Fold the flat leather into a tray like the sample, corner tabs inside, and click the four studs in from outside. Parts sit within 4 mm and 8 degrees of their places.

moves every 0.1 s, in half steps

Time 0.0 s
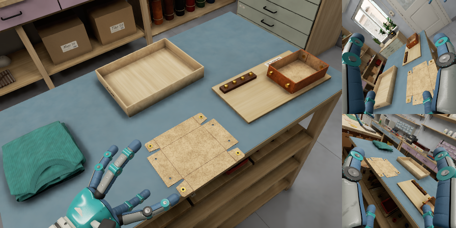C548 R621610348403507523524533591126t500427623i572500623m500572623r428500623e705633277 L477600307566506574575500433126t500573623i573500623m500427623r427500623e464650225

R500498500 L500498500
B505500504
B517500514
B532501529
L494502508 B544501540
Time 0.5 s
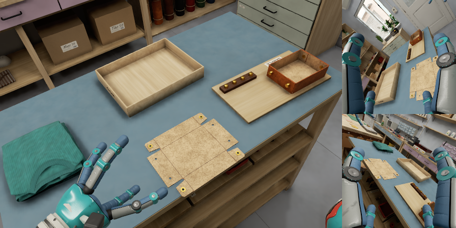C548 R612610359402507518520533592126t500427623i572500623m500572623r428500623e700633288 L470600310563506578578500437126t500573623i573500623m500427623r427500623e461650228

R495500506 B550500546
B549501547
B541502541
B528502526
R503496495 B513503508
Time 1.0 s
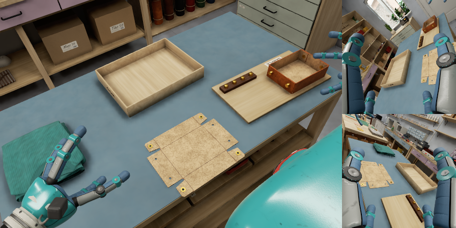C548 R588610383400507505507533594126t500427623i572500623m500572623r428500623e684633328 L454600316551507585586500448126t500573623i573500623m500427623r427500623e457650232

L507494493
hold
hold
hold
hold
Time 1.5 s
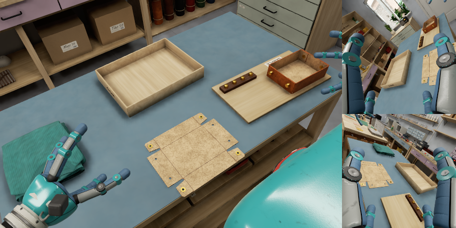C548 R589610383400507505507533594126t500427623i572500623m500572623r428500623e684633328 L455600316552506585585500448126t500573623i573500623m500427623r427500623e456650233

R504496495
hold
hold
hold
B500500500 E499502
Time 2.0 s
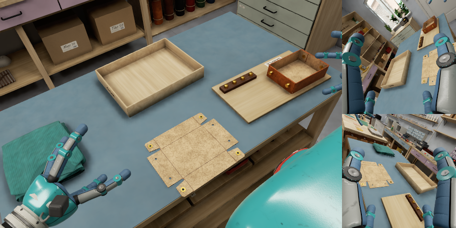C548 R589610382400507506508533594126t500427623i572500623m500572623r428500623e684633327 L455600316552506585585500448126t500573623i573500623m500427623r427500623e456650233

E495516
E489537
E485550
E486544
hold
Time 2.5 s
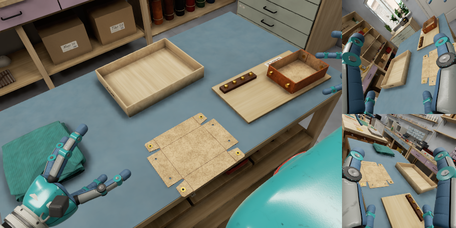C548 R589610382400507506508533594126t500427623i572500623m500572623r428500623e684633327 L455600316552506585585500448126t500573623i573500623m500427623r427500623e456650233

hold
hold
hold
hold
hold
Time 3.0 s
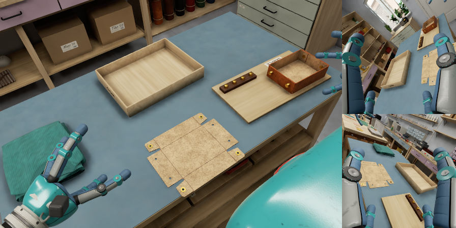C548 R589610382400507506508533594126t500427623i572500623m500572623r428500623e684633327 L455600316552506585585500448126t500573623i573500623m500427623r427500623e456650233

R498500499t500501500i499500500m500499500r501500500 Lt500499500i499500500m500501500r501500500
R489510498495498497500t500509500i491500500m500491500r509500500 Lt500491500i491500500m500509500r509500500
R478520498491494495500t500512500i488500500m500488500r512500500 Lt500488500i488500500m500512500r512500500
R468532499487492494500t500511500i489500500m500489500r511500500 Lt500489500i489500500m500511500r511500500
R460538496484492492500t500508499i490500499m500490499r510500499 Lt500492500i489500500m500511500r511500500
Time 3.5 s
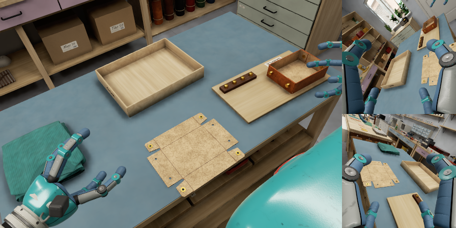C548 R584616382401511500505540592107t500440623i560500624m500560624r440500624e684633331 L455600316552506585585500448108t500561623i561500623m500439623r439500623e456650233

R455542493483490489500t500506500i490500500m500490500r510500500 Lt500494500i489500500m500511500r511500500
R450544493481490488500t500505500i489500500m500489500r511500500 Lt500495500i489500500m500511500r511500500
R446542492481490486500t500506500i488500500m500488500r512500500 Lt500495500i489500500m500511500r511500500
R444540489482488484500t500507500i489500500m500489500r511500500 Lt500494500i489500500m500511500r511500500
R441538485484488483500t500508500i489500500m500489500r511500500 Lt500492500i489500500m500511500r511500500
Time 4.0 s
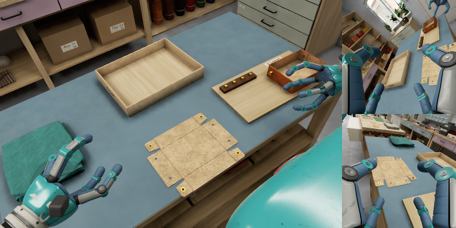C548 R569628379403522487501555583082t500449623i545500623m500545623r455500623e681630347 L455600316552506585585500448083t500552624i545500624m500455624r455500624e456650233

R440534484487490483500t500508500i488500500m500488500r512500500 Lt500492500i488500500m500512500r512500500
R441532482488490481500t500508500i488500500m500488500r512500500 Lt500491500i488500500m500512500r512500500
R439530481488490481500t500508500i488500500m500488500r512500500 L502498501t500492500i488500500m500512500r512500500
R438528478489492479500t500512500i487500500m500487500r513500500 L509504512493500500500t500489500i487500500m500513500r513500500
R438524475490492478500t500512500i487500500m500487500r513500500 L517510525486500500500t500488500i487500500m500513500r513500500
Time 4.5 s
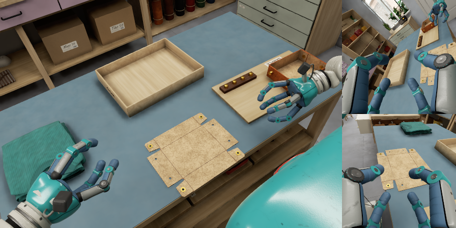C548 R553637374409535476504563578056t500461623i530500624m500530624r470500624e670629367 L456601317552508585585499448056t500540624i530500624m500470624r470500624e456650233

R438522475493492477500t500512500i494500500m500494500r506500500 L525516536480500502500t500487500i494500500m500506500r506500500
R436522474496494476500t500513500i494500500m500494500r506500500 L528522546476500501500t500487499i494500499m500506499r506500499
R436518470498496473500t500506499i494500498m500494498r506500498 L532524551473500502500t500494499
R436516467501496472500t500513494i477500489m500477489r523500489 L535526554470500503500t500491496i483500493m500517493r517500493
R436512467503498472500t500504499i497500499m500497499r503500499 L536526555468500502500t500497500i499500500m500501500r501500500
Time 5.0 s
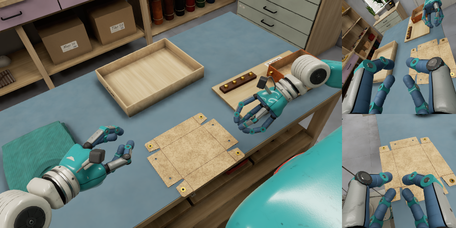C548 R535644367421554470515564576026t500477622i516500621m500516621r484500621e647632382 L464608330552529580585488449030t500524622i519500622m500481622r481500622e448645239

R437508466506500471500t500512495i485500492m500485492r515500492 L538526556468500502500t500497501
R437504466512504470500t500497503i511500505m500511505r489500505 L535526557468500502500
R436502463516508470500t500501500i501500500m500500501r500500501 L537528558468500502500t500494497i491500496m500509496r509500496
R434498462522512471500t500495504i511500505m500511505r489500505 L537528558468500502500t500499500i501500500m500499500r499500500
R437492461528514473500t500498502 L536528555468500502500i502500501m500498501r498500501
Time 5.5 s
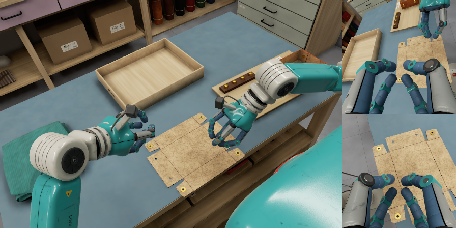C548 R516646356441579485537544582021t500481622i515500621m500515622r485500622e614630389 L475617348552554566585473455021t500519622i515500621m500485621r485500621e440636257

R443484460535522477500 L536530555467500501500
R450480462541528483500i503500501e362458483 L535532554466500502500e506478581
R465492465536524492500e394468477 L533532549467500503500
R482512468524516496500m500501500r499500500e435492472 L534534544470500503500
R496528472514508497500e469522467 L530538540476500501500
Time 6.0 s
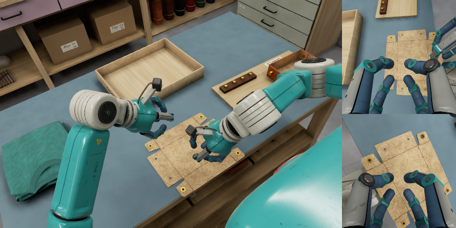C548 R506646348451585519557515581027t500480623i520500623m500520623r480500623e583623385 L484628361552572546585461465027t500521623i520500623m500480623r480500623e442630278

R504534474507504500500e494544464 L526538535484500499500
R506536478503502499500e509552466 L522544525490500501500
R508530484e513546471 L519546519492502502500
R506518490e512530481 L517550515493500500500
L516550512493500500500
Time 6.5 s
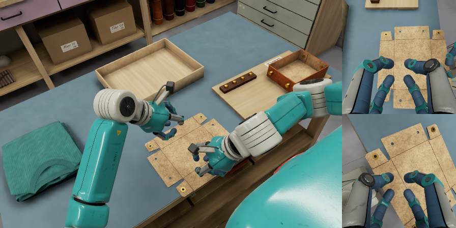C548 R507654344452585522558513580027t500480623i520500623m500520623r480500623e584634377 L489642368552577538585458469027t500521623i520500623m500480623r480500623e447632284

L512550507493500500500
L513546506493500500500
L511540505494500501500
L510534504496500502500
L506518501
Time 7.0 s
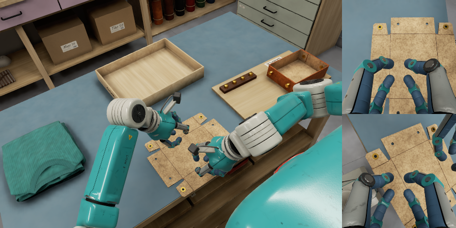C548 R507654344452585522558513580027t500480623i520500623m500520623r480500623e584634377 L492654369551579534586457471027t500521623i520500623m500480623r480500623e450635285

hold
hold
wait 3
R501496498 L499494497
hold
R501496498
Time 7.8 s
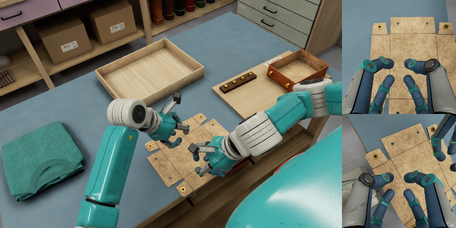C548 R507654344452585522558513580027t500480623i520500623m500520623r480500623e584634377 L492653369551579534586457471027t500521623i520500623m500480623r480500623e450635285

hold
hold
R505514491499500497500 L499516502
R509532485497502493500e508528479 L498534503
R511538483495502492500e513540468 L496544502
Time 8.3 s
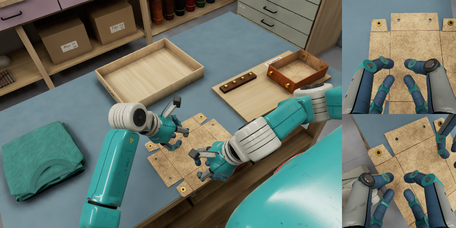C548 R509659342455587521559512580027t500480623i520500623m500520623r480500623e584636375 L491658370551579534585457471027t500521623i520500623m500480623r480500623e451636284

R509538485497502493500e511534471 L496544502
R506532490499502494500e510524480 L499534502500500500500
R503522495e511518483 L500524500
R502510497 L500520500
L501518498
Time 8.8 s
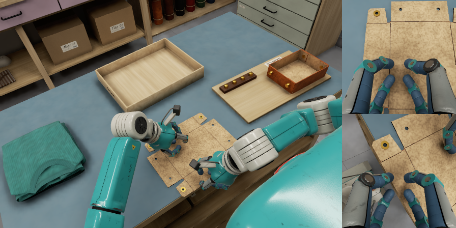C548 R510665340458588520560511579027t500480623i520500623m500520623r480500623e587643369 L491666371551579534585457471025t500521623i520500623m500482622r482500622e453638283

R500498500 L501518498
Lm500497501r496500502
Lm500495502r494500502
Lm500494503r493500503
Lm500493503r492500503
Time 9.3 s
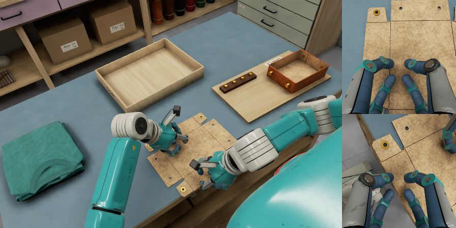C548 R510665340458588520560511579027t500480623i520500623m500520623r480500623e587643369 L490666371551579534586457471023t500521623i520500623m500484621r484500621e453638283

Lm500492504r491500504
R499498502 Lm500491504r490500504
Lr489500505
R499498502 Lm500490504r488500505
Lm500489504r487500505
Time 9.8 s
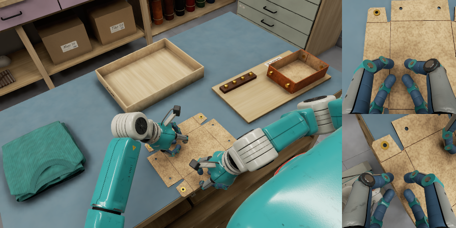C548 R510665340458588520560511579027t500480623i520500623m500520623r480500623e587643369 L490666371551579535586457471024t500521623i520500623m500484621r484500621e453638283

Lm500488505r486500505
Lm500487505r485500505
R493498507 L503516495r484500505
R484500518 L504520493m500486505r483500505
R484500518503500507500 L505522491m500485505r482500505
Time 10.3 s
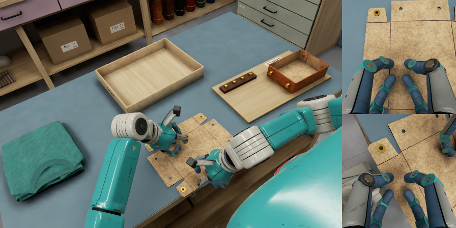C548 R508665341458589520560511579027t500480623i520500623m500520623r478500623e587642370 L490666371551579535586457471024t500521623i520500623m500484622r484500621e453639283

R494496510509500520500e527522491 Lm500484505r481500506
R499496506513500529500e544538478 Lm500484505r481500506
R501494503515500533500r508500499e551540475 Lm500484505r480500506
R501492503515500533500r509500499e549534478 Lm500483505r479500506
R499492502512500526500r511500498e540528480
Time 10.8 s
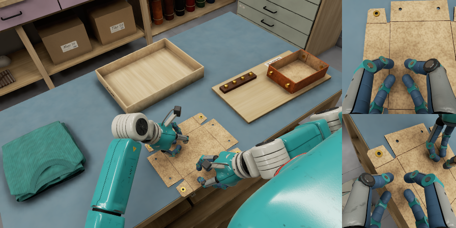C548 R509663342438573529557517581027t500480623i520500623m500520623r472500625e597650365 L491666370551579535586458471025t500521623i520500623m500482622r483500622e453639282

R498492503509500520500r514500497e529520483 Lm500482505r478500506
R495492504508500517500r516500496e526516485 Lr477500506
R494488506508500514500r517500495e518514486 Lm500481505r476500506
R493486507r519500494e511512486 Lm500481505
R491484511501502506500r519500494e504508486 Lm500481505r475500505
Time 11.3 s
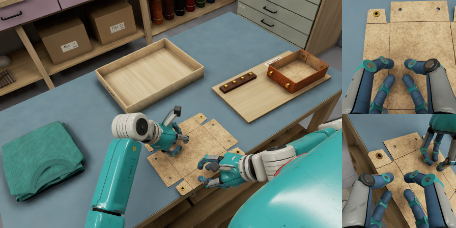C548 R509661342431565531554518582027t500480623i520500623m500520623r474500625e602654361 L491666370551578535586458471026t500521623i520500623m500481623r483500622e453639282

R489482514501502506500r520500493e503506488 Lm500481505
R496484507r519500493e505512480 Lm500481505r474500505
R506488494e510520464 L500526496m500481505
R512500484499500494500r513500494e504518463 L499526497m500480505r474500505
R512514481493500481500r510500495 L498526499496500500500r473500505
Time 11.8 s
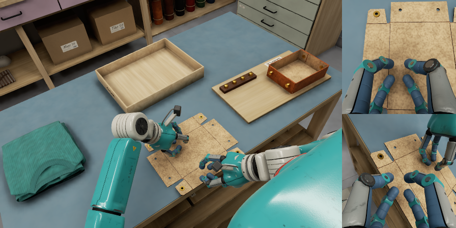C548 R511660340433567531555518581027t500480623i520500623m500520623r492500618e603658354 L491665371551578535586457471026t500521623i520500623m500481623r482500623e453639283

R503524488490500475500r493500503
R498522499491500480500r488500505 Lr472500505
R498514503495500490500r488500505 Lm500479505
Lr472500505
R497500501498500499500 Lr471500505
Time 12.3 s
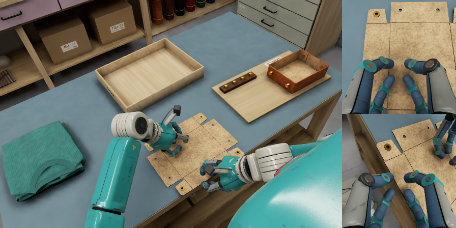C548 R511664339441576527557516581027t500480623i520500623m500520623r481500623e600658351 L491665371552578535585457471026t500521623i520500623m500481623r482500623e453638283

hold
R499498502r499500500 Lm500478505
Lr470500504
hold
R498500503
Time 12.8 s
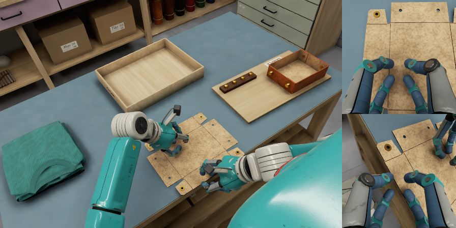C548 R511664339441576527557516580027t500480623i520500623m500520623r480500623e600658351 L491665371552578535585457471027t500521623i520500623m500481623r481500622e453638283

Lm500478505r470500505
R498500503 Lm500477505r470500505
hold
Lr469500505
R498498503
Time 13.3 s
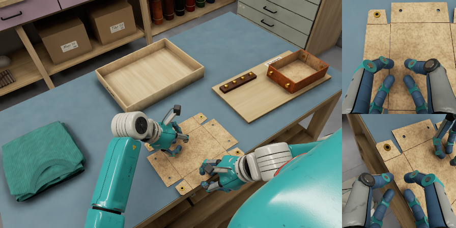C548 R511664339441576527557516580027t500480623i520500623m500520623r480500623e600658351 L491665371552578535585457471027t500521623i520500623m500480623r481500622e453638283

R495498511501502498500
R493498519 Lm500477505
R490500520500502500500
R489500517
R491494515501500503500 Lm500476505r468500505
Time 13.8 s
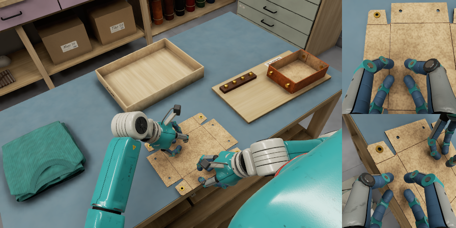C548 R509664342442577528558515580027t500480623i520500623m500520623r477500624e599657352 L491665371551578535585457471027t500521623i520500623m500480623r480500623e453638283

R491490515504500505500 Lr469500505
R491482518510496506500r505500499e501490522
R490474520515488507500r509500498e497486531
R489472526521482501500r512500498e495480539 Lm500478504
R492476535523480498500r514500497e496476545 Lm500479504
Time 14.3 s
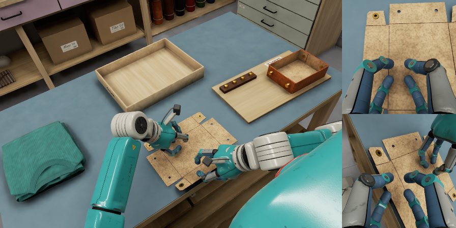C548 R508658344437572529550510586027t500480623i520500623m500520623r472500624e598655357 L491665371551578536586457470029t500521623i520500623m500478624r479500623e453638283

R501480548520484498500r515500497
R507484556515490498500r513500497 Lm500481504r471500504
R511490558506496494500r508500498 Lm500482504
R513496560498498492500
R511504558497500489500r504500498 Lm500483504r472500504
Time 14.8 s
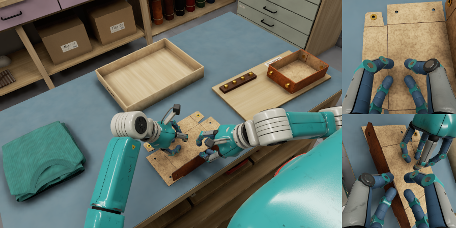C548 R511655359438573529543500590027t500480623i520500623m500520623r485500622e602650367 L490665371551578536586458470030t500521623i520500623m500477624r478500624e453638283

R510508556496500488500r502500499e515482528
R507514546496500488500r499500500e511484523 Lm500484504
R502518539496500488500r497500501e507490516 Lr473500504
R497522528496502491500r494500502e499494509 Lm500485504
R494518517497502493500r492500503 Lm500486504
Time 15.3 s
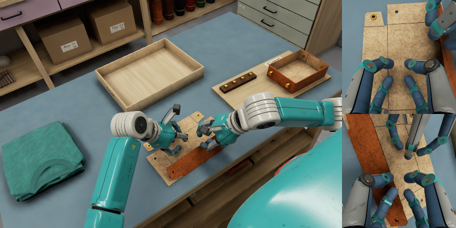C548 R512660368446580526543500590027t500480623i520500623m500520623r489500620e604647372 L490665371551578536586458470030t500521623i520500623m500477624r478500624e453638283

R499498497500500500500r490500504 Lr474500504
R506478478504498509500r489500504 Lm500487504
R501470461506500513500r490500504
R492470455506500513500r492500503 L503528492m500488504
R493466465505500510500 L503518492r475500504
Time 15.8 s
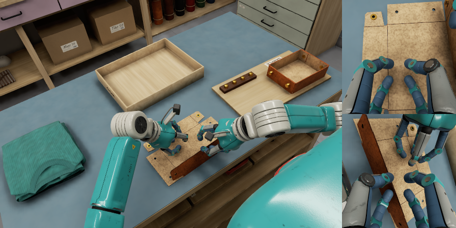C548 R512654360439574529543500590027t500480623i520500623m500520623r476500625e602649370 L490665371551578536586457471030t500521623i520500623m500477624r478500624e453638283

R503462480503498507500 L503506495m500489504
R515464502501488503500r501500500 L506492494496502500500r476500504e504500505
R522470521499476497500r503500499 L504478493m500491502e502498504
R525482532501464494500r505500498 L498460487m500496500r484500502
R523490531501456491500 L495446481m500508497r494500500
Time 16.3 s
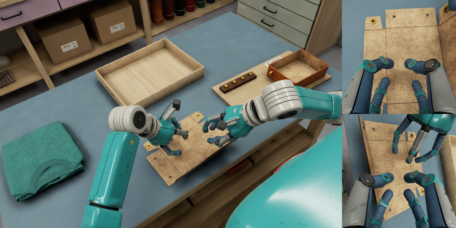C548 R516647364435574517523498597027t500480623i520500623m500520623r478500624e607645376 L491658369552579533585457471039t500521623i520500623m500468627r457500628e452637284

R522492530501454491500e549460549 L502446466m500511496r516500497
R522492533500454493500e546456547 L512454454499500502500m500510497r522500496
R521494534498454492500 L525474445m500506498r520500496
R522494533498454492500 L534488441498500503500
R520494532500454493500 L534496441
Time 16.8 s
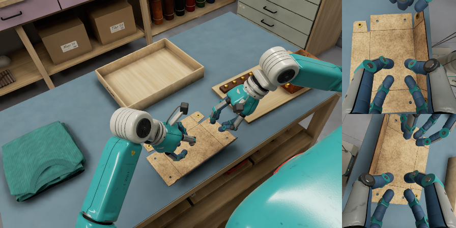C548 R522645372440579488479498598027t500480623i520500623m500520623r479500623e618633387 L496651356550581533586458471028t500521623i520500623m500479623r478500624e448637278

R520494532501454491500 L536498442496500502500
R520494532501454491500 L531498451496500502500e505516477
R520494529500458493500 L523498460
R511494516499474497500 L514498478
hold
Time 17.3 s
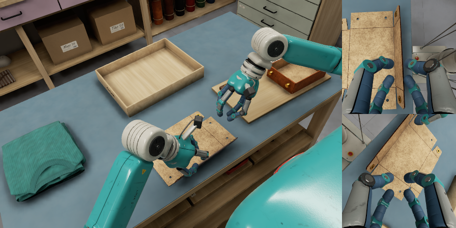C548 R526644378451582470448500585027t500480623i520500623m500520623r479500623e620625393 L502651346548582531587459472028t500521623i520500623m500479623r479500623e448640272

R501498498 L501498498
hold
hold
hold
R502500497
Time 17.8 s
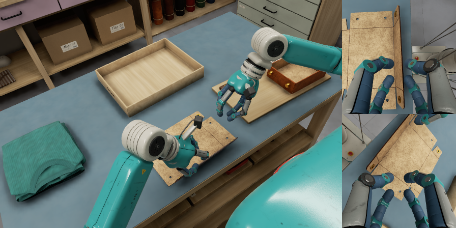C548 R526644378451582470448500585027t500480623i520500623m500520623r479500623e620625393 L502651346549582531587459472028t500521623i520500623m500479623r479500623e448640272

R503500495
R502498497501500498500
hold
hold
hold
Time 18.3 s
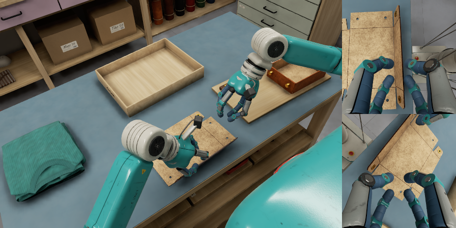C548 R526644378451582470448500585027t500480623i520500623m500520623r479500623e620625393 L502651346549582531587459472028t500521623i520500623m500479623r479500623e448640272

L507508497511498509500
L510516495523498516500
L510518492527498517500
L509516494526496516500
L510516495526496516500
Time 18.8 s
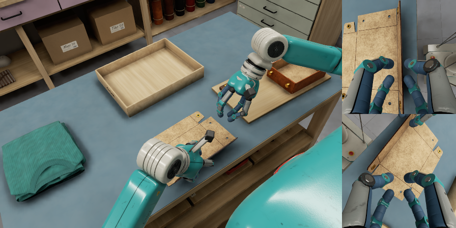C548 R526644378451582470448500585027t500480623i520500623m500520623r479500623e620625393 L504655345536580548592478468028t500521623i520500623m500479623r479500623e449644266

R501498498 L510516495526496516500
L504522498519498512500
L499528502510498506500e514516478
L496530507e512514484
L496526510e508508491
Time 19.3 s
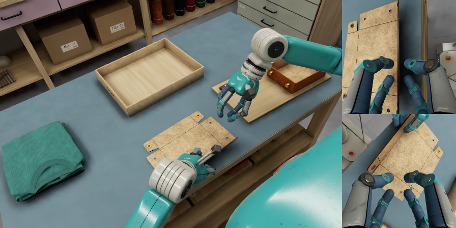C548 R526644378451582470448500585027t500480623i520500623m500520623r479500623e620625393 L504663347529576558594489468028t500521623i520500623m500479623r479500623e453648259

L497514505e503502495
Le501500498
L500500500
L500498500
R498498499 Lt500496500i496500500m500504500r505500500
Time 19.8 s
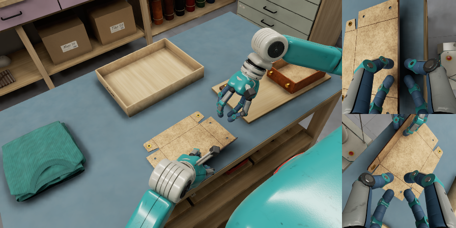C548 R526644378451582470448500585027t500480623i520500623m500520623r479500623e620625393 L503664347529576558594488468028t500521623i520500623m500479623r479500623e453648258

R488498504496506495500 L501498498t500495500i495500500m500505500r506500500
R476498509490514489500 Lt500495500i495500500m500505500
R472498511489518488500 Lt500495500i494500500m500505500r506500500
R472498511489518488500 L500498500t500495500i494500500m500505500r506500500
R469496512490518486500 Lt500495500i494500500m500505500r506500500
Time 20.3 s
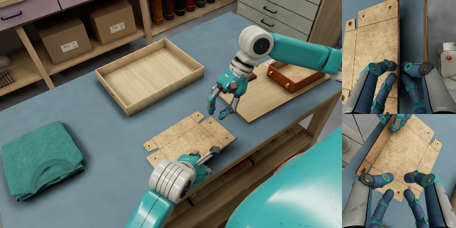C548 R520644381455584468460513591027t500480623i520500623m500520623r479500623e613624394 L503665347529576558594488468013t500513623i513500624m500486623r488500624e453648258

R468498511488518485500 L498498499500504500500t500495500i494500499m500506499r506500499
R469498512487520487500 L488498497499516502500t500495500i494500499m500506499r507500499
R469498512489520488500 L474498496499528502500t500495500m500505500r503500500
R468498513490518486500 L469500497500532500500t500499499i497500498m500501499r503500498
R468498513488518485500 L469500497500534500500t500491494i485500491m500513492r515500491
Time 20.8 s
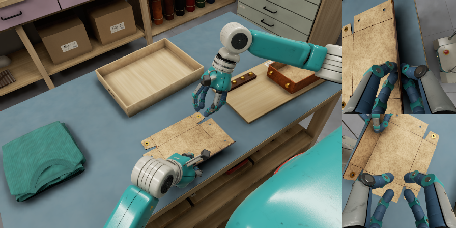C548 R511645384461585465479528594027t500480623i520500623m500520623r479500623e601620394 L498665347540576551586489450005t500509624i510500624m500491623r491500624e446643258

R469498512490520486500 L469500497499534502500t500484488i474500481m500523483r525500481
R469498512490520486500 L469498500500534500500t500479485i469500475m500528477r531500475e475470506
R469496512489518488500 L471498501498534499500t500481486m500527478e482476510
R469496512489518488500 L470498503499536502500m500526479r529500476
R471498513487520487500 L472500504499536502500t500482487
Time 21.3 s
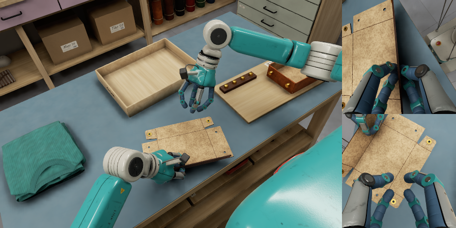C548 R502645387466586462500541591027t500480623i520500623m500520623r479500623e590616392 L490664347554576536565489425000t500506622i508500623m500493622r493500623e439634260

R471498513488520485500 L472500504500534500500i470500476
R471498513490518486500 L471500505499534502500
R475500510490516489500 L472500506499534502500
R485500505494512494500 L485500505499522502500
hold
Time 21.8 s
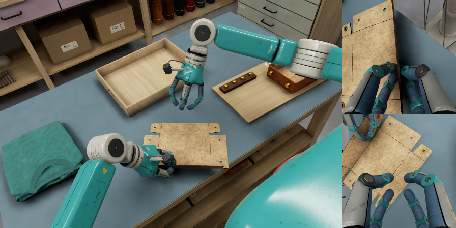C548 R496645390469585458517548586027t500480623i520500623m500520623r479500623e581612389 L484664348562576521544489411000t500506622i508500623m500493622r493500623e437629267

R501496498500500500500
hold
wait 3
R501496498
hold
hold
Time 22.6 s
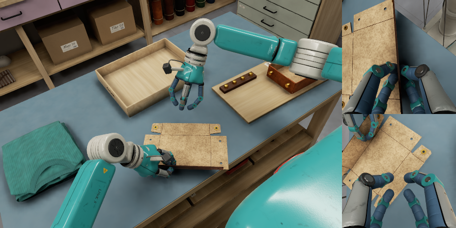C548 R496645390469585458517548586027t500480623i520500623m500520623r479500623e581612389 L484664348562576521544489411000t500506622i508500623m500493622r493500623e437629267

R491502504498506496500 L503498499494500501500t500491495i483500490m500514491r516500490
R481510507494512491500 L504498500489498503500t500499500i499500500m500501500r501500500
R481518507494510491500 L506496501479496503500t500501500i502500500m500499500r499500500
R485522505496508495500 L508496503469494504500t500503500i503500500m500497500r497500500
R492526505 L511494505465494507500t500503499i504500499m500497499r497500499
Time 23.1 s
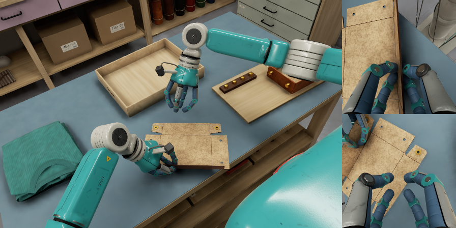C548 R492650391470585456526551582027t500480623i520500623m500520623r479500623e575610387 L486664349559580508547473416006t500509622i510500623m500490622r490500623e438627273

R497528501 L510494504464494506500t500508500i509500500m500492500r491500500
R501518498500500500500 L509494505465494504500t500517500i514500500m500483501r483500500
L507494504469494504500t500518500m500481500r486500500
L506502501481496505500t500509500m500490501r491500500
L503512499m500497500
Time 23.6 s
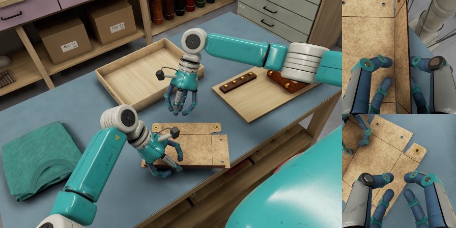C548 R492654391470585456526551582027t500480623i520500623m500520623r479500623e574611385 L487664349557582489552455428039t500527622i524500623m500474622r476500623e441623285

L499516497t500498501m500502501
L500518496
hold
Lt500496499i493500498m500501501r507500498
Lt500490496i485500494m500507498r514500495
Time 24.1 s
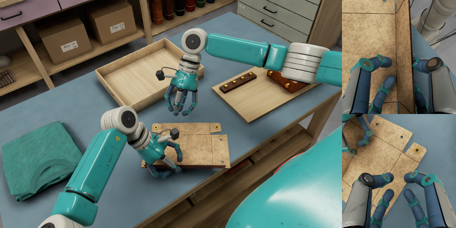C548 R492654391470585456526551582027t500480623i520500623m500520623r479500623e574611385 L487666350556582490552456427027t500524623i522500622m500483620r478500622e441623285

Lt500489495i485500494m500508497r514500494
R500500500 Lt500495498i495500498m500500501r505500498
R498516496504498498500 Lt500500501i501500502m500496503r499500502
R494534494508494495500 Lt500503502i505500503m500493504r495500503
R494540494508494495500 Lt500503502i505500503m500492504r495500503
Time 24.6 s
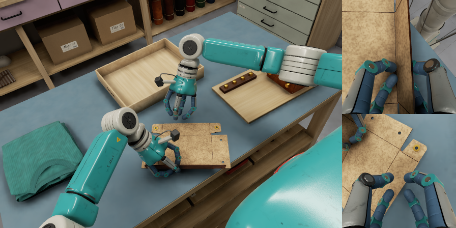C548 R491659391473587458525548584027t500480623i520500623m500520623r479500623e572612384 L487667349556582489552455427017t500518621i515500620m500488618r485500620e441624285

R495538497508496495500 Lt500503501i504500502m500492504r496500502
R499532497 Li504500501m500491504r497500501
R499520497 Lt500502501i503500501r497500501
R500510500 Lt500500501i501500501m500492504r498500501
Lt500503500i504500500m500490504r494500501
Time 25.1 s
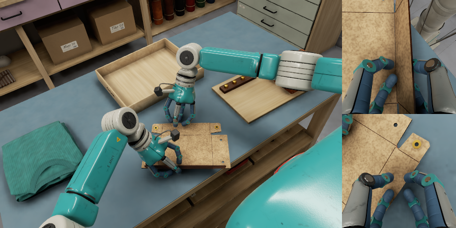C548 R491666391475588460525546585026t500480623i520500623m500519623r479500623e569613381 L487667349556582489552455427020t500521623i519500622m500487619r483500621e441624285

R501498498500498500500 L501504498t500502500i504500500m500489504
hold
Lt500502500i504500501m500486505r492500502
Lt500502501m500484506r492500503
R500500500m500501501 Lm500482507r491500504
R500502500 Lm500480507r490500504
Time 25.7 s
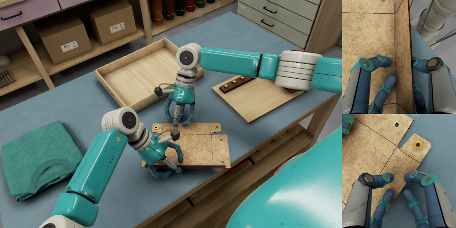C548 R491666390476588460524546586026t500480623i520500623m500519623r479500623e569612381 L487666349556582489552455427025t500525623i524500623m500486619r480500621e441623285

Rm500502501 Lm500478507
Rm500503501 Lm500476506r490500503
Lm500475506r489500503
Lm500474506r489500503
R499500497m500504502 Lm500473506
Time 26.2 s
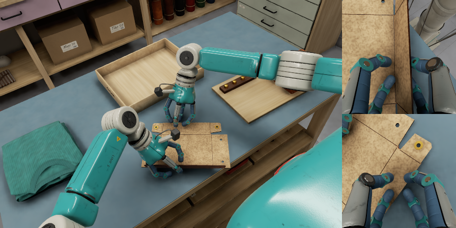C548 R491666390476588460524545586026t500480623i520500623m500519622r479500623e569612381 L488666349556582490552455427029t500525624i525500623m500482620r477500623e441623285

R497500482 L499518502m500472506r490500503
R496500469499500502500m500504502 L500524504m500471506
R499500478489500507500 L500526504m500469506r490500503
R500504488474500512500 Lm500467506
R502504497466500517500m500494499 Lm500465506r489500503
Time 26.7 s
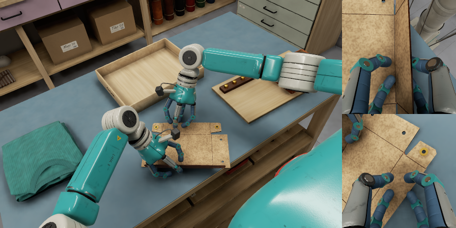C548 R491664388470584455522552583035t500480623i520500623m500528625r479500623e571615381 L487666350556582489552455428029t500525624i525500623m500483620r476500623e441623286

R501502494465498518500m500493499 Lm500464506
R500500493470498514500m500491499 Lm500462505
R499500490475500510500m500489498 Lm500460505r488500503
R497500489480500509500m500487497 Lm500459505
R498500487483498508500m500484496 Lm500457505
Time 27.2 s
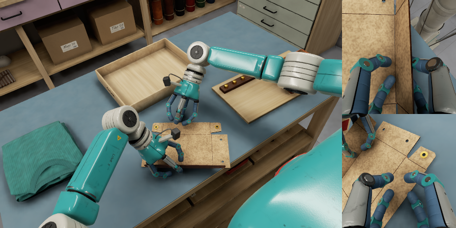C548 R491663389460568439514570570036t500480623i520500623m500529625r479500623e571615381 L488666350556582489552455428029t500525624i525500623m500483620r476500622e441623286

R496494483486498503500m500483496
R495490481490498501500m500481495 Lm500456504r488500503
R492488479492498502500m500478494 Lm500455504r487500504
R494486480m500474492 Lm500454504
R496486495m500471490 L498524499t500499499m500453503
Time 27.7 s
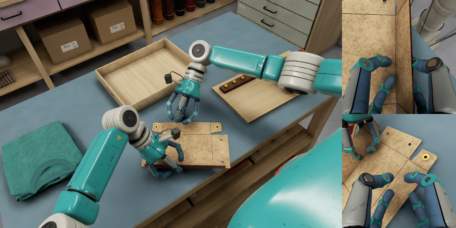C548 R492661389459565436513573567041t500480623i520500623m500534627r479500623e572616382 L488666350556582489552455428029t500525624i525500623m500482620r476500622e441623286

R498492511496498500500m500468488 Lm500452503
R496506514509498494500m500471488 L498526496
R495520511520500487500m500479489 L499526494m500451503
R497522505519500488500m500488493
R497518501512500491500m500509504 Lm500453502
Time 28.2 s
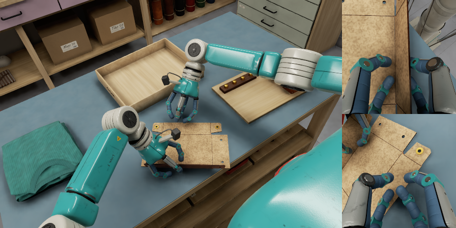C548 R492663392464573442517566573010t500480623i520500623m500503615r479500623e568612381 L488665350556582490552456427031t500524623i525500623m500480621r475500623e441623285

R498510499506500494500m500517508
R497502501m500517508
Rm500511504
hold
Rm500503501
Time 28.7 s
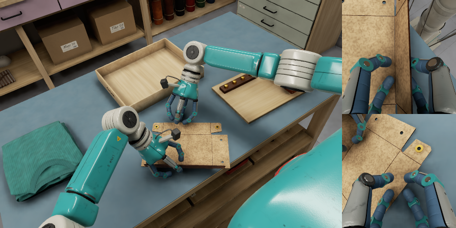C548 R492665391466577445518563576026t500480623i520500623m500520623r479500623e568612380 L488665350556582490552456427031t500524623i525500623m500480621r475500623e441623285

hold
R498500503
R497502505
hold
hold
L498528496496500500500
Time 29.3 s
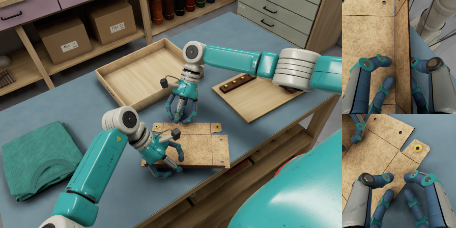C548 R491665392466576445518563576027t500480623i520500623m500520623r479500623e566611379 L488665350556582490552456427031t500524623i525500623m500480621r475500623e441623285

hold
R498500496
R497500489
R498500485
R496502483
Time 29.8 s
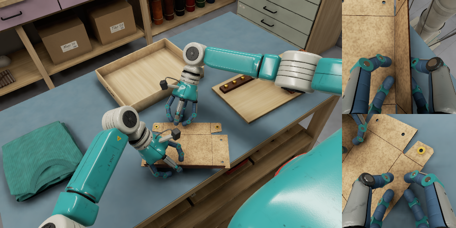C548 R491665390466577445518562576028t500480623i520500623m500521623r479500623e569614380 L488665350556582490552456427031t500524623i525500623m500480621r475500623e441623285

R497500482m500499500
R497498479494500501500
R498494477490502501500m500495499
R496486476484506499500m500491499
R495478474482512496500m500487497e510508506
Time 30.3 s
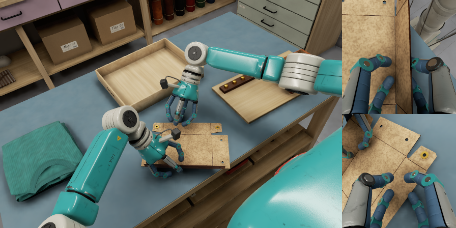C548 R491662388464574444520565573041t500480623i520500623m500534626r479500623e572616381 L488665350556582490552456427031t500524623i525500623m500480621r475500623e441623285

R498476468481518488500m500481496
R503476462480518487500m500474493
R511478455480514490500m500468492 Lt500501501
R518482445485508493500m500462489
R521490440494504494500m500458487 Lr486500503
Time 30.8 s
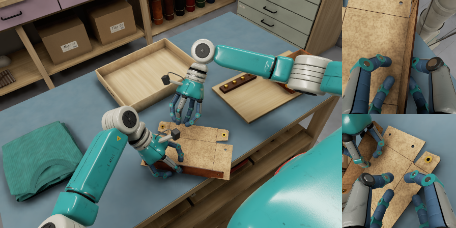C548 R495656382463572442537569562049t500480623i520500623m500542627r479500623e581621385 L487666349556582489552455427031t500525623i525500623m500481620r476500623e441623285

R521500435501500494500m500455484
R522510434503498495500m500457482
R518522441503498495500m500475488 Lt500499500
R516518470506500494500m500508505
R508518479506500494500m500519511
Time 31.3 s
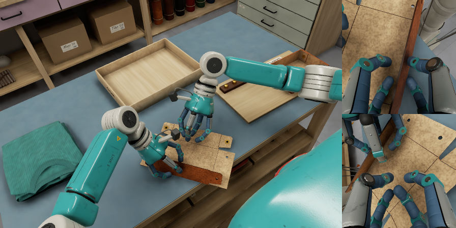C548 R501658369467578447541562567006t500480623i520500623m500499613r479500623e588628384 L487665349556582490552456427033t500525624i525500623m500479621r474500623e441623285

R502520485508500495500m500520510
R498508496503500499500m500513505 Lt500499499
R498486515493500503500
R493472531487500506500 Lr489500503
R479470541487500506500
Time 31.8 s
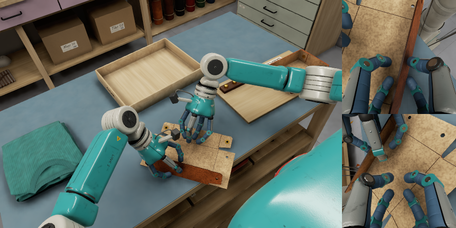C548 R501658370467577446541563566026t500480623i520500623m500519623r479500623e588628384 L487665349556582490552456427033t500525623i525500623m500479621r474500623e441623285

R474466538489500507500
R479456530492500505500 Lt500498500
R501460522501506506500
R529476513514518511500e565516521
R554496508523526516500 Lr490500503
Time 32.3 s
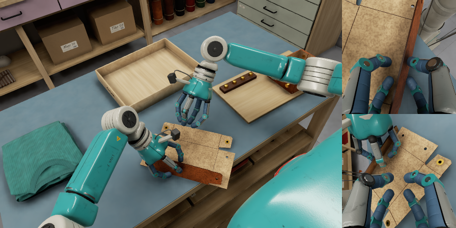C548 R500649377458574448540567563027t500480623i520500623m500520623r479500623e590625387 L487665349556582490552456427033t500525623i525500623m500479621r474500623e441623285

R565504505526528519500
R566508503528530520500
R566508503529530518500 Lt500498499
R563508504529530518500
R561508505528530520500 Lr491500503
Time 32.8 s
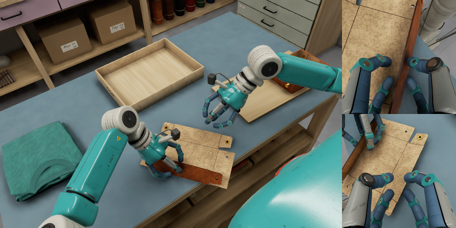C548 R518651379435575485549556567027t500480623i520500623m500520623r479500623e620636386 L487665349556582490552456427033t500525623i525500623m500479621r474500623e441623285

R551512506524526517500
R527520505515516509500
R507524504508508503500
R499514502503502502500
hold
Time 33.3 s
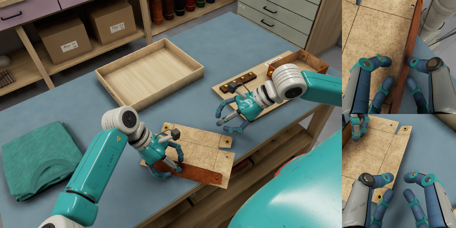C548 R525655380428569505553551568027t500480623i520500623m500520623r479500623e632642379 L487665349556582490552456427033t500525623i525500623m500479621r474500623e441623285

R498500503
Lr492500502
R488496504496496495500
R468486511491490488500
R447478517487482480500
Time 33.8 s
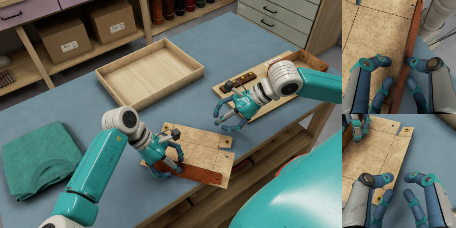C548 R523654381431572500553551568027t500480623i520500623m500520623r479500623e627640382 L487665349556582490552456427033t500525623i525500623m500479621r474500623e441623285

R434470520483476475500
R427466523480472471500
R425464522480472471500 Lm500455502r493500502
R432478519483476475500
R446504516487482480500
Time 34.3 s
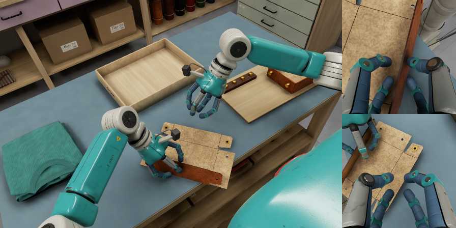C548 R504646384453584471547551572027t500480623i520500623m500520623r479500623e597623391 L487665349556582490552456427033t500525623i525500623m500479621r474500623e441623285

R467528512491488488500
R486542508 Lt500498500
R497540505
R499522502501500498500 Lr494500503
hold
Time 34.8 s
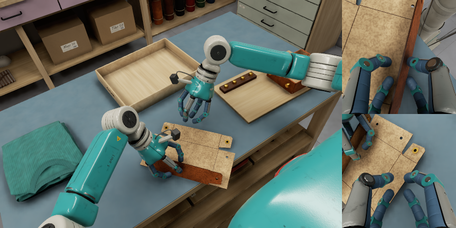C548 R500654385460585465546551572027t500480623i520500623m500520623r479500623e590623389 L487665349556582490552456427033t500525623i525500623m500479621r474500623e441623285

R498500503
Lr494500502
R500508504495500504500 Lm500456503
R499522502487500513500
R499530502485500517500
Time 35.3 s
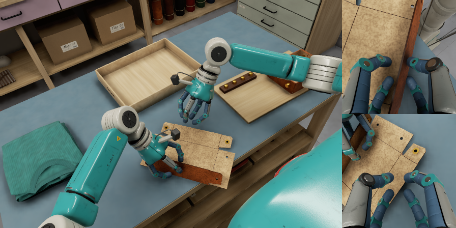C548 R500656385457582462544556570027t500480623i520500623m500520623r479500623e592625388 L487665349556582490551456427033t500525623i525500623m500479621r475500623e441623285

R501530503490498513500
R499526502494498506500 Lt500499499
R499522502 Lr495500502
R498522503
R498520503
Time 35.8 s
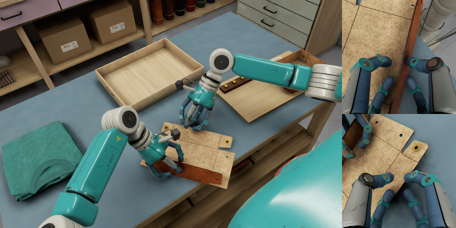C548 R500663385452577458540562568027t500480623i520500623m500520623r479500623e594630386 L487665349556582490552456427033t500525623i525500623m500479621r475500623e441623285

R499516502
R499510502
hold
hold
R496500495m500502501 Lm500457503r495500501
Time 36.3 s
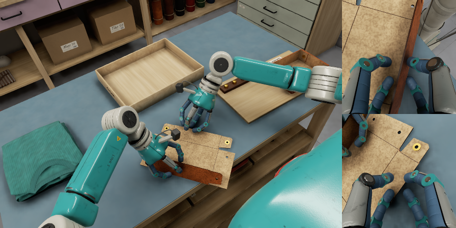C548 R500665385452577458540562568026t500480623i520500623m500519622r480500623e594630385 L487665349556582490552456427033t500525623i525500623m500479621r475500623e441623285

R493496489
R493496484 Lr496500501
R493498484499502502500r500500501
R494496487498500503500
R494490491495500504500m500498500
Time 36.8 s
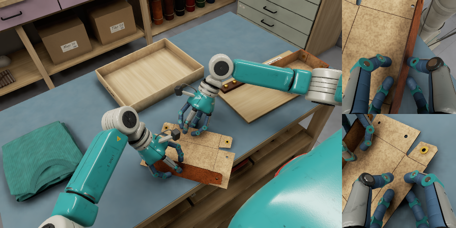C548 R499664381451576458539563567029t500480623i520500623m500522624r480500623e594632384 L487665349556582490552456427033t500525623i525500623m500479621r475500623e441623285

R493480493489506503500 Lt500498500
R494474491486512500500m500498499
R493472489483516497500m500497499
R494474482481520493500m500495498r500500499
R503476472482518491500e512504500 Lr497500501
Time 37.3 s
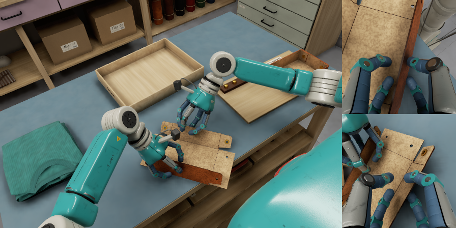C548 R498658378447571454547570553032t500480623i520500623m500525625r480500624e594633383 L487665349556582490552456427033t500525623i525500623m500479620r475500623e441623285

R514480462487512494500m500492497
R518488455497506493500m500491497
R516496451504502490500m500491497
R514504450506500490500m500491497
R515512453509500489500 Lm500457503
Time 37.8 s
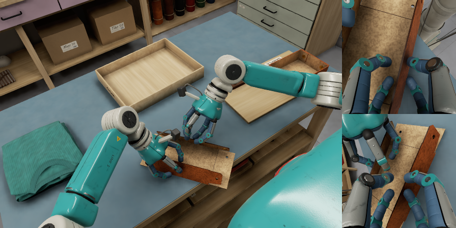C548 R502655366449574456556567549026t500480623i520500623m500519622r480500623e598635383 L487665349556582490552456427033t500525623i525500623m500479621r475500623e441623285

R510518461509500489500 Lt500498499r498500501
R502522471506500490500
R497522482504500493500m500502501
R495516490503498495500m500505502 Lm500458503
R500498507499500502500m500507503
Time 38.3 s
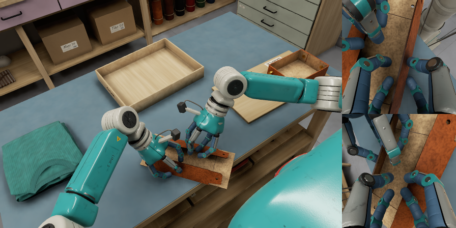C548 R503660359455580461560559553020t500480623i520500623m500513620r480500623e596636382 L487665349556582490552456427032t500525623i525500623m500479620r475500623e441623285

R503478525493500507500m500508503
R496472540489500510500m500509504
R486470545489500510500m500508503
R486462538492500509500m500507503
R496456526497502508500 Lr499500501
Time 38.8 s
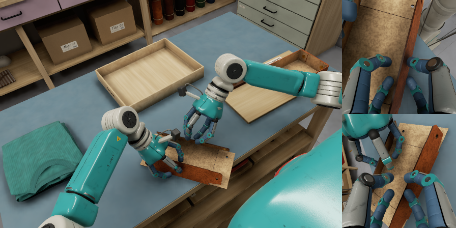C548 R502652367449573455555568548029t500480623i520500623m500522624r480500623e597634384 L487665349556582490552456427032t500525623i525500623m500479620r475500623e441623285

R521470511510512506500m500501500
R545488495525524506500m500498499 Lm500458504
R560500487531528507500m500497499
R563504485531530510500
R563508485531530510500e563544466
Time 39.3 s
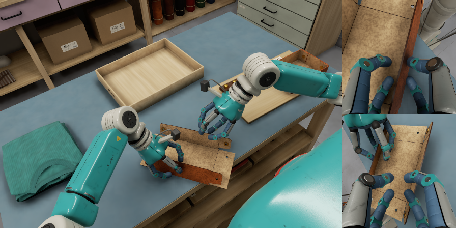C548 R514649367437576484561561550028t500480623i520500623m500521624r480500623e612637384 L487665349556582490552456427032t500525623i525500623m500479620r475500623e441623285

R563508485534530509500e550562442
R561506486534530509500e542568425
R554508489530528509500e538566415 Lm500459504
R534516495522520506500e530552422
R513524501514512504500e517536438
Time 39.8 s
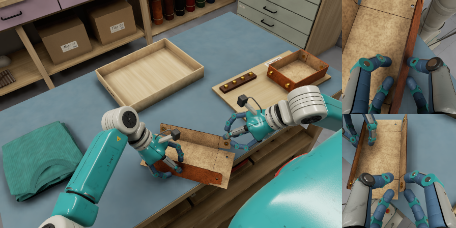C548 R529652364432570522570552549028t500480623i520500623m500521623r480500623e624654365 L487665349556582490552456427032t500525623i525500623m500479620r475500623e441623285

R501518506e508518465 Lr499500501
hold
hold
hold
R497490501e491504495 L496512495505508496500t500499500i496500500m500479506
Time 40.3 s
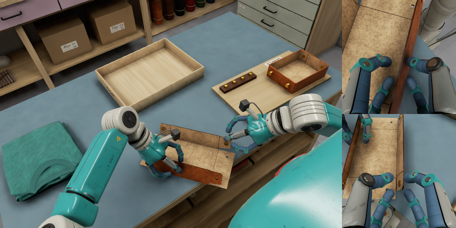C548 R530654364432569525571551549028t500480623i520500623m500521623r480500623e625656360 L487665349556582490552456427032t500525623i525500623m500479620r475500623e441623285

R499480502e483504489 L490498489513518494500t500501500m500494504r501500500
R499474502e479506489 L484494488519522493500i495500500m500499502
R497474501e477504491 L482494487520526494500i495500500m500503501r501500499
R498472503501498498500e476500497 L485494486520526494500i495500500m500505500
R496472510501496498500e478498501 L489494488519520495500i495500500m500506500
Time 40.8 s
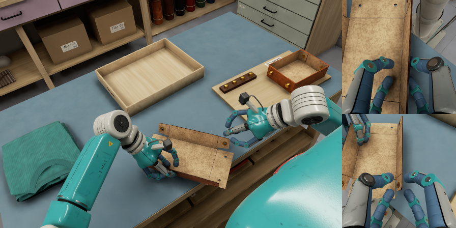C548 R529648365433570525571551549028t500480623i520500623m500521623r480500623e620657358 L484664346558581492533468411035t500526623i519500623m500477624r476500623e439623280

R494474510500494500500e480498502 L493498493511512497500i495500500m500506500
R493476512500492500500e482498506 Li495500500m500506500
R490484520500486500500e492492516 Li495500500m500506499
R488494528500480500500e505486526 L501498498500498500500i495500500m500506499
R484498533500476500500e509484531 L499498494501488498500i495500500m500506500
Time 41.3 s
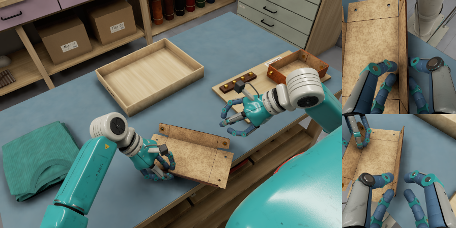C548 R527644369431570518566551556028t500480623i520500623m500521623r480500623e616655362 L483664346559581493528472408027t500526623i513500623m500485623r476500623e438623279

R484500533500476500500 L495498492501476498500i494500500m500505500
R485500528500478500500 L492498490500470500500i494500500m500505500
R486504527500480500500 L495498490502470501500i494500499m500506499
R486506527500480500500 L495498492502470501500t500497499i494500497m500505497r505500499
R485508524500482500500 L494498491500470500500t500487495i483500488m500517489r518500492
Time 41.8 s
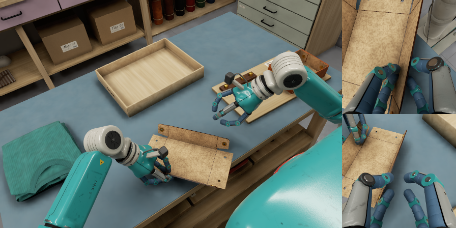C548 R522645378428570501551551569028t500480623i520500623m500521623r480500623e617651369 L481664344558581509551473418021t500525623i506500623m500491623r476500623e435625269

R486514515502488501500 L495498492500470500500t500480490i474500479m500526480r527500485
R490518505 L496498495500472500500t500484493i479500484m500523484r520500490
R496512500 L498498496500484500500t500486493i478500482m500524482r512500493
L499498497500494500500t500487493i475500479m500526479r513500492
Lt500486492i474500478m500528478r515500491
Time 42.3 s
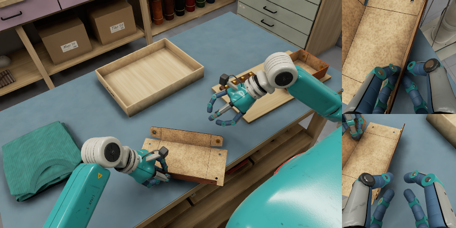C548 R520648380428569498547551572028t500480623i520500623m500521623r480500623e617651370 L480664343555581520565473429010t500516620i503500621m500493622r491500617e434626263

hold
hold
hold
R500496496 Lt500488493m500527478
hold
R502496497
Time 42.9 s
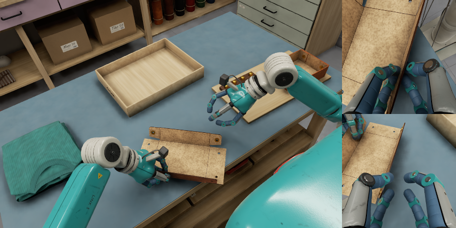C548 R520648380428569498547551572028t500480623i520500623m500521623r480500623e617651370 L480664343555581520565473430009t500515619i503500621m500493622r491500617e434626263

hold
hold
R496508500 Lr514500491
R490518501 L501496498t500491495i481500484m500521484r510500494
R490520501 L501490498500506500500t500500501i500500496m500503495r498500501
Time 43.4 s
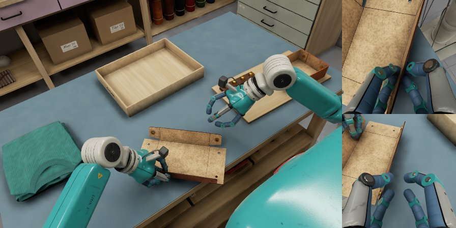C548 R519650380428569498547551572028t500480623i520500623m500521623r480500623e617651369 L480664343555581520565472430009t500515619i503500621m500493622r491500617e434626263

R491518499 L502482497500510500500t500508503i518500501m500486501r487500506
R492518497 L503468495497508498500t500510503i521500502m500483501r484500506
R492516497 L501456494493500500500t500510503i518500503m500485502r484500505
R497510498 L500444496488480504500t500506502r492500502
L498440499481462507500t500501501m500496501r498500501
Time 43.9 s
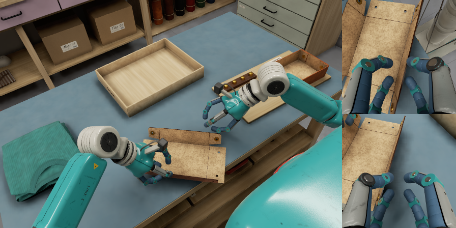C548 R517655380428569498547551572028t500480623i520500623m500521623r480500623e616652367 L480655342555582516566469432035t500526623i523500623m500477623r475500623e432621265

L499452506479450511500t500499500e492476514
L502468515478442512500
L506480520478438512500
L509486524477438514500
L509492527477438514500
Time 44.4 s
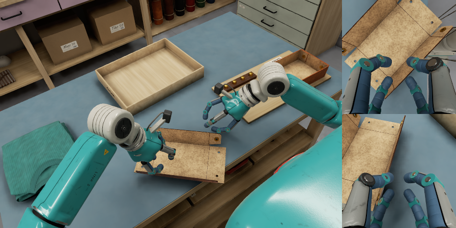C548 R517655380428569498547551572028t500480623i520500623m500521623r480500623e617652367 L481647347535592521593469482036t500525623i524500623m500476623r475500623e431615273

L508492529478438512500
L508492529478438512500
L509492527477438514500
L509492527477438514500
L508492529479438515500
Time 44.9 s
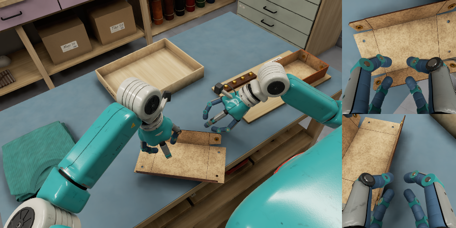C548 R517655380428569498547551572028t500480623i520500623m500521623r480500623e617652367 L482646354512598512589483542036t500525623i524500623m500476623r475500623e437611290

L508492529479440515500e529460563
L508492526481444512500e522442556
L505494515489464507500e514458534
L502496504
L499496497500498500500
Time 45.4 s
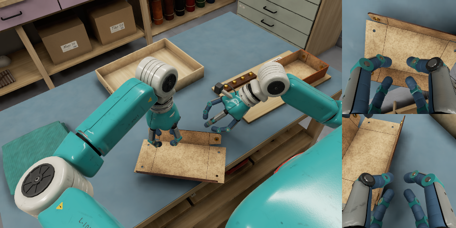C548 R517655380428569498547551572028t500480623i520500623m500521623r480500623e616653367 L484645360501600500567499574036t500525623i524500623m500476623r475500623e442601301

hold
L501498498500502500500t500504500i504500500m500496500r496500500
L504506498500506500500t500512500i513500500m500487500r487500500
L508512495500512500500t500520500i521500500m500479500r479500500
L509514494500514500500t500525500i526500500m500474500r474500500
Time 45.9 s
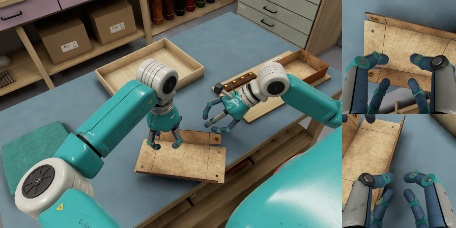C548 R517655380428569498547551572028t500480623i520500623m500521623r480500623e616653367 L484647359501600500570499571056t500536624i534500623m500466623r466500624e443602301

L509514494500514500500t500527500i528500500m500472500r472500500
L510518495501516498500t500521499i525500499m500475499r475500499
L510520495501518498500t500515499i517500499
L511518493500518500500
L510520495500516500500i503500500m500497500
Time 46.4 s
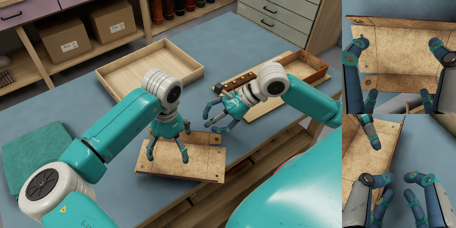C548 R517655380428569498547551572028t500480623i520500623m500521623r480500623e616653367 L487652358502600500580498560118t500566623i566500623m500435623r434500623e443605300

L507534497500510500500
L501548498
L499552497
L499548497500496500500
L498528503500480500500
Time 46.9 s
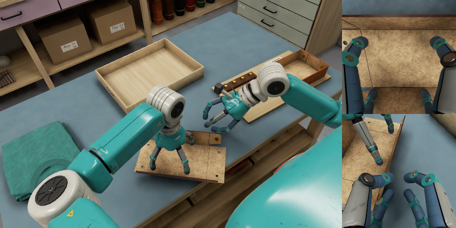C548 R517655380428569498547551572028t500480623i520500623m500521623r480500623e616653367 L487665357502600500582499557120t500567623i567500623m500433623r433500623e444611299

L495506509500462500500
L492498514500460500500
L488498516500468500500
L486496519500476500500
Rr498500501 L486498519500484500500
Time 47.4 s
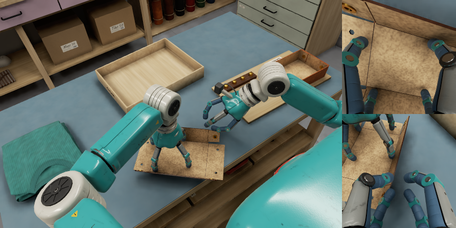C548 R517655380428569498547551572028t500480623i520500623m500521623r482500622e616652367 L485666361502600500562499579115t500563624i567500623m500435624r433500623e446612300

L488498516502490501500t500504499m500498499
R503496499500502500500 L494498510t500504499
R512490500500506500500 L497498505500508500500t500504499m500497499
R521484501500512500500 L499498502500520500500
R518488502500514500500 L501500498500528500500m500499500
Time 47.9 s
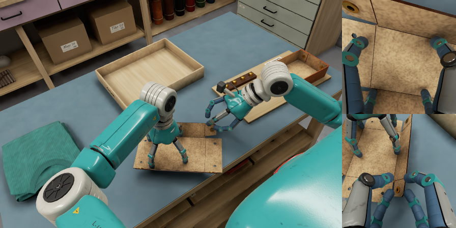C548 R519654380428570501550551570028t500480623i520500623m500521623r480500623e618653366 L483666364502600500564499577122t500568623i567500623m500433623r433500623e446611301

R509496501500514500500 L501504498500532500500t500501500
R494506501500510500500 L501510498500522500500t500499500
R486512500 L501516498t500498501m500501500
R487508499 L501512498
hold
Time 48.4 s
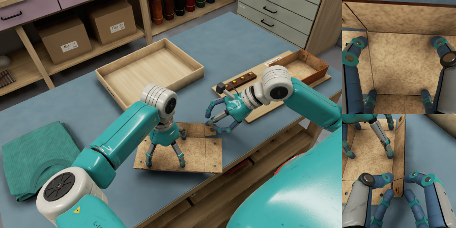C548 R518655380428570506555551566028t500480623i520500623m500521623r480500623e617654364 L483668364502600500575498566122t500568623i567500623m500432623r433500623e447611301

Lt500499500
hold
Lm500502501r501500501
Lt500498500
R501498503
hold
R499498502
Lm500503501r501500501
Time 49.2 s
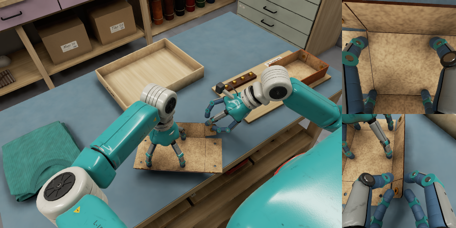C548 R518655381428570506555551566028t500480623i520500623m500521623r480500623e617654364 L483668364502600500575499566120t500566623i567500623m500432623r433500623e447611301

hold
Lt500500501
R504506498 L502514497
R511522497500504500500 L502518497t500501500
R517538496500506500500 Lm500503501
R519546495500506500500e535512474 L502520497
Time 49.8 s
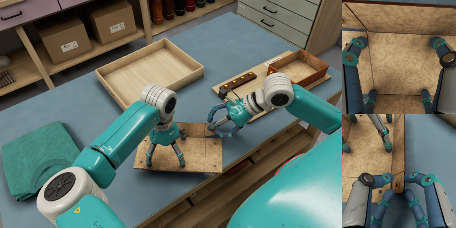C548 R520661380429570508557551564028t500480623i520500623m500521623r480500623e620656361 L483668364502600500575498566121t500566623i567500623m500433623r433500623e447611301

R516534489500506500500
R508512472 Lm500504501
R500494462
R497492458 Lr502500501
R492496460
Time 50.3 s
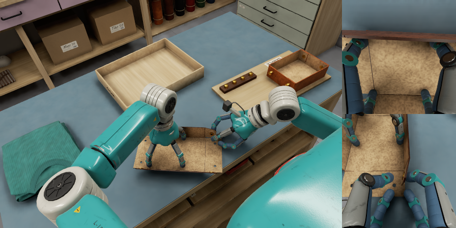C548 R522664372429570510559551563028t500480623i522500624m500521623r480500623e623659355 L483668364502600500575499566120t500567623i567500623m500433623r433500623e447611301

R485498463
R477498469
R469496481i498500499
R463496498i498500499
R463496515
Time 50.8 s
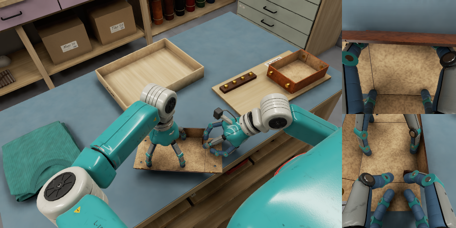C548 R514664367429570510559551563028t500480623i519500622m500521623r480500623e616660352 L483668364502600500575499566120t500567623i567500623m500433623r433500623e447611301

R472496523e476490523 Lm500505502
R481496523i501500501
R495498511
R510500487 Lr502500500
R526502481i501500501 Lm500505501
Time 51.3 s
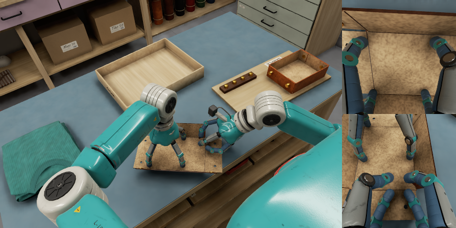C548 R513663368429570510559551563028t500480623i520500623m500521623r480500623e613659354 L483668364502600500575499566121t500567623i567500623m500433623r433500623e447611301

R536500494
R540496511i501500500
R542488524
R538478511 L501518498500500500500r503500501
R529468480 Li500500501
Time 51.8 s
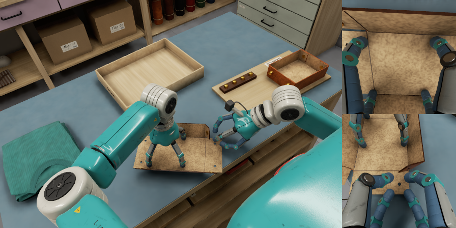C548 R523660370429570510559551563028t500480623i520500623m500521623r480500623e622659354 L483668364502600500575499566121t500567623i567500623m500433623r433500622e447611301

R512470446e498506487 Lm500506502r503500502
R495480421
R485488411
R481490406
R478502421
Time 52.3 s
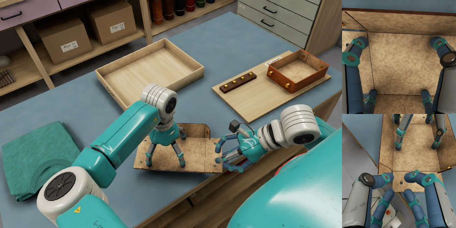C548 R521656347429570510559551563028t500480623i521500623m500521623r480500623e617663345 L483668364502600500575499566120t500567623i566500624m500433623r433500623e447611301

R479520447
R480532471499498502500e505504484 Li500500499r504500501
R480538490e510502495
R489530510500500500500e512500503 Lm500505501
R502512527
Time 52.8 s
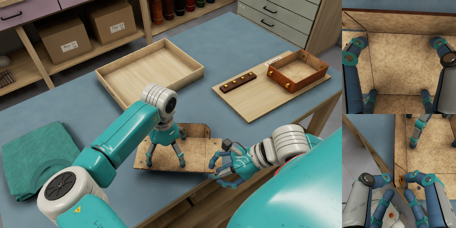C548 R517664343429570510558551563028t500480623i521500623m500521623r480500623e616664340 L483668364502600500575499566120t500567623i567500623m500433623r433500623e447611302

R509498539
R509494543 Lt500500501r504500502
R504496543
R498500541
R485500535t500502499
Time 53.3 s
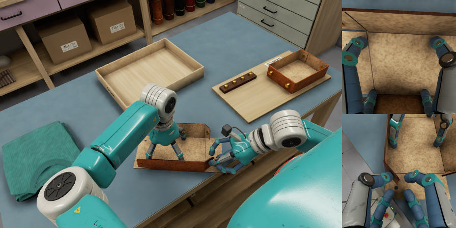C548 R518664354429569510558551563029t500478624i521500623m500521623r480500623e619662346 L483668364502600500575498566120t500567624i567500623m500433623r433500623e447611301

R473498528 Lr505500501
R466496514
R462494497e464496508
R468496487
R476498483 Lt500500499
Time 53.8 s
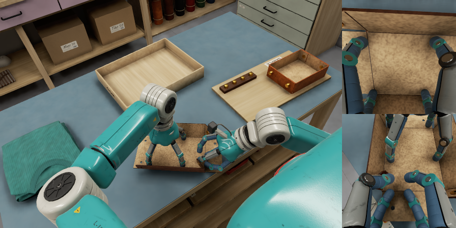C548 R509663355429569510558551563026t500481622i521500623m500521623r480500623e611661349 L483668364502600500575498566120t500567624i567500623m500433623r433500623e447611301

R491498492
R514498511t500499501
R531500514 Lm500506502
R538502500
R537498485t500499500 Li500500501
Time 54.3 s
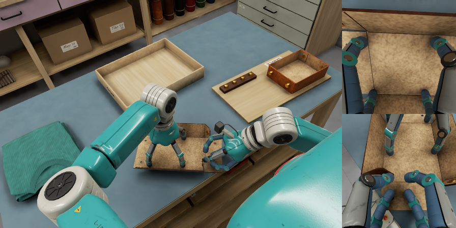C548 R515663355429569510558551563027t500480623i521500623m500521623r480500623e615662348 L483668364502600499575499566120t500567623i567500623m500433623r433500623e447611302

R537492471e530504486
R535486477502496497500
R533482497508488491500 Lt500500501r506500502
R520482517516478486500
R508484529520470482500
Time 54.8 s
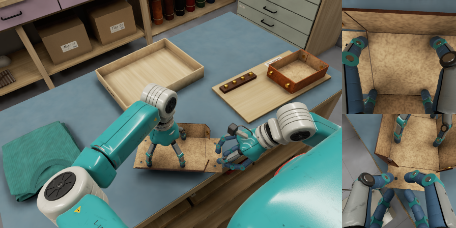C548 R523660353433574508553541574028t500480623i521500623m500521623r480500623e619660352 L483668364502600500575499566120t500567623i567500623m500433623r433500623e447611301

R501486533524464480500
R498488534524464480500
R498488534524464480500 Lm500505502
R500488535525464478500e476452570
R498488534525464478500
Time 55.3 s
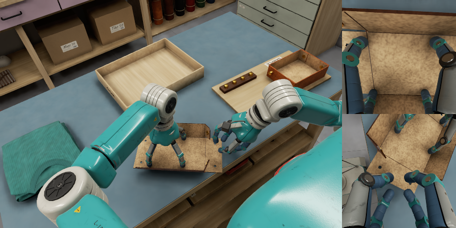C548 R523656362446584505529512595028t500480623i521500623m500521623r480500623e613649371 L483668364502600500575499566120t500567623i567500623m500433623r433500623e447611301

R498488534524464480500
R499490525518474483500 Li499500500
R500494512508488491500
R500498504
hold
Lt500500499
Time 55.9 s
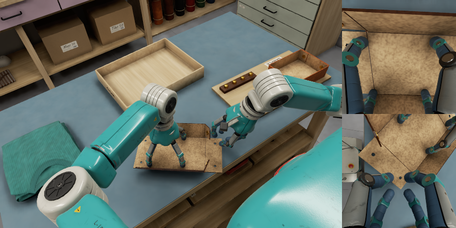C548 R523655366454589506514500599028t500480623i521500623m500521623r480500623e609642379 L483668364502600500575499566120t500567623i567500623m500433623r433500623e447611302

hold
hold
R498500499 Lr506500501
Lm500505501
hold
Lt500500501r507500502
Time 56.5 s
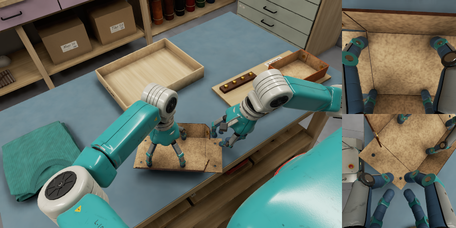C548 R523655366454588506514500599028t500480623i521500623m500521623r480500623e609642379 L483668364501600500575499566120t500567622i567500623m500433623r433500623e447611302

hold
R499502502
R496518502
R496532502500498500500
R494536501
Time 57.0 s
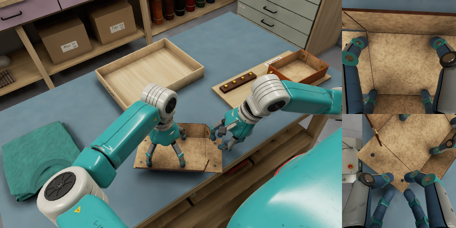C548 R522660366454588506513500599028t500480623i521500623m500521623r480500623e610643378 L483668364502600500575499566120t500567623i567500623m500433623r433500623e447611301

R496534502
R496528502
R499522502
R500512500
hold
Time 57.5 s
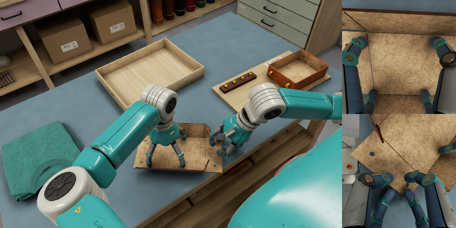C548 R522666366454588506513500599028t500480623i521500623m500521623r482500622e612646376 L483668364502600500575499566120t500567623i567500623m500433623r433500623e447611301

Lr507500503
Rr497500501
R496500502 L502520497
R483498504r496500502 L505522496
R474498505501500503500 L508524495
R480496502502500515500r497500502 Lr507500502
R490498501504500528500
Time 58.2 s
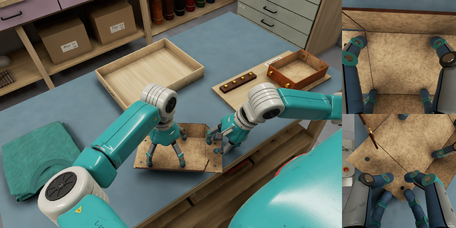C548 R520664367448585507513499599028t500480623i521500623m500521623r473500623e611646376 L483668364502600499575499566120t500567623i568500623m500434623r434500624e447611302

R496498500502500534500r505500501 Li498500501
R497496498503500537500r506500501
R494496499502500534500r508500500e554516477 Li497500501r505500501
R492498497502498527500r510500499
R489496498502498523500r513500498 Li496500501r504500501
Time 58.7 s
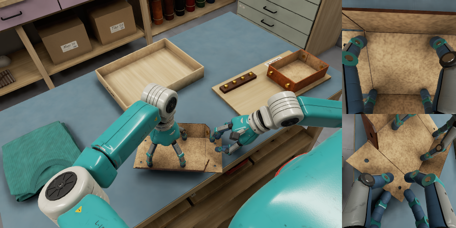C548 R521663367429570510513499599027t500480623i521500623m500521623r471500625e625649371 L483668364502600499576499565120t500566623i568500623m500433623r435500623e447611302

R489494498501500522500r514500498
R487492499501500522500r516500497
R485488498501500522500r519500495
R482484498501500522500r521500494 Li496500502r504500502
R482482498502498520500r524500492 Lm500506502
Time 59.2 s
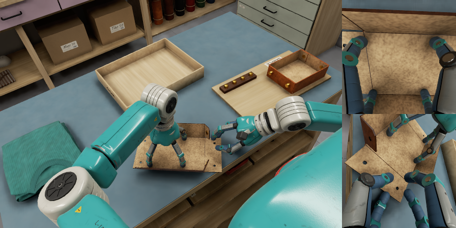C548 R521661367421560511514499599027t500480623i521500623m500521623r468500627e631651367 L483668364502600500575498566120t500566623i568500623m500433623r434500623e447611301

R495484497500498512500r527500491 L502524497r503500502
R509490496497500498500r526500490 L502524497t500501499i494500501r503500501
R514508500496502476500r509500496 L499524497
R512520500495500462500r493500503
R504524500495500466500r487500505 L498524496i493500502r503500501
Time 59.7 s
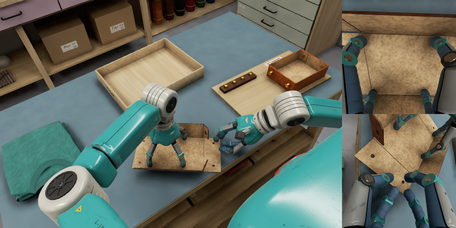C548 R524662366431572509513500599027t500480623i521500623m500521623r489500620e628650370 L483668364502600499575499566121t500567622i568500622m500433623r434500623e447611302

R499518502497500479500
R499508502499500490500
Rr497500501 Lt500500501i493500502
hold
Lt500499501i493500502
R493500503500500496500 Li493500502m500507502
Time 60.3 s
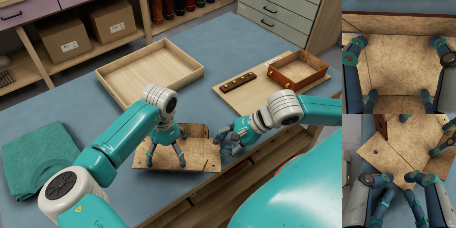C548 R524664366436577508513500599027t500480623i521500623m500521623r480500623e624649372 L483668364502600500575499566121t500567623i567500623m500433623r433500623e447611302

R469504509498500477500 L503524495i493500502r504500502
R448506512495500462500 L505526496
R463502507499498483500 L505526496i493500502
R485500502502498515500
R497500501502500534500r508500500 Lt500499500
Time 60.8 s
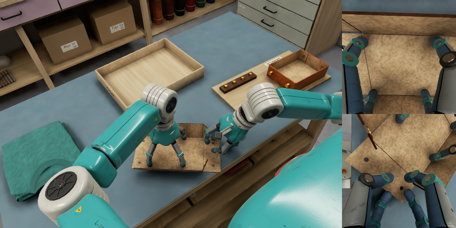C548 R518664367446584507512500599027t500480623i521500623m500521623r473500624e612646375 L483668364502600500575499566120t500567623i567500623m500433623r433500623e447611302

R498498499502500539500r509500499e564524476
R496498500503500533500r511500499
R492496497502500527500r512500498 Lm500506501
R491496499501500524500r514500498
R489494498502500523500r516500497
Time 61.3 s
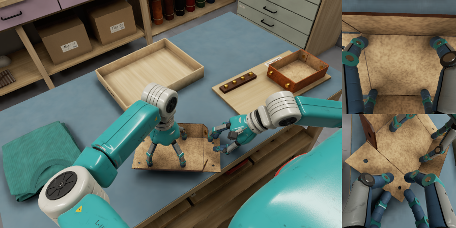C548 R520663367428569509513500599027t500480623i521500623m500521623r471500625e625650371 L483668364502600500575499566119t500567623i567500623m500434623r433500623e447611302

R487492499503500521500r518500496
R484488499501498522500r520500495
R484484499501498522500r522500493
R487484499502500520500r524500492 Lm500504501
R502488497500500512500r520500493
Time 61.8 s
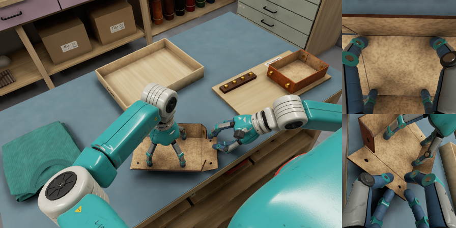C548 R519660367419558511513499599027t500480623i521500623m500521623r484500622e630652367 L483668364502600500575499566119t500566623i567500623m500434623r433500623e447611302

R518494494498500496500 L503526495r504500501
R523506498497500475500r504500498 L500526496
R515522502496500460500r491500503
R503524502496500465500r487500505
R499518502497500479500r488500504 Lm500504502
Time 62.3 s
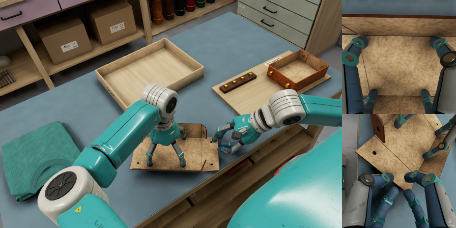C548 R522663366433574509512500599027t500480623i521500623m500521623r487500621e625649372 L483668364502600500575499566119t500566623i567500623m500434623r433500623e447611302

Lm500503502
R499502502r496500501
hold
L499526494
R496498502 Lt500500501r504500502
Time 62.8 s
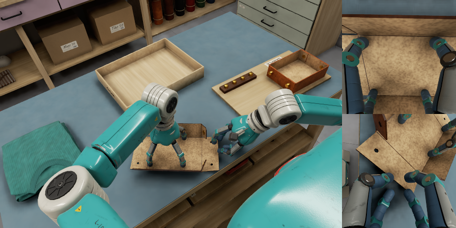C548 R523665366436576508512500599027t500480623i521500623m500521623r480500623e623649372 L483668364501600500575499566119t500566623i566500623m500434624r433500623e447611302

R483498504e486492508 Li494500501
R474498505501498498500e477492511 Lm500502501
R474500505 Lt500501500i495500501
R479500503500498500500 Li496500501
R483494504500500504500 Lm500502500
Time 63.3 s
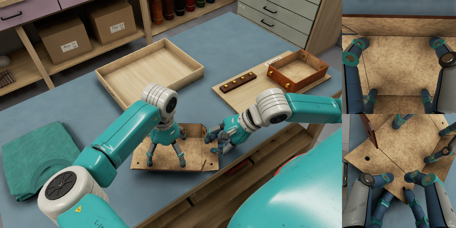C548 R517664367436576507511500599027t500480623i521500623m500521623r479500623e618648374 L483667364502600500575499566119t500566624i565500623m500434624r433500623e447611302

R487488502500500507500 Li497500501
R487478502499500509500
R485470502501500510500 Lt500501499m500501500
R476466504502500508500r503500499 Li498500501
R466466505500500507500 Lt500501499m500501501
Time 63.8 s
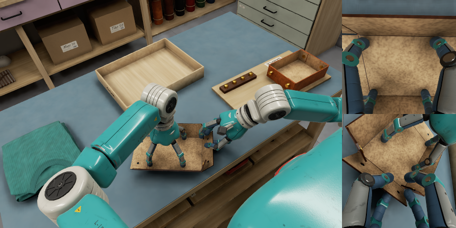C548 R513659368431572508511500599027t500480623i521500623m500520623r476500624e616647374 L483668364502600500575498566119t500567623i565500623m500434623r433500623e447611302

R464474506501500503500r505500498 Li499500501r505500501
R466482505r506500498
R479492503r507500498
Rr507500498 Lt500499500
Li500500501
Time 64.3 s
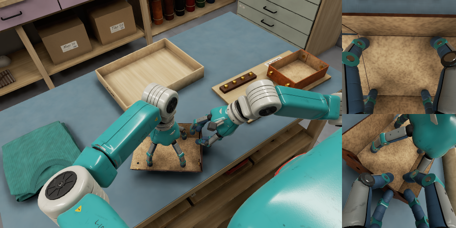C548 R507655368430571508511500599027t500480623i521500623m500520623r477500624e609646375 L483668364501600500575499566120t500567623i565500624m500434624r433500623e447611302

Rr508500498 Li501500500m500501500
Lm500501500
Rr508500497 Lm500499500
R500500500 Lm500500501
R513502498499500502500 Li502500500m500499500r505500502
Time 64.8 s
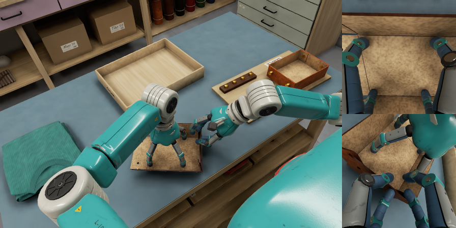C548 R507655368430570508511500599027t500480623i521500623m500520623r482500622e609646375 L483668364501600500575499566119t500567623i565500624m500434623r433500623e447611302

R530504497500500504500
R547496496500500507500r503500499
R558482498500500507500r501500500e563500501 Lt500500501
R552472523498504496500r499500500 Li503500500
R540468553494506482500r496500502 L498524496i503500499
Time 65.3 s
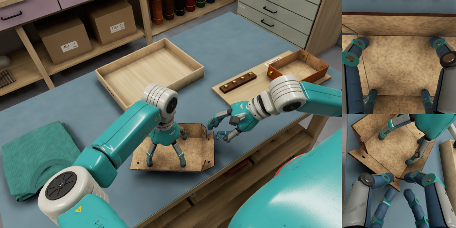C548 R520651371429570509513501599027t500480623i521500623m500520623r484500621e622646376 L483668364502600500575499566120t500567623i566500624m500433623r433500623e447611302

R526474572492510474500r495500502 L498514496r505500502
R520482581493512470500 L499498494500500500500
R518488582491514461500 L500474496
R518490582490518456500 L502450497502502501500
R519492583489520453500 L505440496i499500501r498500500e495480504
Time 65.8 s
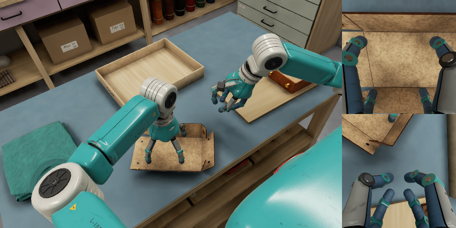C548 R527648393458590508526503596027t500480623i521500623m500520623r480500623e615632388 L483661364502600500576499565120t500567624i568500623m500433623r438500625e446608302

R520494585487518452500 L504440498500504500500r496500499
R519496580488518455500e456426536 L501452498500522500500
R518496577490518456500e461412537 L501460498500542500500i499500500
R520496578492514467500e474420531 L504462500501560498500
R522496579495508481500e486444519 L507458504500574496500
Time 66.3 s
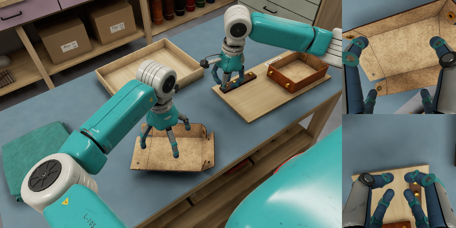C548 R532647414495600501540501591027t500480623i521500623m500520623r480500623e604612398 L484649364503600500594497533120t500567624i567500623m500433623r434500624e444602303

R520496571497504489500e490470508 L521466520502578482500
R516494554498504492500 L535478538504578467500
R509498531 L542490547509580459500
R503498511501500498500 L542496550513580456500
L543500548520576456500
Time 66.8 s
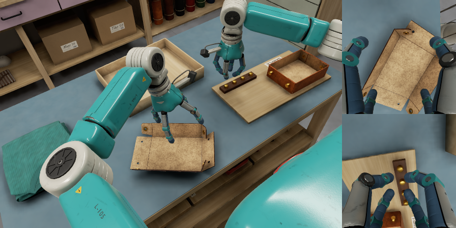C548 R535647425500600500542500591027t500480623i521500623m500520623r480500623e602606399 L494645375535593497585466460120t500567624i567500623m500433623r434500624e450601308

L545500549525574456500
L537502539525560464500
L529500530522544471500
L515498514515524483500
hold
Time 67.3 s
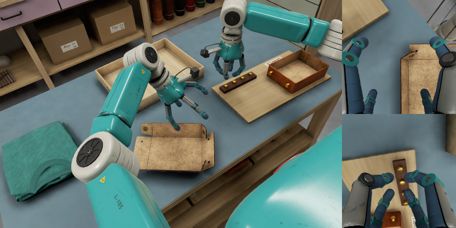C548 R535647425500600500542500591027t500480623i521500623m500520623r480500623e602606399 L502645384557582494551459424120t500567624i567500623m500433623r434500624e461604315

L501498498
hold
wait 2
R502496497
hold
hold
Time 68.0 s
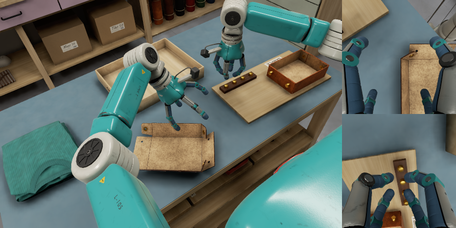C548 R535647424500600500542500591027t500480623i521500623m500520623r480500623e602606399 L502645384557582495551459424120t500567624i567500623m500433623r434500624e461604315

R500518500 L501500498t500498500i498500500m500502500r501500500
R499540502 L500502500500502500500t500489500i489500500m500511500r510500500
R499546502 L500504500t500489500i488500500m500512500r511500500
R498542503 L501502498t500490500i489500500m500511500r510500500
R498534499 L502504497t500494500i489500500m500511500r510500500
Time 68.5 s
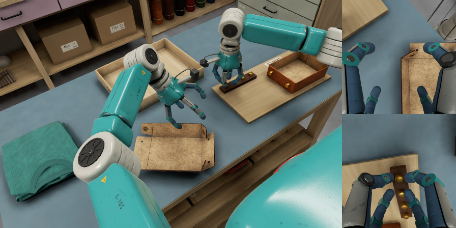C548 R535658425500600500542500591027t500480623i521500623m500520623r480500623e601611398 L502646384557582494551459424097t500555624i555500623m500445623r445500624e461605315

R498524499 L501502498i488500500m500512500r510500500
R500518500 L501502498t500496500i489500500m500512500r510500500
R501516498 L501502498t500494500i488500500m500512500r511500500
R502508497 Lt500492500i488500500m500512500r511500500
Lt500491500i488500500m500512500r512500500
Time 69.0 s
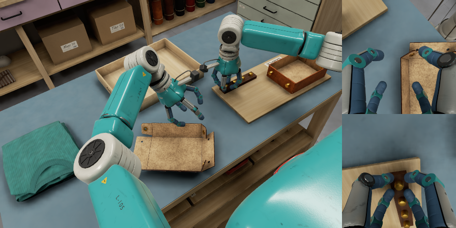C548 R534662425500600500542500591027t500480623i520500623m500520623r480500623e601613397 L502647384557582494551459424071t500547624i538500623m500462623r460500624e461605315

R503502499 Lt500492500i488500500m500512500r512500500
Lt500489500i487500500m500513500r513500500
Lt500488500i487500500m500513500r513500500
Rt500501500i499500500m500498500r502500500 Lt500487499i494500499m500506499r509500499
R503500499t500504500i495500500m500495500r505500500 Lt500486499i495500499m500506499r507500499
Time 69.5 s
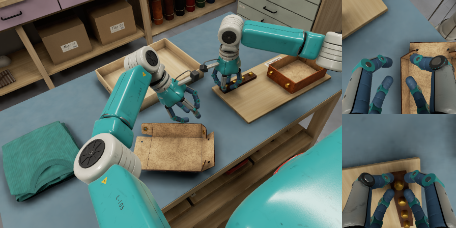C548 R534662425500600500542500591026t500480623i520500623m500520623r480500623e601613397 L502647384557582494551459424039t500530623i523500623m500477623r476500624e462605315

R504496500 Lt500497499i495500499m500505499r505500499
Rt500504500i495500500m500494500r505500500 Lt500489495i481500492m500519492r519500492
Rt500504500i495500500m500494500r505500500 Lt500496500i499500500m500501500r502500500
Rt500504500i495500500m500494500r505500500 Lt500497501
R501496498t500504500i495500500m500494500r505500500 Lt500500503
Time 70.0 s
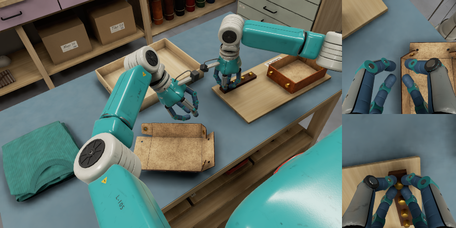C548 R535661425500600500542500591013t500486623i514500624m500512624r487500624e601613397 L502647384557582494551459424025t500521623i517500622m500483622r482500622e462605315

Rt500499500i499500500m500498499r506500500 Lt500496499i494500498m500506498r506500498
Rt500502499i496500498m500495498r504500498 Lt500501500i502500501m500498501r498500501
Rt500506497i490500495m500490495r509500495 Lt500499500
Rt500510495i485500492m500486492r513500492 Lt500501501
Rr513500492 L501498498
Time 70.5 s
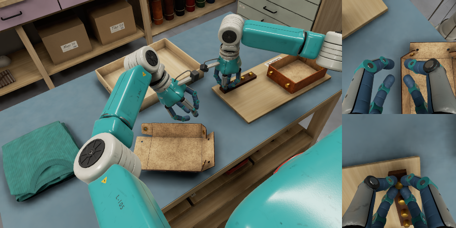C548 R535662425500600500542500591010t500487623i513500623m500510623r489500623e601613397 L502647384557582494551459424026t500520623i520500623m500481623r480500623e462605315

Lr499500500
hold
hold
R501494498
R501490498
R501484498
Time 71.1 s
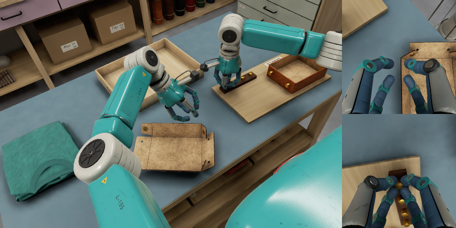C548 R535661425500600500542500591010t500487623i513500623m500510623r489500623e601612397 L502647384557582494551459424027t500520623i520500623m500480623r480500623e462605315

R501480498
R501472498
R499464497
R500454488500502504500i486499492m501488493r511499494
R499448471500504512500
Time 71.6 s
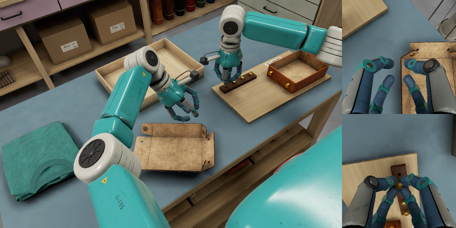C548 R534653424499600500543501590010t500487623i513500623m500510623r489500623e602610398 L502648384557582494551459424027t500520623i520500623m500480623r480500623e462605315

R501462442497508520500
R499480417495512530500e557534495 L501500498
R499492422493516538500 L502516497
R500496436493518542500 L505532496
R500498439494518543500i486499492m501488493r512499493 L503542495
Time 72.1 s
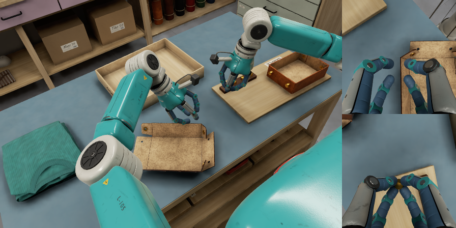C548 R534647407470595498551518584010t500487623i512500623m500510623r489500623e617619396 L502651383557582494551459424027t500520623i520500623m500480623r480500623e462607315

R500498436495518546500i486499492m501488493r512499493 L503546492
R501500434495518546500i486499492m501488493r512499493 L502542485
R500502432493518545500i486499493m501488494r512499494 L503538480
R498504435493516545500i486499493m501488494r511499494 L501532479
R498508438494516543500i486499493m501488494r511498494 L501528479503500499500
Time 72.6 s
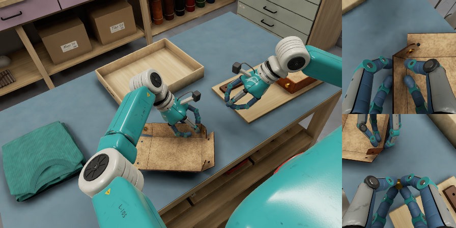C548 R533648390433574503552544573010t500487623i512500623m500511623r489500623e634637382 L503663380557582494551459424027t500520623i520500623m500480623r480500623e461614312

R501514434495514535500i486498492m501488493r512498493 L502520485508500498500
R499524429496510526500i486498492m501488493r512498493 L502512489517500499500e480530471
R494540430497508520500i486498492m501488493r512498494 L503506492527500498500
R491550438499506516500t500509495i486498492m502488494r511498494 L503504492536502494500r496500502
R483546459500502512500i486498492m502488494r511498494 L504502490541502495500r494500503
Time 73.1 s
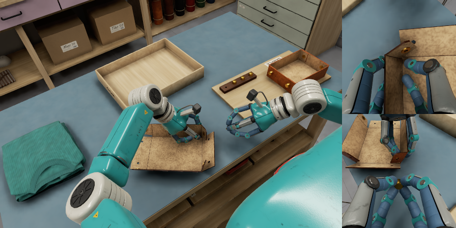C548 R531657373418556509547558566010t500487623i512500623m500510623r489500623e642653360 L502666377558580510550474417027t500520623i521500623m500480623r485500621e454621302

R473540479i486498492m502488494r511498494 L504500490541500495500i499500500r492500504
R466532493i486498493m502488494r512498494 L504500490542502493500r491500504
R466522502500500500500i486498493m502488494r511498494 L503502492539502494500r491500504
R469508504500500507500i486498493m502488494r511498494 L503504495525500497500r490500503
R475500503501500517500i486498492m502488494r511498494
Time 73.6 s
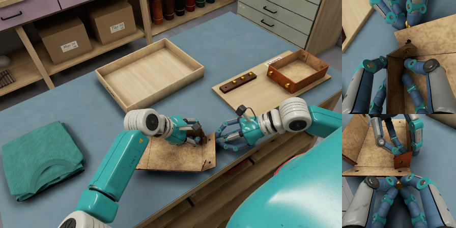C548 R523664371415552509544560566010t500488622i512500623m500511623r489500623e636657355 L502664376560571536550502413027t500520623i521500624m500480623r484500622e448629288

R480498502503500530500i486498492m502488493r512498494 Li499500499r489500503
R480498502504500540500i486498492m502488493r511498494 Lr489500503
R493494500504500528500i486498492m502488493r511498494 Lr488500503
R500496500501500510500i486498492m502488494r511498494
Ri486498492m502488494r511498494 Lr488500503
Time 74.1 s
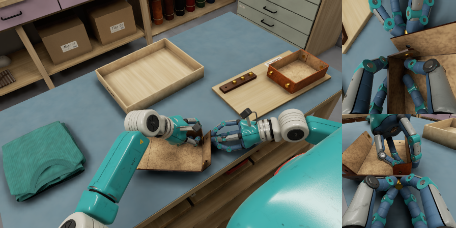C548 R519663371405531510529567568010t500487622i512500623m500511623r489500623e639658350 L502664376560571537550502413027t500520623i520500623m500480623r482500623e448629288

Ri486498492m502488494r511498494 Lr487500503
Ri486498493m502488494r511498494
Ri486498492m502488494r511498494
R501498503i486498492m502488494r511498494 Lr486500503
Ri486498492m502488494r511498494
Ri486498492m502488494r511498494
Ri486498492m502488494r511498494
Ri486498492m502488494r511498494 Li501500500r486500503
Ri486498492m502488494r511498494
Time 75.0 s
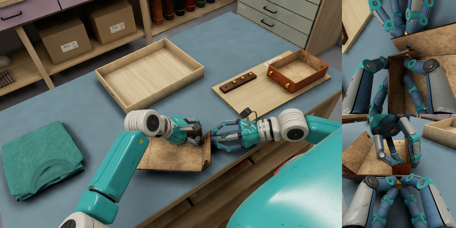C548 R519663372405531510529567568010t500487622i512500623m500511623r489500623e639658350 L502664376560571537550502413027t500520623i520500623m500480623r481500623e448629288

R494494501500502500500i486498492m502488494r511498494 L502510501497500498500r485500504
R489490503500504500500i486498492m502488494r511498494 L502510501491500499500
R486490503i486498492m502488493r511498494 L502510501489500498500i500500501
R486492503i486498492m502488493r511498494
R486496500i486498492m502488493r511498494
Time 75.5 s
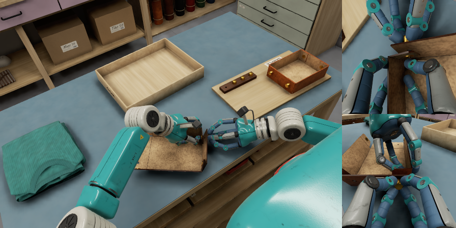C548 R517662372406531512531567567010t500487622i512500623m500510623r489500623e636659349 L503664376560572533550498414027t500520623i521500624m500480623r480500624e448628290

R487500502i486498492m502489494r511498494
R490502501i486498492m502489494r511498494
R493504500i486498492m502489494r511498494e495498504 Li499500499r486500503
R494504501i486498492m502489494r511498494e498498503
Ri486498492m502489494r511498494e499500502
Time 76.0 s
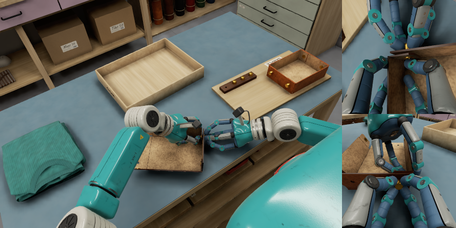C548 R515663372406531512531567567010t500487622i512500623m500511623r489500623e634659350 L503664376561572533550498413027t500520623i521500623m500480623r480500624e448628290

Ri486498492m502489494r511498494
Ri486498492m502489494r511498494
Ri486498492m502489494r511498494 Lr486500502
Ri486498492m502489494r511498494
R500494500i486498492m502489494r511498494
R503494499501500503500i486498492m502489494r511498494
R500496500500500507500i486498492m502489494r511497494 Lr485500503
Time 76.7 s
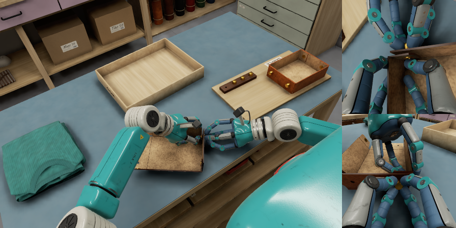C548 R515663372405530512530568568010t500487622i512500623m500511623r489500623e634660350 L503664376561572533550498413027t500520623i520500623m500480623r480500623e448628290

R497498501501500510500i485498492m502489494r511497494
R496498500502500513500i485498492m502489494r511497494 Li499500500
R496500500502500513500i485498491m502489494r511497494
R494500501501500510500i485498492m502489494r511497494
R494498501500502507500i485498492m502488494r512497494
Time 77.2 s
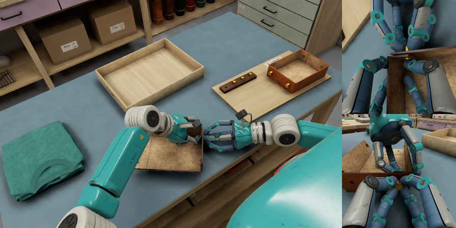C548 R514663372403520512523569568010t500487622i512500623m500511623r489500623e635659350 L503664376560573533550498413026t500519623i521500623m500480623r480500623e448628290

Ri486498492m502489494r512497494
Ri486498492m502489494r512497494
Ri486498492m502489494r512497494
Ri486497492m502489494r512497494 Lr485500504
Ri486497492m502489494r512497494 Lt500502500
R494496501i486497492m502489494r512497494
Ri486497492m502489495r512497494 Li498500499
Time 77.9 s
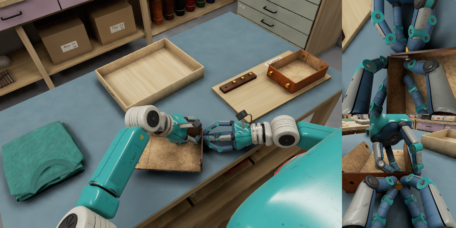C548 R514663372403519513523570568010t500487622i512500623m500511623r489500623e635660349 L503664376560573533550498414026t500519623i521500623m500480623r480500623e448628290

Ri486497492m502489495r512497494 L501510498
Ri486497492m502489495r512497494
Rt500508496i486497492m502489494r512497494 Lt500503501
Ri486497492m502489494r512497494
Rt500504498i493499496m501494497r506499497
Rt500501500i499500500m500500501r501500500
Rt500498500i501500500m500502500r499500500
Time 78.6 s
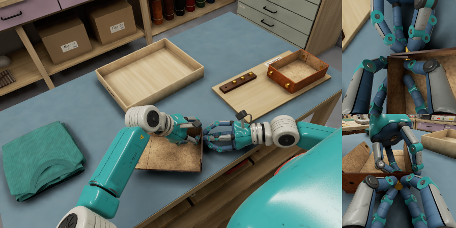C548 R514663372403519513523570568012t500487623i513500623m500512624r488500623e635660349 L503664376560573533550498414026t500519623i520500623m500480623r480500623e448628290

Rt500497500i503500500m500503500r497500500
Rt500496500i504500500m500504500r496500500 Lt500504501
Rt500494500i506500500m500507499r494500499 Lr484500503
Rt500492501i508500501m500506500r494500500 Lt500503501
Rt500491502i508500501r496500500
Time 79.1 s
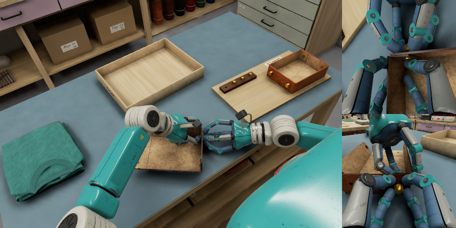C548 R513663373403519513523570568022t500483621i516500622m500519623r481500623e635660349 L503664376560573533550498414028t500521623i520500623m500480623r480500623e448628290

R497498501500498500500t500492502i508500501 Lt500502501
R496498500t500492503i507500502
Rt500497501i501500500m500498499r502500499 L501510498499502497500
R498500499499500497500t500502500i494500499m500492497r507500497
R498498499498500487500t500506498i489500496m500487494r512500495 Lt500501501r484500504
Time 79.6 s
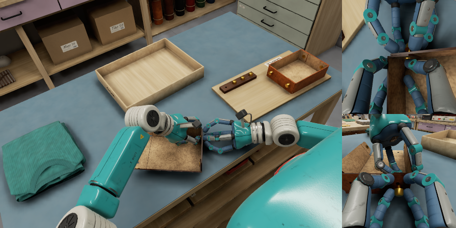C548 R514663373403520512523569568022t500481621i517500621m500517622r482500622e635659350 L503664376560573533550498413028t500521624i520500623m500480623r480500623e448628291

R500496500498500473500t500507498i488500496m500487495r512500495
R502494501497502467500t500505498m500489495
R502496501495502466500t500494504i508500504m500504502r496500502e471498517
R502496501495500466500t500491505i511500505m500505502
R502496501497500467500t500490505m500506502r496500502 Lt500500499
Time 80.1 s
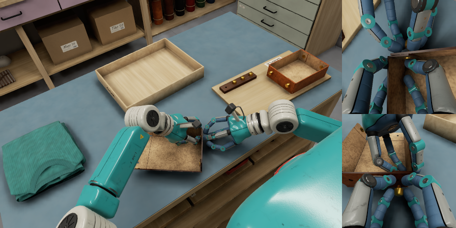C548 R514662373413549511543562565022t500483622i516500622m500519624r480500623e629659353 L502664376560573533550498413028t500521624i520500623m500480623r480500623e448628291

R500496500499500476500t500491504 Li499500500r484500503
R498498499498500487500t500492503m500501500r500500499 Lt500500499
Rm500499499r501500499
Rt500492502
hold
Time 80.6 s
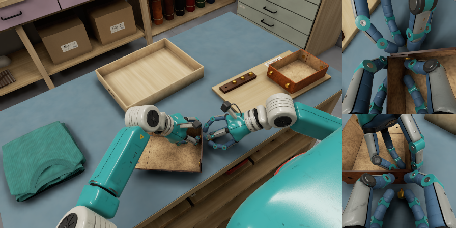C548 R515662373418556511549559565026t500481623i519500623m500520623r480500623e625658356 L502664376560573533550498413027t500521623i520500623m500480623r480500623e448628291

Rt500501501i495500500m500495500r504500500
Rt500504501r505500500
R494500499t500504500i494500500m500495500
Rt500505500i494500500m500495500r505500500 Li499500499
R496500500t500505500i494500500m500495500r505500500 Lt500499500
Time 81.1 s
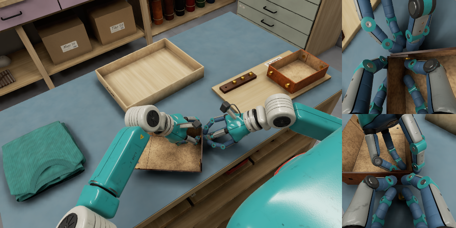C548 R514662372418556511548559565014t500487623i513500624m500515623r485500623e624658356 L502664376560573533550498413027t500521623i520500623m500480623r480500623e448628291

R497500501500500504500i494500499m500495500r505500500
R500500500502500508500t500504501m500494500r505500500 Lr483500503
R500502500502500513500t500506497i490500495m500490495r510500495
R500500500501500517500t500518488i473500481m500473481r526500481
R500502500502500523500t500499500i500500501m500499500r501500500
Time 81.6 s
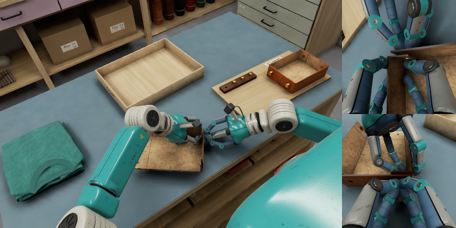C548 R514663372412546511541563566000t500494621i506500621m500506621r494500621e628659353 L503664376560573533550498413027t500520623i520500623m500480623r480500623e448628291

R500502500503500525500t500498502
R498500499502500523500t500498502
R498500499503500518500
R498500499501500510500
R498498499500500504500 Li499500500
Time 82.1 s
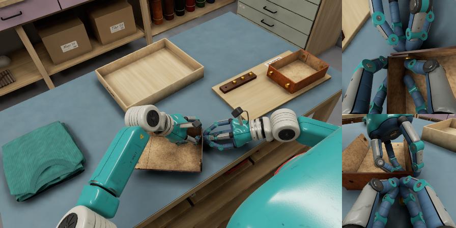C548 R514663372406531512531567567004t500492623i508500624m500509623r491500623e633660349 L503664376560573533550498413027t500520623i520500623m500480623r480500623e448628291

Rr501500500
hold
Lr483500504
R497498501 L504508498
R494498501 L507504497t500500499
R490498501 L509500496
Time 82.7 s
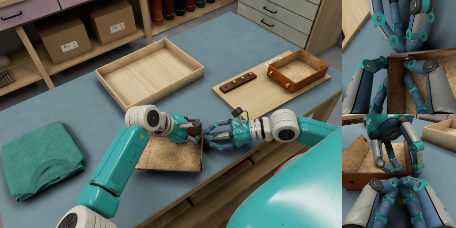C548 R514663372406531512531568567004t500492623i508500624m500509623r491500623e633660349 L503664376560573533550498413027t500520623i520500623m500480623r480500623e448628291

R485498502 L514498497i499500500
R482498503 L518496497r484500503
R481500505t500499500i501500500 L524494496
R482500503 L526494495t500502501r485500503
Lt500504502
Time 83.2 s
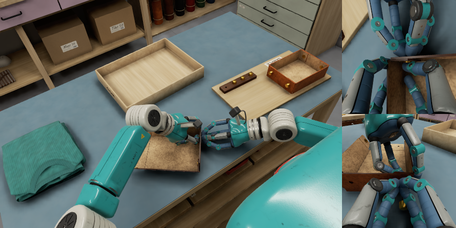C548 R512663373406530512530568567003t500493622i508500622m500509623r491500623e631660349 L503664376559574533550499414023t500516621i519500623m500480623r479500623e448627291

R485502502 Lt500506503r486500504
Rt500498502 Lt500507503
Lt500508503
R483500504501500498500 L526496495t500509503i501500500r487500503
R479500503i502500502 L531496496t500510504
R479500503t500497503 L534496495t500511504r488500503
R479500503 Lt500512504
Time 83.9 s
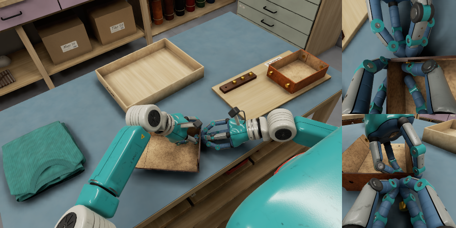C548 R512663373406531512531567567002t500493622i507500622m500509623r491500623e631660349 L503664376559574533550499414020t500513620i520500623m500480623r478500624e448627291

Lt500516506r489500503
Rt500496504 Lt500518506r490500503
Ri503500503 Lt500519507i501500500
R479500503t500495504 L534496495t500521507r491500503
R476500504t500494503 L538496495t500523507
R474500505 L539496494t500524507i501500500
Rt500493503 Lt500526507r492500502
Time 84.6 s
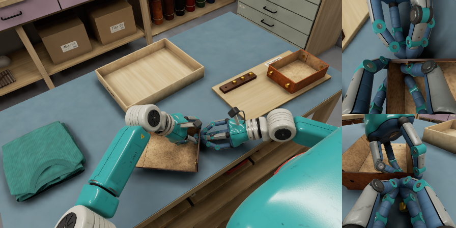C548 R512663373406531512531567567002t500494623i507500623m500509624r491500624e630660349 L502663376559574533551499414019t500513620i520500623m500480623r478500624e448627291

Ri504500502 L541496495t500528508i502500500
Rt500492503i505500502 Lt500529508r493500502
Lt500531508
R483500504t500484503i513500503m500506500r494500500 L535498496t500532508r494500502
R499500502t500478503i519500503m500510500r490500500 L521500497t500533508
R507498500t500476504i521500503 L511506497t500534507i499500500r495500502
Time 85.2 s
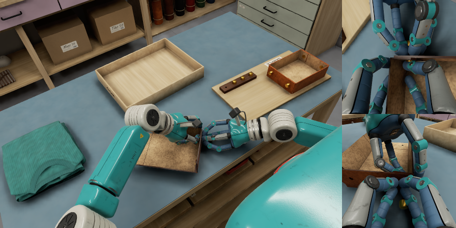C548 R513664372406531512531567567013t500487621i511500621m500513623r486500623e631660349 L503663377561572533550498413027t500520623i522500623m500480623r477500625e448627291

R506494501t500477504i522500504m500508500 L504512498t500531505r496500501
R504492500t500482504i519500504 L502512497t500526503r496500501
R509494501i516500504m500502500 L501506498t500523503i499500500r494500501
R510496499t500506498i497500499m500491496r509500496 L501502498t500519502
Rt500527489i475500487m500474485r525500484 Lt500515502
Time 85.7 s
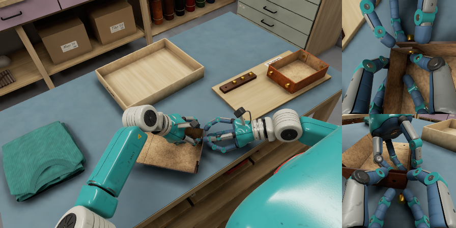C548 R515663372406531512531567567037t500468625i525500624m500518623r482500623e634660348 L501664377561572533550497413039t500533626i521500623m500480623r482500623e448628290

Rt500537481i459500472m500463472r536500472 Lt500508501r491500502
Rt500531484i466500477m500473480r527500480 Lt500492498i494500498m500506498r502500499
Rt500520488i476500483m500481485r519500486 Lt500480493i485500493m500514493r512500493
Rt500514492i480500487m500480485r520500486 Lt500472489i478500488m500522488r524500487
R495512492t500512494i482500489m500482487r518500488 Lt500478489i479500487m500520488r525500486
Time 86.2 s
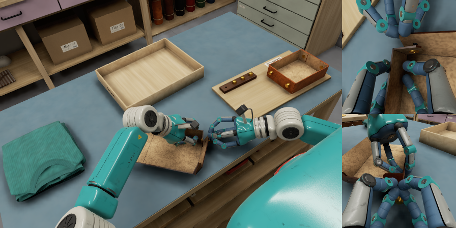C548 R516661373405529513530567567004t500488618i508500617m500505617r495500616e635660349 L501665376560573532550497413008t500513619i509500619m500492618r484500621e448628290

Rt500509496i486500492m500485491r514500491 Lt500503503i509500504m500489505r496500502
Rt500506497i490500494m500489493r510500494 Lt500510506i515500506m500484507r494500502
Rt500503499i494500498m500493497r506500498 Lt500512506i517500506m500482507r493500502
Rt500499501i500500501m500498500r500500501 Lt500505502i512500503m500491503r493500502
Rt500496502i504500503m500503502r496500502 Lt500501500i502500501m500496501
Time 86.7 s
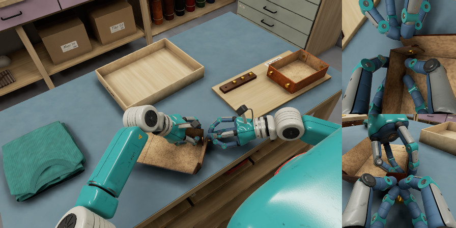C548 R516661373405530513530567567009t500485620i509500618m500507619r494500619e635660349 L502664376561573532550497413032t500522624i524500624m500477624r481500622e448628290

Ri504500502 Li497500499m500502499r494500502
Rt500497502i505500503m500504502r496500502 Lm500503499r494500502
Ri505500503r496500502 Lt500499500i497500499r495500502
R496506495i504500502r498500501 L498502503490504501500t500495500i495500500m500506500r502500501
R496500495t500498501r498500501 L493500503475508506500i495500500m500506500r503500501
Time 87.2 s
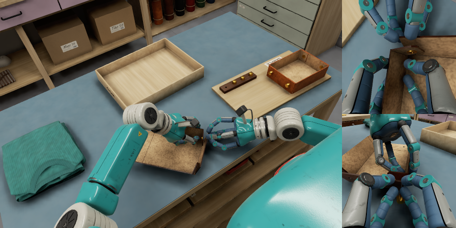C548 R516661372405530512530567567016t500482621i514500621m500511621r489500621e635660349 L501664376561575527548493413025t500518623i519500623m500480624r482500623e448627292

R497492498t500498501i503500501m500502501r498500501e497498508 L491498506463514507500t500495500i495500500m500500499r504500500
R499484497t500499502i505500502m500508502r492500502 L493496507454516509500t500495500i494500500r505500500
R504478498i504500502 L494494506454516509500t500495500i495500500m500497500r501500500
R508474495r493500502 L495494504457514509500t500495500i495500500r499500500
R510468495 L496496502470510507500t500495500i494500500
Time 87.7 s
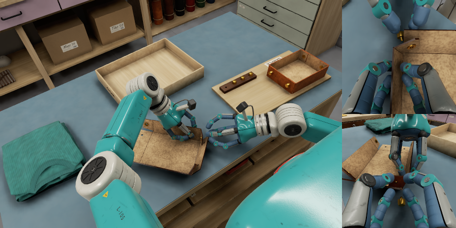C548 R517657372406531512531567567024t500481624i519500623m500518623r481500623e634660350 L500664377556582487537461416018t500511623i513500624m500479623r484500623e460614311

R515464495 Lt500495500i494500500
R514468497500498493500r500500499 Lt500495500i494500500
R507478497499496478500r501500500 Lt500495497i492500495m500508497r507500497
R501486503498496468500 L487498494500494500500t500488491i480500486m500520490r519500489
R500490504498494466500 L470498488500484500500t500481485i471500476m500529482r528500481
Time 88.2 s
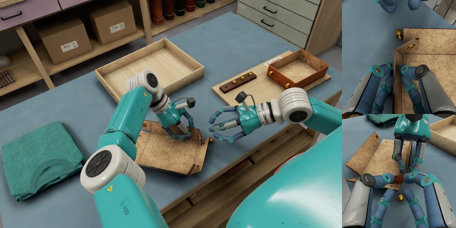C548 R519651372412547509540562567025t500480624i519500623m500519623r481500623e631658356 L498664376556582486539459418003t500507622i508500623m500490619r491500620e462612313

R498492503499494464500e456472564 L456498484500476500500t500481485i471500476m500524483r524500483
R498494503500494462500 L451498484501472498500t500482487m500517489r521500486
R498496503500494462500 L452498482501472498500i472500478
R496494502500494462500 L454498483502474501500i473500478
R496494502500494462500 L466498486502482501500m500517488
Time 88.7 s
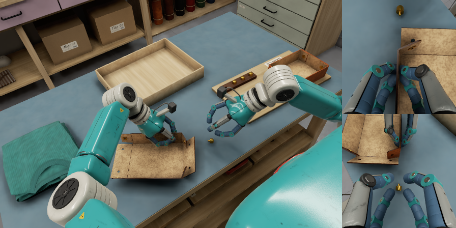C548 R518650372433574503555546570025t500480624i519500623m500519623r481500623e617649372 L485664372557582500558460429001t500506621i507500622m500491618r492500620e449616301

R497496505499494464500 L485498493
R497496505499494464500
R497496505500494462500
R496496502498496473500
R498496499498498487500
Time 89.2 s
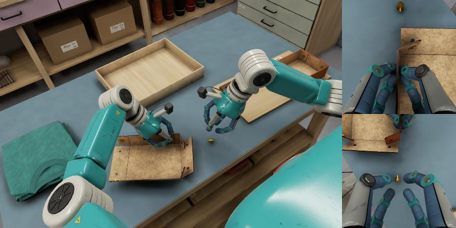C548 R517650373458591499562530572025t500480624i519500623m500519623r481500623e602640380 L484664372557582501559460430001t500506621i507500622m500491618r492500620e448616300

hold
Li473501479m501517488r520501486
Li473501479m501517488r520501486
Lt501483488i473501479m502517488r520501486
R503498499503498502500t500497500i504500500m500504500r496500500 Lt500488492i480501486m501513492r515501491
R506502499511484505500 Lt500496498i494500497m500504498r505500498
R509508496519468507500m500503500 Lt500501500i501500500m500499500r499500500
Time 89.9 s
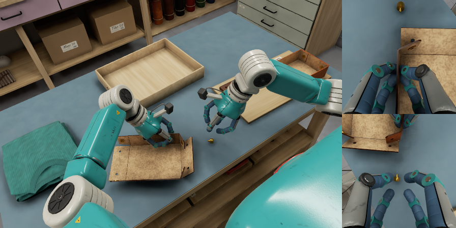C548 R518651373457590500558528577029t500479624i521500623m500521623r479500623e603639381 L484664372557582501559460430002t500507622i508500622m500491618r492500620e448616300

R511508497523462509500e538494514 L500494504500502500500t500502500i502500500m500498500r498500500
R511508497523462512500e540492515 L496492510t500503499i503500499m500497500r496500500
R511508497523462512500e539496510 L496488514500504500500t500505499i505500499m500495500r495500500
R511508497523462509500 L496486514t500514500i514500500m500485503r485500502
R509508496523462509500 L497480512500502500500t500513501i515500500r483500502
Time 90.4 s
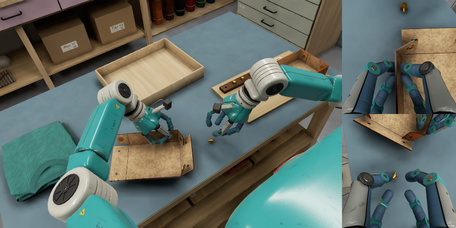C548 R520653373448585503525512596032t500478624i523500623m500523623r477500623e613638384 L483663375558582500557459429015t500514621i514500622m500485619r486500620e450614303

R509510496523464509500 L497474512i511500501m500491504r489500503
R508518498516474508500 L502462513t500503501i504500501m500498502r497500502
R507522497510486504500 L505452510t500501501i500500501
R504514498503494502500 L510452506
R501502498500498500500 L512462500
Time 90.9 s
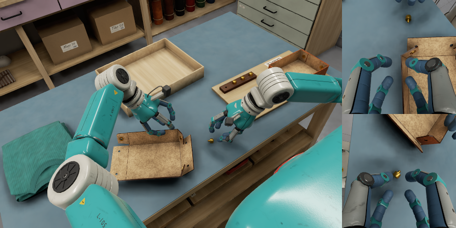C548 R522658373443582502504500600032t500478624i523500623m500523623r477500623e619638384 L484653378557582499557459429033t500523623i524500623m500477623r476500623e451608307

L508478498m500500501
hold
hold
Ri502500500r501500500
Ri512500500r510500500
Ri512500500r518500492
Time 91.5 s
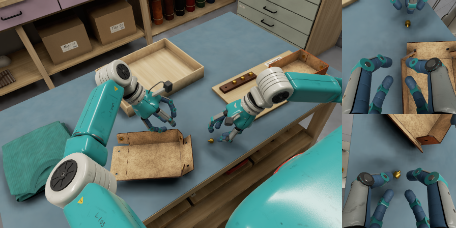C548 R522658373443582502504500600031t500478624i528500623m500523623r481500624e619638384 L485650378558582499557459429033t500523623i524500623m500477624r476500623e450607307

Ri511500500r518500491
Rr518500490
Rr516500489
Rr515500488
Ri501500500r514500487
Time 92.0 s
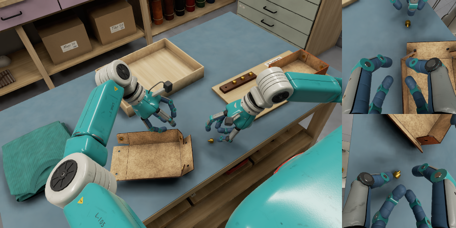C548 R522658373443582502504500600031t500478624i536500623m500523623r507500608e619638384 L485650378558582499557459429033t500523623i524500623m500477624r476500623e450607307

Rr512500486
Rr509500488
Rr505500490
Rr502500492
Rr501500493
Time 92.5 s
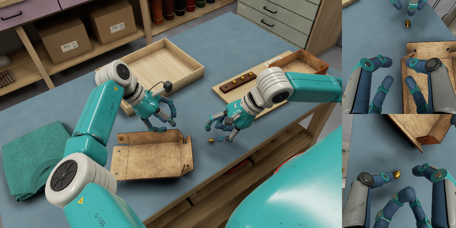C548 R522658373443582502504500600031t500478624i536500623m500523623r517500592e619638384 L485650378558582499557459429033t500523623i524500623m500477624r476500623e450607307

Rr500500493
Rr500500493
hold
hold
hold
R494512499
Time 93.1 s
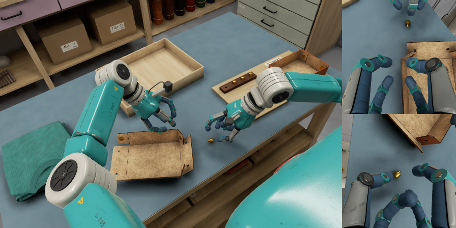C548 R522658373443582502504500600031t500478624i536500623m500523623r517500584e619638384 L485650378558582499557459429033t500523623i524500623m500477624r476500623e450607307

R487526502
R485530502
R486528500
R489524498
R494520499
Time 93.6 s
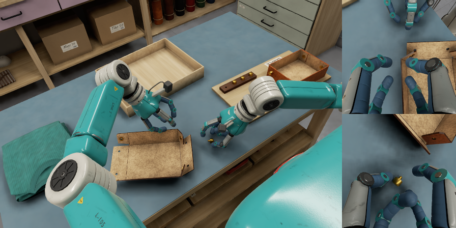C548 R518665373443582502504500600031t500478624i536500623m500523623r517500584e618641381 L485650378558582499557459429033t500523623i524500623m500477624r476500623e450607307

R494518499
R494516499
R497516501 L500498500
Rt500497501
Rt500498501
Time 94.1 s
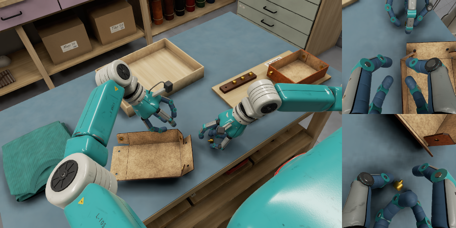C548 R517667373442581502503501600029t500479622i536500623m500522622r517500584e617642380 L485650378557582499557459429033t500523623i524500623m500477624r476500623e451607307

hold
R500512500
R503502499
R505494496
R505492496
hold
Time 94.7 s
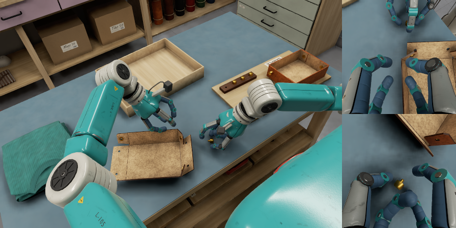C548 R517667373443582502504501600031t500478623i536500623m500523623r517500584e617642381 L485650378558582499557459429033t500523623i524500623m500477624r476500623e451607307

hold
R500496500
hold
hold
Rt500504501m500497501
hold
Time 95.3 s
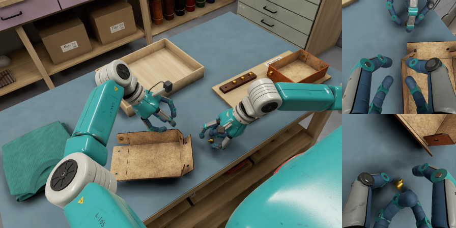C548 R517667373443582502504500600031t500478624i536500623m500522623r517500584e617641381 L485650378558582499557459429033t500523623i524500623m500477624r476500623e451607307

Rt500504501
Rt500504501m500497501
Rt500505500m500497500
Rt500506499m500497500
Rt500506498m500497500
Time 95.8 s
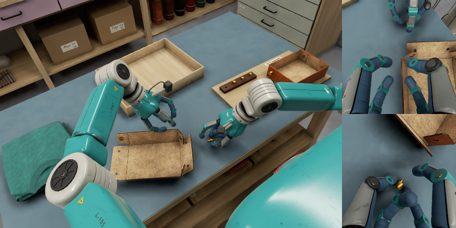C548 R517667373443582502504500600018t500487624i536500623m500518624r517500584e617641381 L485650378558582499557459429033t500523623i524500623m500477624r476500623e451607307

Rm500497500
Rm500497500
Rt500501500m500496500
Rm500495499
Rt500501500
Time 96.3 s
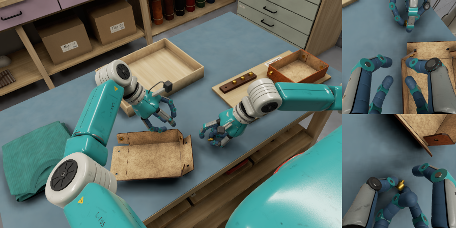C548 R517667373443582502504500600012t500489624i536500623m500515625r517500584e617641381 L485650378558582499557459429033t500523623i524500623m500477624r476500623e451607307

Rt500504500m500495499
Rt500505500
hold
Rt500507498
Rt500507496
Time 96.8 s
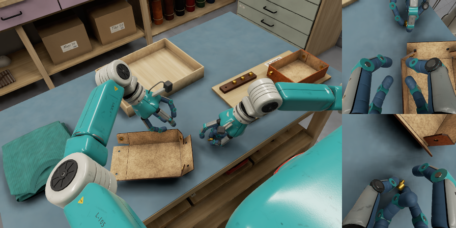C548 R517666373443582502504500600010t500491625i536500623m500515626r517500584e617641381 L485650378558582499557459429033t500523623i524500623m500477624r476500623e451607307

Rt500506496
Rt500502497
hold
hold
Rt500500501
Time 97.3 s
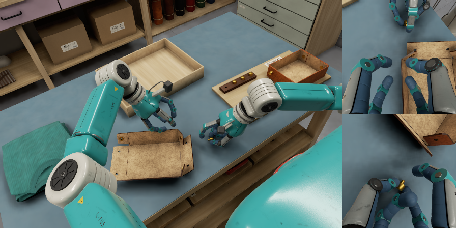C548 R517667373443582502504500600011t500491623i536500623m500516626r517500584e617641381 L485650378558582499557459429033t500523623i524500623m500477624r476500623e451607307

hold
Rt500501501
Rt500503499
Rt500504498
R501494498t500505497
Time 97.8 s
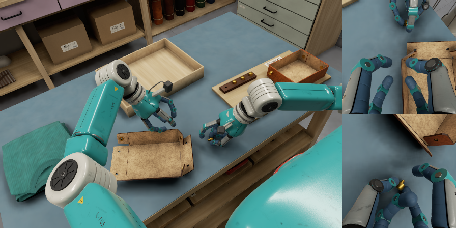C548 R517667373443582502504500600011t500491624i536500623m500515626r517500584e617641381 L485650378558582499557459429033t500523623i524500623m500477624r476500623e451607307

R501490498t500505496
R498482499
R498476499
R501468498e494486513
R501462498e493482515
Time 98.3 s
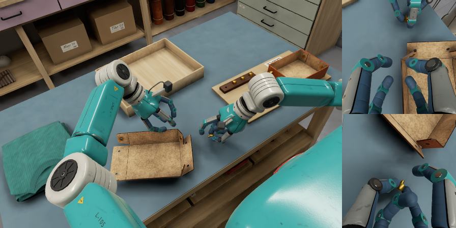C548 R517661373443582502504500600010t500492622i536500623m500516626r517500584e616639382 L485650378558582499557459429033t500523623i524500623m500477624r476500623e451607307

R501452498e488480516
R501448498
R501464498
hold
hold
hold
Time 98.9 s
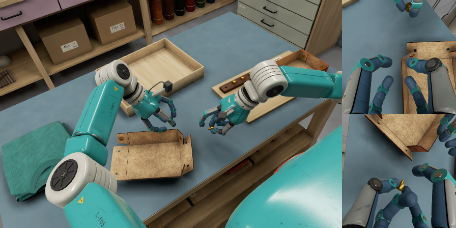C548 R517653373443582502504500600010t500492622i536500623m500516626r517500584e613636386 L485650378558582499557459429033t500523623i524500623m500477624r476500623e451607307

R501498498501502484500
R498498499499502467500
R497498498499500460500
R499498497501500461500
R501498498501500461500e439456511
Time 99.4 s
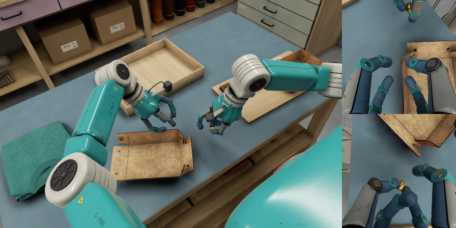C548 R518653372467594501504500600010t500492622i536500623m500516626r517500584e600629388 L484650378558582499557459429033t500523623i524500623m500477624r476500623e451607307

R501498498499500460500e442440518
R500500500499500460500e443430519
R500504500500500462500e448434512
R501510498498500468500e455446505
R501518498500500474500e463462498
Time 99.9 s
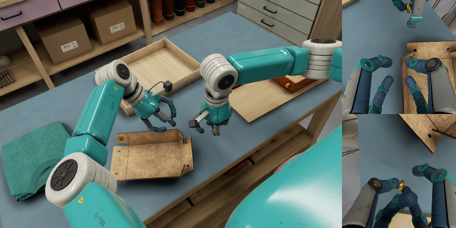C548 R518655372502600500503500600010t500492622i536500623m500516626r517500584e585612392 L484650378558582499557459429033t500523623i524500623m500477624r476500623e451607307

R501530498500500486500e479478499
R501536498
R503530499
R501520498
R501514498
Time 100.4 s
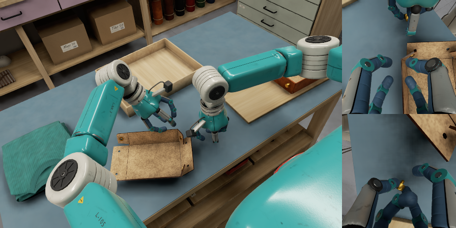C548 R518664371509600500503500600010t500492622i536500623m500516626r517500584e583611391 L485650378558582499557459429033t500523623i524500623m500477624r476500623e451607307

R501510498
R501504498
hold
hold
Rt500496500m500503500
hold
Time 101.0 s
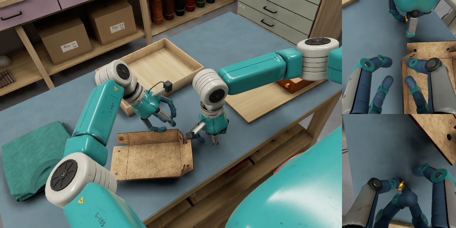C548 R518665371509600500503500600011t500491622i536500623m500516626r517500584e583612391 L485650378558582499557459429033t500523623i524500623m500477624r476500623e451607307

Rt500496500m500503500
Rt500495500m500503500
Rm500503500
Rt500495500m500503500
Rt500494501m500503500
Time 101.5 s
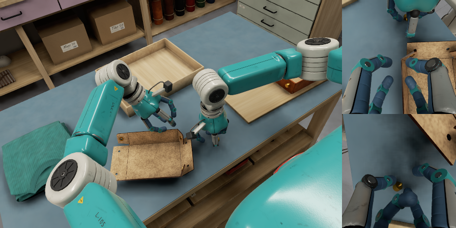C548 R518665371509600500503500600022t500484622i536500623m500520626r517500584e583612391 L485650378558582499557459429033t500523623i524500623m500477624r476500623e451607307

Rt500493501m500503500
Rt500494501m500503500
Rm500503500
Rm500503500
Rm500503500
R501494498
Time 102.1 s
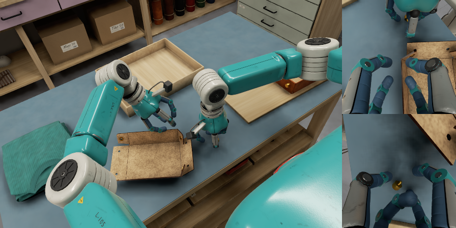C548 R518665371509600500503500600035t500477623i536500623m500525626r517500584e583612391 L485650378558582499557459429033t500523623i524500623m500477624r476500623e451607307

R501482498m500502499
R500466500m500501499
R500456500m500500499
R501452498m500499499
R501454498m500498499e494462510
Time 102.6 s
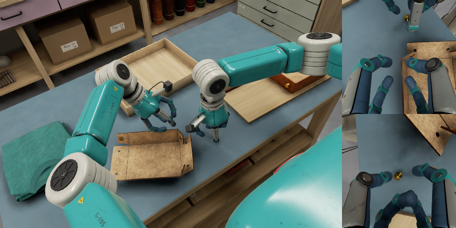C548 R518657371508600499503500600036t500477623i536500623m500526625r517500584e583608392 L485650378558582499557459429033t500523623i524500623m500477624r476500623e451607307

R503460499m500498499e495458511
R503474499m500498499e497472508
R501490498500502500500m500498499
hold
hold
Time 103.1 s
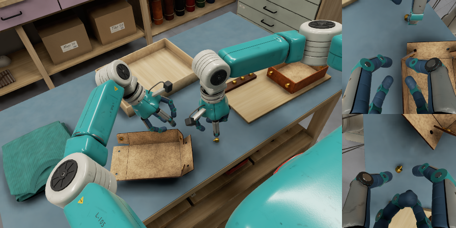C548 R518652371509600500504500600033t500477623i536500623m500524624r517500584e582602394 L485650378558582499557459429033t500523623i524500623m500477624r476500623e451607307

R506504499500496519500
R510512499498494537500
R515514498498494546500
R514512497498494546500
R511512497499494544500
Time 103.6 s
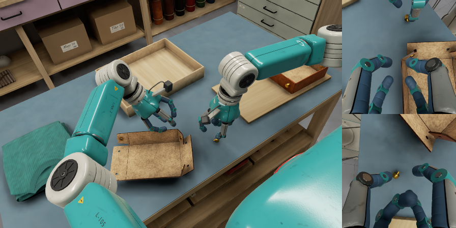C548 R520655372478597499499501600033t500477623i536500623m500523623r517500584e599609398 L485650378558582499557459429033t500523623i524500623m500477624r476500623e451607307

R513512498499494544500
R514514497498494546500
R513514498498494546500
R511514497499494544500
R511516497498494541500
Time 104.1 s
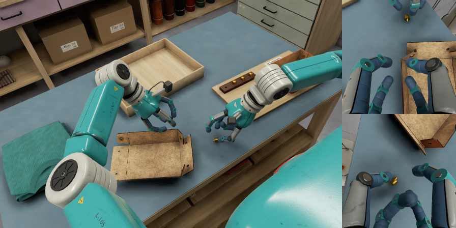C548 R522659372440580496494501600033t500477623i536500623m500523623r517500584e623621395 L485650378558582499557459429033t500523623i524500623m500477624r476500623e451607307

R507522500499496525500
R504526498501498510500
R499518497
hold
hold
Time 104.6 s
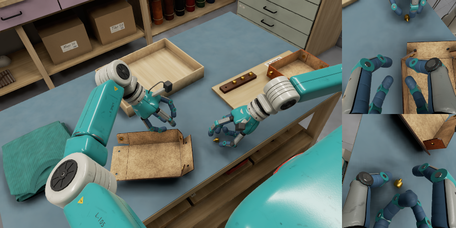C548 R523663372431572495492500600033t500477623i536500623m500523623r517500584e630626391 L485650378558582499557459429033t500523623i524500623m500477624r476500623e451607307

hold
R498506503
R495514509
R494516506
R496514500500498500500
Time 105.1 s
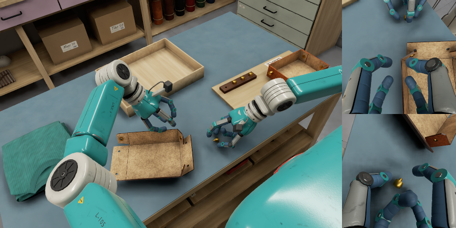C548 R521667373431572494492500600033t500477623i536500623m500523623r517500584e629627391 L485650378558582499557459429033t500523623i524500623m500477624r476500623e451607307

R497508498
R499502497500500500500
Rt500499500
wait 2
R501498498m500500499
R501494498
hold
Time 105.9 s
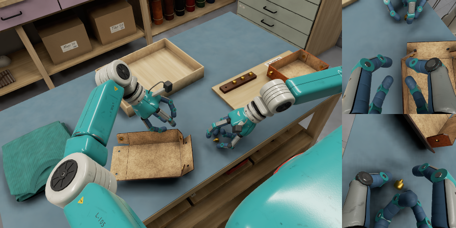C548 R521667373431572494491500600033t500477623i536500623m500523623r517500584e629628391 L485650378558582499557459429033t500523623i524500623m500477624r476500623e451607307

R501494498
Rm500500501
hold
Rt500503502m500497501
hold
Rt500504501
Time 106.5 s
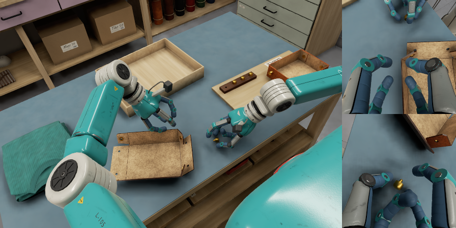C548 R521667373431572494491500600029t500479625i536500623m500521624r517500584e629627391 L485650378558582499557459429033t500523623i524500623m500477624r476500623e451607307

Rt500505501m500497501
Rt500506500m500497501
Rt500506499
Rt500507498m500497500
Rm500497500
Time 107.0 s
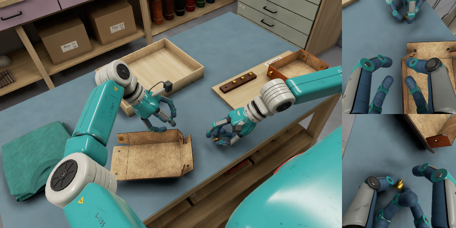C548 R521667373431572494491500600017t500487624i536500623m500518625r517500584e629627391 L485650378558582499557459429033t500523623i524500623m500477624r476500623e451607307

Rt500504499m500497500
Rm500496500
Rm500496499
Rm500495499
Rm500495498
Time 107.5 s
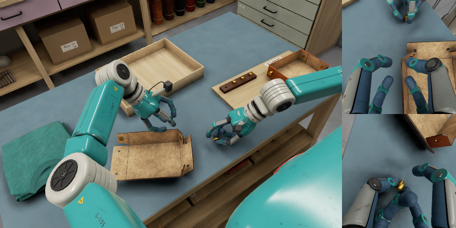C548 R521667373431572494491500600012t500489624i536500623m500515625r517500584e629627391 L485650378558582499557459429033t500523623i524500623m500477624r476500623e451607307

Rt500504499i496500501m500496500
Rt500507499
Rt500506499
Rt500507498i495500500
Rt500506497i494500499
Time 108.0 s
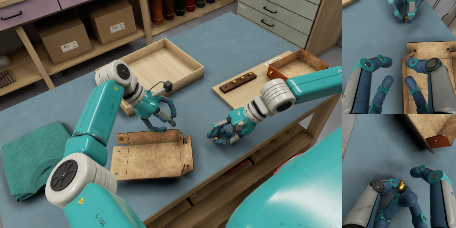C548 R521666373431572494491500600011t500492624i531500624m500516626r517500584e629627391 L485650378558582499557459429033t500523623i524500623m500477624r476500623e451607307

Rt500505496
Rt500501498i495500500
hold
hold
Rt500500501i498500499
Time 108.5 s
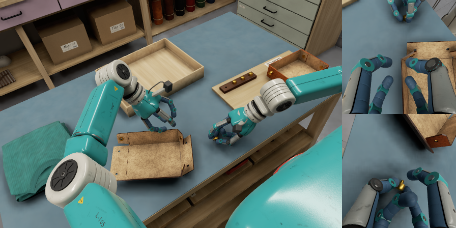C548 R521667373431572494491500600011t500491623i526500624m500516627r517500584e629627391 L485650378558582499557459429033t500523623i524500623m500477624r476500623e451607307

hold
Rt500501500
Rt500503498
Rt500504497
R501494498t500504496
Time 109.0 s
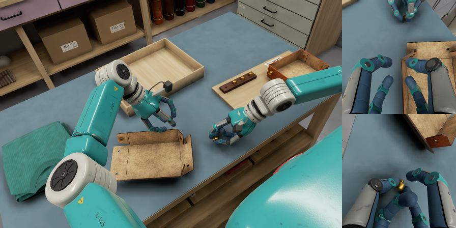C548 R521667373431572494491500600011t500491623i525500623m500515626r517500584e629627391 L485650378558582499557459429033t500523623i524500623m500477624r476500623e451607307

R501490498
R501482498
R501476498e499482509
R500468500
R500462500
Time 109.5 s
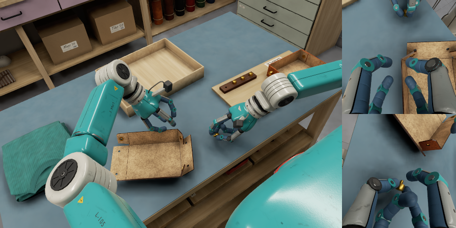C548 R521661373431572494491500600011t500492622i525500623m500516626r517500584e629624393 L485650378558582499557459429033t500523623i524500623m500477624r476500623e451607307

R501452498
R500446500
R501466498
hold
R501496498
hold
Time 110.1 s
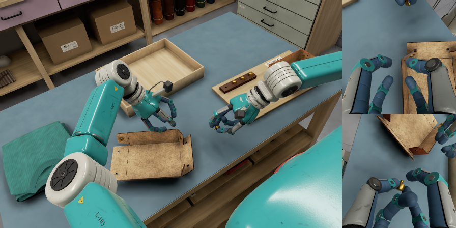C548 R521653373431572494491500600011t500492622i525500623m500516626r517500584e628620395 L485650378558582499557459429033t500523623i524500623m500477624r476500623e451607307

R500496500502498501500
R502490504513490498500
R504482512526482495500
R506478520536474494500
R510478530541470495500
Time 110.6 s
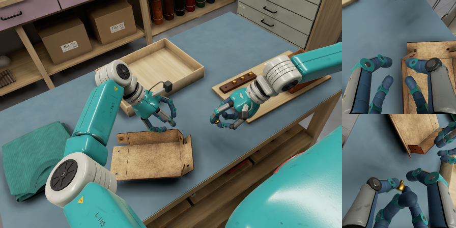C548 R522650377434575499475479595011t500492622i525500623m500516626r517500584e627614397 L484650378558582499557459429033t500523623i524500623m500477624r476500623e451607307

R514480542546466491500
R514484549550462488500
R516486557552458488500
R519490561553456483500
R518492565554454482500
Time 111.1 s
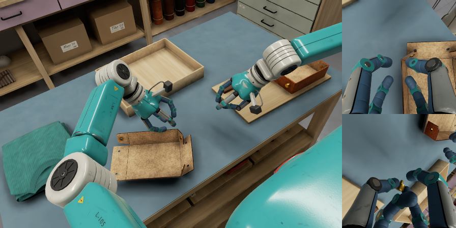C548 R526647392441580513440446559011t500492622i525500623m500516626r517500584e628600402 L485650378558582499557459429033t500523623i524500623m500477624r476500623e451607307

R520494566553452479500
R522498568552450476500e501452506
R520502566552450473500e497456505
R518506565550452472500e495464504
R518508563546452472500
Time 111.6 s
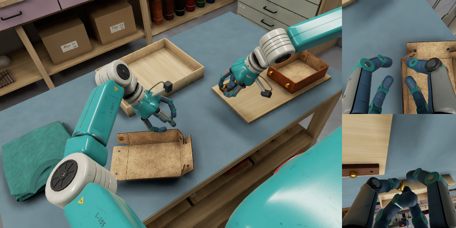C548 R532648411451583528413450497011t500492622i525500623m500516626r517500584e628588403 L485651378558582499557459429033t500523623i524500623m500477624r476500623e451607307

R516510557542454470500
R515512552540456470500
R513514543537458471500
R511516535530464474500
R509516524520476482500
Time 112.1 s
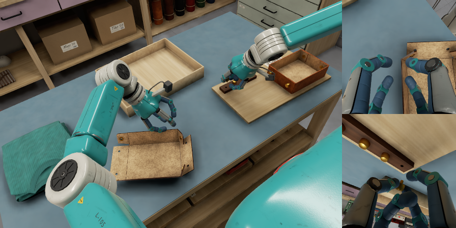C548 R535653424460583539414482452011t500492622i525500623m500516626r517500584e625584404 L485650378558582499557459429033t500523623i524500623m500477624r476500623e450607307

R506518513512486489500
R504518505506492494500
R501516498
R501510498
hold
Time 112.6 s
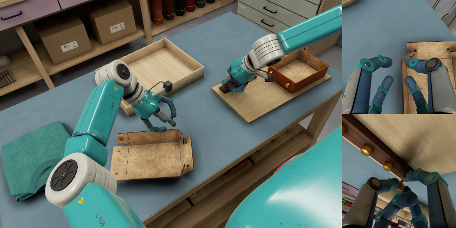C548 R536657425462583540416487447011t500492622i525500623m500516626r517500584e624586404 L485650378558582499557459429033t500523623i524500623m500477624r476500623e450607307

hold
hold
R497502498
R491508499
R494508499
R498506499
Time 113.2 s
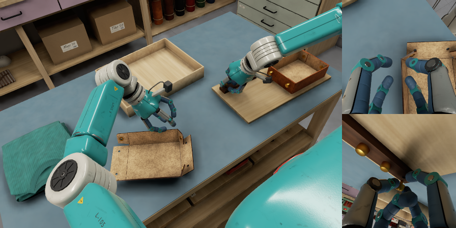C548 R534659425462583540416487447011t500492622i523500622m500516626r517500584e622587404 L485650378558582499557459429033t500523623i524500623m500477624r476500623e450607307

R501506498t500502501i502500501
R500508500t500503501
R500508500i504500502
Rt500504500i506500502
R502506501
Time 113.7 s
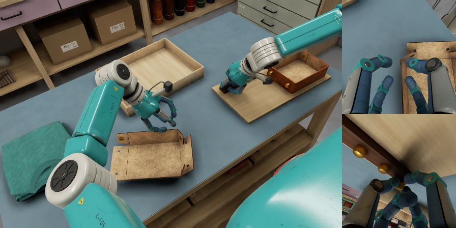C548 R534660425462583540416487447011t500491625i520500620m500516626r517500584e622588404 L485650378558582499557459429033t500523623i524500623m500477624r476500623e451607307

Rt500504498
hold
hold
R501500503495500497500
R500496504488498493500
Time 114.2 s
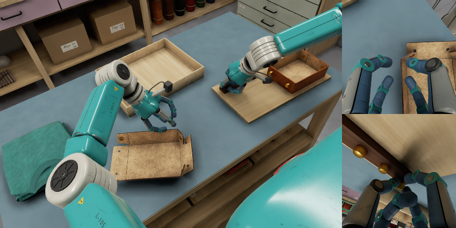C548 R534660425463585537416486447011t500492624i521500621m500516627r517500584e622587404 L485650378558582499557459429033t500523623i524500623m500477624r476500623e450607307

R500494504486498492500t500499499i503500502
R501494503488498493500t500498499i504500502
R502494501t500497499
R500494500498500499500t500500498i504500502
Rt500503498
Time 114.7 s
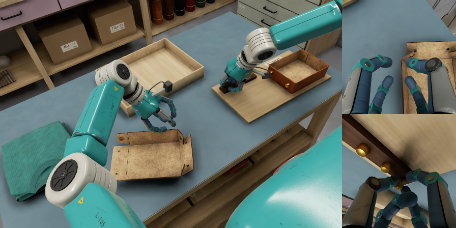C548 R534659426466589530416486447012t500488623i524500623m500514626r517500584e620585404 L485650378558582499557459429033t500523623i524500623m500477624r476500623e450607307

Rt500506498i504500502
R501498498i505500501
Rt500504501i504500500
Rt500504500i503500499m500496499
Rt500504500
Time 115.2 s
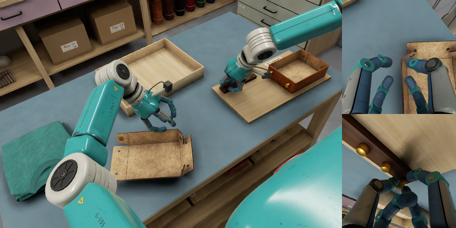C548 R534659426466589530416486447011t500491624i525500622m500515627r517500584e620585404 L485650378558582499557459429033t500523623i524500623m500477624r476500623e450607307

Rt500506498i503500500
Rt500505497i504500501
hold
hold
hold
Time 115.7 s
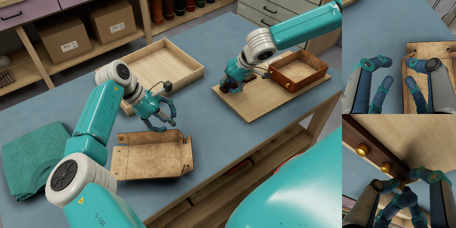C548 R534659426466589530416486447010t500493623i530500623m500516627r517500584e620585404 L485650378558582499557459429033t500523623i524500623m500477624r476500623e450607307

hold
R500500496
R500502496
R502504497
R501504498
R501504498
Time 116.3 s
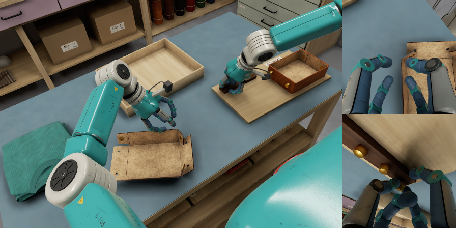C548 R534660426466589531416486447010t500493623i530500623m500517627r517500584e620586404 L485650378558582499557459429033t500523623i524500623m500477624r476500623e450607307

R501504498
Rt500498501i499500500
Rt500496501
R502504497t500495501
hold
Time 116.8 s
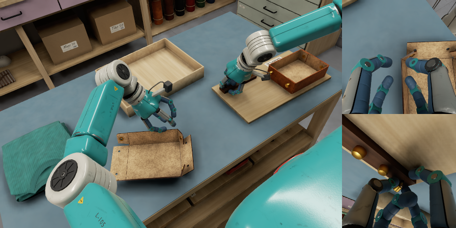C548 R534661426466589531416486447010t500490624i529500623m500514626r517500584e619586404 L485650378558582499557459429033t500523623i524500623m500477624r476500623e450607307

Rt500498500
Rt500500499
Rt500502500
Rt500504500
Rt500496499m500503500
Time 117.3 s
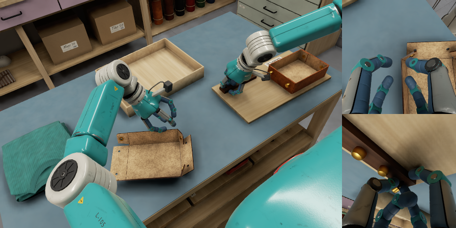C548 R534661426466589531416486447006t500492623i529500623m500511625r517500584e620586404 L485650378558582499557459429033t500523623i524500623m500477624r476500623e450607307

Rt500496499
Rt500496499
Rt500496499m500503500
Rt500495500m500503500
Rt500494501m500504500
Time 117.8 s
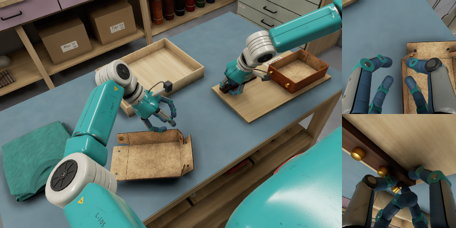C548 R534661426466589530416486447014t500487621i529500623m500514625r517500584e619586404 L485650378558582499557459429033t500523623i524500623m500477624r476500623e450607307

Rt500495502
Rt500493503m500504501
Rt500492503
Rt500491503
Rm500501500
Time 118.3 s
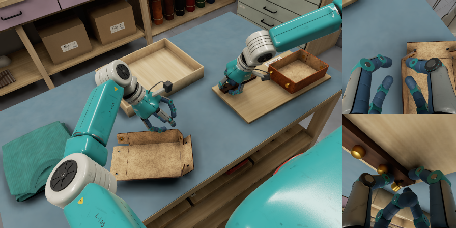C548 R534661425466589531416486447026t500480623i529500623m500519626r517500584e619586404 L484650378558582499557459429033t500523623i524500623m500477624r476500623e450607307

hold
Rt500496502
R502500501498502499500t500499501e493494500
R502498501491504492500t500501500
R501494503481508486500t500502500
R497492505470512479500t500503499
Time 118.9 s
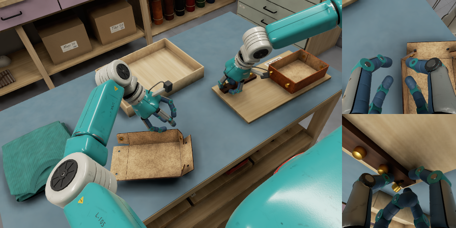C548 R534661426472593525414487451025t500481623i529500623m500519626r517500584e616584404 L485650378558582499557459429033t500523623i524500623m500477624r476500623e451607307

R493490507465514473500t500503499
R489490510463516472500t500499500i501500500m500502500
R489494510463516472500m500503500
R491494511465514473500
R493494512470512477500m500503500
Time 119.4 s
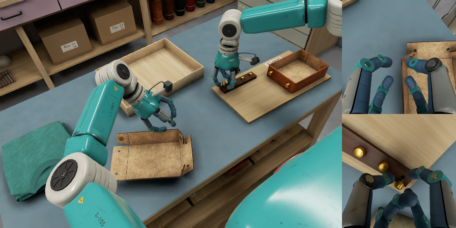C548 R532660427498600492406496466027t500481623i530500623m500521626r517500584e597588401 L485650378558582499557459429033t500523623i524500623m500477624r476500623e451607307

R495496509479508485500t500499500m500503499
R497496505487506490500
Rm500501499
Rm500499499
hold
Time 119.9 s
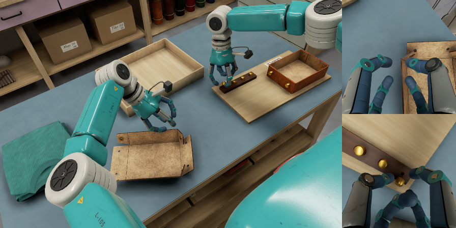C548 R531660428506598480405500470029t500480623i530500623m500523624r517500584e585591397 L484650378558582499557459429033t500523623i524500623m500477624r476500623e451607307

Rm500498499
hold
R504500498
R507504497
R507504497
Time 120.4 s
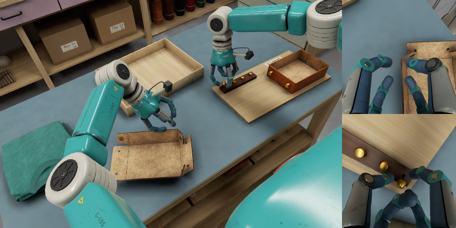C548 R532661428506598480404500470028t500480623i530500623m500522624r517500584e586591398 L485650378558582499557459429033t500523623i524500623m500477624r476500623e451607307

R502502497
R502500497
hold
hold
Rt500501500
Rt500504501m500497500
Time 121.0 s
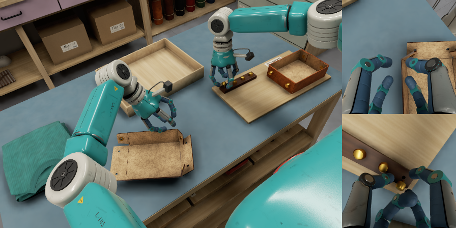C548 R532661428506598480405500470027t500481623i530500623m500522624r517500584e587592398 L485650378558582499557459429033t500523623i524500623m500477624r476500623e451607307

hold
Rt500504501
Rt500505500m500497500
Rt500506499m500497500
Rm500497500
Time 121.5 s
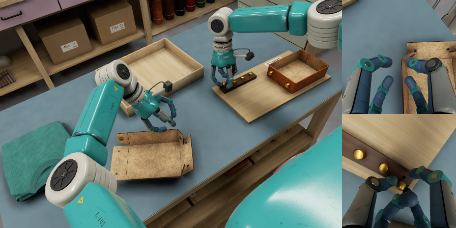C548 R532661428506598480404500470016t500488623i530500623m500517624r517500584e587592398 L485650378558582499557459429033t500523623i524500623m500477624r476500623e451607307

Rm500497500
Rm500497500
Rm500497500
Rt500501500m500497500
Rm500497500
Rt500502500
Rt500503499m500497500
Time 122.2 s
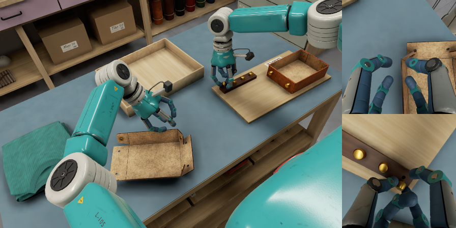C548 R532661428506598480404500470012t500489624i530500623m500515625r517500584e587592398 L485650378558582499557459429033t500523623i524500623m500477624r476500623e451607307

R501496498506500501500
R502494497512500503500t500503498m500496499
R506494494520500505500
R508494491528500508500e549470519
R506494490531500510500e547466515
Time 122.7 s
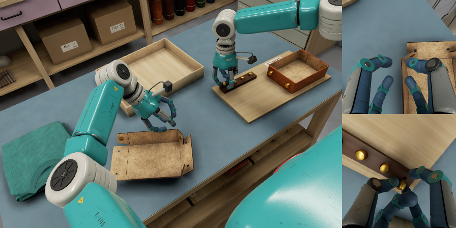C548 R533661428503600496404501471012t500491623i530500623m500516625r517500584e595587401 L485650378558582499557459429033t500523623i524500623m500477624r476500623e451607307

R505494489531500510500e536470510
R504496490526500507500
R503496492520500505500
hold
hold
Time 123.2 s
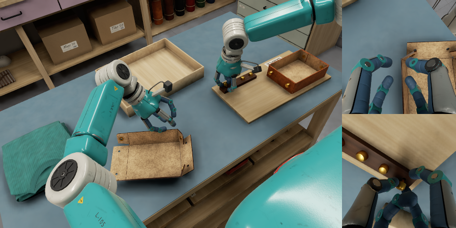C548 R533660426497598517404502471012t500491623i530500623m500516625r517500584e602582403 L485650378558582499557459429033t500523623i524500623m500477624r476500623e451607307

hold
R500496496510498504500
R501496491518498504500
R503498492520500505500
R501500494518500504500
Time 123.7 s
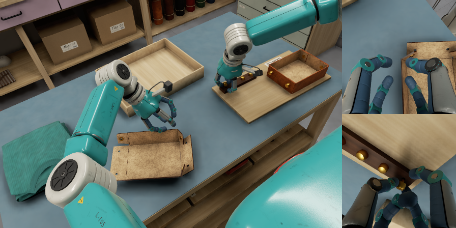C548 R533660426494596527404502471012t500491623i530500623m500516625r517500584e603580403 L485650378558582499557459429033t500523623i524500623m500477624r476500623e451607307

R500500496514500504500
R502500497510500504500
R501498498
hold
hold
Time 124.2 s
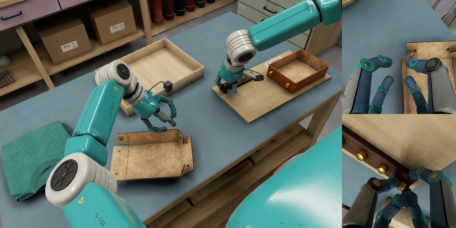C548 R533660426492593535404502471012t500491623i530500623m500516625r517500584e604580403 L485650378558582499557459429033t500523623i524500623m500477624r476500623e451607307

hold
R501498498503500499500
R501500498504500500500
R502500497506500501500
R502500497
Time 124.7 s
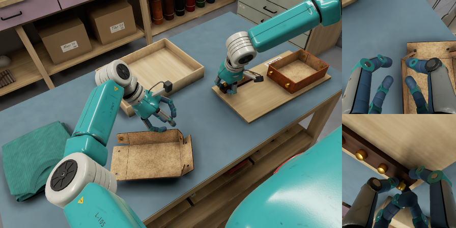C548 R533661425491592537404503471012t500490623i530500623m500516625r517500584e604580403 L485650378558582499557459429033t500523623i524500623m500477624r476500623e451607307

R501500498502500501500
hold
hold
R502498497t500499501
R502496497
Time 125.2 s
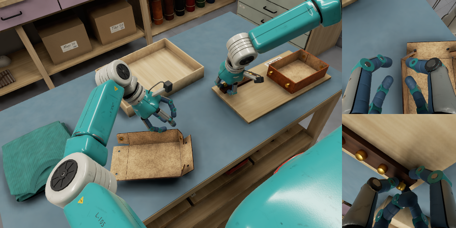C548 R533661425491592538404502471012t500490623i530500623m500515625r517500584e604580403 L485650378558582499557459429033t500523623i524500623m500477624r476500623e451607307

R502494497
hold
R503496499t500503498
R503498499t500504497
R501500498
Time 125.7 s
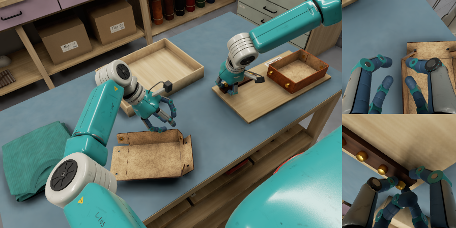C548 R534661425491592538404502471012t500489623i530500623m500514625r517500584e604580403 L485650378558582499557459429033t500523623i524500623m500477624r476500623e451607307

R501502498
hold
Rt500501501
hold
hold
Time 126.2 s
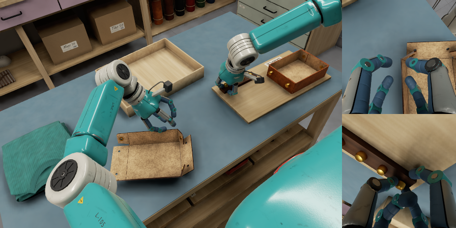C548 R534661425491592538404502471012t500489624i530500623m500514625r517500584e604580403 L485650378558582499557459429033t500523623i524500623m500477624r476500623e451607307

Rt500503499
Rt500504498
Rt500496500m500503500
Rt500496500
Rt500496500
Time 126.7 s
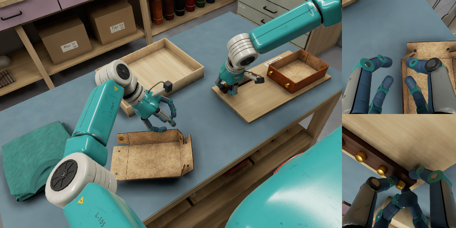C548 R534661425491592538404502471015t500486624i530500623m500515624r517500584e604580403 L485650378558582499557459429033t500523623i524500623m500477624r476500623e451607307

Rt500496500m500503500
Rt500496499m500504500
Rt500496499
Rt500494500m500506502
Rm500507502
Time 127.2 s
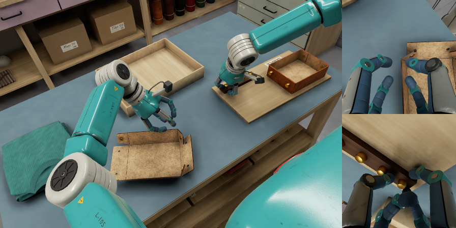C548 R534661425491592538404503471023t500481623i530500623m500517624r517500584e604580403 L485650378558582499557459429033t500523623i524500623m500477624r476500623e451607307

hold
Rm500506502
Rm500504502
Rm500503501
Rm500501501
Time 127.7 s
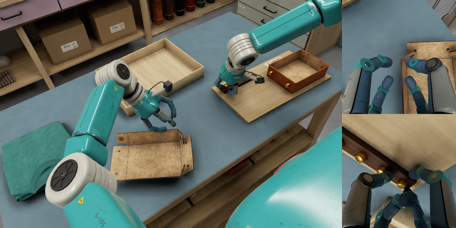C548 R534661425491592538404502471028t500478624i530500623m500519624r517500584e604580403 L485650378558582499557459429033t500523623i524500623m500477624r476500623e451607307

R500498500
R500494500m500500501
R500488500m500499501
R500482500m500500501
R501476498t500501500m500501500e501480498
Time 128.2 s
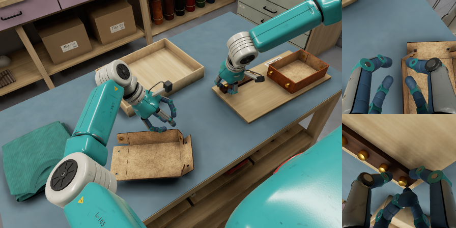C548 R534659425491592538404503471028t500477624i530500623m500519625r517500584e605579403 L485650378558582499557459429033t500523623i524500623m500477624r476500623e451607307

R501470498t500502500m500503500
R501470498
R501478498t500502499m500503499
R501490498m500503499
hold
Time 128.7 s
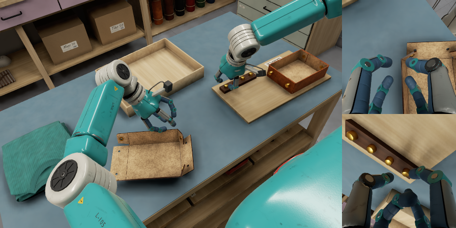C548 R534654425491592538404502471028t500480623i530500623m500522625r517500584e605575403 L485650378558582499557459429033t500523623i524500623m500477624r476500623e450608307

Rm500501499
R501498498500504500500i497500500m500498499r491500517
R501494498496532507500i493500500m500497499r463500539
R500490500492566514500t500504499i495500499m500492497r466500536
R500488500491582515500t500499500i495500500m500499499r472500521
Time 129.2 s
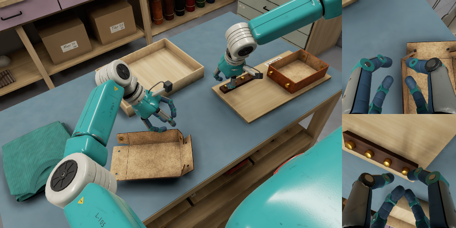C548 R534653425496593536400497496026t500481623i525500623m500520623r495500616e603577403 L485650378558582499557459429033t500523623i524500623m500477624r476500623e450608307

R500486500491584515500t500499500i495500500r485500507e479504496
R502486501491586515500r493500503e479502496
R500486500489584517500m500501501e485508498
R501488498489586517500e489508498
R503488499491584515500e494508499
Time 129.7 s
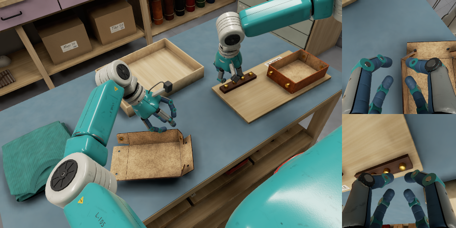C548 R534651425508597524430489570027t500480623i521500623m500520623r480500623e599578402 L485651378558582499557459429033t500523623i524500623m500477624r476500623e451607307

R502486501491584515500e496506500
R503488499489586517500e502506501
R503488502489586517500e506504501
R503488502489584517500e512506503
R503488499489584517500e514504504
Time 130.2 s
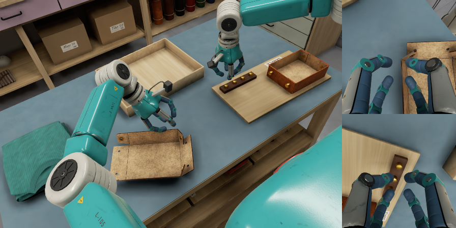C548 R534648425506600506504493600027t500480623i520500623m500520623r480500623e600580402 L485650378558582499557459429033t500523623i524500623m500477624r476500623e451607307

R504490498491582515500
R503492499494554510500
hold
hold
R501496498
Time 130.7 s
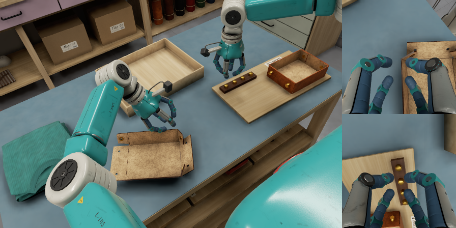C548 R535647425500600500542500591027t500480623i520500623m500520623r480500623e603580403 L484650378558582499557459429033t500523623i524500623m500477624r476500623e451607307

R501498498 Lt500497500i497500500m500503500r503500500
R499514497 Lt500493498i490500497m500511496r510500497
R497534498 Lt500498500i498500500m500502500r503500500
R497544498 Lt500493497i489500495m500511495r511500495
R498544496 Lt500502501i502500501m500497501r498500501
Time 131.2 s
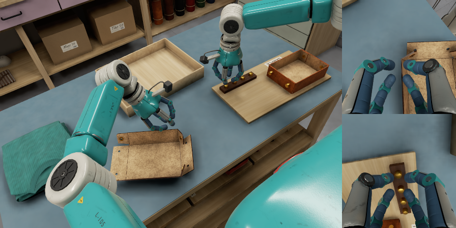C548 R534655425500600500542500591027t500480623i520500623m500520623r480500623e601584403 L485650378558582499557459429019t500517622i516500621m500485621r484500621e451607307

R498534496 Lr497500501
R499524497
R501518498
R501516498
R501508498
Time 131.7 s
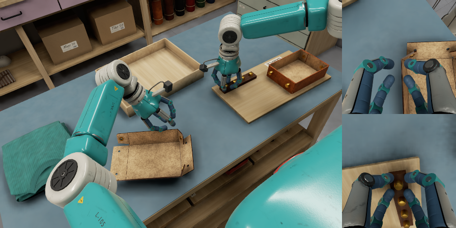C548 R534662425500600500542500591027t500480623i520500623m500520623r480500623e600589402 L485650378558582499557459429026t500520623i520500623m500481623r480500623e451607307

R501502498
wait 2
R501498498t500504500i496500500m500495500r505500500
R501496498
Rt500504500i496500500m500495500r505500500
R501496498t500504500i496500500m500494500r505500500
Rt500504500i496500500m500494500r505500500
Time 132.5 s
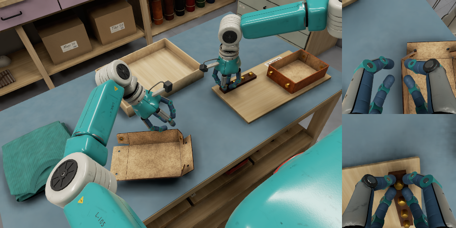C548 R534662425500600500542500591017t500484623i516500623m500515623r485500623e600589402 L485650378558582499557459429027t500521623i520500623m500481623r480500623e451607307

Rt500504500i496500500m500494500r505500500
Rt500504500i495500500m500494499r506500499
Rt500499500i495500500m500499499r501500499
Rt500502499i497500499m500495498r504500498
Rt500506496i492500495m500490494r509500495
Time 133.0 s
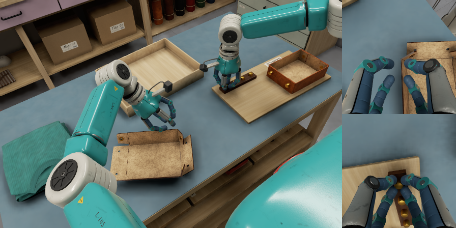C548 R534661425500600500542500591013t500486624i513500624m500512624r487500624e600588402 L485650378558582499557459429027t500521623i520500623m500481623r480500623e451607307

Rt500509495i489500493m500486493r513500493
Rt500507496i492500495m500489494r511500494
Rt500506497r510500495
hold
R501496498i492500496
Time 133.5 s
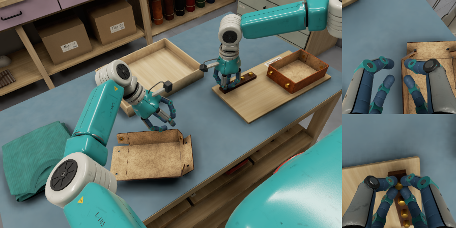C548 R534661425500600500542500591010t500487623i513500622m500511623r489500623e600588402 L485650378558582499557459429027t500521623i520500623m500481623r480500623e451607307

R501492498
R501488498
R501484498
R501482498
R501474498e502482501
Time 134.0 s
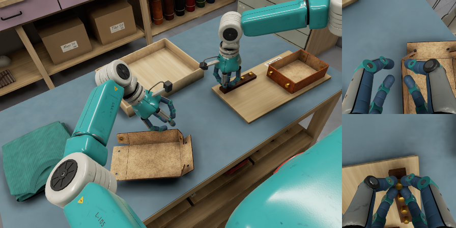C548 R534659425500600500542500591010t500487623i513500622m500511623r489500623e600587402 L485650378558582499557459429027t500521623i520500623m500481623r480500623e451607307

R502464497500502500500e503478502
R498452487500502504500e512472503
R494450472498504511500
R484462446497508520500
R478482421495510527500
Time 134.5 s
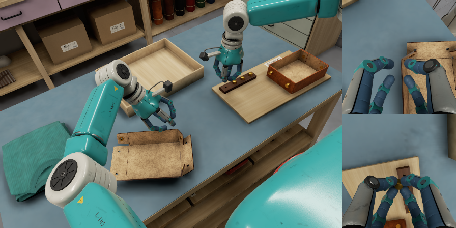C548 R532648418492600499545504589010t500487623i513500622m500511623r489500623e605581403 L485650378558582499557459429027t500521623i520500623m500481623r480500623e451607307

R482492423494512536500
R485496437492514544500 L501500498
R487498438492516547500t500508497i490499495m500488494r512499495 L500514496500498500500
R486500435492516547500t500508496i489499494m500487493r512499494 L498530492500496500500
R484502431492514547500i489499494 L497540489500496500500
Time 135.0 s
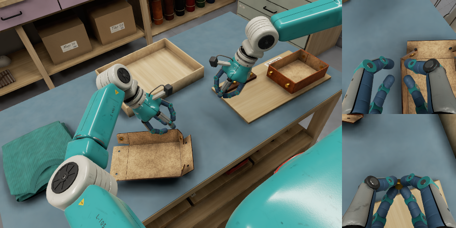C548 R526647400454589497550529581010t500487623i513500622m500511623r489500623e622585404 L484654378558582500558459430027t500521623i520500623m500481623r480500623e450609306

R484504431492514547500i489499494r512499493 L500542488
R483506433490516546500r512499493 L504540486
R483510433491514544500e537602478 L505534484
R480518429495510535500e524632465 L504530486
R480528429497508524500e505638454 L503522492504500500500e500522488
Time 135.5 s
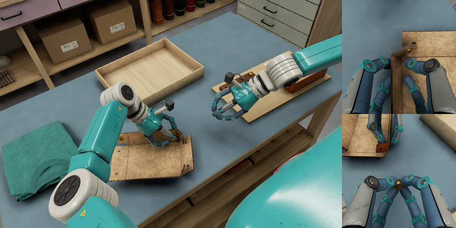C548 R520650382423564500544553572010t500488623i512500622m500511623r489500623e632608399 L485665374558582500559459430027t500521623i520500623m500481623r480500623e450615302

R477542434498506518500e496636441 L501510494518500502500e486526470
R475550445498504515500e494628430 L503504492531500500500
R471548463499502509500e485598437 L503502492538500500500r495500503
R468540480e476568452 L504500490540500499500
R465530492e469548462 L505500491540502499500r492500504
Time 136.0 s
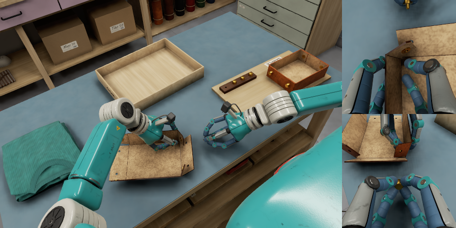C548 R513662370416555502541559570010t500488623i512500622m500511623r489500623e628637383 L485665373556579523560480422027t500521623i520500623m500481623r485500621e444622290

R464520497501500503500e471538468 L504500493536502499500r491500504
R469506500501500510500e482536465 L503502495524500499500r491500504
R474500500500500519500e495538459 Lr491500503
R479494499501500533500 Lr490500503
R487492499501500540500 Lr490500503
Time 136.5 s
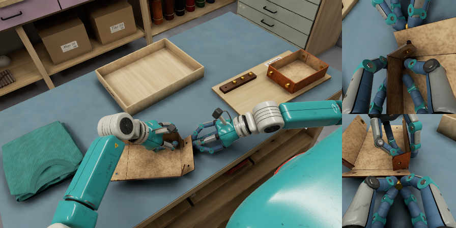C548 R505665370409542502532564570010t500488623i512500622m500511623r489500623e625648373 L485664372556574537560495420027t500521623i520500623m500481623r483500623e441626282

R494492499500500526500t500508496i489499494r513499493 Lr489500503
R498496499501500510500 Lr489500503
Lr488500503
hold
R500498500t500509496i488499494m499486493r513499493 Lr488500503
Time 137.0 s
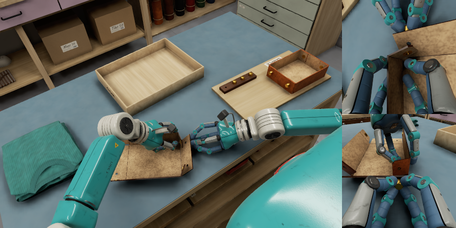C548 R504664370405531503524567570010t500488623i512500622m500511623r489500623e627650369 L485664372556574537560495420027t500521623i520500623m500481623r482500623e441626282

R493496500i488499494r513499493 Lr487500503
R486494500499498502500i488499494m499486493r513499493
R483492501t500509495i488499494r513499493
R483492501499498502500 Lr486500502
R484492499
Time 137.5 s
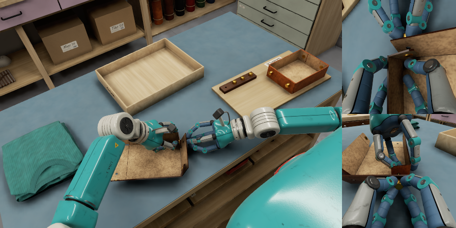C548 R500662370404530501522568570010t500488623i512500622m500511624r489500623e624650371 L485664373556574537560495420027t500521623i520500623m500481623r481500623e441626282

R484492499
R486494500 L501508498r486500503
R487496499
R488498500
R490500501
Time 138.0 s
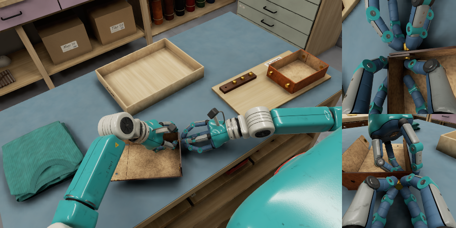C548 R497662370405530501522568570010t500488623i512500622m500511624r489500623e620650371 L485664373556574537559495420026t500520623i520500623m500481623r481500622e441626282

R493502500 Lr486500504
R496502500
R496500500i488499494m499485492r514499493 Lr486500504
hold
hold
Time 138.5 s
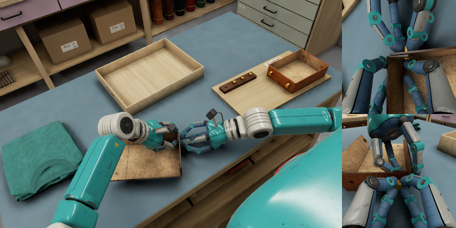C548 R496663370404529501522568570010t500488622i512500622m500511624r489500623e619650371 L485664373556574537560495420026t500520623i521500623m500481623r481500623e441626283

Li499500500r485500504
hold
R500498500 L502508497504500498500
R502496501 L502508497508502498500
R502496501501500503500 L502510497r485500503
R500496500500500507500t500508496i489499494m499485491r514499492
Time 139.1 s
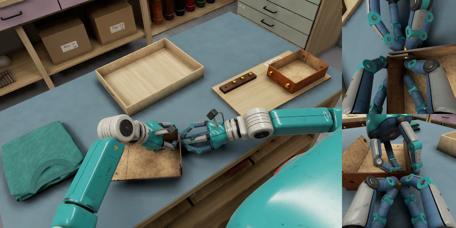C548 R497663370404528501521568570010t500488622i512500622m500511624r489500624e620650371 L485664372556573539559497419026t500520623i521500624m500481623r480500623e441626281

R497498501500500512500 Li498500499
R494498499502500513500i489499494m499485491r515499492
R493498500500500512500i489499494m499485491r514499492
R493498500499500509500i489499495m499485492r514499492 L501510498501500498500r484500503
R493496500501500506500i489499495m499485492r514499492
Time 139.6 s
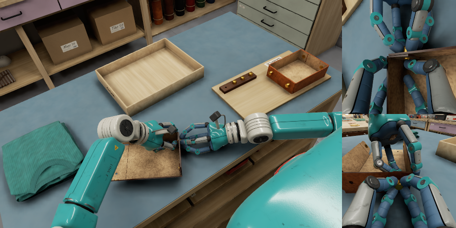C548 R496663370402519501514570570009t500488622i512500622m500511624r489500623e620652368 L485664373556573539560498420026t500520623i520500624m500481623r480500623e441626281

R494496499501500503500i489499495m499485492r514499492
Ri489499494m499485492r514499492
Ri489499494m498485492r514499492
Rt500506497i492500496m499488494r511500494 Li498500498
Rt500502499i497500499m500496498r504500498
Rt500499500i501500500m500501500r499500500
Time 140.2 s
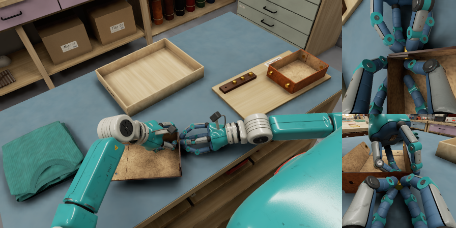C548 R496663370402518501514570570010t500488622i512500622m500512624r488500624e620652368 L485664373556573539560498420026t500520623i520500623m500481623r480500623e441626281

Rt500498500i502500500m500502500r498500500 Li498500499
R496496500t500496500i504500500m500503500r497500500
Rt500495500i505500500m500504499r496500499
Rt500491501i508500501m500507499r493500499
Rt500490502i509500501m500506499r495500499
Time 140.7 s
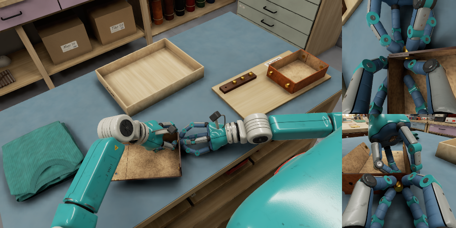C548 R495662370402518501513570570020t500485621i516500621m500518623r483500623e620652368 L485664373556573539560498420026t500520623i520500623m500481623r480500623e441626281

Rt500490503i509500502m500504500r496500500 Lt500502500
Rt500490503i509500502m500501500r496500501 Lt500502501
Rt500494503i504500502r497500501
R497502498499500497500t500499501i498500500m500495498r503500499 Li499500500
R499502497500500493500t500504499i492500497m500490496r509500496
R498500499500500481500t500506498i488500495m500487494r512500494
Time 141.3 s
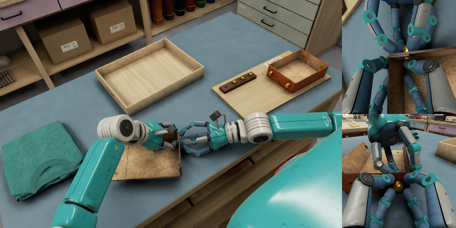C548 R496662370402519501515570570021t500482621i518500622m500516622r484500622e620652368 L485664373556573539559498420026t500520623i520500623m500481623r480500623e441626281

R500498500500500469500t500506498
R503496502500500465500t500495503i506500503m500508503r492500503e481472538
R503496502500500465500t500492504i509500504m500511504r490500504
R502496501501500468500t500491505i510500505m500512505r489500505
R500496500500500469500t500492504i504500502m500505502r496500502
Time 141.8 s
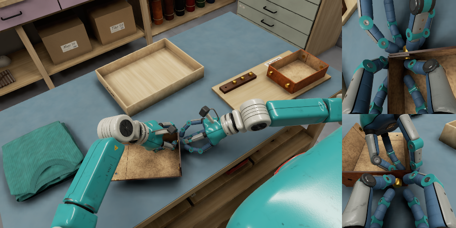C548 R497663371412547501534562570024t500483622i519500622m500520623r480500623e615645377 L485664373556573539559498420026t500520623i520500623m500481623r480500623e441626281

R500498500500500481500m500500501
R498500499500500493500t500493502m500498499r502500499 L504510498
R497500498t500493502
hold
Rt500502502i495500500m500495500r505500500
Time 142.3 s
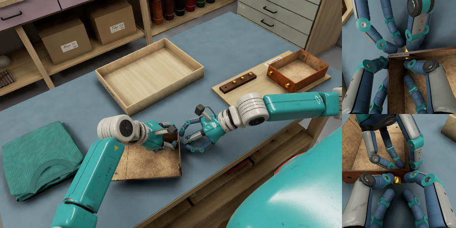C548 R497662371417555501540559570025t500481623i520500623m500520623r480500623e612643379 L485664373556573539559498420026t500520623i520500623m500481623r480500623e441626281

Rt500504501r506500500
R494500499t500505500i494500500m500495500
Rt500507500i494500500m500494500r506500500
Rt500501500i494500500m500494500r506500500
R496502502500500504500t500499500i494500500m500495500r506500500
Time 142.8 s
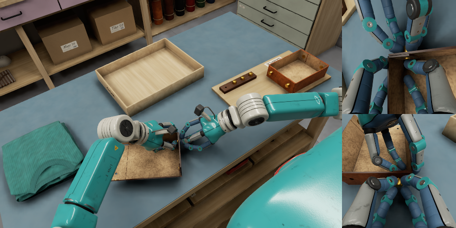C548 R497662370416554500539560570011t500488623i512500624m500512624r488500624e612643379 L485664373556573540559498420026t500520623i520500623m500481623r480500623e441626281

R498504503500500507500t500504498i494500497m500495497r506500497
R499504502500502512500t500507497i491500495m500493495r508500495
R499504502500502519500i492500495
R500504500500500523500m500496498 Lt500502500i499500500
R500504500500500526500m500497499 Li499500500
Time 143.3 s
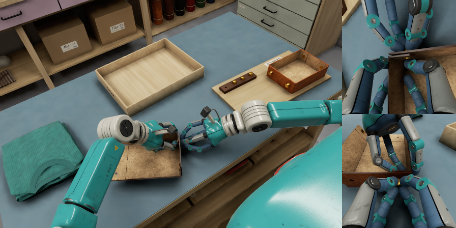C548 R497662370409541501530565570007t500489623i511500623m500509621r490500623e616647375 L485664373556573540559498420026t500520623i520500623m500481623r480500623e441626281

R497504501500500523500 Li501500500
R497502501500500519500 Lt500502501i501500500
R497502501500500512500
hold
Lr485500504
hold
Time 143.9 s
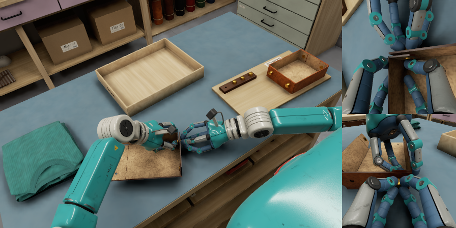C548 R497663370405530501522568570007t500489623i511500623m500509621r490500622e619650371 L485664373556573540559498419026t500520623i521500623m500481623r480500623e441626281

R494500501t500507497i492499496m500498500r506499497 Lt500503501
R493500500 L507508497i499500500r486500503
R488500500 L511504497
R483500501 L515500498
R479500499i492499495r506499497 L518498497
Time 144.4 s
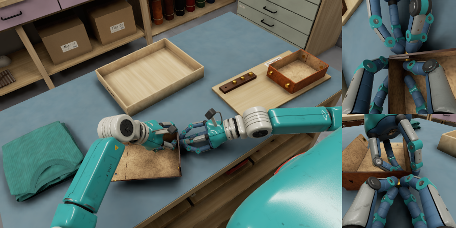C548 R496663370405531501522568570007t500489623i511500623m500509621r489500622e619650371 L485663373555573540560498420023t500517622i520500623m500481623r478500624e441626281

R477500500 L523498498
R477500500t500506497i493500496m500495498r507500497 L527498498t500508503
Lt500510504r490500502
Lt500512505r491500502
Lt500514505i501500499r492500502
Lt500515506r493500502
R481500500 Lt500517507i502500500
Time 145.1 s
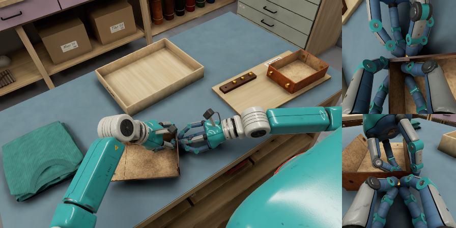C548 R495663370405531501522568570007t500489623i511500623m500509621r489500622e617650371 L484663372555574540560499420020t500514620i519500623m500481623r476500624e441626281

R479500499 L532500498t500518507r494500502
R477500500 L534500498t500520507r495500502
Lt500521507
Lt500523507r496500501
Lt500525507r497500501
Lt500526507
Rt500504498i494500497m500496499r506500497 Lt500528508r498500501
R488500500t500501499i498500499m500499499r502500499 L524502499t500529507
R500500500t500499500i501500500m500501500r499500500e502500501 L515506498t500530507r499500500
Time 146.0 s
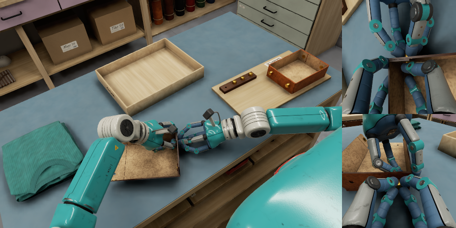C548 R495663370405531501522568570007t500489622i511500623m500509620r489500622e618650371 L485663372555573540560498420021t500514621i521500623m500481623r477500624e441626281

R503500499t500498500i502500500m500502500r498500500e503498502 L510510499t500530507r499500500
R504500500t500497500i504500500m500504501r497500500 L507512497t500527506i499500500r499500500
R511500502t500496500i505500500m500506501r496500500 L503510495r499500500
R513500501t500493501i507500501m500509503r494500501 L502504497t500519503r496500501
R509498501t500493501i507500501 Lt500512502
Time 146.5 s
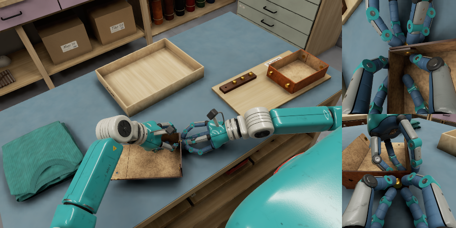C548 R497663370405530501522568570014t500485622i515500622m500513620r485500622e620649371 L484664373557572539559498420038t500532626i521500623m500481623r483500622e441626281

Rt500494502i504500501m500504502 Lt500506501r493500502
Rt500495501m500502501 Lt500497499i497500499m500502499r497500501
Rt500496502i502500501 Lt500483495i489500496m500510496r506500497
Lt500477491i483500492m500516492r513500493
Ri501500500 Lt500476490i480500489m500519490r517500490
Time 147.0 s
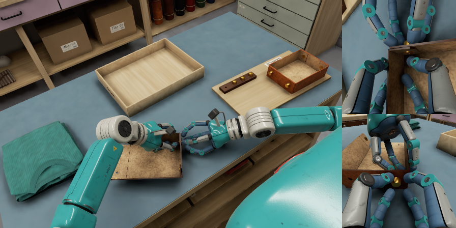C548 R498663370405530501522568570026t500480623i519500623m500519623r481500623e621649371 L484665372556573539559497420019t500521623i515500622m500488620r486500621e441627281

Lt500500501i506500502m500492504r493500503
R501498498t500497501i501500500m500502501r498500501 L500494500496500500500t500510504i511500502m500484505r488500503
R506498499m500502500r498500500 L496484502479502499500i513500503m500482505r486500504
R515494498t500498500r499500500 L492478505464502501500i509500501m500490502r487500503
R531488496500504500500t500501499 L494480506457500501500i502500500m500498500r494500501
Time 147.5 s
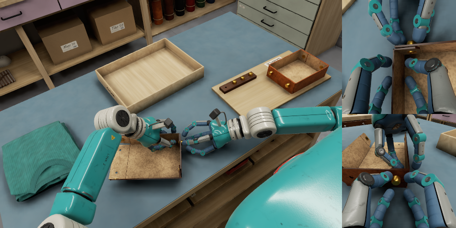C548 R499663370405530501522568570030t500477624i520500623m500520623r480500623e622649371 L483662373557578527558485420034t500523623i525500624m500475624r475500624e442622287

R542476497502504497500t500503499 L498484503457500501500i498500500r501500500
R546458512503502488500 L499484502458502500500r504500499
R544446535503498480500e527440566 L498476503465502500500
R543444560503494476500 L496458502480500502500m500501500
R543450571505492470500 L495444492
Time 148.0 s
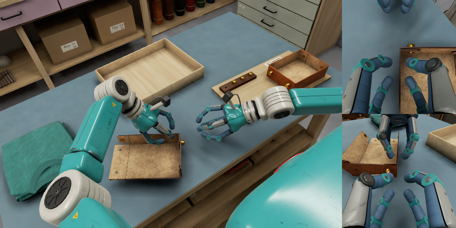C548 R511652377409542501530563572027t500480623i520500623m500520623r480500623e631638382 L482657373557582500557460429034t500523623i523500623m500476623r476500623e447612301

R537466565506490459500 L497446470504500500500
R533480560509488451500 L500458446508500498500
R532486562508488449500 L502478421511500497500
R535490564508488449500 L502490405514500500500
R539492566509486447500 L503496396517500499500
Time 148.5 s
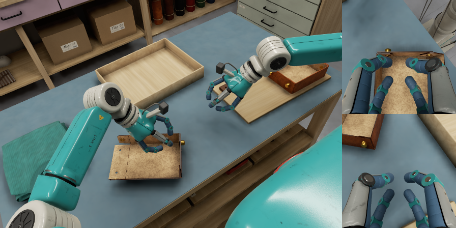C548 R521648395436577497544541580027t500480623i520500623m500520623r480500623e628610399 L482648357557582507558466426033t500523623i523500623m500477623r476500623e435613284

R539492566509486447500 L505496397515500498500
R534494566508488449500 L506498407515502498500e475518400
R534496563508488449500 L507504424520502498500
R533494560506488452500 L510514454529502499500
R533494560507488458500 L511518479533502499500
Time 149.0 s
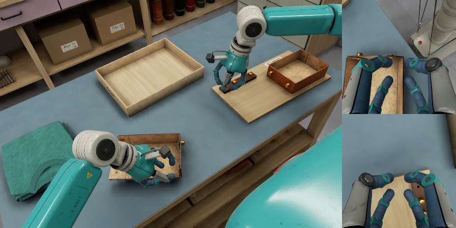C548 R532647412479598497546512588027t500480623i520500623m500520623r480500623e615596403 L483649336557579523558481420033t500523623i523500623m500477623r476500623e429617257

R539496566506492468500 L507510493520500498500
R541496570504496479500
R538496561502496485500 L502498501500500500500
R526496545502496489500
R513496520503498495500
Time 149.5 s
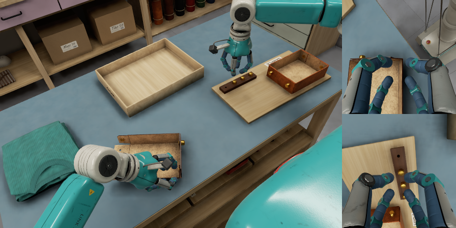C548 R541647429499600499542501591027t500480623i520500623m500520623r480500623e610592403 L484651335558576530558488419033t500523623i523500623m500477623r476500623e429620252

hold
hold
hold
R500518500 Lt500499500i498500500m500501500r501500500
R502538501e497516498 Lt500491497i487500495m500513495r513500495
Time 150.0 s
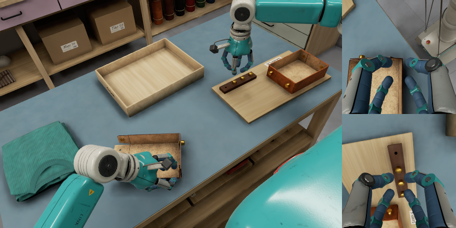C548 R542649430500600500542500591027t500480623i520500623m500520623r480500623e610592403 L484651335558576530558488419033t500523623i523500623m500477623r477500623e429620253

R503546499e497518498 Lt500497500i497500500m500503500r503500500
R503542499e497518498 Lt500491496i485500493m500514494r514500494
R503534499 Lt500502501i503500501m500497501r497500501
R502522501 Li504500502m500496502r496500502
R501518498
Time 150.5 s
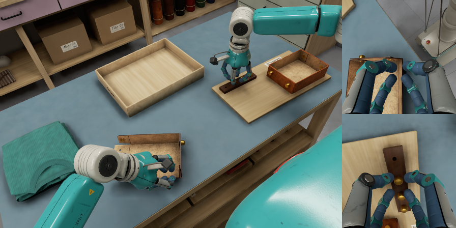C548 R542659430500600500542500591027t500480623i520500623m500520623r480500623e609597403 L484651335558576530558488419021t500518622i516500621m500484621r484500621e429619252

R499516497 Lt500502501
R501508498
R501502498 Li501500500
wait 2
R501498498t500504500i495500500m500496500r505500500
R499496497
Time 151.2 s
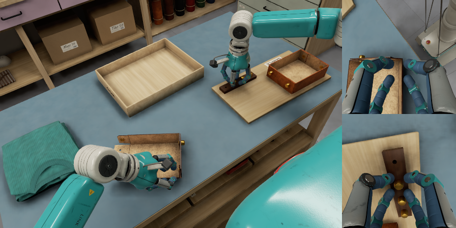C548 R542661430500600500542500591024t500482623i518500623m500519623r482500623e609598402 L484651335558576530558488419026t500520623i520500623m500480623r480500623e429619252

Rt500505500i495500500m500496500r505500500
Rt500505500i495500500m500496500r505500500
Rt500504500i495500500m500496500r505500500
Rt500505500i495500500m500496500r505500500
Rt500503500i494500500m500495500r506500500
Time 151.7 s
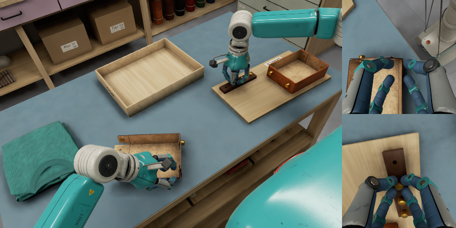C548 R542661430500600500542500591014t500487623i513500624m500514623r487500624e608598402 L484651335558576530558488419026t500520623i520500623m500480623r480500623e429619252

Rt500499500i499500499m500495500r501500499
Rt500503498i495500497m500497498r505500497
Rt500507496i490500494m500492495r510500494
Rt500511495i485500492m500488493r515500492
Rt500510495m500488493
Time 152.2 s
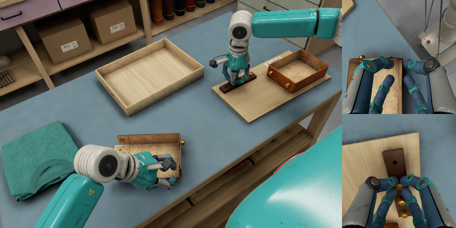C548 R542661430500600500542500591010t500489623i512500623m500513623r488500623e608598402 L484651335558576530558488419026t500520623i520500623m500480623r480500623e429619252

hold
hold
R501492498
R501488498
R501484498
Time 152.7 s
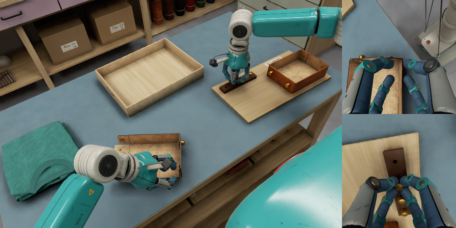C548 R542660430500600500542500591010t500489623i511500623m500512622r488500623e609597402 L484651335558576530558488419026t500520623i520500623m500480623r480500623e429619252

R501480498
R500472500
R499464497
R497456489499502502500
R494452475497504508500
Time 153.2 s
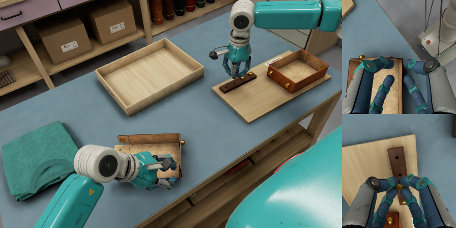C548 R541652428498600500543501590010t500489623i511500623m500512622r488500623e610594403 L484651335558576529558488419026t500520623i520500623m500480623r480500623e429619252

R483464447496504518500
R472480424495506527500 L501500498
R469490417494508532500 L499516497502502501500
R471494421495510535500e544518497 L498532499502504501500
R475498423495510539500e548522494 L499540509490504501500
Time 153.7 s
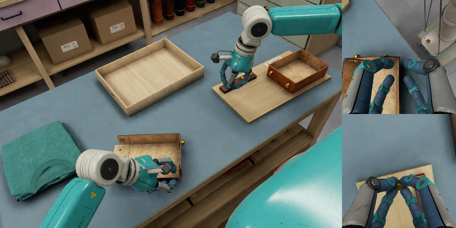C548 R533647409471596497547517587010t500489623i511500623m500512622r488500623e620596403 L484656335558577528556488418026t500520623i520500623m500480623r480500623e430621252

R475498423492512544500 L500538519474502500500
R475500423490512546500 L502528523466500502500
R471500421493512545500 L502522523463500503500
R470500416493512545500 L503518518464498501500
R470500416492510547500 L502516515468498502500
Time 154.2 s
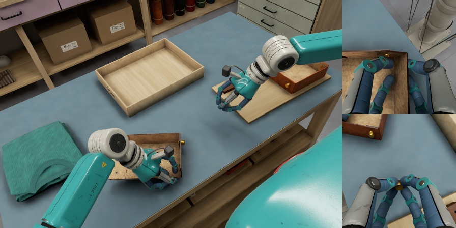C548 R525647387434575497544542579010t500489623i511500623m500512622r488500623e631608399 L484664341558582502556463426027t500520623i520500623m500480623r480500623e433622269

R472502417492510547500 L503514511475500503500
R472504417493510545500e514612443 L501508506476500501500
R471504421493510545500e508636415 L501504503470500503500t500499500
R471506426494510541500e501646388 L501502506463500503500m500497501
R473510427495508530500e487628377 L501500506458500503500
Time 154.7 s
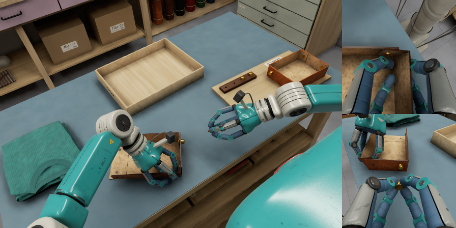C548 R517648369411545500531561572010t500489623i511500623m500512622r488500623e634640380 L484665343557580482556446437024t500521623i520500623m500483622r480500623e437620282

R470516423497506520500e477596389 L501500503458498503500m500494502
R469524424498504515500e476570403 L501500503460498501500t500499500m500494503
R469530432499504513500e481552413 L501500503461500502500m500493503
R468530449501502510500 L500502500476500501500e521488534
R466530467500500507500 Lm500492502
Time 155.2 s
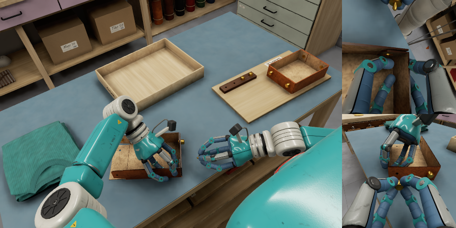C548 R508656350405531504525567570010t500489623i511500623m500512622r488500623e628658355 L485664344556571457557429458024t500520623i520500623m500482623r480500623e445616296

R465528485 Lm500492502
R468524494
R481512500 Lm500491502
hold
hold
Lm500490503
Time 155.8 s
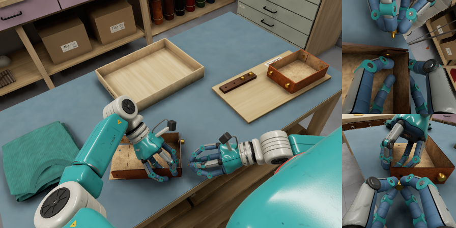C548 R502661349405531504524567570010t500489623i511500623m500512622r488500623e623660351 L485664344556571457557429458025t500520623i520500623m500482623r480500623e445616297

R498498499
R491502504 L499506494503498499500m500489503
R481504507502498501500 L500506493507500500500
R480502506 L499506494506500499500
R486500500 Lm500489503
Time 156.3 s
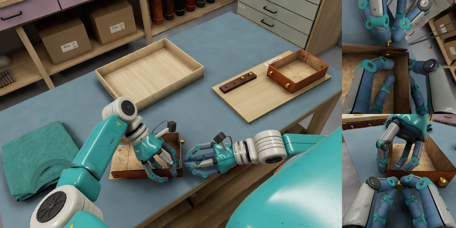C548 R499662350405530503523567570010t500489623i511500623m500512622r488500623e620660353 L485664344556572459557431455025t500520623i520500623m500482623r480500623e444616295

R491500499 Lm500488503
R493502500
R493504500
R493504500 Lm500488502
Lm500487502
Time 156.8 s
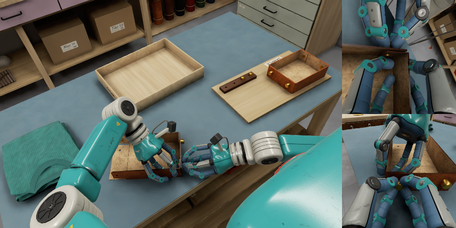C548 R497663350405530503523567570010t500489623i511500623m500512622r488500623e618660352 L485664344556572460557431455026t500520623i520500623m500481623r480500623e444616295

Lt500500499
hold
Lm500487503
L498506496
hold
Lm500487503
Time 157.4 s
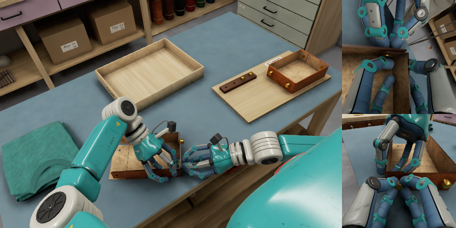C548 R497663351405530503523567570010t500489623i511500623m500512622r488500623e618660352 L485664344556573460557431455026t500520622i520500623m500481623r480500623e444616295

Lt500501501
Ri487499493m499488494r515499492
R500498500 Lm500486504
R503496499
R503494499499500502500 Lt500499500
R500496500499500506500
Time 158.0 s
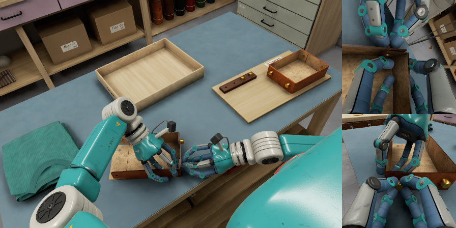C548 R497662351405530503523567570010t500489623i511500623m500513623r488500623e619660352 L485664344556572460557431455027t500521623i520500623m500480624r480500623e444616295

R498498499501500510500
R496500500502500513500
R494500499500500512500
R494500499501500510500
R496498500502500508500
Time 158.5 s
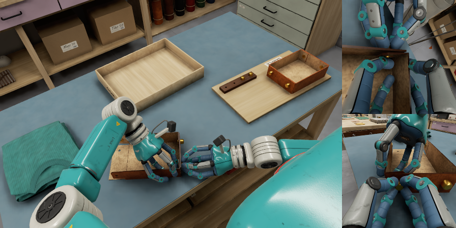C548 R496663351402520503517569571010t500489623i511500623m500513623r488500623e620661350 L485664344556572460557431455027t500521623i520500623m500480624r480500623e444616295

R498498499500500504500 Lt500499499m500486502
R498496499i487499493m499487493r515499492
Ri487499494m499487493r515499492
Ri487499494m499487493r515499492
R500496500501500498500i487499493m499487493r515499492 L499506497496498500500m500487503
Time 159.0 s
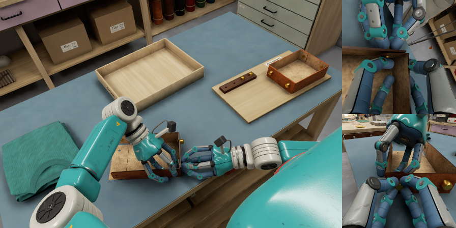C548 R496663351402518503515569570010t500489623i511500623m500513623r488500623e620661349 L485664344556573460557431455027t500520623i520500623m500480623r480500623e444616295

R506496499501500494500i488499493m499487493r515499492 L498506499491498499500
R507496500500500493500i488499493m499487493r515499492 L498506499491500499500t500499500
R503496499i488499494m499487493r515499492
R498498499i487499494m499487494r515499492
R496498500i487499494m498487494r515499492
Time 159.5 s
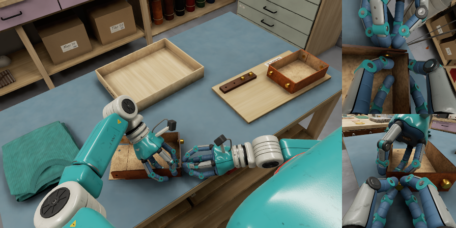C548 R497663351402522503518569570010t500489623i511500623m500513623r488500623e620661350 L485664344556571457557429458027t500520623i520500623m500480623r480500623e445615297

R496498500501500503500i487499493m498487493r515499492
R494498499500500507500i487499493m498487493r515499492
R496498500500500507500i487499493m498487493r515499492
Ri488499493m498487493r515499492
R498496499i488499493m498487493r515499492
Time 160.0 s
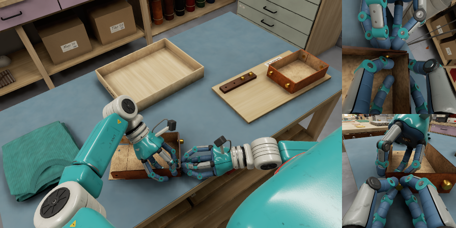C548 R496663351402518504515569571010t500490622i511500623m500513623r488500623e620661349 L485664344556571457557430458027t500520623i520500623m500480623r480500623e445615297

Rt500508496m498487493r515499492 Lm500488502
Rm498487493r515499492
Ri488499494m498487493r515499492 L500506496
R497496498m498487493 L503506495
Rm498487492 L505504496t500500501
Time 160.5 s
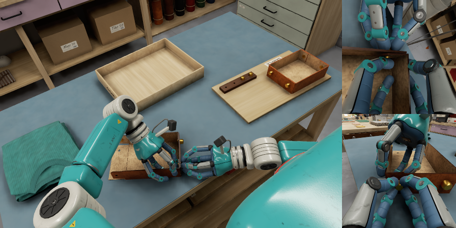C548 R496663351402518504515569571010t500490622i511500623m500513623r488500623e620661349 L485664344555571457557430458028t500520623i520500623m500479623r480500623e445615296

Rm498486492 L507502497m500489503
Rm498487492 L507502497
Rm498487493 Lt500500499m500492502
Rm498487493 Lt500500499
Rm498487493 Li501500500m500493502
Rm498487493 Lm500494502
R496498500m498487493 Lm500495502
Rm498487493 L507502497499500497500
Rt499507496m498487493 L509500496i502500501m500496501
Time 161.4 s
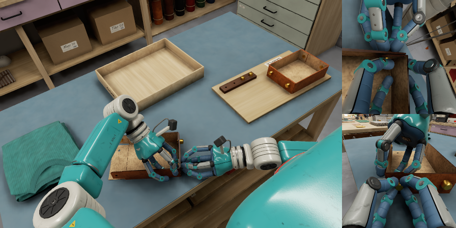C548 R496663351402518504515569571010t500490622i511500623m500513622r488500623e620661349 L485663344555571457558430459030t500520623i519500623m500477624r480500623e445615296

Rm498487493 L511500497m500497501
Rt499507496m498487493 Lm500498501
R496496500t499507496m498487493 Li503500501m500499500
Rt499507496m498487493r516500491 Li504500501
Ri489500494m497487493 Lm500499500
Rt499507497m497487493 Lm500501500
Rt500504498i494500497m499493497r508500496 L504504498i505500502
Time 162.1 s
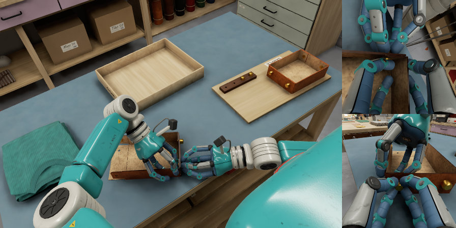C548 R496663351402518504515569570010t500490622i511500623m500513622r488500623e620661349 L486663344556570457557429459030t500520623i518500622m500477624r480500623e445616296

Rt500500501i500500501m500499500r501500500 L495510497m500501500
R497498498t500498500i501500500m500501500r499500500 L493512496i506500502m500501499
R501498498499500497500t500497500i503500500m500502500r498500500 L496510495m500500499
R504498500500500488500t500496499i504500499m500503499r497500499e497496520 Lm500498500
R506498501500500474500t500493500i508500500m500506500r494500499 Li499500499
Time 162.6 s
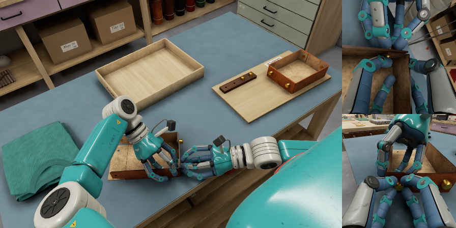C548 R496663351402521503518569570015t500487622i513500623m500516623r485500624e620661350 L485664344556571457557429458026t500522623i524500624m500482622r480500623e445616297

R505500503500500465500 Lt500498499i497500499m500496502
R503498502500500465500t500496501m500503501r496500500 Lt500497499m500495502
R503496499499502467500m500501500 Lm500494502
R503496499499502467500
R503496499499500476500t500499500 Lm500493503
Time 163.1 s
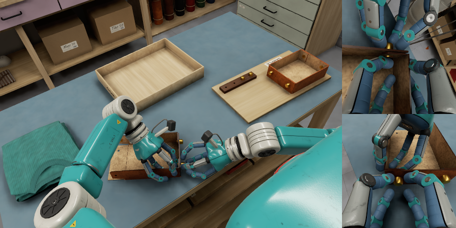C548 R497663351414551503538561570025t500481623i520500623m500520623r480500623e611657358 L485664344556571457557429458025t500521623i521500623m500483622r480500623e445616297

R500498500500500488500
Lm500492503
hold
Lt500498500m500491503
Rt500504500i495500500m500495500r505500500
Lm500490503
R498498499t500504500i495500500r506500500 Lm500490503
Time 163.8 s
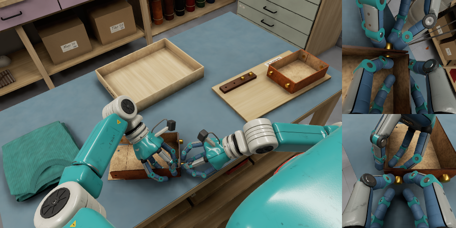C548 R497663351417555503541559570021t500483623i517500623m500517623r483500624e609657359 L485664344556571457557429458025t500520623i521500623m500482623r480500623e445616297

Rt500504500i495500500m500495500r506500500 Lt500498499m500489503
R498498499499500502500t500499500i495500500m500495500r506500500
R500498500500500504500t500499500i495500500m500495500r506500500
R502500501501500510500i499500500m500495500 Lm500489503
R501500498500500514500t500511496i486500492m500487493r514500492 Lm500488503
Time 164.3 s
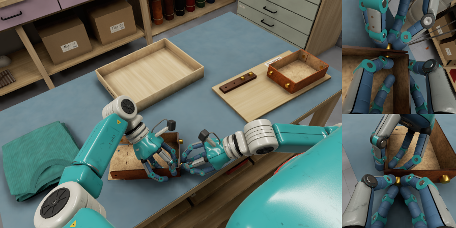C548 R497663351415553503540560570014t500484623i512500624m500511623r489500624e611657358 L485664344556571457557429458024t500519623i521500623m500482623r480500623e445616297

R502500497501500522500t500518491i477500484m500479485r522500484e528506489
R502500497500498526500t500518490i475500483m500479484r522500483 Lt500500499
R501502498501498524500t500517489i474500481m500480484r524500481 Lt500500499m500488503
R497504498499500521500t500507495i481500487m500487490r519500486 Lt500501500
R497502498500500514500t500506496i482500488m500488491r518500487 Lm500487503
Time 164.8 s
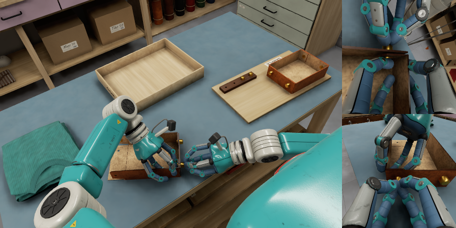C548 R497663351406533503525566570000t500494619i508500621m500504619r493500621e618659354 L485664344556571457557429458025t500520622i520500623m500481623r480500623e445616297

Rt500495504i504500502m500505504r499500502
Rt500497504
Rm500504504r499500502 Lt500500501
Rt500502499i493500497m500496498r508500496
Ri492500496r509500495 L500506496
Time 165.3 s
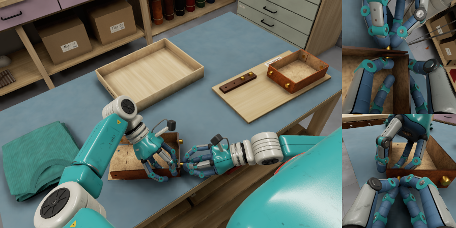C548 R497663351405530503524567571003t500492622i511500623m500508622r492500623e619660353 L485664344556571457557429458026t500520623i520500623m500481623r480500623e445616297

R494498501t500503498i490500496m500493496r510500495 L503504495m500486503
R490500501 L508502495
R486500500 L512500496
R481500500i492500496 L514498497m500488502
R478500501 L518498497i504500502
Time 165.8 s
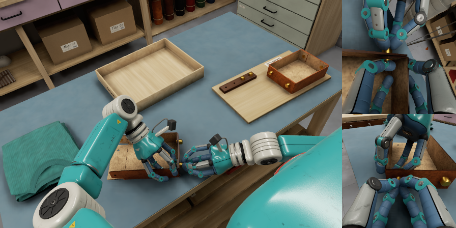C548 R496663350405530503524567571002t500492621i510500623m500507622r493500623e618660353 L485663344556571457558430460030t500520624i516500621m500477624r480500623e445615296

R477500502 L524500496t500499499i506500502m500491501
R477500502i491500495m500492496r510500495 Li509500503m500493501
Rt500504498i489500495m500491496r511500494 Li511500504m500495501
Rt500505497i488500494m500490494r512500493 Li513500505
Rt500506497i487500493m500489494r514500492 Li514500505m500497502
Rt500507497i485500493m500487493r515500492 Li515500505
R479500503t500508496i484500492m500486492r516500491 L525502494i517500505m500498501
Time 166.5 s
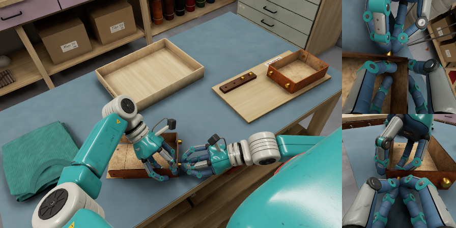C548 R496663350405530503524567570002t500492621i510500622m500507622r492500623e617660353 L485663344556571458559430461031t500520623i513500621m500476624r480500623e444615296

R477500502t500509495i483500490m500485491r517500489 L528502494i518500506m500499501
Ri482500489m500484490r519500489 Li519500506m500500501
Rt500510494i481500488m500483489r520500487 Li521500506
Rt500511493i480500487m500481488r521500486 Li522500506m500501500
Rt500512493i478500486m500480487r522500485 L529500495i523500506
Rt500513492i477500485m500479486r523500484 L526500495t500500499i525500506m500501499
R483500504i476500484m500478485r524500483 L519500495i526500506m500502499
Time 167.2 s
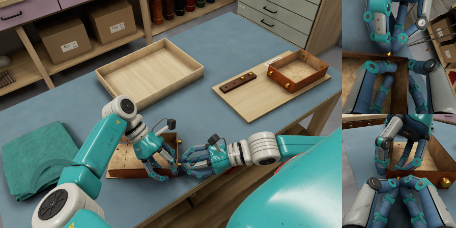C548 R496663350405531503524567570002t500492621i510500622m500507622r492500623e617660353 L485663344557571458559430461029t500520623i514500621m500477624r480500623e444616296

R492500502t500514491i475500483m500477484r525500482 L510500495i527500506
R497500501t500515491i474500482m500476483r526500481 L505502496t500500501i527500505
R504500500t500516490i473500481m500475482r527500480 L498502496t500500501i526500505m500502499
R504500500500500500500t500517489i472500479m500474480r528500478 L495502497i525500504
Rt500517488i471500478m500473479r529500477 L491502499e498490503
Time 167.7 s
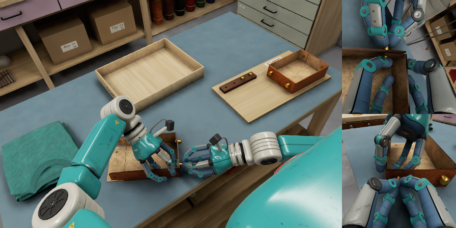C548 R497663351405530503524567570001t500492622i509500623m500507622r493500623e618660352 L484663344556570457557429459027t500520623i526500625m500480623r480500623e444616296

R500500500t500518487i470500476m500472477r530500476 L494504499i517500502e497488505
Ri469500475m500472476r531500474 L498506499i512500501e498492503
R496500500t500519486 L501506498i506500500
Rt500518487i470500476m500472477r530500475 Li502500500m500497501
R496500500m500473477r529500476 Li499500500m500496502
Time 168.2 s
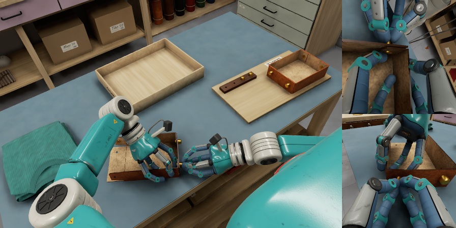C548 R496663351405530503523567570001t500492621i509500623m500507622r493500623e618660353 L482664344556571456557429459024t500521623i534500626m500483622r480500623e444613297

Rt500517488i471500477m500473478r529500477 Li497500500m500495502
Li494500499m500494502
R496500500 Li490500498m500493502
Ri472500478m500474479r528500478 L502502497501500498500t500502499i493500497m500489502r497500500
Rt500510492i480500485m500482486r520500485 L500492493517498499500t500503499i495500498m500488502
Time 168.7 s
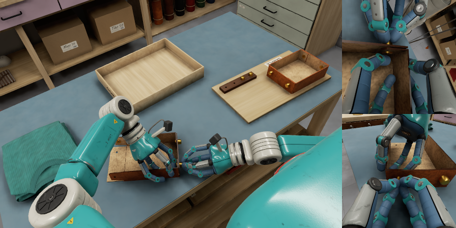C548 R496663351405530503523567570001t500492621i509500623m500507622r493500623e618660353 L482664344556571457557429458025t500521623i526500625m500482622r479500623e444613297

Rt500498498i497500495m500499496r502500495 L496482491534496498500m500488502
R501498498t500489502i509500500m500512501r489500500 L495480492543496499500t500501500m500491501
R510496499t500487503i511500501m500514502r486500501 L498482496546498498500m500501500
R526490500500498500500i512500502m500513503r488500502 L499482497548496499500i499500500m500504499
R539482501499494497500t500495501i507500501m500507501 L499480497545496500500m500505499
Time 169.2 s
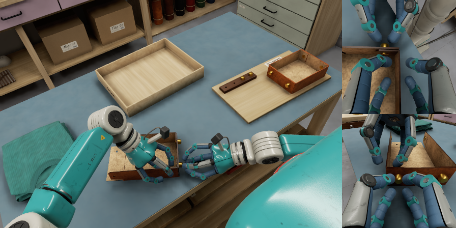C548 R499662351405530503523567570024t500481623i518500623m500518623r482500623e620660353 L481660343557582489559450437037t500523623i524500624m500473624r477500623e433613280

R549474504500492488500t500499500i502500500e534474552 L498466496529498499500
R552468511502490478500 L496450500512500500500m500502500
R551464517501490468500 L492444509503500507500
R549460519503490462500 L491446515499498513500
R549458519504490460500 L490460524499498528500
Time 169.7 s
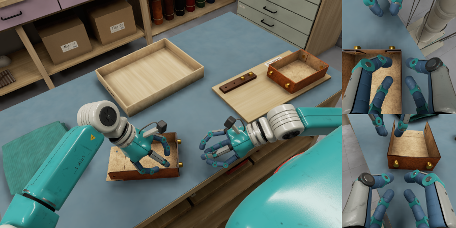C548 R512654354414551495531560574027t500480623i520500623m500521623r480500623e625649371 L480648345553585501562462431033t500523623i523500624m500476623r477500623e429607276

R548458518504490460500 L489478533498500541500
R543462517503490462500 L490486539498500548500
R535468515503492469500 L491488541498498548500
R522480506502496482500e487462532 L490488539499498547500
Re497484512 L491490534500500542500
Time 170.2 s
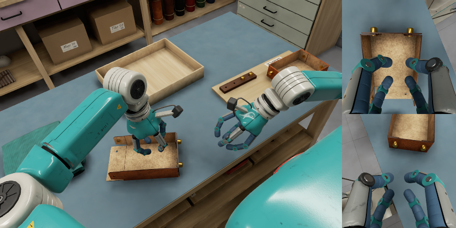C548 R523646357433574490541548578028t500480623i520500623m500521623r479500623e620634387 L476645355513599499573490432033t500523623i523500623m500477623r477500623e435595292

L496492521500500526500
hold
hold
L500498496500500500500
L501500498t500505501i504500500m500496500r495500500
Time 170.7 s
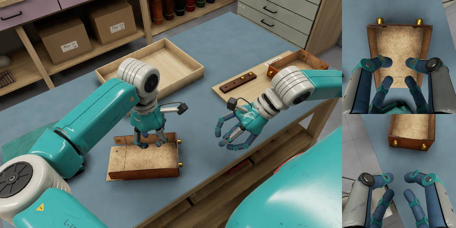C548 R523646357434574490541548578028t500480623i520500623m500521623r479500623e620634387 L475644358502600499574498432033t500523623i523500623m500477623r477500623e437593297

L501506498t500513501i513500500m500487500r487500500
L501514498t500521501i521500500m500479500r479500500
L501516498498502499500t500525500i526500500m500474500r474500500
L501516498t500527499i528500499m500472499r472500499
L499518497500502500500t500524499i526500499m500474499r474500499
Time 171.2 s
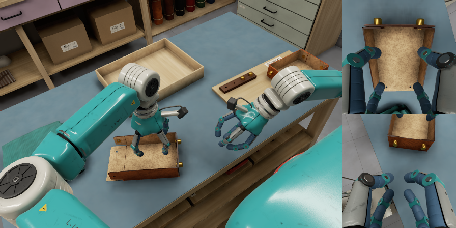C548 R523646357434574490541548578028t500480623i520500623m500521623r479500623e620634387 L475648358502600498573497432078t500546624i545500624m500455624r455500624e438595297

L499520497
L498520499
L500524500500502500500
L501534498
L499546497
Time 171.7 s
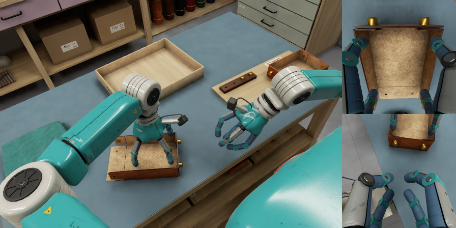C548 R523646357434574490541548578028t500480623i520500623m500521623r479500623e620634387 L474656358502600498572497431119t500566623i566500623m500434623r434500623e438599296

L501552498
L501548498500498500500
L503530499500484500500
L502506501502464501500
L501496503502444501500
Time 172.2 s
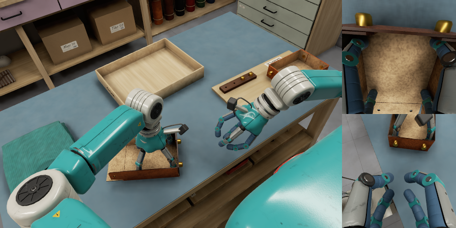C548 R523646357434574490541548578028t500480623i520500623m500521623r479500623e620634387 L474666358502600498581498441119t500567623i566500623m500434623r434500623e440604296

L501496503500428500500
L501498503500412500500
L500498500501404503500
L497496501501404503500
L496496500501404503500
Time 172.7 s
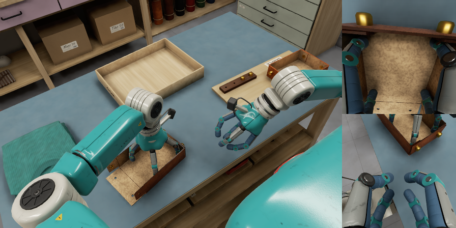C548 R523646357434574490541548578028t500480623i520500623m500521623r479500623e620634387 L474666359502600499598498518119t500567623i566500623m500434623r434500623e440607296

L495498497500406500500
L493498496500408500500
L493496493501408503500
L494496491501406503500i501500500
L495498490500406500500
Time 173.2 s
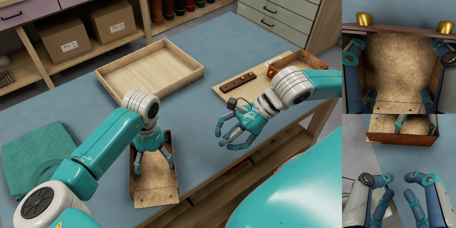C548 R523646357434574490541548578028t500480623i520500623m500521623r479500623e620634387 L472666358502600499548500588119t500567623i566500623m500434623r434500623e440610294

L495498490500406500500e501524487
L495498485499408502500
L498498485501408503500
L499496483501408503500
L500498481500408500500
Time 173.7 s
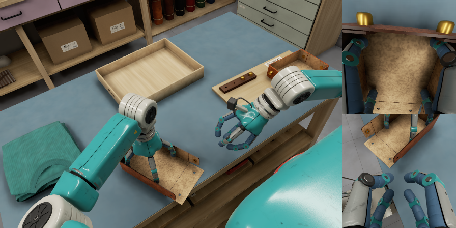C548 R523646357434574490541548578028t500480623i520500623m500521623r479500623e620634387 L471666354502600499464502593119t500567623i567500623m500434623r434500623e440616290

L502498482500414500500
R499498502 L502498485499424502500
R486502515 L503496488499442502500
R469506530501500503500 L503496492500462500500
R451510545499500506500 L503498495500484500500
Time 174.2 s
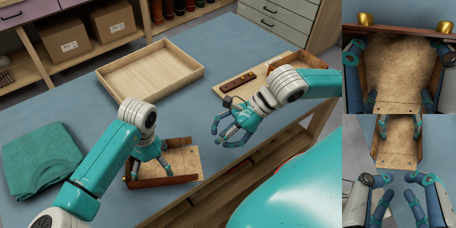C548 R519647361433574490541548578028t500480623i520500623m500521623r479500623e619634387 L471666351502600499416502555119t500567623i566500623m500434623r434500623e440620287

R439514556499500509500 L502498497500500500500
R437518555500500507500 L501500498500508500500
R443520542500500504500 L500504500500510500500
R453522523 L501512498
R465522504501500503500 L501518498
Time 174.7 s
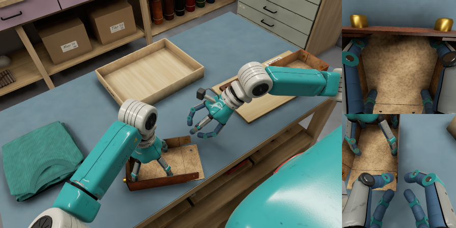C548 R504653373430570489539551577028t500480623i520500623m500521623r479500623e611634386 L471667351502600499419502558120t500567623i567500623m500434623r434500623e440620286

R482512496 L501514498
hold
R499500502 Lr499500501
Li499500500
L499510497497502501500
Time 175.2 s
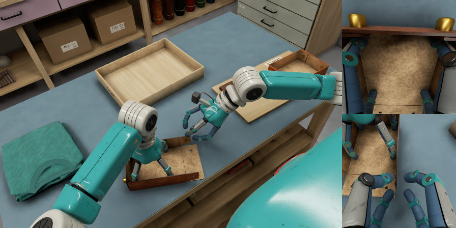C548 R501655373429569489538551577028t500480623i520500623m500521623r479500623e609635385 L471668351502600500419502558120t500567623i567500623m500433623r434500623e440620286

R497496505500502500500 L496502495497506501500
R495494511 L493494496497508501500
R494494513500504500500 L491492504497506501500
R494494513e496490507 L493492515r501500500
R493492512500502500500 L495494523
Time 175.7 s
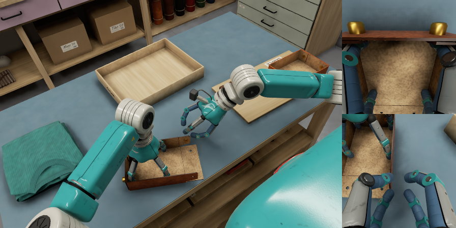C548 R500654375429569491540551576028t500480623i520500623m500521623r479500623e608634386 L469667352502600499421502561120t500566623i566500623m500433623r433500624e440619287

R494492513500502500500 L492496528
R495494511500504500500 L491498525
R496494510 L495498520
R497496505 L497498508
L500502500
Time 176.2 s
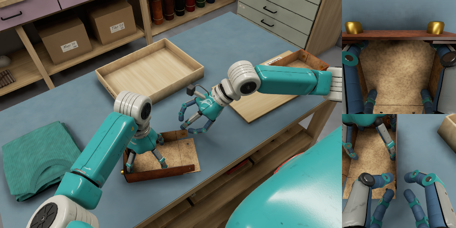C548 R498654378428569492541551575028t500480623i520500623m500521623r479500623e606633387 L468667358502600498421503561120t500566623i566500623m500433623r433500623e442618291

L500510496
L500516496i501500500
L500516496
L499516497
hold
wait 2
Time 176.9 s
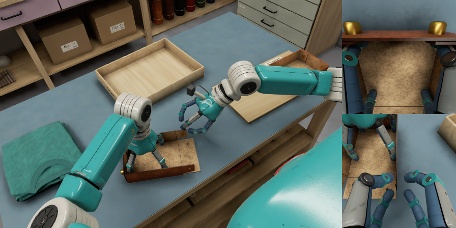C548 R498653378428569492541551575028t500480623i520500623m500521623r479500623e606633387 L468668358502600500421502561120t500567623i567500623m500433623r433500623e442618291

L500516496
R498498503 Li500500501
Lm500500501
hold
hold
R499514497 L500518496t500500501
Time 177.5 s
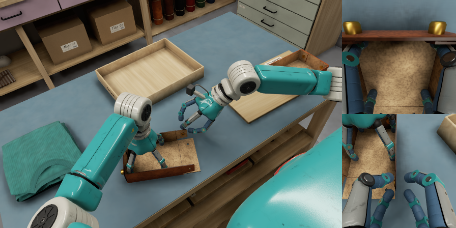C548 R498654379428569492541551575028t500480623i520500623m500521623r479500623e606633387 L468668358502600500421502561120t500567623i567500623m500433624r433500623e442618291

R500532496
R500542496500502500500
R501540494 Lm500500499
R507526481
R509508470
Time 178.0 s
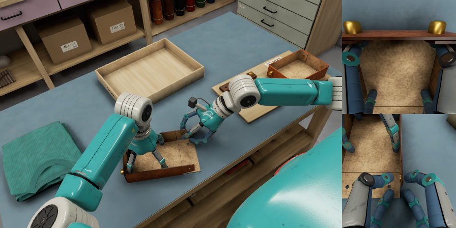C548 R499663375428569493542551575028t500480623i520500623m500521623r479500623e608638383 L468668358502600500421501561120t500567624i567500624m500433623r433500623e442618291

R503500464
R494498464 Lt500500499i500500499
R482498468e481504493
R473498471i498500500
R467498484i498500500 Lm500500501
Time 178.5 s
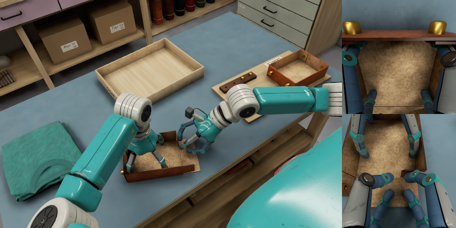C548 R496663367428569493542551575028t500480623i520500623m500521623r479500623e605640380 L468668358502600500421502561120t500567623i567500622m500433623r433500623e442618291

R464498494
R467498503 Li500500501
R477498507i501500501
R505498503 L500518496
R533498497i502500501
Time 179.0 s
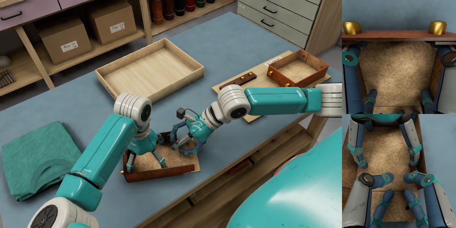C548 R492663367428569493542551575028t500480623i519500623m500521623r479500623e599639379 L468668358502600500421502561120t500567623i567500623m500433623r433500623e442618291

R551494501 Lt500500501
R555486506 Lm500501500
R549474490i501500500e542496512
R537464467e522496506
R521466435e496510491
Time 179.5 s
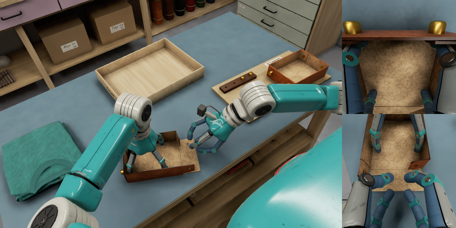C548 R504658364428569493542551575028t500480623i520500624m500521623r479500623e610640381 L468668358502600500421502561120t500567623i567500623m500433623r433500623e442618291

R506480414e475522475
R494500423e472524469 Li499500501
R487518445e478522470
R485534472e490518478
R484538492 Li499500500
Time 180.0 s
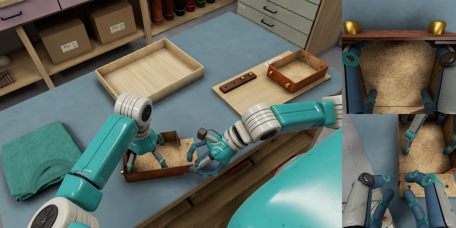C548 R502661347429570493543551575028t500480623i520500624m500521623r479500623e605646374 L468668358502600500421501561120t500567624i567500624m500433623r433500623e442618291

R492524514
R500508531 Lt500500499
R497500538 Lr499500500
R487498537
R476498532
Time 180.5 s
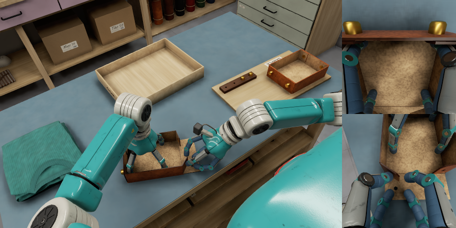C548 R500663355429570493542551575028t500479623i520500624m500521623r479500623e606645376 L468668358502600500421502561120t500567623i567500623m500433623r433500623e442618291

R467498522t500502499 Lr499500501
R463498510
R462498500e467490501 Lt500499501
R470498491 Lt500500501r499500500
R480498490
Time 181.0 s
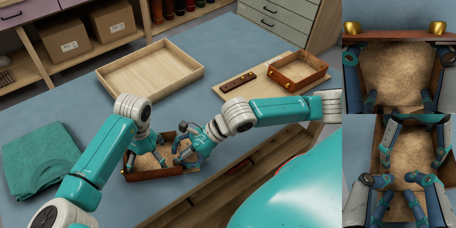C548 R492663356428570493542551575026t500481622i520500624m500521623r479500623e598642376 L468668358502600500421502561120t500567623i567500623m500433623r433500624e442618291

R506500499t500499501
R529500511
R548498511
R553492505 Li498500501
R547486508504494498500
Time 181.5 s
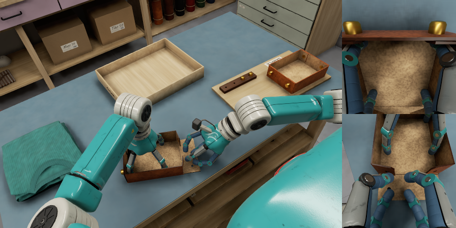C548 R502662357429570493542551575027t500480623i520500624m500521623r479500623e606643377 L468668358502600500421502561120t500567623i567500623m500433623r433500624e442618291

R535480512510486495500 Lt500500499
R517482518518476490500e501454543 Lr499500499
R502484523527468486500
R493486526531464484500 Lm500501501
R491486525529462483500
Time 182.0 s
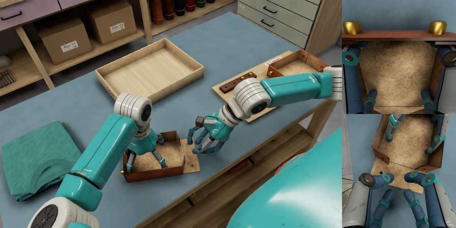C548 R504658362439579492523528593027t500480623i520500624m500521623r479500623e605631388 L468668358502600500421502561120t500567622i567500623m500433623r433500623e442618291

R492486524528462485500 Lr499500500
R492486524528462485500
R490484524530464486500 Lt500500501i498500501
R491486523528466485500
R494492513518478490500
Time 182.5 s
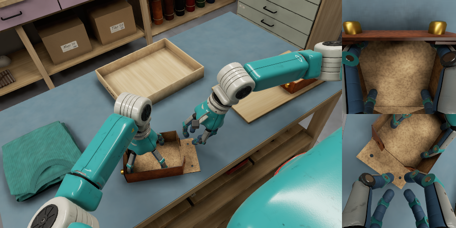C548 R503655368453588495492501600027t500480623i520500624m500521623r479500623e596617394 L468668358502600500421502561120t500567623i567500623m500433624r433500623e442618291

R498496503 Li498500501m500501500
hold
R500498500 Lr499500501
R500502500
R496518500500500500500
R494532499500498500500 Lr499500500
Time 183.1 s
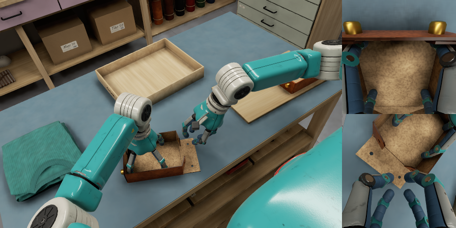C548 R502656368453588496491500600027t500480623i520500624m500521623r479500623e595617394 L468668358502600500421502561120t500567623i567500623m500433623r433500624e442618291

R495536497 Lt500499500
R497534498500498500500
R497528498
R498522499
R499510502
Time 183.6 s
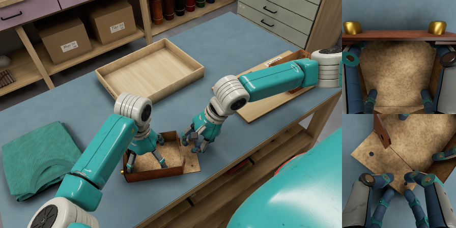C548 R501665367453588495489500599027t500480623i520500624m500521623r479500623e595621391 L468668358502600500421502561120t500567623i567500623m500433623r433500623e442618291

R499502502
Rr500500501
hold
R500500500
R500502500r499500501 Li497500500m500501500
R500504500 Lm500501500
Rr498500501 Lm500501500
Rr497500501 Lm500500501
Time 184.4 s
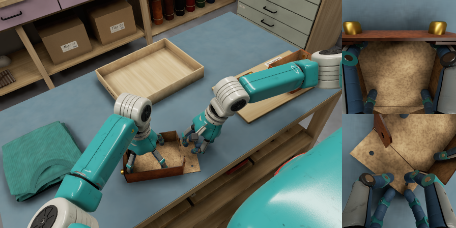C548 R502666368453588495489500599027t500480623i520500624m500521623r482500622e595622391 L468668358502600500421502561120t500567623i567500623m500433623r433500623e442618291

Rr496500501 Lm500500501
Li497500501r499500499
R496502500r495500502
R484502499e485494498 L504520498t500500501
R473500498499500502500r495500502 L507522497
R480498497499500513500r495500502 Li498500501m500500499
R489500498497500528500 Li499500501
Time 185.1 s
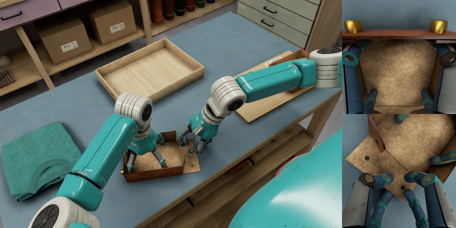C548 R499664367451587495489499599027t500480623i520500623m500521623r474500623e594621391 L468668358502600499421502561120t500568623i565500623m500434623r433500622e442618291

R497500498494500536500r502500501 Lr500500501
R497500498494500536500r504500501 Lt500498500i500500501m500499500
R495498497494498532500r506500501 Lr500500501
R493498496496498526500r508500500 Lt500498500
R491498495497500524500r509500500
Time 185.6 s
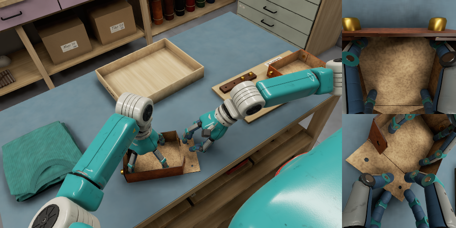C548 R501662368430571493489500599027t500480623i520500623m500521623r472500625e607629390 L468668358502600500421501561120t500566623i567500623m500433623r435500623e442618291

R489496495496500521500r511500499 Lr498500500
R487494494497500520500r513500498
R484490495497498520500r515500497 Li497500501r497500500
R483486494496498521500r518500495
R483484494495500520500r520500494 Lr496500500
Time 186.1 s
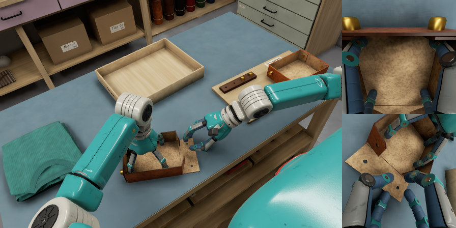C548 R501661368421560492490499599027t500480623i520500623m500521623r468500627e613633388 L468668358502600501421501561119t500566623i568500623m500433623r435500624e442618291

R496484495498500511500r524500492 L503524495
R508488498501498498500r525500491e505488510 L501524494r495500499
R510506499502500478500r520500492e483472520 Lt500500499i495500501
R511522505504502460500r498500500 L499524494r495500499
R505522503502500466500r490500504 Lt500501500r495500499
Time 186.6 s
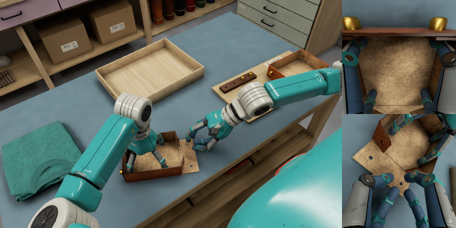C548 R503662367429570493490500599027t500480623i520500623m500521623r492500619e610628391 L468668358502600500421502561120t500566623i567500623m500433623r434500623e442618291

R498518503501500479500r488500504 Lr495500499
Li496500501
R497502501r496500501
hold
hold
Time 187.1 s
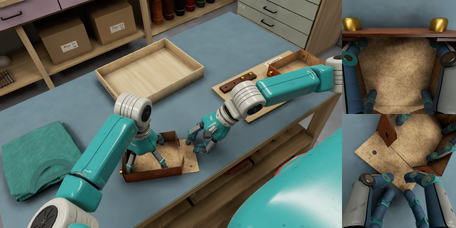C548 R503664367436576493490500599027t500480623i520500623m500521623r480500623e607626391 L468668358502600500421501561120t500567623i567500623m500433623r433500623e442618291

R471504501503502476500 L504524498i496500502m500501501
R448508501506504459500 L507524497
R461502499503502480500 L507524497
R485502498498500515500
R496502500495500535500r507500500
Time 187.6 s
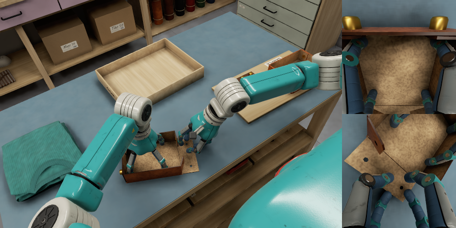C548 R498664367444583495491500600027t500480623i520500623m500521623r473500623e596622391 L468668358502600500421502561121t500567623i567500623m500433623r432500623e442618291

R497500498495500539500r509500500 Lt500499500
R495498497495498535500r510500500 Lr498500499
R490498496497498528500r512500500
R489498495497500524500r514500499
R489498495497500524500r516500498e523522489 Lr498500500
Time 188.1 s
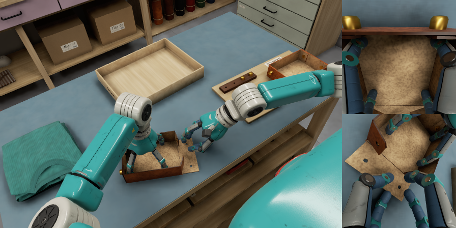C548 R500662368427568494491500600027t500480623i520500623m500521623r471500626e608630389 L468668358502600499421502561121t500568623i567500623m500433623r432500623e442618291

R484496495496498521500r517500496 Lt500498501
R483492494496498521500r519500495 Li495500502
R478486494497500524500r521500494 Lr499500500
R481484493498500522500r523500492
R494484494497498512500r526500491 L505524496
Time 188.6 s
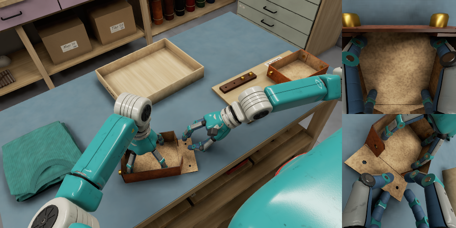C548 R500660368419559494491499600027t500480623i520500623m500521623r471500626e613633388 L468668358502600500421502561121t500568623i568500623m500433623r433500623e442618291

R509488496497498501500r528500489 L505524496i493500502
R511504497501500479500r523500490 L502524497t500497501
R513522506504502463500r498500501 L500524496i493500501
R504524505504500467500r488500505 Li492500501
R499518502501500479500r485500506
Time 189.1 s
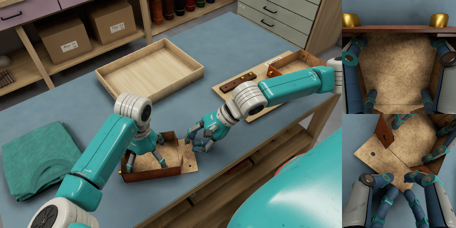C548 R502663368434575494491500600027t500480623i520500623m500521623r487500621e608627391 L468668358502600500421502561121t500567623i567500623m500433623r433500623e442618291

R499510502501500491500 Lr499500500
R499502502 Lm500501501
hold
Lt500496500i493500502
R494500501500500496500
R470504503503500476500 L505526496
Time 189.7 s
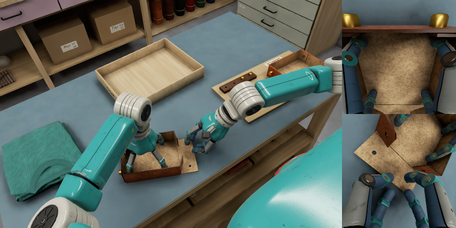C548 R502664368437577494491500600027t500480623i520500623m500521623r481500623e605626391 L468668358502600500421502561121t500567623i567500623m500433623r433500623e442618291

R447506502504500463500 L507526497
R461502499502500482500r498500501e439474495 Lt500497501
R484502499498500515500 Lr499500500
R496504500495500535500r508500500 Lr501500500
R497500498495498539500r510500500 Lm500502500
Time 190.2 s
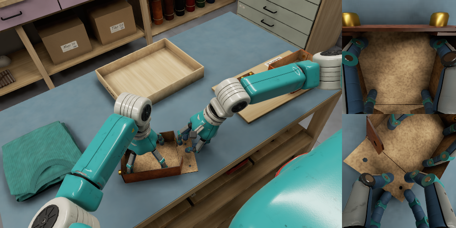C548 R498663368441581495491500600027t500480623i520500623m500521623r473500624e598623391 L468668358502600500421502561120t500566623i566500623m500433623r432500623e442618291

R492500497495498535500r511500499
R490500496497500528500r512500499
R489500495497500524500r514500498 L507524497t500497502
R486498496497498524500r516500498 Lt500498502i493500503r501500501
R484494495498498522500r517500497
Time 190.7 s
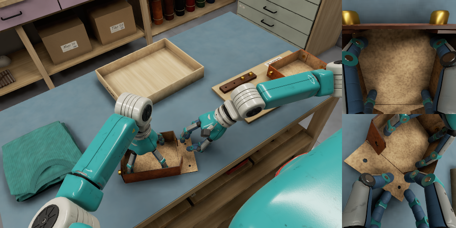C548 R499662368426567493491500600027t500480623i520500623m500521623r472500625e608630389 L468668358502600500421501561121t500567623i567500623m500433623r433500623e442618291

R484492495496498521500r519500495 Lm500502501
R483488494496498521500r521500494
R483484494496500521500r523500493 Li493500502
R496484495499500513500r524500492 L505526496t500497500
R514490497500498500500r519500493 L503526495
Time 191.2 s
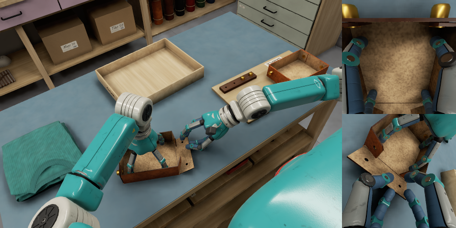C548 R499659368419558493491500600027t500480623i520500623m500521623r485500623e612633388 L468668358502600500421501561121t500567624i567500624m500433623r433500623e442618291

R520506503500500477500e492470521 L500526496
R516522505504502460500r497500501 Lm500502501r502500501
R505524503505500465500r488500504 L499526494i492500501
R499518502503500480500r486500505
R499510502501500491500 Lm500502501
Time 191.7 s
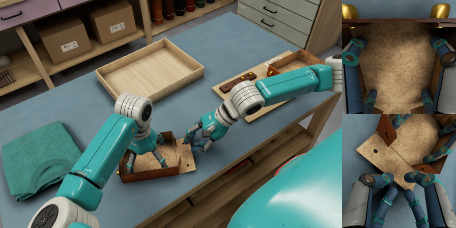C548 R502664368435576494490500600027t500480623i520500623m500521623r485500622e606626391 L468668358502600500421502561120t500567623i567500623m500433623r432500623e442618291

R499502502
Li493500502r503500501
hold
R494498501 Lm500503501
R473496502499498506500 L503526495
R454494502498498511500 L505526496
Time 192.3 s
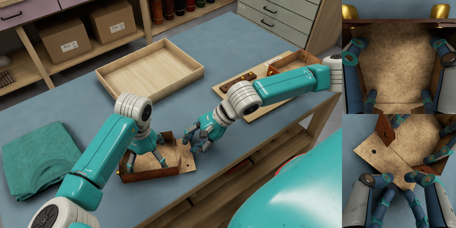C548 R499664368435575493490500599027t500480623i520500623m500521623r480500623e604626391 L468668358502600500421502561121t500567623i566500623m500433623r432500623e442618291

R467494501498498515500 Li494500502
R487494502498498518500 L506526494r504500501
R502494501497500520500
R502490501498500518500
R500490500498500515500r502500499
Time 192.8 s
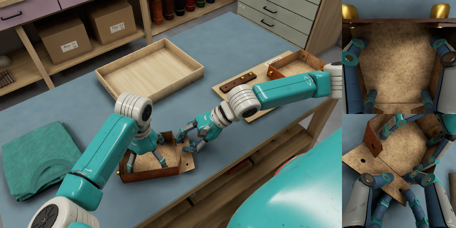C548 R496662368424564492489500599027t500480623i520500623m500521623r478500624e606630389 L468668358502600500421502561121t500567623i566500623m500433623r432500623e442618291

R498486499498500515500 Lm500504502
R498486499498500515500r503500498
R500486500499500513500r504500498 Lr505500502
R511488502500500504500r505500498e515494507 L503526495t500497501
R524492503501500491500r506500498e511480516 Li495500502
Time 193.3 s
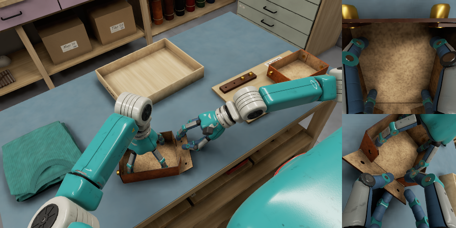C548 R496659368417556491489500599027t500480623i520500623m500521623r477500624e611632388 L468668358502600500421502561120t500567623i566500623m500433623r433500623e442618291

R523508505503500472500r507500498 L500526496
R513522506505500458500r506500498 Lm500504501
R502524504504500463500r501500500 L499526494
R499520502502500478500r498500501
Lr506500502
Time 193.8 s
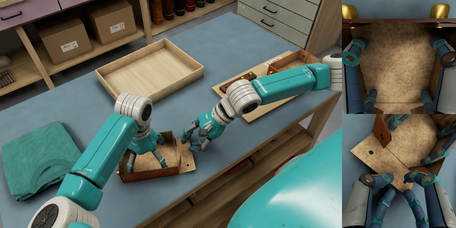C548 R500664368435576493489500599027t500480623i520500623m500521623r482500622e604625392 L468668358502600500421502561120t500567623i566500623m500433623r433500623e442618291

Li496500502
R497500501501500498500
Rr499500500 Lt500497500
Li496500501
Lr506500501
Lm500504500
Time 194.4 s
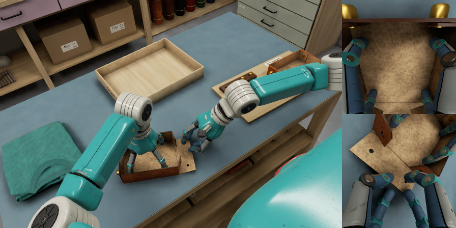C548 R500664369436577493489500599027t500480623i520500623m500521623r480500623e603625392 L468668358502600500421502561119t500565623i566500623m500433623r433500623e442618291

R497500501
Lt500499501i496500501
hold
R497500501
Lt500500501r507500502
hold
R494500499 Lm500504502
R489500495r499500501 Lt500501500
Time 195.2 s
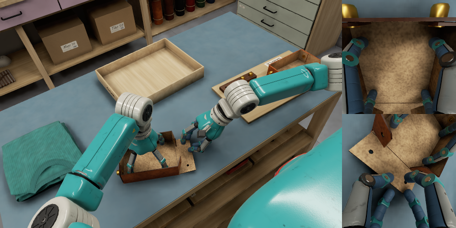C548 R499664368436577493489500599027t500480623i520500623m500521623r480500623e603625391 L468668358501600500421501561118t500565624i566500623m500434622r433500623e442618291

R483500494
R480500497 Li497500501
R482498498499502502500 Lt500502499m500503502r506500502
R484494499500500504500r499500500
R487488502499500509500
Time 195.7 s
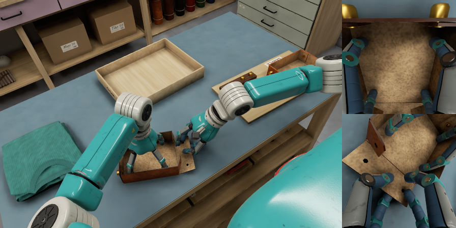C548 R495664367435576493489500599027t500480623i520500623m500521623r479500624e599625390 L468668358502600500421502561119t500566623i566500623m500434623r434500623e442618291

R488478500498500511500 Lt500502500
R486474500499500509500
R479472499499500506500r503500499
R475472499500500504500r505500499 Lt500502500
R475478499r506500498
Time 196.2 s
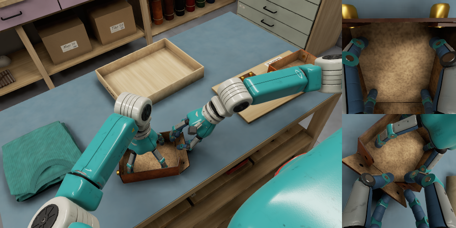C548 R491658367430571492489500599027t500480623i520500623m500521623r475500624e598625390 L468668358502600500421502561119t500566623i566500623m500434624r434500623e442618291

R475484499501500503500r507500498e479488499 Lt500503500m500502501
R477488500r508500497 Lr505500502
R482492498r509500497
Lt500503499m500502500
Rr508500498 Lr505500501
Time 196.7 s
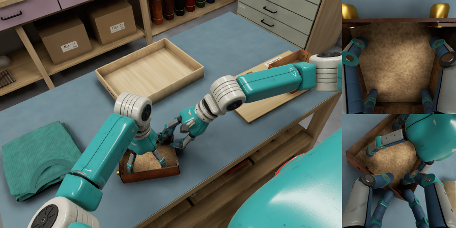C548 R487655366429570493489499599027t500480623i520500623m500520623r477500624e594623390 L468668358502600500421502561119t500566624i566500623m500434624r434500624e442618291

Rr508500497
Rr509500497 Li497500501
R506498501499500502500 Lt500503499
R524498503499500506500 Lm500501501
R545494507499500506500 Lr505500501
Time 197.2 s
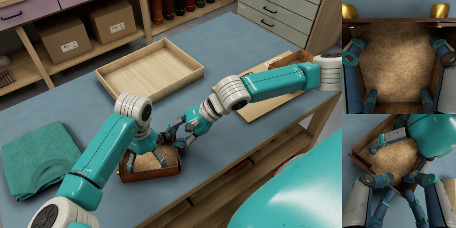C548 R489655367428569492489500599027t500480623i520500623m500520623r483500622e597624390 L468668358502600500421502561119t500566623i567500623m500434623r434500623e442618291

R561484512498500503500
R565476528498502496500r501500500 Lr504500501
R562474555498506487500r496500502
R560474575498510477500r494500502e543442534 L497516493
R558480581497512470500 L493502493
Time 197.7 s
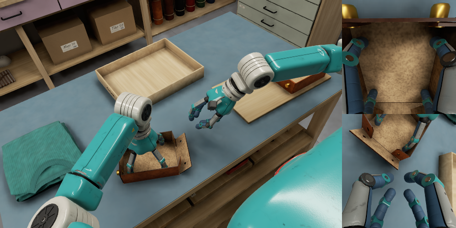C548 R508649380435576495495502600027t500480623i520500623m500520623r482500623e612617397 L468668358502600499421502561120t500567623i566500623m500434624r433500623e442618291

R559486583498514466500 L488480493t500503499i498500501
R561490585497516463500 L485456493r504500502
R561492580498518461500 L489442495t500499500i502500499m500499499r499500500
R563494581498518461500 L488442497500502500500t500498501r497500499
R562496583498516461500 L488450497500516500500r497500499e485462502
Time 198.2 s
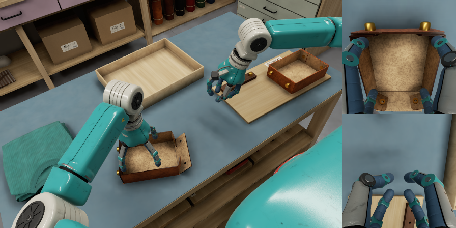C548 R525647403465594500511504599027t500480623i520500623m500520623r480500623e616603402 L464656357502600499422502563121t500568623i566500623m500434623r435500624e439612291

R562498583498516461500 L495466497500540500500t500498501e486462500
R560496582498516461500 L499474497500562500500t500499500
R559494579498514466500 L501476498501580498500
R557496575500510474500 L501474498501588498500
R556496572502508482500 L501474498500590500500
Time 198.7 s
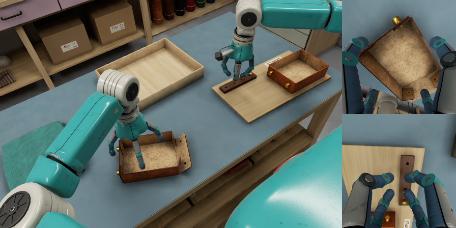C548 R542647425494600500523501597027t500480623i520500623m500520623r480500623e614595403 L464649357502600499479501598120t500567623i566500623m500433623r434500623e436604291

R551496562500506488500 L507474504501590494500
R543496552501504491500 L513474513505590484500
R527498536500502496500 L516480519508590479500
R512498515499500497500 L518490520513590480500
L520496522516590477500e509516508
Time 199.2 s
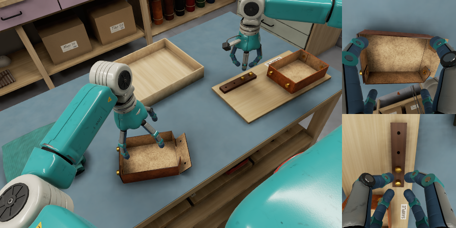C548 R550647435500600499526501597027t500480623i520500623m500520623r480500623e615594403 L468644362517598501559489580120t500567623i566500623m500433623r434500623e436600293

Re499490502 L521500520519588477500
L521500520525588478500
L520500522529588480500
L520500522532586480500
L520500522536584480500
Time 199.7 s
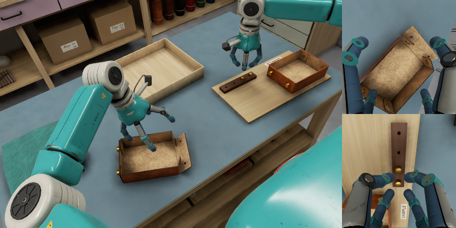C548 R550647435500600500526500597027t500480623i520500623m500520623r480500623e615592404 L473645368540592504591460506120t500567623i566500623m500433623r434500623e439605295

L521500523540582480500
L522498521543582480500
L519498519541572483500
L512500515533554488500
L509500508521532492500
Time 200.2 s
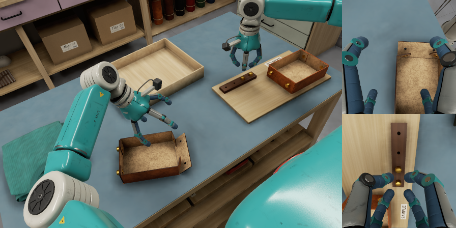C548 R550647435500600500526500597027t500480623i520500623m500520623r480500623e615592404 L478645373556583506567458439120t500567623i566500623m500433623r434500623e443609299

L504498500511514497500
hold
L501496498
hold
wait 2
R504494498
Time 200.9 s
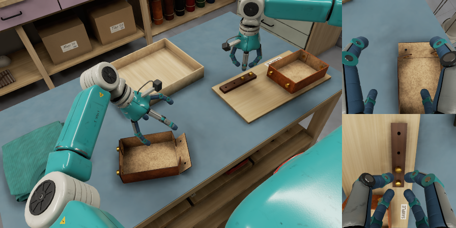C548 R550647434500600500525500597027t500480623i520500623m500520623r480500623e615592404 L478645374557582506565460436120t500567623i566500623m500433623r434500623e444609299

hold
hold
hold
R501518498 L501500498t500492500i492500500m500508500r507500500
R501538498 L501502498t500488500i487500500m500513500r511500500
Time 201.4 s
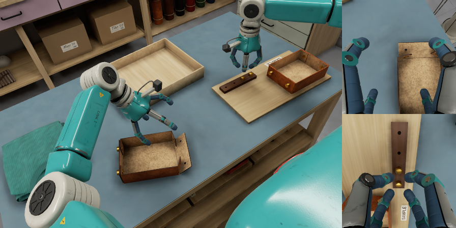C548 R550650434500600500526500597027t500480623i520500623m500520623r480500623e616593403 L478645374557582506565460436112t500563623i563500623m500437623r437500624e444609299

R501546498 L501504498t500489500i488500500m500512500r511500500
R501544498 L501504498t500492500i488500500m500512500r511500500
R501532498 L501502498t500495500i488500500m500513500r511500500
R501522498 L501502498t500496500i488500500m500512500r511500500
R501518498 L501502498t500495500i488500500m500512500r511500500
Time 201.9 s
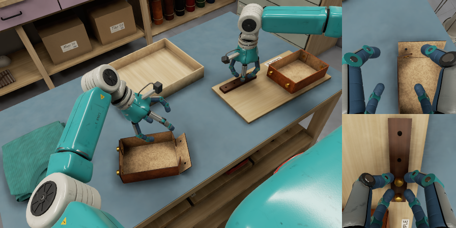C548 R550660434500600499526500597027t500480623i520500623m500520623r480500623e615599403 L478647374557582506565460436082t500551623i545500623m500456623r453500623e444610299

R501516498 L501502498t500493500i488500500m500512500r512500500
R501508498 L501500498t500491500i488500500m500512500r512500500
Lt500491500i488500500m500512500r512500500
L500498500t500488500i488500500m500512500r513500500
Lt500488500i488500500m500512500r513500500
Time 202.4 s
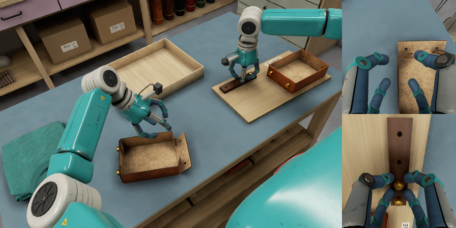C548 R550661434500600500526500597027t500480623i520500623m500520623r480500623e614600402 L478647374557582506565460436052t500538623i528500623m500472623r470500624e444610299

Lt500488500i495500500m500505500r511500500
Rt500502500i498500500m500498500r502500500 Lt500488500i495500500m500505500r506500500
R501500498t500505500i495500500m500496500r505500500 Lt500490500i498500500m500502500r502500499
R503498499 Lt500493498i487500496m500513496r512500495
R503496499t500505500i495500500m500496500r505500500 Lt500498500i498500500m500502500r502500500
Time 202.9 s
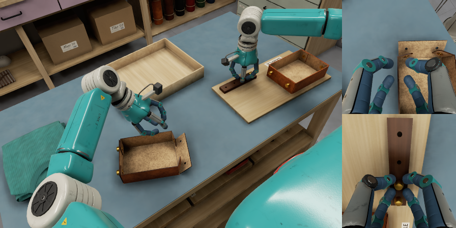C548 R550661434500600500526500597019t500484623i516500623m500517623r484500623e614600402 L478647374557582506565460436027t500522622i518500622m500482622r482500622e444610299

Rt500505500i495500500m500496500r505500500 Lt500494498i492500497m500508497r509500497
Rt500505500i495500500m500496500r505500500 Lt500483492i480500488m500520488r520500488
Rt500505500i495500500m500495500r505500500 Lt500499501i501500501m500499501r498500501
Rt500500499i499500500m500495500r506500500 Li508500504m500492504r491500504
Rt500502499i497500499m500499500r503500499 Li513500506m500488506r487500506
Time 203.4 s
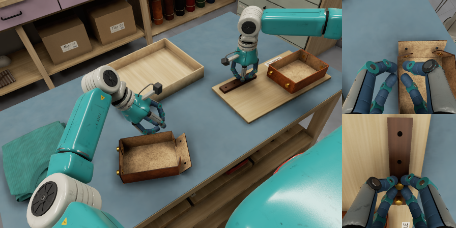C548 R550661434500600500526500597012t500487624i513500624m500513624r488500625e615600402 L478647374557582506565460436021t500519623i516500622m500484622r484500622e444610299

Rt500506497i492500496m500494497r508500496
Rt500510496i486500493m500490494r512500493 Lt500501500
Rt500508496i488500494m500491495r510500494
Ri489500494
hold
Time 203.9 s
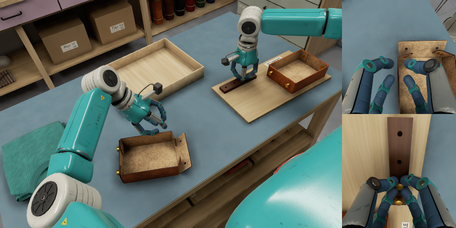C548 R550661434500600500526500597010t500489623i512500623m500513623r488500623e615600402 L478647374557582506565460436027t500520623i520500623m500480623r480500623e444610299

Rm500491495r510500494
Ri489500494r511500494
R501494498t500508496
R501490498i488500494m500490495
R501484498
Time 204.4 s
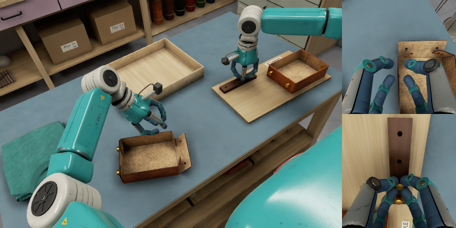C548 R550660434500600500526500597010t500489623i512500623m500513623r488500623e615599403 L478647374557582506565460436027t500520623i520500623m500480623r480500623e444610299

R501482498r512500494
R501474498
R501466498i487500493m500489494
R496456491501502503500t500509495
R489450479499502506500r513499493
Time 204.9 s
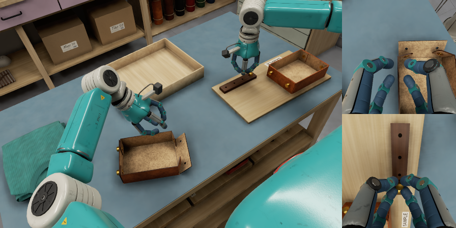C548 R549652433499600500526501596010t500489623i512500623m500512622r488500623e616596403 L478647374557582506565460436027t500520623i520500623m500480623r480500623e444610299

R475460456494506513500i486499493
R458474434492508521500m500488494
R455488425490512527500i486499492
R458494427489514533500
R458498427487516539500e537528493
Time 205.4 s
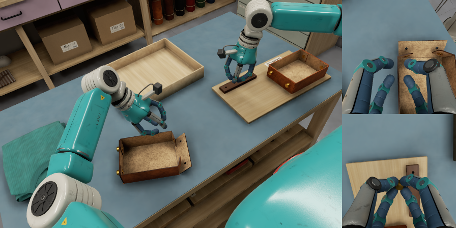C548 R538647416475596493534516593010t500489623i512500623m500512623r488500623e621599403 L478647374557582506565460436027t500520623i520500623m500480623r480500623e444610299

R455500425485518543500
R454500422485518543500
R453500419485518543500 L501498498
R454502422487518544500 L503510499
R456506423488518542500 L504528500
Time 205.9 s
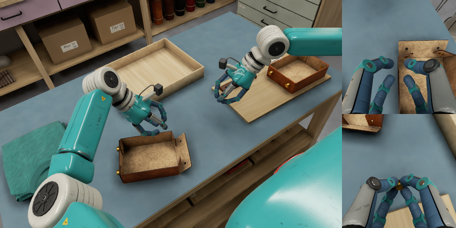C548 R524648395437577490538542582010t500489623i512500623m500512623r488500623e629611398 L479649374557582506565460436027t500520623i520500623m500480623r480500623e444611299

R456512426488514535500 L506538499500498500500
R459518430490510527500 L506542499
R459528433495506520500 L504544500500498500500
R462538436496504514500 L503540499
R464542445496504510500 L504536498
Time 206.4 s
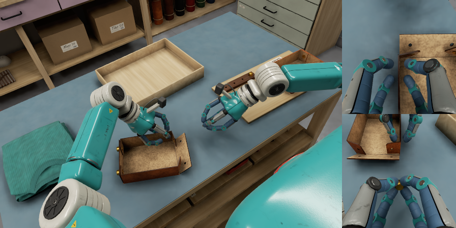C548 R513655377422562491535555576010t500489623i512500623m500512623r488500623e626629390 L480662374557582507566459437027t500520623i520500623m500480623r480500623e447616298

R464540456497504508500e472546469 L505532496
R464538471e470532477 L504522498507500500500
R465532485501500503500e467522484 L504514498513500501500
R465522492 L501506494524500503500
R467510496 L503502492531500503500r497500502e481532451
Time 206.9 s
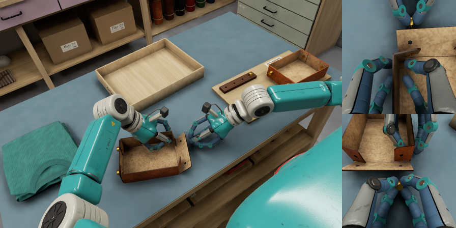C548 R502664372420559491534557575010t500489623i512500623m500512623r488500623e618637384 L480666373555581518567469432027t500520623i520500623m500480623r484500621e445620294

R473500498500500512500i486499493r514499493 L503500495524500503500r495500503
R480496497497500528500 Lr494500503
R488494497495500539500 Lr492500504
R488492497494500543500 Lr492500504
R492492497497500531500i486499492r514499492 Lr491500504
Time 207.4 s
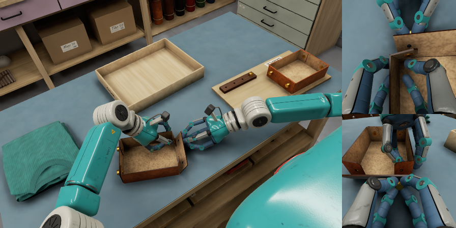C548 R497663371406534490516567573010t500489623i512500623m500512623r489500623e619643379 L480665373554580524567475430027t500520623i520500623m500480623r484500622e444623289

R498494499499500513500 Lr490500504
Lr489500504
Ri486499492r514499492 Lr489500504
Ri486499492r514499492 Lr488500504
R496496502i486499492r514499492 L501504498r487500504
R492494505499500502500i486499492r514499492
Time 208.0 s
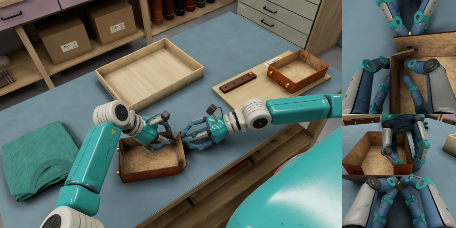C548 R497662372405531490514567573010t500489623i512500623m500512623r489500623e620643378 L480665373554580524567475430027t500520623i520500623m500480623r483500622e444623289

R488492504i486499492r514499492 Lr486500504
R486490500i486499492r514499492 Lr486500504
R487492499i486499492r513499492 Lr485500504
R489496498i486499492r513499492
R489498498i486499493r513499493 Lr484500504
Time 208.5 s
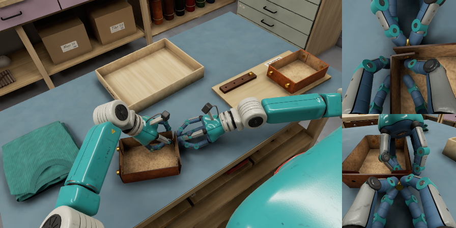C548 R494661372405530490514568572010t500489623i512500623m500513623r489500623e617643379 L480665373554580524567475430027t500520623i520500623m500480623r482500622e444623289

R491500499i486499493r513499493
R492502497i486499493r513499493 Lr484500505
R494504499i486499492m501488494r513499493 Lr483500505
R496502500i486499492m501488494r513499493
Ri486499492m501488494r513499493
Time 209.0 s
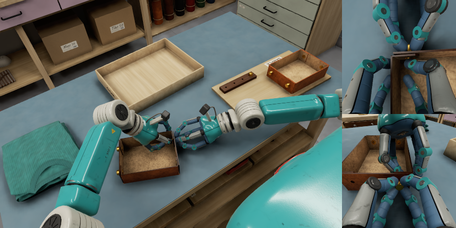C548 R492662372405530490513568572010t500489623i512500623m500512623r489500623e615643379 L480665373554580524567475430027t500520623i520500623m500480623r481500623e444623289

Ri486498492m501488494r513498493 Lr483500504
Ri486498492m501488494r513498493 Lr482500504
Ri486498492m501488494r513498493
R500498500i486498492m501488494r513498493
R502496501i486498492m501488494r513498493 Lr481500505
R502498501501502503500i486498492m501488494r513498493
R500498500500502507500i486498492r513498493
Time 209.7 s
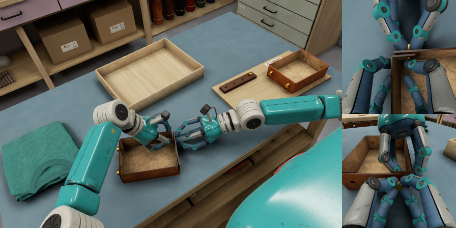C548 R492662372405528490513568572010t500489623i512500623m500513623r489500623e615644378 L480665374554580524567475430027t500520623i520500623m500480623r481500623e444623289

R497500501498500511500i486498492m501488493r513498493 Lr481500505
R496500500497500512500i486498492m501488493r513498493 Lr481500505
R494500499500500512500i486498492m501488493r513498493 Lr480500505
R493500500498500511500i486498493m501488494r514498493
R494498501499500506500t500508496i486498493m501488494r514498493
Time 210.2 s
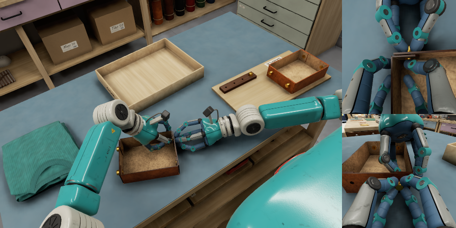C548 R492662372402519490506570571010t500489623i511500623m500513622r488500623e615643378 L480665374554580524567476430026t500520623i520500623m500480623r481500623e444623289

R496496500501500503500i486498493m501488494r514498493 Lt500501501
Ri486498493m501488494r514498493
Ri486498492r514498492 Lr479500504
Rt500507497i488498494m500490495r512498494
Rt500503499i495499498m500496498r505499498 Lt500502501
Rt500499500i501500500m500501500r499500500
Rt500498500i502500500m500502500r498500500 Lr479500504
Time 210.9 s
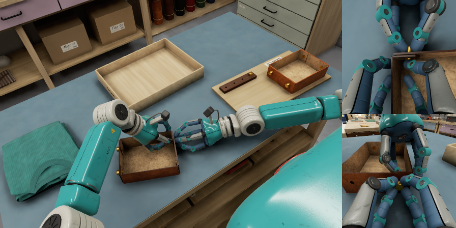C548 R492662372402518490505570571012t500488623i512500623m500514623r487500624e615643379 L480665374554580524567476430025t500519623i520500623m500480623r481500623e444623289

Rt500497500i503500500m500503500r497500500
Rt500496500i504500500m500504500r496500500 Lt500503501
Rt500492500i508500500m500506500r494500499 Lr478500504
Rt500491500i509500500m500504500
Rt500491501i509500501r497500500
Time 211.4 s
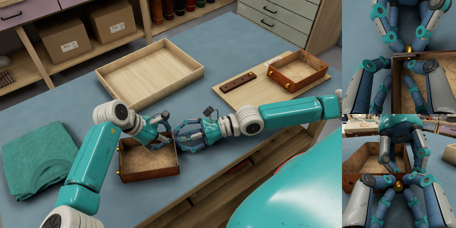C548 R491662372402518490505570572023t500483621i518500622m500519623r482500622e615643379 L480665374555580524567475430026t500519623i520500623m500480623r480500623e444623289

Rt500492502i507500501r497500501
Rt500493502r498500501
R499498497499500497500t500501500i497500499m500496498r504500498 Lt500504501
R499500497500500496500t500505499i490500497m500491497r510500496
R499498497502500485500t500508497i486500495m500488495r513500494 Lr477500504
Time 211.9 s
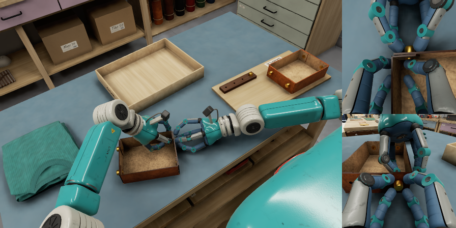C548 R492662372403521490508569572018t500483621i516500621m500515621r486500621e615643378 L480665374555580524567475430026t500520623i520500623m500480623r480500623e444623289

R500496500503500472500
R502494501504500467500t500495503i506500503m500507503r492500503e485492509
R502494501504500467500t500492504i509500504m500510504r489500504
R502494501504500467500t500490505i511500504m500511504r488500504
R500494500503500469500t500492504i505500502m500505502r495500502
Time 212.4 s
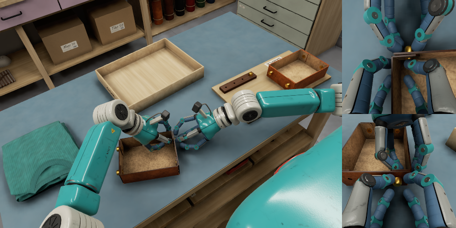C548 R493662373414549491528562574025t500481623i520500623m500520623r479500624e611641381 L480665374555580524567475430026t500520623i520500623m500480623r480500623e443623289

R498496499504500479500t500493503m500501500r500500499 Lt500504501r477500505
R499498497501500491500m500499500r502500499
Ri499500500
Lr476500505
Rt500500501i496500499m500497500r502500500 Lt500504502
R496500495t500505500i494500499m500494500r505500500
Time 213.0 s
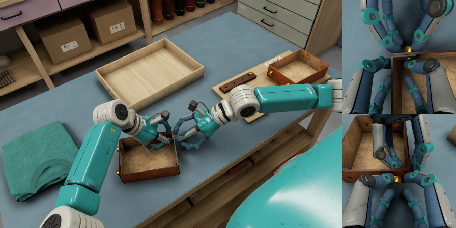C548 R493662373417555491532559574025t500481624i519500623m500519623r480500623e609639382 L480665374554580524567475430026t500520623i520500623m500480623r480500623e443623289

R493500496t500506500i494500500
Rt500506500i495500500m500494500r505500500
Rt500499500i495500500m500494500r505500500
R497500501501500503500t500498500i494500500m500494500r505500500 Lt500505502
R497502501500500507500i494500500r505500500
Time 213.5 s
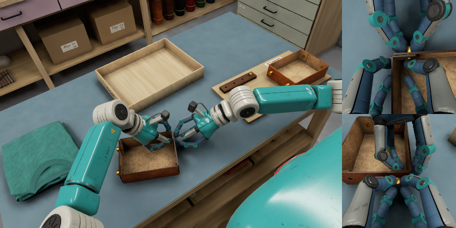C548 R492662372416554491530560574012t500486623i512500624m500511624r487500623e609639382 L480665374555580524567475430026t500520623i520500623m500480623r480500623e443623289

R500502500499500513500t500500501i497500499m500498499
R500502500497500517500t500506498i492500495m500491495r508500496
R501502498496500521500
R499502497497500524500t500507497i491500495m500492496r507500496
R497502498497500524500m500494497
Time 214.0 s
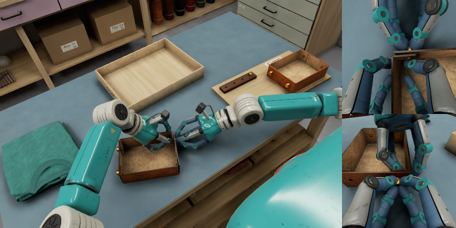C548 R493662372408537490519566573006t500487623i510500623m500507622r490500622e613643379 L480665374554580524567475430026t500520623i520500623m500480623r480500623e443623289

R497500498499500521500m500495498 Lr476500504
R497500498499500513500
Lt500505501
hold
hold
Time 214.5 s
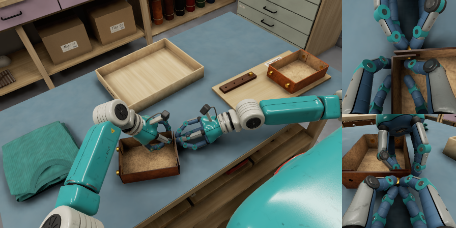C548 R493663372405530490514568572007t500487623i510500623m500507622r490500622e615644378 L480665374554580524567475430026t500520623i520500623m500480623r480500623e443623289

R492498497 L505506496
R488498497 L508502498
R483498497t500507496i492499496r505499497 L511500497
R479498496i493499496m500496498r505499497 L515498498
R477498495i493499497r505499498 L520498498t500508503
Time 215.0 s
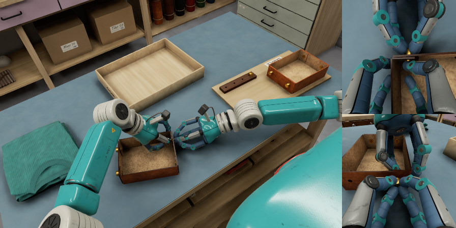C548 R491663372405530490514568572007t500486623i510500622m500507621r490500621e614644378 L480664373553581524568476430023t500517621i520500623m500480623r477500624e443622289

R477498495t500506497i492500496m500494497r507500497 L525498501r479500504
L525498501t500511504
Lt500513505r480500504
R481496493 Lt500515505r481500504
Lt500516506r482500504
Lt500517506
R478498494 L527500502501500494500t500518506r483500504
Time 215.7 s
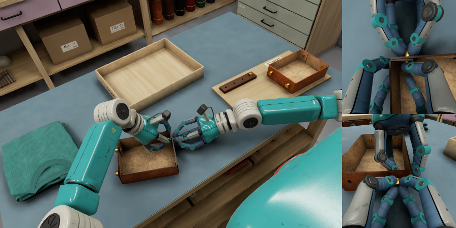C548 R491663373405531490514568572007t500486623i510500622m500507621r490500621e613644378 L480664373553582524568477430021t500515621i520500623m500480623r477500624e443622289

R476496492 L529500502t500519506
Lt500521506r484500504
Lt500522506r485500504
Lt500523506
Lt500524506r486500504
R478496494t500505498i494500497m500495498r505500498 L528500503t500525506
R487496494t500502499i498500499m500498499r502500499 L521502501t500526506r487500504
R497496493t500499500i501500500m500501500r499500500 L512504500
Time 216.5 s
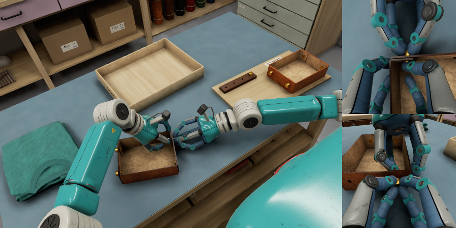C548 R491663373405530490514568572007t500486623i510500622m500507621r490500621e614644378 L480664373553581524568476430023t500517621i520500623m500480623r477500624e443622289

R501496494t500498500i502500500m500502500r498500500 L507508500t500527506r488500503
R505496496t500496500i503500500m500504500r496500500 L504512500r488500503
R508496498t500495501i504500500m500505501r495500501 L502510497r488500503
R512496500t500494501i504500500m500505501r495500501 L500508496t500519504
R509496501t500494501r497500500 L500506496t500508502i498500499m500501499r494500502
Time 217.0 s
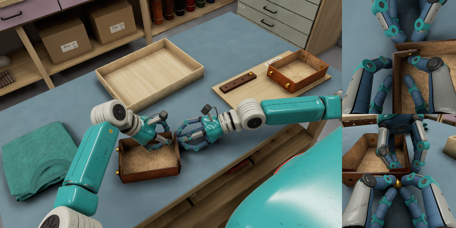C548 R494663373405530490514568572015t500484622i515500622m500512621r485500621e616644378 L479665373555580524567475430035t500529625i520500623m500480623r481500624e443623289

Rt500494501m500501500r499500500 Lt500492497i491500496m500508496r506500497
Rt500495501 L504504498t500482494i485500493m500515493r514500493
Rt500496501 Lt500478491i481500491m500519491r518500490
R501498498 Lt500484492i484500491m500516491r518500490
Lt500506503i511500505m500487505r489500504
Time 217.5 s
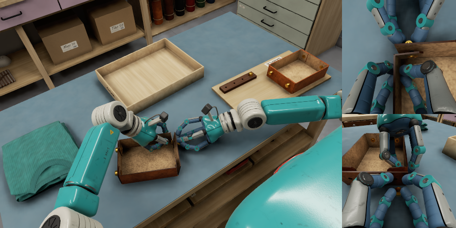C548 R494662373405530490514568572020t500479622i516500623m500512621r484500621e617644378 L479666373555580524567475430003t500509617i509500618m500492618r489500619e443623289

Rt500499501 Li515500506m500484506r487500505
L499496497t500512506i516500506m500482506r485500505
Rt500500501 L499496497t500504502i507500502m500492503r491500503
Li500500499m500500501r492500503
Rt500501500 Li497500499m500503499r492500503
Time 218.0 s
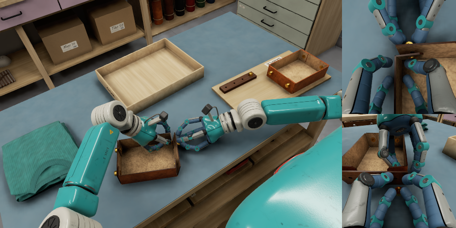C548 R494663372405530490514568572020t500479623i516500623m500512621r484500621e617644378 L479665373555580524567475430030t500521623i523500624m500477624r482500622e443623288

Lm500503499
Rt500501500 L499500497493500500500t500494500i495500500m500507499r501500502
Rt500501500 L497498498482500498500i495500500r503500501
L497496501474502496500i495500500r504500501
Rt500501499 L497494501473502498500t500494500i495500500m500505500r505500500
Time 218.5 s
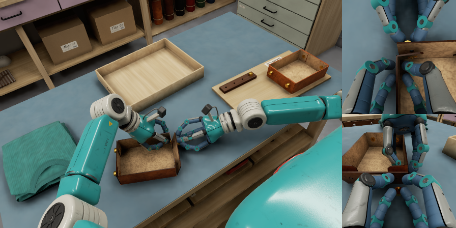C548 R494663373405530490514568572018t500481623i516500623m500512621r484500621e617644378 L479665373557581512566464434017t500515623i517500623m500484623r485500624e445620293

L498492499479500499500t500495500i495500500m500505500r506500500
Lt500495500i495500500m500505500r506500500
L499496497497500501500t500494500i494500500m500505500r506500500
L501498498t500495500i494500500m500506500r506500500
Lt500494499i494500499m500504499r507500499
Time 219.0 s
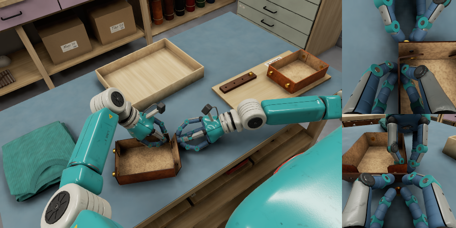C548 R494663372405530490514568572018t500481622i516500623m500512621r484500621e617644378 L479664373557582506566459436005t500508624i511500624m500489624r491500625e447618297

Rt500499501 Lt500495497i493500496m500507496r508500496
R509494501 L492498497t500487491i482500488m500519488r519500487
R525488501 L476498497t500480485i472500478m500528478r528500476
R537482504i502500500m500502500e538488511 L463496496t500478483i471500476m500530476r530500474
R542478507500498500500t500501500i503500500m500505501r498500501 L458496493t500479485i472500478m500528478
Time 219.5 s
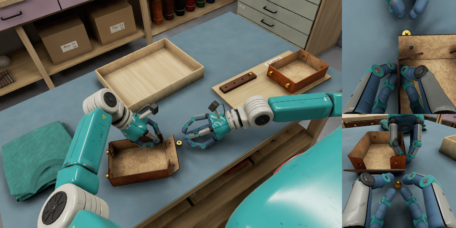C548 R499660373405530490514568572019t500480623i516500622m500513621r484500621e621643379 L473664372557582507566460436000t500506622i508500622m500492622r494500623e446617297

R540476508498494503500m500506501r497500501 L462496493t500480485r529500476
R530476512497492505500 L472496497
R524476515499490506500i501500501m500503501r498500501 L479496496
R519476512497488508500 L482496496
R520478517497488508500r499500501 L482496496
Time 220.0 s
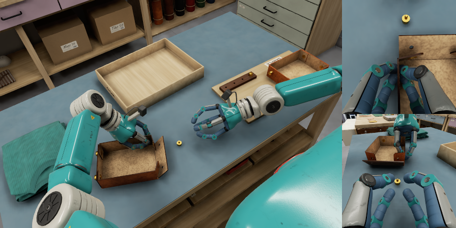C548 R506654376405525481504570572024t500481623i519500623m500518623r481500623e627626392 L466664371557582507566460437000t500506622i508500622m500492622r494500623e444615296

R525476527499490506500 L479498496
R528470534497490508500 L479498496
R529468525495486509500 L480496497
R534466526496482510500e482418514 L483494497
R544464532497478512500 L492496497
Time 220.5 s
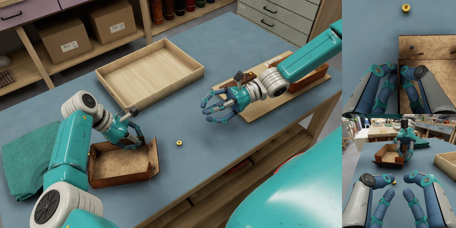C548 R514646384407515468487571569024t500481623i519500623m500519623r481500623e620593403 L460664371557582507566460436000t500506622i508500622m500492622r494500623e444614296

R555464536495474516500
R566472538492472516500
R563482534493474515500
R551486527495480511500
R538490519497486508500
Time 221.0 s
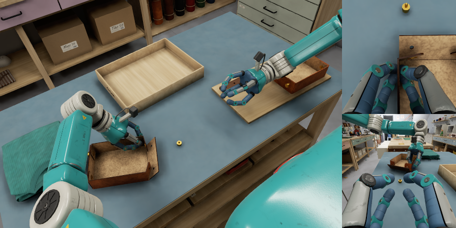C548 R529640393415501447464571561024t500481623i519500623m500519623r481500623e622586404 L460665371557582507566460436000t500506622i508500622m500492622r494500623e444614297

R519494507
R504498500
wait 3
Lt500483488i476501482m500524483r526501480
Lt500492496i489500494m500511494r512500493
Lt500501500i501500500m500499500r499500500
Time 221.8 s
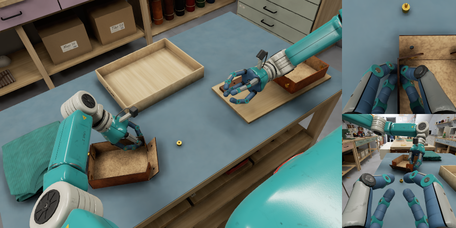C548 R531640394416500446462571560024t500481623i519500623m500519623r481500623e622587404 L460665371557582507566460436001t500506623i508500622m500492622r493500623e444614297

Lt500502500i502500500m500498500r498500500
Lt500503500i503500500m500497500r497500500
Lt500503499i503500499m500497499r497500499
Lt500511500i511500500m500489500r488500500
Lt500511500i513500500m500489500r488500500
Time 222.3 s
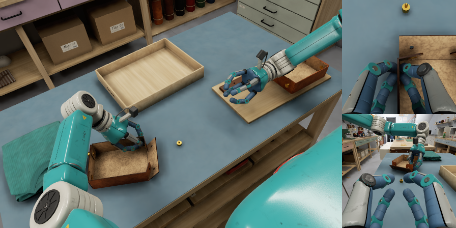C548 R531640394416500446462571560024t500481623i519500623m500519623r481500623e622587404 L460664371557582507566460436012t500512623i513500622m500487622r488500623e444614297

Li508500500m500493500r491500500
Lt500503500i502500500m500497500r496500500
L499496497
L499480497
L501460498
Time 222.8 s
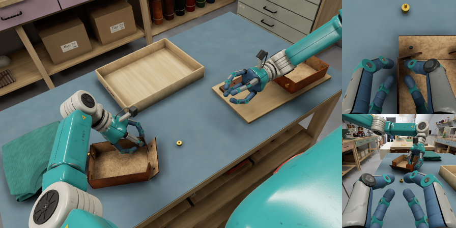C548 R531640394416500446462571560024t500481623i519500623m500519623r481500623e622587404 L460663371557582507566460436027t500520623i520500622m500480622r480500623e443613296

L504444500
L508438498
L523452498495490511500
L539472498491480525500
L550484498489474533500
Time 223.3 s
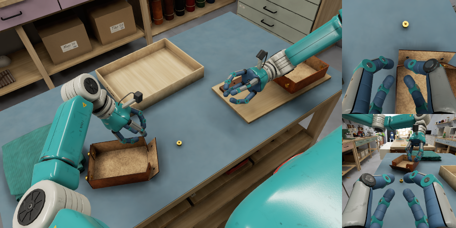C548 R530640394416500446462571560024t500481623i519500623m500519623r481500623e622587404 L465651371548587507574464443027t500520623i520500622m500480622r480500623e440608295

L556488497490472536500
L556490497490472536500
L556490497488472535500e522486533
L556490497488472535500
L557492500489474533500
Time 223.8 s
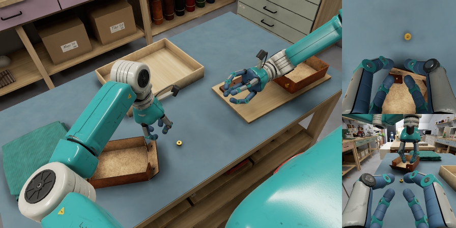C548 R531640394416500446462571560024t500481623i519500623m500519623r481500623e622587404 L477650370519598505592484465027t500520623i520500622m500480622r480500623e444604301

L554506500492478528500
L549522500496486518500
L542532500497492508500
L535534500
R501496498 L522524499500500500500
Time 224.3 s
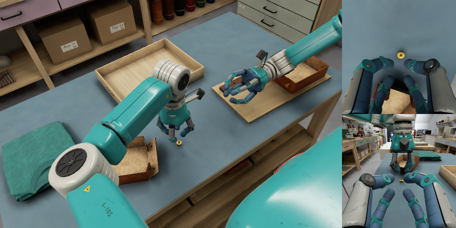C548 R531640394416500446462571560024t500481623i519500623m500519623r481500623e622587404 L491656370500600500598500479027t500520623i520500622m500480622r480500623e453605309

hold
L501500498
hold
hold
L501496498
L501504498
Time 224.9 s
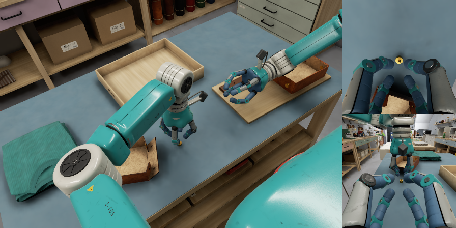C548 R531640394416500446462571560024t500481623i519500623m500519623r481500623e622587404 L492658371500600500598500479027t500520623i520500622m500480622r480500623e453606310

L500522500
L500536500
L501532498
L501524498
L501522498
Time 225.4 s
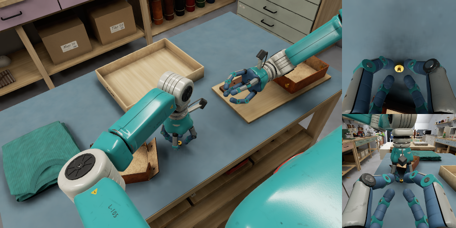C548 R531640394416500446462571560024t500481623i519500623m500519623r481500623e622587404 L492665371500600500598500479027t500520623i520500622m500480622r480500623e455609309

L501518498
L501508498
hold
Li500500501m500500501
Lt500501501
Lt500496501i496500501m500504501r504500501
L499496497i495500500m500505500r504500500
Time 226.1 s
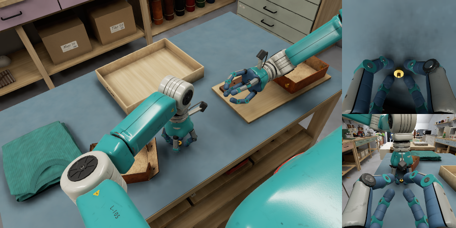C548 R531640394416500446462571560024t500481623i519500623m500519623r481500623e622587404 L492668371500600500598500479026t500519623i520500623m500480623r480500623e455610309

L499496497t500495500i495500500m500506500r505500500
Lt500494500i494500500m500506500r506500500
L501496498t500494500i495500500m500506500r505500500
Lt500495500i494500500m500506500r505500500
Lt500499499i494500499m500502499r506500499
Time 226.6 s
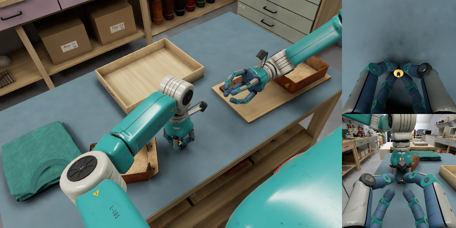C548 R531640394416500446462571560024t500481623i519500623m500519623r481500623e622587404 L492668370500600500598500479012t500512624i513500624m500486624r487500624e455610309

Lt500497499i497500499m500504498r503500499
Lt500494497i492500496m500509495r507500496
Lt500490495i487500492m500514492r512500493
Lt500489494i485500491m500516491r514500492
hold
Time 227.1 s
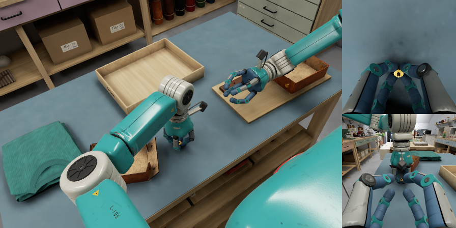C548 R531640394416500446462571560024t500481623i519500623m500519623r481500623e622587404 L492668370500600500598500479010t500511623i512500623m500488623r488500623e455610309

Lm500515492
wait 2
Lt500503500i499500500m500498500r501500500
hold
Lt500503500m500498500
Lt500504500m500497500
hold
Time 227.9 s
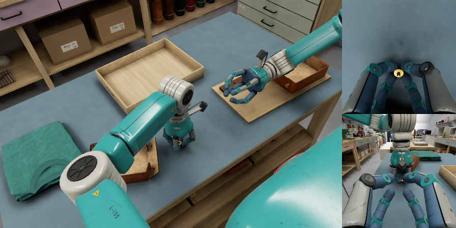C548 R531640394416500446462571560024t500481623i519500623m500519623r481500623e622587404 L492667370500600500598500479016t500514623i513500624m500485624r487500624e455610309

Lt500504500
Lt500504499m500497499
hold
hold
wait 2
L501494498
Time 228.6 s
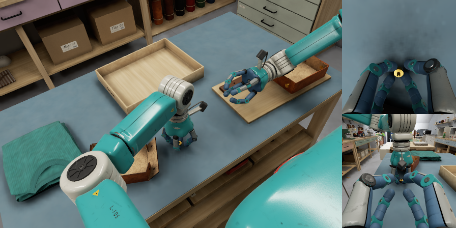C548 R531640394416500446462571560024t500481623i519500623m500519623r481500623e622587404 L492667370500600500598500479025t500520622i513500624m500481623r487500624e455610309

L501492498
L500488500
L501486498
L501490498
hold
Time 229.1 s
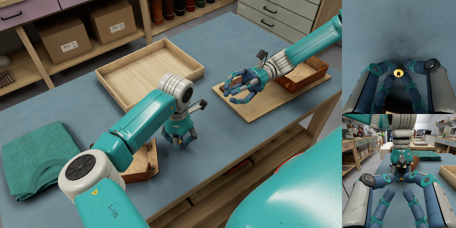C548 R531640394416500446462571560024t500481623i519500623m500519623r481500623e622587404 L492666370500600500598500479025t500520622i513500624m500481623r487500624e454609309

hold
Lt500506500m500498499
Lt500507502m500496501
Lt500508502i498500500r501500500
Lt500508502i499500500m500495502
Lm500496501
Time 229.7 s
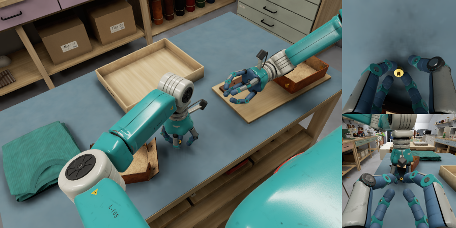C548 R531640394416500446462571560024t500481623i519500623m500519623r481500623e622587404 L492666370500600500598500479039t500530624i513500625m500477624r487500624e454609309

Lt500506500
Lt500505500m500497500
hold
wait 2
Lt500504499m500498500
Lt500506500m500494502
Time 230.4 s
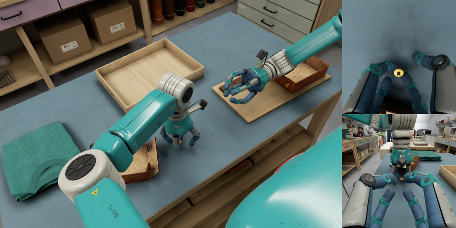C548 R531640394416500446462571560024t500481623i519500623m500519623r481500623e622587404 L492666370500600500598500479051t500537624i513500625m500473624r487500624e454609309

hold
Lt500507500m500494501r501500500
Lt500506499m500495501
Lt500505499m500495500
Lt500504499i499500500m500495500
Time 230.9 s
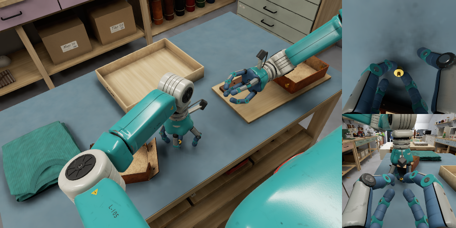C548 R531640394416500446462571560024t500481623i519500623m500519623r481500623e622587404 L492666370500600500598500479067t500546624i513500625m500465626r486500625e454609309

Lm500496500
hold
hold
Lm500495500
hold
hold
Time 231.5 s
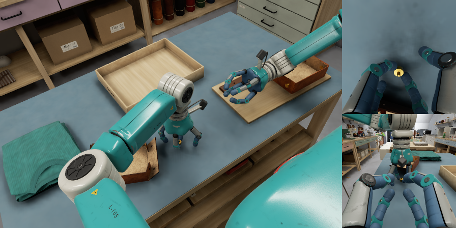C548 R531640394416500446462571560024t500481623i519500623m500519623r481500623e622587404 L492666370500600500598500479076t500548623i513500625m500458626r486500625e454609309

Lm500496500
Lm500496500
hold
Lm500497499r501500500
Lm500497499
Lm500497499
Lm500496499
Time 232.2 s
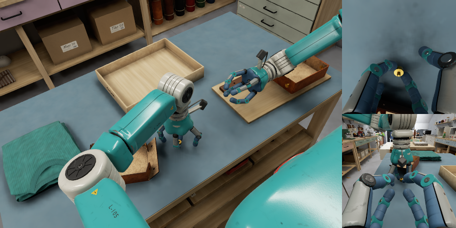C548 R531640394416500446462571560024t500481623i519500623m500519623r481500623e622587404 L492666370500600500598500479082t500548623i513500625m500453625r486500625e454609309

Lm500496499
Lm500495499
Li495500498m500495499r505500498
Li494500497m500495499
Lm500496499r506500497
hold
Li495500498
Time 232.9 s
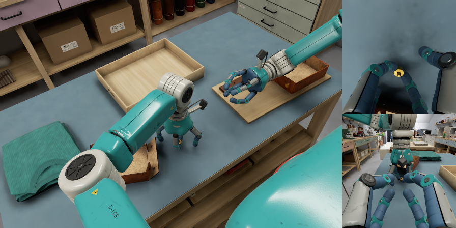C548 R531640394416500446462571560024t500481623i519500623m500519623r481500623e622587404 L492666370500600500598500479090t500548623i512500624m500445623r487500625e454609309

hold
hold
hold
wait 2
Rt500497500i506500499m500503500r494500499
Ri509500501r490500501
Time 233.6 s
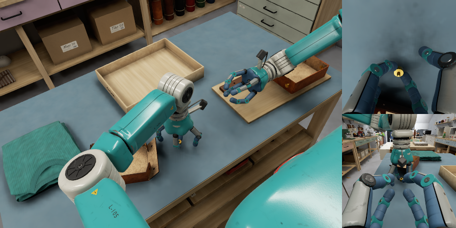C548 R531640394416500446462571560025t500481623i520500623m500519623r480500623e622587404 L492666370500600500598500479090t500548623i512500625m500444623r488500624e454609309

Ri510500502r490500502
Ri511500502r488500502
Ri510500501r489500501
Ri509500500r490500500
Ri509500500r490500500
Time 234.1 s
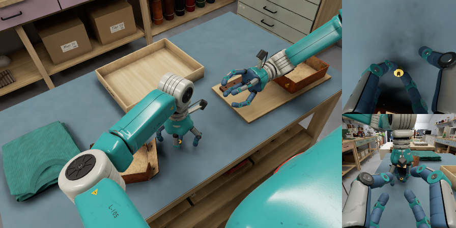C548 R531640394416500446462571560030t500478623i534500625m500521623r464500625e622587404 L492666370500600500598500479090t500548623i512500625m500444623r488500624e454609309

Ri509500499r490500499
Ri509500499r490500499
Ri509500499r490500499
Ri510500499r491500499
Ri509500499
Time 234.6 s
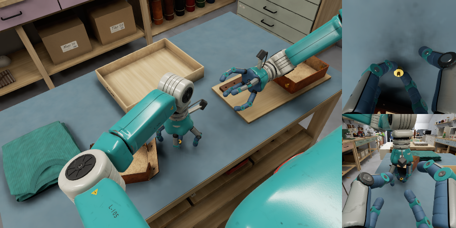C548 R531640394416500446462571560030t500478623i547500624m500521623r451500624e622587404 L492666370500600500598500479090t500548623i512500625m500444623r488500624e454609309

L501494498
L501482498
L501466498
L501456498
L501454498
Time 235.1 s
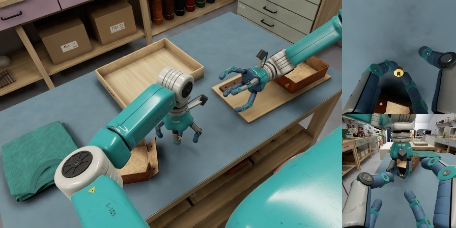C548 R531640394416500446462571560030t500478623i553500623m500521623r448500623e622587404 L492660370500600500598500479090t500548623i512500625m500444623r488500624e453606309

L500458500504500493500
L501466498511500483500e480506483
L501476498515500476500
L501482498518500471500
L501484498518500471500
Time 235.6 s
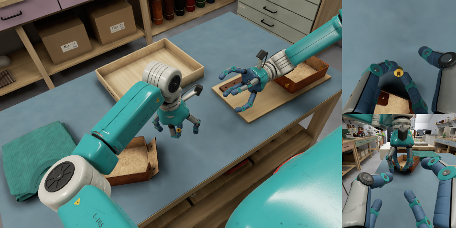C548 R531640394416500446462571560030t500478623i553500623m500521623r448500623e622587404 L492652371517598511597486478090t500548623i512500625m500444623r488500624e447608304

L501484498518500471500
L501484498519502469500
L501484498519502469500
L503484499519500469500
L503484499519500469500
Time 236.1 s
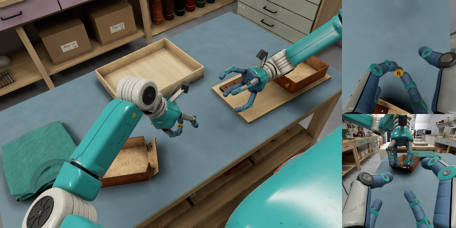C548 R531640394416500446462571560030t500478623i553500623m500521623r448500623e622587404 L493647371543586527589464473090t500548623i512500625m500444623r488500624e441615292

L501486498519500469500
R498498496 L501488498519500469500
R483498489 L503490499518500471500
R467498484 L503490499518500471500
R456498480 L503490499519502469500
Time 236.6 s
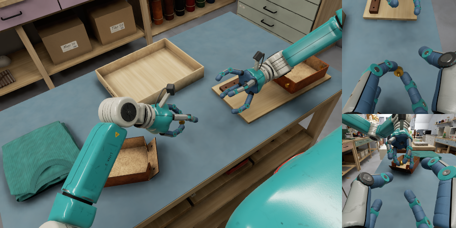C548 R527640392416500446462571560030t500478623i553500623m500522623r448500623e620587404 L493644372564565541577446466090t500548623i512500625m500444623r488500624e441625282

R451496477 L503490499519502469500
R450498474 L504492500519500469500e523548474
R449498476 L504494500520500472500e528550477
R449498476e457508497 L502494501520500472500
R451498477 L502494501519500469500
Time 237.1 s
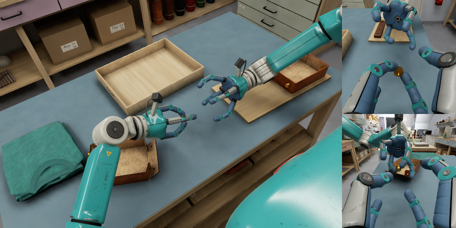C548 R513640386416500446462571560030t500478623i553500623m500522623r448500623e610590404 L494642373579536550560434454090t500548623i512500625m500444623r488500624e447637276

R455498477 L504496500519500469500
R463498480 L504496500519500469500
R477498488 L504494500519500469500
L504496500517500473500
L503498499512500484500
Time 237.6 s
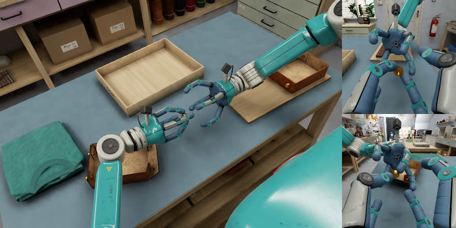C548 R504640382416500446462571560030t500478623i553500623m500522623r448500623e604592403 L494641373584503554540429442090t500548623i512500625m500444623r488500624e457647273

hold
L501496498
hold
hold
hold
L503498499
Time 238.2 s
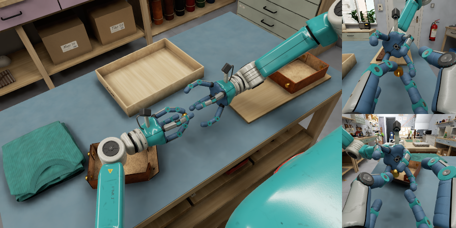C548 R505640382416500446462571560030t500478623i553500623m500522623r448500623e604592403 L494641373584500554539429441090t500548623i512500625m500444623r488500624e459648273

hold
hold
hold
R495496490
R488496481
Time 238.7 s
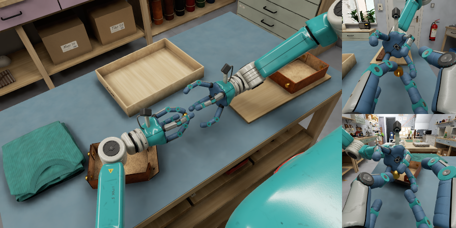C548 R504640381416500446462571560030t500478623i553500623m500522623r448500623e604592402 L494641373584500554539429441090t500548623i512500625m500444623r488500624e459648273

R485496479
R486496482
R484496483
R483496485
R482496487
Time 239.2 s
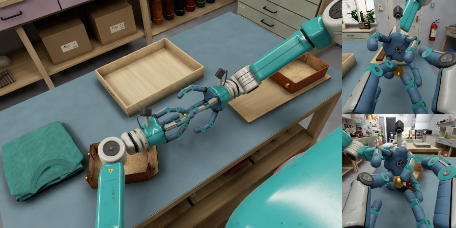C548 R499640376416500446462571559030t500478623i553500623m500522623r448500623e601593402 L494641373584500554539429441090t500548623i512500625m500444623r488500624e459648273

R485498491
hold
R499498497
hold
R501496498
hold
R504496500
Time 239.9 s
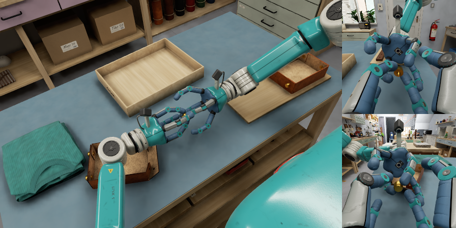C548 R498640375416500446462571559030t500478623i553500623m500522623r448500623e599594401 L494641373584500554539429441090t500548623i512500625m500444623r488500624e459648273

R506498501
hold
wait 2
Rt500508501m500494501
hold
Rt500509500
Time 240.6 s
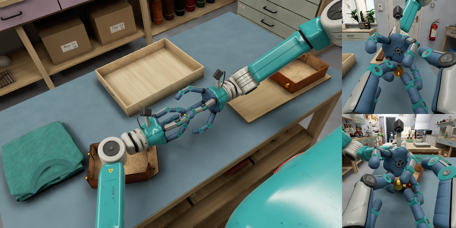C548 R498640376416500446462571560022t500483624i553500623m500519624r448500623e599594401 L494641373584500554539429441090t500548623i512500625m500444623r488500624e459648273

Rt500506499m500494500
Rt500504499m500493499
Rt500506499
Rt500507498m500495499
Rt500509498m500492498
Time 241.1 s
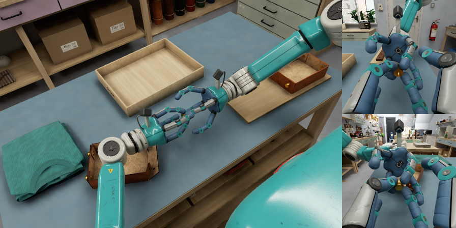C548 R498640376416500446462571559011t500489624i553500623m500514624r448500623e599594401 L494641373584500555539429441090t500548623i512500625m500444623r488500624e459648273

Rt500509496
R501498498t500509495m500490496
Rt500509494m500488494
Rt500508493
Rt500507493 Li503500500r498500500
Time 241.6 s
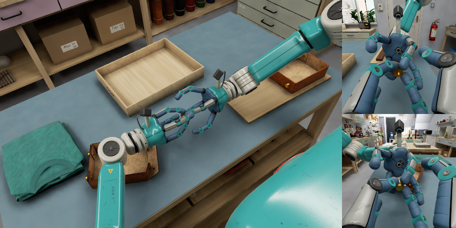C548 R498640376416500446462571559010t500490623i553500623m500514625r448500623e600594401 L494641373584500555539429441090t500548623i512500625m500444623r488500624e459648273

hold
Lr497500500
Li503500500
Lr497500500
Li503500500
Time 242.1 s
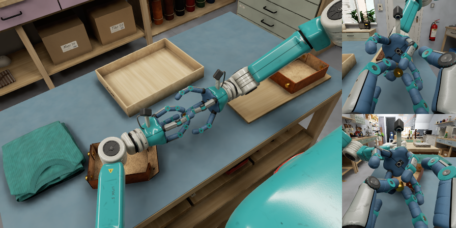C548 R498640376416500446462571560010t500491620i553500623m500514625r448500623e599594401 L495641373584500554539430441090t500548623i516500624m500444623r485500624e459648273

Lr497500500
Li503500500
Lr497500500
Li503500500
Lr497500500
Li502500500
Li502500500r498500500
Li502500500r498500500
L493498493i502500500r498500500
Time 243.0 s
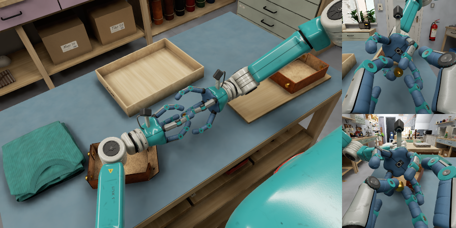C548 R498640376416500446462571559010t500491620i553500623m500514625r448500623e599594401 L494641373584500554539429441090t500548623i521500624m500444623r478500624e459648273

L482498487i502500499r498500499
L476496483i502500499r498500499
L474496481i502500499r498500499
L474498481i502500499r498500499
L476498483i502500499r498500499
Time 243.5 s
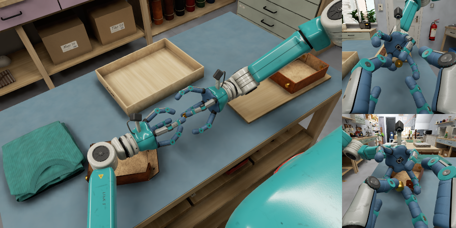C548 R498640376416500446462571559010t500491620i553500623m500514625r448500623e599594401 L489641370584500554539430440090t500548623i524500623m500444623r476500623e456648270

L486498489i503500499r497500499
Li503500500r496500500
L501496498i504500500r496500500
Li504500501r495500501
Rt500499503i490500500m500494497r509500500 Li504500501
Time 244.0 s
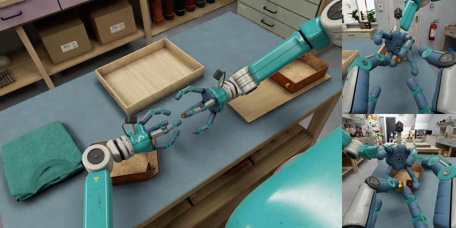C548 R498640376416500446462571559010t500491620i553500623m500514625r448500623e599594401 L486641368584500554539430440090t500548623i528500623m500444623r471500623e455647269

Rt500504502i489500501m500492496r512500501 Li503500500
Rt500507500i491500501m500490495r509500501
Rt500508499i492500501m500488494r508500501
Rt500508498i492500501r508500501 Li501500500
Rt500508497i492500501r508500501
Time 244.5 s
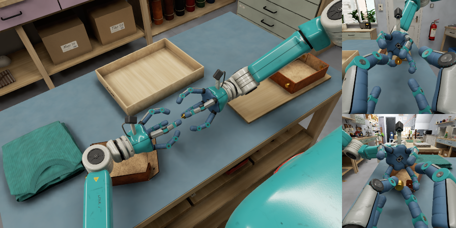C548 R498640376416500446462571560010t500490625i540500624m500513625r460500624e599594401 L486641368584500554539430441090t500548623i531500623m500444623r469500623e455647269

Rt500508494i492500500r508500500
Rt500505494i491500500r509500500
hold
hold
hold
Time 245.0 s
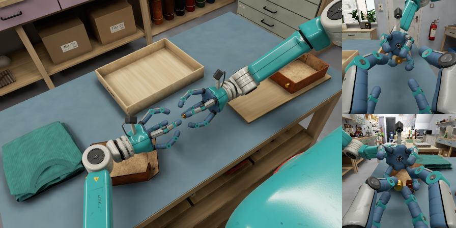C548 R498640376416500446462571560010t500489623i530500625m500512624r471500625e599594401 L486641368584500554539430440090t500548623i531500623m500444623r469500623e455647269

Rt500502500i494500501m500496498r506500501
Rt500504501m500494497
Rt500506500i494500500m500492496r507500500
Rt500508499i492500499m500489495r508500499
Rt500509497i491500499r509500499
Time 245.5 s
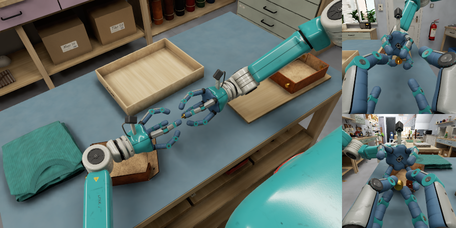C548 R498640376416500446462571560010t500488625i523500625m500512624r478500625e599594401 L486641368584500554539430440090t500548623i531500623m500444623r469500623e455647269

Rt500510494i492500498r509500498
Rt500509492i492500498r508500498
hold
hold
hold
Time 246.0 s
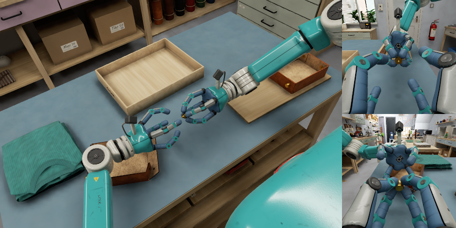C548 R498640376416500446462571560010t500490622i513500623m500513625r486500624e599594401 L486641368584500554539430440090t500548623i531500623m500444623r469500623e455647269

Rt500500501i499500500m500494497r504500498
Rt500500502m500491496r506500498
Rt500501502m500489494r508500497 L498496499499502502500t500496500i496500500m500505500r505500500
R497496501500502500500t500503501i498500500m500488494r509500497 L486492500494506513500t500488500i489500500m500513500r511500500
R493496503503506499500t500506499m500488494r510500497 L470488503490512527500t500488500r505500500
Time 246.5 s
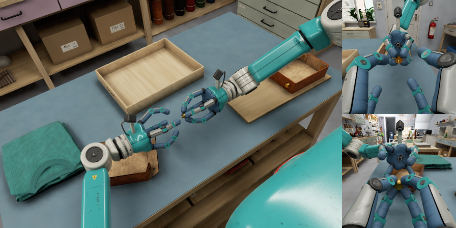C548 R498640376415500447463571560011t500487626i513500624m500512624r487500624e599594401 L485640368585504553540430441082t500544623i528500623m500448623r473500623e453645270

R490496505504510498500t500508496i496500499r510500496 L463486503488516535500t500488500i495500500m500512500r506500500
R485494509502512497500 L461486502487516537500t500488500i496500500m500512500r504500500
R479494511503516495500 L463488503488516535500t500488500m500512500
R474492512506520494500t500503496i498500499m500497499r500500499 L462490505488516535500t500488500m500512500
R472490523508526491500t500502496i498500498m500495498r498500499 L463496503488516535500t500495500i499500500m500512500
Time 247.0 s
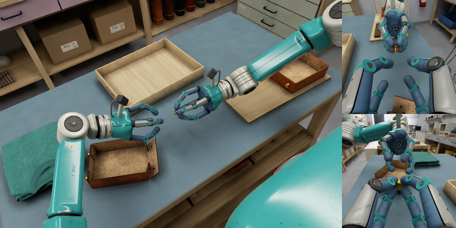C548 R493639379409505459474570566011t500488625i512500624m500512624r488500624e601594402 L475639369585538537553439441045t500525623i520500623m500466623r479500624e442629279

R472488530508530486500t500502495m500493497r497500499 L463502503487516537500t500495500m500512500
R479490530506530483500t500505495i498500498m500491496r499500499 L463510503487516537500t500498499i498500499m500502500r502500499
R489490529506528478500t500508495i498500498m500489495r503500498 L463514503487516537500t500494498i493500497m500504498r507500497
R500490523506520475500t500511497m500488494 L465518504488516535500t500499500i501500500m500505500r500500499
R509488520504514474500 L465520504488514535500t500497499i497500499m500506499r503500499
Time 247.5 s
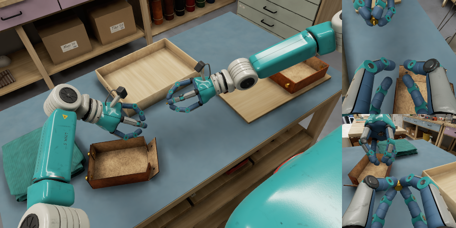C548 R488638387404522482502568573010t500488621i512500622m500512624r486500623e608601402 L465642370573565520562449440031t500519622i517500622m500475622r483500622e439614290

R521490520503512472500t500503502i500500502m500498499r504500500e536562487 L467520503489514533500t500496498i494500497m500509497r506500497
R532490520503510472500t500504501i498500501m500496498r506500500e528522496 L473518502489514529500t500501500i502500501m500502500r497500501
R543486517505506470500t500505500i496500500m500494497 L483510501493508519500i504500502
R549484512505502470500t500507498i495500500m500492496r507500499 Lt500504502m500498502
R560486506503498469500t500509495i495500499m500490495r508500497
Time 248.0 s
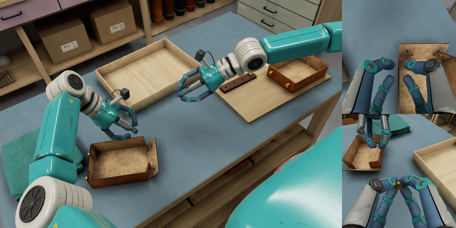C548 R498636393414550491527561575011t500488626i512500624m500513624r487500625e616602402 L458648371557582506566459437026t500519622i519500623m500480623r481500622e441608296

R568484504503494469500t500509493i495500498m500489494r509500495
R576482502505488470500
R580482500505486470500
R569488517506486471500 L501498498
R552498537508488472500
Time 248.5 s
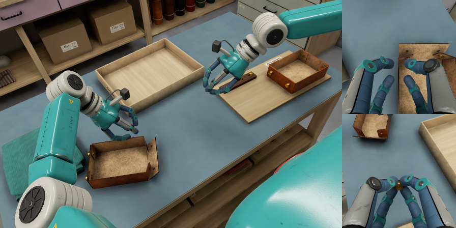C548 R518633395433573486535548581010t500489623i512500624m500512624r487500624e626588403 L458648370557582507566459437027t500520623i520500623m500480623r480500623e441608296

R542506550510490473500
R540508553510490473500
R541506551510488473500
R542506550511488471500
R541508551512490472500e487478502
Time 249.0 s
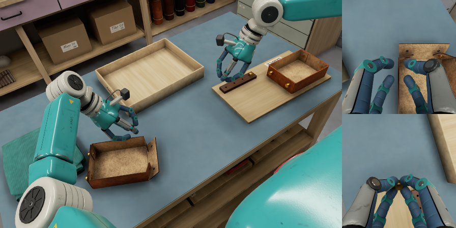C548 R530636409456589487536531588010t500489623i512500624m500512624r487500624e625584404 L458648371557582507566459437027t500520623i520500623m500480623r480500623e441608296

R541508551511490474500e485478502
R543506552511490471500
R543506552511490471500
R542508550512490472500
R542508550512488472500
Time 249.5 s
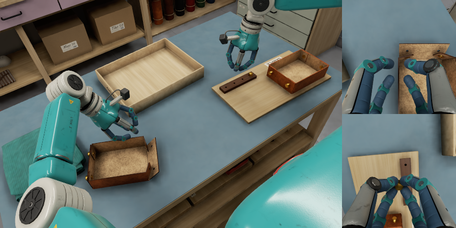C548 R542639424481598493532513594010t500489623i512500624m500512624r487500624e620580404 L458648371557582507566459437027t500520623i520500623m500480623r480500623e441608296

R540512549511488471500
R535516545511490471500
R528528531509492482500
R516540517504496493500
R509546505
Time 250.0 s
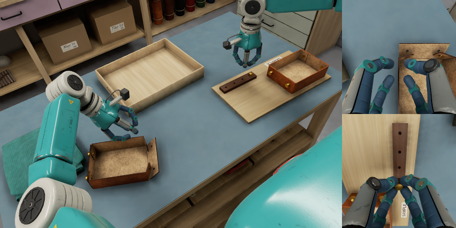C548 R550647434500600500525500597010t500489623i512500624m500512624r487500624e615582404 L458648371557582507566459437027t500520623i520500623m500480623r480500623e441608296

R503540499
R501524498
hold
hold
hold
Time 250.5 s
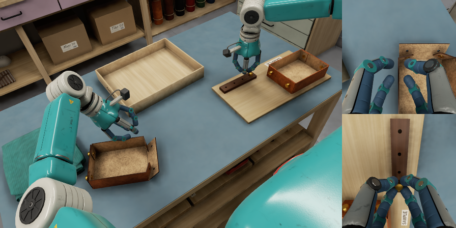C548 R550653434500600500526500597010t500489623i512500624m500512624r487500624e615585404 L458648371557582507566459437027t500520623i520500623m500480623r480500623e441608296

R498508499
R498520499e494506499
R498526496
R498522496
R499514497
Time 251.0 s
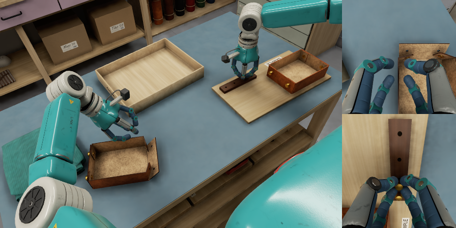C548 R550659434500600500526500597010t500489623i512500624m500512624r487500624e613587404 L458648370557582507566459437027t500520623i520500623m500480623r480500623e441608296

hold
hold
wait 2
R503498499
R503500499
R501502498
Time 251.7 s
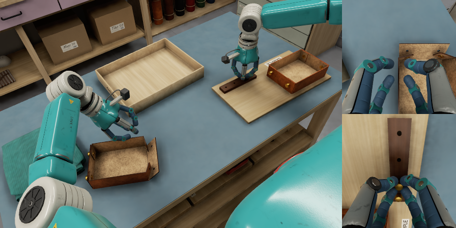C548 R550659434500600500526500597010t500489623i512500624m500512624r487500624e613588404 L458648371557582507566459437027t500520623i520500623m500480623r480500623e441608296

R501502498
R501502498
R501502498t500502500i501500499m500496499r502500499
Rt500503499i503500499m500494498r502500498
R501502498t500505499i504500499m500492497
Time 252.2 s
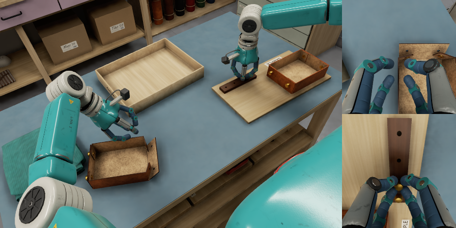C548 R550660434500600500526500597011t500488624i513500624m500512624r487500624e613588404 L458648370557582507566459437027t500520623i520500623m500480623r480500623e441608296

Rt500507497i502500499m500490496r504500497
Rt500509496i499500500m500490496r505500497
Rt500510495i497500500m500489495r506500497
R501498498
R501496498
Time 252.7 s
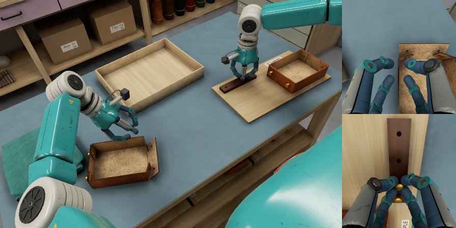C548 R550660434500600500526500597010t500489624i513500623m500512624r487500623e613588404 L458648371557582507566459437027t500520623i520500623m500480623r480500623e441608296

R501496498
R499496497
hold
R498498499
R500500500
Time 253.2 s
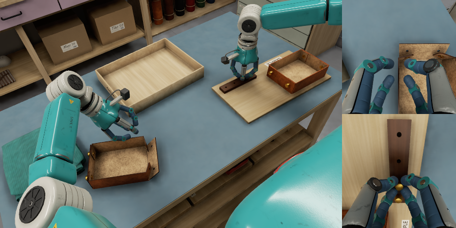C548 R549660434500600500526500597010t500489624i513500623m500512624r487500623e613588404 L458648371557582507566459437027t500520623i520500623m500480623r480500623e441608296

R501500498
R501500498
R501500498
hold
hold
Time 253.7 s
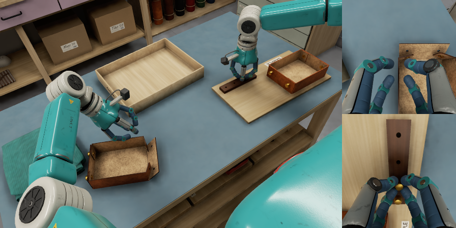C548 R549661434500600500526500597010t500489624i513500623m500512624r487500623e613588404 L458648371557582507566459437027t500520623i520500623m500480623r480500623e441608296

R501498498
R501500498
R501502498
hold
hold
Rt500501499m500491496r501500500
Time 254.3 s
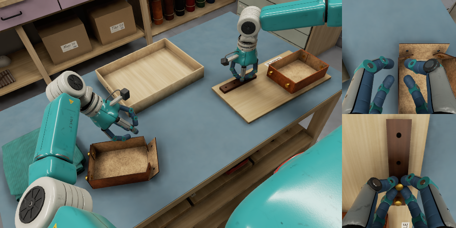C548 R549661434500600500526500597010t500489624i513500623m500512624r487500623e613589404 L458648371557582507566459437027t500520623i520500623m500480623r480500623e441608296

Rt500501500i499500500m500497499
Rt500499500i501500500m500501500r499500500
Rt500498500i503500500m500502500r498500500
Rt500497500i504500500m500503500r497500500
Rt500496500i505500500m500504500r496500500
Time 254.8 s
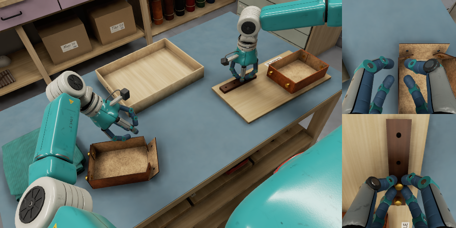C548 R549661434500600500526500597014t500486624i515500623m500514625r485500623e613589404 L458648371557582507566459437027t500520623i520500623m500480623r480500623e441608296

Rt500491499i506500500m500509499r493500500
Rt500491499i504500500m500506499r496500500
hold
Rt500499500
Rt500502500
hold
Rm500499500
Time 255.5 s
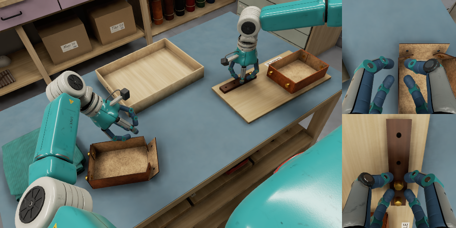C548 R549661434500600500526500597027t500480623i520500623m500520623r480500623e613589404 L458648371557582507566459437027t500520623i520500623m500480623r480500623e441608296

hold
hold
R503500499
R504502500
R504502500
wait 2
R504500500t500505500i495500500m500494500r505500500
R506496501
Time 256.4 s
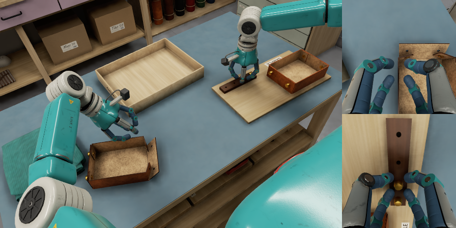C548 R549661434500600500526500597026t500480623i520500623m500519624r481500623e613589404 L458648370557582507566459437027t500520623i520500623m500480623r480500623e441608296

Rt500505500i495500500m500494500r505500500
Rt500505500i494500500m500494500r506500500
Rt500505500i494500500m500494500r505500500
Rt500501500i494500500m500494500r506500500
R501498498i499500499m500493499r506500499
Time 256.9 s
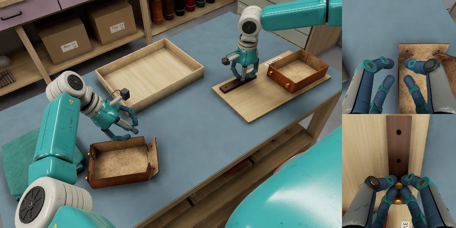C548 R550661435500600500526500597012t500486624i513500624m500512624r488500624e613589404 L458648371557582507566459437027t500520623i520500623m500480623r480500623e441608296

Rt500504498i495500497m500495497r504500498
Rt500509496i490500495m500491495r508500495
Rt500511495i486500493m500488493r511500493
Rt500509496i488500494m500490494r509500495
hold
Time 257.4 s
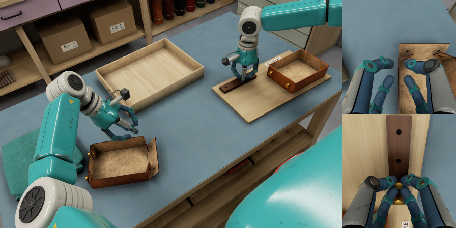C548 R550661435500600500526500597010t500487624i513500624m500510624r489500623e613589404 L458648371557582507566459437027t500520623i520500623m500480623r480500623e441608296

hold
Rt500504498i494500498m500495498r505500498
Rt500499500i500500501m500500501r501500500
Rt500498500i502500500m500501500r499500500
Rt500497500i503500500m500502500r497500500
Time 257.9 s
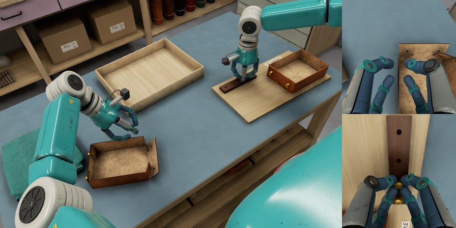C548 R550661435500600500526500597013t500485624i513500624m500511624r488500624e613589404 L458648370557582507566459437027t500520623i520500623m500480623r480500623e441608296

R501498498t500497499i504500499m500504499r496500499
Rt500496499i505500499m500507499r495500499
Rt500497500r496500500
Rt500499500i502500500m500504500
Rt500501500
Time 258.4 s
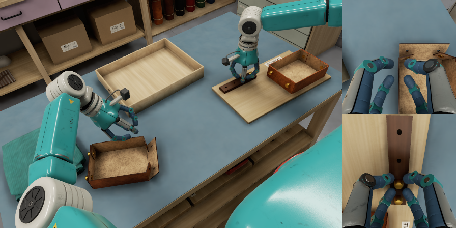C548 R550661434500600500526500597023t500481623i518500623m500518623r483500623e613589404 L458648371557582507566459437027t500520623i520500623m500480623r480500623e441608296

R498496496
hold
hold
hold
Rt500505500i495500500m500495500r505500500
hold
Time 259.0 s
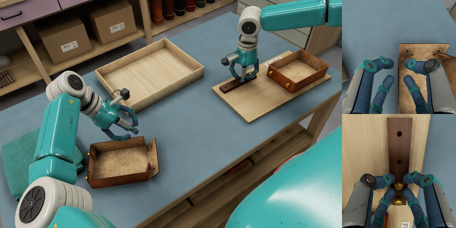C548 R550661434500600500526500597021t500483623i518500623m500518623r483500623e613589404 L458648371557582507566459437027t500520623i520500623m500480623r480500623e441608296

Rt500505500i495500500m500495500r505500500
Rt500505500i495500500m500494500r506500500
Rt500505500i495500500m500494500r506500500
Rt500499500i496500500m500499500r501500500
Rt500504497i494500496m500494496r506500496
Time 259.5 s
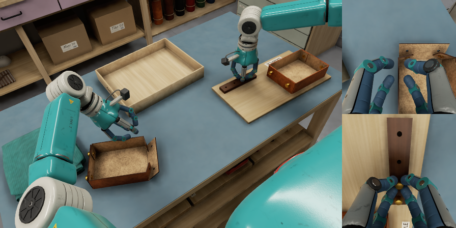C548 R550661434500600500526500597012t500488624i513500624m500513625r488500625e613589404 L458648371557582507566459437027t500520623i520500623m500480623r480500623e441608296

Rt500507495i489500493m500488493r511500493
Rt500509495i488500493m500487493r513500492
Rt500506497i491500495m500490495r510500495
hold
hold
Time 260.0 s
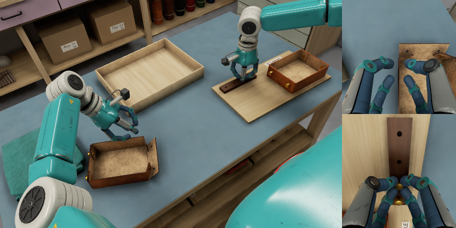C548 R550661434500600500526500597010t500488623i512500623m500512623r488500623e613589404 L458648371557582507566459437027t500520623i520500623m500480623r480500623e441608296

hold
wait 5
R501494498
R501490498
R501484498
R501480498
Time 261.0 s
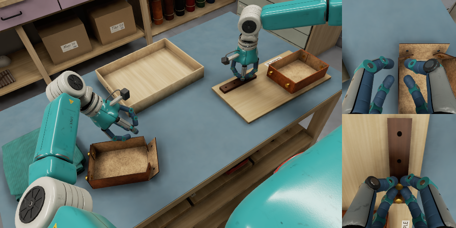C548 R550660434500600500526500597010t500488623i512500623m500512623r488500623e613588404 L458648371557582507566459437027t500520623i520500623m500480623r480500623e441608296

R501472498
R499464497
R492456490498502503500
R482452480497504508500
R461462457495506516500e502482501
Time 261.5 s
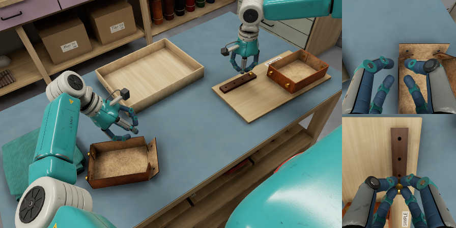C548 R547650432497600499527502596010t500488623i512500623m500512623r488500623e615584404 L458648371557582507566459437027t500520623i520500623m500480623r480500623e441608296

R444478435492508524500
R440490430491510530500
R441494433489512533500
R441498433487516539500
R438498429487516544500
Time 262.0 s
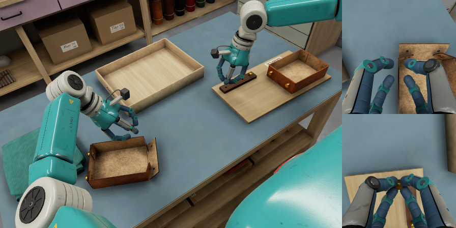C548 R531647414469595492534519592010t500488623i512500623m500512623r488500623e618586404 L458648371557582507566459437027t500520623i520500623m500480623r480500623e441608296

R438500426486516545500t500506497m500489494r511499494
R435500427486516545500t500507497i490499495e507534497 L501500498
R432502423486516545500i489499495m500488494r512499494 L503514499
R432502423487516544500i489499495r512499494 L503530499500502500500
R438506426485516543500t500508496i489499494m500488493 L504538498
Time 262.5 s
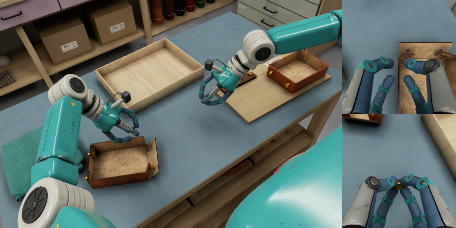C548 R511648394432572490535545582010t500488623i512500623m500512623r488500623e620597403 L458652371557582506566459437027t500520623i520500623m500480623r480500623e442609297

R442510431485514543500i489499494r513499493 L506538499
R443516432489510533500i488499494m500487493r513499493 L504540498
R442520434494508522500t500509495i488499493r514499492 L504538498
R443528436498506515500t500506497i492499496m499491495r510499495e460608447 L504534498
R447536441499504513500i492499496r510499495e462614432 L504528498502500501500
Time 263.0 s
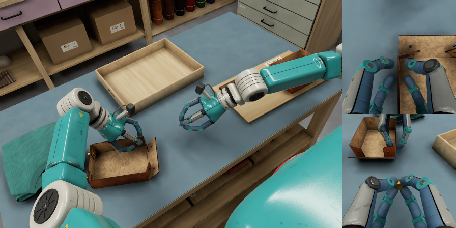C548 R495652377414550491528561574010t500488623i512500623m500512623r488500623e612623394 L459663371557582506565459436027t500520623i520500623m500480623r480500623e444614297

R451538453498504511500i491499496r510499495e462590436 L503520495509500501500
R456536465497504508500i491499496r510499495 L503510495516500501500
R457532478 L501502494527500502500
R460530489 L503500495531500503500
R463516496 L503500495520500503500r497500502
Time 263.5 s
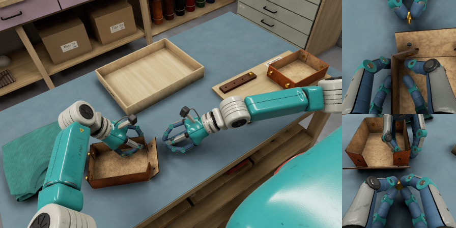C548 R482663369411545493527564572010t500488623i512500623m500512623r488500623e602637382 L459665370555581521566472430027t500520623i520500623m500480623r483500621e440619288

R469506497501500503500 L502500497509500501500r496500503
R478498498500500519500 L503500499r495500503
R483494497499500532500 Lr494500503
R492494497497500524500 Lr493500503
R498496499499500509500 Lr493500503
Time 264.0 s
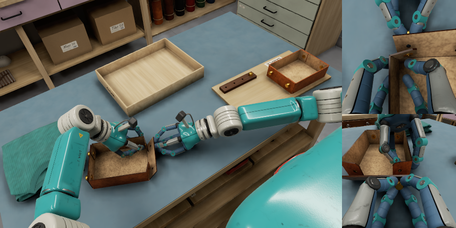C548 R476663369405531493516568572010t500488623i512500623m500512623r488500623e599642377 L459665370555580524567476430027t500521623i520500623m500480623r483500622e440620285

Lr492500503
hold
R500496500 Lr491500503
R496492500500498500500
R488490500 Lr490500503
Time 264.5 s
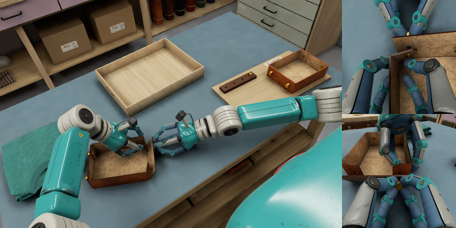C548 R476662369405530492515568572010t500488623i512500623m500512623r488500623e599641377 L459665370555580524567476430027t500521623i520500623m500480623r482500622e440620285

R486490500502498501500i491499495r510499495
R487492499 Lr489500503
R487494499
R488496497 Lr489500504
R489498498 Lr489500504
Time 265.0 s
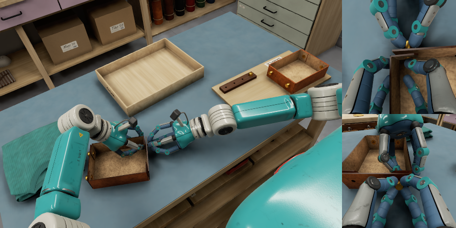C548 R472661368405530491514567572010t500488623i512500623m500512623r488500623e595639378 L459665370555580524567476429027t500521623i520500623m500480623r481500622e440620286

R491500499
R494502499i490499495m499490496r511499495 Lr488500504
R494504499t500507496i489499494m499489495r512499494
Rt500508496i488499494m499488494r513499493
Rt500508496i488499494m499486493r515499492
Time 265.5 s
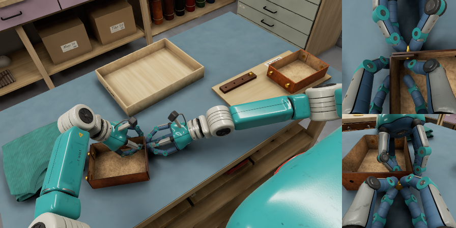C548 R471662368405529491514567572010t500489623i512500622m500512623r488500623e593639377 L459665370555580524567476429027t500520623i520500623m500480623r481500623e440620286

Ri488499494m499486493r515499492 Lr487500503
Ri488499494m499487493r514499492
Ri488499494m499487493r514499492 Lr487500504
R500496500
R503494499 Lr486500504
R502494501501500503500
R500494500499500509500
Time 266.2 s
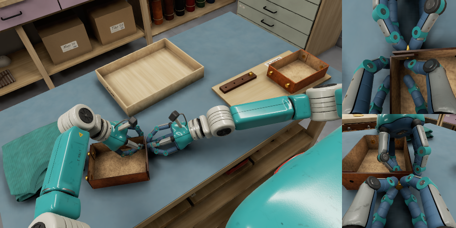C548 R471662368404528491513568573010t500489623i511500623m500512623r488500623e594639377 L459665370555580524567476429027t500520623i520500623m500480623r481500623e440620286

R497496498498500511500
R495496497499500513500 Lr486500504
R494496499499500513500i488499494m499486493r514499492
R494496499499500509500i488499494m499486492r514499492 Lr485500504
R495496497500500504500i488499494m499486492r515499492
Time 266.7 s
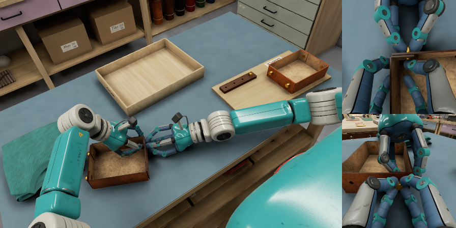C548 R470662368402519491507569572010t500489622i511500623m500512623r488500623e594641375 L459665370555580524567476429026t500519623i520500623m500480623r481500623e440620286

R497496498i489499494m499486492r515499492
Ri489499494m499486492r515499492
Ri489499494m499486493r515499492 Lt500502501
Rt500506497i491499496m499490495r511499494 Lr484500504
Rt500502499i497500499m500496498r504500498
Rt500499500i501500500m500501500r499500500
Rt500498500i502500500m500502500r498500500 Lt500503501
Rt500496500i503500500m500503500r497500500
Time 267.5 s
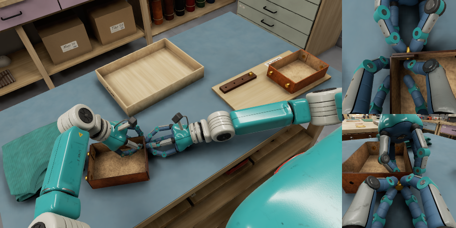C548 R470662368402518491507569572012t500488622i513500623m500514624r486500624e594641375 L459665370555580524566476429026t500519623i520500623m500480623r481500623e440620286

Rt500495500i505500500m500504499r496500499
Rt500491501i508500500m500506499r494500499 Lr483500504
R498498499500500500500t500490502i509500501m500504500
Rt500490502i509500501r497500500 Lt500503501
Rt500491502i507500501
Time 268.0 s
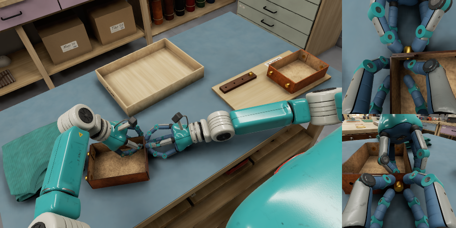C548 R470662368402518491506570572023t500483621i519500622m500519623r481500623e594641375 L459665370555580524567476429026t500519623i520500623m500480623r481500623e440620286

Rt500492503i506500502 Lt500504502
R499500497501500498500t500498501i500500501m500497498r502500499
R501500498501500494500t500503499i493500498m500492496r507500497
R501498498503500480500t500507498i488500495m500487494r511500495 Lr482500504
R502498501503500469500t500507497i488500495m500489495r511500495e488472523
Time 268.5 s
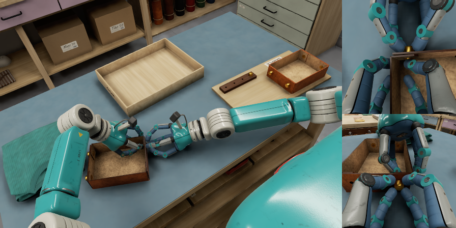C548 R470662368404527491513568572014t500485620i514500620m500512620r488500620e594640376 L459665370555580524566476429027t500520623i520500623m500480623r480500623e440620286

R503498502503500464500t500503499i495500498m500495498r504500498 Lt500504501
R503496502504500467500t500493504i508500504m500510504r490500504 Lt500504501
R502496501504502467500t500491505i511500505m500513505r488500505
R502496501503502469500t500490505m500511505 Lt500504501
R501496498503500480500t500492504i504500502m500504502r497500502
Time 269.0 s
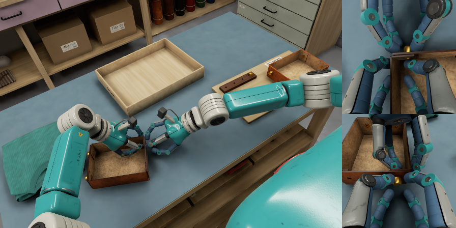C548 R471662369415553493531560574025t500482623i520500623m500520623r479500624e588631382 L459665370555580524566476429027t500520623i520500623m500480623r480500623e440620286

R499498497t500493503m500499500r501500500
Ri499500500r502500499
Rt500494502 Lr482500504
Rt500503501i495500500m500494500r506500500 Lt500505502
Rt500505500i494500500r505500500
R495500497t500506500i494500500m500494500r505500500
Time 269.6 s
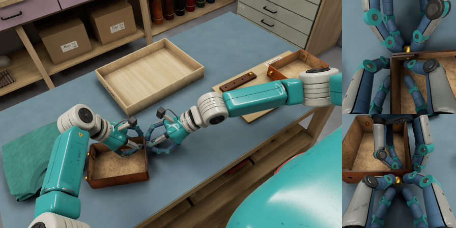C548 R471662368417555493532559574018t500485624i517500624m500516624r484500624e587630383 L459665370555580524566476429027t500520623i520500623m500480623r480500623e440620286

Rt500507499i494500499m500493499r506500499
Rt500500499i494500499m500493499r506500499
R499502502498500503500t500499500i494500500r506500500
R499502502497500508500t500501499i498500499m500499499r502500499 Lt500506502r481500504
R500502500499502513500t500508497i492500495m500493495r507500496
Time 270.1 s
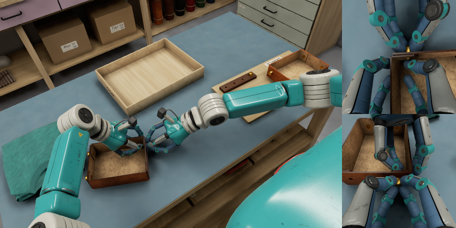C548 R471662368415552492530560574010t500486623i512500624m500510623r489500623e588630382 L459665370555580524566476429027t500520623i520500623m500480623r480500623e440620286

R500502500498500518500m500493496
R500502500498500522500
R500504500497500524500m500495498r504500498
R498502499497500524500
R497502498499500521500
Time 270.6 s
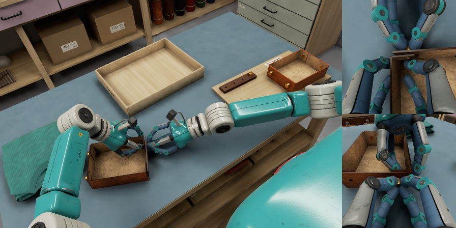C548 R471662369407535491518566572006t500488623i511500622m500508621r491500622e593637378 L459665370555580524567476429027t500520623i520500623m500480623r480500623e440620286

R497500498500500512500
hold
Ri494499498
hold
R497498498499500502500
R497498498499500506500
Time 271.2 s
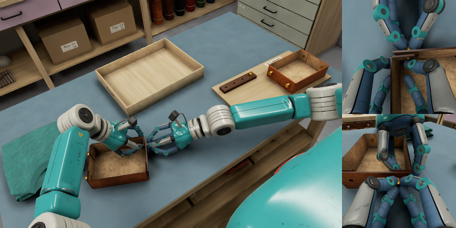C548 R471662369405530491515567572006t500488623i510500622m500508622r490500622e594639377 L459665370555580524567476429027t500520623i520500623m500480623r480500623e440620286

R497498498500500512500
R499498497499500513500
R499498497499500513500
Lt500506501
hold
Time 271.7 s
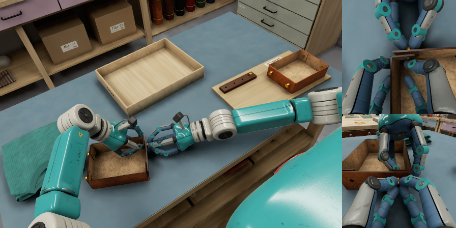C548 R472662369403521492509569572006t500489623i510500622m500508622r490500622e595641376 L459665370555580524567476429027t500520623i520500623m500480623r480500623e440620286

hold
Lt500506502r481500504
R497496498
R492496497 L507502497
R486496496 L511500497
R482496496 L515498498r481500504
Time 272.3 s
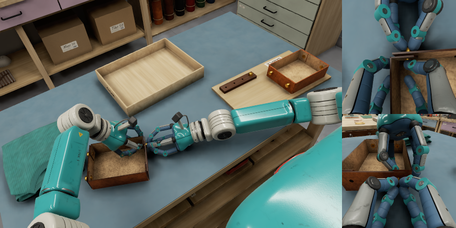C548 R471663369403521492509569572006t500489623i510500622m500508622r490500622e594641376 L459664370554581524567476430025t500518622i520500623m500480623r478500624e439620285

R479496496 L522496499t500507503
R474496496i494500497r505500498 L527498502t500509504
R473496495 L531498503t500512505r485500503
R475496491 L534498502t500514505r486500503
Lt500516505r488500503
Lt500517506
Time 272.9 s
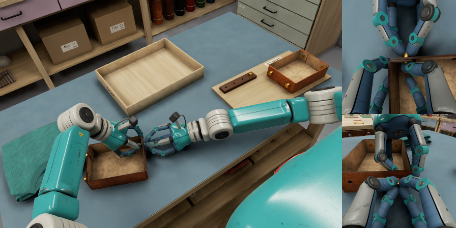C548 R469663369403522492509569572006t500488623i509500622m500508621r490500621e593640376 L459664369553581524568477430021t500514620i521500624m500480623r476500624e439620285

Lt500519506i499500499r489500503
Lt500520507r490500503
R475494491 L537498504t500521507r491500503
Lt500522507r492500503
R475494491 Lt500523507r493500503
Lt500524507
Lt500525507r494500502
Lt500526507r495500502
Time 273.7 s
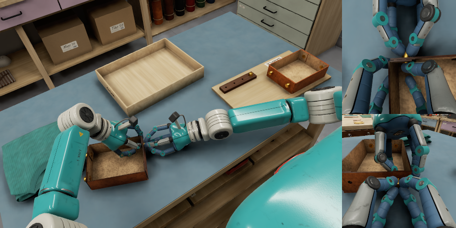C548 R469663369403522492509569572007t500488623i509500622m500508621r490500621e592640376 L459664369552582524568477431021t500514620i521500623m500480623r476500624e439619285

L537500504t500527507
R482496491 L528500503t500528507r496500501
R488496493 L518502502t500529507i498500499r497500501
R493496493 L511506502500504496500t500530507i498500500
R497496493 L509508501r497500501
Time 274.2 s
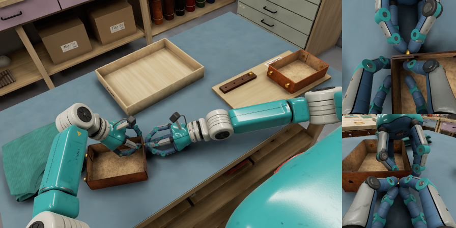C548 R470663369403521492509569572006t500489623i509500622m500508621r490500622e593640375 L458664370554581524567476430026t500519622i520500623m500480623r477500624e439619286

R498496496 L508508498t500527505i499500500r497500501
R498496496 L508508495i501500500r498500501
Lt500522504i501500500
Lt500519503
L513502498t500509503i499500500m500501500r498500501
Lt500496499i493500498m500506498r505500498
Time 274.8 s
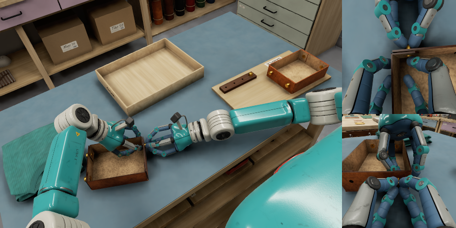C548 R470662368403521492509569572006t500489623i509500622m500508621r490500622e594641375 L457665370555580523566475429032t500525624i520500623m500480623r481500623e439619286

Lt500489496i489500495m500511495r510500495
R498498499t500505498m500494497r506500497 L507502500t500488495i488500494m500512494r512500494
R503498499 L498500499t500494498i492500497m500507498r508500497
R506498501 L493498496t500504503i507500504m500491504r491500504
R506498501 L490498496t500506503i510500504m500488505r488500505
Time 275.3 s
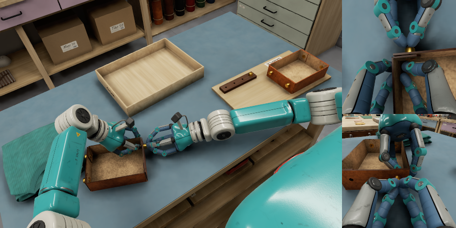C548 R471662369403521492509569572001t500492622i508500621m500507621r492500621e594641375 L457665369555580523566475429017t500517622i515500622m500486621r487500621e440620286

Rt500504498i495500497m500494497r506500497 Li510500503r487500504
Rt500505497i493500496m500493496r507500496 Li505500501m500495502r494500502
Rt500501499i498500499m500498499r502500499 L501498498i501500500m500499500r494500502
Rt500513492i481500487m500482487r519500487 Li498500500r494500502
Rt500523482i468500471m500469471r531500472
Rt500527477i464500462m500465463r535500463 Lr493500502
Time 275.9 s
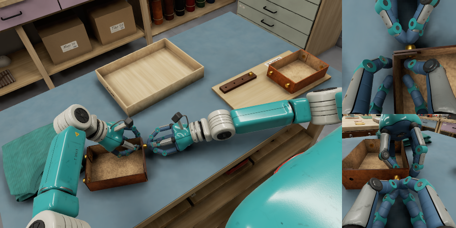C548 R471662369403521492509569572000t500495620i506500620m500505620r494500620e594641375 L457665370555580523566475429027t500520623i521500624m500479623r483500622e439619286

Rt500523481i467500468m500468469r532500469 L499498497t500503500i502500499m500498500r490500502
Rt500516486i474500476m500475477r525500477 L495490497494498499500m500497500r488500502
R504496498t500501496i493500493m500494493r507500493 L490480496487496499500r488500502
R506496499t500486502i512500502m500513502r488500502 L488470500478496498500i502500500r490500502
R512496500t500484503i516500503m500517504r484500504 L489464503469494497500r501500500
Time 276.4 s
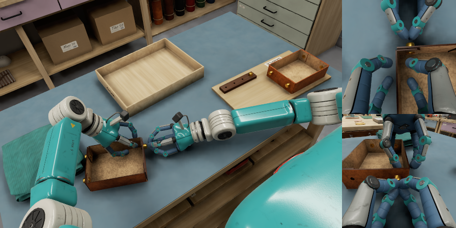C548 R471662369403521492509569572007t500488620i510500620m500509619r490500620e595641375 L454661369556582514567465435033t500523623i523500623m500477623r471500624e440615290

R522488502500498493500i515500504 L490454501476494497500r505500499
R535478505502496482500t500494502e525468544 L495442497
R548466518505494477500i504500501m500504501r497500501e532444562 L500442477
R556456535506494475500i501500500m500501500e538426571 L507452455e470504453
R562452548505494477500e542410573 L514470428r501500500
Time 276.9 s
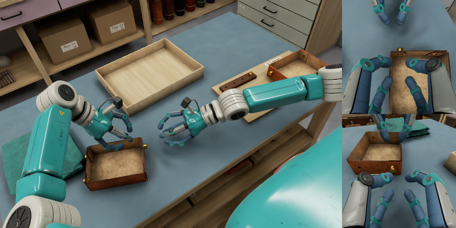C548 R483655374408538488517564575029t500479623i522500623m500521623r479500623e603631387 L454648363556582509568460439033t500523623i523500623m500477623r476500623e437610289

R565452554506494478500i499500500e543394571 L517488407
R569460559510492473500m500499500e538378564 L519496401
R570470562511490467500t500501500i499500500r501500500 L519496408
R571478568513490461500 L520506433501500498500
R572486566514490459500 L520520460503502499500
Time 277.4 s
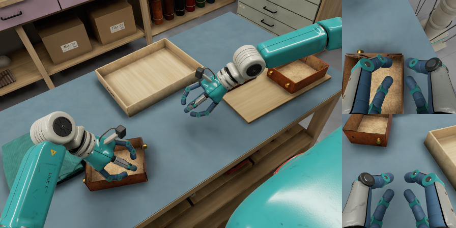C548 R502647391425565486527549583028t500480623i521500623m500521623r479500623e613600402 L459649340556582510568460439033t500523623i523500623m500477623r477500623e429615265

R573490564512488458500 L512518484
R573494564512488458500
R572494563514488459500 L501498498
R572494563514488459500
R572494563514488459500
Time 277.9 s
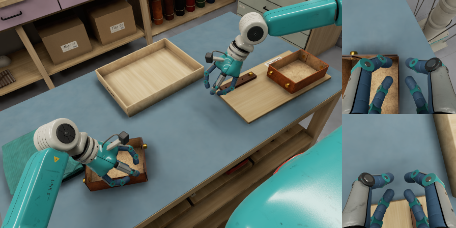C548 R523647408457589489532527591027t500480623i521500623m500521623r480500623e617586404 L460651339556582510568461438033t500523623i523500623m500477623r477500623e429616263

R573496564514490459500
R572496563514490459500e488466500
R570494562515488457500
R567494558511490467500
R567498555505494480500
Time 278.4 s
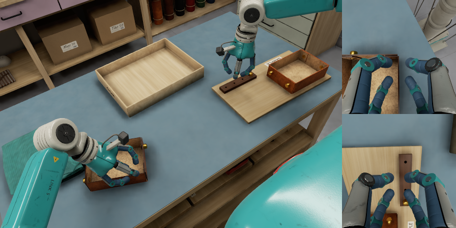C548 R543647426490599497528506596027t500480623i521500623m500521623r480500623e615579404 L460651339556582510568461438033t500523623i523500623m500477623r477500623e429616263

R567496555504496486500
R563496553506498487500
R554496545505498489500
R543496536503498492500
R527496521
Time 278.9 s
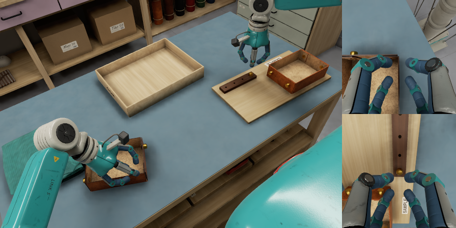C548 R557647438500600499526501597027t500480623i521500623m500521623r480500623e620578404 L460651339556582510568461438033t500523623i523500623m500477623r477500623e429616263

R510498506501500498500
hold
hold
R499518497 Lt500498500i498500500m500502500r503500500
R499538497e492512502 Lt500496499i495500498m500506498r506500498
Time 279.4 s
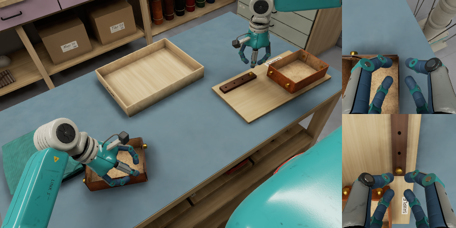C548 R558650439500600500526500597027t500480623i521500623m500521623r480500623e620579404 L460651339556582510568461438031t500522623i523500623m500477623r478500623e429616263

R499546497 Lt500486494i479500491m500521490r521500490
R498540499 Lt500496499i494500498m500507498r507500498
R501532498 Lt500488494i483500491m500517491r518500491
R501522498 Lt500507504i509500505m500490505r490500505
R500518500 Li510500505
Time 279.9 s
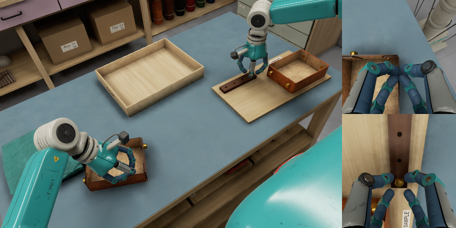C548 R557660439500600500526500597027t500480623i521500623m500521623r480500623e618584404 L460651339556582510568461438012t500514620i511500619m500489619r490500619e429616263

R501516498 Li512500506
R501510498
Lt500501500
hold
R501500498500498500500
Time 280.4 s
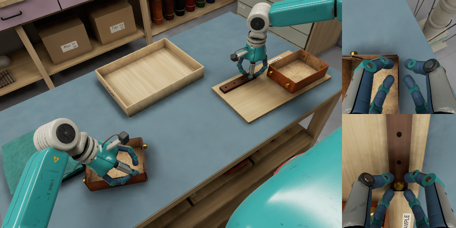C548 R557662439500600500526500597027t500480623i521500623m500521623r480500623e617585404 L460651339556582510568461438027t500520623i520500623m500480623r480500623e429616263

hold
hold
R503498499t500504500i496500500m500497500r505500499
R503496499m500496500r505500500
Rt500505500i495500500m500496500r505500500
Rt500505500i495500500m500496500r505500500
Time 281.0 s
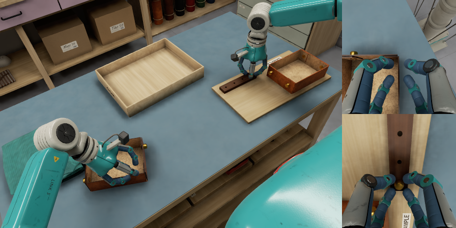C548 R558662439500600500526500597020t500484623i517500623m500518623r484500623e617585404 L460651339556582510568461438027t500520623i520500623m500480623r480500623e429616263

Rt500505500i495500500m500496500r505500500
Rt500505500i495500500m500496500r505500500
Rt500505500i495500500m500495500r505500500
Rt500499500i499500500m500495500r501500500
Rt500503499i496500498m500497499r504500498
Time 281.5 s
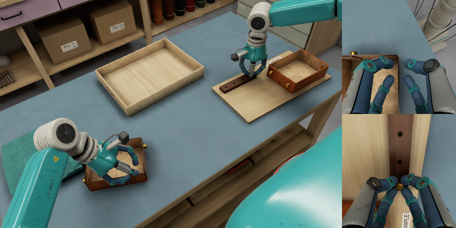C548 R558661439500600500526500597012t500488624i513500624m500514624r487500624e617585404 L460651339556582510568461438027t500520623i520500623m500480623r480500623e429616263

Rt500506496i491500495m500492495r509500495
Rt500510494i486500492m500488493r514500492
Rt500510495m500488493r514500492
hold
hold
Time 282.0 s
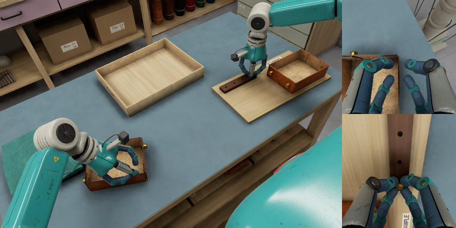C548 R558661439500600500526500597010t500489623i512500623m500513623r489500623e617585404 L460651339556582510568461438027t500520623i520500623m500480623r480500623e429616263

R500492500
R500488500t500509495
R501484498
R501480498
R501474498
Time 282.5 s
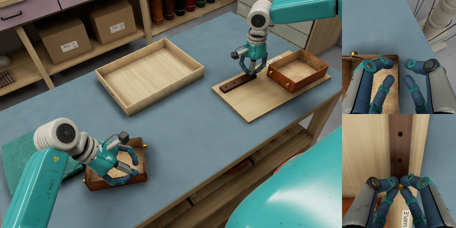C548 R558659439500600500525500597010t500489623i512500623m500513623r489500623e618584404 L460651339556582510568461438027t500520623i520500623m500480623r480500623e429616263

R501466498
R495454490501502503500
R483450475497504508500
R462462451495504516500
R444480430492506521500e508492498
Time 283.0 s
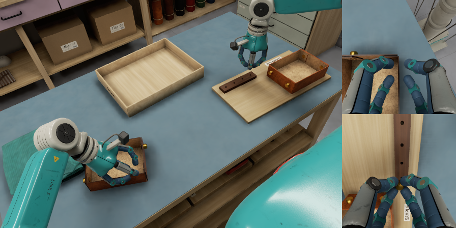C548 R553649433494600498527503596010t500489623i512500623m500513623r489500623e621579404 L460651339556582510568461438027t500520623i520500623m500480623r480500623e429616263

R438492422491508525500e507500500
R436494418491508530500e510506499
R438496417488510535500e517514499
R437498419486512541500e522522499
R439498420486512541500e517526499
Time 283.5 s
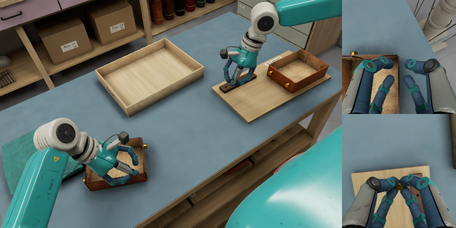C548 R535647412464593491532522592010t500489623i512500623m500513623r489500623e624582404 L460651339556582510568461438027t500520623i520500623m500480623r480500623e429617263

R438500417485510540500e510530499
R436498418486510541500
R437504419487510539500 L503502499
R437500419487512539500 L503516499
R437500416487512539500 L504532500
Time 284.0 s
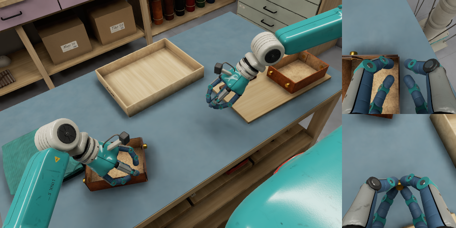C548 R517647390432572486529545584010t500489623i512500623m500513623r489500623e623591403 L460652340556582510568461438027t500520623i520500623m500480623r480500623e429617263

R436502413487510539500 L506542499
R436504413487508539500e481636467 L503544499498500499500
R437506416489508538500e480668441 L503540502
R438510422490510531500e473672415 L505534503497500501500
R443512429494508522500e461638410 L503522502493500500500
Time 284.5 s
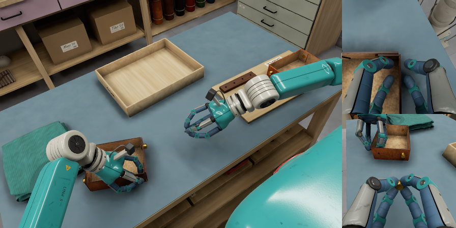C548 R499649368411543486518563576010t500489623i512500623m500513623r489500623e617628391 L461664340557582508568459439027t500520623i520500623m500480623r480500623e432622264

R444518430498504515500e454602418 L502512501485500498500
R446522431497504512500e452584414 L500504504474498496500
R447526434497504512500e455570413 L501500503467498496500
R452526449499502509500e458544434 L501500498478500498500
R456526465500500504500 L501500498m500496502
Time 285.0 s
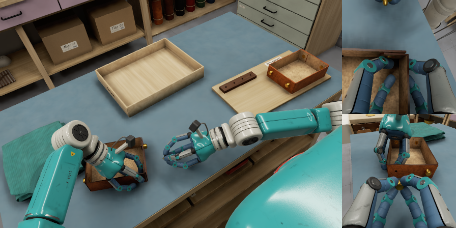C548 R484655351406532489514567573010t500489623i512500623m500513623r489500623e604649370 L461665341559580493567446448024t500520623i520500623m500483621r480500623e434620273

R460526480 Lm500495503
R468524492 Lm500494503
R480514497 Lm500493503
Lm500492503
Lm500492504
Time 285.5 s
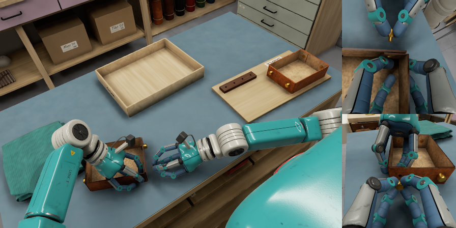C548 R476661349406531489514567573010t500489623i512500623m500513623r489500623e598650366 L461665341559580492567446448024t500520623i520500623m500483622r480500623e434620273

Ri487499493m500488493r513499493 Lm500491504
R500498500 Lm500491504
R491500499501500503500 Lm500490503
R482502498500502504500i487499494r513499494 Lm500489503
R482502498i487499494r513499494
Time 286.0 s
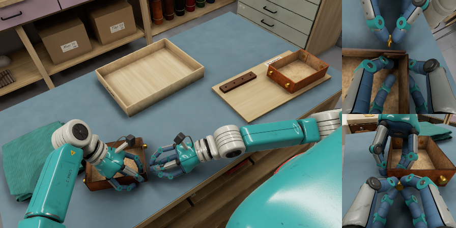C548 R474661349405530489513568572010t500489623i512500623m500513622r489500623e597650364 L461665341559580492567446448024t500520623i520500623m500483622r480500623e434620273

R488498497500500500500i487499494r513499494 Lm500488504
R491498499i487499493r513499493
R494502499 Lm500487504
R494502499i487499493m500488494r513499493
R494502499i487499493r513499493 Lm500486504
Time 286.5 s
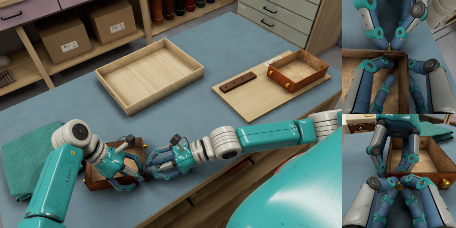C548 R472662348405530489513568573010t500489623i512500623m500512622r489500623e594650364 L461665341559580492567446448025t500520623i520500623m500482623r480500623e434620273

Ri487499493r513499493
Ri487499493r513499493 L501504498498500499500m500486504
Ri487499493r513499493
Ri487499493r513499493 Lm500485504
Ri487499493r513499493
R500498500i487499493r513499493
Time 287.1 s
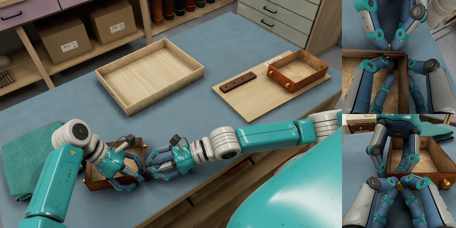C548 R472662348405530489513568573010t500489623i512500623m500513622r489500623e594650364 L461665341559580492566446449025t500520623i520500623m500481623r480500623e434620274

R502496501500500500500i487498493r513498493 Lm500484504
R500496500500500504500i487498493r513498493
R498498499499500509500i487498493r513498493
R497500498498500511500i487498493r513498493 Lm500483504
R497498498497500512500i488498493r513498492
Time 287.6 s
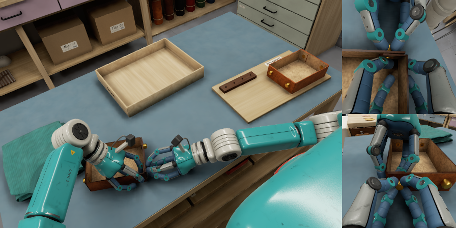C548 R472662348404525489510569572010t500489623i512500623m500513623r489500623e595651362 L461665341559580492566446449026t500520623i520500623m500481623r480500623e434620274

R495498497500500512500i488498493r514498492 Lm500483504
R494498499499500509500i488498493r514498492
R495496497499500506500i488498494r513498493 Lm500482504
R497496498i488498494r513498493
Ri488498494r513498493
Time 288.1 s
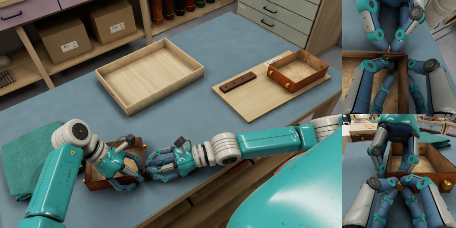C548 R471663348402518489505570572010t500490623i512500623m500513623r489500623e595652361 L461665341559580492566446449026t500520623i519500623m500481623r480500623e434620274

Ri488498494r513498493 Li502500501
Rt500506497i491499496m500490496r510499495 Lm500481504
Rt500502499i497500499m500497499r504500499
Rt500499500i501500500m500501500r499500500
Rt500498500i502500500m500502500r498500500
Rt500496500i503500500m500503500r497500500 Li503500501
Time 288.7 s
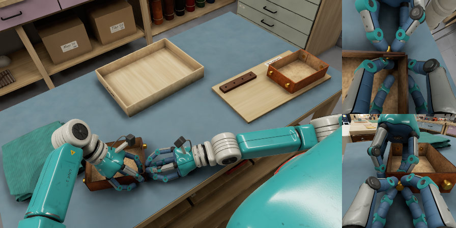C548 R471663348402518489505570572013t500489623i513500623m500515623r487500624e595652361 L461665341559580492566446449026t500520623i520500623m500481623r480500623e434620274

Rt500495500i505500500m500504499r496500499 Lm500480504
Rt500491500i508500500m500506499r494500499
Rt500490501i509500501m500504500 Lm500480505
Rt500490502i508500501m500502501
Ri507500502
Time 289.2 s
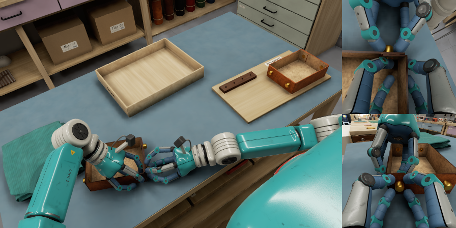C548 R471662348402518489505570571025t500482621i519500622m500520623r482500622e595652361 L461665341559580492566446449026t500520623i520500623m500480623r480500623e434620274

Ri505500501
R498500499501500498500t500500501i496500499m500495498r504500499
R498500499501500494500t500504498i490500496m500490495r509500496 Lm500480505
R500500500503500480500t500507498i487500495m500487494r512500495
R501498506504500467500i489500496e484476530 Lm500479505
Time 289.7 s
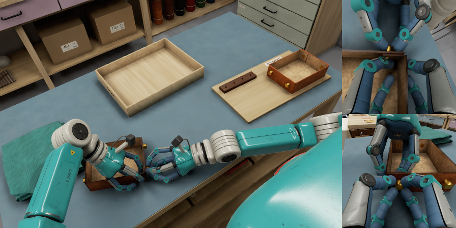C548 R471663348404527489511568572013t500486620i512500619m500512620r489500620e594651362 L461665341559580492566446449027t500520623i520500623m500480623r480500623e434620274

R501496506505500465500t500496503i507500504m500508504r492500504
R502496504504500467500i510500504m500511504r489500504
R502496501504500467500t500493503i511500505m500511504r488500504 Li503500500
R502496501505500470500i504500501m500504501r495500501
R500496500503500483500t500496501r499500500e480478513 Lm500479504
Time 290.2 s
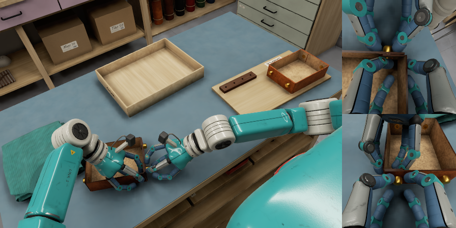C548 R472662349416554490530560575026t500482623i520500623m500521623r479500624e587643369 L461664341559580492566446449027t500520623i521500623m500480623r480500623e434620274

R498498499501500494500t500496501m500499500r502500500
Li502500501
Rr501500500
Rt500501501i496500500m500495500r505500500
Rt500503501i495500500m500494500r506500500
R496498500t500504501 Li502500502
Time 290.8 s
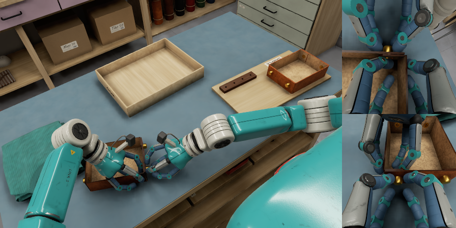C548 R472662349417555490530559575021t500483623i518500623m500517624r483500624e586642370 L461664341559580492566446449027t500520623i521500623m500480623r480500623e434620274

Rt500504500i495500500m500494499r506500499
Rt500504500i495500500m500494499r506500499
R497500501500502504500t500499500i495500500m500495500r506500500
R499500502499502509500i495500500m500496500
R499502502497500512500t500505497i491500495m500493496r508500495
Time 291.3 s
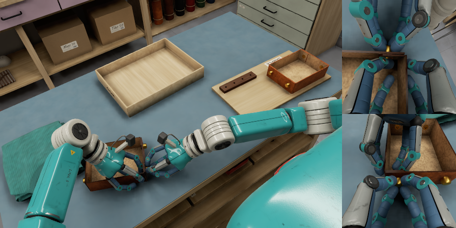C548 R472662348415552491529560574011t500486623i513500624m500510623r490500624e587643369 L461664341559580492566446449027t500520623i520500624m500480623r480500623e434620274

R500502500497500517500r507500495 Lm500478504
R500502500498500522500t500506498
R500502500497500524500i493500496m500497498r504500497
R498502499497500524500m500498499 Li503500500
R497500498497500520500
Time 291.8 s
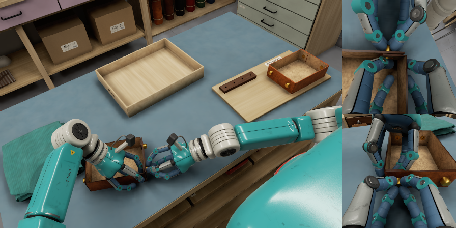C548 R472663349407534490516566573007t500487623i512500623m500508621r491500621e593649365 L461664341559580492566446449027t500520623i520500623m500480623r480500623e434620274

R497498498498500511500
hold
Rr504499498
Rt500506497r504499498 Li504500501
hold
R498498499499498506500
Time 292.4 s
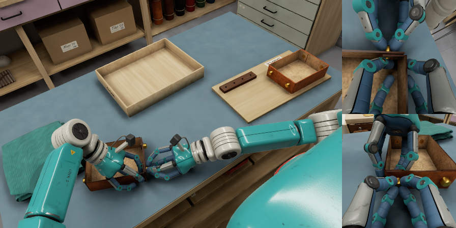C548 R472663349405530490513568572007t500487623i511500622m500508621r491500621e594650364 L461664341559580492566446449027t500520623i520500623m500480623r480500623e434620274

R499498497500498512500
R499498497500500512500 Li504500502
R499496497498500511500
hold
R498498499t500502500m500496498r505500498
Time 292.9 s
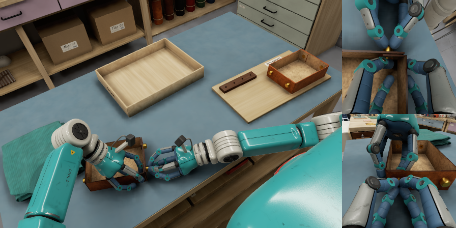C548 R472663349403521489507569572005t500490621i509500621m500508621r491500621e596651362 L461664341559580492566446449027t500520623i520500623m500480623r480500623e434620274

R498498499499500502500 Lm500478504
Rt500501499
Rt500502499
R496498500
R491498499m500496498 L504504498
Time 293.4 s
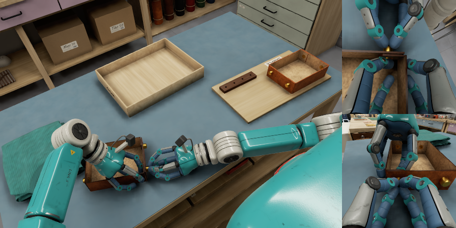C548 R473663349403520489506569572004t500490621i509500621m500508621r491500621e596652362 L461664341559580492566446449027t500520623i520500623m500480623r480500623e434620274

R485496498 L507502500
R482496496t500501499 L512500500
R479496496 L517498499i507500502
R474496496 L523498500
R470496495 L528502501i511500503m500483503
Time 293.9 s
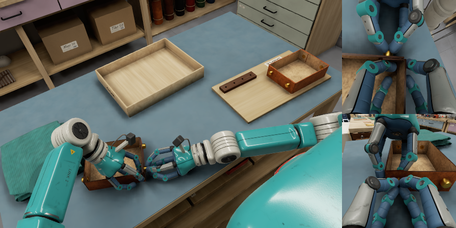C548 R471663349403520489506569572004t500490621i509500621m500508620r491500621e594651362 L461664341558581493568446451032t500520623i513500621m500475624r480500623e433620273

L531502500i514500504m500485503
R476496497 Li518500506m500487503
Li520500506m500488503
Li522500507m500490503
Li524500507m500491503
R476496497 Li526500507m500492503
R474496496 L533502499i527500506m500493502
Li529500506m500494502
Li531500506m500495502
Li533500507m500496502
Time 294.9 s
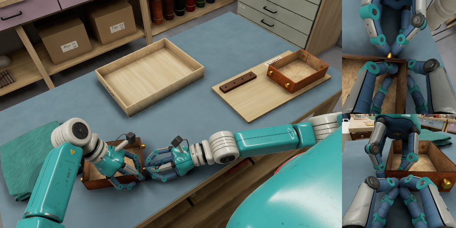C548 R470663349403521489507570572005t500490621i509500621m500508620r491500620e594651362 L461664341558581493569446452032t500520623i511500620m500474624r480500623e433620273

Li535500507m500497502
Li537500506m500498501
R478496498 L529504499i538500506m500499501
R485496498 L520504498i540500506m500499501
R489496498 L514506497i541500506m500500501
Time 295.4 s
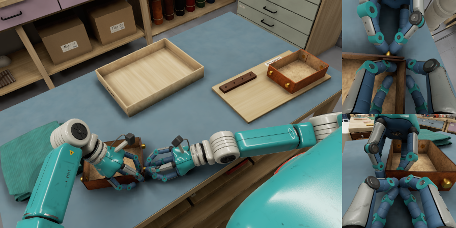C548 R471663349403521489507569572005t500490621i510500621m500508620r491500621e594651362 L461664341559580493568446451029t500520623i515500621m500477624r480500623e433620273

R494496499 L510508499i541500505
R497496498 L509508501m500499500
R496496495 L508506503i537500504
R497496493 L508504503
hold
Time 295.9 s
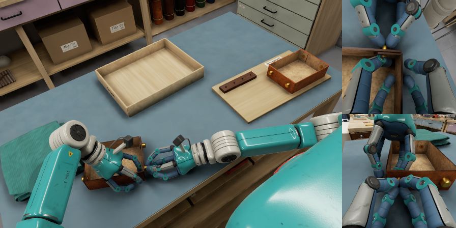C548 R471663349403520490507569572005t500490621i510500621m500508621r491500621e595651362 L460665340559580492567446449024t500520623i525500624m500483622r480500623e434620273

L510500504i531500502m500494502
Li529500502m500493502
Li528500502
L508500503i527500502m500492502
R498496492 L505500503i525500503m500491503
R501496494 L501500503i524500503
R504496493r505500498 L499498502i522500502m500489503
R504496493 L497498501i519500502m500488504
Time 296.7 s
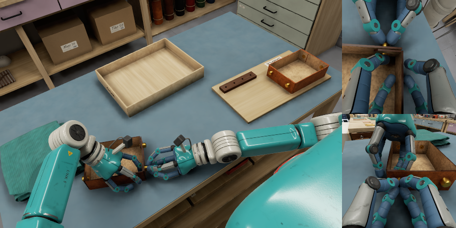C548 R472663349403520489507569572004t500491621i510500622m500509621r492500621e596652362 L459665340559580491566445449023t500520623i529500626m500484621r480500623e434620273

Li516500501m500487504
Li514500501m500486505
Li512500501m500485505
Li510500501m500484505
Li508500501m500483505
Li506500500
Rt500499500i498500499m500498499r501500499 Li504500500m500482505
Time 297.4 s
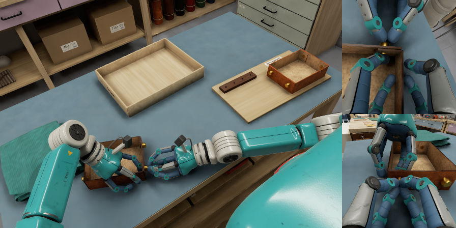C548 R472662349403520489506569572004t500491621i509500621m500508621r493500621e596652362 L459665340559580491566446449023t500520623i529500626m500484622r480500623e434620273

Rt500499501i499500500m500499500r499500500 Li502500500m500481505
Rt500501500i496500498m500496498r503500498 Li501500499m500480505
Li499500499
Li497500499m500479506
Li496500499
Li495500499m500478506
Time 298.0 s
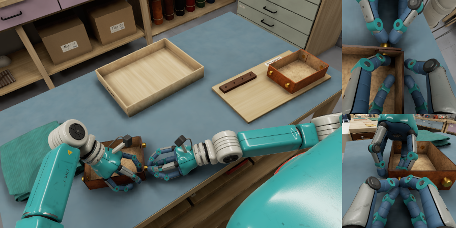C548 R472662349403520489506569572003t500491621i510500621m500508621r493500621e596652362 L459665341559580491566446449026t500520623i526500624m500481623r480500623e434619274

Li495500499
Li495500499m500479504
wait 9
Lm500479503
hold
hold
hold
hold
Lm500480504
hold
hold
hold
hold
hold
Lm500481505
hold
hold
hold
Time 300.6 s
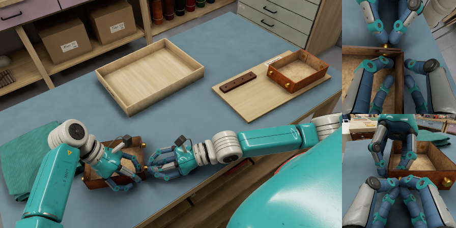C548 R472662349403520489506569572003t500491621i510500622m500508621r493500621e596652362 L459664341559580492566446448027t500520623i521500623m500480623r480500623e433619273

hold
hold
hold
hold
Lm500481504
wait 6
Lm500482504
hold
hold
hold
L494494499506500501500t500503500i503500500m500479503r497500500
R500500500t500496500i501500499m500502499r498500500 L492482497515502502500m500478503
R504498500t500486502i512500501m500514502r486500502 L491474495526502504500r497500500
R512496500501500498500t500479502i521500502m500522502r477500503 L491468495533502504500m500489501
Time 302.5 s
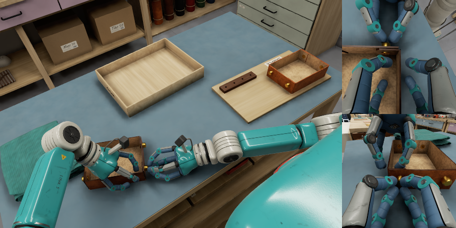C548 R473663349403520489506569572017t500483622i514500621m500514622r487500621e596652362 L458661340557582503567455441049t500523623i523500624m500461626r477500623e432619269

R523486500501502491500t500482501i520500502m500521502r478500502e516500512 L493454496522502502500m500507499
R535478505502504482500t500489500i514500501r485500501e522498518 L495442497m500515497
R540470511504502474500 L488434500m500516497
R541460509504500467500 L476430497
R539450510504500463500 L456436492
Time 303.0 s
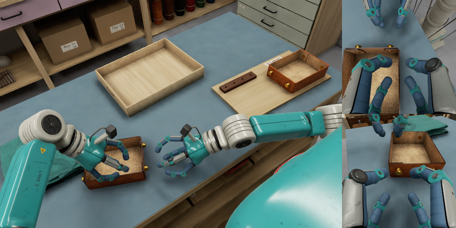C548 R483656351410542491522564573049t500468623i531500623m500531623r469500623e600649368 L453645340557582508567460437035t500523623i523500624m500475624r477500623e428613265

R539446510505498461500 L434446489
R536446510506498459500 L420454488
R533448511506498459500e463432552 L420460488
R532450508504498463500 L432468488
R528458508505498470500 L451476491
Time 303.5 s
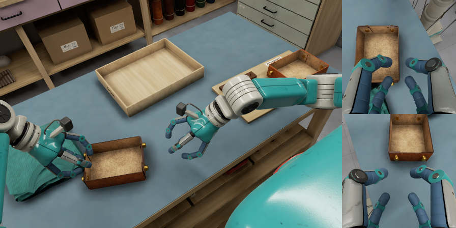C548 R492642353430571491541550577049t500468623i532500623m500531623r468500623e592633382 L433634337557582508567460437034t500523623i523500624m500476623r477500623e425604265

R517476503502498482500 L475486494
hold
hold
hold
hold
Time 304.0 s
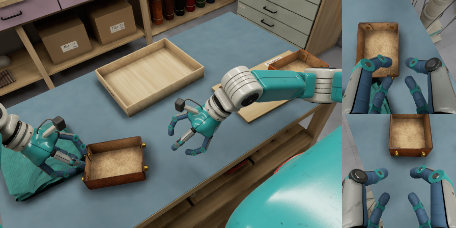C548 R494641353434574491543547577049t500468623i532500623m500531623r468500623e590629384 L431633337557582508567460437034t500523623i523500624m500476623r477500623e425602266

hold
hold
hold
hold
hold
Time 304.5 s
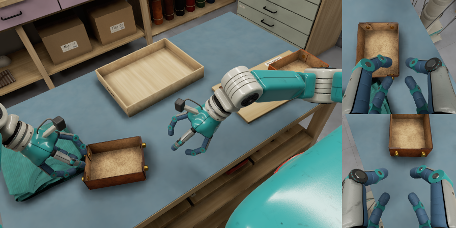C548 R494641353434574491543547577049t500468623i532500623m500531623r468500623e590629384 L431633337557582508567460437034t500523623i523500624m500476623r477500623e425602266

done
